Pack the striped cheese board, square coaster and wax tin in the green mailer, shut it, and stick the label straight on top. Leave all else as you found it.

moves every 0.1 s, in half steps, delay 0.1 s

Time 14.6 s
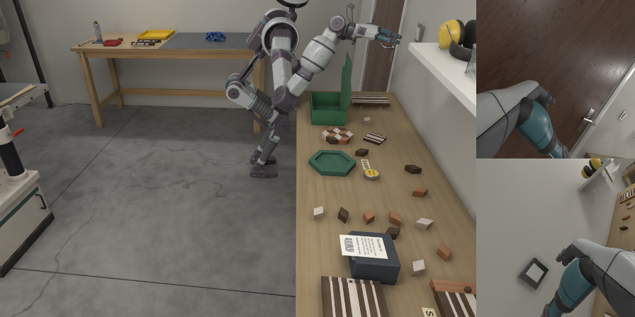C532 R679606696592529526527502404119t521486652i530630654m506630655e557685696 L712654879497521402405530510119t521513652i530370654m506370654e609729962

hold
R502482499495498504500 L500486500501502498500
R504454501486496510500 L498466499507504496500
R518442503481496514500 L479460492510508493500
R538452503480494516500 L454470484514510490500
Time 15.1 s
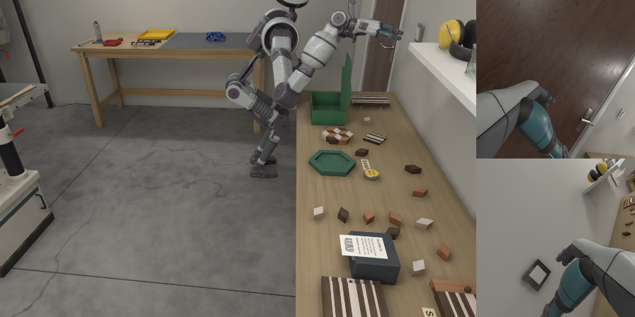C532 R680600696590535526529498404119t521486652i530630654m506630655e557679693 L711649878495525403406532513119t521513652i530370654m506370654e612727964

R540472501482496511500 L435484477516512489500
R521488500 L428494473516512489500
R504498499498500501500 L432498474514512490500
L441498477512510490500
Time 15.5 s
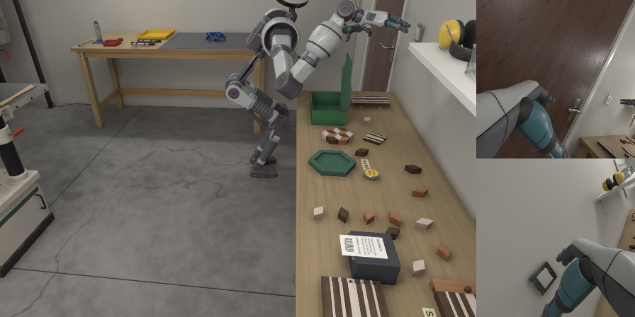C532 R686596697587543524531490406119t521486652i530630654m506630655e559664687 L700647874491534407410536522119t521513652i530370654m506370654e613723969

L463498486507506494500e497498505
Le499502498
L498500501500502500500
hold
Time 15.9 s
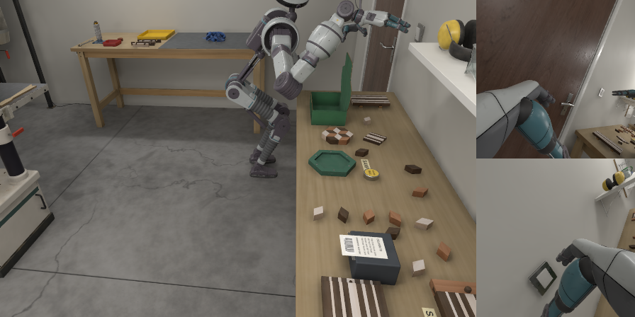C532 R686596696587543525531491406119t521486652i530630654m506630655e559664687 L691647871488540409412539528119t521514652i530370654m506370654e612723971

L500500500
B498498499
B492492496
B485484491
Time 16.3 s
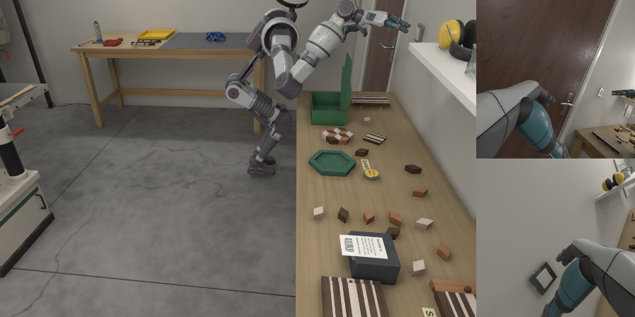C532 R686596696587543524531490405119t521486652i530630654m506630655e558664687 L691647871488540409413539529119t521514652i530370654m506370654e612723971

B478477487
B473472484
B470469482
R498500501 B469468482
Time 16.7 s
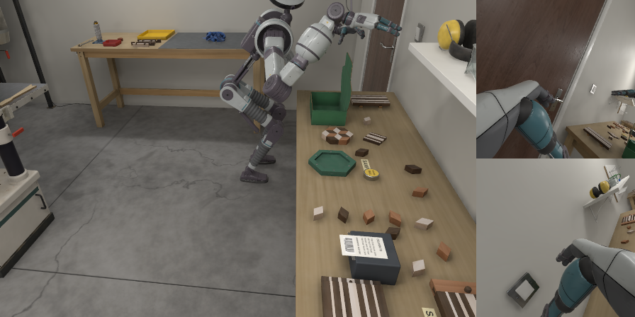C532 R668596680588543521527491404119t521486652i530630654m506630655e544664678 L681647855484540410414539533119t521514652i530370654m506370654e607723960

B470469483
B473473484
B479478487
B486485491
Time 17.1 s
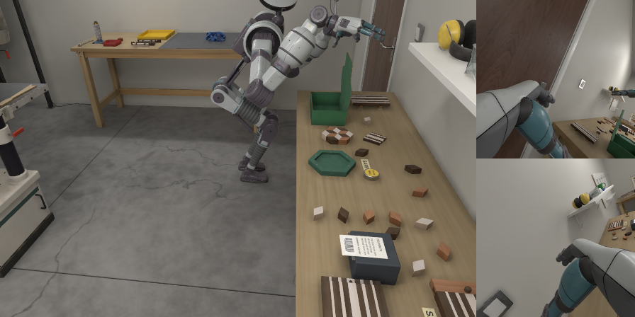C532 R646596661589543517523491403119t521486652i530630654m506630655e521664666 L667647835479540411416539537119t521514652i530370654m506370654e598723944

B493492496
B497496498
B497493497
B494486493
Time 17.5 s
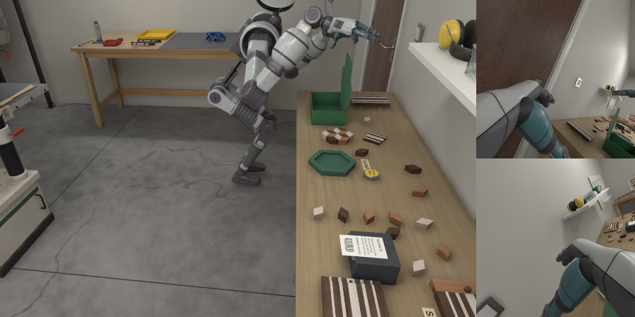C532 R641596657589543515521491403119t521486652i530630654m506630655e513664662 L664647831478540411416539538119t521514652i530370654m506370654e596723938

B491478489
B488472487
B486468486
B485466485
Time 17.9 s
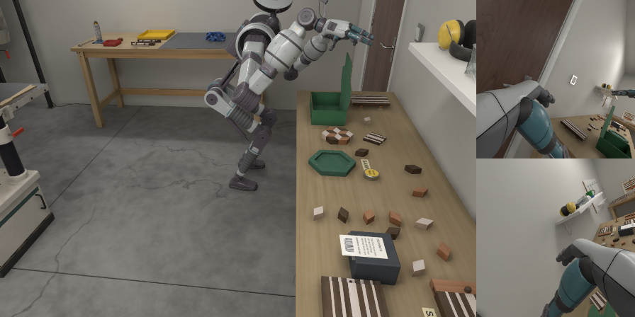C532 R629596644589543512518491402119t521486652i530630654m506630655e504664654 L658647816475540412417539541119t521514652i530370654m506370654e594723928

B485466484
B485467484
B486470485
B489474488
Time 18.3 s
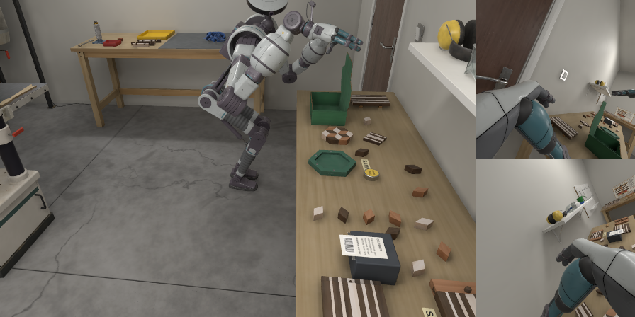C532 R612596625590543508514491401119t521486652i530630654m506630655e487664641 L649647796471540413419539545119t521514652i530370654m506370654e590723911

B491479491
B494486493
B497493496
hold
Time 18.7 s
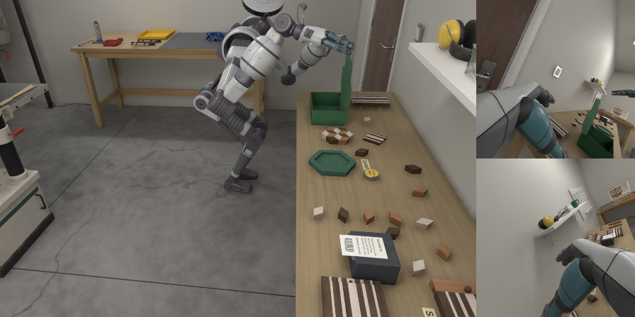C532 R601596615590543506511491401119t521486652i530630654m506630655e476664634 L643647785469540414421539547119t521514652i530370654m506370654e587723900

hold
hold
hold
hold
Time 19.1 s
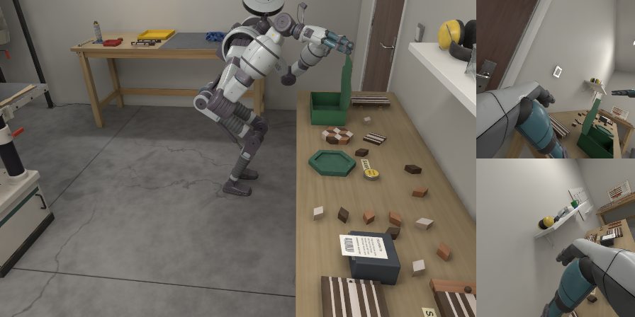C532 R602596616590543506511490401119t521486652i530630654m506630655e475664633 L643647786469540414421539547119t521514652i530370654m506370654e587723900

L504478484506506492500
L511462466515512485500
L520470440519516480500
L527494421521518477500
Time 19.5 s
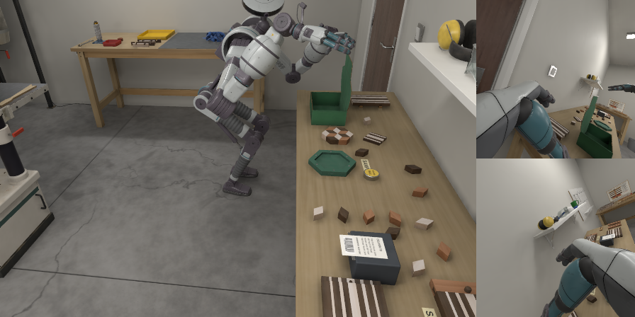C532 R601595615590543506511490401119t521486652i530630654m506630655e475664633 L644642781467548419426541554119t521514652i530370654m506370654e595718898

L529508413520520475500
L529514413522520475500
L527516413522518475500
L526516411520518475500e563456423
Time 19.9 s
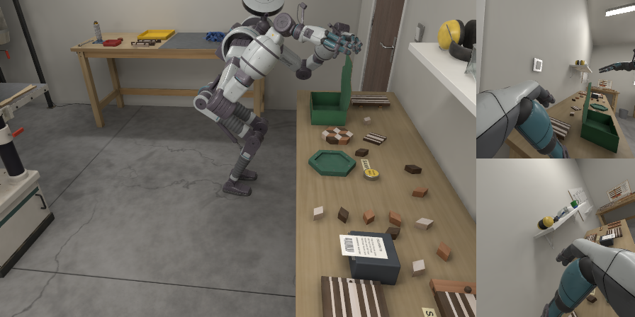C532 R602596615590543506511491401119t521486652i530630654m506630655e475664633 L650645763466566433443542570119t521514652i530370654m506370654e613707886

L526518411520518475500e558456421
L526518409522518475500e554450422
L526518411522518475500
L524518412522518475500
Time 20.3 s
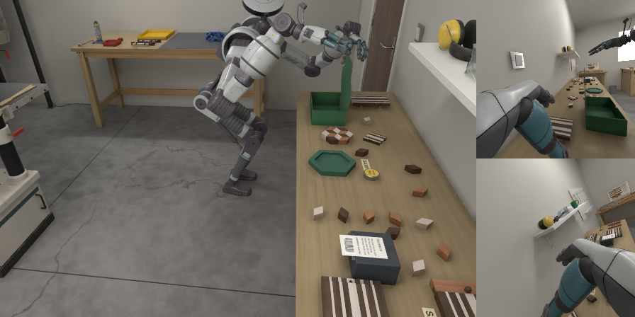C532 R602596615590543506511491401119t521486652i530630654m506630655e475664633 L656649745470581449461538584119t521514652i530370654m506370654e626697870

L524520412520520475500
L524518410520520475500
L524520410522518475500
L524518410521518473500
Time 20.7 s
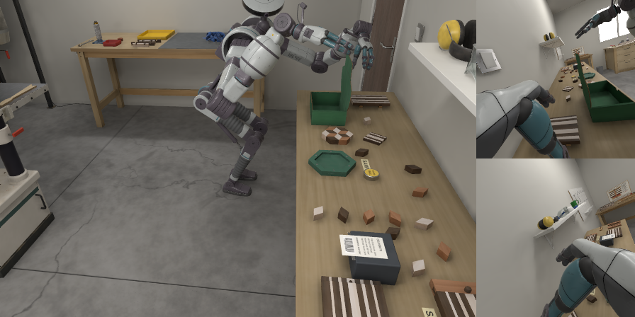C532 R602596615590543506511491401119t521486652i530630654m506630655e475664633 L662654727479592467481529594119t521514652i530370654m506370654e635685852

L524520410519518474500
L523522412520518475500
L521530415520520475500
L521538421519520474500
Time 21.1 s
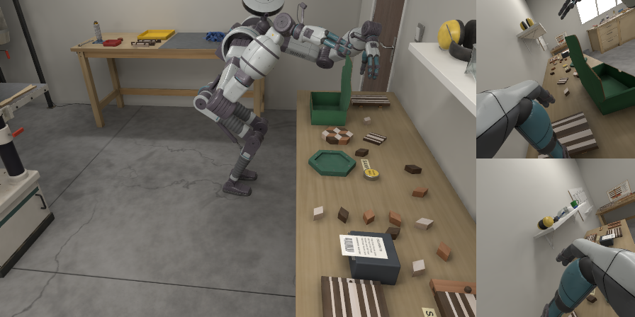C532 R601596615590543506511491401119t521486652i530630654m506630655e475664633 L668659709492598484498515599119t521514652i530370654m506370654e639671833

L518554439519518474500
L511562459518516476500
L507544479511510487500
L502518493
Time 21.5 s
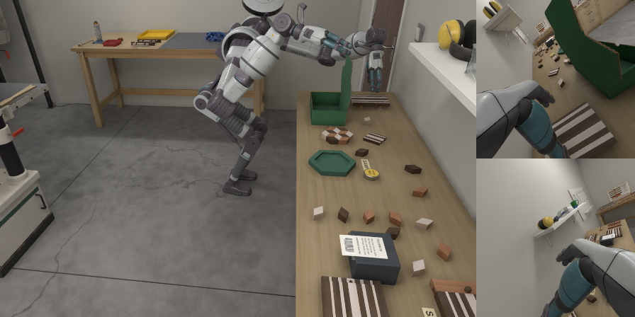C532 R601596615590543506511491401119t521486652i530630654m506630655e475664633 L672668699506600498512501599119t521514652i530370654m506370654e639663819

hold
hold
L503520510485500500500
L508542521474500503500
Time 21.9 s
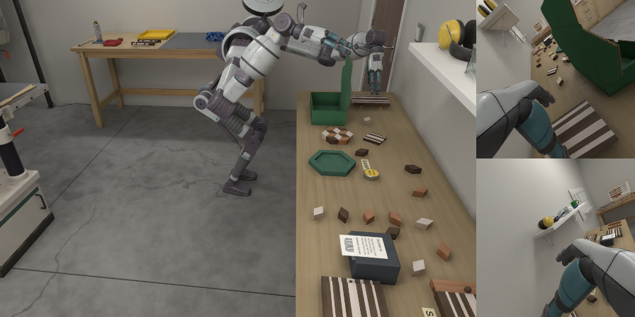C532 R601596615590543506511491401119t521486652i530630654m506630655e475664633 L672670698508600499513500599119t521514652i530370654m506370654e639663818

L512560526470500504500
L510560520472500504500
L505560511476500503500e477570542
L504556505482500503500
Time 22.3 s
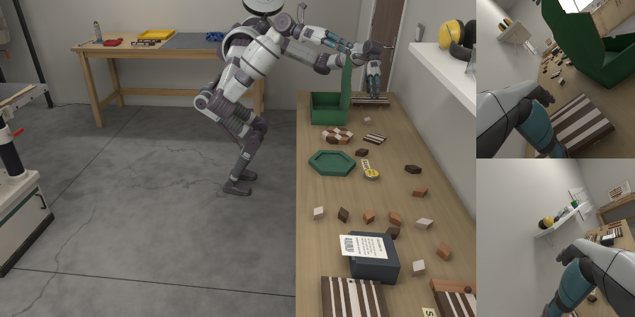C532 R602596616590543506511491401119t521486652i530630654m506630655e475664633 L674682701506597478513521597119t521514652i530370654m506370654e635680829

L503546503
L501534502
L502528499
hold
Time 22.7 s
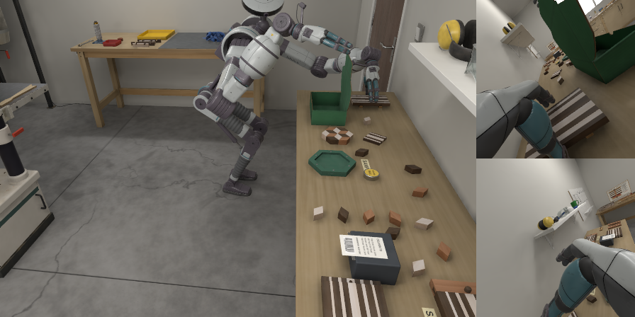C532 R601595615590543506511490401119t521486652i530630654m506630655e475664633 L674688702506596474513525596119t519513652i530370654m506370654e632687833

Lt503501500
L504524501
L502520499t503501500
L498504494496500501500
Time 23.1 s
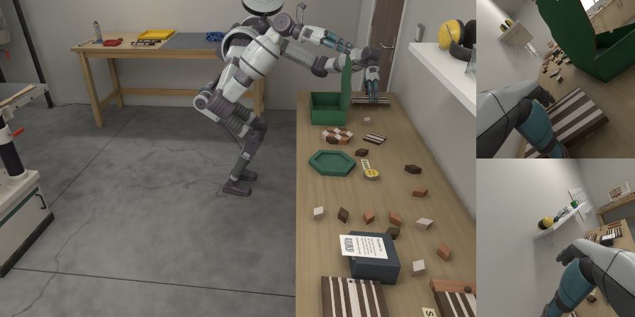C532 R601596615590543506511490401119t521486652i530630654m506630655e475664633 L674688701506597476513524596119t520513652i530370654m506370654e633686832

L494488487500498500500t504502500
L493486481508498500500
L493494481518500497500t500501500
L496506487526500497500t498499500
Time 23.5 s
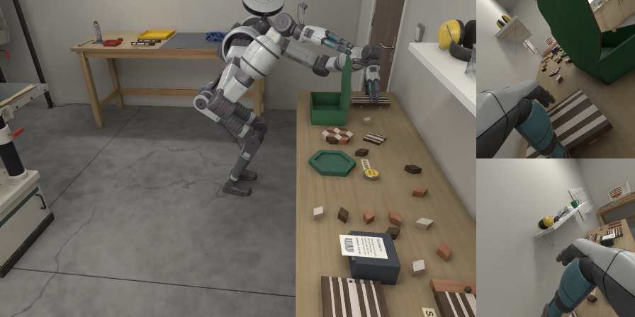C532 R602596615590543506511491401119t521486652i530630654m506630655e475664633 L673687699507598481512518598119t524515652i530370654m506370654e634683830

L498512494526500497500
L501510504518500497500
L501506510510500497500
Lt499498501
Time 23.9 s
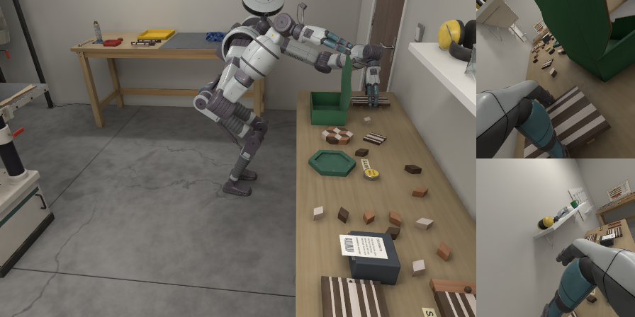C532 R601596615590543506511491401119t521486652i530630654m506630655e475664633 L673689699509600497513502599119t522514651i530370653m506370654e636676823

L501500504t500499500
hold
Lt500501500
Li500502501
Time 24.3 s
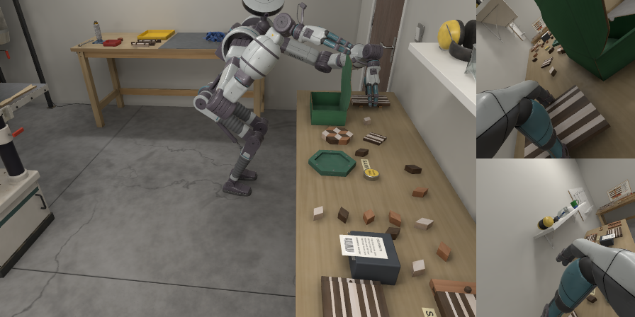C532 R601596615590543506511491401119t521486652i530630654m506630655e475664633 L673689700509600497512501599119t521514651i530369653m506370654e636675824

hold
L501502502
hold
hold
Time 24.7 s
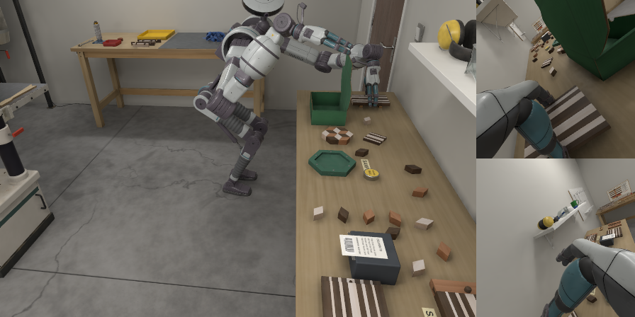C532 R601596615590543506511491401119t521486652i530630654m506630655e475664633 L673689700509600497512502599119t521514652i530371654m506370654e636675824

hold
L502502501t500497501i500501500m500503500
Lt500495501m500505500
L501500504t501500500m500505500
Lm500505500
Lm500505500
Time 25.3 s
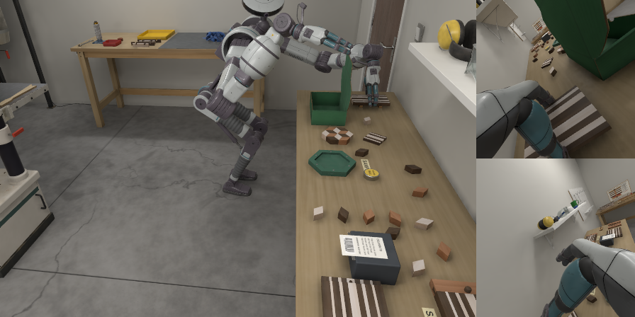C532 R601596615590543506511491401119t521486652i530630654m506630655e475664633 L673689700509600497512502599119t521513652i530372654m506374654e636676824

Lm500505500
Lt500489503i500501500m500501500
Lt500478505i500507502m500503500
L500502500t500469505i500514503m500507500
Lt500467505i500516504m500509501
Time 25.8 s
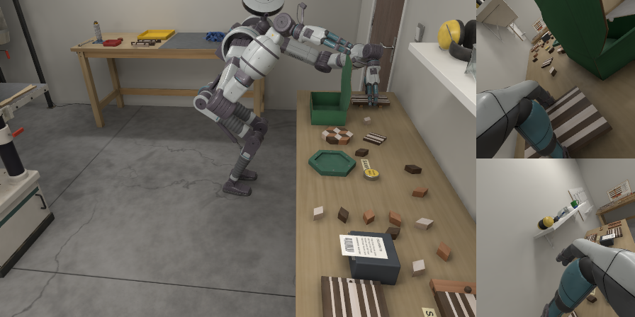C532 R601596615590543506511491401119t521486652i530630654m506630655e475664633 L673689701509600497512502599117t522512652i530374655m506377654e636676824

hold
Lm500510501
Lm500510500
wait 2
L499498498
L499492498
L499480498
L500468500
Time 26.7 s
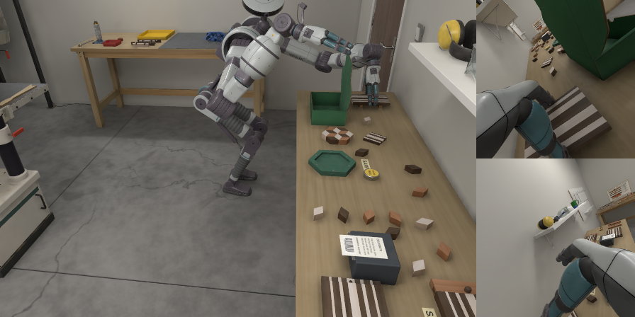C532 R602596615590543506511491401119t521486652i530630654m506630655e475664633 L673689701509600497512501599115t522512652i530375655m506377654e636675824

L500462500
L500462500
L500474500
hold
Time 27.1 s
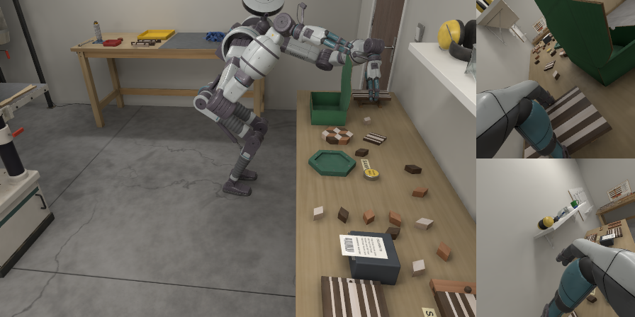C532 R601596615590543506511491401119t521486652i530630654m506630655e475664633 L673681700509600497512502599115t521512652i530375655m506377654e637672823

hold
L499484502
L498466509
L496452528498494499500
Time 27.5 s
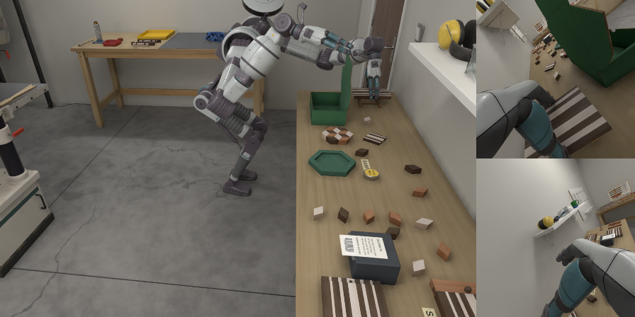C532 R602596615590543506511491401119t521486652i530630654m506630655e475664633 L673679701509600497512502599115t521512652i530375655m506377654e638671823

L492450550496486499500e513494552
L486456575493480498500
L483464592493476496500
L481470601493474496500
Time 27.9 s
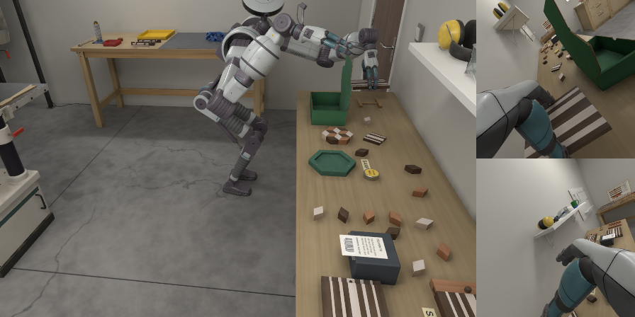C532 R601596615590543506511491401119t521486652i530630654m506630655e475664633 L671669713512599495501505600115t521512652i530375655m506377654e640670833

L481470601493474498500
L483468599495476497500
L481470599495476497500
L481470601493474496500
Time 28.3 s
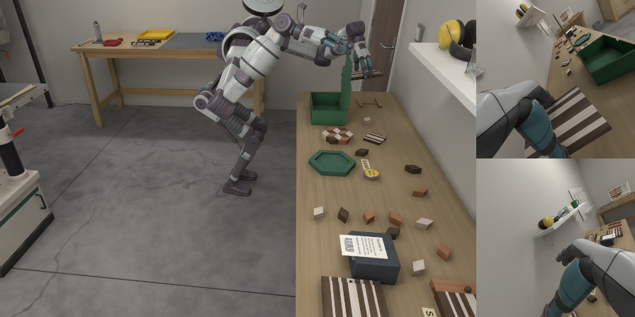C532 R601596615590543506511491401119t521486652i530630654m506630655e475664633 L667663734516598492483511598115t521512652i530375655m506377654e639675854

L481472601493474498500
L483470599495476497500
L484470594495476497500
L486472581495478497500
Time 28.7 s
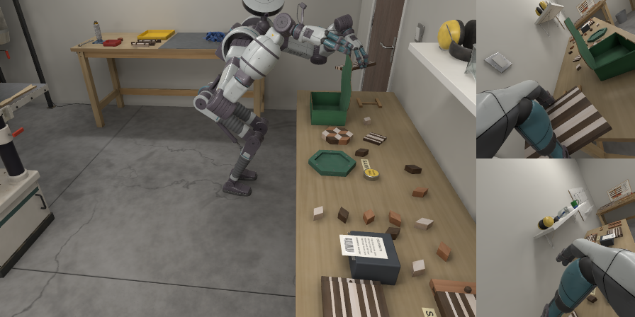C532 R601596615590543506511491401119t521486652i530630654m506630655e475664633 L663657755521597489466518592115t521512652i530375655m506377654e636677873

L489478563496484499500e487490556
L494488535499492498500
hold
Lt501470504i499516503
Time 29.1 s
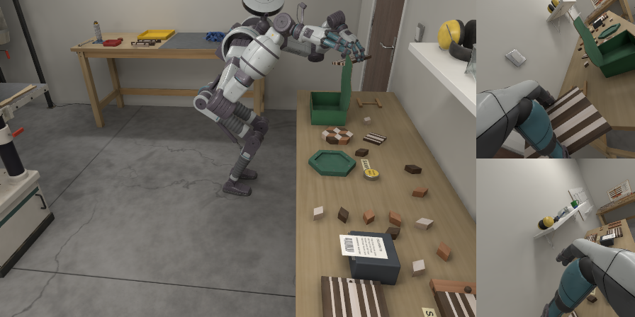C532 R601596615590543506511490401119t521486652i530630654m506630655e475664633 L661653766524596488457521588115t521512652i530375655m506377654e633676885

L501498498501500502500
hold
hold
hold
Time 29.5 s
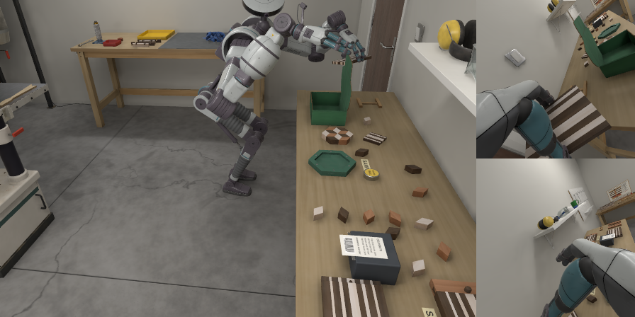C532 R602596615590543506511491401119t521486652i530630654m506630655e475664633 L661653766523597489457521588115t522510653i529375655m506376654e633675885

B498497501
B496494502
B494491503
B492488503
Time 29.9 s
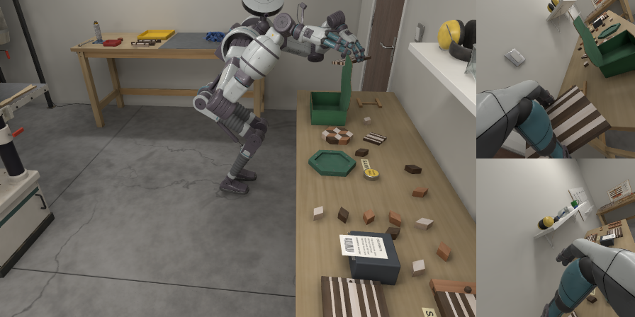C532 R601596615590543506511490401119t521486652i530630654m506630655e475664632 L660653766523597489457521588115t522510653i529375655m506376654e632675884

B491486504
B490484504
B488482505
B486479506
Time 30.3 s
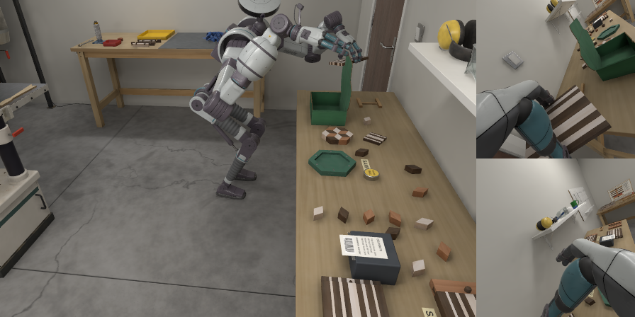C532 R598596611590543507512490401119t521486652i530630654m506630655e471664627 L655653762523597489456521587115t522510653i529375655m506376654e626675881

B485477507
B484475507
Lt499472504i500517504m500512501 B483473507
B482471508
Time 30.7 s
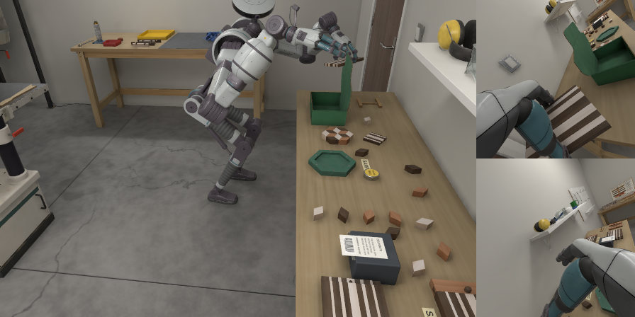C532 R593596605590543509514491401119t521486652i530630654m506630655e466664619 L647653758524597490454521586115t522510653i529374655m506376654e616675876

B480470508
B479468509
L498498501 B478466509
B477464510
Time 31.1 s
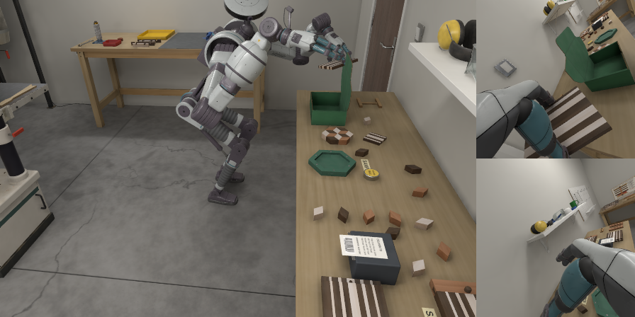C532 R586596597589543511517490402119t521486652i530630654m506630655e460664609 L636653751524597490452521585115t521512652i530375655m506377655e603676869

B477463510
B476462510
B475462511
B474461511
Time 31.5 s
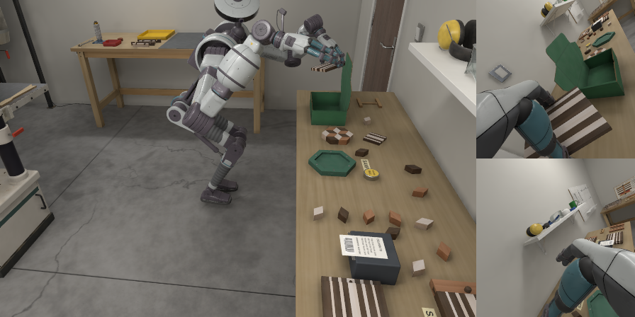C532 R579596588589543513519491402119t521486652i530630654m506630655e452664595 L626653743524597491449521584115t521512652i530375655m506377655e587676859

B474460511
B474459511
B474459512
B474459512
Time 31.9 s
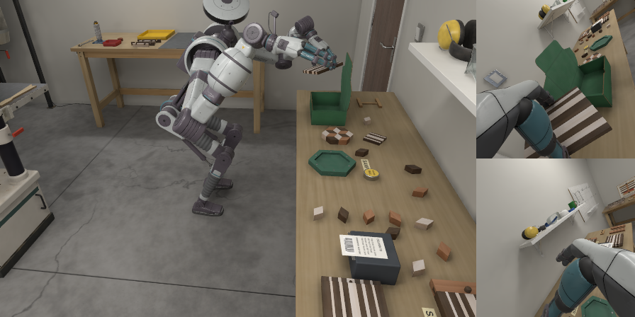C532 R571596576589543517523491403119t521486652i530630654m506630655e444664580 L611653733525597492446521582115t521512652i530375655m506377655e570676849

B474459511
B474458511
B473459511
B474459511
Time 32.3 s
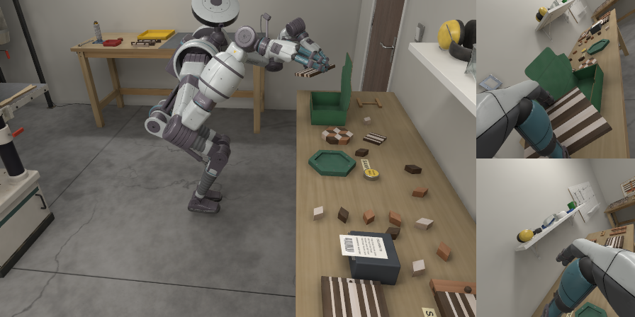C532 R563596565588543520526490404119t521486652i530630654m506630655e436664564 L598653723525597493444521580115t521512652i530375655m506377655e554676837

B474460511
B475461511
B476462511
B476463510
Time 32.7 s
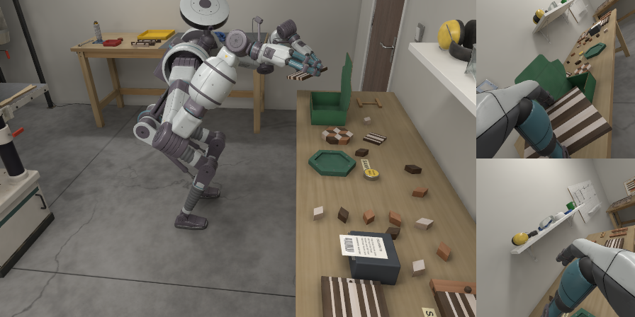C532 R556596553587543523529491405119t521486652i530630654m506630655e429664549 L586653713525597494441521578115t521512652i530375655m506377655e537676825

Lt501471504i499516503m500510500 B477464510
B478466509
B479467509
B480468509
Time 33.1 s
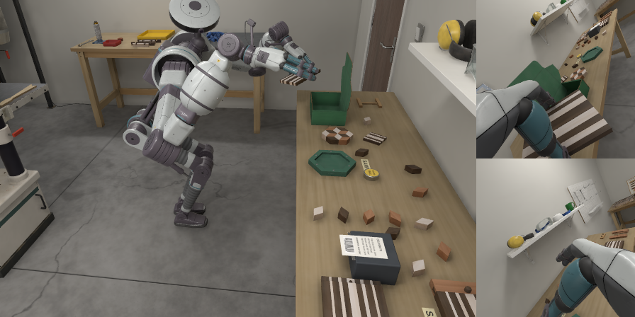C532 R551596544587543525532491406119t521486652i530630654m506630655e424664535 L577653704525597494439521577114t521512652i529377656m506378655e523676814

L500502500t500484499i500503499m500504499 B481470509
Lt500490499i500500499m500504500 B482472508
L501500502t499521497i501478495m500502500 B505507498
Lt499521498i501478495m500504500
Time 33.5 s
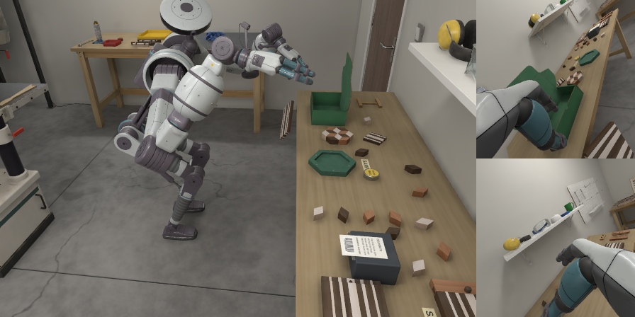C532 R546596535586543527534491407119t521486652i530630654m506630655e419664523 L568653696525597495437521575063t522478655i529399659m506389654e512676805

Lt499513498i501482496m500505500
Li501492497m500505500
Lt500497500i500494498m500505500
Lt500496500i500494498m500505500
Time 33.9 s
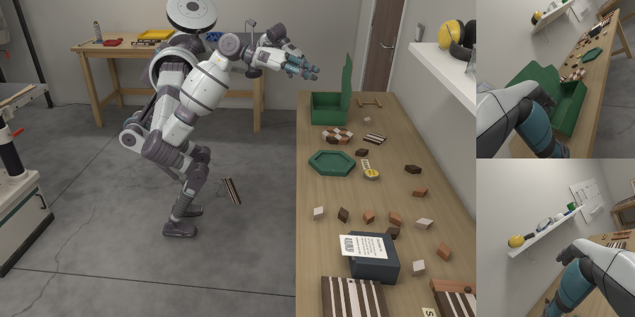C532 R551595543586544526534490406119t521486652i530630654m506630654e422664528 L574654703524597494437521575087t521496653i530382657m506394654e516676809

Lt500496500i500490497m500505500
Lt500497500m500505500
Lt500497500m500505500
Lt500497500m500505500
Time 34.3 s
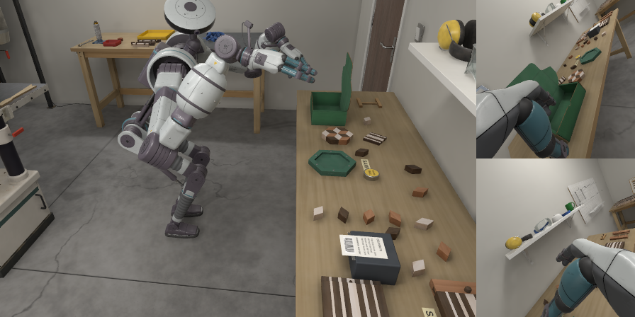C532 R548596539586543526534491406119t521486652i530630654m506630654e421664527 L572653700525597495438520575082t521492653i529378656m506400655e516675808

Lt500497500m500505500
Lt500497500m500505500
Lt500497500m500505500
Lt500497500m500505500
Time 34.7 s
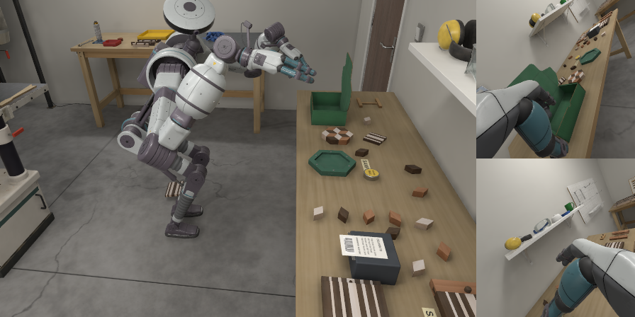C532 R548596539586543526533491406119t521486652i530630654m506630654e421664527 L571653699525597495438520576075t521488654i530377656m506408654e516675808

L500500500t500497500m500505500
Lt500497500m500505500
Lt500497500m500505500
Lt500497500m500505500
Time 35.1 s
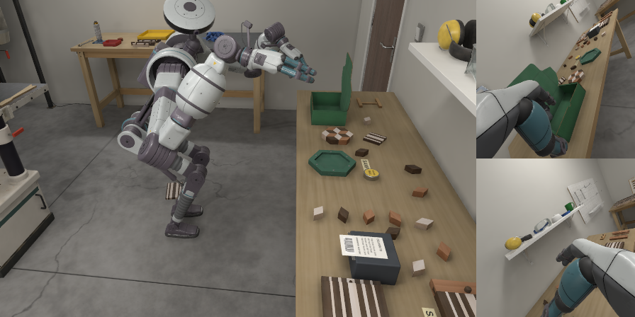C532 R548596539586543526533491406119t521486652i530630654m506630654e421664527 L571653699525597495438521576069t522485654i530377656m506414654e516675808

Lt500497500m500505500
Lt500497500m500505500
Lt500497500m500505500
Lt500497500m500505500
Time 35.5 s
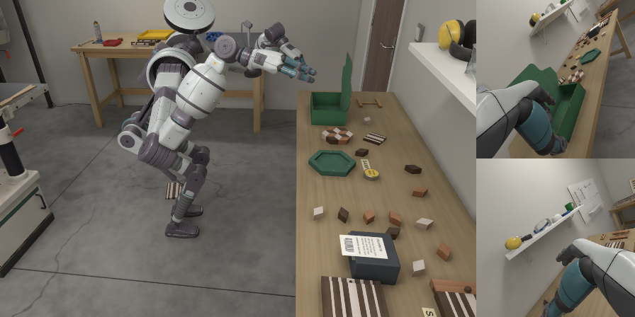C532 R548596539586543526533491406119t521486652i530630654m506630654e421664527 L571653699525597495438521576062t522481654i530377656m506420655e516675808

Lt500497500m500505500
Lt500497500m500505500
Lt500497500m500505500
Lt500496500m500505500
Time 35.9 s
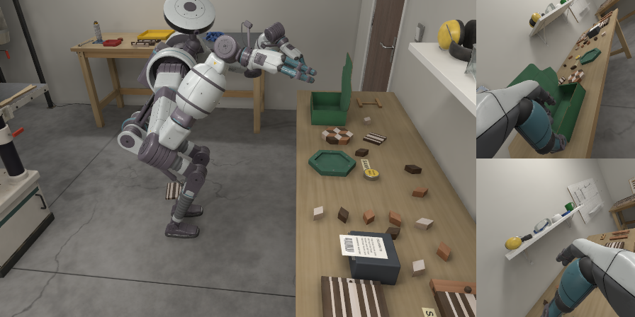C532 R548596539586543526533491406119t521486652i530630654m506630654e421664527 L571653699525597495438521576055t522478654i530377656m506427655e516675808

Lm500505500
Lt500496500m500505500
Lt500496500m500505500
Lt500496500
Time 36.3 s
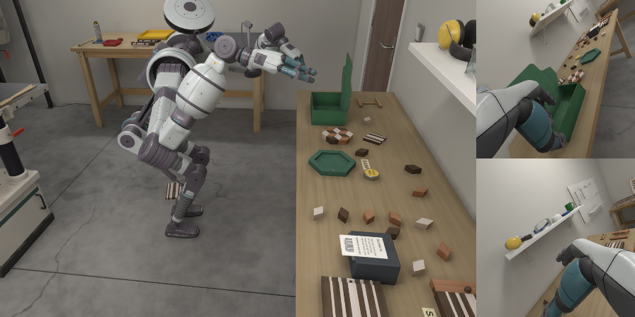C532 R548596539586543526533491406119t521486652i530630654m506630654e421664527 L571653699525597495438521576048t522473654i530377656m506433655e516675808

Lt499496500
Lt499496500
Lt500496500
Lt500496500
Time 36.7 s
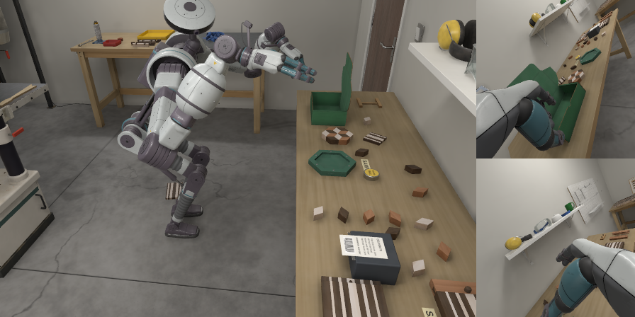C532 R548596539586543526533491406119t521486652i530630654m506630654e421664527 L571653699525597495438521576042t521469654i530377656m506436655e516675808

Lt500496500
Lt500496500
Lt500496500
Lt500496500
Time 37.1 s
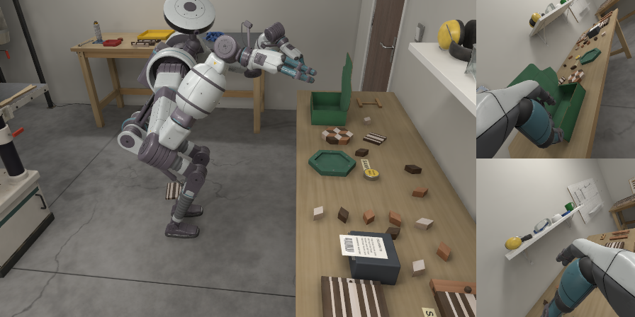C532 R548596539586543526533491406119t521486652i530630654m506630654e421664527 L571653699525597495438521576038t521464654i530377656m506436655e516675808

Lt500496500
Lt500496500
Lt500496500
Lt500496500
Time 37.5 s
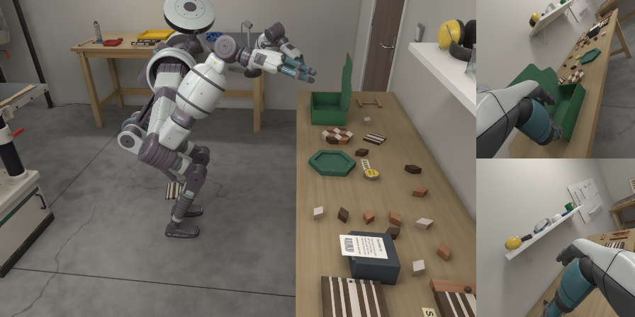C532 R548596539586543526533491406119t521486652i530630654m506630654e421664527 L571653699525597495438521576032t522459654i530377656m506436655e516675808

Lt500496500
Lt500496500
Lt499496500
Lt499496500
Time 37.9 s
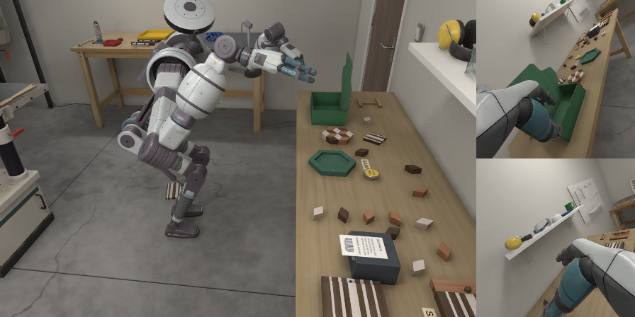C532 R548596539586543526533491406119t521486652i530630654m506630654e421664527 L571653699525597495438521576027t522454654i530377656m506436655e516675808

Lt500496500
Lt500497498i500498499m500501499
Lt501488495i500505501m500504498
Lt500501500i500496499m499500500
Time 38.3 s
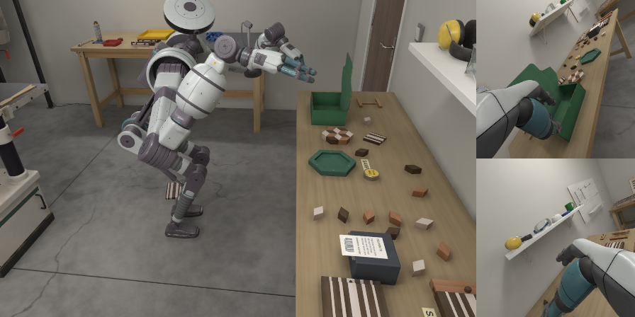C532 R548596539586543526533491406119t521486652i530630654m506630654e421664527 L571653699525597495438521576023t522450653i529378656m506436654e516675808

Lt500503502i500496498
Lt499503502
Lm500499500
Li500503499
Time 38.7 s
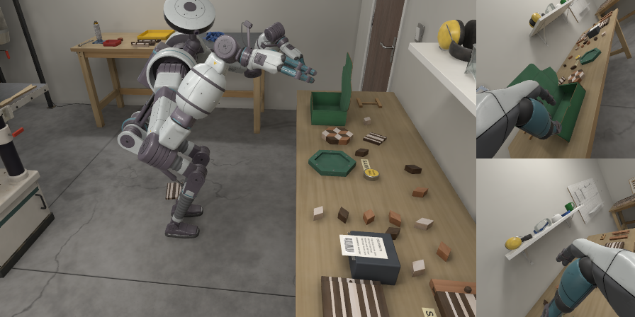C532 R548596539586543526533491406119t521486652i530630654m506630654e421664527 L571653699525597495438521576022t521449653i529378655m505436654e516675808

Lt500499500i500504500
Li500505500
Li500505500
hold
Li500505500
Li500505500
Li500505500
Li501505500
Li501505500
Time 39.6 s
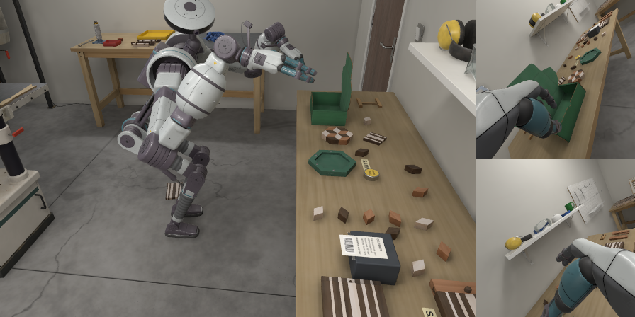C532 R548596539586543526533491406119t521486652i530630654m506630654e421664527 L571653699525597495438521576016t521448653i529390655m505435654e516675808

Li500505500
Li500505500
Li500505500
Li500505500
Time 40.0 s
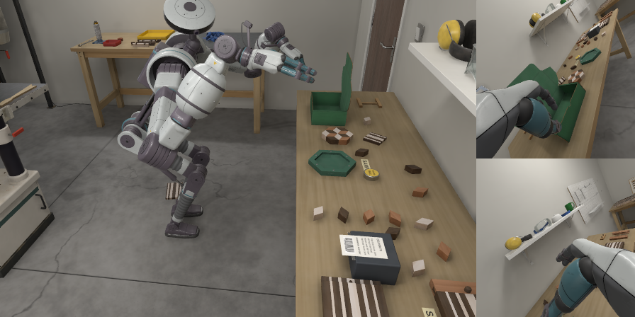C532 R548596539586543526533491406119t521486652i530630654m506630654e421664527 L571653699525597495438521576013t521448653i530395655m505435654e516675808

Li500505500
Li500505500
Li500505500
Li500505500
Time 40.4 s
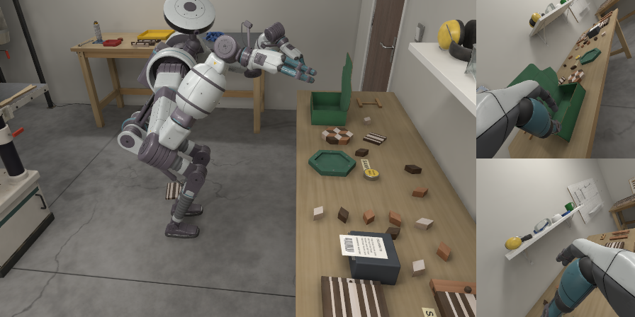C532 R548596539586543526533491406119t521486652i530630654m506630654e421664527 L571653699525597495438521576009t521448653i530402655m505435654e516675808

Li500505500
Li500505500
Li500505500
Li500505500
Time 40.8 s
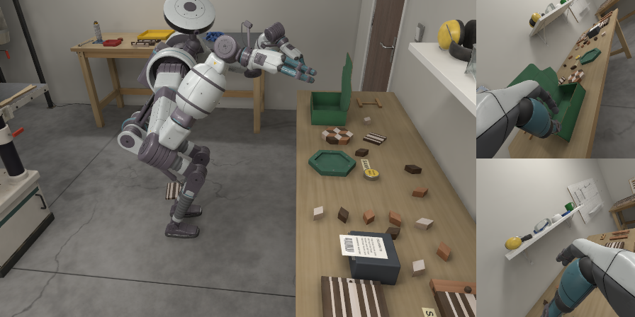C532 R548596539586543526533491406119t521486652i530630654m506630654e421664527 L571653699525597495438521576006t521448653i530408655m505435654e516675808

Li500505500 B499499500
Li500505500 B495495502
Li500505500 B487488504
Li500505500 B479481506
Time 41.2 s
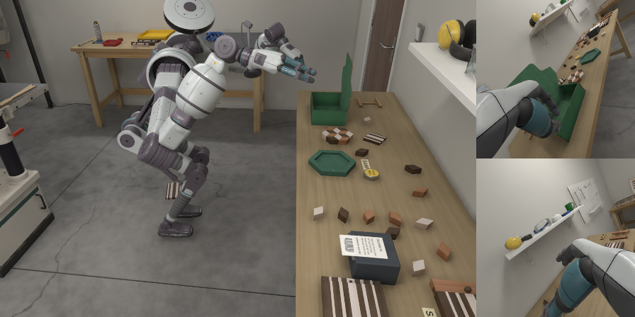C532 R548596539586543526533490406119t521486652i530630654m506630654e420664526 L571653699525597495438521576003t521448653i530415655m505435654e515675808

Li500505500 B472475508
Li500505500 B468470509
Li500505500 B465466510
Li500505500 B464466511
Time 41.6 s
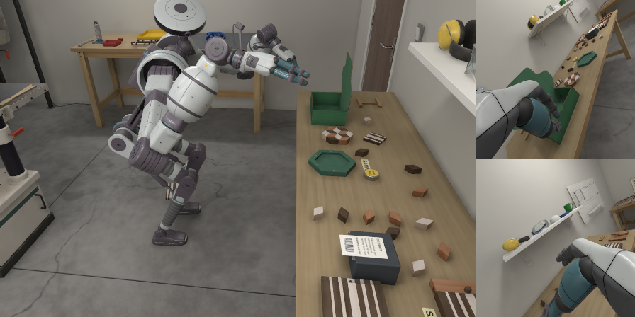C532 R540596532586543528536490407119t521486652i530630654m506630654e413664517 L559653693525597495436521574000t521448653i530422655m505435654e502675801

Li500505500 B465467511
Li500505500 B468470509
Li500506500 B473475507
Li500506500 B480482506
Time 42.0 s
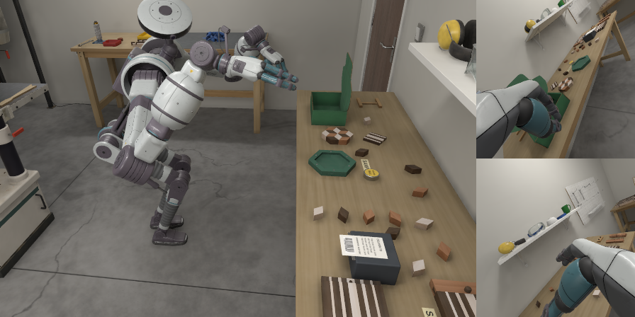C532 R531596523585543531538491408119t521486652i530630654m506630654e404664504 L546653685526597496434521572000t521448653i530427655m505435654e483675790

Li500506500 B488489504
Lt501492497i500505498m501503499 B495496503
Lt501487495i500507496m501504498 B493502506
Lt501488496 B485508515
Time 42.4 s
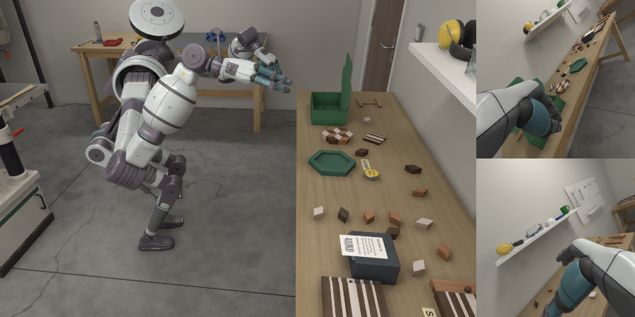C532 R525596518584543532540491409119t521486652i530630654m506630654e400664499 L538653680526597497433521571000t521448653i530433655m506436654e476675786

B473513527
Lt500498499i500502499m500501500 B461517537
Lt500500499i500501500m499500500 B452519545
B445522552
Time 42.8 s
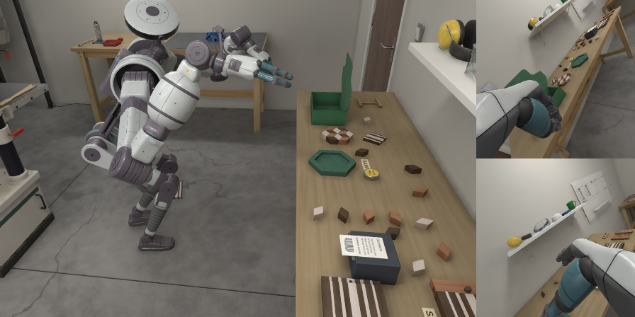C532 R526596535582543538546491412119t521486652i530630654m506630654e401664506 L527653697525597498428520566000t521446653i530432654m506437654e457675798

B441523557
Lt500498500m501500500 B439524559
B439525560
Lt501497500i499502499 B440524558
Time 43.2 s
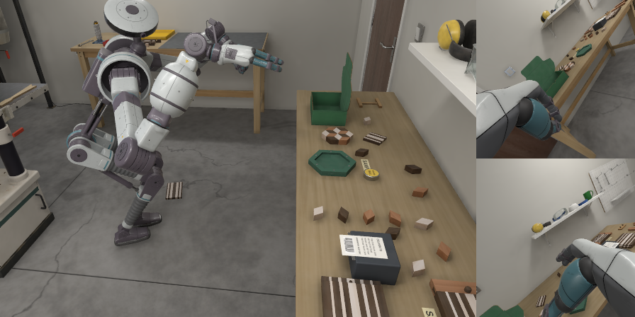C532 R521596566575543549558491419119t521486652i530630654m506630654e402664522 L499653727526597502419520555000t521448652i530432654m505437654e409675819

B444523554
B450520548
B459517541
B468514532
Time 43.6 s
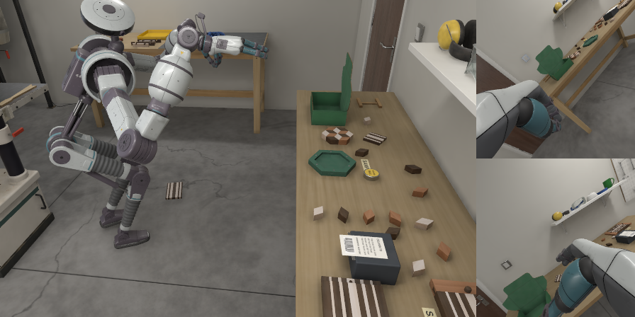C532 R507595606565543562572490431119t521486652i530630654m506630654e400664538 L456652760525597506411521540000t521447653i530432654m506436654e359676832

B479510521
B490505510
hold
hold
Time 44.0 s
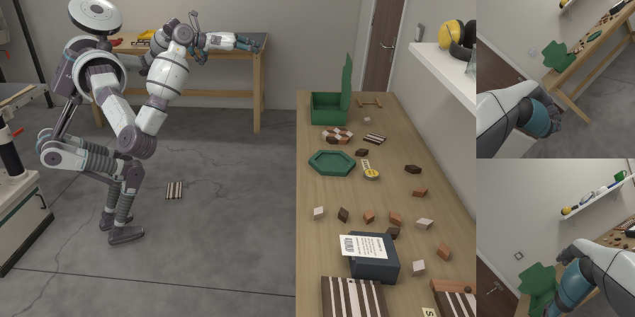C532 R500595620561543566576490436119t521486652i530630654m506630654e398664545 L439652770525596508408521533000t521447653i530432654m506436654e337676836

hold
hold
hold
Lt500498499
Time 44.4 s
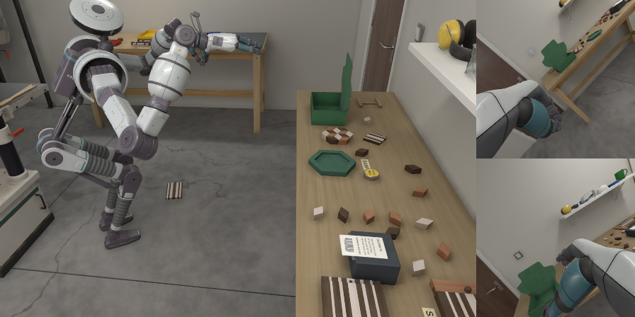C532 R502596620561543567576491436119t521486652i530630654m506630654e398664545 L440653770524597508408520533000t521447653i530432654m506436654e337675836

hold
hold
hold
Li500502500
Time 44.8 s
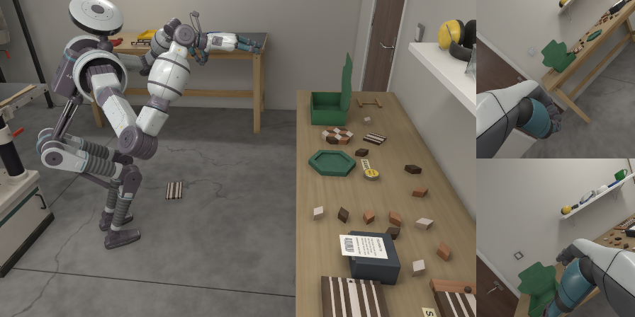C532 R502596620561543567576491436119t521486652i530630654m506630654e398664545 L440653770525597508408520533000t521447653i530432654m506436654e337675836

L498508501t501500500i500500501m499498500
L490532501500498500500t500520504i501482504m499484504
L480562502499496502500t499545503i500457503m499450504
L470586504499496502500t501554501i500451500m500446502
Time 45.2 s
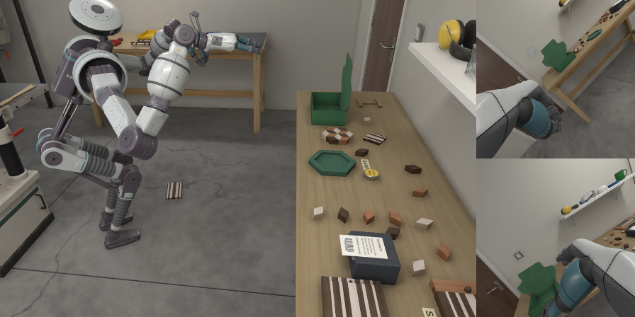C532 R502596620561543567576491436119t521486652i530630654m506630654e398664545 L439656770524597508408520533002t521452654i530427656m505431655e335677836

L466600506499494502500t501543496i499464496m501455496
L464606504499494502500t501527495i500478495
L461608503499494504500
L461608503499494504500m500497499
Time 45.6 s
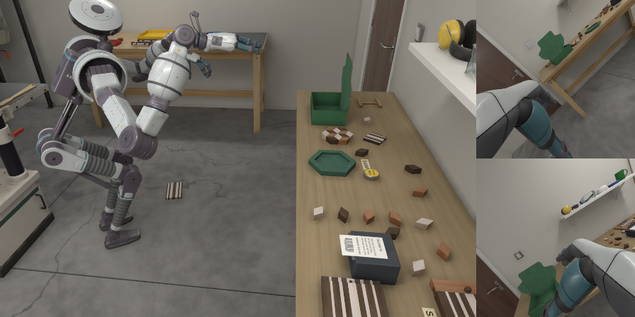C532 R501596620561543567577491436119t521486652i530630654m506630654e398664545 L432676771522597508406519529113t522508653i530378656m506373655e321688836

L464606504499494502500i500497499
L464606504499494502500
L464606504497494505500e423532493
L462606505499494504500e423526493
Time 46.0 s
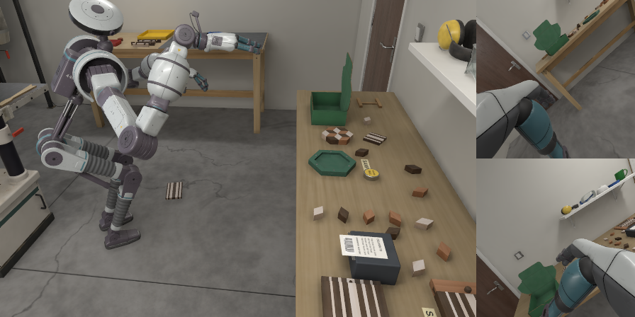C532 R502596620561543567577491436119t521486652i530630654m506630654e398664545 L424699772520598508405517525119t522514652i530371654m506370654e305698834

L464606504499494502500
L463608502499494502500
L464606504499494502500
L462606505499494504500
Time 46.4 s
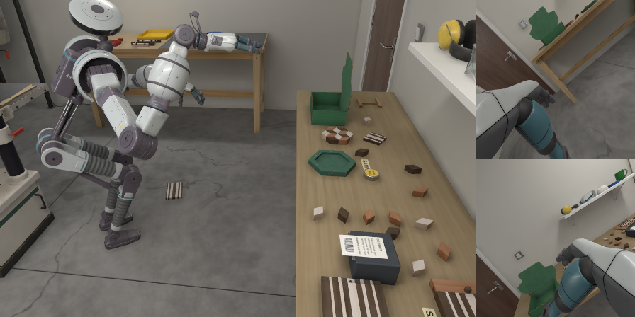C532 R501596620561543567577491436119t521486652i530630654m506630654e398664545 L416722772517598508403515520119t522514652i530370654m506370654e289704832

L462606505499494504500
L464608504499494502500e441516482
L464608504499494502500
L462606505499494502500
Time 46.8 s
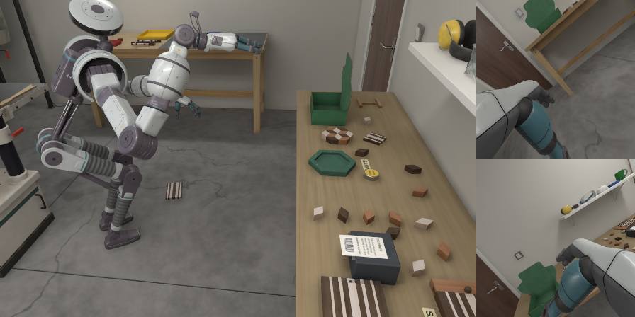C532 R502596620561543567577491436119t521486652i530630654m506630654e398664545 L408744774514599507402513516119t522514652i530370654m506370654e275709828

L462606505499494502500
L463606502499494502500
L463606502499494502500e461518472
L464606504499494504500e465518473
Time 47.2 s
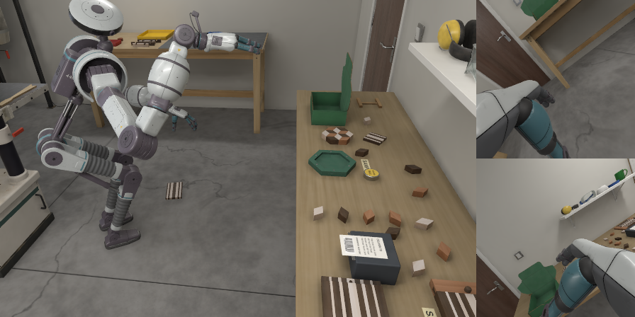C532 R501596620561543567576491436119t521486652i530630654m506630654e398664545 L401764774512599507401511512119t522514652i530370654m506370654e264713822

L462606505501494504500e466520470
L464606504501492502500e467522466
L464606504499492502500
L462606505499494502500
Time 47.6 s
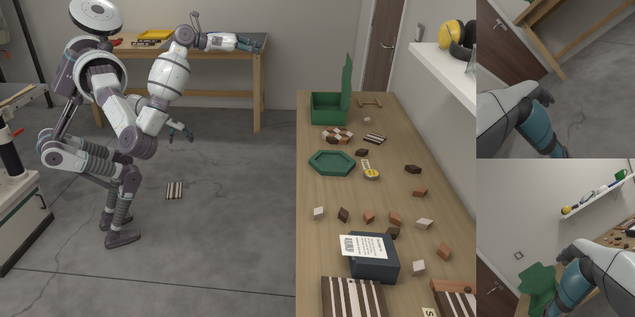C532 R502596620561543567576491436119t521486652i530630654m506630654e398664545 L392790775509599507401509507119t522514652i530370654m506370654e257717816

L461606503499494502500
L464606504499494502500
L464606504499494504500
L464606504499494504500
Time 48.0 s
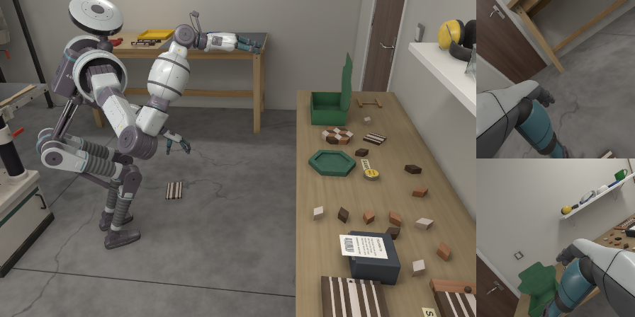C532 R501596620561543567576491436119t521486652i530630654m506630654e398664545 L384813776507600505400506502119t522514652i530370654m506370654e252722807

L464606504501494502500e492528457
L462606505501494502500e495528456
L463606502499494502500e499530452
L464606504499494502500e504532449
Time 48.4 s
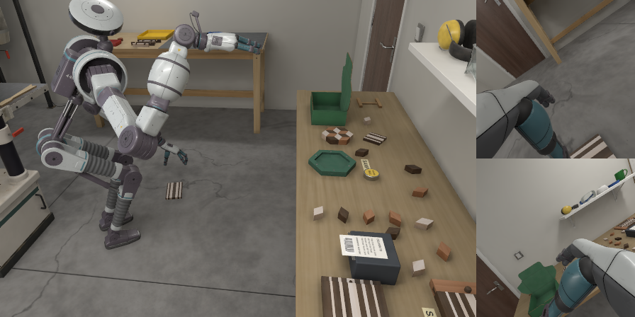C532 R502596620561543567576491436119t521486652i530630654m506630654e398664545 L377836777504600505400504498119t522514652i530370654m506370654e250728798

L466606506501494502500e509534445
L470608503501494502500
L473606501499494504500
L480600502499494504500
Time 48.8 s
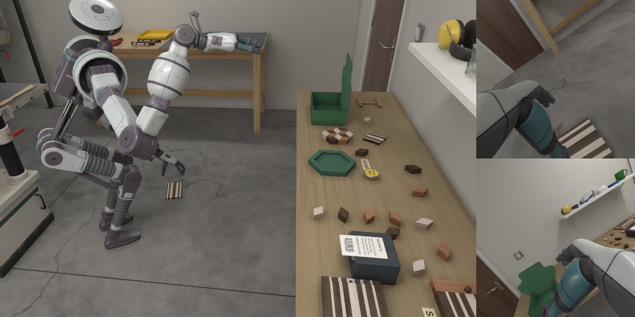C532 R501596620561543567576491436119t521486652i530630654m506630654e398664545 L369859778502600504400502494119t522514652i530370654m506370654e253735787

L488582503501494502500
L494546500
hold
hold
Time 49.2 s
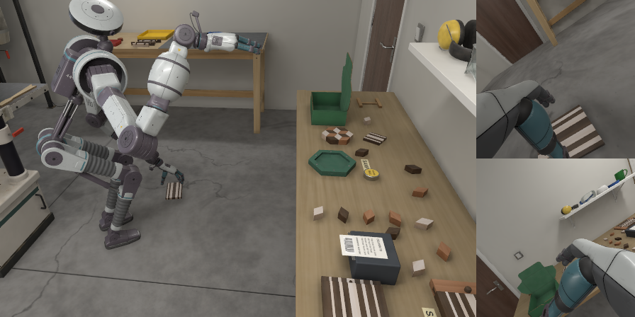C532 R502596620561543567576491436119t521486652i530630654m506630654e398664545 L366876778500600503400500490119t522514652i530370654m506370654e260741778

hold
hold
hold
L501500498
hold
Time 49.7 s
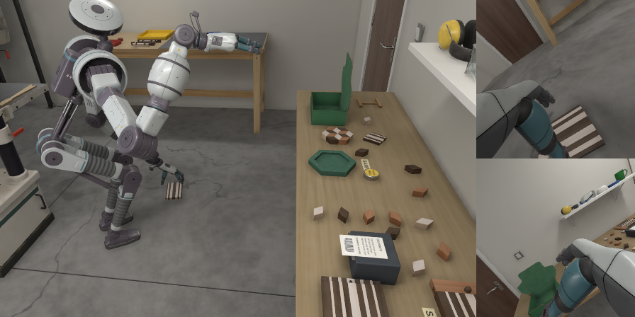C532 R502596620561543567576491436119t521486652i530630654m506630654e398664545 L366876779500600504401500490119t522514652i530370654m506370654e259741778

hold
hold
L496506522500502492500
L493516542500502485500
L488536537502502479500
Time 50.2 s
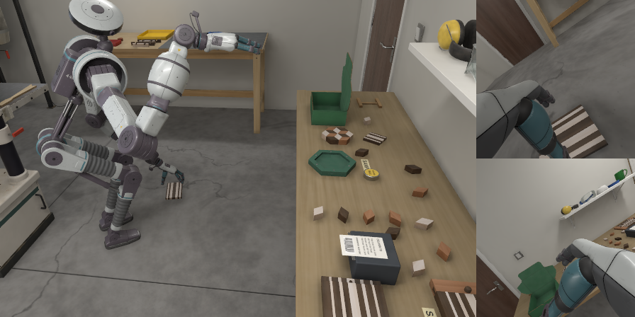C532 R502596620561543567576491436119t521486652i530630654m506630654e398664545 L366877781503600504400504491119t522514652i530370654m506370654e259741777

L486550517503500474500
L482558503502500477500
L490556501503498480500
L496546499502498487500
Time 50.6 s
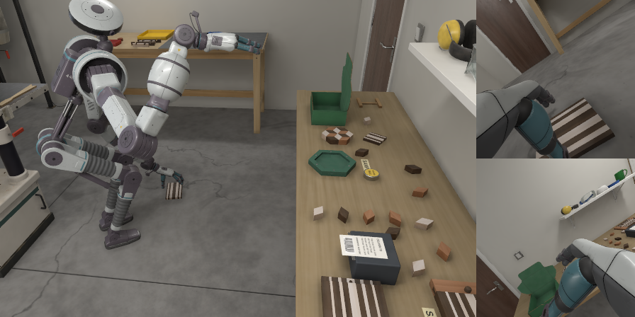C532 R501596620561543567576491436119t521486652i530630654m506630654e398664545 L364887785520598504402520492119t522514652i530370654m506370654e264746766

L497534497502500493500
L498518501
hold
hold
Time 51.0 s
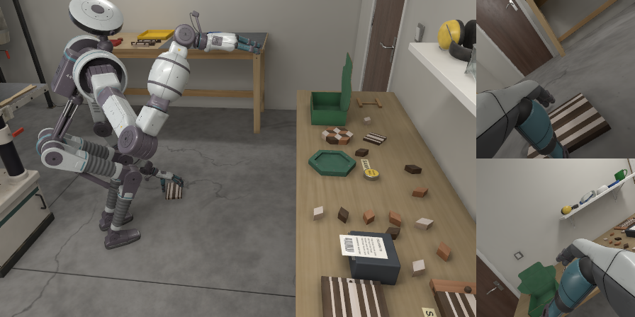C532 R502596620561543567576491436119t521486652i530630654m506630654e398664545 L364893785525597505404525492119t522514652i530370654m506370654e275749760

hold
L499506502
L497510503
L498508501500502500500
hold
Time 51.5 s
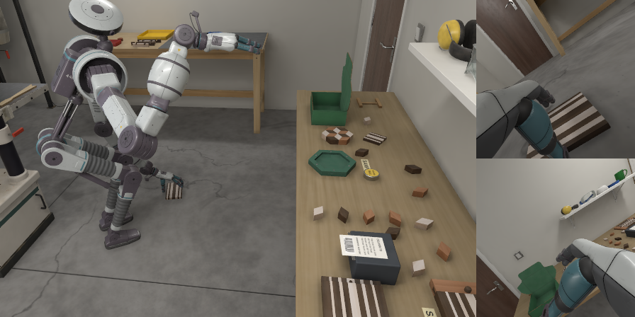C532 R501596620561543567576491436119t521486652i530630654m506630654e398664545 L364893785524597505403525492119t522515652i530370654m506370654e276749760

Lt499499500
hold
L498504501
L505504503500500500500
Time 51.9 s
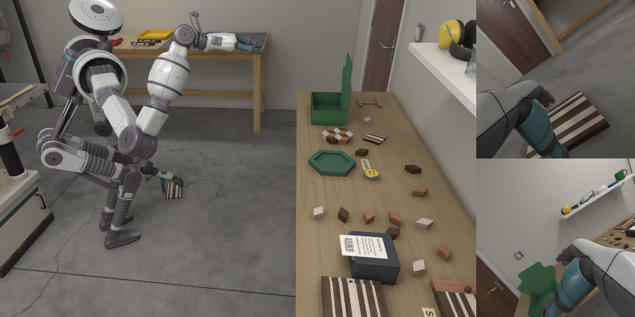C532 R501596620561543567576491436119t521486652i530630654m506630654e398664545 L364894785523597505403523492119t522514652i530370654m506370654e275749761

L511504503499500504500
L517508501499500511500
L519512501499500519500
L515514500498502523500
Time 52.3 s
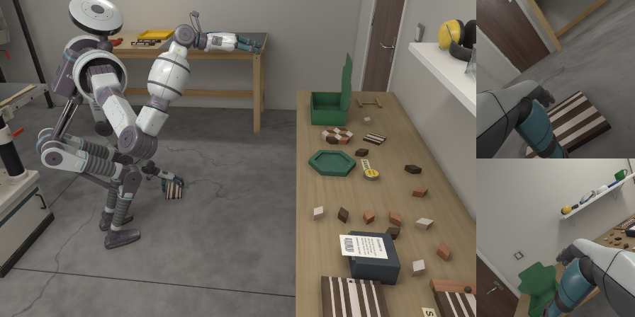C532 R502596620561543567576491436119t521486652i530630654m506630654e398664545 L365894785519598504402520492119t521515651i530370654m506370654e277749762

L507514502498502523500t500497501
L494510500499500517500
L487504499499500511500
L487502499t500499500
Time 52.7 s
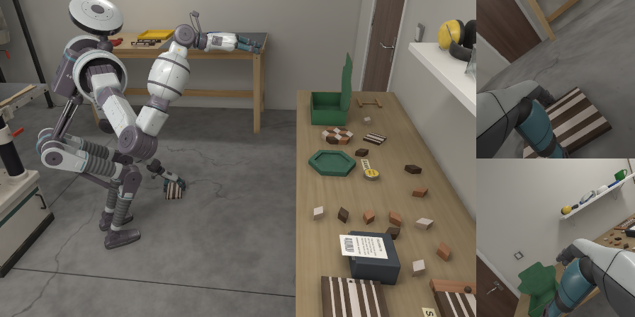C532 R502596620561543567576491436119t521486652i530630654m506630654e398664545 L366897785503600504400503492119t521514652i530370654m506370654e282747769

L492504500t500501500m500503501
Lm500504501
Lm500505501
Li500502500m500506501
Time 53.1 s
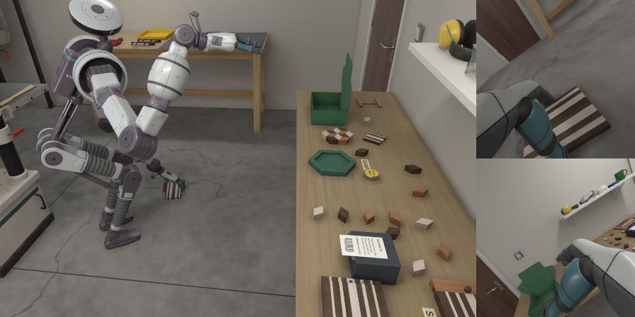C532 R501596620561543567576491436119t521486652i530630654m506630654e398664545 L365897785501600503400501492119t521513652i530369653m506366654e281747770

Lm500507501
Lm500507501
Lm500506501
Lt501500500i500497499
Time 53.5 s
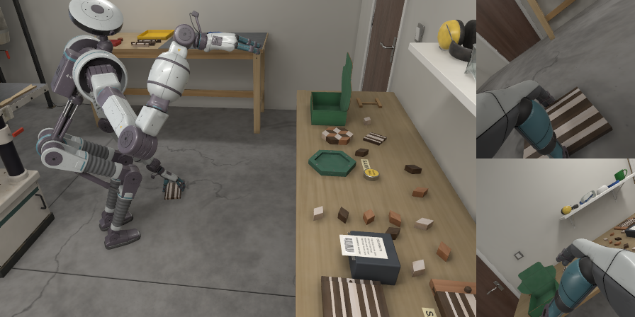C532 R501596620561543567576491436119t521486652i530630654m506630654e398664545 L365897785501600503400501492119t521514652i530374655m506369654e281747770

Lt501499500i500496498
Li500495498
Li500495498
Li500494498m500505502
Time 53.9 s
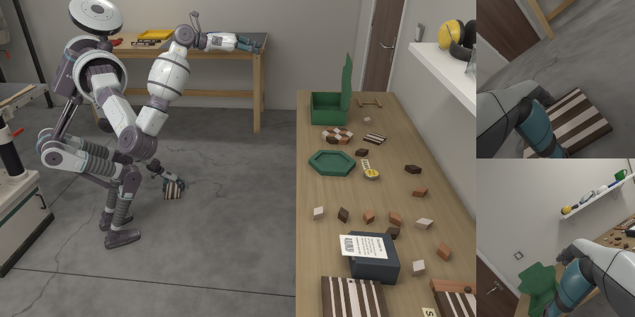C532 R501596620561543567576491436119t521486652i530630654m506630654e398664545 L365897785501600503400501492119t522515651i530374655m506369654e281747770

Lt500498501
Li500496499
Li500501500
hold
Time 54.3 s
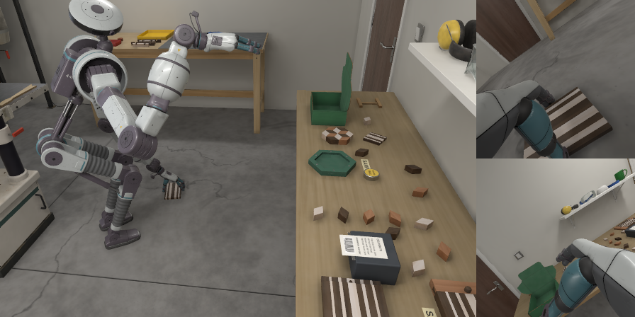C532 R501596620561543567576491436119t521486652i530630654m506630654e398664545 L365897785501600503400502492119t522514652i530368653m506369655e280747770

Lt500499500
Lm500505500
hold
Lt500501500
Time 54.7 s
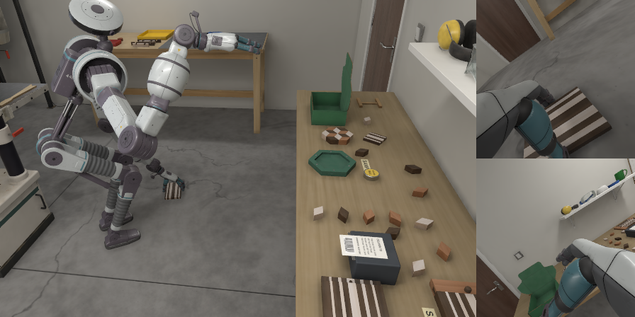C532 R501596620561543567576491436119t521486652i530630654m506630654e398664545 L365897785501600503400502492119t522513652i530370653m506370655e280747770

hold
hold
hold
L496504499t500498501i500507502
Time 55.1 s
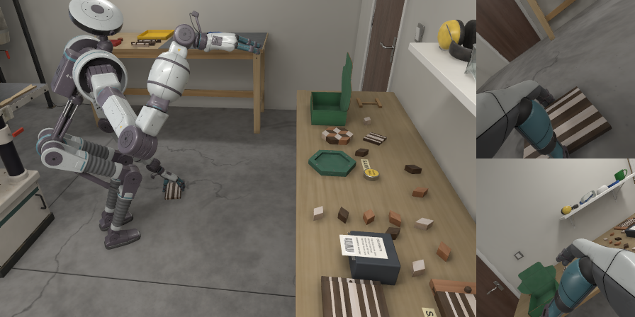C532 R501596620561543567576491436119t521486652i530630654m506630654e398664545 L365897785501600503400502492119t522514652i530370653m506370654e281747770

L494504500500500500500t500496501i500509501m500506500
Li500508501
L496502499i500501500m500506500
Lm500506501
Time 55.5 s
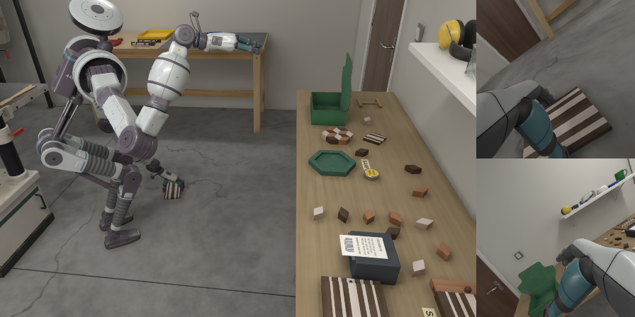C532 R501596620561543567576491436119t521486652i530630654m506630654e398664545 L364897785502600504400502492118t522513652i530376654m506373654e280747769

Li500500501m500507501
hold
Lt500493502i500506501m500502500
Lt500482503i500513502m500505500
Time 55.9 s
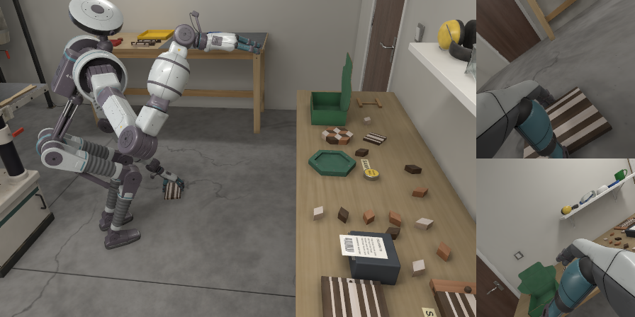C532 R501596620561543567576491436119t521486652i530630654m506630654e398664545 L364897785502600504400502492116t522511652i530375654m506375654e280747770

Lt500472504i500518503m500509501
Lt500469504i499520503m500511501
L499498498i499521503m500512501
L499492498
L500480500
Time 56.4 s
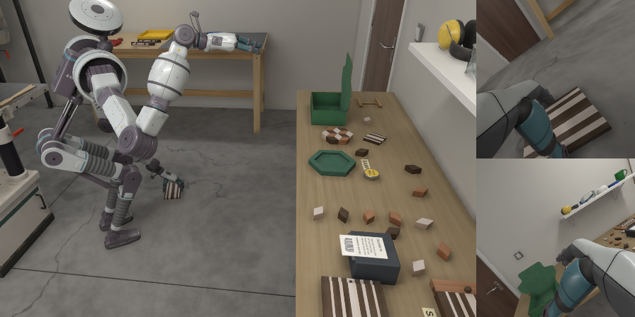C532 R502596620561543567576491436119t521486652i530630654m506630654e398664545 L364897785501600504400502492114t521509653i530376654m506375654e280747770

L501470502
L501464502
L502462499
L502474499
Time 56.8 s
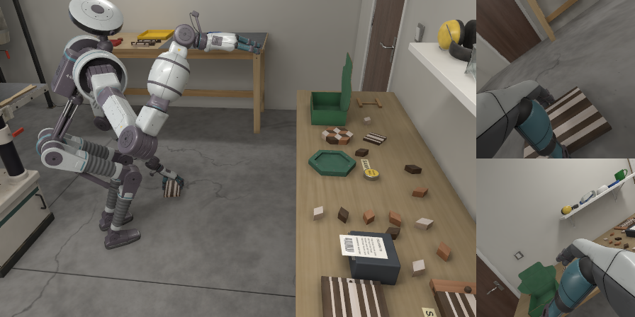C532 R501596620561543567576491436119t521486652i530630654m506630654e398664545 L364891785501600504400501492114t521509653i530376654m506376654e273745774

hold
hold
hold
L500484500
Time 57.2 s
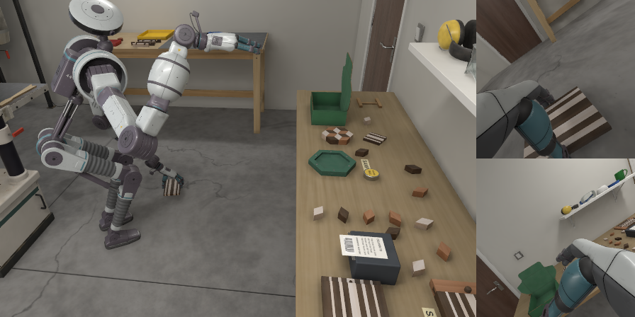C532 R502596620561543567576491436119t521486652i530630654m506630654e398664545 L364889785501600503400501492114t521509653i530376654m506376654e270744776

L500470500
L504454499t502470504
L512444490499498498500
L522434481501496496500
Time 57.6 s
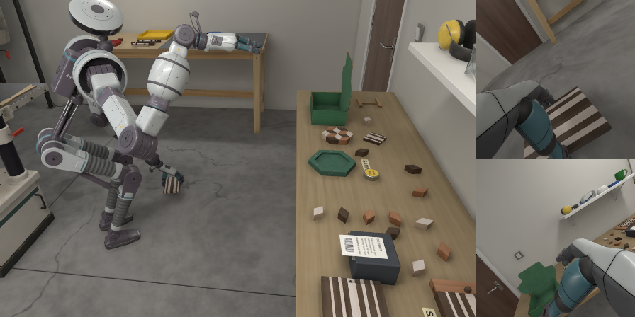C532 R502596620561543567576491436119t521486652i530630654m506630654e398664545 L365882785501600504400502492114t522509653i530376654m506376654e266742780

L530430473501496496500
L531434477501498496500e473490508
L524450481501498496500e483494507
L513472488
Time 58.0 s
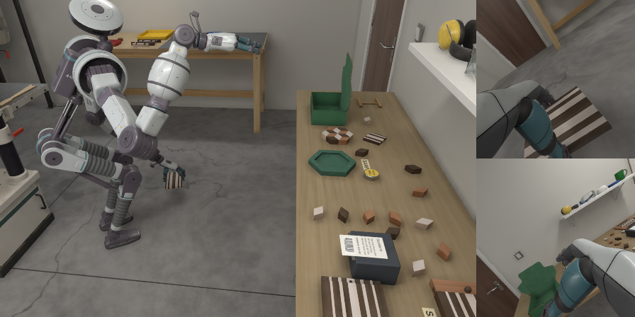C532 R502596620561543567576491436119t521486652i530630654m506630654e398664545 L371868780504600504401505490114t522510653i530376654m506376654e258739782

hold
hold
hold
Lt500470504
L502492499
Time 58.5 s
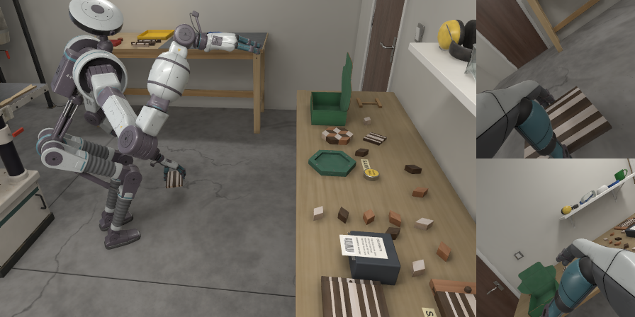C532 R502596620561543567576491436119t521486652i530630654m506630654e398664545 L372866779505600505401506489114t522510653i530376654m506376654e256739782

L508454500
L515414500501498498500
L525394501
L535392498501498498500
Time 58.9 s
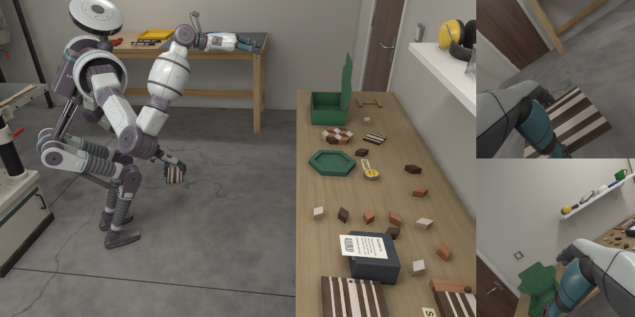C532 R502596620561543567576491436119t521486652i530630654m506630654e398664545 L374854779506600505401507488114t522510653i530376654m506376654e253736786

L544392502501498498500
L547396497e505480540
L552398500501498496500e514482540
L551400498
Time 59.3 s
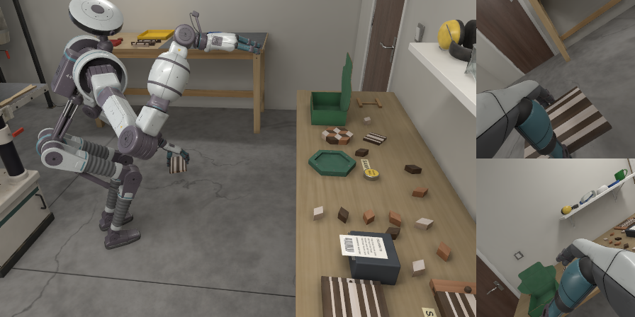C532 R502596620561543567576491436119t521486652i530630654m506630654e398664545 L383831778508600506401508487114t522510653i530376654m506376654e251731794

L551400498t499470503
L552398500501498498500
L552398500
L551400498499498496500
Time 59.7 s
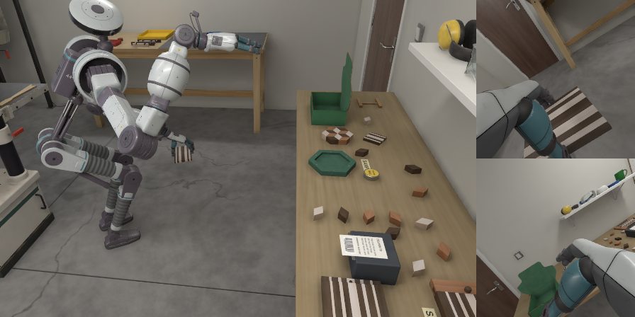C532 R502596620561543567576491436119t521486652i530630654m506630654e398664545 L393813778510599507402511486113t521509653i530376654m506376654e255729800

L554398499501498496500e538494524
L549408496
L531440499
L510478499
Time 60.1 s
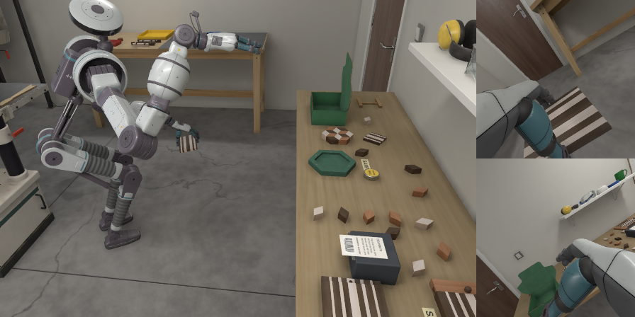C532 R502596620561543567576491436119t521486652i530630654m506630654e398664545 L405790778512599508402513484113t521509653i530376654m506376654e262728805

hold
hold
L523458500501498498500
L543416498
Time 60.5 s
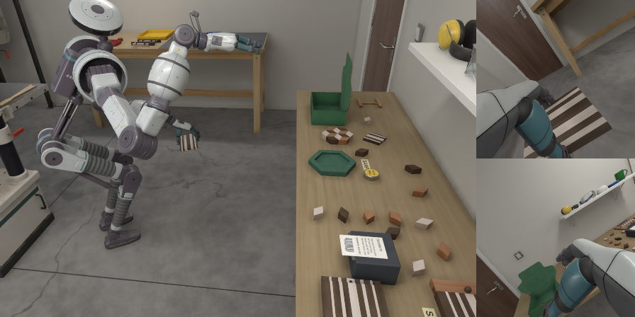C532 R501596620561543567576491436119t521486652i530630654m506630654e398664545 L405789778511599508402513484113t521509653i530376654m506376654e264728805

L553396497501498498500e556496519
L554398499501498498500
L554398499
L551398498501498498500
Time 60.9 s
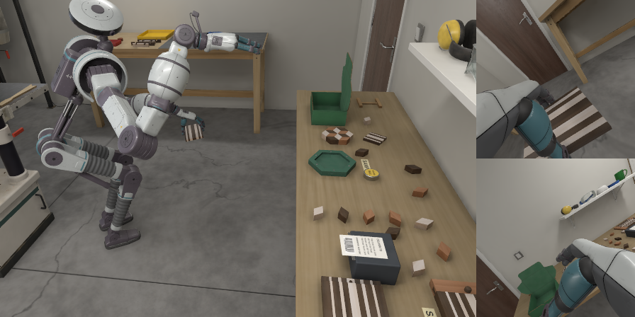C532 R502596620561543567576491436119t521486652i530630654m506630654e398664545 L417767777514599509403515483113t521509653i530376654m506376654e274727808

L551398498501498496500e570494511
L553398497e574490512
L554398499501498498500e580490510
L551400498501498498500e581488506
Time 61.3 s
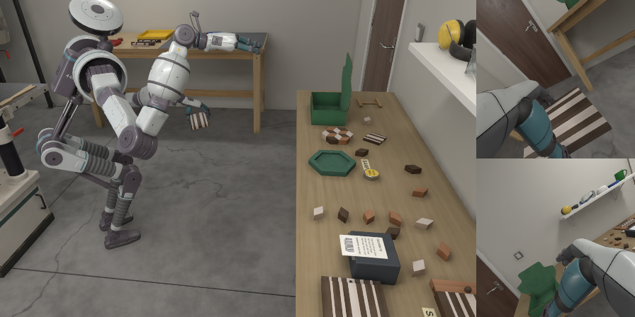C532 R502596620561543566576490436119t521486652i530630654m506630654e398664545 L428746777516598509403517481113t521509653i530376654m506376654e289726810

L551400496501498498500e583486505
L551398498501498496500e587482504
L551398498e588478504
L553398497501498498500e590472501
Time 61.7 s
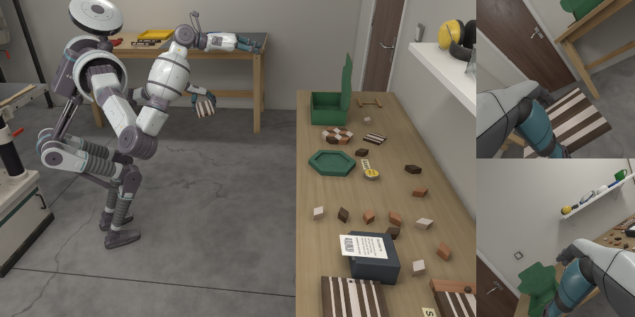C532 R502596620561543566576491436119t521486652i530630654m506630654e398664545 L439725776518598511404520480113t521509653i530376654m506376654e306723811

L554398499503498497500e592466501
L551398498501498498500e589464499
L551398498501498496500e589460499
L551398498
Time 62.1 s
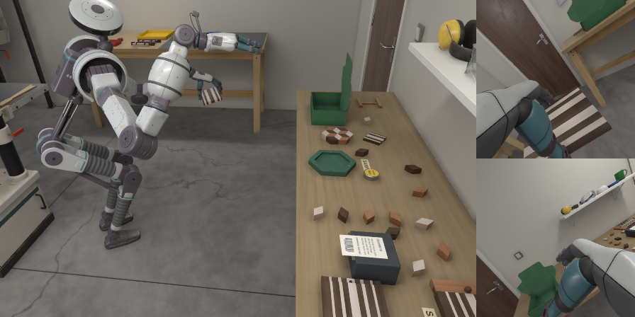C532 R502596620561543566576491436119t521486652i530630654m506630654e398664545 L450703776519597512405521479113t521509653i530376654m506376654e326717811

L551400498501498498500
L551398498501498496500
L551398498501498496500t501470504
L551398498503498497500
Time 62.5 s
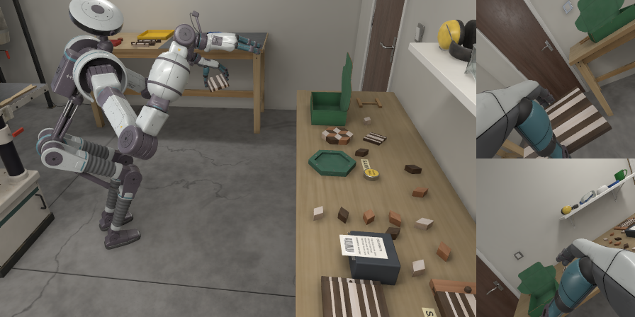C532 R502596620561543566576491436119t521486652i530630654m506630654e398664545 L461682776521597512406524477113t521509653i530376654m506376654e344707810

L551398498503498497500e575430493
L551400496501498496500e569430493
L545404497501498496500
L539418497
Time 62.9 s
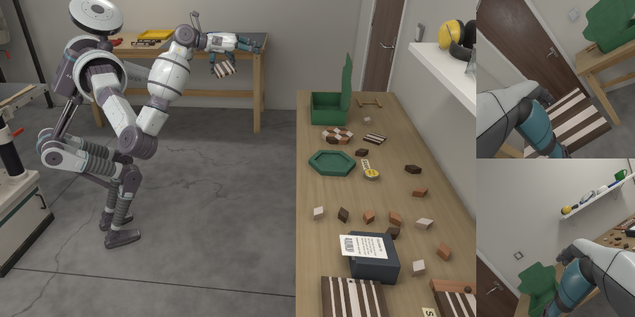C532 R502596620561543566576491436119t521486652i530630654m506630654e398664545 L471663775523596514406525476114t521510653i530376654m506376654e361692808

L525448499
hold
hold
hold
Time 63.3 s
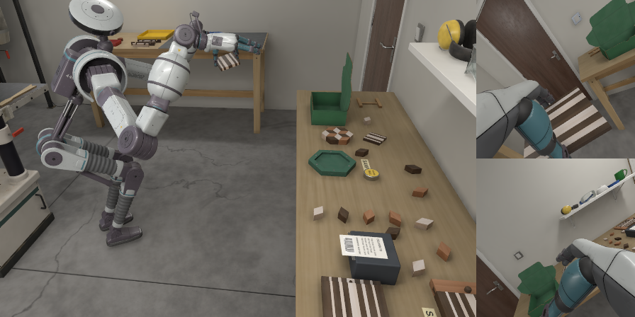C532 R502596620561543567576491436119t521486652i530630654m506630654e398664545 L476652775523596514407526476114t521510653i530376654m506376654e368684806

hold
B505498496
B514495488
B525492479
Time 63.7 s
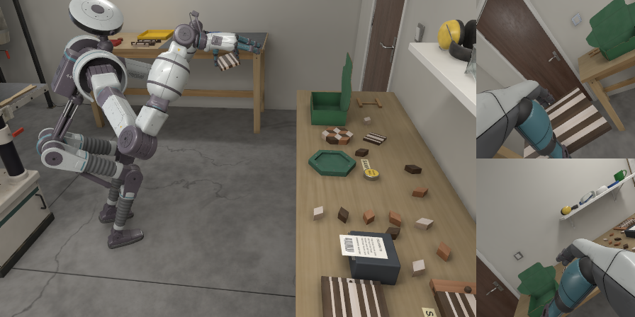C532 R502595618562543566576490436119t521486652i530630654m506630654e398664545 L478651774524596514407527477114t521510653i530376654m506376654e369684806

B535488471
B543484464
B550482458
B556480453
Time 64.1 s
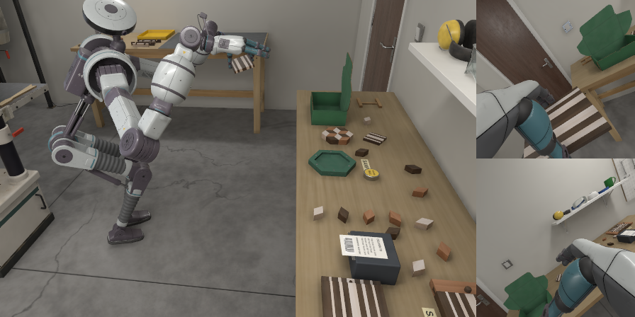C532 R511595605566543561571490430119t521486652i530630654m506630654e401664539 L498652762525596512405527484114t521510653i530376654m506376654e393685802

B561478449
B563476447
B564475446
B564476446
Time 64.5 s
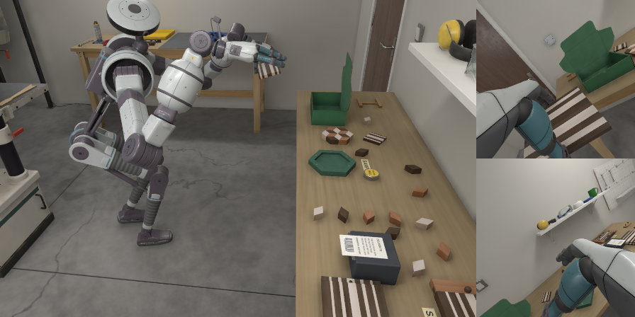C532 R524596577575543551560490420119t521486652i530630654m506630654e406664527 L535652734526596508404527498114t521510653i530376654m506376654e437684789

B562477448
B558478451
B552480456
B545483461
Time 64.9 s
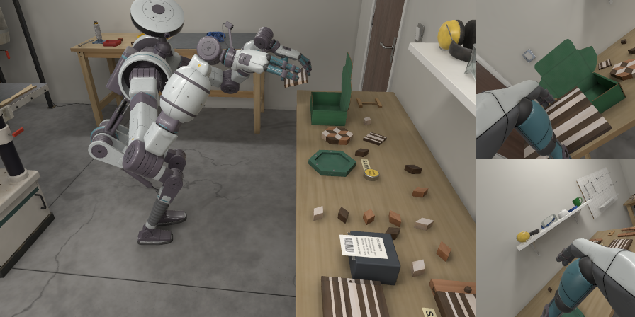C532 R535596541582543537545491411119t521486652i530630654m506630654e410664515 L573652694527596504405526515114t521510653i530376654m506376654e481684768

B537487468
L494494502 B529490476
B519494484
Lt502470504 B509497492
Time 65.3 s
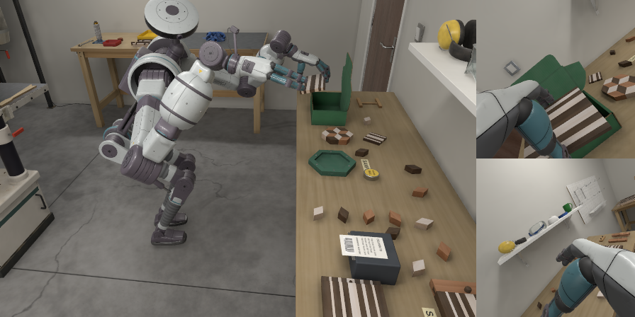C532 R538596522585543530538491408119t521486652i530630654m506630654e411664506 L589652671527596502406526523114t521510653i530376654m506376654e506684751

hold
hold
hold
hold
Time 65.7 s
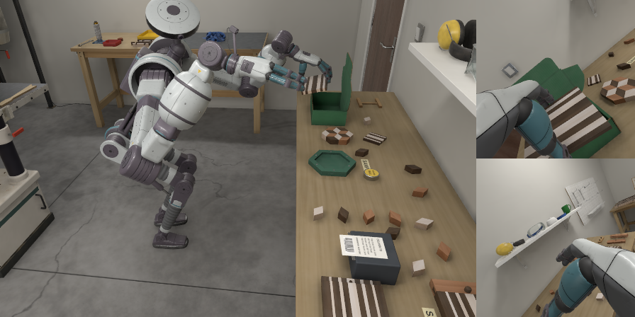C532 R537595521585543529537490407119t521486652i530630654m506630654e411664505 L589651670528596501407527524114t522510653i530376654m506376654e510684749

hold
hold
hold
L498470501499498496500
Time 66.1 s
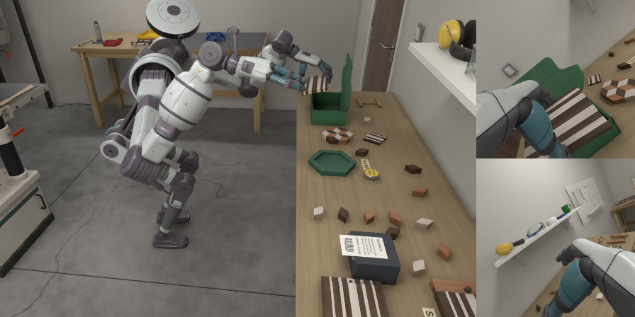C532 R537596521585543529537491407119t521486652i530630654m506630654e411664505 L590652670528596501407527524114t522510653i530376654m506376654e510684749

L502452501495496491500t500470504
L520482505492492488500
L540536507492490486500
L556560505494492485500
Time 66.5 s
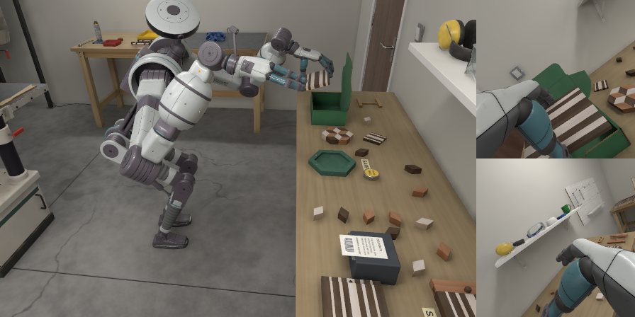C532 R537596521585543529537491407119t521486652i530630654m506630654e411664505 L593647670534594499408534519114t522510653i530376654m506376654e510683748

L558550498494494487500
L536526496
hold
L498498499
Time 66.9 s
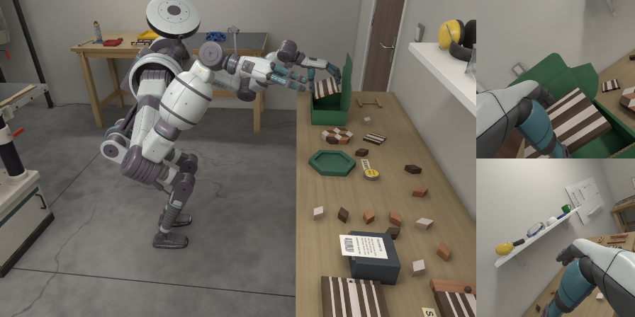C532 R538596521585543529537491407119t521486652i530630654m506630654e411664505 L602656670540592497409540514114t522510653i530376654m506376654e507690749

L498498499499500498500
L500500500t499470504
L502502499
L508514498499500498500
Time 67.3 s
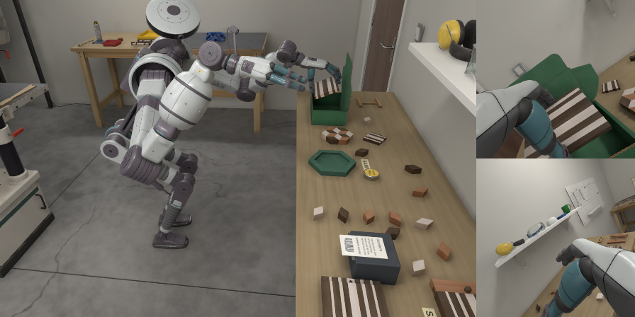C532 R537596521585543529537491407119t521486652i530630654m506630654e411664505 L602656670541591497410541514114t522510653i530376654m506376654e506691749

L516528497501502498500
L518540497501502498500e490514509
L516544497
L512544499
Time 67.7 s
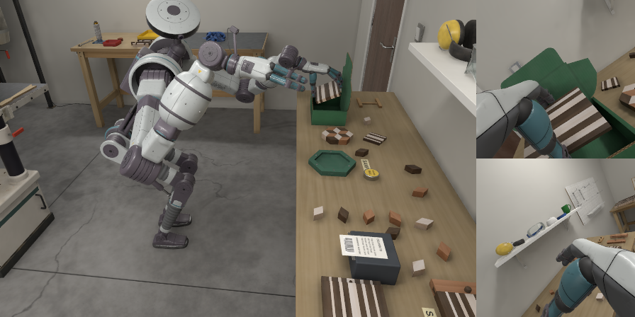C532 R537596521585543529537491407119t521486652i530630654m506630654e411664505 L606663669542591497411542515114t521510653i530376654m506376654e505693750

L508544500499500502500
L506544500500500506500
L504546499501500510500
L504544499502500514500
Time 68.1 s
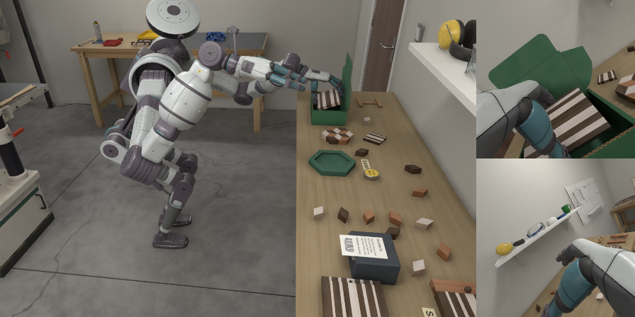C532 R537596521585543529537491407119t521486652i530630654m506630654e411664505 L607673669539592497409539515114t521510653i530376654m506376654e502697750

L502544499503500516500
L502540499503502516500e503496497
L501538498503502512500
L502530499503500510500
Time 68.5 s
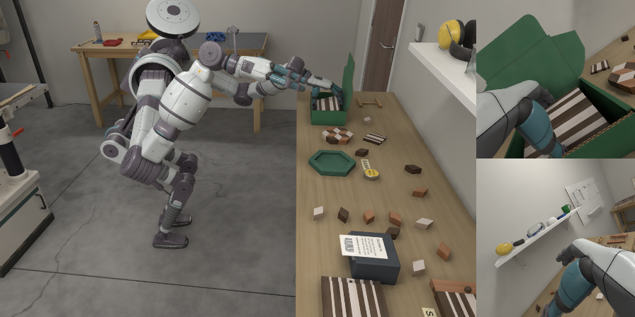C532 R537596521585543529537491407119t521486652i530630654m506630654e411664505 L608682669529596499406529516114t521510653i530376654m506376654e502698748

L500522500500500508500
L500510500
L500504500
hold
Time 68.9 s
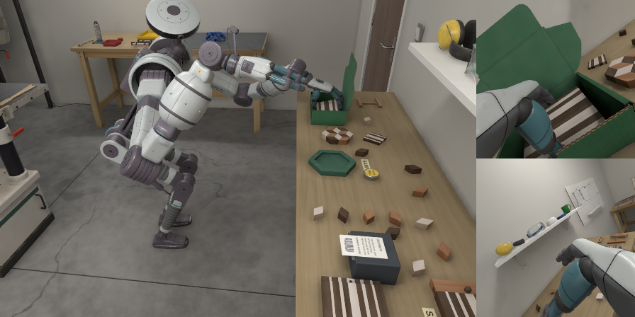C532 R537596521585543529537491407119t521486652i530630654m506630654e411664505 L608686669525597499405525516113t521510653i530376654m506376654e502698748

hold
Lt500486503i500510502m500505501
L500500500t501500500i500501500m500501500
Lt500501500i500499500m500499500
hold
Li500499501m500498500
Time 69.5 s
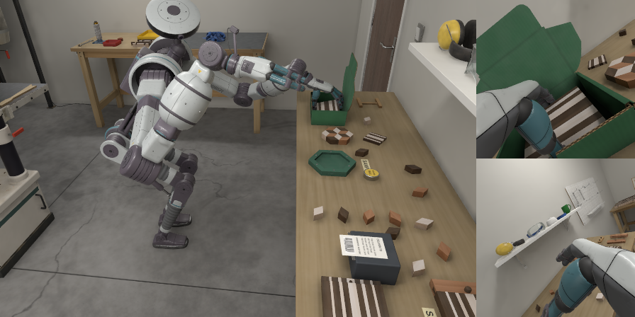C532 R537596521585543529537491407119t521486652i530630654m506630654e411664505 L608686669525597499405525516116t521511653i530375654m506376655e502698748

Lt500502499
Lt500504499i500499500m500496500
Li500499500
Lt500507498m500495499
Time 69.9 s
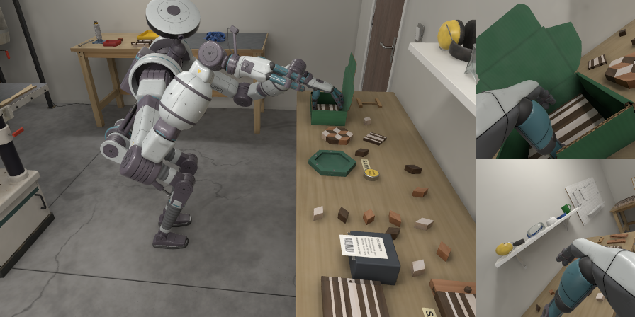C532 R537596521585543529537491407119t521486652i530630654m506630654e411664505 L608686669525597499405525516114t521508653i530373654m506376655e502698748

Lm500494499
Lt500507498
L498500501m500494499
Lt500507498m500494499
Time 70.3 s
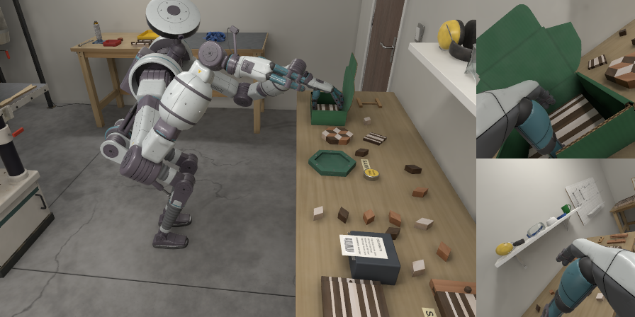C532 R537596521585543529537491407119t521486652i530630654m506630654e411664505 L608686669525597499405525516116t521511653i530373655m506375655e502698748

Lt500507498
Lt500508497m500493498
Lt501508497
hold
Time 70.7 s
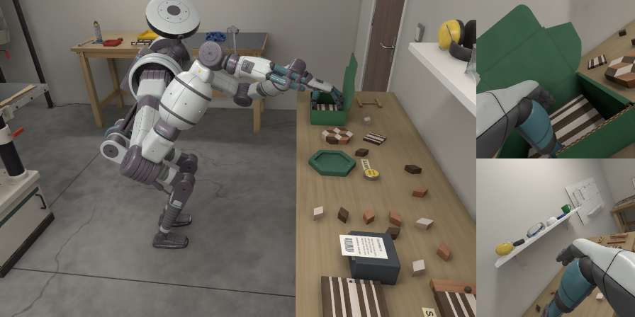C532 R537596521585543529537491407119t521486652i530630654m506630654e411664505 L607686669525597499405525516117t521511653i530373655m506374655e502698748

Lt501509497m499492498
Lm499491498
Rm500499500
Ri497500500m500482500 Lt501509497
Ri494500500m501443481 Lt502508497m499490499
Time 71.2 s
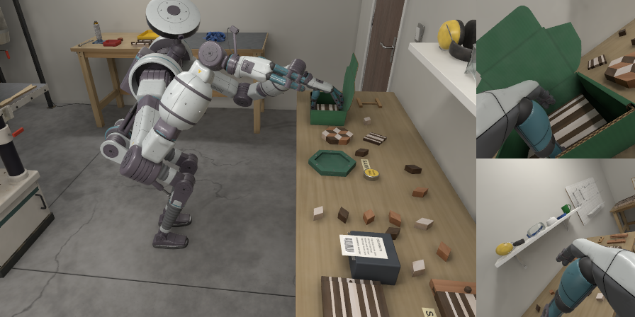C532 R537596521585543529537491407119t521486652i530630654m506630654e411664505 L607686669525597499405525517117t521511652i530373655m506375654e502698748

Ri493500499m502434457 Lt503508497
Ri495500499m502451444 Lt501507497m499490498
Rm502480460 Lt497506497m499490497
Lt495506497
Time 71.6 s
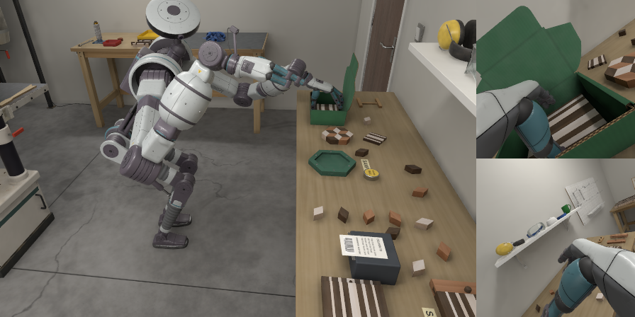C532 R537596521585543529537491407088t521486652i523629653m508560612e411664505 L607686669525597499405525517118t523512652i530373655m506374655e502698748

Rm500499494 Lt501506498m499490498
Lt504505499
Lt506504499
Lt503503499m500492498
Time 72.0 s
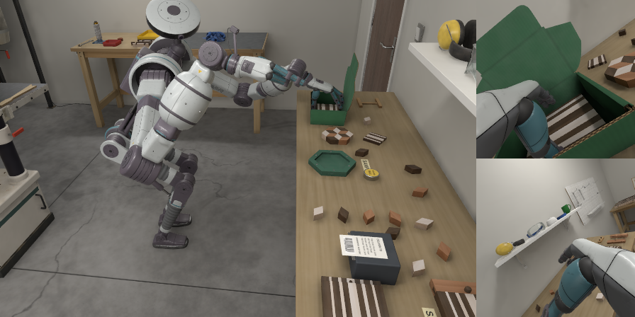C532 R537596521585543529537491407085t521486652i522629653m508554594e411664505 L607686669525597499404525517119t520511651i530373655m505372654e502698748

Lt500502499m500493498
Lt502503499m500494498
Lt501502499
Lt499502499m500496499
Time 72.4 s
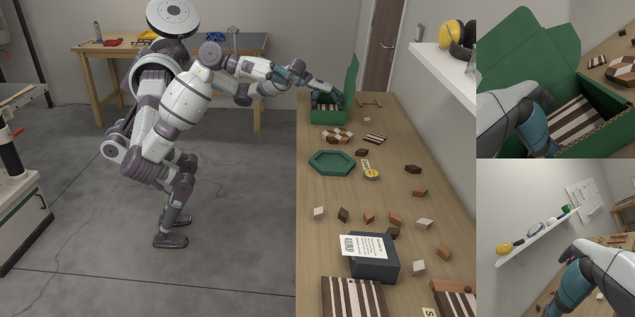C532 R537596521585543529537491407085t521486652i522629652m508554593e411664505 L607686669525597499405525517118t523510652i530373655m505369654e502698748

Lt496502499m500497499
Lt501502499
Lm500498500
Lt498502500m500499500
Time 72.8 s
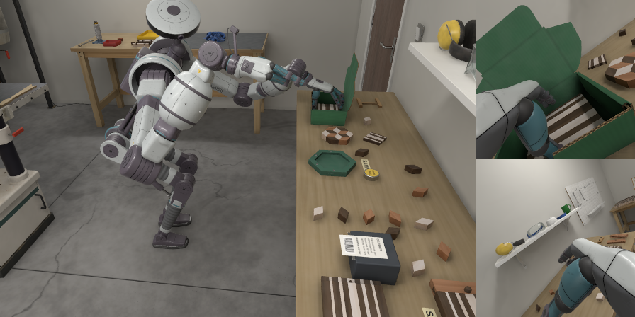C532 R537596521585543529537491407085t521486652i522629652m508554593e411664505 L607686669525597499405525516117t523509651i530373655m505369654e502698748

hold
Lt502502500m500499500
Lt502502499
Lt498502499m500499500
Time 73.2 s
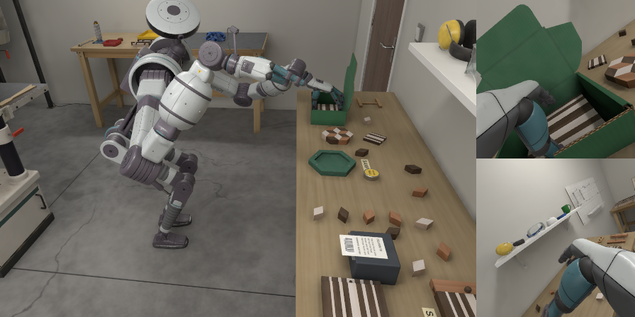C532 R537596521585543529537491407085t521486652i522629652m508554593e411664505 L607686669525597499405525517115t522508652i530373655m506371654e502698748

Lt502503499m500500499
Lt501502500
hold
Lt497500500m500499500
Lt503501499
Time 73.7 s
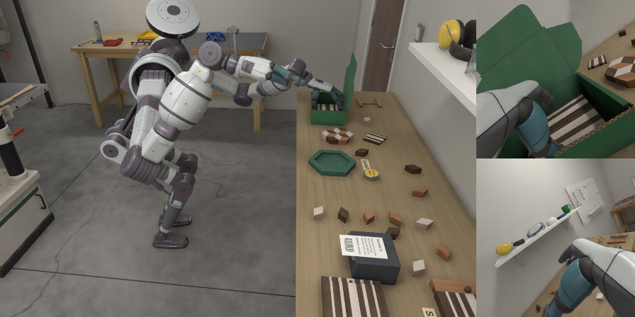C532 R537596521585543529537491407085t521486652i522629652m508554593e411664505 L607686669525597499405525517113t522506653i530373655m506372654e502698748

Lt500502499
Lt501503499
Lt502504499m500498500
Lt504504500
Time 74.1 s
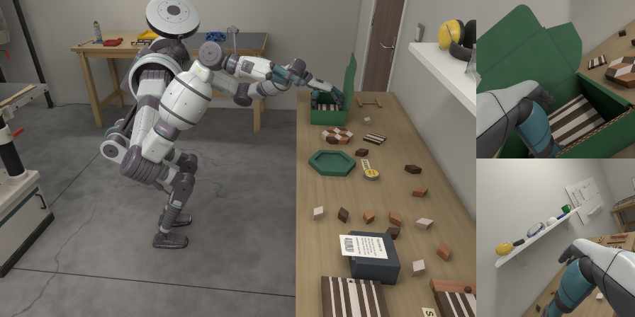C532 R537596521585543529537491407085t521486652i522629652m508554593e411664505 L607686669525597499405525517109t522503653i530373655m506373654e502698748

R502500499t500501500i500493502 Lt503501502m500501501
R513502501499500498500t500504501i500488502 L498490501t500498501i500503500m500505500
R529506500498500494500t500507501i500486501 L496472501t498501500i500507500
R543534498497498490500t500509501i500488500 L494450502499500498500t497504499i500507500m500504500
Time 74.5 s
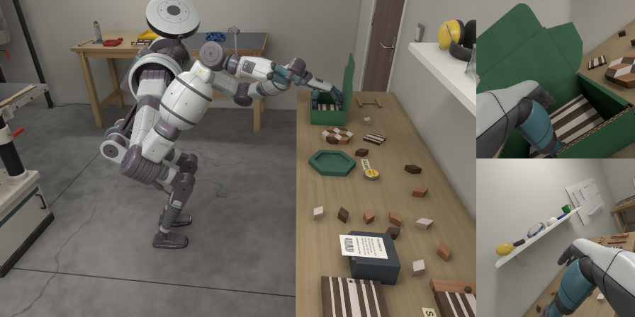C532 R539596521586542529536490407078t522489652i522619654m508554593e411664505 L607684669525597499405525517105t523502654i530377656m506377655e502698748

R551570498499498488500t500510500i500495500 L494436500501500496500t498502499i500502499m500501500
R558594498499498488500t499511500i499495500 L494426500500500494500t499489501i500500501m500505500
R560598499497500488500t499511500i499496500 L494422500499500490500t500477501i500506502m500508500e518468503
R561596501498500492500t500504501i500493501m500500499 L487424504499500488500t500503499i500496499m500501500e513472509
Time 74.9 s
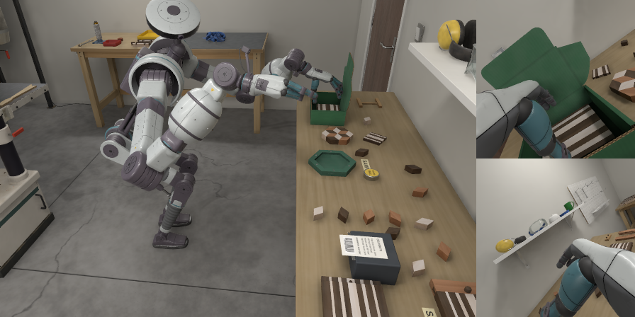C532 R551610521588536530537485408059t521502653i521610654m508554593e410672507 L606670669529596499406529517097t521498654i530381656m506381654e505693747

R563590503497500497500t500501500i500498500m501500500 L476428509499498490500t500509498i500498498m500499500e509480510
R570582503t500502500 L469434523502494487500e505486517
R576578503499500504500t500504500i500496500m500500499 L470444542507488481500i500502499e501488531
R583574505498500509500t500499500i500501500m499500500 L483462565510484478500e491496546
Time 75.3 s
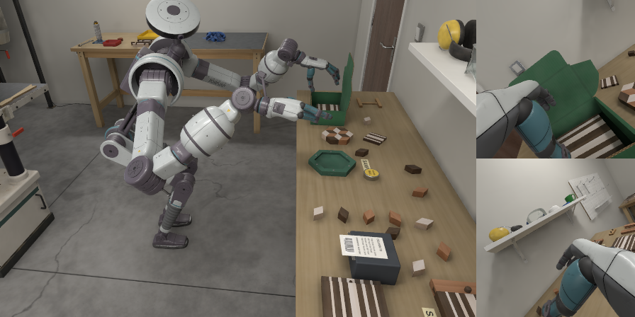C532 R565629521589535529537483409053t521507653i521606654m509554593e411678510 L601655673538592501409538514100t521502653i530381655m506382654e507688750

R585568507498502513500t500501500 L495482585512482478500e480504560
R576560505498502515500 L499496584511484480500e475510559
R563550501499502517500t500502500e542440486 L500500571510486483500e477510550
R555546495499502517500e550478500 L501500562508488485500e477508544
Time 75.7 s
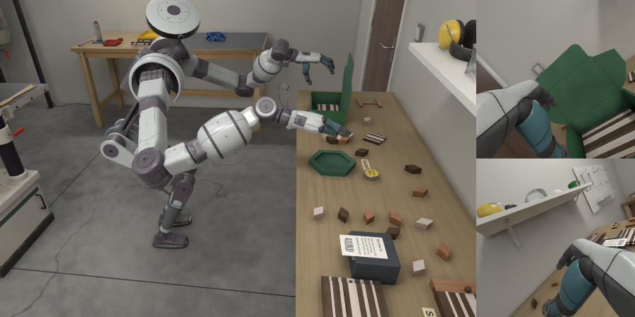C532 R582644523585544528538485409053t521508653i521607655m508554593e420669507 L600651690551585513414551507100t521502653i530382654m506382654e504689761

R556548492499504519500e572534525 L502498564510486485500e475508545
R563558496498504523500e595574547 L502500570510486483500e474508547
R570562498498502528500e605570555 L502500570510486483500e474508547
R575568501499502532500e607540552 L502496564508488485500e477506542
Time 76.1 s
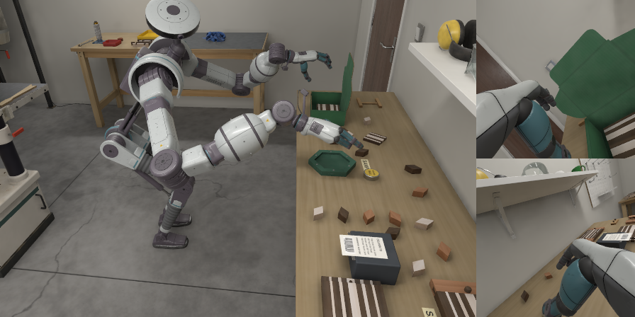C532 R592654521579555526538489408052t521508654i521607655m508554593e434673512 L600650702559578523420560503100t521502653i530382654m506382654e499691771

R572570504499504534500 L499496548505490488500e480504531
R565570508499504534500 L499498525
R551560510498502530500
R526532505499502517500 L499500498502500499500
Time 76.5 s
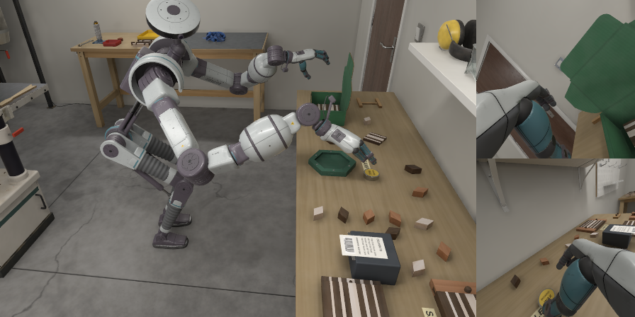C532 R607669523565572526539498408052t521508654i521607655m508554593e456678522 L600649713563572530425566500100t521502653i530382654m506382654e494692778

R506508500
hold
hold
hold
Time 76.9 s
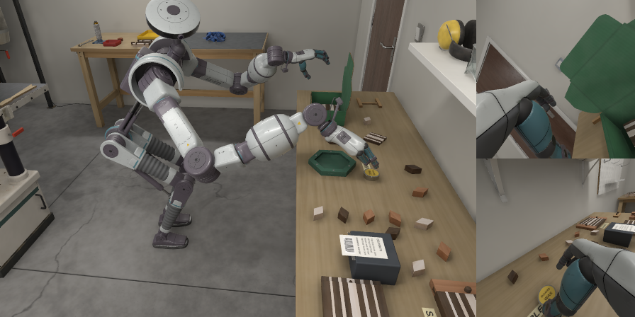C532 R610673523559577525538500408052t521508654i521607655m508554593e461678525 L600649713563571530425566500100t521502653i530382654m506382654e494692778

hold
R499502498 L502500501
R499502498 L502500499
hold
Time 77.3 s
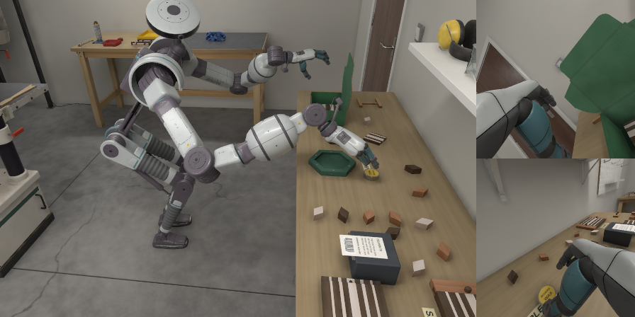C532 R610674523559577524538500408052t521508654i521607655m508554593e461678525 L600649713563571530425566500100t521502653i530382654m506382654e494692778

hold
hold
R506520507
R512540511
R518552513
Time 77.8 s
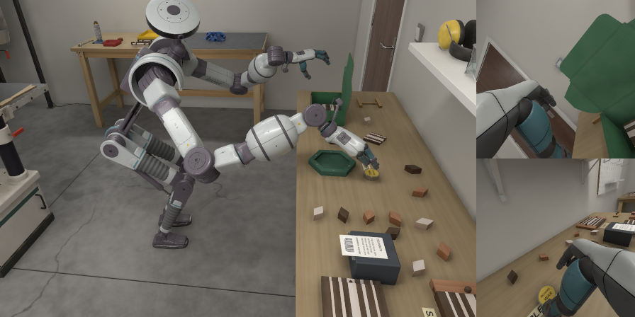C532 R610675523559577525538500408052t521508654i521607655m508554593e461679525 L600649713563571530425566500100t521502653i530382654m506382654e494692778

R522548512
R524544512
R522538510
R517530508
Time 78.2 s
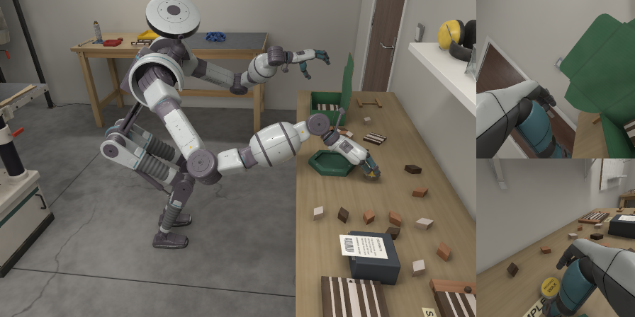C532 R615685526559577525538500408052t521508654i521607655m508554593e463684529 L601649713563571530425566500100t521502653i530382654m506382654e494692778

R512520505
R507510502e502500501
Re499496496
hold
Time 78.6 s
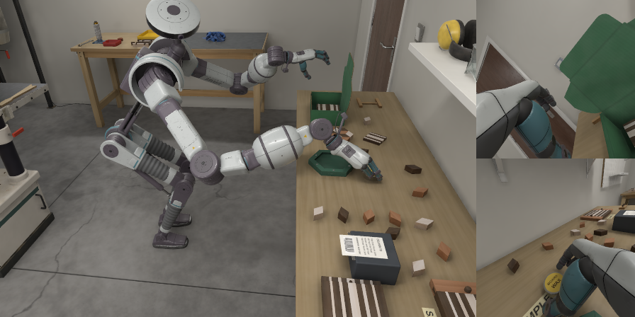C532 R618690528559577525538500408052t521508654i521607655m508554593e465685531 L601649713563571530425566500100t521502653i530382654m506382654e494692778

hold
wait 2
R500498500
hold
hold
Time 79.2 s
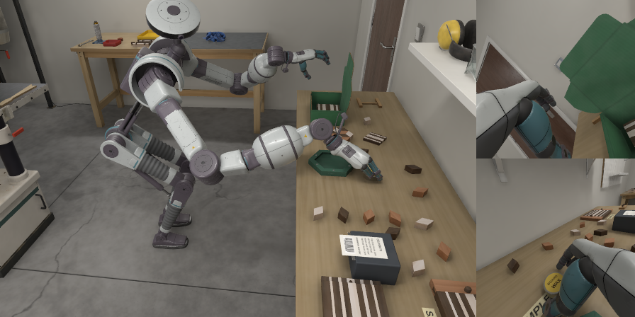C532 R618690527559577525538500408052t521508654i521607655m508554593e465685531 L601649713563571530425566500100t521502653i530382654m506382654e495692778

hold
R500498500t500502500i500496500
Rt500504500i500495500
R498498501i500495500
R500498500t500504500i500495500
Rt500504500i500495500
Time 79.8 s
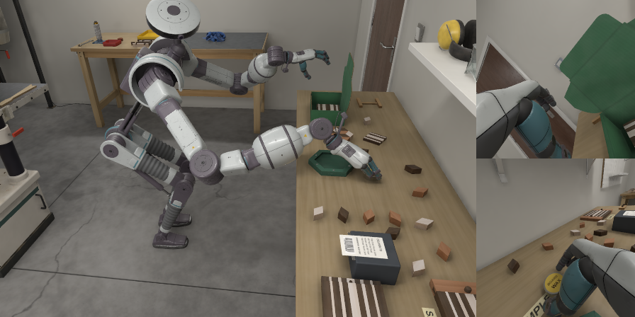C532 R617689528559577525538500408046t521512654i521602655m508554593e465685531 L601649713563571530425566500100t521502653i530382654m506382654e495692778

R500500500i500495500
Rt500504500i500495500
Rt500504500i500495500
Rt500504500i500495500
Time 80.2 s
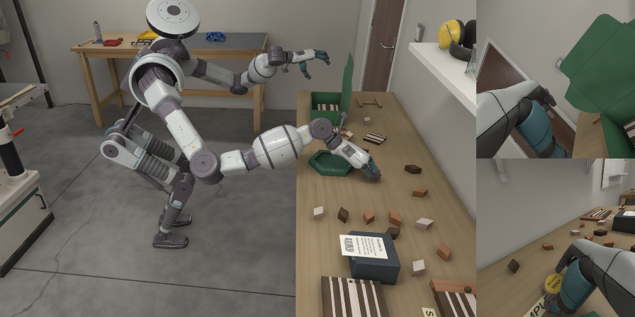C532 R618689527559577525538500408039t521516654i521596655m508554593e465685531 L601649713563571530425566500100t521502653i530382654m506382654e495692778

Rt500504500i500495500
Rt500504500i500495500
Rt500504500i500495500
Rt500505500i500495500
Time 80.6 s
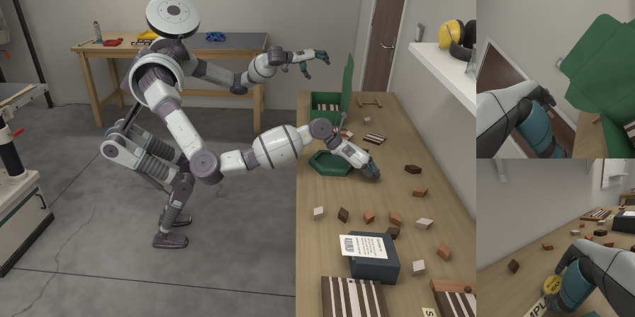C532 R618689527559577525538500408032t521520654i522592655m508554593e465685531 L601649713563571530425566500100t521502653i530382654m506382654e495692778

R500494500t500501500i500499500
R501480502t501506499i501494499m501500499
R500460508500498500500t501507499i501493499m501500497
R498440523500492500500t501507499i501493499m500500496
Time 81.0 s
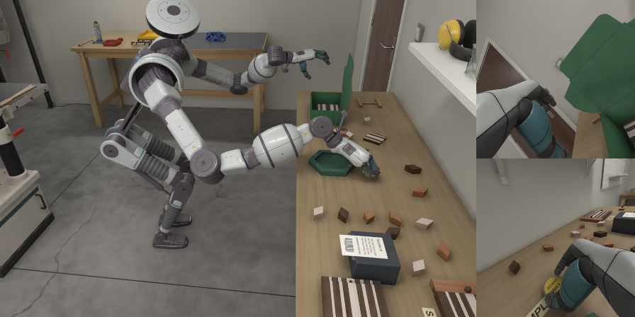C532 R618687528559577525538500408025t522525653i523587654m509554592e465684531 L601649712563571530425566500100t521502653i530382654m506382654e495692778

R494430543500486500500t499500500i500501500m500500502 L501500502
R491440569500482500500t499501501i500500501e507484496
R489458593500480500500t499502501i500499501e506492500
R491480605500478500500t500504500e506504507
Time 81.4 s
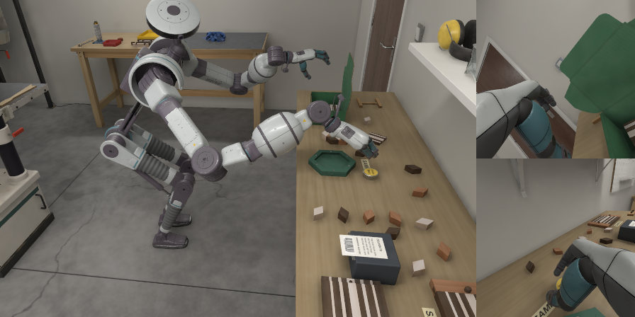C532 R616674539557577530547500412020t521529653i523584655m509554593e467681530 L601649713563571530425566500100t521502653i530382654m506382654e495692778

R490490609500478500500t500506500i500495500e508510512
R488498610500478500500t500506500i500495500e508514514
R489498612502478499500t500505500i501495500e513514517
R488498610502478501500t500505500i501495500e516512518
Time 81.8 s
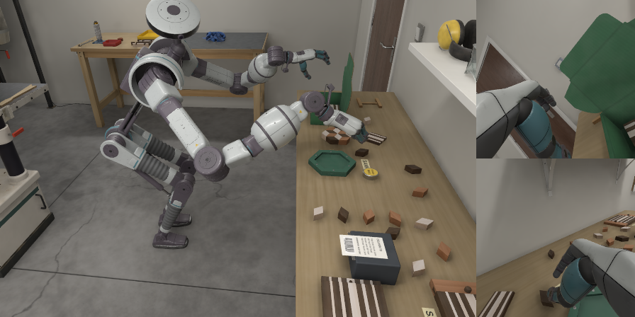C532 R613671563552577538561499420011t521535653i523579655m509554593e469682532 L601649713563571530425566500100t521502653i530382654m506382654e494692778

R488494610501478502500t500505500i501495500e521510521
R488490610500478500500t500505500i500495500e524508524
R488488610500480500500t500505500i500495500e526508526
R490486609502480499500t500505500i501495500e529506529
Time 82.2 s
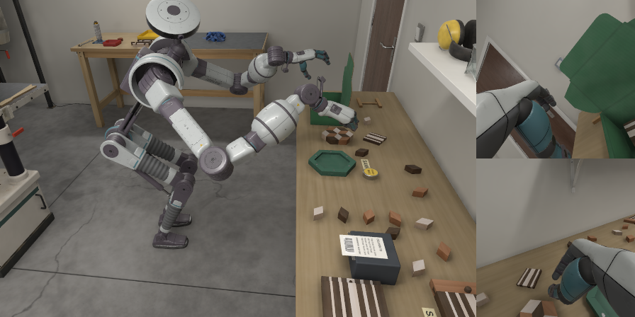C532 R610670587545577546572499431002t522541653i524573655m509554593e473685537 L601649713563571530425566500100t521502653i530382654m506382654e494692778

R488486610502478499500t500505500i501495500e532506532
R488482610500478500500t500505500i501495500e535504534
R489480607500478500500t500505500i500496500e538500537
R490482609501478502500t500505500e539500541
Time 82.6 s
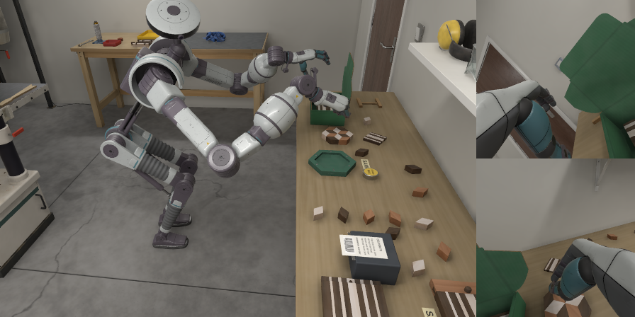C532 R607667610538577552582499442000t522547654i525567655m509554593e480686543 L601650713563571530425566500100t521502653i530382654m506382654e495692778

R490480609502480501500t500506498i501493498m500500499e539498543
R490484611500480500500t501510497i502489497m500500496e540500545
R492482610500480500500t500506498i501493498m500499496e541498548
R492484610500480500500t500503499i500497499m500500496e540498553
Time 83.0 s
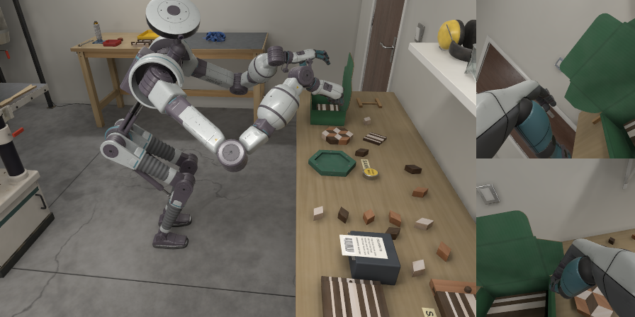C532 R605663634529577557589499455000t522549653i525564655m509554591e488686553 L601650713563571530425566500100t521502653i530382654m506382654e495692778

R492482610502480499500t500502499i500501500e540496553
R492486610502478499500i501500500m500501500e539494555
R494484610500478500500i500501500m500500502e540492559
R497488611500480500500t500503499i500501500m500500503e539492564
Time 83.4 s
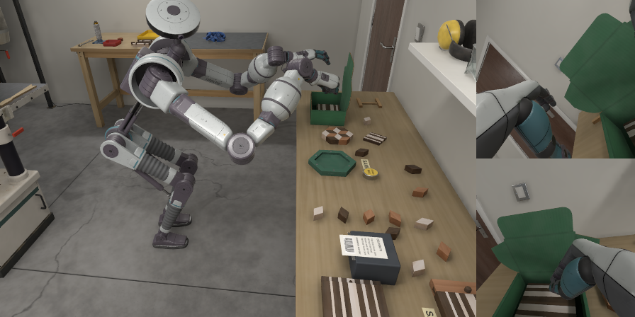C532 R603659658520577561595500470000t521548654i526564655m509554588e497685564 L601649713563571530425566500100t521502653i530382654m506382654e494692778

R503498605500482500500e537494562
R519516588502482499500m500500502 L500500500
R526526561502486499500
R517520530
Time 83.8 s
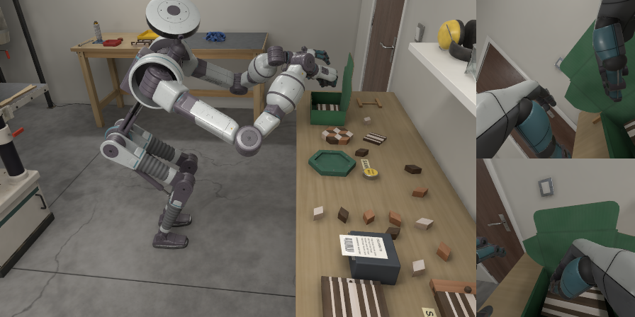C532 R604660679511577563599500483000t521547654i526563655m509554591e505683577 L601649713563571530425566500100t521502653i530382654m506382654e495692778

R506508507
hold
R499500498500500500500
Rt500503499
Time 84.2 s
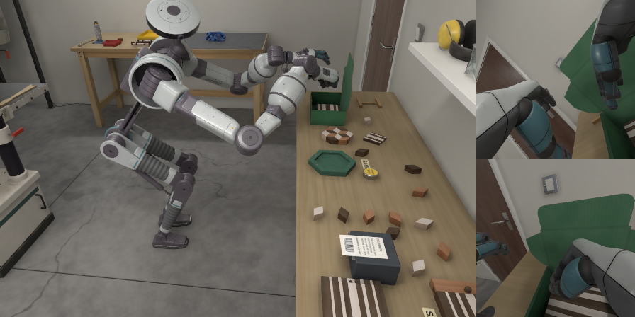C532 R605662681510577563599500484000t521547654i526563655m509554592e506684580 L601649713563571530425566500100t521502653i530382654m506382654e495692778

hold
hold
hold
hold
Rm500500499
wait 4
Ri500503501
hold
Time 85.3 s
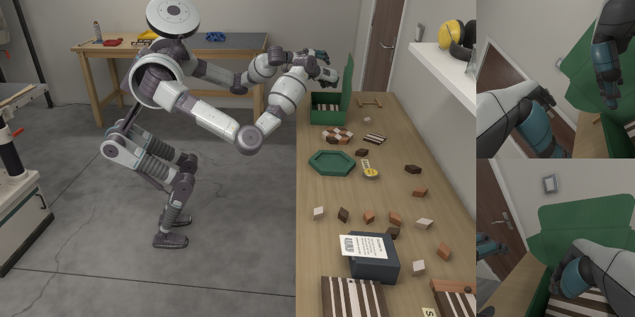C532 R606662681510577563599500484000t521547654i526563655m509554591e506684580 L601649713563571530425566500100t521502653i530382654m506382654e495692778

Ri500502500
R499498498t500504498i501498499m500500499
R500484485500504500500t499496500i499506501
R499466469500508500500t499477501i497527503m500500501
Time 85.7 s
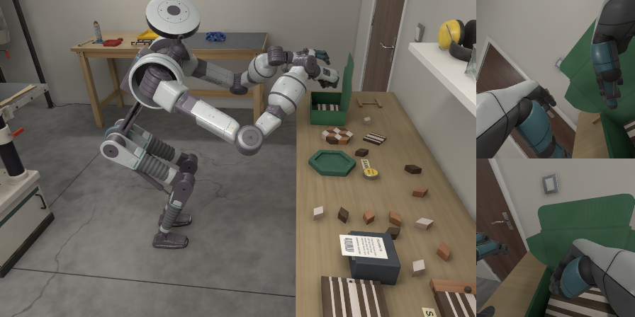C532 R606662681510577563599500484000t521548653i526565655m509554591e506684580 L601649713563571530425566500100t521502653i530382654m506382654e495692778

R497466440500512500500t500462501i496542501m500500502
R496478414500516500500t501466499m500500503e479492448
R497492395500520500500i498522497e469498436
R496502391500520500500t500493499i499510498e465504437
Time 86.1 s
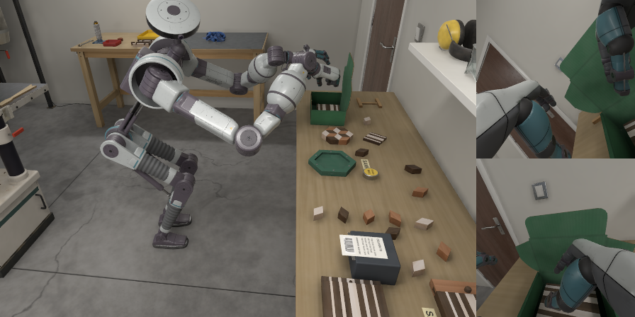C532 R605656669516577562597500476042t521514654i523599657m509554592e504682574 L601649713563571530425566500100t521502653i530382654m506382654e494692778

R496508393501518502500e462508440
R497506395500518500500i500501499e462504440
R495508395500518500500t500501500e461502443
R496508393500520500500e459502445
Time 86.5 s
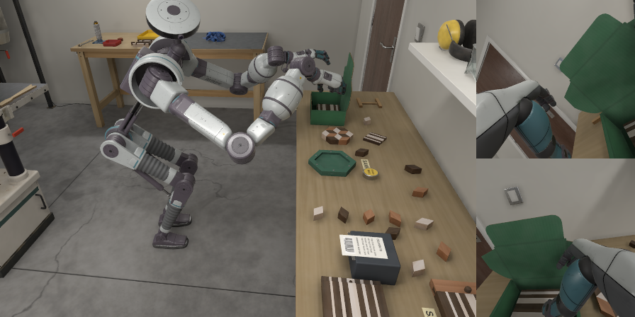C532 R605657649523576560593500464054t521507653i522609655m509554593e496683560 L601649713563571530425566500100t521502653i530382654m506382654e494692778

R496506393498520501500i499499500e460498447
R497508395498518501500i500499500e458498450
R497508395500518500500i500499500e459496452
R496508393500520500500
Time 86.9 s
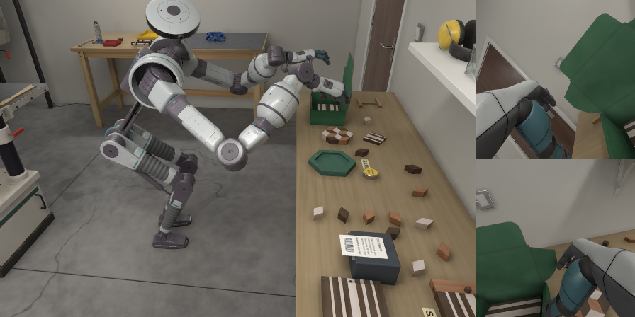C532 R605658623533576555586500450052t521508653i521608655m509554593e487683549 L601649713563571530425566500100t521502653i530382654m506382654e494692778

R496508393500520500500
R497508395498520501500
R497508395498520501500e461490459
R497506395500520500500e459488460
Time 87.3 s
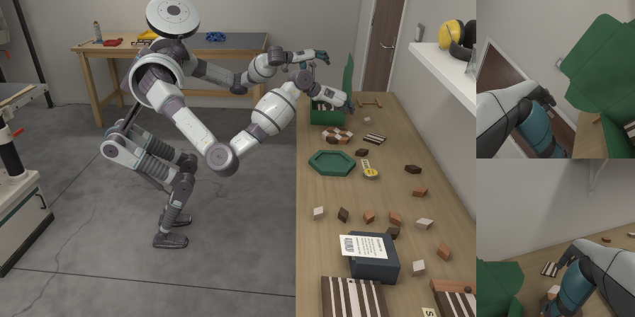C532 R604660603540576551579500439052t521508653i521607655m509554593e478683540 L601649713563571530425566500100t521502653i530382654m506382654e494692778

R496506393500518500500e460488464
R496508393500518500500e463490467
R497508395500520500500e466490470
R497510395500520500500e467488472
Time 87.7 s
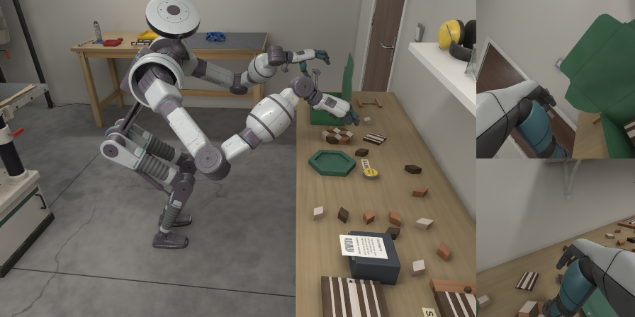C532 R604661577547576545569500428052t521508653i521607655m509554593e469681531 L601649713563571530425566500100t521502653i530382654m506382654e494692778

R497506395498520501500e469486473
R495508395498520501500e472486475
R497508395500520500500
R499508394500520500500
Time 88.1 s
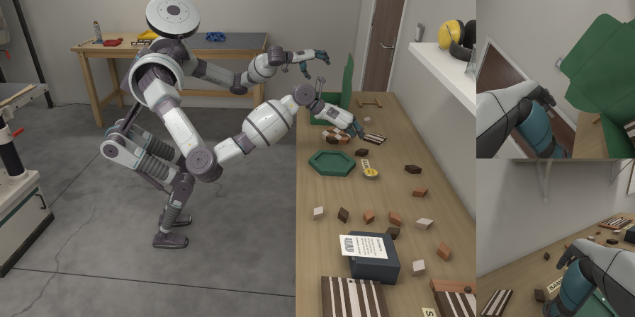C532 R603663554552577537558500418052t521508653i521607655m509554593e462678526 L601650713563571530425566500100t521502653i530382654m506382654e494692778

R501514396498520501500
R504520399498520501500
R514534419500518500500e495500497
R523550443500516500500e504508507
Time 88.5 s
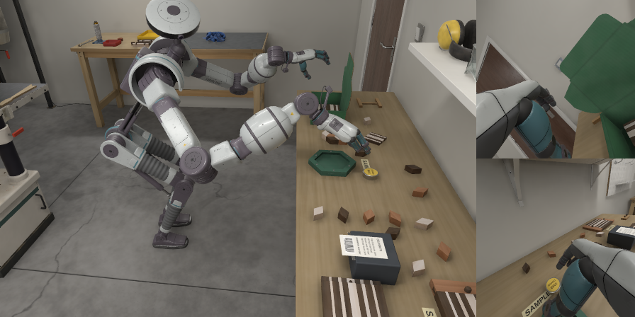C532 R604666531557577530546500411052t521508653i521607655m509554593e458677523 L601649713563571530425566500100t521502653i530382654m506382654e494692778

R521542473500512500500e509512510
R510518493
R502502501498502499500
hold
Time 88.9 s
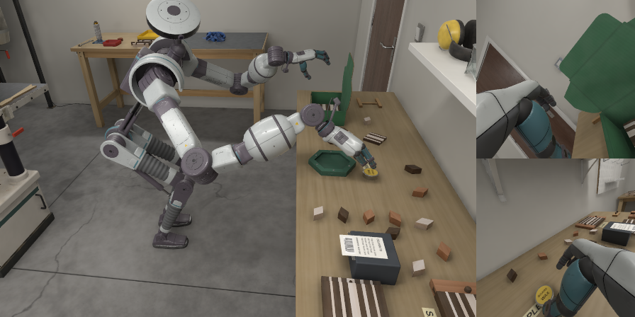C532 R608674523559577525538501408052t521508653i521607655m509554593e459678524 L601650713563571530425566500100t521502653i530382654m506382654e495692778

hold
hold
hold
R501500502
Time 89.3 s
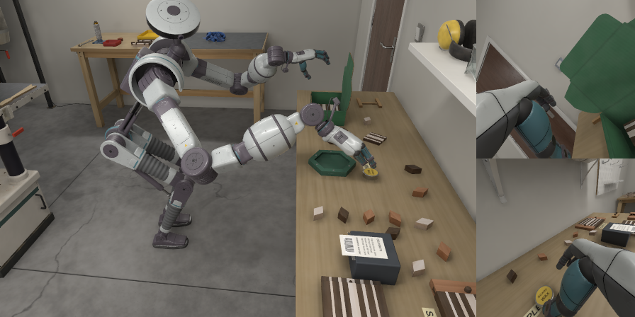C532 R608673523560577524538500407052t521508653i521607655m509554593e459679524 L601649713563571530425566500100t521502653i530382654m506382654e495692778

R501500502
hold
hold
R511522509
R522544519
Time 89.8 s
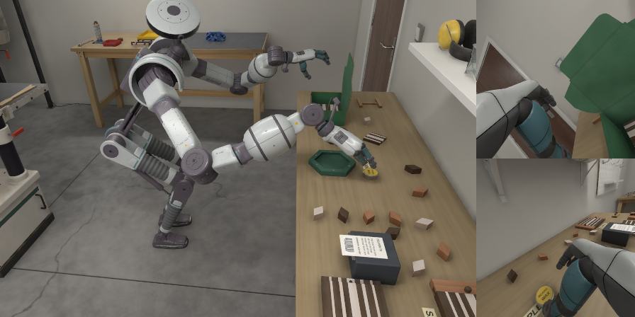C532 R608673524560577524538500408052t521508653i521607655m509554593e459679524 L601649713563571530425566500100t521502653i530382654m506382654e495692778

R529556523
R530554518
R529552514
R526546511500500500500
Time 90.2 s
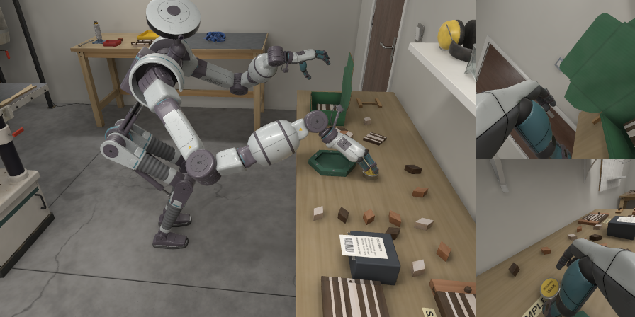C532 R613684528559577525538500408052t521508653i521607655m509554593e462683528 L601650713563571530425566500100t521502653i530382654m506382654e495692778

R517538508e508510512
R509528504e501504504
R502516501
hold
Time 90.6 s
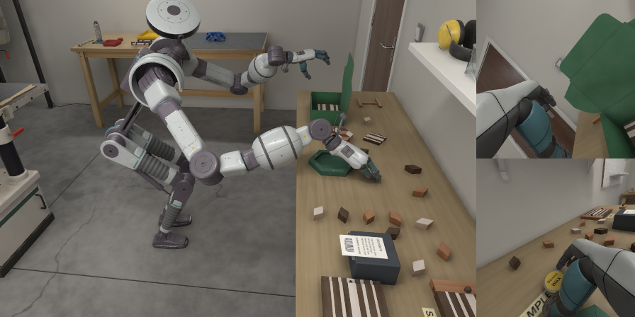C532 R617692529559577525538500408052t521508653i521607655m509554593e464686531 L601649713563571530425566500100t521502653i530382654m506382654e495692778

hold
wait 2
R499498498
hold
hold
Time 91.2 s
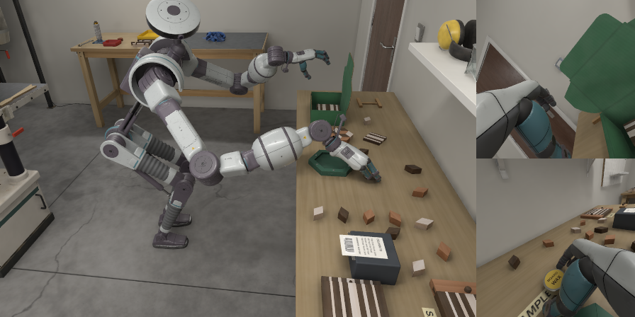C532 R617692529559577525538500408052t521508653i521607655m509554593e464686531 L601649713563571530425566500100t521502653i530382654m506382654e495692778

hold
R500502500
R500506500
hold
hold
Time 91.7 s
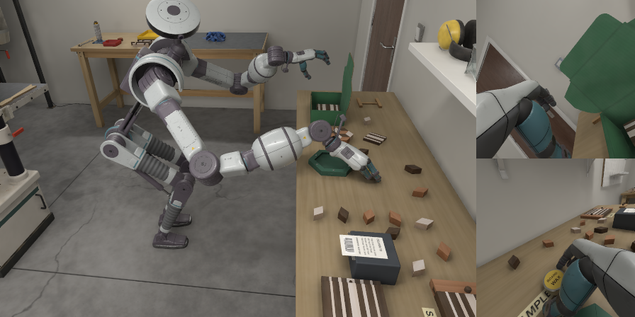C532 R617693529559577525538500408052t521508653i521607655m509554593e464686531 L601649713563571530425566500100t521502653i530382654m506382654e495692778

Rt500501500
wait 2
R500506500
R500508500
Rt499501500
hold
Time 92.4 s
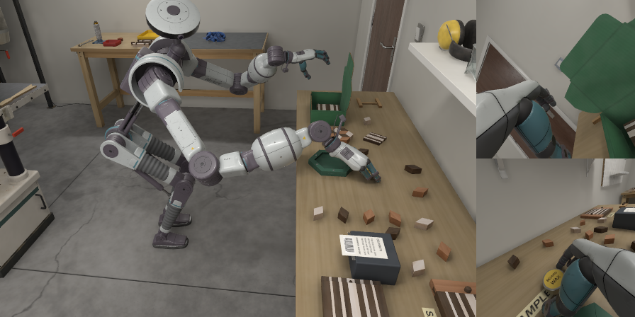C532 R617693529559576525538500408052t523509653i522608654m509554593e464687531 L600649713563571530425566500100t521502653i530382654m506382654e495692778

Ri499500499
Rt498501500
Rt498503500i499499500
R502504499t499506500i500495500
R502502499i500493500
Rt499505500
R501500502t499505500i500494500
Ri500495500
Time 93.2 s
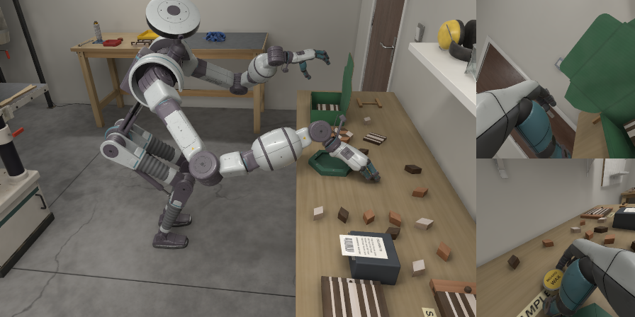C532 R617693529559577525538500408045t523513653i522602654m509554593e464687531 L601649713563571530425566500100t521502653i530382654m506382654e495692778

Rt499504500i500495500
Rt499504500i500495500
Rt499504500i500496500
Rt499504500i500496500
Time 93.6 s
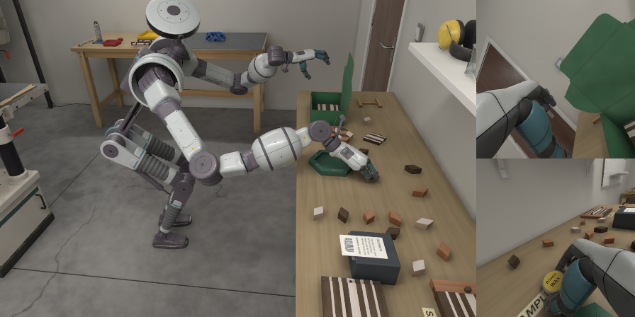C532 R617693529559577525538500408038t522517653i522596654m509554593e464687531 L601649713563571530425566500100t521502653i530382654m506382654e495692778

Rt499504500i500496500
Rt499500500i500500501
Rt499506500i500496500m500500498
Rt500511499i501490499m500499496
R502498499t501514498i502487498
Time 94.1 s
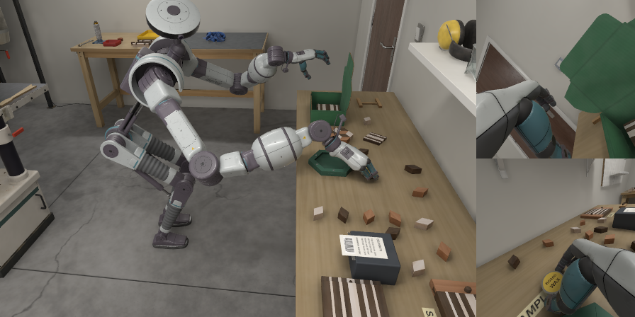C532 R617693529559577525538500408035t522518653i522594655m509554593e464687531 L601649713563571530425566500100t521502653i530382654m506382654e495692778

R501492498m500500496
R500480500t501516498i502485498m500500496
R500470500m500500496
R500458500m500500496
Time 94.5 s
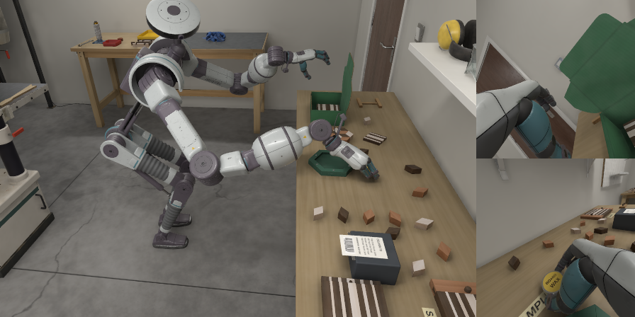C532 R617691529559577525538500408032t522521653i522593655m509554587e464686531 L601650713563571530425566500100t521502653i530382654m506382654e495692778

R500456500i502484497m500500496
R500468500
Rm500500496
hold
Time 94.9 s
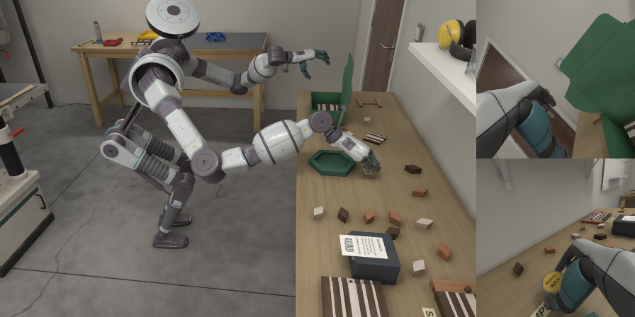C532 R617683529559577525538500408032t522521653i522592655m509554583e466683531 L601649713563571530425566500100t521502653i530382654m506382654e495692778

hold
R501484502m500502499
R500462506
R497440520500494500500e511476495
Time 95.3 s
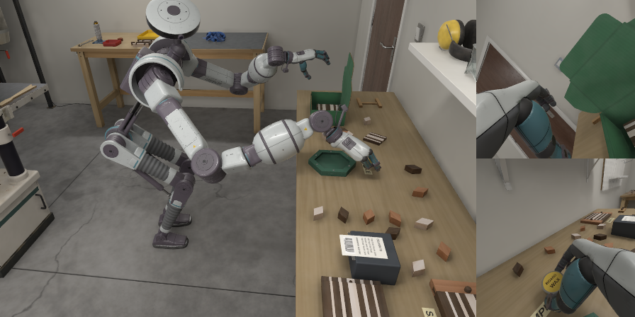C532 R617683529559577525538500408032t522521653i522592655m509554580e467683531 L601650713563571530425566500100t521502653i530382654m506382654e495692778

R495432535500488500500e510472493
R493438562500482500500e512480499
R492454588500480500500e512494505
R492478602500478500500e511506509
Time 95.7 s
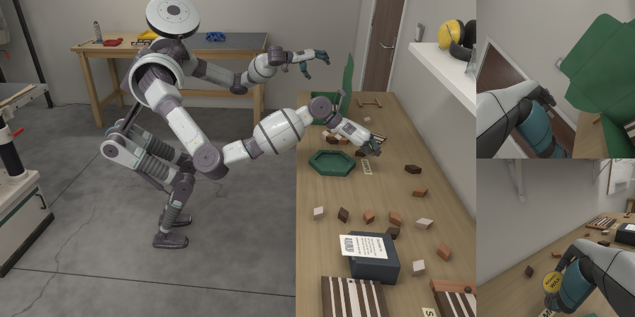C532 R616669537557577529545500411033t522521653i522592655m509556579e469678530 L601649713563571530425566500100t521502653i530382654m506382654e494692778

R491492607500478500500e510512514
R490500609502480501500e511514516
R490500609502480501500e513512517
R490500609500478500500
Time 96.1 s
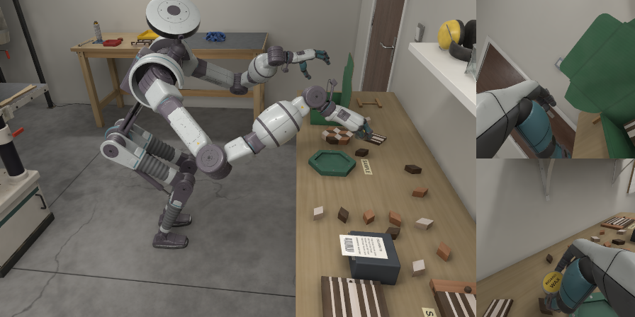C532 R614666557553577536557500418033t522521653i522592655m509556579e472680533 L601649713563571530425566500100t521502653i530382654m506382654e495692778

R488496610500478500500
R487496608502478499500
R487494608502478499500e522508525
R487494608501478502500e526504526
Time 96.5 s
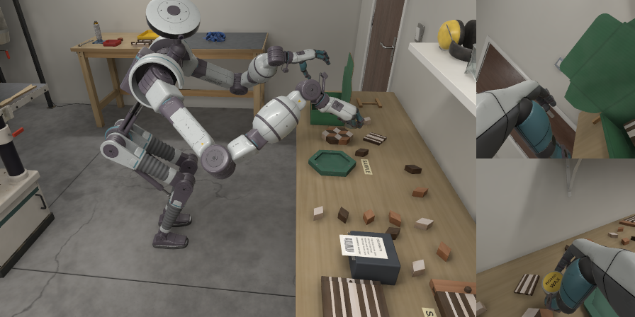C532 R611665584546577545570500428033t522521653i522592655m509556579e475684538 L601649713563571530425566500100t521502653i530382654m506382654e495692778

R488490610500480500500e529504529
R488490610500480500500
R487486608502478499500
R487488608502478501500
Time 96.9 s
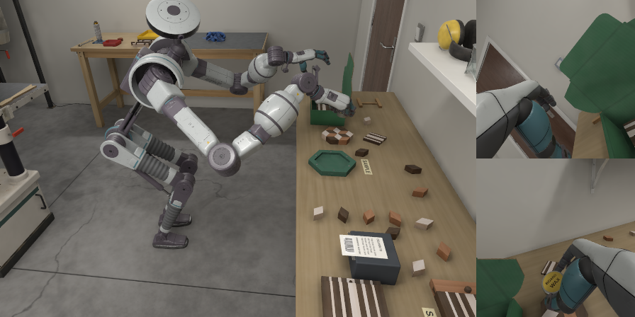C532 R608664607539577551580499440033t522521653i522592655m509556579e481685544 L601650713563571530425566500100t521502653i530382654m506382654e495692778

R489488607501478502500e534500540
R490486609500480500500e537496541
R490488609500480500500e536498544
R490490609502480499500e537502550
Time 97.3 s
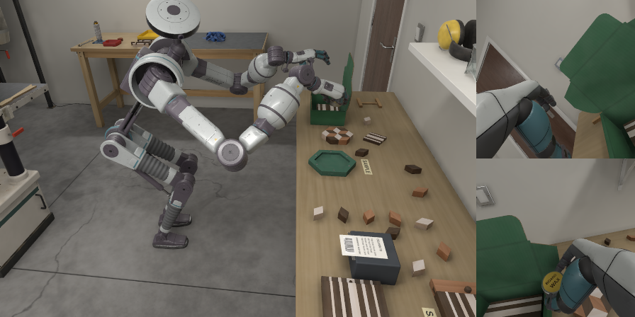C532 R605661630530577556588500453033t522521653i522592655m509556579e489685553 L601649713563571530425566500100t521502653i530382654m506382654e494692778

R492486609502480499500e538498552
R494488608500478500500
R494488610500478500500
R494494610502480499500
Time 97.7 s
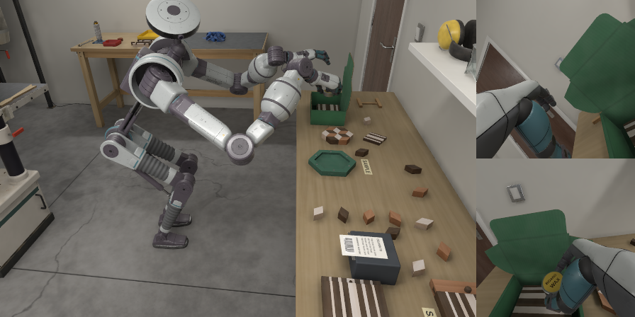C532 R603659654521577560594500467033t522521653i522592655m509556579e497685564 L601649713563571530425566500100t521502653i530382654m506382654e495692778

R501498606502480499500
R515516589500482500500e528496552
R526530567500484500500
R519524536
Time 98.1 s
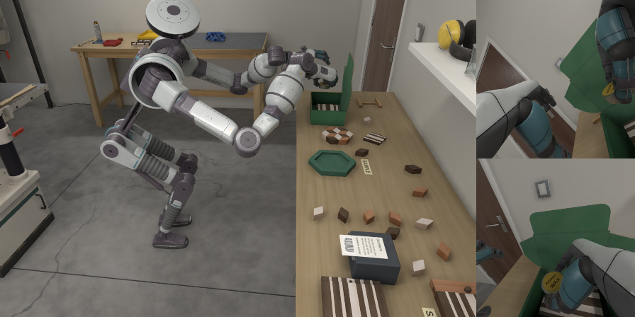C532 R603659676512577563598500481033t522521653i522592655m509556579e504684577 L601649713563571530425566500100t521502653i530382654m506382654e495692778

R507510510
hold
hold
Rt502516498i501485497m500500499
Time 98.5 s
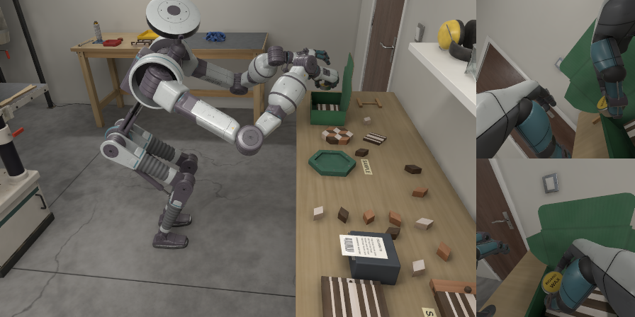C532 R605662681510577563599500485033t522521653i522592655m509556579e506684581 L601649713563571530425566500100t521502653i530382654m506382654e495692778

hold
hold
R501500498
hold
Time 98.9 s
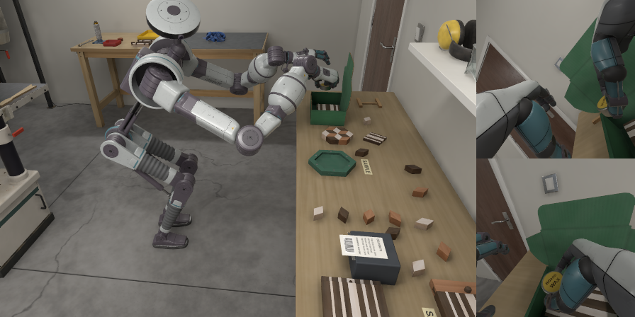C532 R605662681510577564599500485033t522521653i522592655m509556578e505685581 L601650713563571530425566500100t521502653i530382654m506382654e495692778

R500500500
hold
hold
R503522495500498500500
R508546491
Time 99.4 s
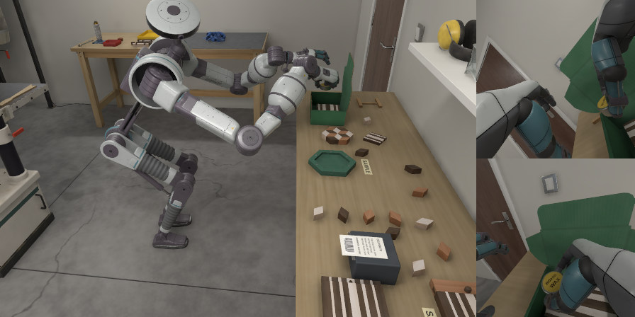C532 R605662681510577564599500485033t522521653i522592655m509556578e505685581 L601649713563571530425566500100t521502653i530382654m506382654e495692778

R512562490500498500500
R513562494
R512564497
R508562500e482524495
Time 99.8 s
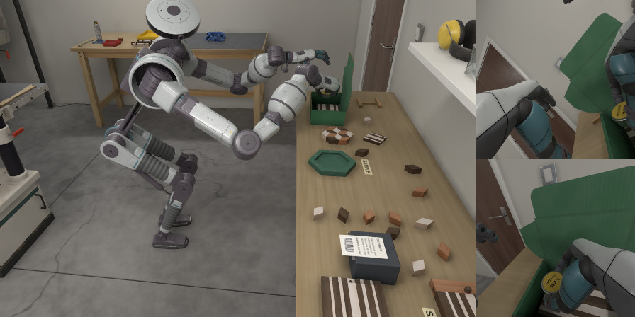C532 R607672679509577564599500486033t522521653i522592655m509556578e502690580 L601650713563571530425566500100t521502653i530382654m506382654e495692778

R504554501
R501544498
R500534500
R500522500
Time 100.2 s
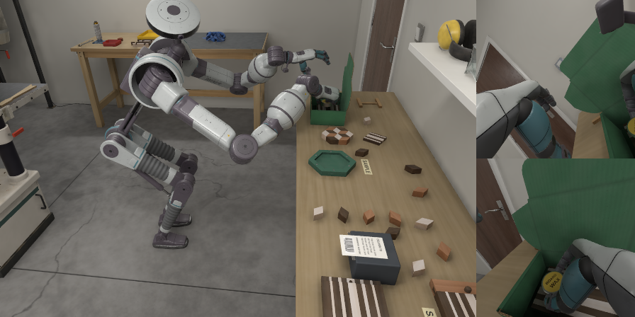C532 R609684679509577564599500486033t522521653i522592655m509556578e499695579 L601649713563571530425566500100t521502653i530382654m506382654e494692778

hold
R500504500
hold
R500502500
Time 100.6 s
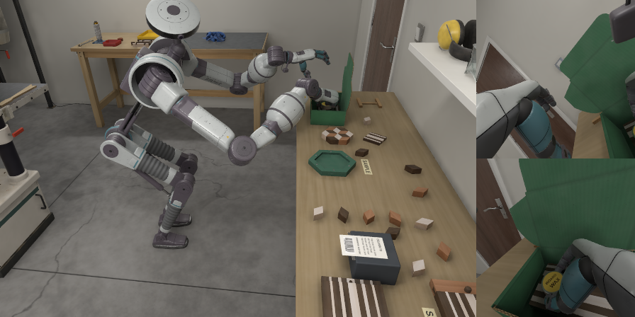C532 R609688679509577564599500486033t523521653i522592655m509556578e498696579 L601649713563571530425566500100t521502653i530382654m506382654e494692778

hold
R500508500
R500512500
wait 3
R500506500
R500502500
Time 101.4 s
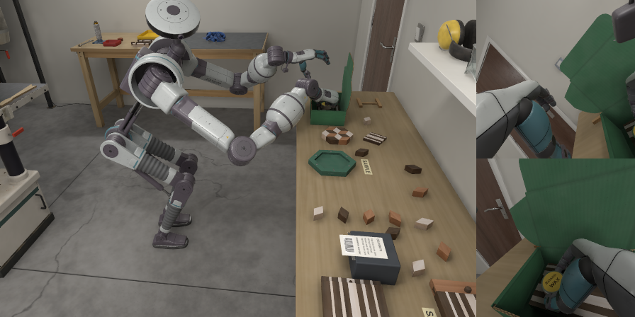C532 R609688679509576564599499486033t523521654i522592655m509556578e497696579 L600649713563571530425566500100t521502653i530382654m506382654e494692778

R500500500t499515498
hold
hold
Rt500508499i501492499
R501498502t501500500i500499500
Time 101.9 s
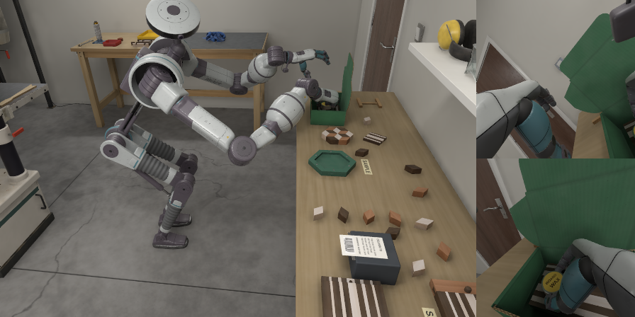C532 R608688679509577564599500486033t523520653i522592655m509556578e498696579 L601649713563571530425566500100t521502653i530382654m506382654e494692778

Rt500499500i500501500
R500496500
R500482500t500499500i500501500
R500462500i500501500
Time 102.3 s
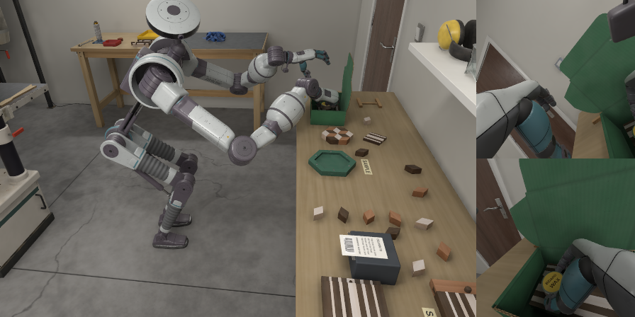C532 R608687679509577564599500486036t523519654i521594655m509556578e498696579 L601649713563571530425566500100t521502653i530382654m506382654e494692778

R496438501t500496500i500505500m500500501
R490422501t500493500i500508500m500499507e524462497
R480406504t499491500i500511500m500498509e526456495
R468406499t499490500i500511500m500498509e519460493
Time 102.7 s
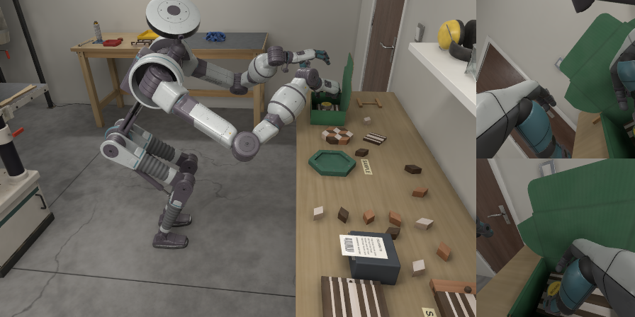C532 R607673679509577564599500486044t523514654i521600655m509555583e501691579 L601650713563571530425566500100t521502653i530382654m506382654e494692778

R464424469499510496500t499490500i500511500m500500507e500478473
R464448433500522492500t499491500i500510500m500501505e479496450
R468480405499528490500e460512434
R475498393499528490500e450518429
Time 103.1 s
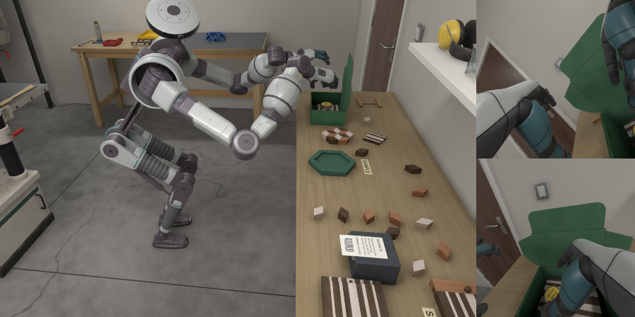C532 R600659670519576562597496475062t521501654i521615655m509554592e502686574 L601650713563571530425566500100t521502653i530382654m506382654e494692778

R481510391500526492500e445520431
R487514389500524494500m500500501e444518435
R493514390500524494500e445514439
R501516389501522496500e448510444
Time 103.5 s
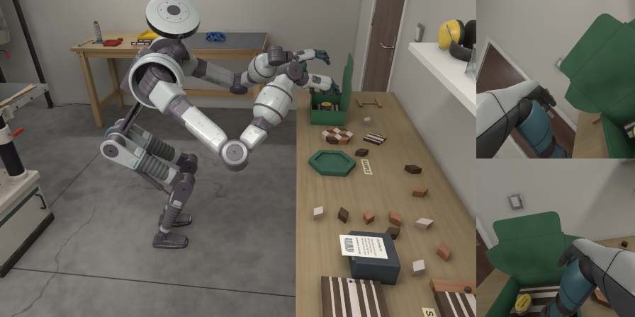C532 R597660647535574557590490457065t521500654i521616655m509554593e491690559 L601649713563571530425566500100t521502653i530382654m506382654e494692778

R517514393501520498500e457504452
R530512396501520498500e468498461
R547516405502518499500e483494476
R562514413502514501500
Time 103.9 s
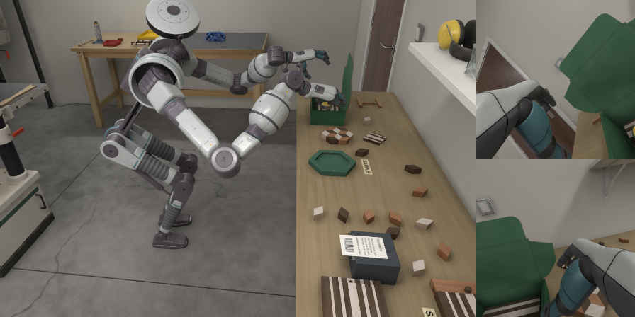C532 R602663624545572552582489444065t521500654i521616655m509554593e481691549 L601649713563571530425566500100t521502653i530382654m506382654e494692778

R572512419501512504500
R577510420501512504500
R577510420502510506500
R575510420502508506500
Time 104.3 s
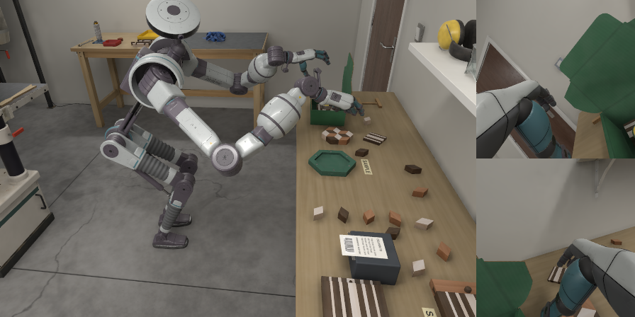C532 R618666607547573549578492438065t521500654i521616655m509554593e483688548 L601649713563571530425566500100t521502653i530382654m506382654e494692778

R577510421500508506500e530466510
R578518430500506508500
R570534455500506508500
R560550483500506508500
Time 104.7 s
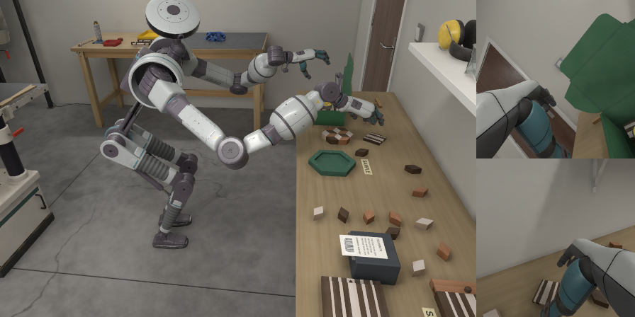C532 R634669591544575548575498434065t521500654i521616655m509554593e489682550 L601649713563571530425566500100t521502653i530382654m506382654e494692778

R535538500
R513516502
hold
R499500502500500500500
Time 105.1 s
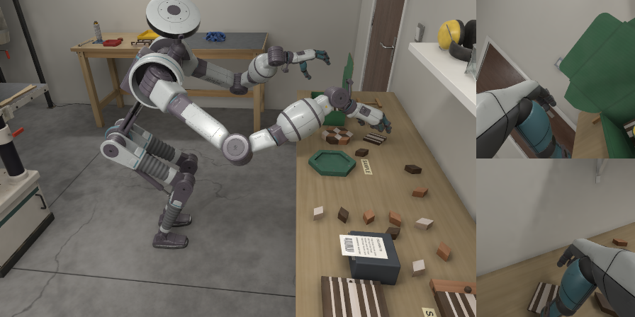C532 R640675590543577548574500433065t521500654i521616655m509554593e493681555 L601650713563571530425566500100t521502653i530382654m506382654e494692778

hold
hold
hold
R500498500
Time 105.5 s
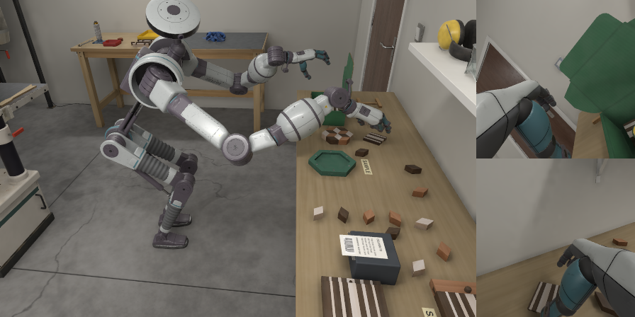C532 R640675590543577548574500433065t521500654i521616655m509554593e493681556 L601650713563571530425566500100t521502653i530382654m506382654e494692778

R500496500
hold
R500498500
hold
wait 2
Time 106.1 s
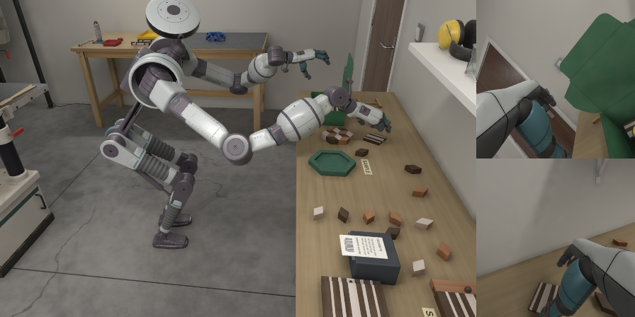C532 R640675590543577548574500433065t521500654i521616655m509554593e493681556 L601649713563571530425566500100t521502653i530382654m506382654e494692778

R505522511
R511546522
R515560529500502500500
R519556528e504520520
R520550527e506514519
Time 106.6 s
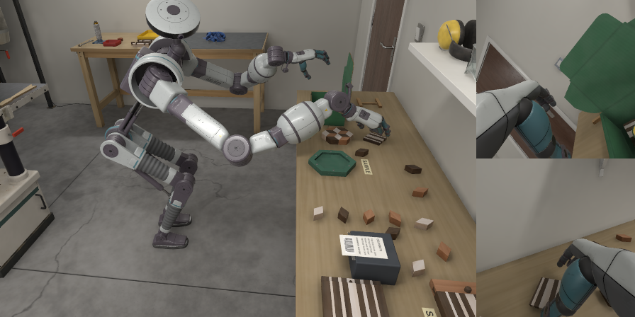C532 R642682593543577547574500433065t521500654i521616655m509554593e494684559 L601650713563571530425566500100t521502653i530382654m506382654e494692778

R518544520
R513536515
R507528510
R503514503
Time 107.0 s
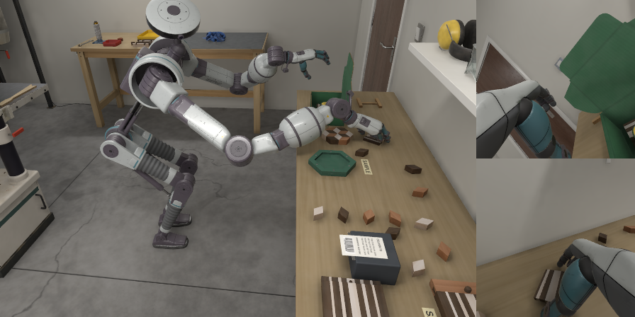C532 R645691598543577547574500432065t521500654i521616655m509554593e495687563 L601649713563571530425566500100t521502653i530382654m506382654e495692778

Rt499499500
Rt499503500i500496500m500500499
Rt499507501i500492501m500499496
Rt499510501i500489501
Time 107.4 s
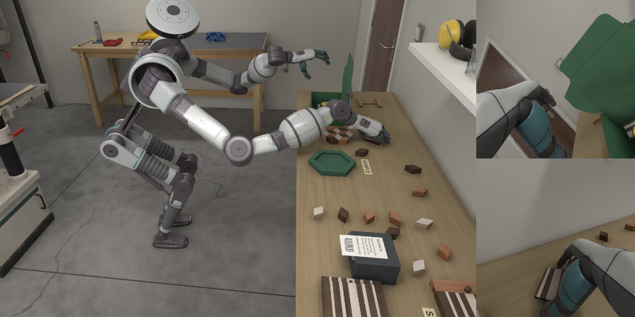C532 R646693599544576548574500432064t522500654i522615655m509554592e495687563 L600649713563571530425566500100t521502653i530382654m506382654e494692778

R500504500t499511501i500489501m500500496
R500504500t499509500i500492500m500500496
R502504499t499508500i500494500m500500496
Rt499507499i500494499m500500496
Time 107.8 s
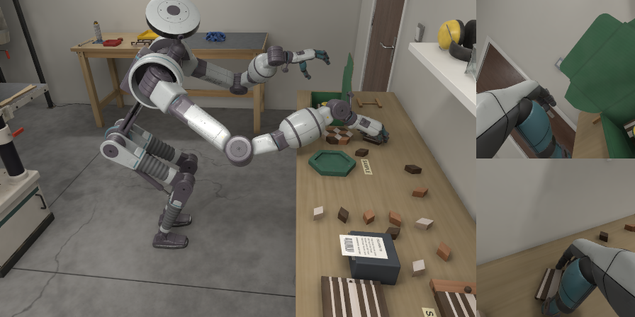C532 R646693599544576547574500432049t523510655i522605656m509554587e495687563 L601649713563571530425566500100t521502653i530382654m506382654e494692778

R500504500t499508499i500493499m500500496
Rt499509499i500491499m500500496
Rt499511499i501489499m500500496
Rt499512499i501488499m500501497
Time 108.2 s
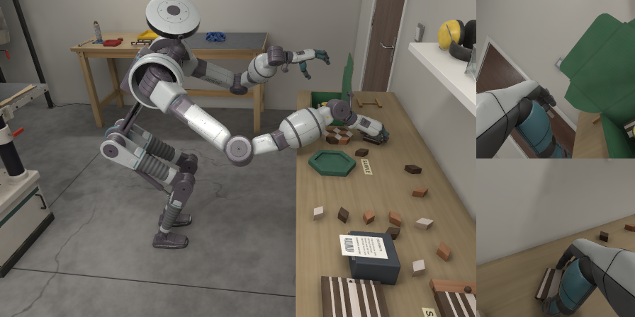C532 R646693599544576547574500432047t523511654i522603655m509554581e495687563 L601649713563571530425566500100t521502653i530382654m506382654e494692778

Rt499513499
Rm500502499
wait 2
R499498498
R499492498
R500480500
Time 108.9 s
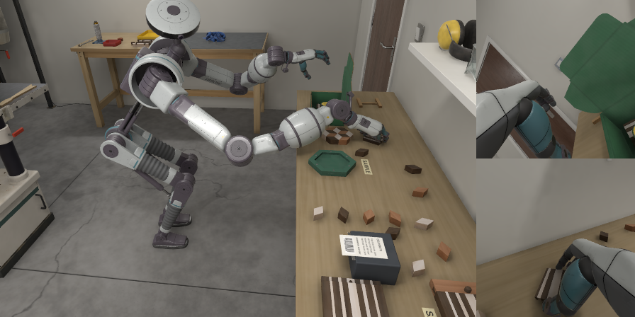C532 R646692599544577547574500432047t522512653i522603654m509556579e495687563 L601649713563571530425566500100t521502653i530382654m506382654e494692778

R500468500
R500458500
R500456500
R500470500
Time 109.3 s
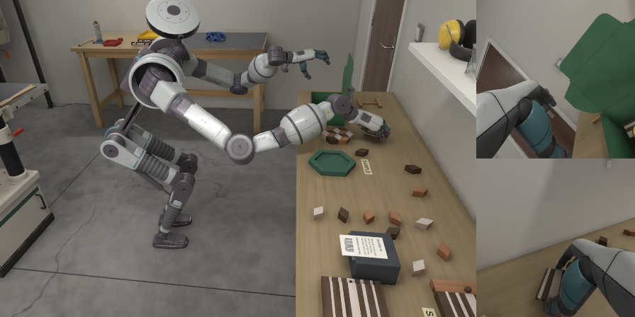C532 R646687599544577547574500432047t522512653i522603654m509556579e496685563 L601649713563571530425566500100t521502653i530382654m506382654e495692778

hold
hold
hold
Rt502513499
hold
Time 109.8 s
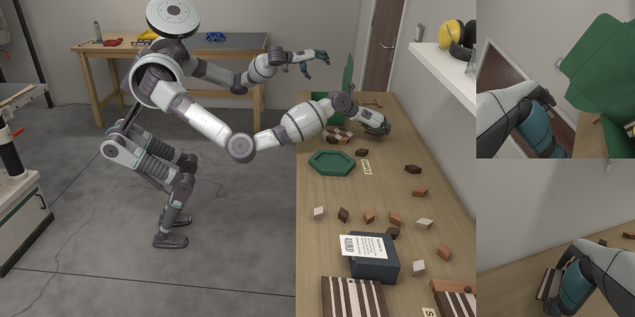C532 R646683599544577547574500432047t522512653i522603654m509556579e497683563 L601650713563571530425566500100t521502653i530382654m506382654e494692778

hold
hold
R500502500
hold
hold
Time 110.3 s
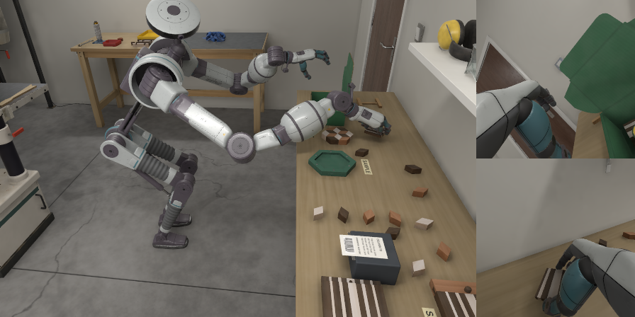C532 R646683599544577547574500432047t523512653i522603654m509556579e497684563 L601649713563571530425566500100t521502653i530382654m506382654e494692778

hold
R498484501
R496464501e504482493
R492442500500496500500
R480434502500490500500
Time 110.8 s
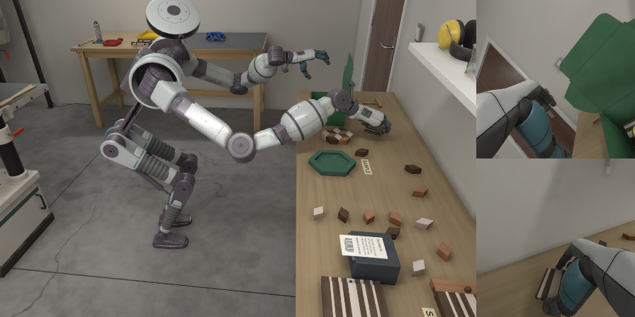C532 R646680599544577547573500432047t523512653i522603654m509556579e498682563 L601650713563571530425566500100t521502653i530382654m506382654e494692778

R452444506500486500500
R424464512500484500500
R406490515500482500500e446522443
R402508520501480502500e440526443
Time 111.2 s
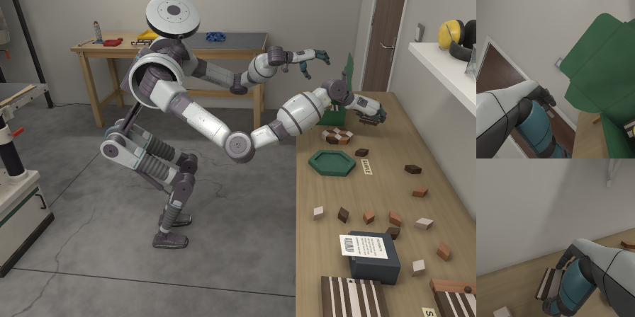C532 R636669600540577550579499439047t523512653i522603654m509556579e494680557 L601650713563571530425566500100t521502653i530382654m506382654e494692778

R402514528502480501500e439526449
R405512538502482501500e444524458
R408504548501482502500e453518466
R415500558501480502500e466514476
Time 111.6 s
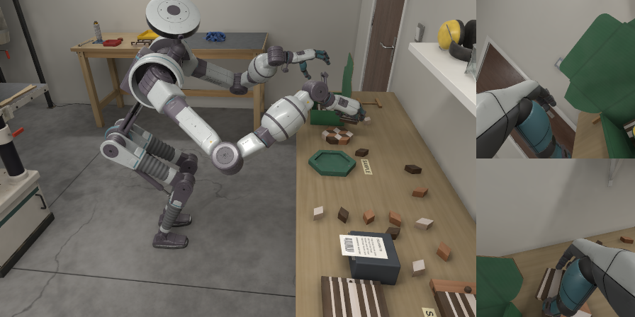C532 R615670606533576555586499449047t523512653i522603654m509556579e482686546 L601649713563571530425566500100t521502653i530382654m506382654e494692778

R429492572501480502500e485510492
R447484584501482502500e507506508
R463478596501482502500e526502526
R477474600501480502500e538498537
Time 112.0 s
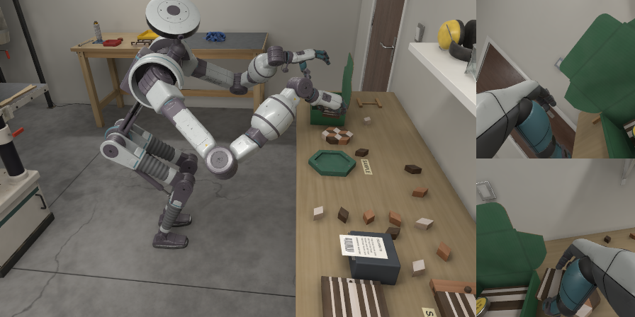C532 R599669621526577559592499460047t523512653i522603654m509556579e478688544 L601649713563571530425566500100t521502653i530382654m506382654e494692778

R488470601501480502500e546494545
R496470601500482500500e550490550
R504472601502482499500
R512478599502482499500
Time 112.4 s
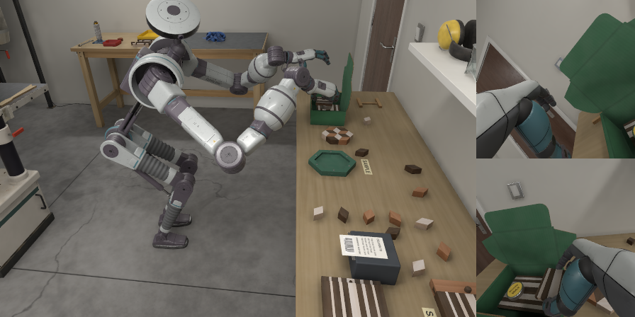C532 R595663642517577562596500473047t523512653i522603654m509556579e487687553 L601649713563571530425566500100t521502653i530382654m506382654e494692778

R524500583501484502500
R532516561500486500500
R524518533
hold
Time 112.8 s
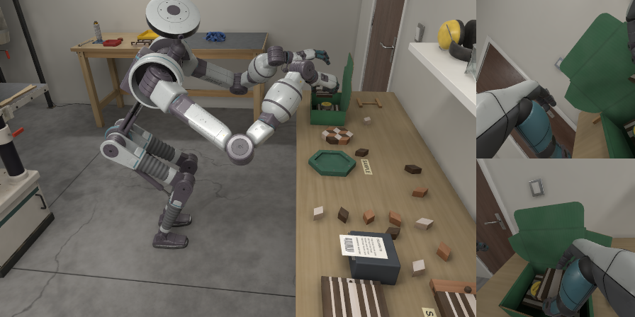C532 R599661659510577563599500484047t523512653i522603654m509556579e497686565 L601649713563571530425566500100t521502653i530382654m506382654e494692778

hold
hold
hold
hold
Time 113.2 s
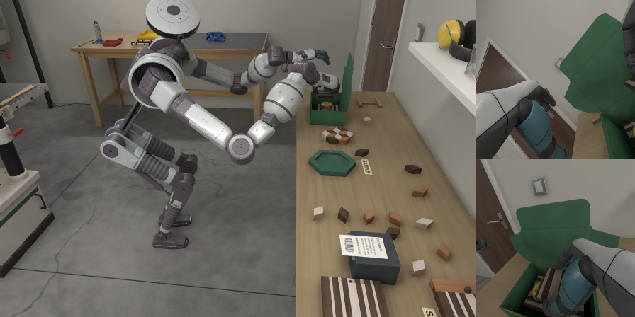C532 R600663661509577564599500486047t523512653i522603654m509556579e497686566 L601649713563571530425566500100t521502653i530382654m506382654e494692778

R502500499
R502500499
hold
hold
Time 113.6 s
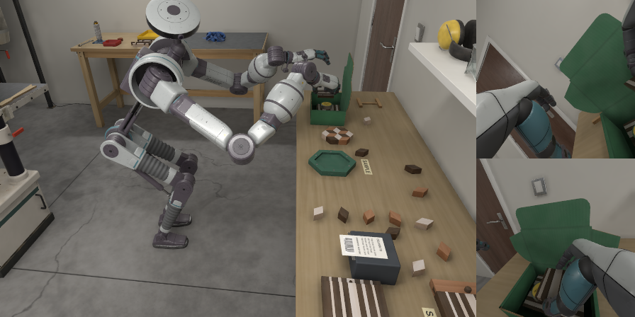C532 R601663661509577564599500486047t523512653i522603654m509556579e497686566 L601649713563571530425566500100t521502653i530382654m506382654e494692778

R511522501
R521542500500502500500
R523558500
R518560499500502500500e487520499
R512564499
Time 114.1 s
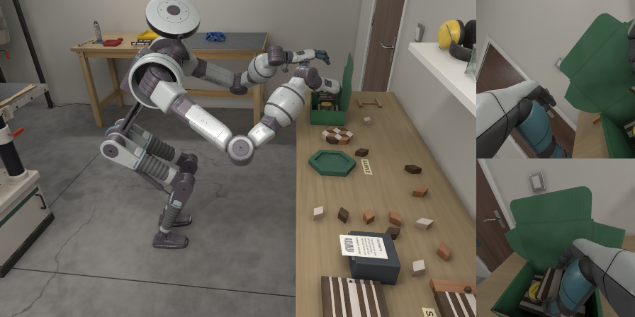C532 R604670661510577564599500485047t523512653i522603654m509556579e496689567 L601650713563571530425566500100t521502653i530382654m506382654e494692778

R508560498
R504554499
R502544499
R500532500
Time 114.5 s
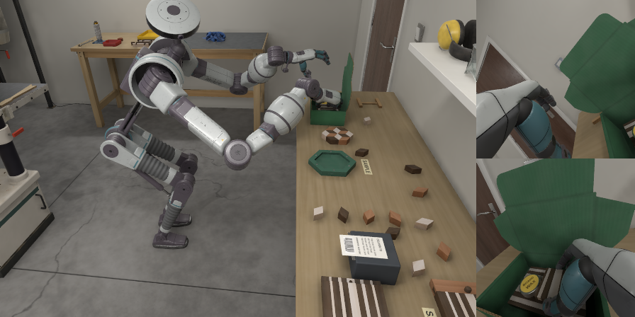C532 R606682661510577563599500485047t523512653i522603654m509556579e493695567 L601649713563571530425566500100t521502653i530382654m506382654e494692778

R498524501
hold
R500504500
hold
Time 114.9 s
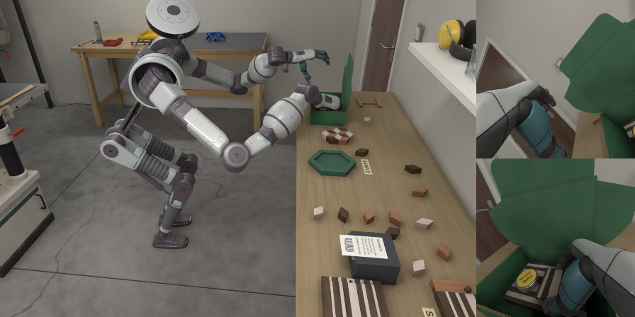C532 R606688661510576564599500485047t523512653i522603654m509556579e491697567 L601649713563571530425566500100t521502653i530382654m506382654e494692778

hold
R500500500t501509500i500491500
Rt500503500i500497500
R500498500t500499500i500501500
R500496500
R500482500t500499500i500501500
R500462500
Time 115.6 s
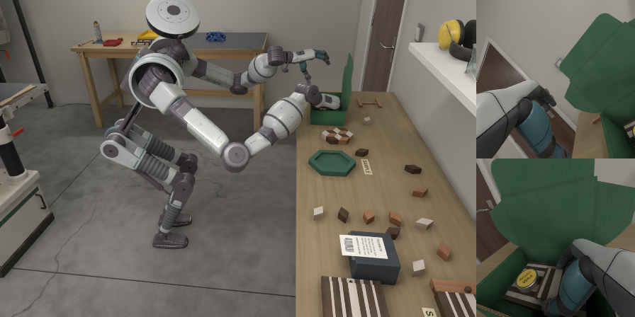C532 R606688661510577563599500484050t523510653i522605654m509556579e491697567 L601650713563571530425566500100t521502653i530382654m506382654e494692778

R498438501t500497500i500503500m500499502
R492418502t499494500i500506500m500499507e526460497
R480406504t499494500i500507500m500500507e525456493
R470408504t499496500m500500507e521460494
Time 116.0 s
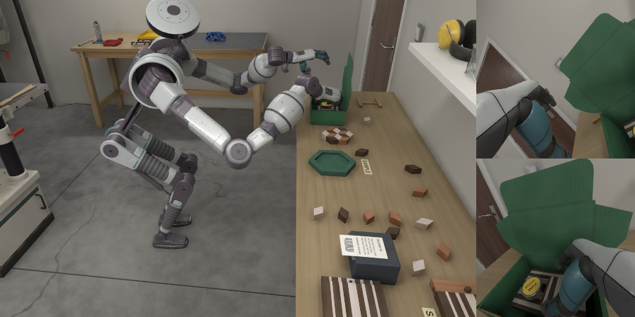C532 R606678661510576564599500484052t523509653i522607654m509556580e495692567 L601649713563571530425566500100t521502653i530382654m506382654e494692778

R478442502m500500507
R492480502m500499506
hold
hold
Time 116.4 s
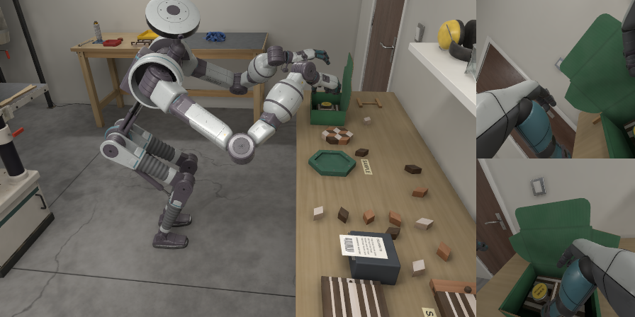C532 R601663662510577563599500484060t522504653i522612654m509555591e497686566 L600649713563571530425566500100t521502653i530382654m506382654e494692778

R500500500
Lt500501500i499498500m500507499
Lt500505500i496494500m500532490
Lt500509500i494492500m501556464
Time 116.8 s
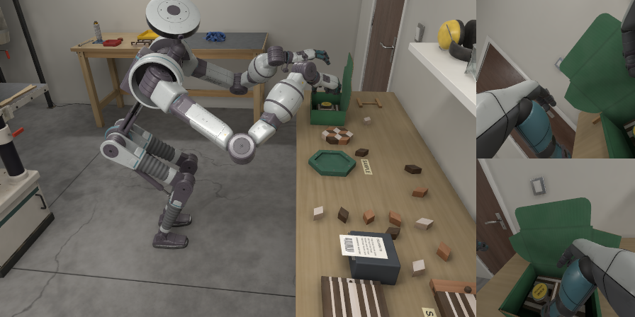C532 R601663662510577563599500484059t522503653i522612654m509554592e498686566 L601649713563571530425566500100t521502653i530382654m506383654e494692778

Lt501509499i494492498m502550446
Lt501506499m502527453
Lt500503499i498497499m501507476
Lm501502492
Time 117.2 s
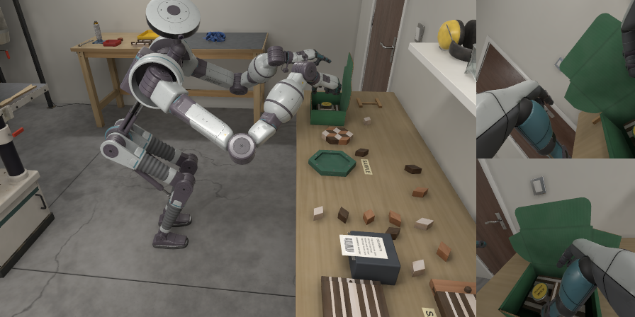C532 R601663662510577563599500484059t522503653i522612654m509554592e498686566 L601649713563571530425566500084t522512652i523373653m507443608e494692778

Lm500500498
Lm500500499
R499496498t500502500i500497500 L500496500498502501500t500493502i500502501
R497480488502504499500t500505500i500494500 L506482505488506508500t500490502i499505502
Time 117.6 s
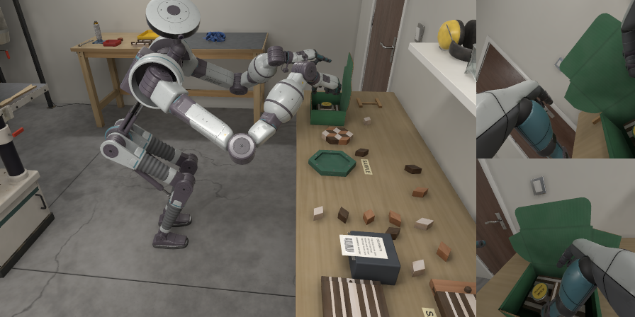C532 R601663662510577563599500484059t522503653i522612654m509554592e498686566 L601649713563571530425566500086t521514652i522370653m508446593e494692778

R495460476501508498500t500508500i500491500 L511466509477510513500t500487501i499508502
R492450450501510496500t500510500i500490500 L520462513470514517500t500488500i500510501
R488450429500512494500t500511500i500489500 L529472514470516517500t500490500i500509500
R490452415500512494500t500511500i500489500 L538478516470514517500t500491500i500508499
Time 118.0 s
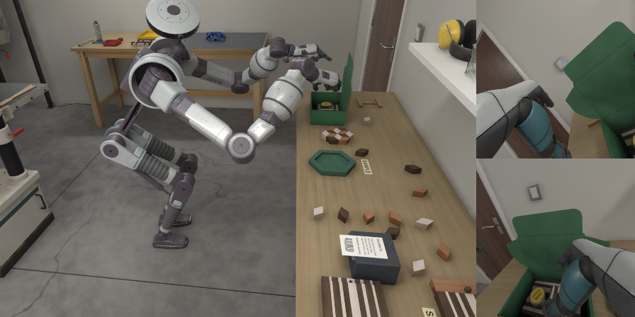C532 R601658658513576564598499481050t522509653i522604654m509554592e497684564 L602645713560578519421561497069t521502654i521379655m508446593e496689777

R496452414503510495500t499510500i500489500e477478450 L540482517469514515500t500490500i500508499
R505450415503508495500t500509500i501490500 L541484519469514515500t500489500i500509500
R512446418502506493500t500509500i501490500 L542486521469514515500t500490500i500509500e512480499
R522452417502502493500t500509500i500496500 L541484519469514515500t500491500i500510500
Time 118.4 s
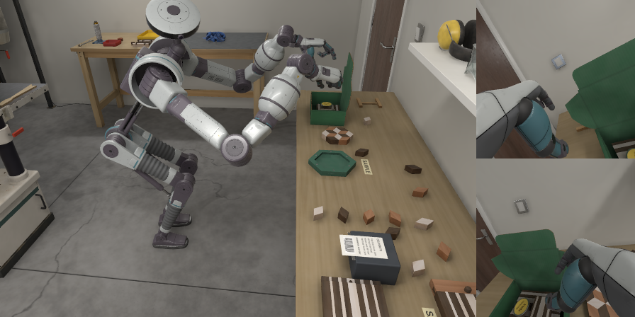C532 R600647640522575563596495473029t521523653i522590655m509554592e492680553 L610641716550586494413550494051t521489653i522391655m508446593e499686775

R531458414503500495500t500503500i500496500 L541484519469514515500t500492500i500511500
R540470414503500495500t500504500 L542486517470514517500t500492500i500511500
R548480420504498493500t500501500i500499500 L543486519470514517500t500491500i501511500
R557500446t500506499i500495499m500500499 L543488519469514515500t500491500i501511500
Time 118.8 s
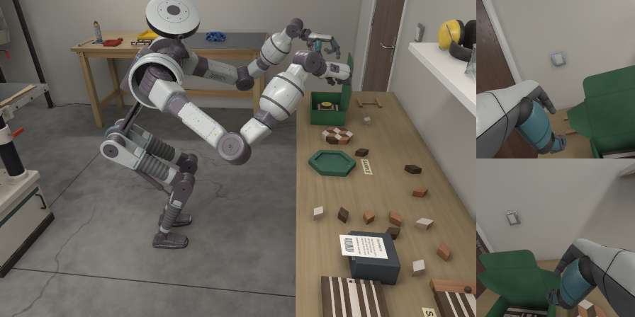C532 R606637620526572564595491471017t521531653i523583655m509554592e490675548 L619637719535587466407535494031t521477654i522405655m508446593e503681773

R561512474503498495500t500502500i500499500m499500501 L542490517469514515500t500501500i500501500
R543514496t500503499i500498499m499500500 L545498510471512515500t501494499i501508499m500500498
Rt500499500i500502500m500500501 L544506502471512515500t500499500i500502500m500500499
L539512491469514515500t500496500i500504500m500500501
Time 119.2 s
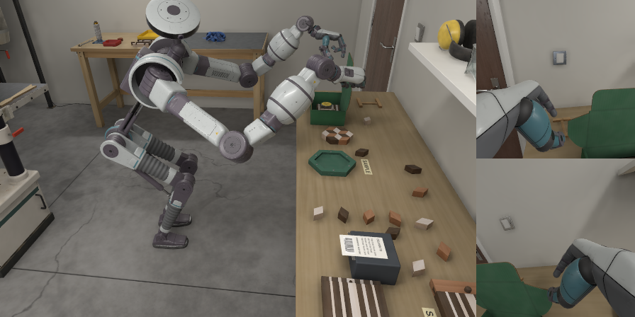C532 R618637613527570566596489473012t522535653i523580654m508554593e493674550 L628635722520581444403522497021t522471653i523413655m508446593e508675769

Ri500502501 L533514486471512515500t500496499i500504499m500500501
R500500500 L521512488484508509500t501486497i502514497m500500497
L507506496494502502500t499500500i500499500m500499500
Lt500496500i500503500m500500499
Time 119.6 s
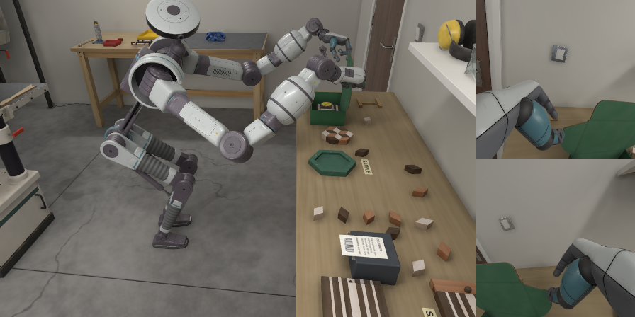C532 R618637613528570566595488473014t522534653i523582655m509554593e492675550 L634637719507570429401512503013t522466653i523419654m508446593e512671762

Lt499505502i499494502m500500502
L500498500t500503501
hold
hold
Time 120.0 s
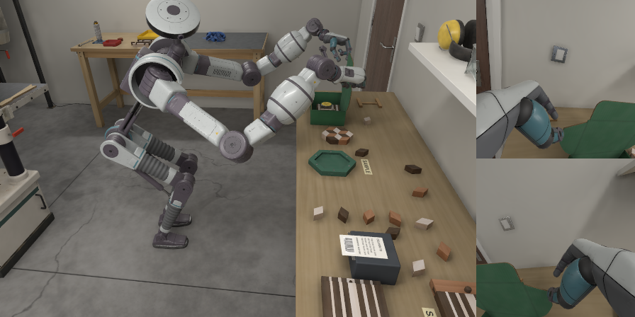C532 R618637613528570566595488473014t522534653i523582655m509554593e492675550 L634637719507569428401513503011t521464653i523419655m508446592e512671762

hold
L500498500
hold
hold
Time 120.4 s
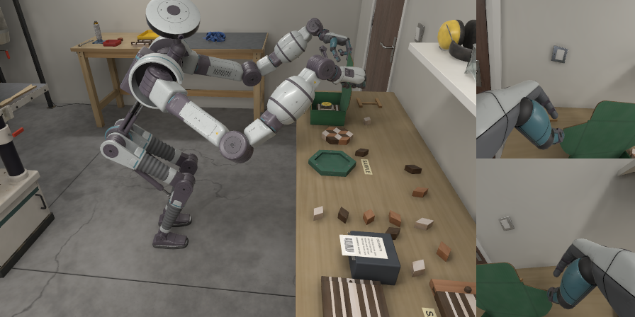C532 R618637613528570566595488473014t522534653i523582655m509554593e492675550 L634637719507569428401513503013t522465653i523418655m508446593e512671762

hold
R502514514 L506516486501502502500
R504530528 L511530472501504502500
R509540537500498500500 L508538464
R509536537 L503538466
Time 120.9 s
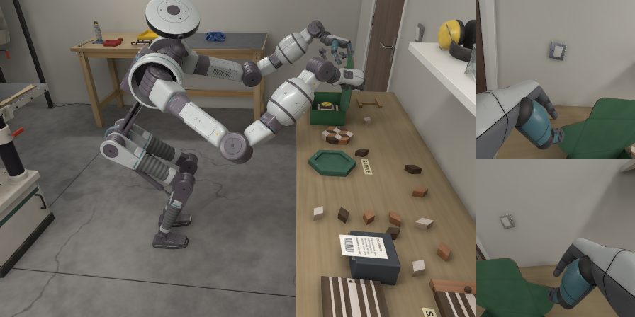C532 R618642617528570566595488473014t522534653i523582655m509554593e492676551 L635641715505570428401512505013t522465653i523418655m508446593e512671760

R505530532e498516509 L497532468
R503524524e497512505 L495524474
R501512512 L496512487
R499504504
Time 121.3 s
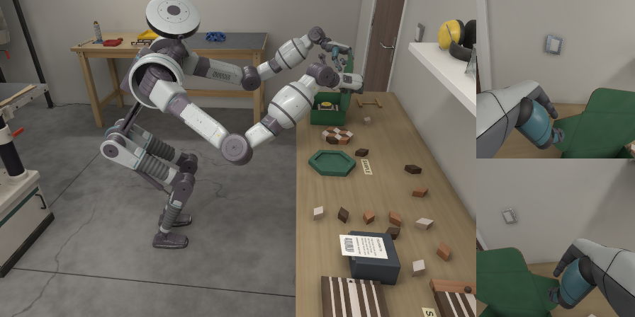C532 R619648623527570566596488473014t522534653i523582655m509554593e493680554 L635647709505570429401512505013t522466653i523418655m508446593e511676758

hold
R500500500
L500500500
hold
R501500502t500503500i500496500 Lt500495500i501504500
R501502504t500504500i500495500 L499502496t500494500i501506500
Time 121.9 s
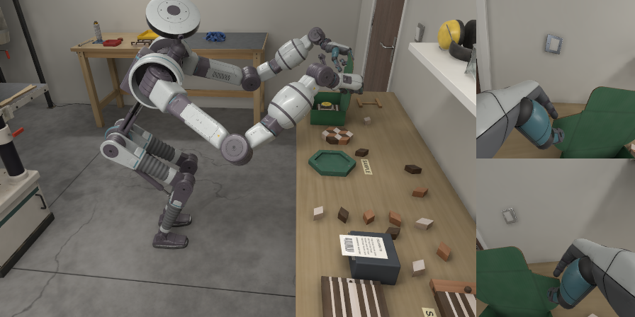C532 R619648623527570566596488473014t522534653i523582655m509554593e493680554 L635648708505570429401512505013t522466653i523418655m508446593e511677757

R501504504t500504500i500495500 L499504496t500494500
Rt500503500i501495500 Lt500495500i500506500
Rt500503500i501495500 Lt499495500i500505500
Rt500503500i501495500 Lt500495500i501506500
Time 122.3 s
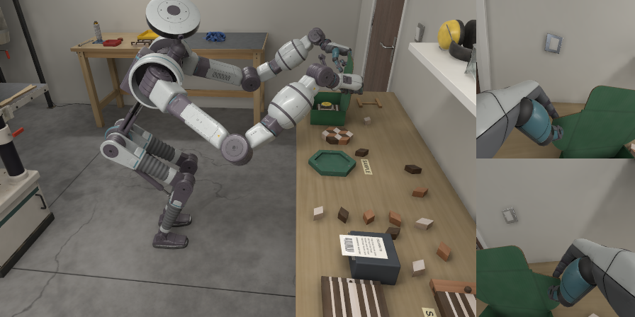C532 R620648624527570566596488473007t522538653i524577655m509554593e493680554 L635648708505570429401512505003t522459654i524425655m508446593e511677757

Rt499503500i500495500 Lt500495500i501506500
Rt499503500i500495500 Lt500495500i501506500
Rt500504500i501495500 Lt500495500i501505500
Rt500504500i501494500 Lt500497499i500503499
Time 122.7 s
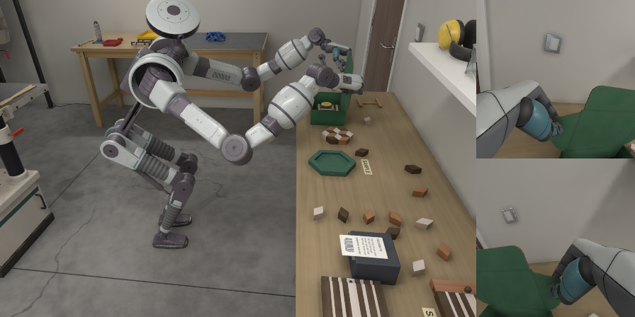C532 R620648624527570566596488473000t521542653i524570655m509554593e493680554 L635648708505570429401512505000t522453654i525432656m508446593e511677757

Rt500504500 Lt501493497i501508497m500500497
Rt500504500i500498499 Lt501488495i502512495m500501496
Rt500499500i500497499 Lt501487495i502513495m500500496
Rt501505498i501494498m500500499 Lt501487496m500500496
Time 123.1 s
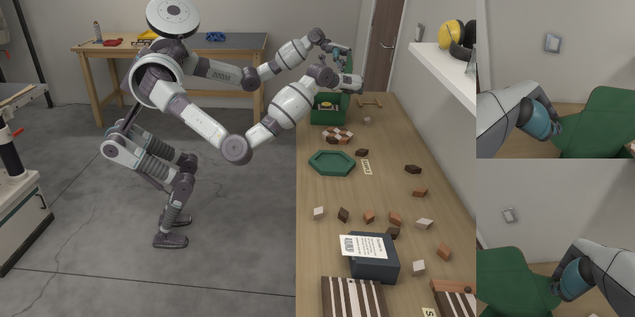C532 R620648624527570566596488473000t521545653i525566655m509554593e493680554 L635648708505570429401512505000t522452653i525434655m508446590e511677757

Rt501511496i502491497m500499496 Lm500500496
R499500502t501515495i502489496 L501496502m500500496
Rm500500496 Lm500500496
Rt501514496i501491497m500500496
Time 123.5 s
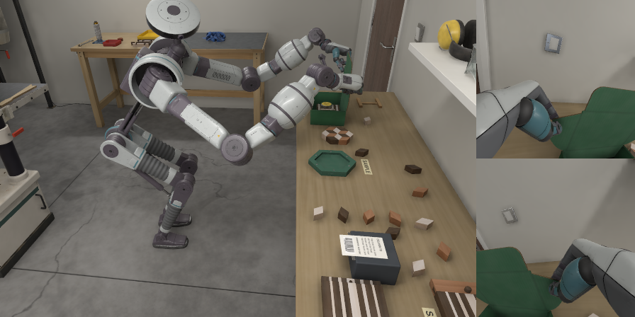C532 R619648624527570566596488473000t522544653i526562654m509554590e493680554 L635648708505570429401512505000t521452653i525434655m509446585e511677757

Rm500500496 L498498501m500500496
Rm500500496
hold
R498498501500502500500i502490496m500500496 L498498501500498500500t502487496m500499498
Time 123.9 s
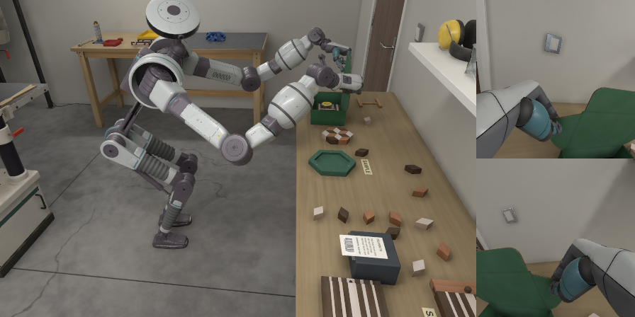C532 R619648624527570566596488473000t521545653i525563655m509554585e493680554 L635648708505570429401512505000t521452653i525434655m509446580e511677757

R488498501501514502500 L488500501501488502500
R476500505502526506500m500501497 L476500503500476506500
R470500511502532508500 L470498503500468508500
R468498513505534509500 L468498499501464510500
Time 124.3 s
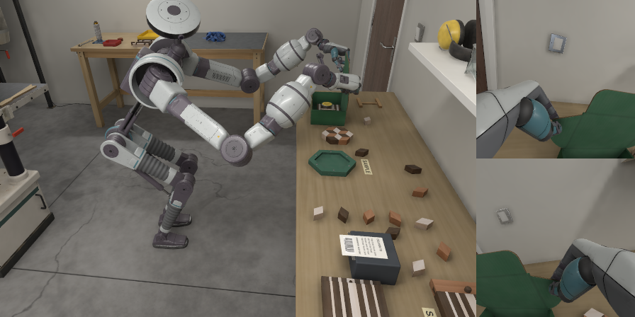C532 R617648624532570564593490464000t521544653i526562654m509554581e492681554 L633648708510570429401510496000t521451653i525434655m509445579e509681759

R471500515505536509500i501492497m500501498 L469500494499464511500
R474502518504538507500 L471502492497464511500
R475504522504538507500 L471502487497466511500
R476504526506536507500e519504530 L472502483496466514500
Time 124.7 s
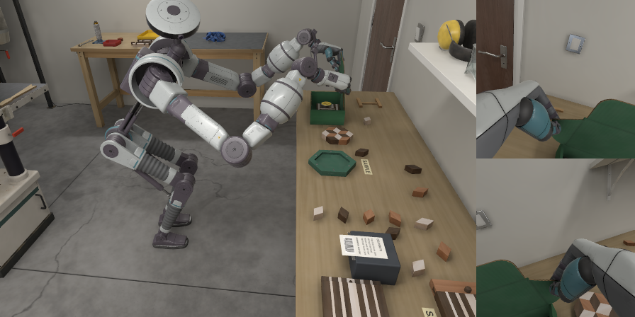C532 R612648626544570556580497441000t520545653i526562654m509556579e493684557 L627648709524570433405503469000t520450653i525433655m509445579e505688760

R477504529507536504500t504513496 L471504479496466514500t505490497
R480504531509536502500t505514496 L472504477493466512500
R482506532508536500500 L474504476491468511500
R482506532510536497500 L477506478489470512500
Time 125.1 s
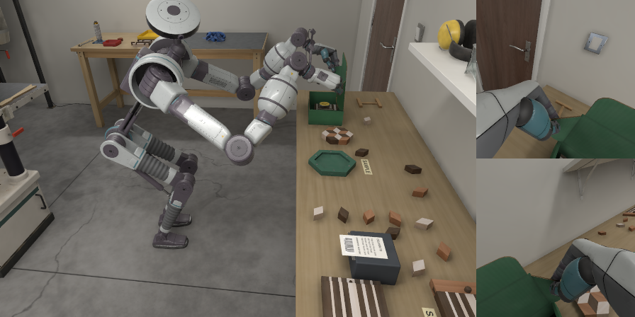C532 R607649629557568547561503421000t521545653i525562654m509556578e496686564 L621648707535570438417493445000t519449652i524432655m509445579e504692756

R482508532509536495500 L478508475488472510500e500512471
R484510532511534495500 L478510475488472508500t506490497e499508488
R486512531512534492500e516512549 L478512475487472506500e498504499
R486514531512534490500 L478514475485472506500e497508490
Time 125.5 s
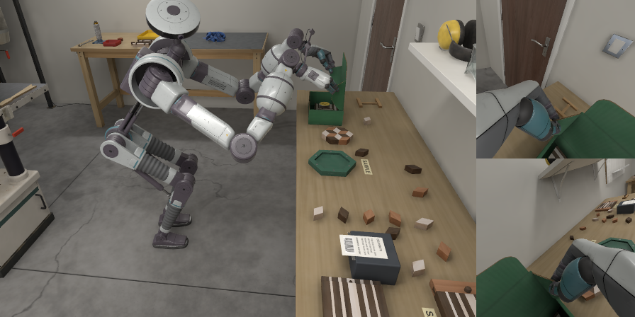C532 R604649634570562535539508408000t522544653i525562654m509556578e500690574 L617649704545566440431483429000t520450653i525432655m509445579e503695751

R487516533511534488500 L478516475485472504500e495510491
R484520532511532487500 L478518475486472502500e494508500
R480526531507530481500 L475524480491474498500e489518497
R477534528502526477500 L472530483494478495500e481532491
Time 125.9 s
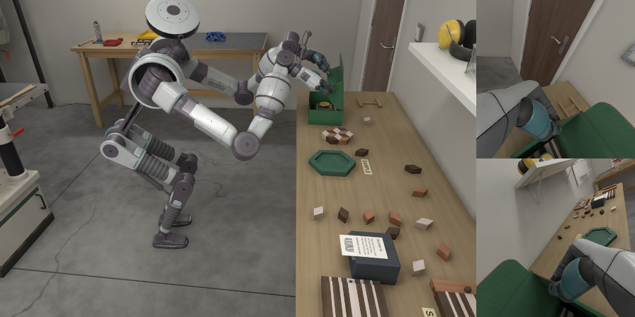C532 R601651639583552521516515402000t522544654i525562654m509556578e502693584 L612650700558560444449474418000t520452653i525433655m509445579e502697751

R473542520498516471500 L469538488496486493500e470544496
R473550514495508468500e451564497 L472544491497494490500e460550505
R476554509492500467500e431586499 L474548497499500488500e452560501
R479556506490494465500i501493498e418592499 L480550502501506487500t506486495e448558507
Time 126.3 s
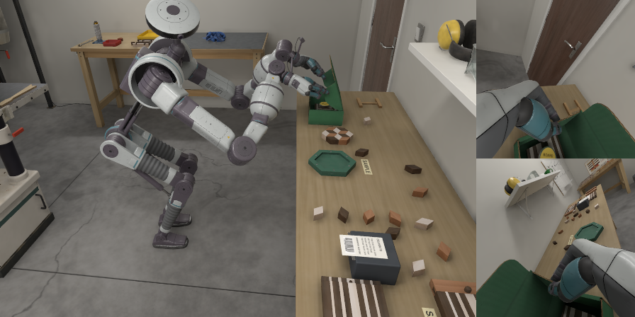C532 R594656642594533509505513401000t522544654i526562654m509556578e496703586 L605656699569553450457474413000t520453653i525433655m509445579e496705751

R484554501488492466500e422570477 L485548504501512489500
R487548498487492470500e438540458 L490540507502514491500
R494532500491494482500 L495526504
L500514500500506500500
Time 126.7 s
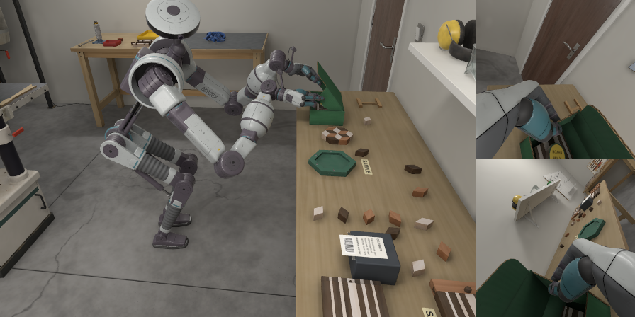C532 R590664642599511511511504401000t522544654i526563655m509556578e481717582 L601664700571547447451479415000t521454653i525434655m509445579e485716755

R505510503498498501500
hold
hold
L502502499t504488497i501509497
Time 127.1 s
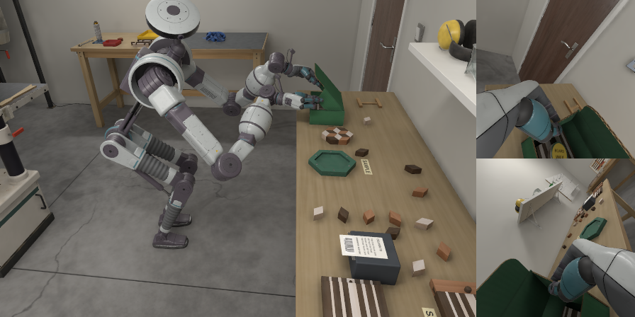C532 R589666642599507512512502401000t522544654i526563655m509556578e479718580 L601665700570547446449480416000t521454654i525434655m509445579e484717756

Lt501496499i500503499
L501502502t500501500i500499500
hold
L501500502i500499500
L497498503t501500500
L489492505t501502500i500497500
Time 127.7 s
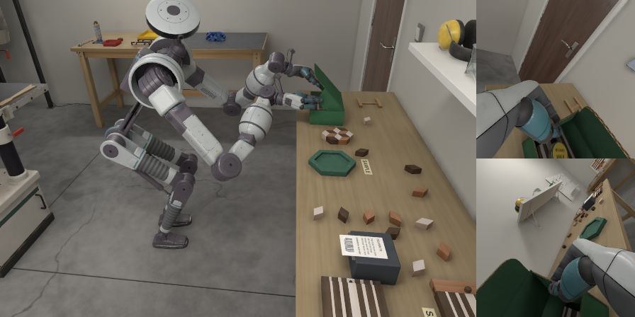C532 R590666642599507512512502401000t522544654i526563655m509556578e479718580 L601665701570547446449480417000t520456654i525432655m509445579e484716756

L479486506t501506499i499492499m500501503
L467480509t501510499i499489500m500500505
L461476517t500510499i498488500m500503507
L472476546t500510500i498489500m500500508e491494534
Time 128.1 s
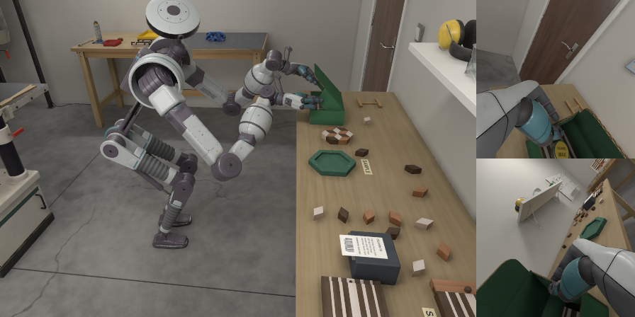C532 R590666642599508512512502401000t522544654i526563655m509556578e479718580 L596662702569547446449480417007t521462653i524424654m509445581e483717757

L485478571500502500500t500508500i499491500e486488554
L494462573505514496500i499494500m500499505
L499440552510526493500
R502504501 L496422522514532492500m500500503
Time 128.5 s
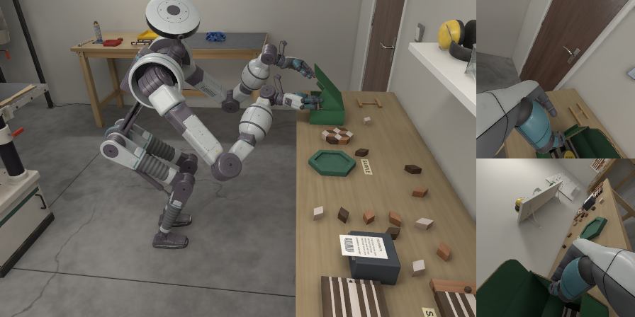C532 R590666642599508512512502401000t522544654i526563655m509556578e479717580 L592656714568547444445481418023t521472653i522412655m509446590e481715767

L491418496514534492500e526450540
L491420476514532490500e533448528
L495424462514532490500
L501434448514532490500
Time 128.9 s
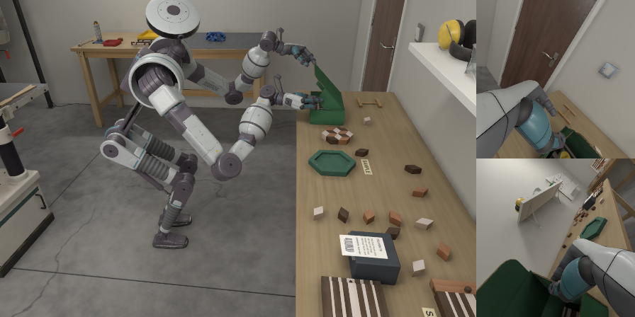C532 R590666642599508512512502401000t522544654i526563655m509556578e479718580 L590639714557550434427493432025t521473653i522411655m509446592e486704776

L509442437514532490500
L516456427514534490500
L523466422514532490500
L524476418516532489500
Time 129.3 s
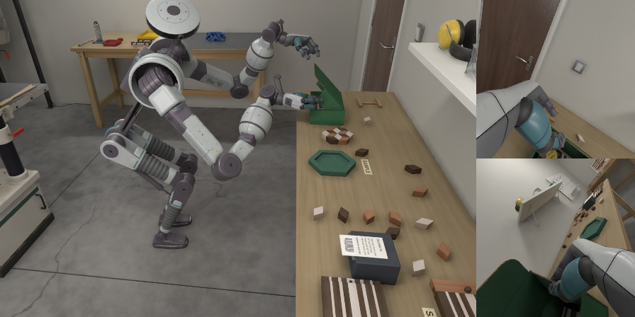C532 R590666642599508512512502401000t522544654i526563655m509556578e479718580 L591627701544554428413506451025t521473653i522411655m509446592e495695774

L526482416515532487500e532466474
L523486414515532487500
L523488414516530489500
L520490411516530489500
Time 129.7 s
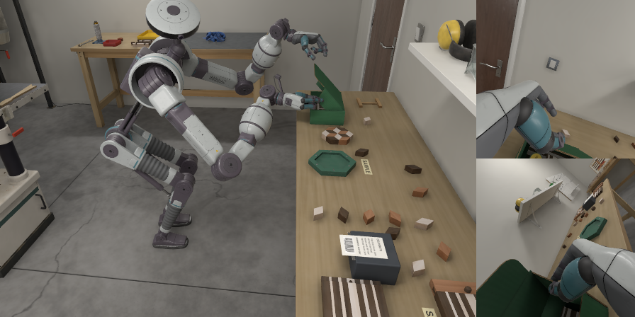C532 R590666642599508512512502401000t522544654i526563655m509556578e479717580 L595623683531560426405518474025t521473653i522411655m509446592e502687768

L516496412516530489500
L512504413516530489500
L510514418516530489500
L507534438514526492500
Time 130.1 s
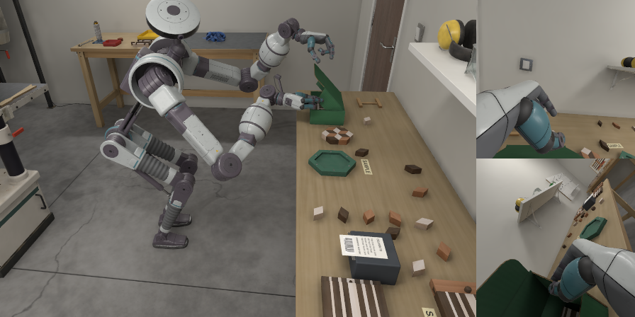C532 R590666642599508512512502401000t522544654i526563655m509556578e479717580 L598622665519567429404526499025t521473653i522411655m509446592e509679760

L506546463512522492500
L504536484
hold
hold
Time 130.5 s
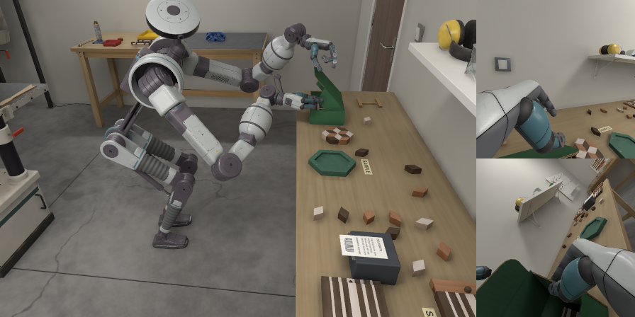C532 R590666642599508512512502401000t522544654i526563655m509556578e479718580 L599629656512573433406531516025t521473653i522411655m509446592e510679756

L502500499500500500500
L502502499
L498504501
L488512503499500498500
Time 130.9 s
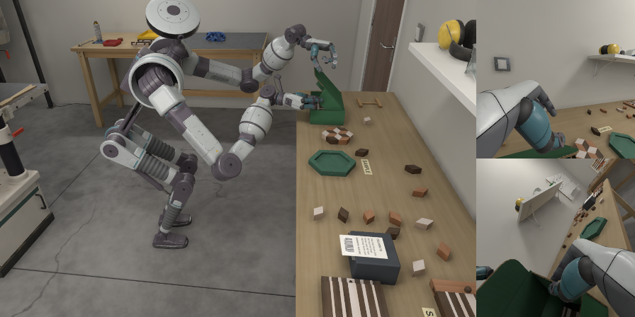C532 R590666642599508512512502401000t522544654i526563655m509556578e479717580 L599629656512573433406531516025t521473653i522411655m509446592e510679756

L479520506499498496500
L473526508498498492500
L471528506498498486500e470540525
L473530506497498484500e466544526
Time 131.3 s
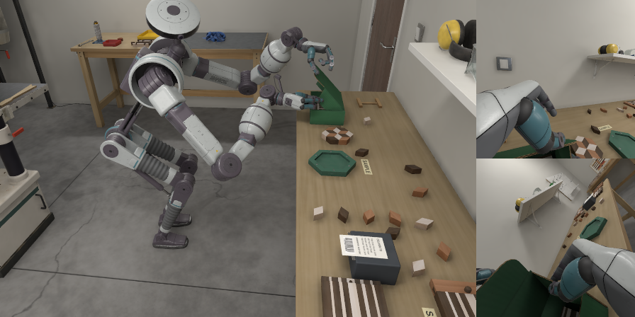C532 R590666642599508512512502401000t521544654i526563655m509556578e479718580 L595632657515572432407534515024t521473653i522411655m509446592e507685759

L476534505497498482500
L482540503496500480500
L488544501495500476500t498505501
L496546501495500474500t497505501
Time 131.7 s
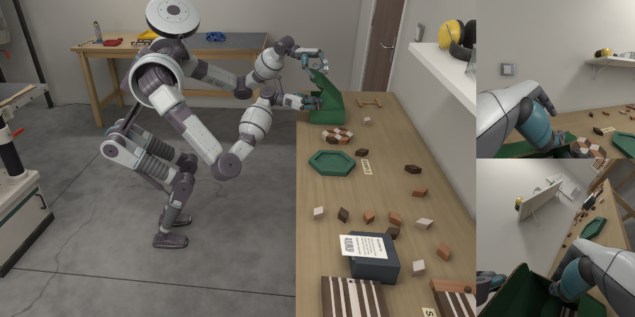C532 R590667642599508512512501401000t521544654i525563655m509556578e479718580 L590637658524569431411545513021t523469652i522411655m509446592e500694763

L502548499496500472500t496506501
L508546498496500472500t495506501
L510542497496500472500t494505501
L508528498496500480500t494505501
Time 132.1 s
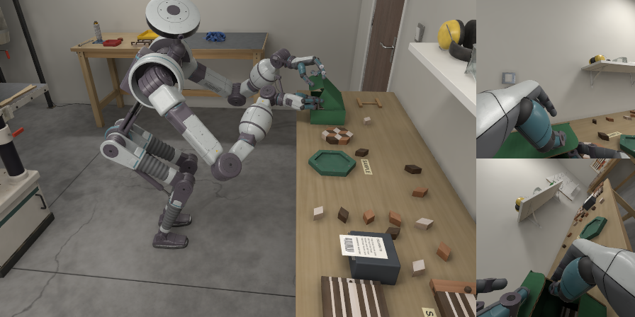C532 R590667642599508512512501401000t521544653i525563655m509556578e479717580 L590646658538560429423563512024t524472653i522411655m509446592e491706765

hold
Lt495504500
hold
Rt503512496i501494498 L504506501
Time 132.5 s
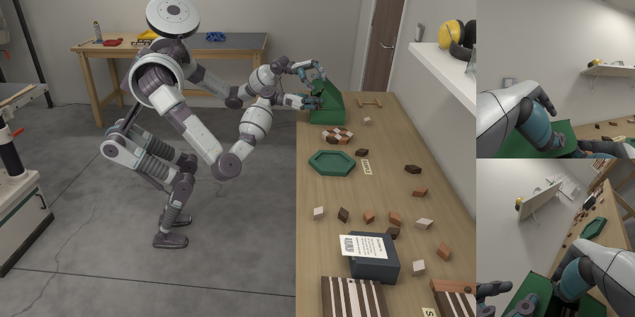C532 R590667642599508512512501401000t521544654i525563655m509556578e479717580 L591649657543555428429569511025t521474654i522411655m509446592e487709765

R498500501t501504499i500498500
R496500499t500499500i500501500
hold
R497500497t500499500 Lt496502499
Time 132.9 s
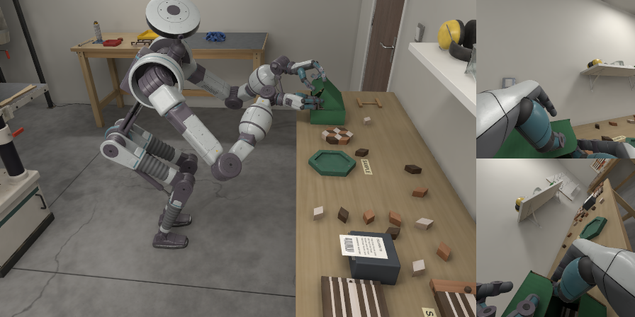C532 R590667642599508512512501401000t520543654i525565655m509556578e479717580 L591649658543555428429569511026t521475654i522411655m509446592e487709765

R497500497i500501501 Lt496501499
R493500498t500498500i499503501
R485500500t501495499i499507500m500499504 Lt497500500
R473498501t501492499i498513500m500498508
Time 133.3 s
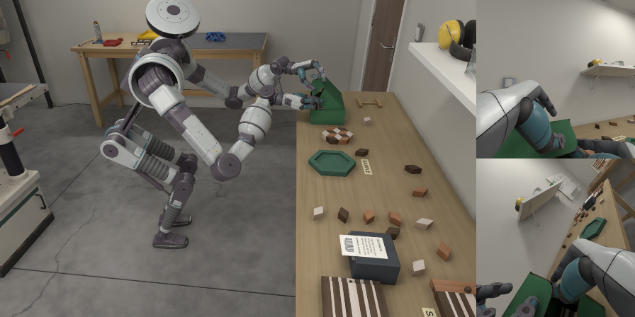C532 R589666642599508512512501401000t520541654i525566655m509556578e478718580 L591649658543555428429569511026t521475653i522411655m509446592e487710765

R461498503t501490499i498514499m500498509e479522508
R453496497t500490500i498513500m500500507e467534514 Lt497499500
R453498468t500491500i499511500m500501506
R461498436501498502500t500493500i499509500m500500503
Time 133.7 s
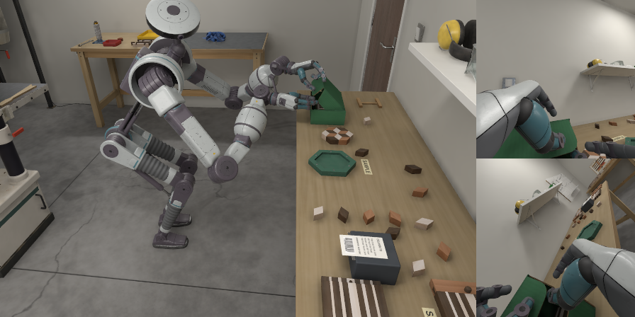C532 R581666642599509513513501401017t521530653i523580655m509554588e474722581 L591649658543555428429569511026t521474653i522411655m509446592e487710765

R490496424502488508500m500500503e462486419 Lt498500500
R524496431506476515500t500499500e474468412
R550504448508470521500t501501500e485462421
R565514465506468521500t501503500e494462435
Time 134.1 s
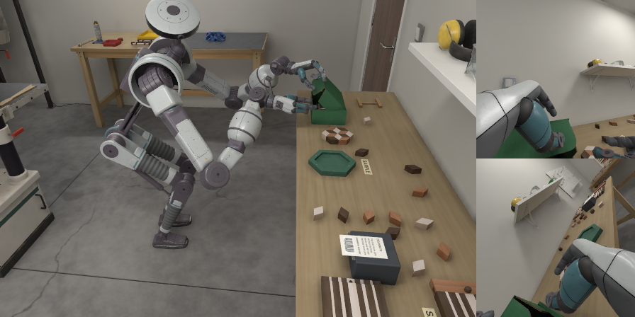C532 R577665630598512519518503402027t521524653i522589655m509554592e466720567 L591649658543555428429569511024t520473653i522411655m509446592e487710765

R574518474504468522500t500503500e505458446 Lt500501500
R577520480503468524500e514454454
R579514484501468527500e527448463
R582510487500470527500e540444474 Lt500501500
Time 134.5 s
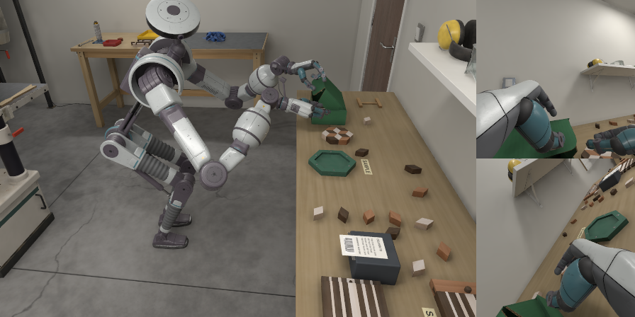C532 R593669624586527543541513410025t521527653i522589655m509554592e467712555 L591649658543555428429569511024t520473653i522411655m509446592e487710765

R583502493498472528500e554438486
R585498498496474530500e566434499
R583488505495478533500e577430515
R582484510495480533500e584428530
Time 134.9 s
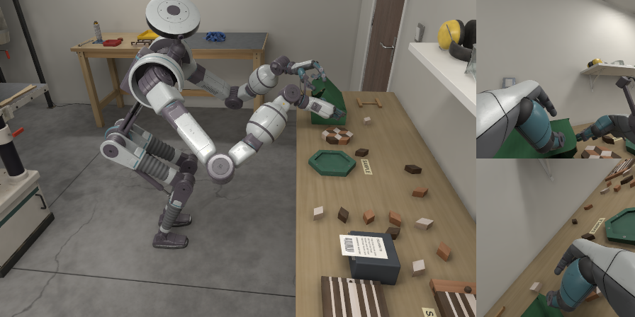C532 R609671623568544559556521420024t521527653i522589655m509554592e477699552 L591649658543555429429569511024t521473653i522411655m509446592e487710765

R580488516494482535500e588426543
R576498524494484535500e587428556
R570508532494486535500 Lt500502501
R562520536492488538500
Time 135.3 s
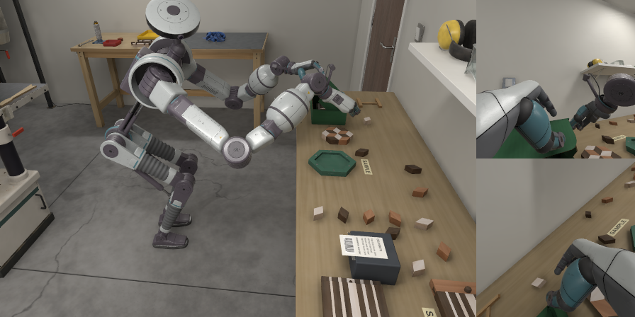C532 R623669625550559564559531426024t521527653i522589655m509554592e495685561 L591649658543555429429569511024t521473653i522411655m509446592e487710765

R553530541492490538500
R545536541492492538500
R529544542492494538500
R514544542494496537500e547440568
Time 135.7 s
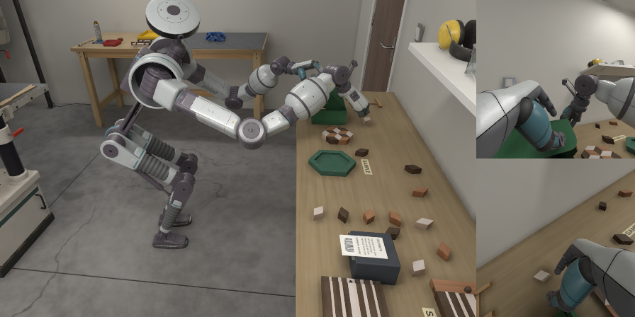C532 R634674633526572565556544429024t521527653i522589655m509554592e510671577 L591649658543555429429569511024t522473654i522411655m509446592e487709765

R493540540494496537500e535448555
R476532532494496535500 Lt499502500
R470524525496498530500
R475516515498500523500
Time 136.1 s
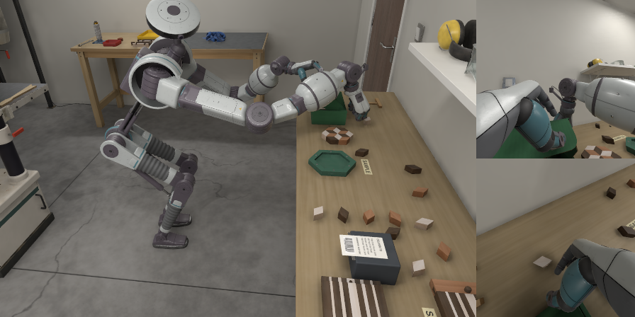C532 R633684642500579562543556429024t521527653i522589655m509554592e517661590 L591649658543555428429569511024t522473654i522411655m509446592e487710765

R486508508498498515500
Lt498501499
hold
R498502501499500498500t496497501
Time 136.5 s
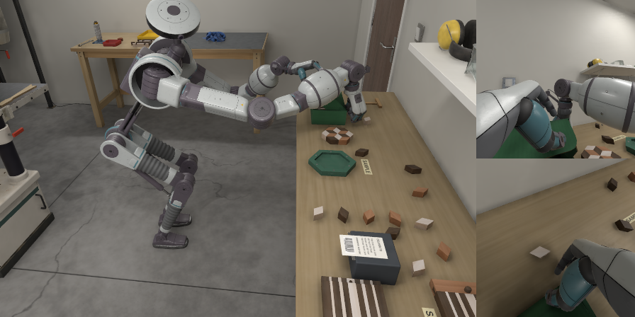C532 R630686644490578561537560429022t524529653i522589655m509554592e519659594 L591649658543555428429569511025t522474654i522411655m509446592e487710765

Lt498500500
Rt495496501
Rt494496500 L502502499
L508512498499500496500
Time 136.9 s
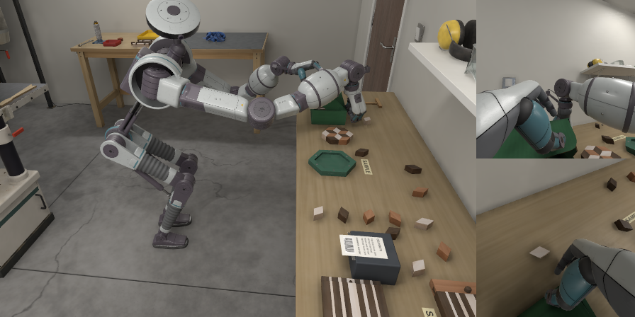C532 R629686643491579561536560429022t524529654i522589655m509554592e519659594 L591649658543555428429569511025t522474653i522411655m509446592e487710765

Rt493496500 L514522498500500494500t498499500
Rt493495500 L520528496
L522526496t497500500
Rt493495500 L520530496500500506500
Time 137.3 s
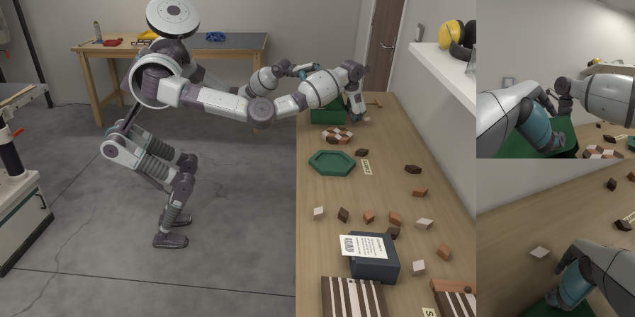C532 R629686644491579561536560429023t523528653i522589655m509554592e519659594 L593652657544554428430571511024t522472653i522411655m509446592e486711765

R499502502 L516530497501500512500t497501501
L514538498503500518500
Rt491493500 L515546496502500522500m500499503
Rt489490500 L512552492503500524500
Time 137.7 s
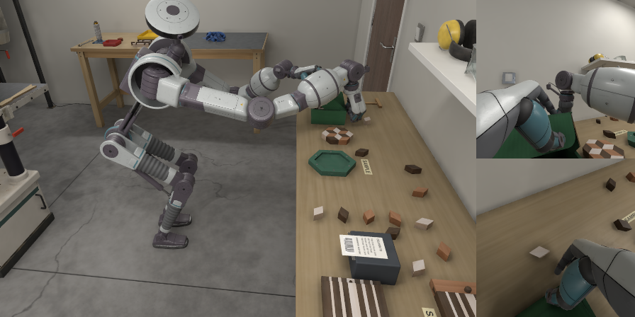C532 R629685644491579561536560428020t524531653i522589655m509554592e519659594 L595655657542557429427567511025t521473653i522411655m509446590e487710764

Rt488488500 L510556491503502524500m500499505
Rt487487500 L508552491501504525500t500497499m499497507e506490507
Rt486486500 L505542494500504523500t501494499m499497508
Rt487487499 L501522496500504515500t502491499m499499507
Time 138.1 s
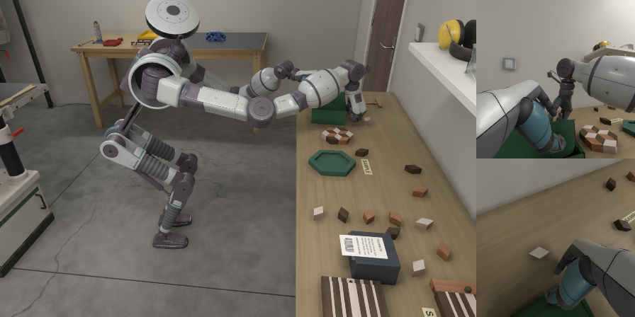C532 R630685643491578561536560428020t525532653i522589655m509554592e519658594 L595663658534564431418556512030t519479654i522411655m509447587e488709765

Rt489489499 Lt501492499
Lt501491499
Rt493492500 Lt500490498
Rt494492500
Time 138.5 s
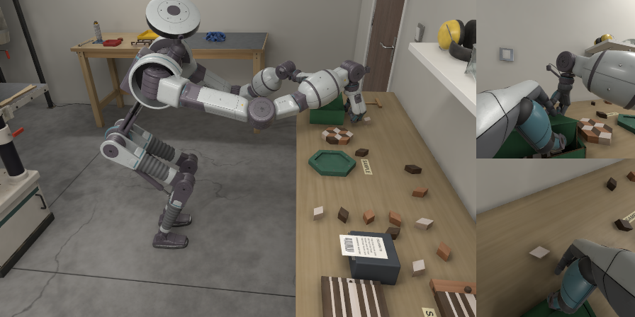C532 R629686644491579561536560428026t518525652i522589655m509554592e519659594 L594667657527567431413548513029t522477654i522411655m508445596e488708765

Rt495493501 Lt500490499m500500499
Rt496493501 L502500501
Rt497494501 Lt499490499m500501498
hold
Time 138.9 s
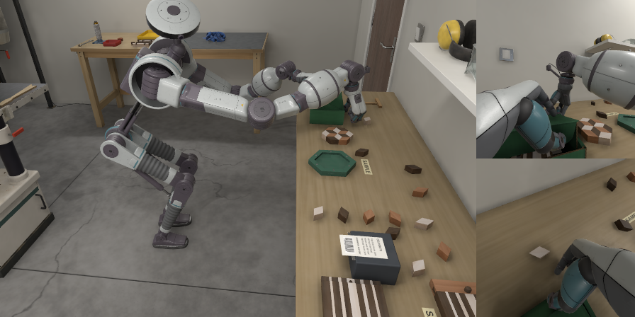C532 R629686644491579561536560428026t518525653i522589655m509554592e519659594 L594667657526567431413548514026t522474653i522411655m508445596e488708765

Rt498495500 Lm501501498
Rt498495500 Lt500491498m501501498
Rt499496500 Lm500501498
Lm500501498
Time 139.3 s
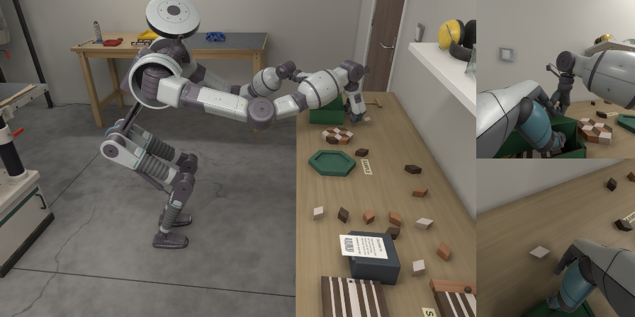C532 R629686644491579561537560428027t518524653i522589655m509554592e519659594 L594667657526567431413548514025t521473653i522411655m509445594e488708765

Rt500497500 Lm500502498
Rt500498500 L496500501499498502500m500502498
L484498503500498508500m500502498
Rt501500500 L478496502503500518500t500493499
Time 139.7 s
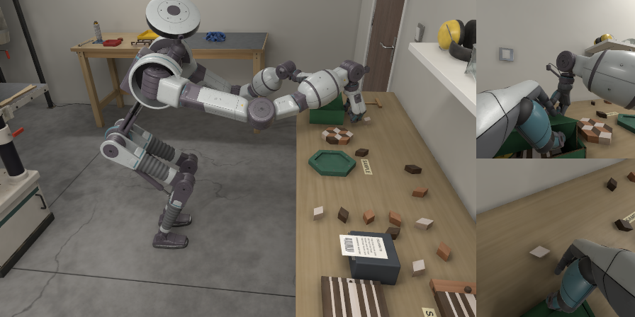C532 R629686644491579561537560429028t519523653i522589655m509554592e519659594 L594667657526568431413547514024t521472653i522411655m509445593e489708765

Rt502503500 L482494503504500528500m500502498
Rt502504500 L488500501504500534500t501494500
L488510501505500532500t501495500
L486522502506500527500t501497500
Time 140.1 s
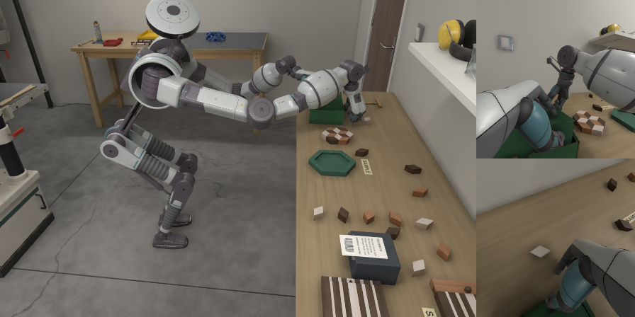C532 R629686644491579561537559429026t521525653i522589655m509554592e519659594 L590667658513573433406530514021t521470653i522410655m509447592e492704765

L488530501503500518500t501500500m500499501
L490532501501500510500t500505500i500504499
L492532500t500506500i500505499m500499502
L496524501501500502500m500499501
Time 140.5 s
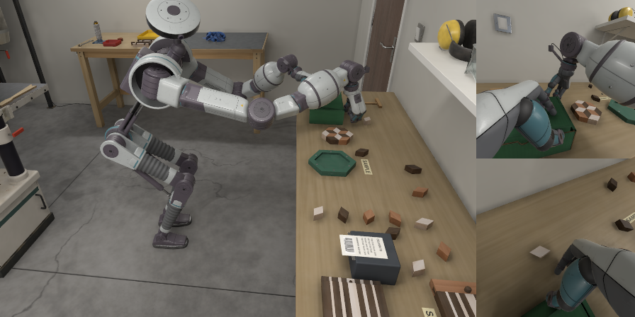C532 R629686644491579561537560429025t521526653i522589655m509554592e519659594 L587672658503575434403517515020t521468653i522409655m509446592e493703765

L498514501i500504500
Li500504500
hold
hold
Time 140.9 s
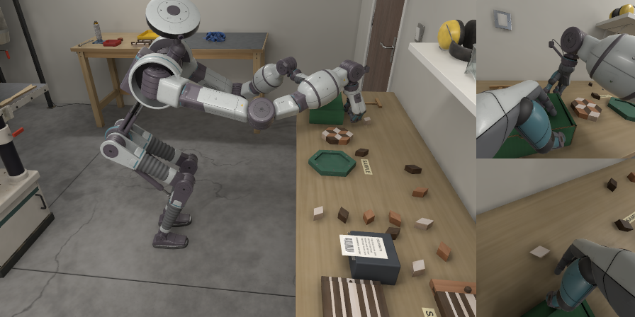C532 R629686644491579561537559429025t521526653i522589655m509554592e519659594 L586675658503575434402517515025t521472653i522410655m509446593e491704766

R508502500t500503500i500496500 L500500500
R516498497t500505500i500494500 L500490500i500505500
R522480498t500505500i500494500 L500472500501500502500
R524460497t500505500i501494500 L496452499i500499500
R518432497t500505500 L492434500i500497500
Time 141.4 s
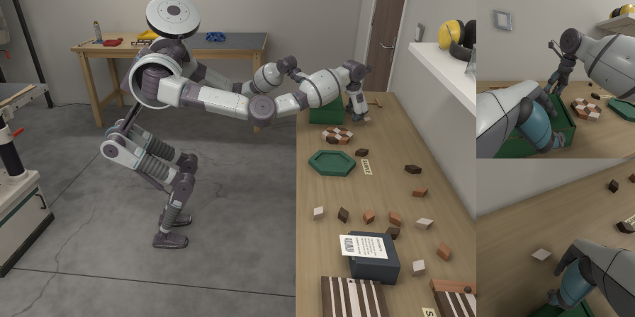C532 R632685643491579561537560429018t521531654i523584655m509554592e520656596 L586672658502575434402516515022t521472653i522414655m509446593e493703765

R506418492499498498500t500502500i500498500 L488430501
R489424463499492490500t500504499i500495499 L492452502
R476442430499484482500t500502500i500499500e476514409
R463468402500480479500
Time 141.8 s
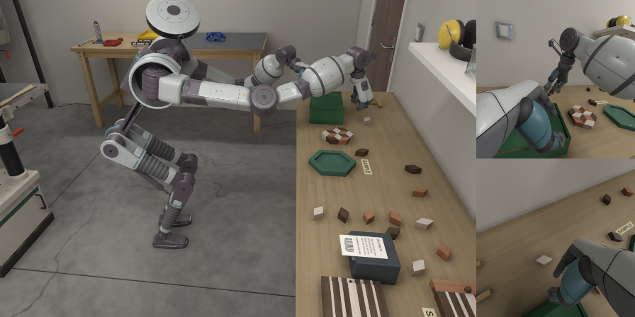C532 R634671642491579561539559429013t521534654i523580655m509554592e522647596 L584660659502575434402516515024t521473653i522412655m509446593e497697765

R459482393500480477500
R456492392500480477500
R455492394500480477500
R455496394502482477500e431538391
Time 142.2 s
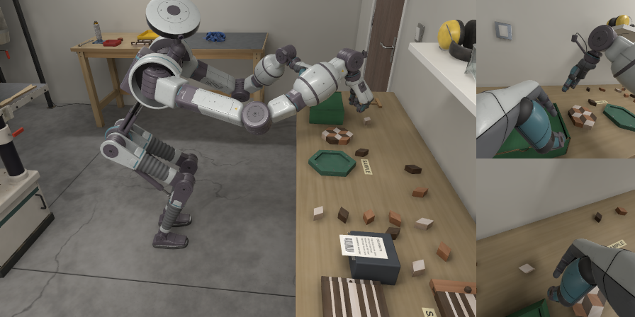C532 R626664619496581559559549436010t521536654i523579655m509554592e512657572 L585660658502575434402516515024t521473653i522412655m509446593e497697764

R454498392502482477500
R454496391502484477500
R454496392502486477500
R455496394499488475500
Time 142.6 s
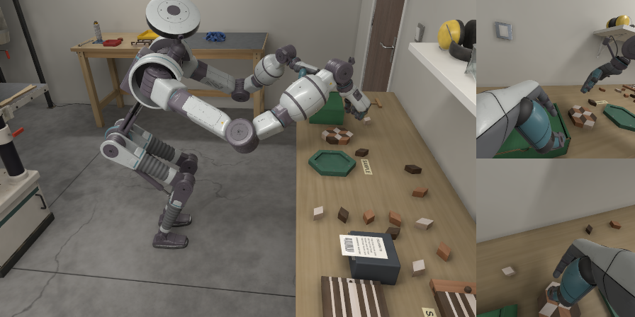C532 R616663597503581558575537445010t521536654i523579655m509554592e497664550 L584660659502575434402516515024t521473653i522412655m509446593e497697765

R455498394499488475500
R455496394500490477500e409514424
R455496394500492477500e409508429
R453496395497492476500e408506435
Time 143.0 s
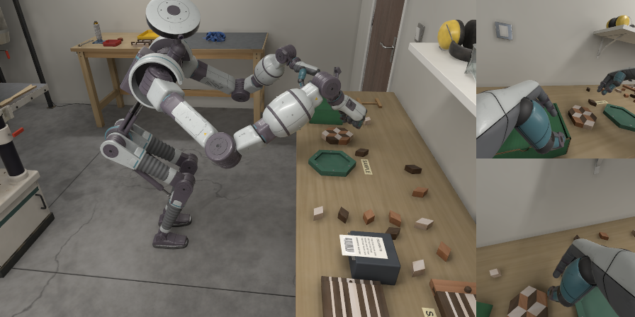C532 R608663577512580558584524451010t521536654i523579655m509554592e478669533 L584660659502575434402516515024t521473653i522412655m509446593e497697765

R453498395497494476500e406504440
R453496395498496478500
R453496395496496478500
R455496396493498477500
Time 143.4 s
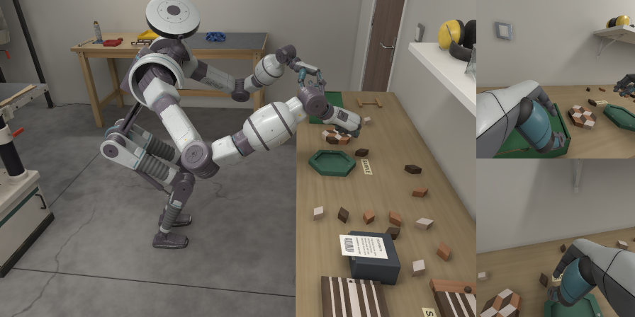C532 R598662552524578557589506455010t521536654i523579655m509554592e458670520 L584660659502575434402516515024t521473653i522412655m509446593e497697765

R455496396493500477500
R453496397494500479500
R452496397492502479500
R454496399490502480500e428500481
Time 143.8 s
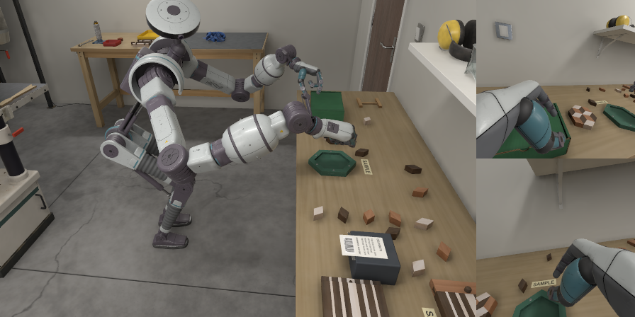C532 R590661532535576554589490456010t521536654i523579655m509554592e439668511 L585660659502575434402516515024t521473653i522412655m509446593e497697765

R455496401488504481500e444524495
R455498401488506481500e451536502 L500500500
R454498399486506481500
R452498399486506481500
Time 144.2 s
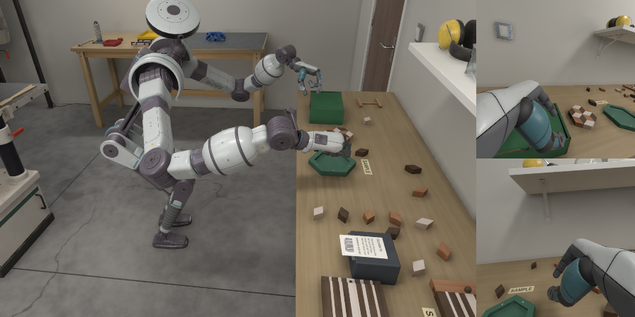C532 R580659507549574546585471455010t521536654i523579655m509554592e425671509 L584660659502575434402516515024t521473653i522412655m509446593e497697765

R452498399484508482500
R454498399483510484500
R454498399483510484500
R453498401480510483500
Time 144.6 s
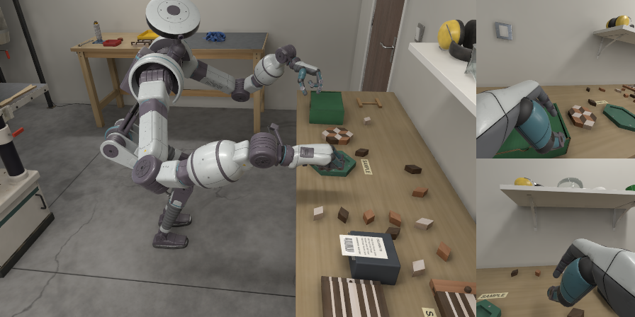C532 R570658485561571535577455455010t521536654i523579655m509554592e418678511 L584660659502575434402516515024t521473653i522412655m509446593e497697765

R453500401479510483500
R455498401479510485500
R454498399477510486500
R453498401475512486500
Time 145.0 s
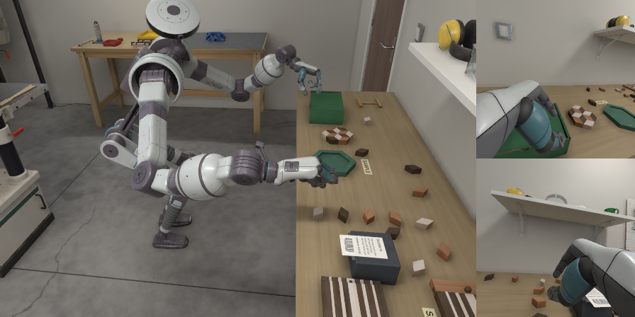C532 R560657463572566520568439458010t521536654i523579655m509554592e415685514 L584660659502575434402516515024t521473653i522412655m509446593e497697765

R453498401475512486500
R455496401475512486500
R457496400473510487500
R458498406474510489500
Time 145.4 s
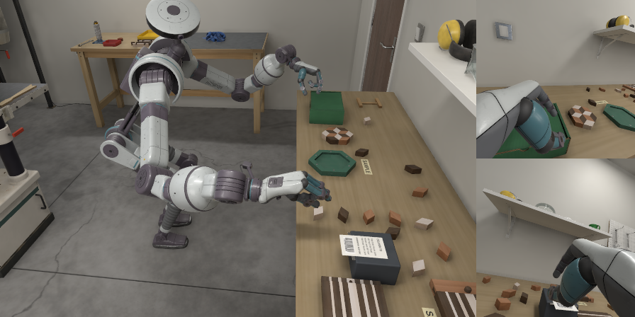C532 R552656443579561505559427464010t521536654i523579655m509554592e417689516 L584660659502575434402516515024t521473653i522412655m509446593e497697765

R463500415476510490500
R476500447486506494500
R492498479493502498500
R500498500
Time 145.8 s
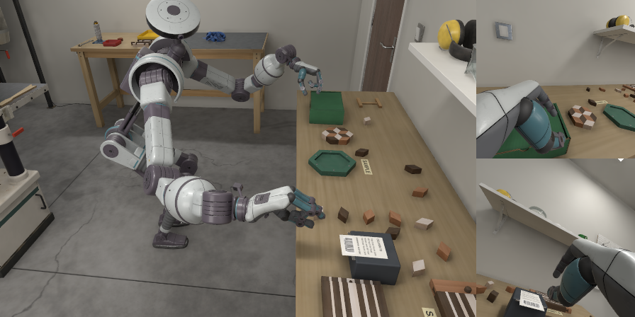C532 R543655423584553490549417475010t521536654i523579655m509554592e423689517 L584660659502575434402516515024t521473653i522412655m509446593e497697765

hold
R502504501500502500500
R512522505
R522544512
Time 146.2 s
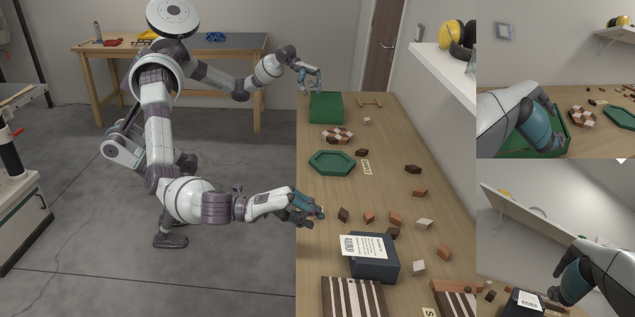C532 R543655423584553488549416476010t521536654i523579655m509554592e423689517 L584660659502575434402516515024t521473653i522412655m509446593e497697765

R534556511
R541558505
R543556498
R544554495
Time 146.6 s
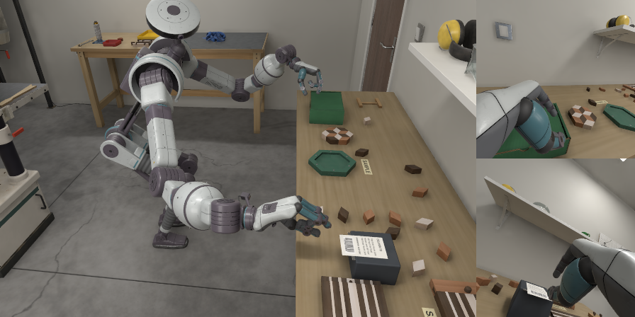C532 R550666425584553488549416476010t521536654i523579655m509554592e428694520 L584660659502576434402516515024t521473653i522412655m509446593e497697765

R546542495
R546526493501502502500
R538512495
R528504496
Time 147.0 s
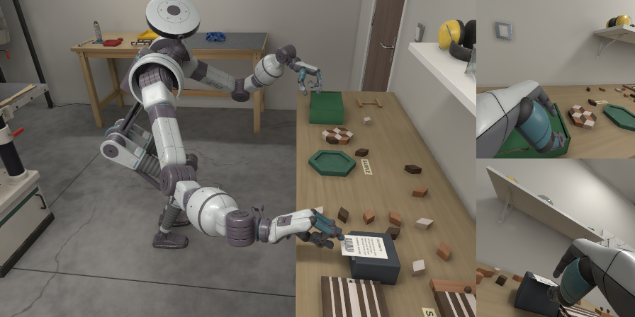C532 R560675423584553488549416475010t521536654i523579655m509554592e438692522 L584660659502576435402516515024t521473653i522412655m509446593e497697765

R514500498
hold
hold
hold
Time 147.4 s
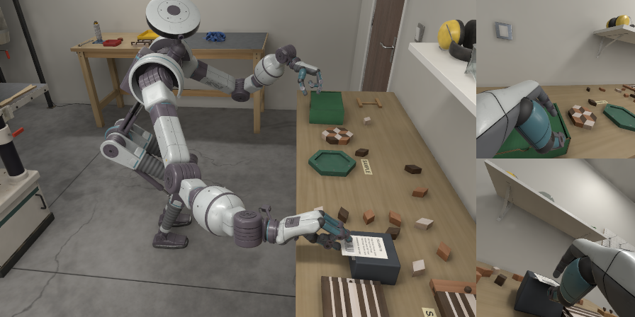C532 R564675423584553488549417475010t521536654i523579655m509554592e441690522 L584660659502576434402516515024t521473653i522412655m509446593e497697765

hold
R502500499t500504500i500496500
R504502499t500506500i501494500
Rt500506500i501494500
Rt500506500i501494500
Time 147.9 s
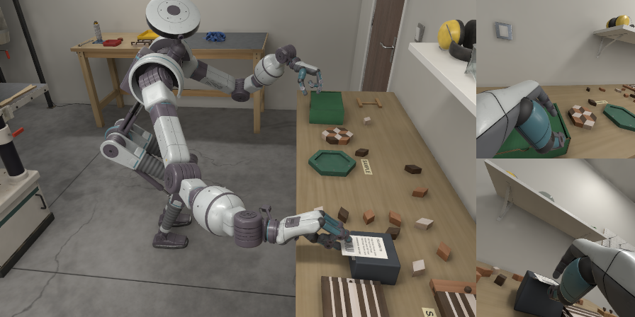C532 R564675423584553488549417475005t521539654i524576655m509554592e441690522 L584660659502575434402516515024t521473653i522412655m509446593e497697765

Rt500505500i501494500
Rt500505500i501494500
Rt500505500i501494500
Rt500506500i500496500
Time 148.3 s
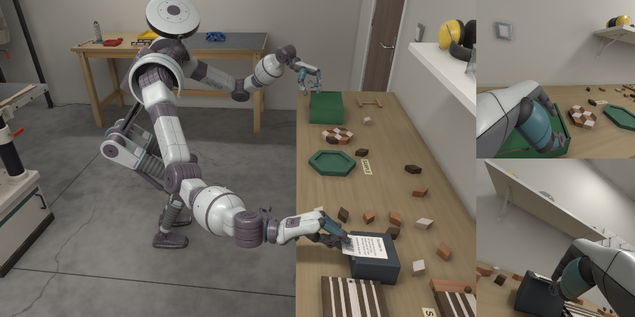C532 R564675423584553488549417475000t522546654i525569655m509554592e441690522 L584660659502575434402516515024t521473653i522412655m509446593e497697765

Rt500503499i500497499
R500500500i500497498m500500497
Rm500500496
Ri500500499
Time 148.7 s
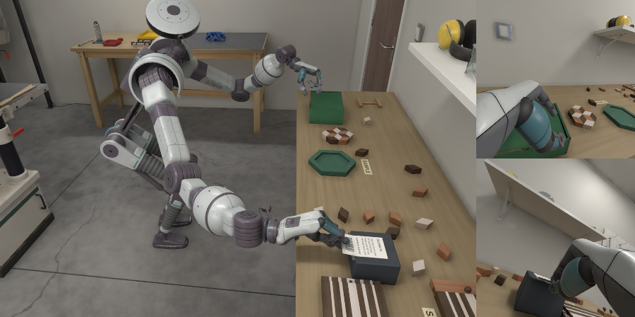C532 R564675423584553488549417475000t521546654i525565655m509554592e441690522 L584660659502575434402516515024t521473653i522412655m509446593e497697765

R498498501m500500497
R496486501e490494493
R494472502e485492490
R488458501e482490487
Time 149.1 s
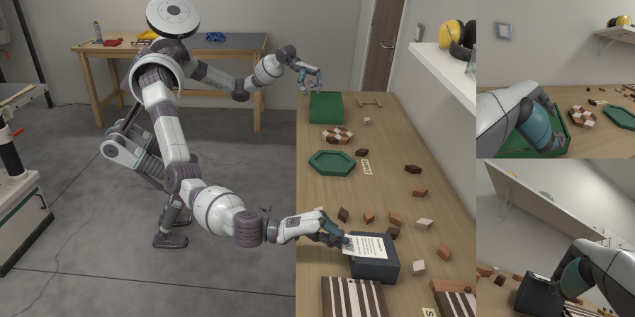C532 R564675423584553488549417475000t521546654i525564655m509554587e441690522 L585660659502575434402516515024t521473653i522412655m509446593e497697765

R484450503e478490488
R476438503e470488484
R470428504e463486481
R464422506499498498500e461482480
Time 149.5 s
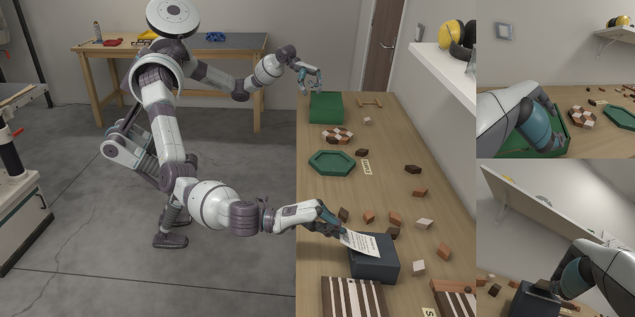C532 R561664423584554488550417475000t521546654i525563654m509554587e436688519 L584660659502575434402516515024t521473653i522412655m509446593e497697765

R466426506
R478454504
hold
hold
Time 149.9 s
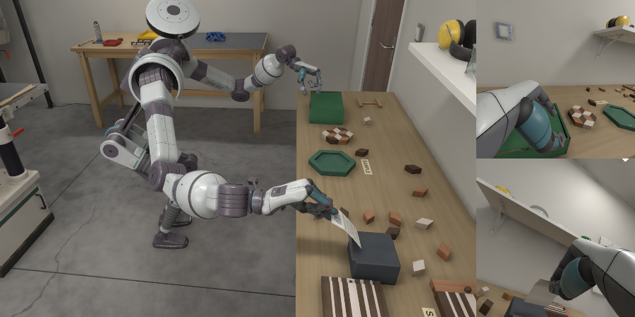C532 R554650424584553488549416476000t521546654i525563654m509554587e429684515 L584660659502575434402516515024t521473653i522412655m509446593e497697764

hold
hold
hold
R498498499
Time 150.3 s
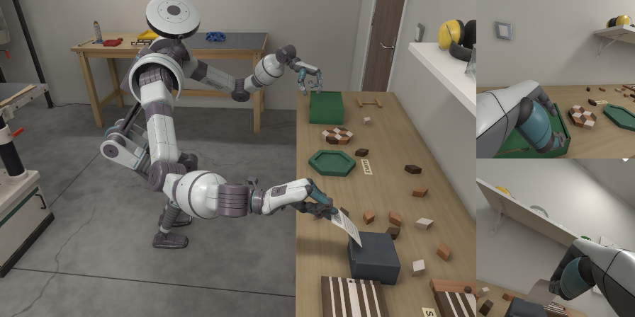C532 R554650424584553488549416476000t521546654i525563654m509554587e429684515 L584660659502575434402516515024t521473653i522412655m509446593e497697765

hold
R499500498
hold
hold
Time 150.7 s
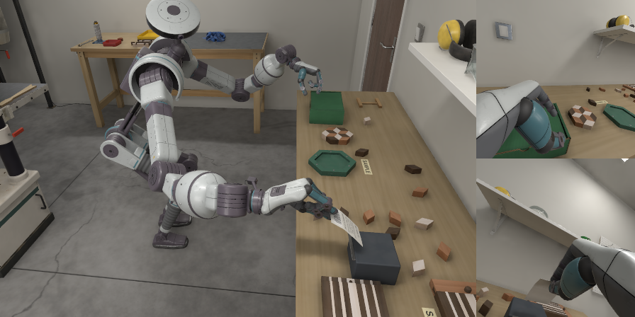C532 R554650424584553488549416476000t521546654i525563654m509554587e429684515 L584660659502575434402516515024t521473653i522412655m509446593e497697765

R504486522 L511482509501504498500t500499501i500502500
R510472549 L525466520500510494500t500496501i500506500
R516472579 L545468541499516490500t500492500i501509500
R523480600 L565486558501520487500t500494500i500505500
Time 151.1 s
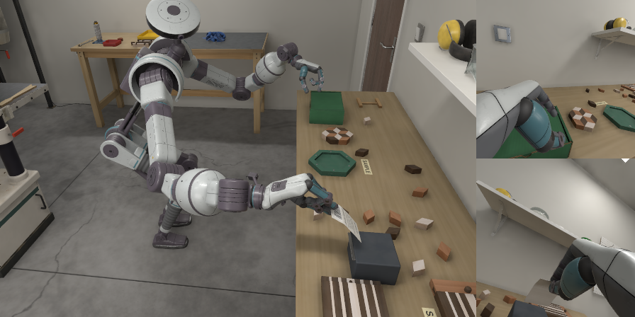C532 R555648429584553488549417475000t521546654i525563654m509554587e427685515 L587656660502576435403518518022t521471653i523414655m509446593e499694765

R527488609500500500500 L578494567500520485500t500495500i501505500
R526490611500500500500 L580498566498520486500t500496500i500504500
R525496609 L577496565498520486500t500496500
R525496609 L577496565500520485500t500497499i500504499m500500499
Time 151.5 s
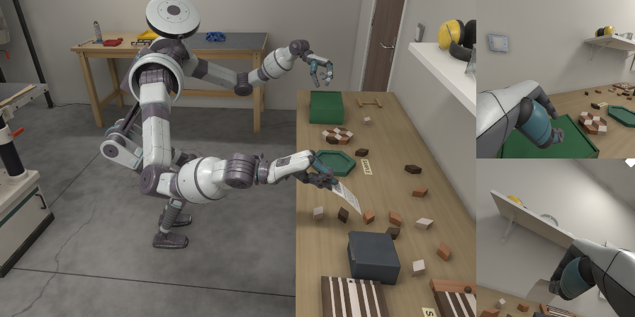C532 R560644451584554487550417475000t521546654i525563654m509554587e418691517 L602654674499576435409526533011t522464653i523421655m509446593e501689768

R525494609 L577496565500520485500t500499500i500501500m499500500
R525496609 L577498565500520485500t500499500m500500501
R525494609e531546537 L572496560500518485500i500499500m500500501
R525492609501500502500e539546541 L563494553501514487500
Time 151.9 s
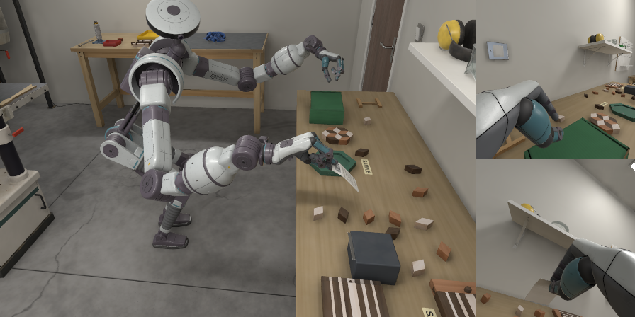C532 R565644474584553487549417475000t521546654i525563654m509554587e419700522 L618653688496576435419535546007t522462653i524423655m508446593e507680766

R525492609e543542540 L536498531502508493500
R525490609e543536540 L512500511
R523488610e545534541
R523484610500498500500e550530542
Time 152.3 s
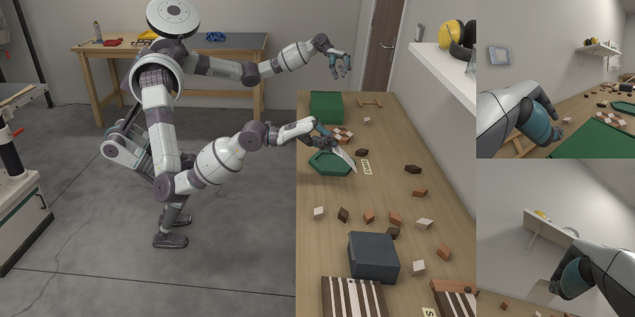C532 R570642498583554487550417474000t521546654i525563654m509554587e428709531 L626653695495576436424539552007t522461653i524423655m508445593e511672763

R525486609 L500500500
R527486609
R525486607
R523484608
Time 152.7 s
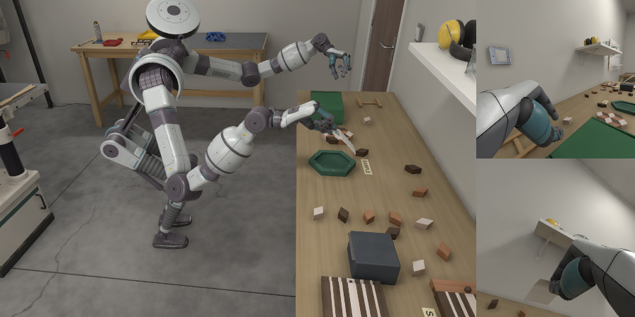C532 R575638521583554487550417475000t521546654i525563654m509554587e439715541 L626653695496577436424539552007t522461653i524423655m508445593e511672763

R523482608 L500500500499500498500
R525480609501500502500
R525478609
R525478607
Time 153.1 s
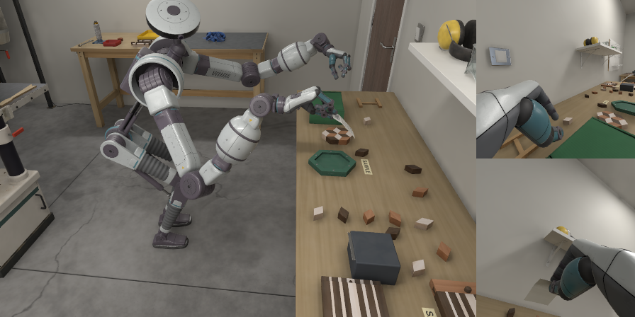C532 R580635544583554487550417474000t521546654i525563654m509554587e452718551 L626653695496577436424540552007t522461653i524423655m508445593e511673763

R525482607
R525484609
R525488609
R525492609
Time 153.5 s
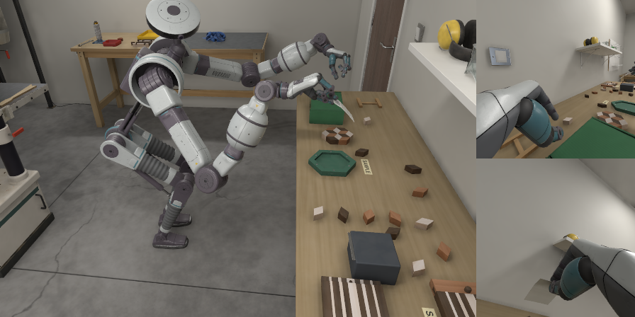C532 R584631564583555487550418474000t521546654i525563654m509554587e466719563 L626653695496577436424540552007t522461653i524423655m508445593e511673763

R525496609
R525500609
R525506609501500502500
R525512609
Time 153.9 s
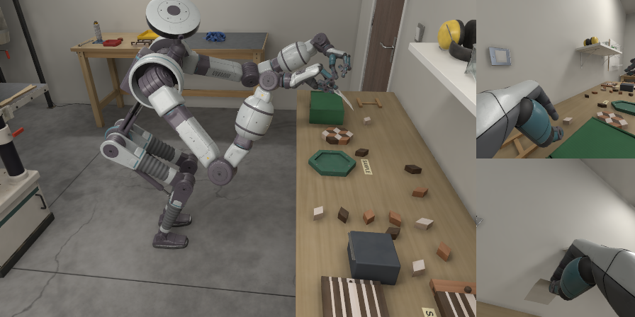C532 R590629590583555487550418474000t521546654i525563654m509554587e476719579 L626653695496577436424540552007t522461653i524423655m508445593e511673763

R525514609e526504574
R525520609e518504563
R525524607e515496531
R524530605e514494521
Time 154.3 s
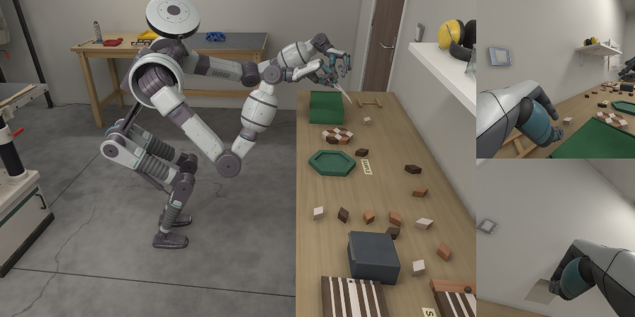C532 R596632614582555487551418474000t521546654i525563654m509554587e482720595 L626652695496577436424540552007t522461653i524423655m508445593e511672763

R523536602e515490510
R524542603e513492517
R525540601e518484511
R524536603501498502500e527474507
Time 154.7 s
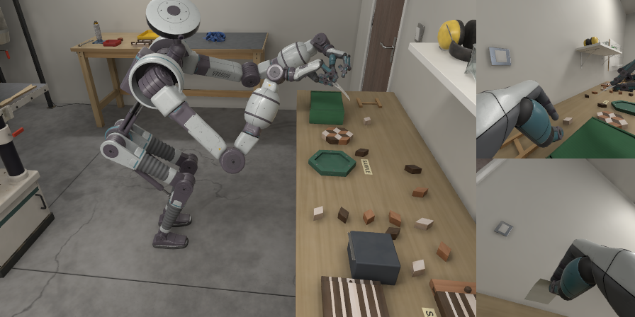C532 R600639633582555487551418474000t521546654i525563654m509554587e485719599 L626653695496577436424540552007t522461653i524423655m508445593e511673763

R524534603e533468507
R524530603e539462512
R523522600e543454511
R521512588e547446503
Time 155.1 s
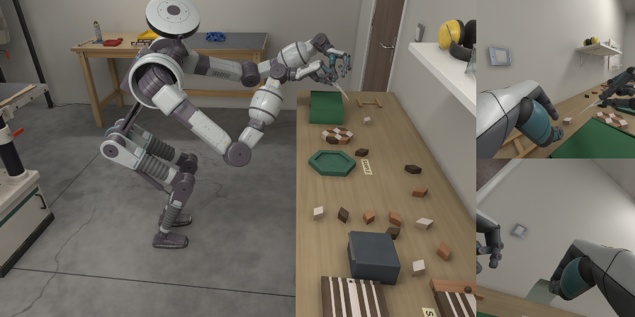C532 R606647658582556487551418474000t521546654i525563654m509554587e492712601 L626653695496577436424540552007t522461653i524423655m508445593e511672763

R513504552e532460497
Re513484496
hold
R498500499
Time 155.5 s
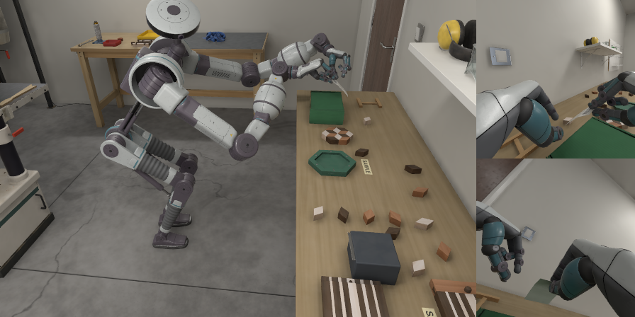C532 R609649670582556487551418474000t521546654i525563654m509554587e499705602 L626653695496577436424540552007t522461653i524423655m508445593e511672763

R498502501
R491518505504504499500
R482536509508508500500
R477546513508508500500
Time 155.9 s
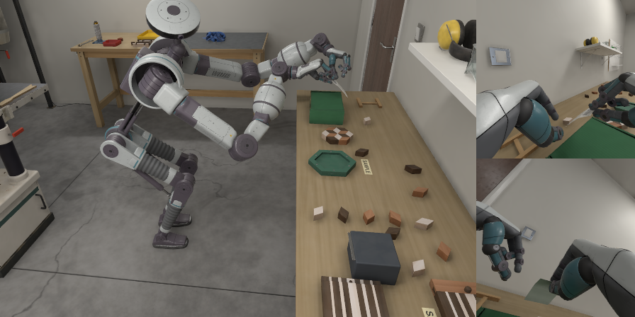C532 R608650670582556487551419473000t521546654i525563654m509554587e498706602 L626652695496577436424540552007t522461653i524423655m508445593e511672763

R474544512506508498500e479528512
R472546510504506499500e476526503
R469542507e474526497
R468540505e473526493
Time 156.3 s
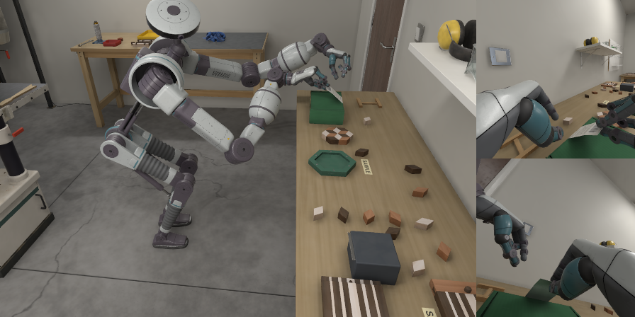C532 R603658673582556486549420466000t521546654i525563654m509554587e493712605 L626653695496577436424540552007t522461653i524423655m508445593e511672763

R470538504e475524493
R476534505e480520495
R484524503
R492514502
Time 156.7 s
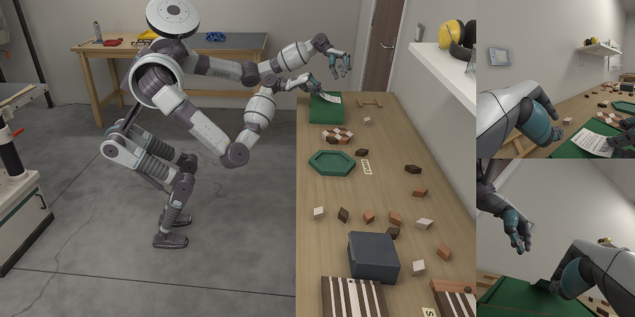C532 R596668674582556486549420466000t521546654i525563654m509554587e488718604 L626653695496577436424540552007t522461653i524423655m508445593e511672763

hold
hold
R500500500
hold
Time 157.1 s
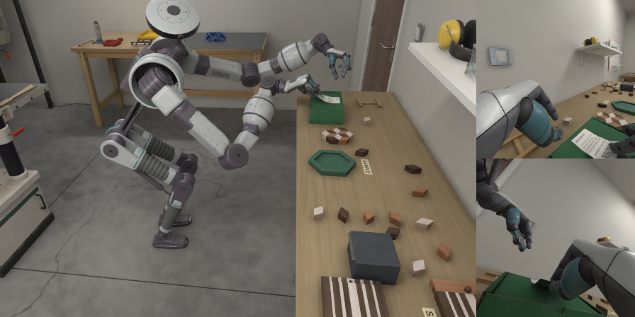C532 R595669674582556485549420466000t521546654i525563654m509554587e487719604 L626653695496577436424540552007t522461653i524423655m508445593e511673763

hold
hold
hold
R501500502 L496508470500502500500
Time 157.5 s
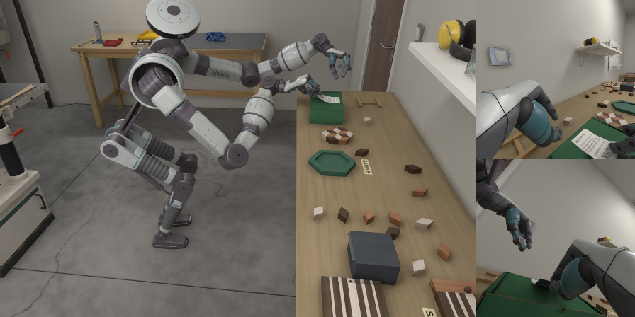C532 R595669674582556485549420466000t521546654i525563654m509554587e487719604 L626653695496577436424540552007t522461653i524423655m508445593e511673763

L491518440
L487530420501502502500
L487538420500502500500
L484544423500502500500e495530474
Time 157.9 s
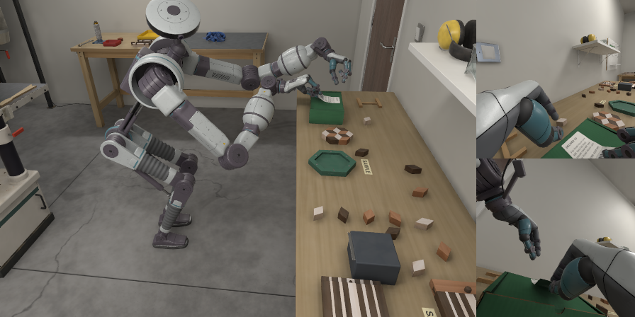C532 R595669674581556485549420466000t521546654i525563654m509554587e487719604 L624657682495577436425539553007t522461653i524423655m508445593e511676758

L483548428e492532479
L488550451
L492550473
R500500500 L497542490
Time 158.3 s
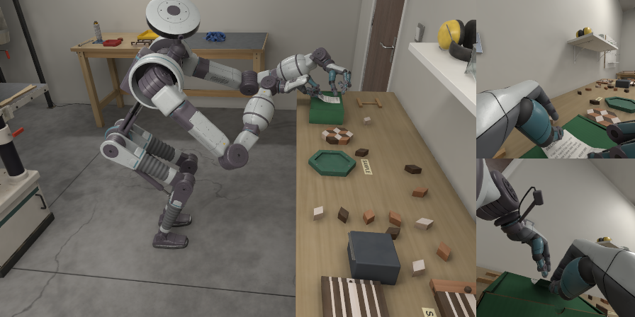C532 R595669674581556485549420466000t521546654i525563654m509554587e487719604 L622667670494577436425539554007t522461653i524423655m508445593e510682754

L499530496
L500520500
R502502499 Lt498503501
Lt496505501
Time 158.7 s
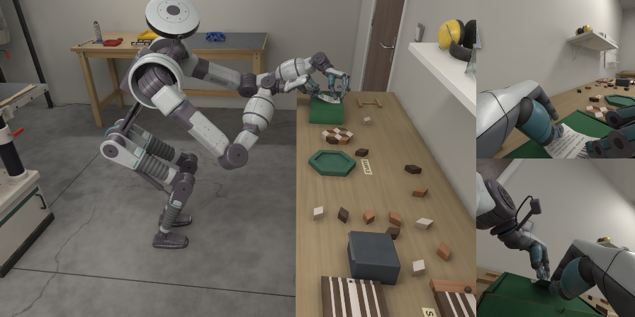C532 R595669674582556485549420466000t521546654i525563654m509554587e487719604 L621671669495577436425540553002t525456652i524423655m508445593e508686753

Lt495507501
Ri500503501 Lt494508502
R502500499t500501499i500501500 L501510498t494509502
R502498499t500499500 L501508498t493510502
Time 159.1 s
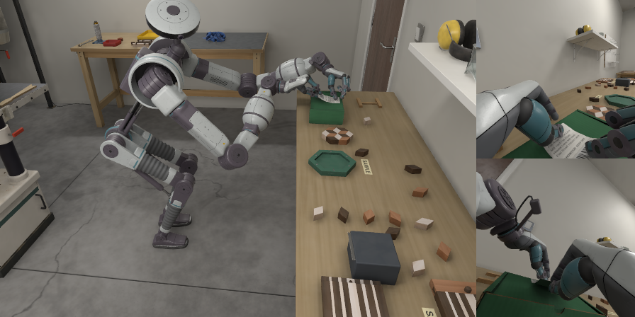C532 R595669674582556485549420466000t521546654i525563655m509554587e487719604 L621671669495577436425539553002t525456652i524423655m508445593e508686753

L501508498t493510502
Rt500499500i499503501 Lt493511502
R502500499 L502510499t493511502
Rt500498500i499506502 Lt493511502
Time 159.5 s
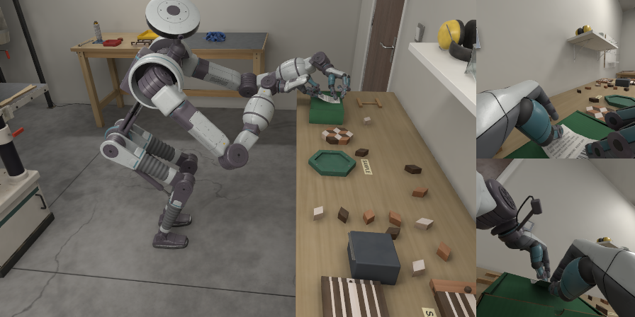C532 R595669674582556485549420466000t521544654i525562655m509554587e487719604 L621671669495576436425540553004t522458653i524423655m508445593e508685753

Rt500494499i499510501m500500502
Rt500490499i498513501m500500504 Lt493511501
Rt500488499i499510499m500500504 Lt493512501
R496500501i499508499m500500503
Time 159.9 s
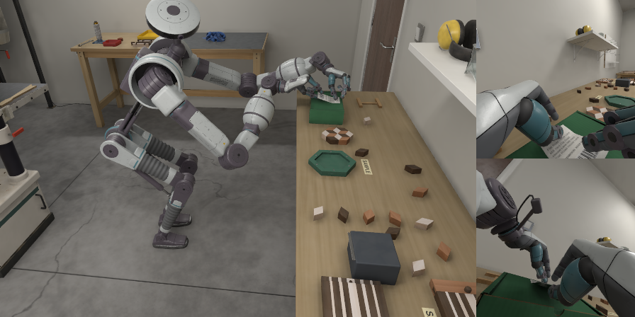C532 R595669674581556485549420466004t521538653i524571657m509554589e487719604 L621671669495576436425540553004t522459653i524423655m508445593e508685753

R488498503t501494499m500500502 Lt493512502
R481498506i500503500
R475498507t501499500 Lt492509501
R469498509 Lt490506500
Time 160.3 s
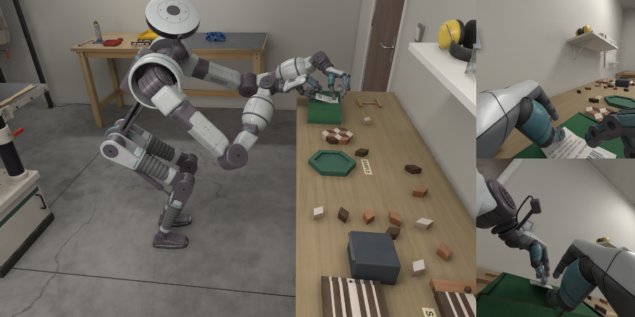C532 R593669674582556485549420466016t522530652i524578655m509554592e486719604 L621670669494576436425539553011t524465654i524423655m508445593e508685753

R463496511t500501500e492506500 Lt489504500
R461498509t500503500e491506498 Lt489504500
R462498507t499505501e490508501 Lt489504500
R466500506t499505501e490510503 Lt490503500
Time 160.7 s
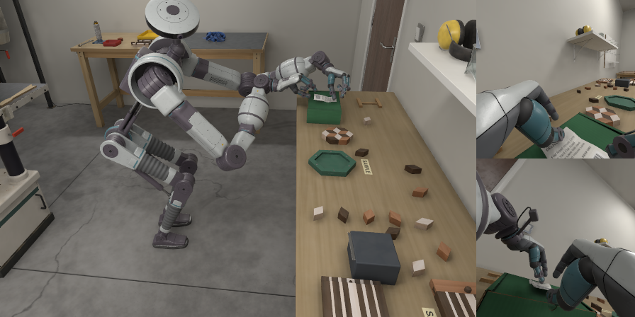C532 R585668676582556486549420466014t522532653i524579655m509554592e484721604 L621670669494576436425539553010t523464654i524423655m508445593e508685753

R482500503t500504500
Rt500504500 Lt490503499
hold
Lt489502499
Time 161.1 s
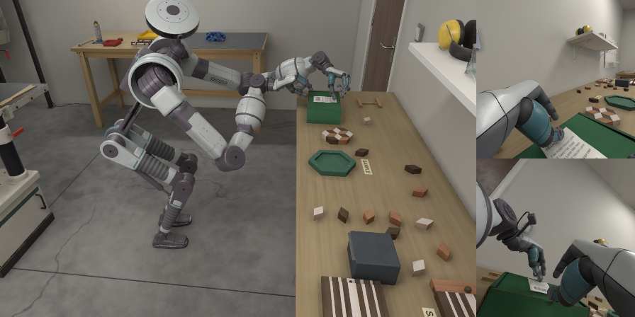C532 R581667676582556486549420466010t522536653i524579655m509554592e483722604 L621670669494577436425539553009t522463654i524423655m508445593e508685753

hold
hold
R504504501 Lt490502500
R506506500
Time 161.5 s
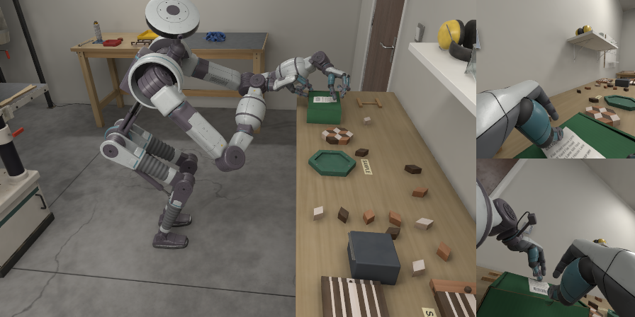C532 R581667676582556485549420466008t522538653i524579655m509554592e483722604 L621670669494577436425539553007t521462653i524423655m508445593e508685753

hold
Lt491503500
hold
R502502499
R497492482 L502504501t492504500
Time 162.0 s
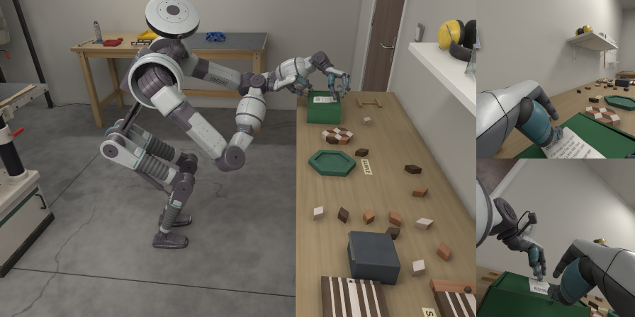C532 R581668676582556485549420466008t522538653i524579655m509554592e483722604 L621670669494577436425539553006t520460653i524423655m508445593e508685753

R489478455 L500490500
R490462428e499490446 L484486503
R493450412e501480433 L462492507t498503500
R497442405e503476430 L463510509t506499500
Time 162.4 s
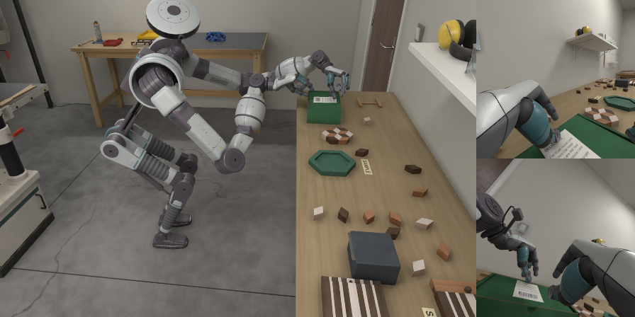C532 R580664668581556486549420466008t522538653i524579655m509554592e482721598 L620669669494577436425539554009t513463653i524423655m508445593e508685754

R499442404e499476432 L481524506t508497500
R501446404e499474432 L494528502
R503446403e497472432 L499518498t503501501
R503446403e495470433 L499502496
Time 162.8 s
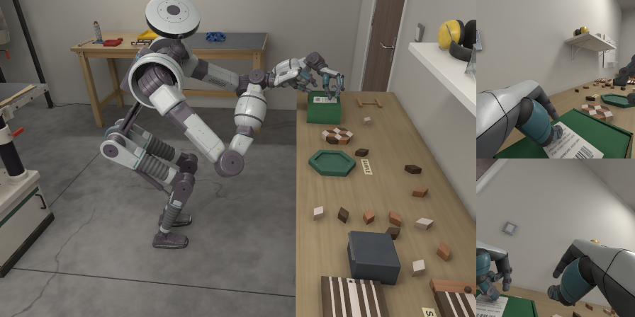C532 R580650645581556486549420466008t522538653i524579655m509554592e483716584 L614671671495577436425540553003t522457652i524423655m508445593e504690758

R501446404e493470433 L496482495t500505501
R501462431e494478452 L485478500t500506501
R498482471 L471488506t500502500
R499496498 L471508508t499500500
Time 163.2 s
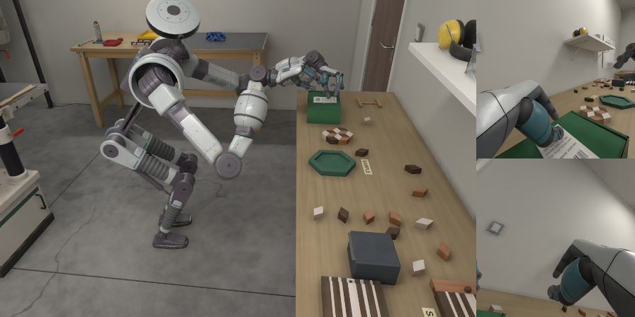C532 R580641629581556486549420466008t522538653i524579655m509554592e481710570 L613669670494577436425539554007t522461653i524423655m508445593e504689758

L483526507
L496526499
L499514496
L499500496
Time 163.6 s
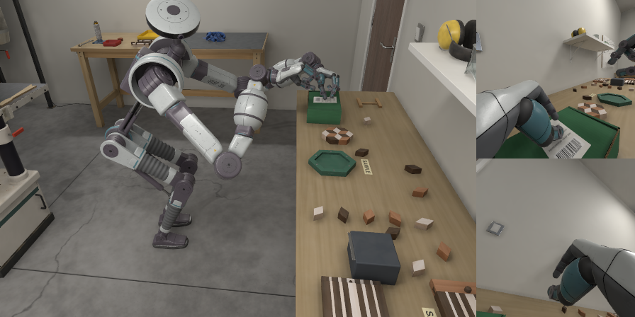C532 R580640629581556485549420466008t522538653i524579655m509554592e481710570 L609671672495577436425540553004t523459653i524423655m508445593e501693761

L498482499t498503501
L485478500t498503501
L470486504t500501500
R498498501 L471510506
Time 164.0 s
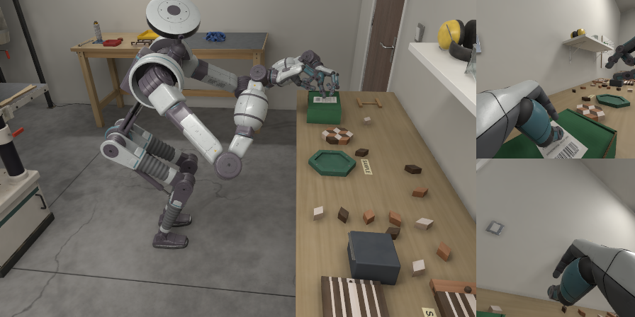C532 R580641628581556485549420466008t522538653i524579655m509554592e481710570 L607668671495577436425539554007t521462654i524423655m508445593e502692761

L485526504
L496526501
L499514498
L499498498
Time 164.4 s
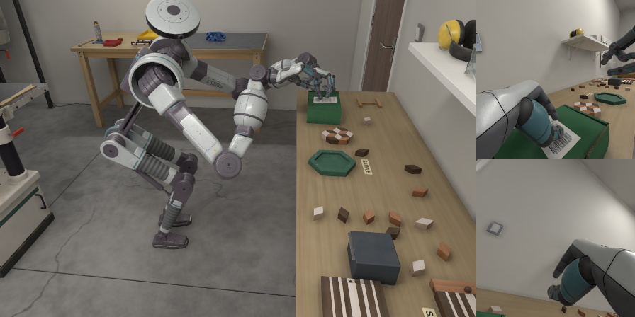C532 R580640629581556485549420466008t522538653i524579655m509554592e481710570 L603671672495577436425540553005t523460653i524423655m508445593e498696764

L497480497t498502501
L487478499t498502501
L474488505
L474510505t500499500
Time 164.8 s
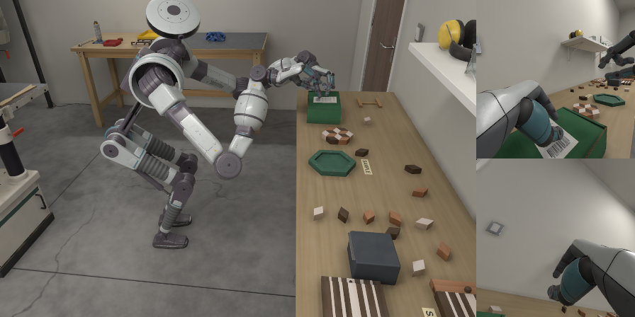C532 R580641628581556485549420466008t522538653i524579655m509554592e481710570 L601668672495577436425539554007t521461654i524423655m508445593e499695764

L485526504t501500500
L496526501
L500514500
L501500498t498502500
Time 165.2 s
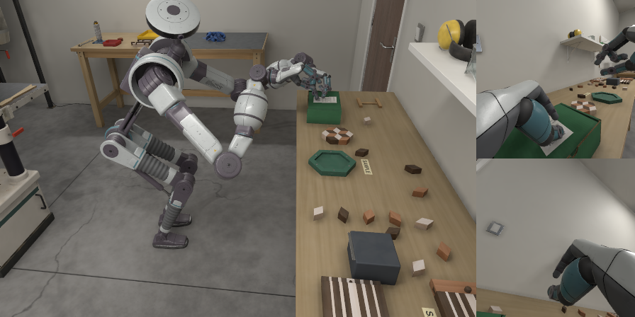C532 R580640629581556485549420466008t522538653i524579655m509554592e481710570 L598671673495577436425540553005t523459653i524423655m508445593e495698766

L501486498
L501468498t498503500
L500452500
L497436511t500500501
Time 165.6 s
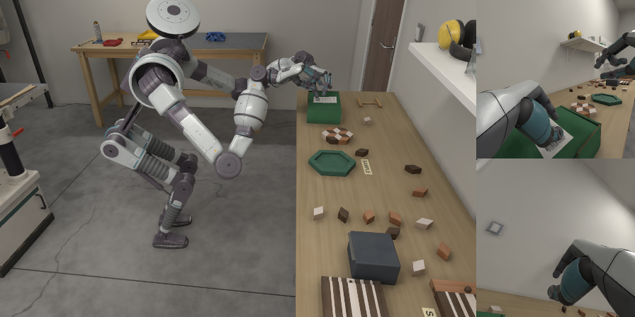C532 R580641629581556485549420466008t522538653i524579655m509554592e481710570 L599669673494577436425539554007t521461653i524423655m508445593e497697766

L494424529t500499500e517458522
L494426552
L495436568
L496448580
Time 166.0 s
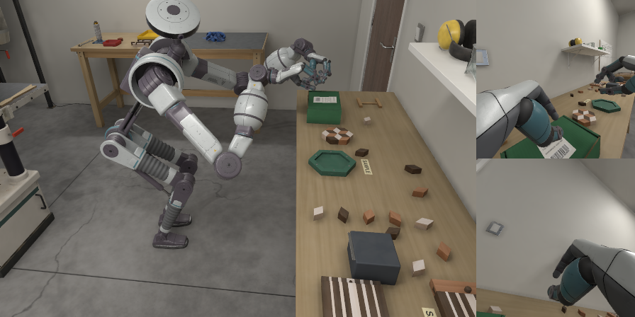C532 R580640629581556485549420466008t522538653i524579655m509554592e481710570 L597652680495577436425539553006t521461653i524423655m508445593e500689770

L497452584
L497454584
L497456582
L496468559
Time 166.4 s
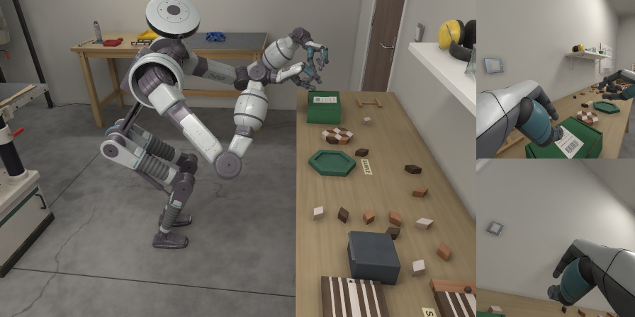C532 R580640629581556486549420466008t522538653i524579655m509554592e481710570 L596642698495576436425540553006t521461653i524423655m508445593e499683779

L499488525
L501500504
hold
hold
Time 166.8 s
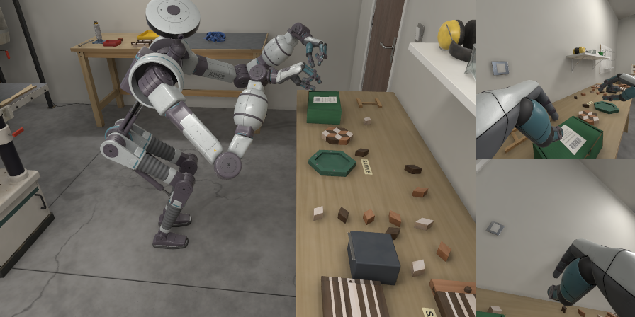C532 R580641629581556485549420466008t522538653i524579655m509554592e481710570 L596639704494577436425539553006t521461653i524423655m508445593e498681782

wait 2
R498498501
hold
R498498501
hold
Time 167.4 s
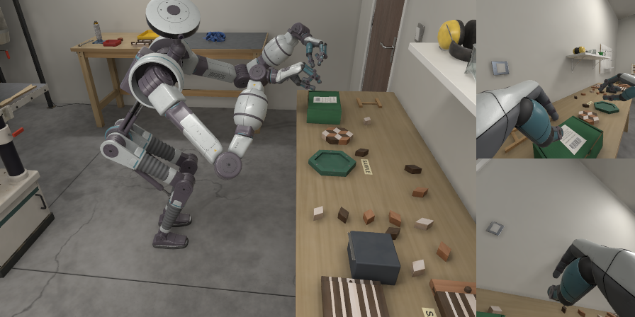C532 R580640629581556485549420466008t522538653i524579655m509554592e481710570 L596639704494577436425539553006t521461653i524423655m508445593e498681782

hold
hold
hold
hold
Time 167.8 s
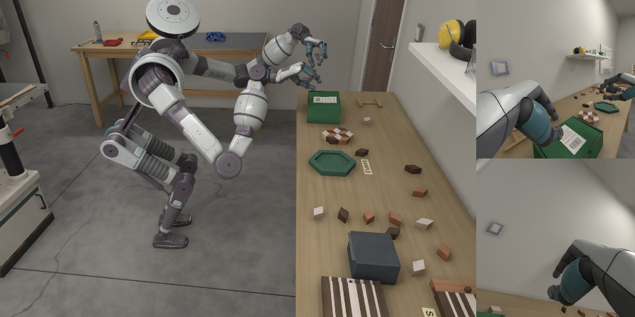C532 R580640629581556485549420466008t522538653i524579655m509554592e482710570 L596639704494577436425539553006t521461653i524423655m508445593e498681782

hold
hold
hold
hold
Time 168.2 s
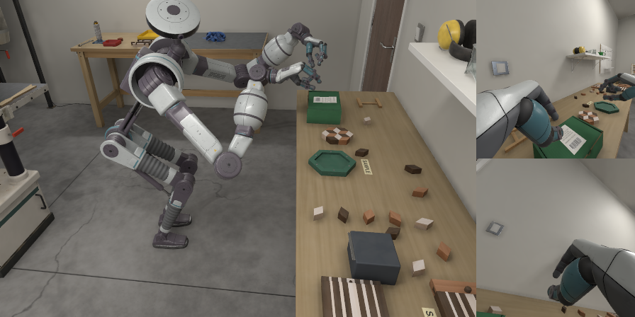C532 R580640629581556485549420466008t522538653i524579655m509554592e482710570 L596639704494577436425539553006t521461653i524423655m508445593e498681782

done
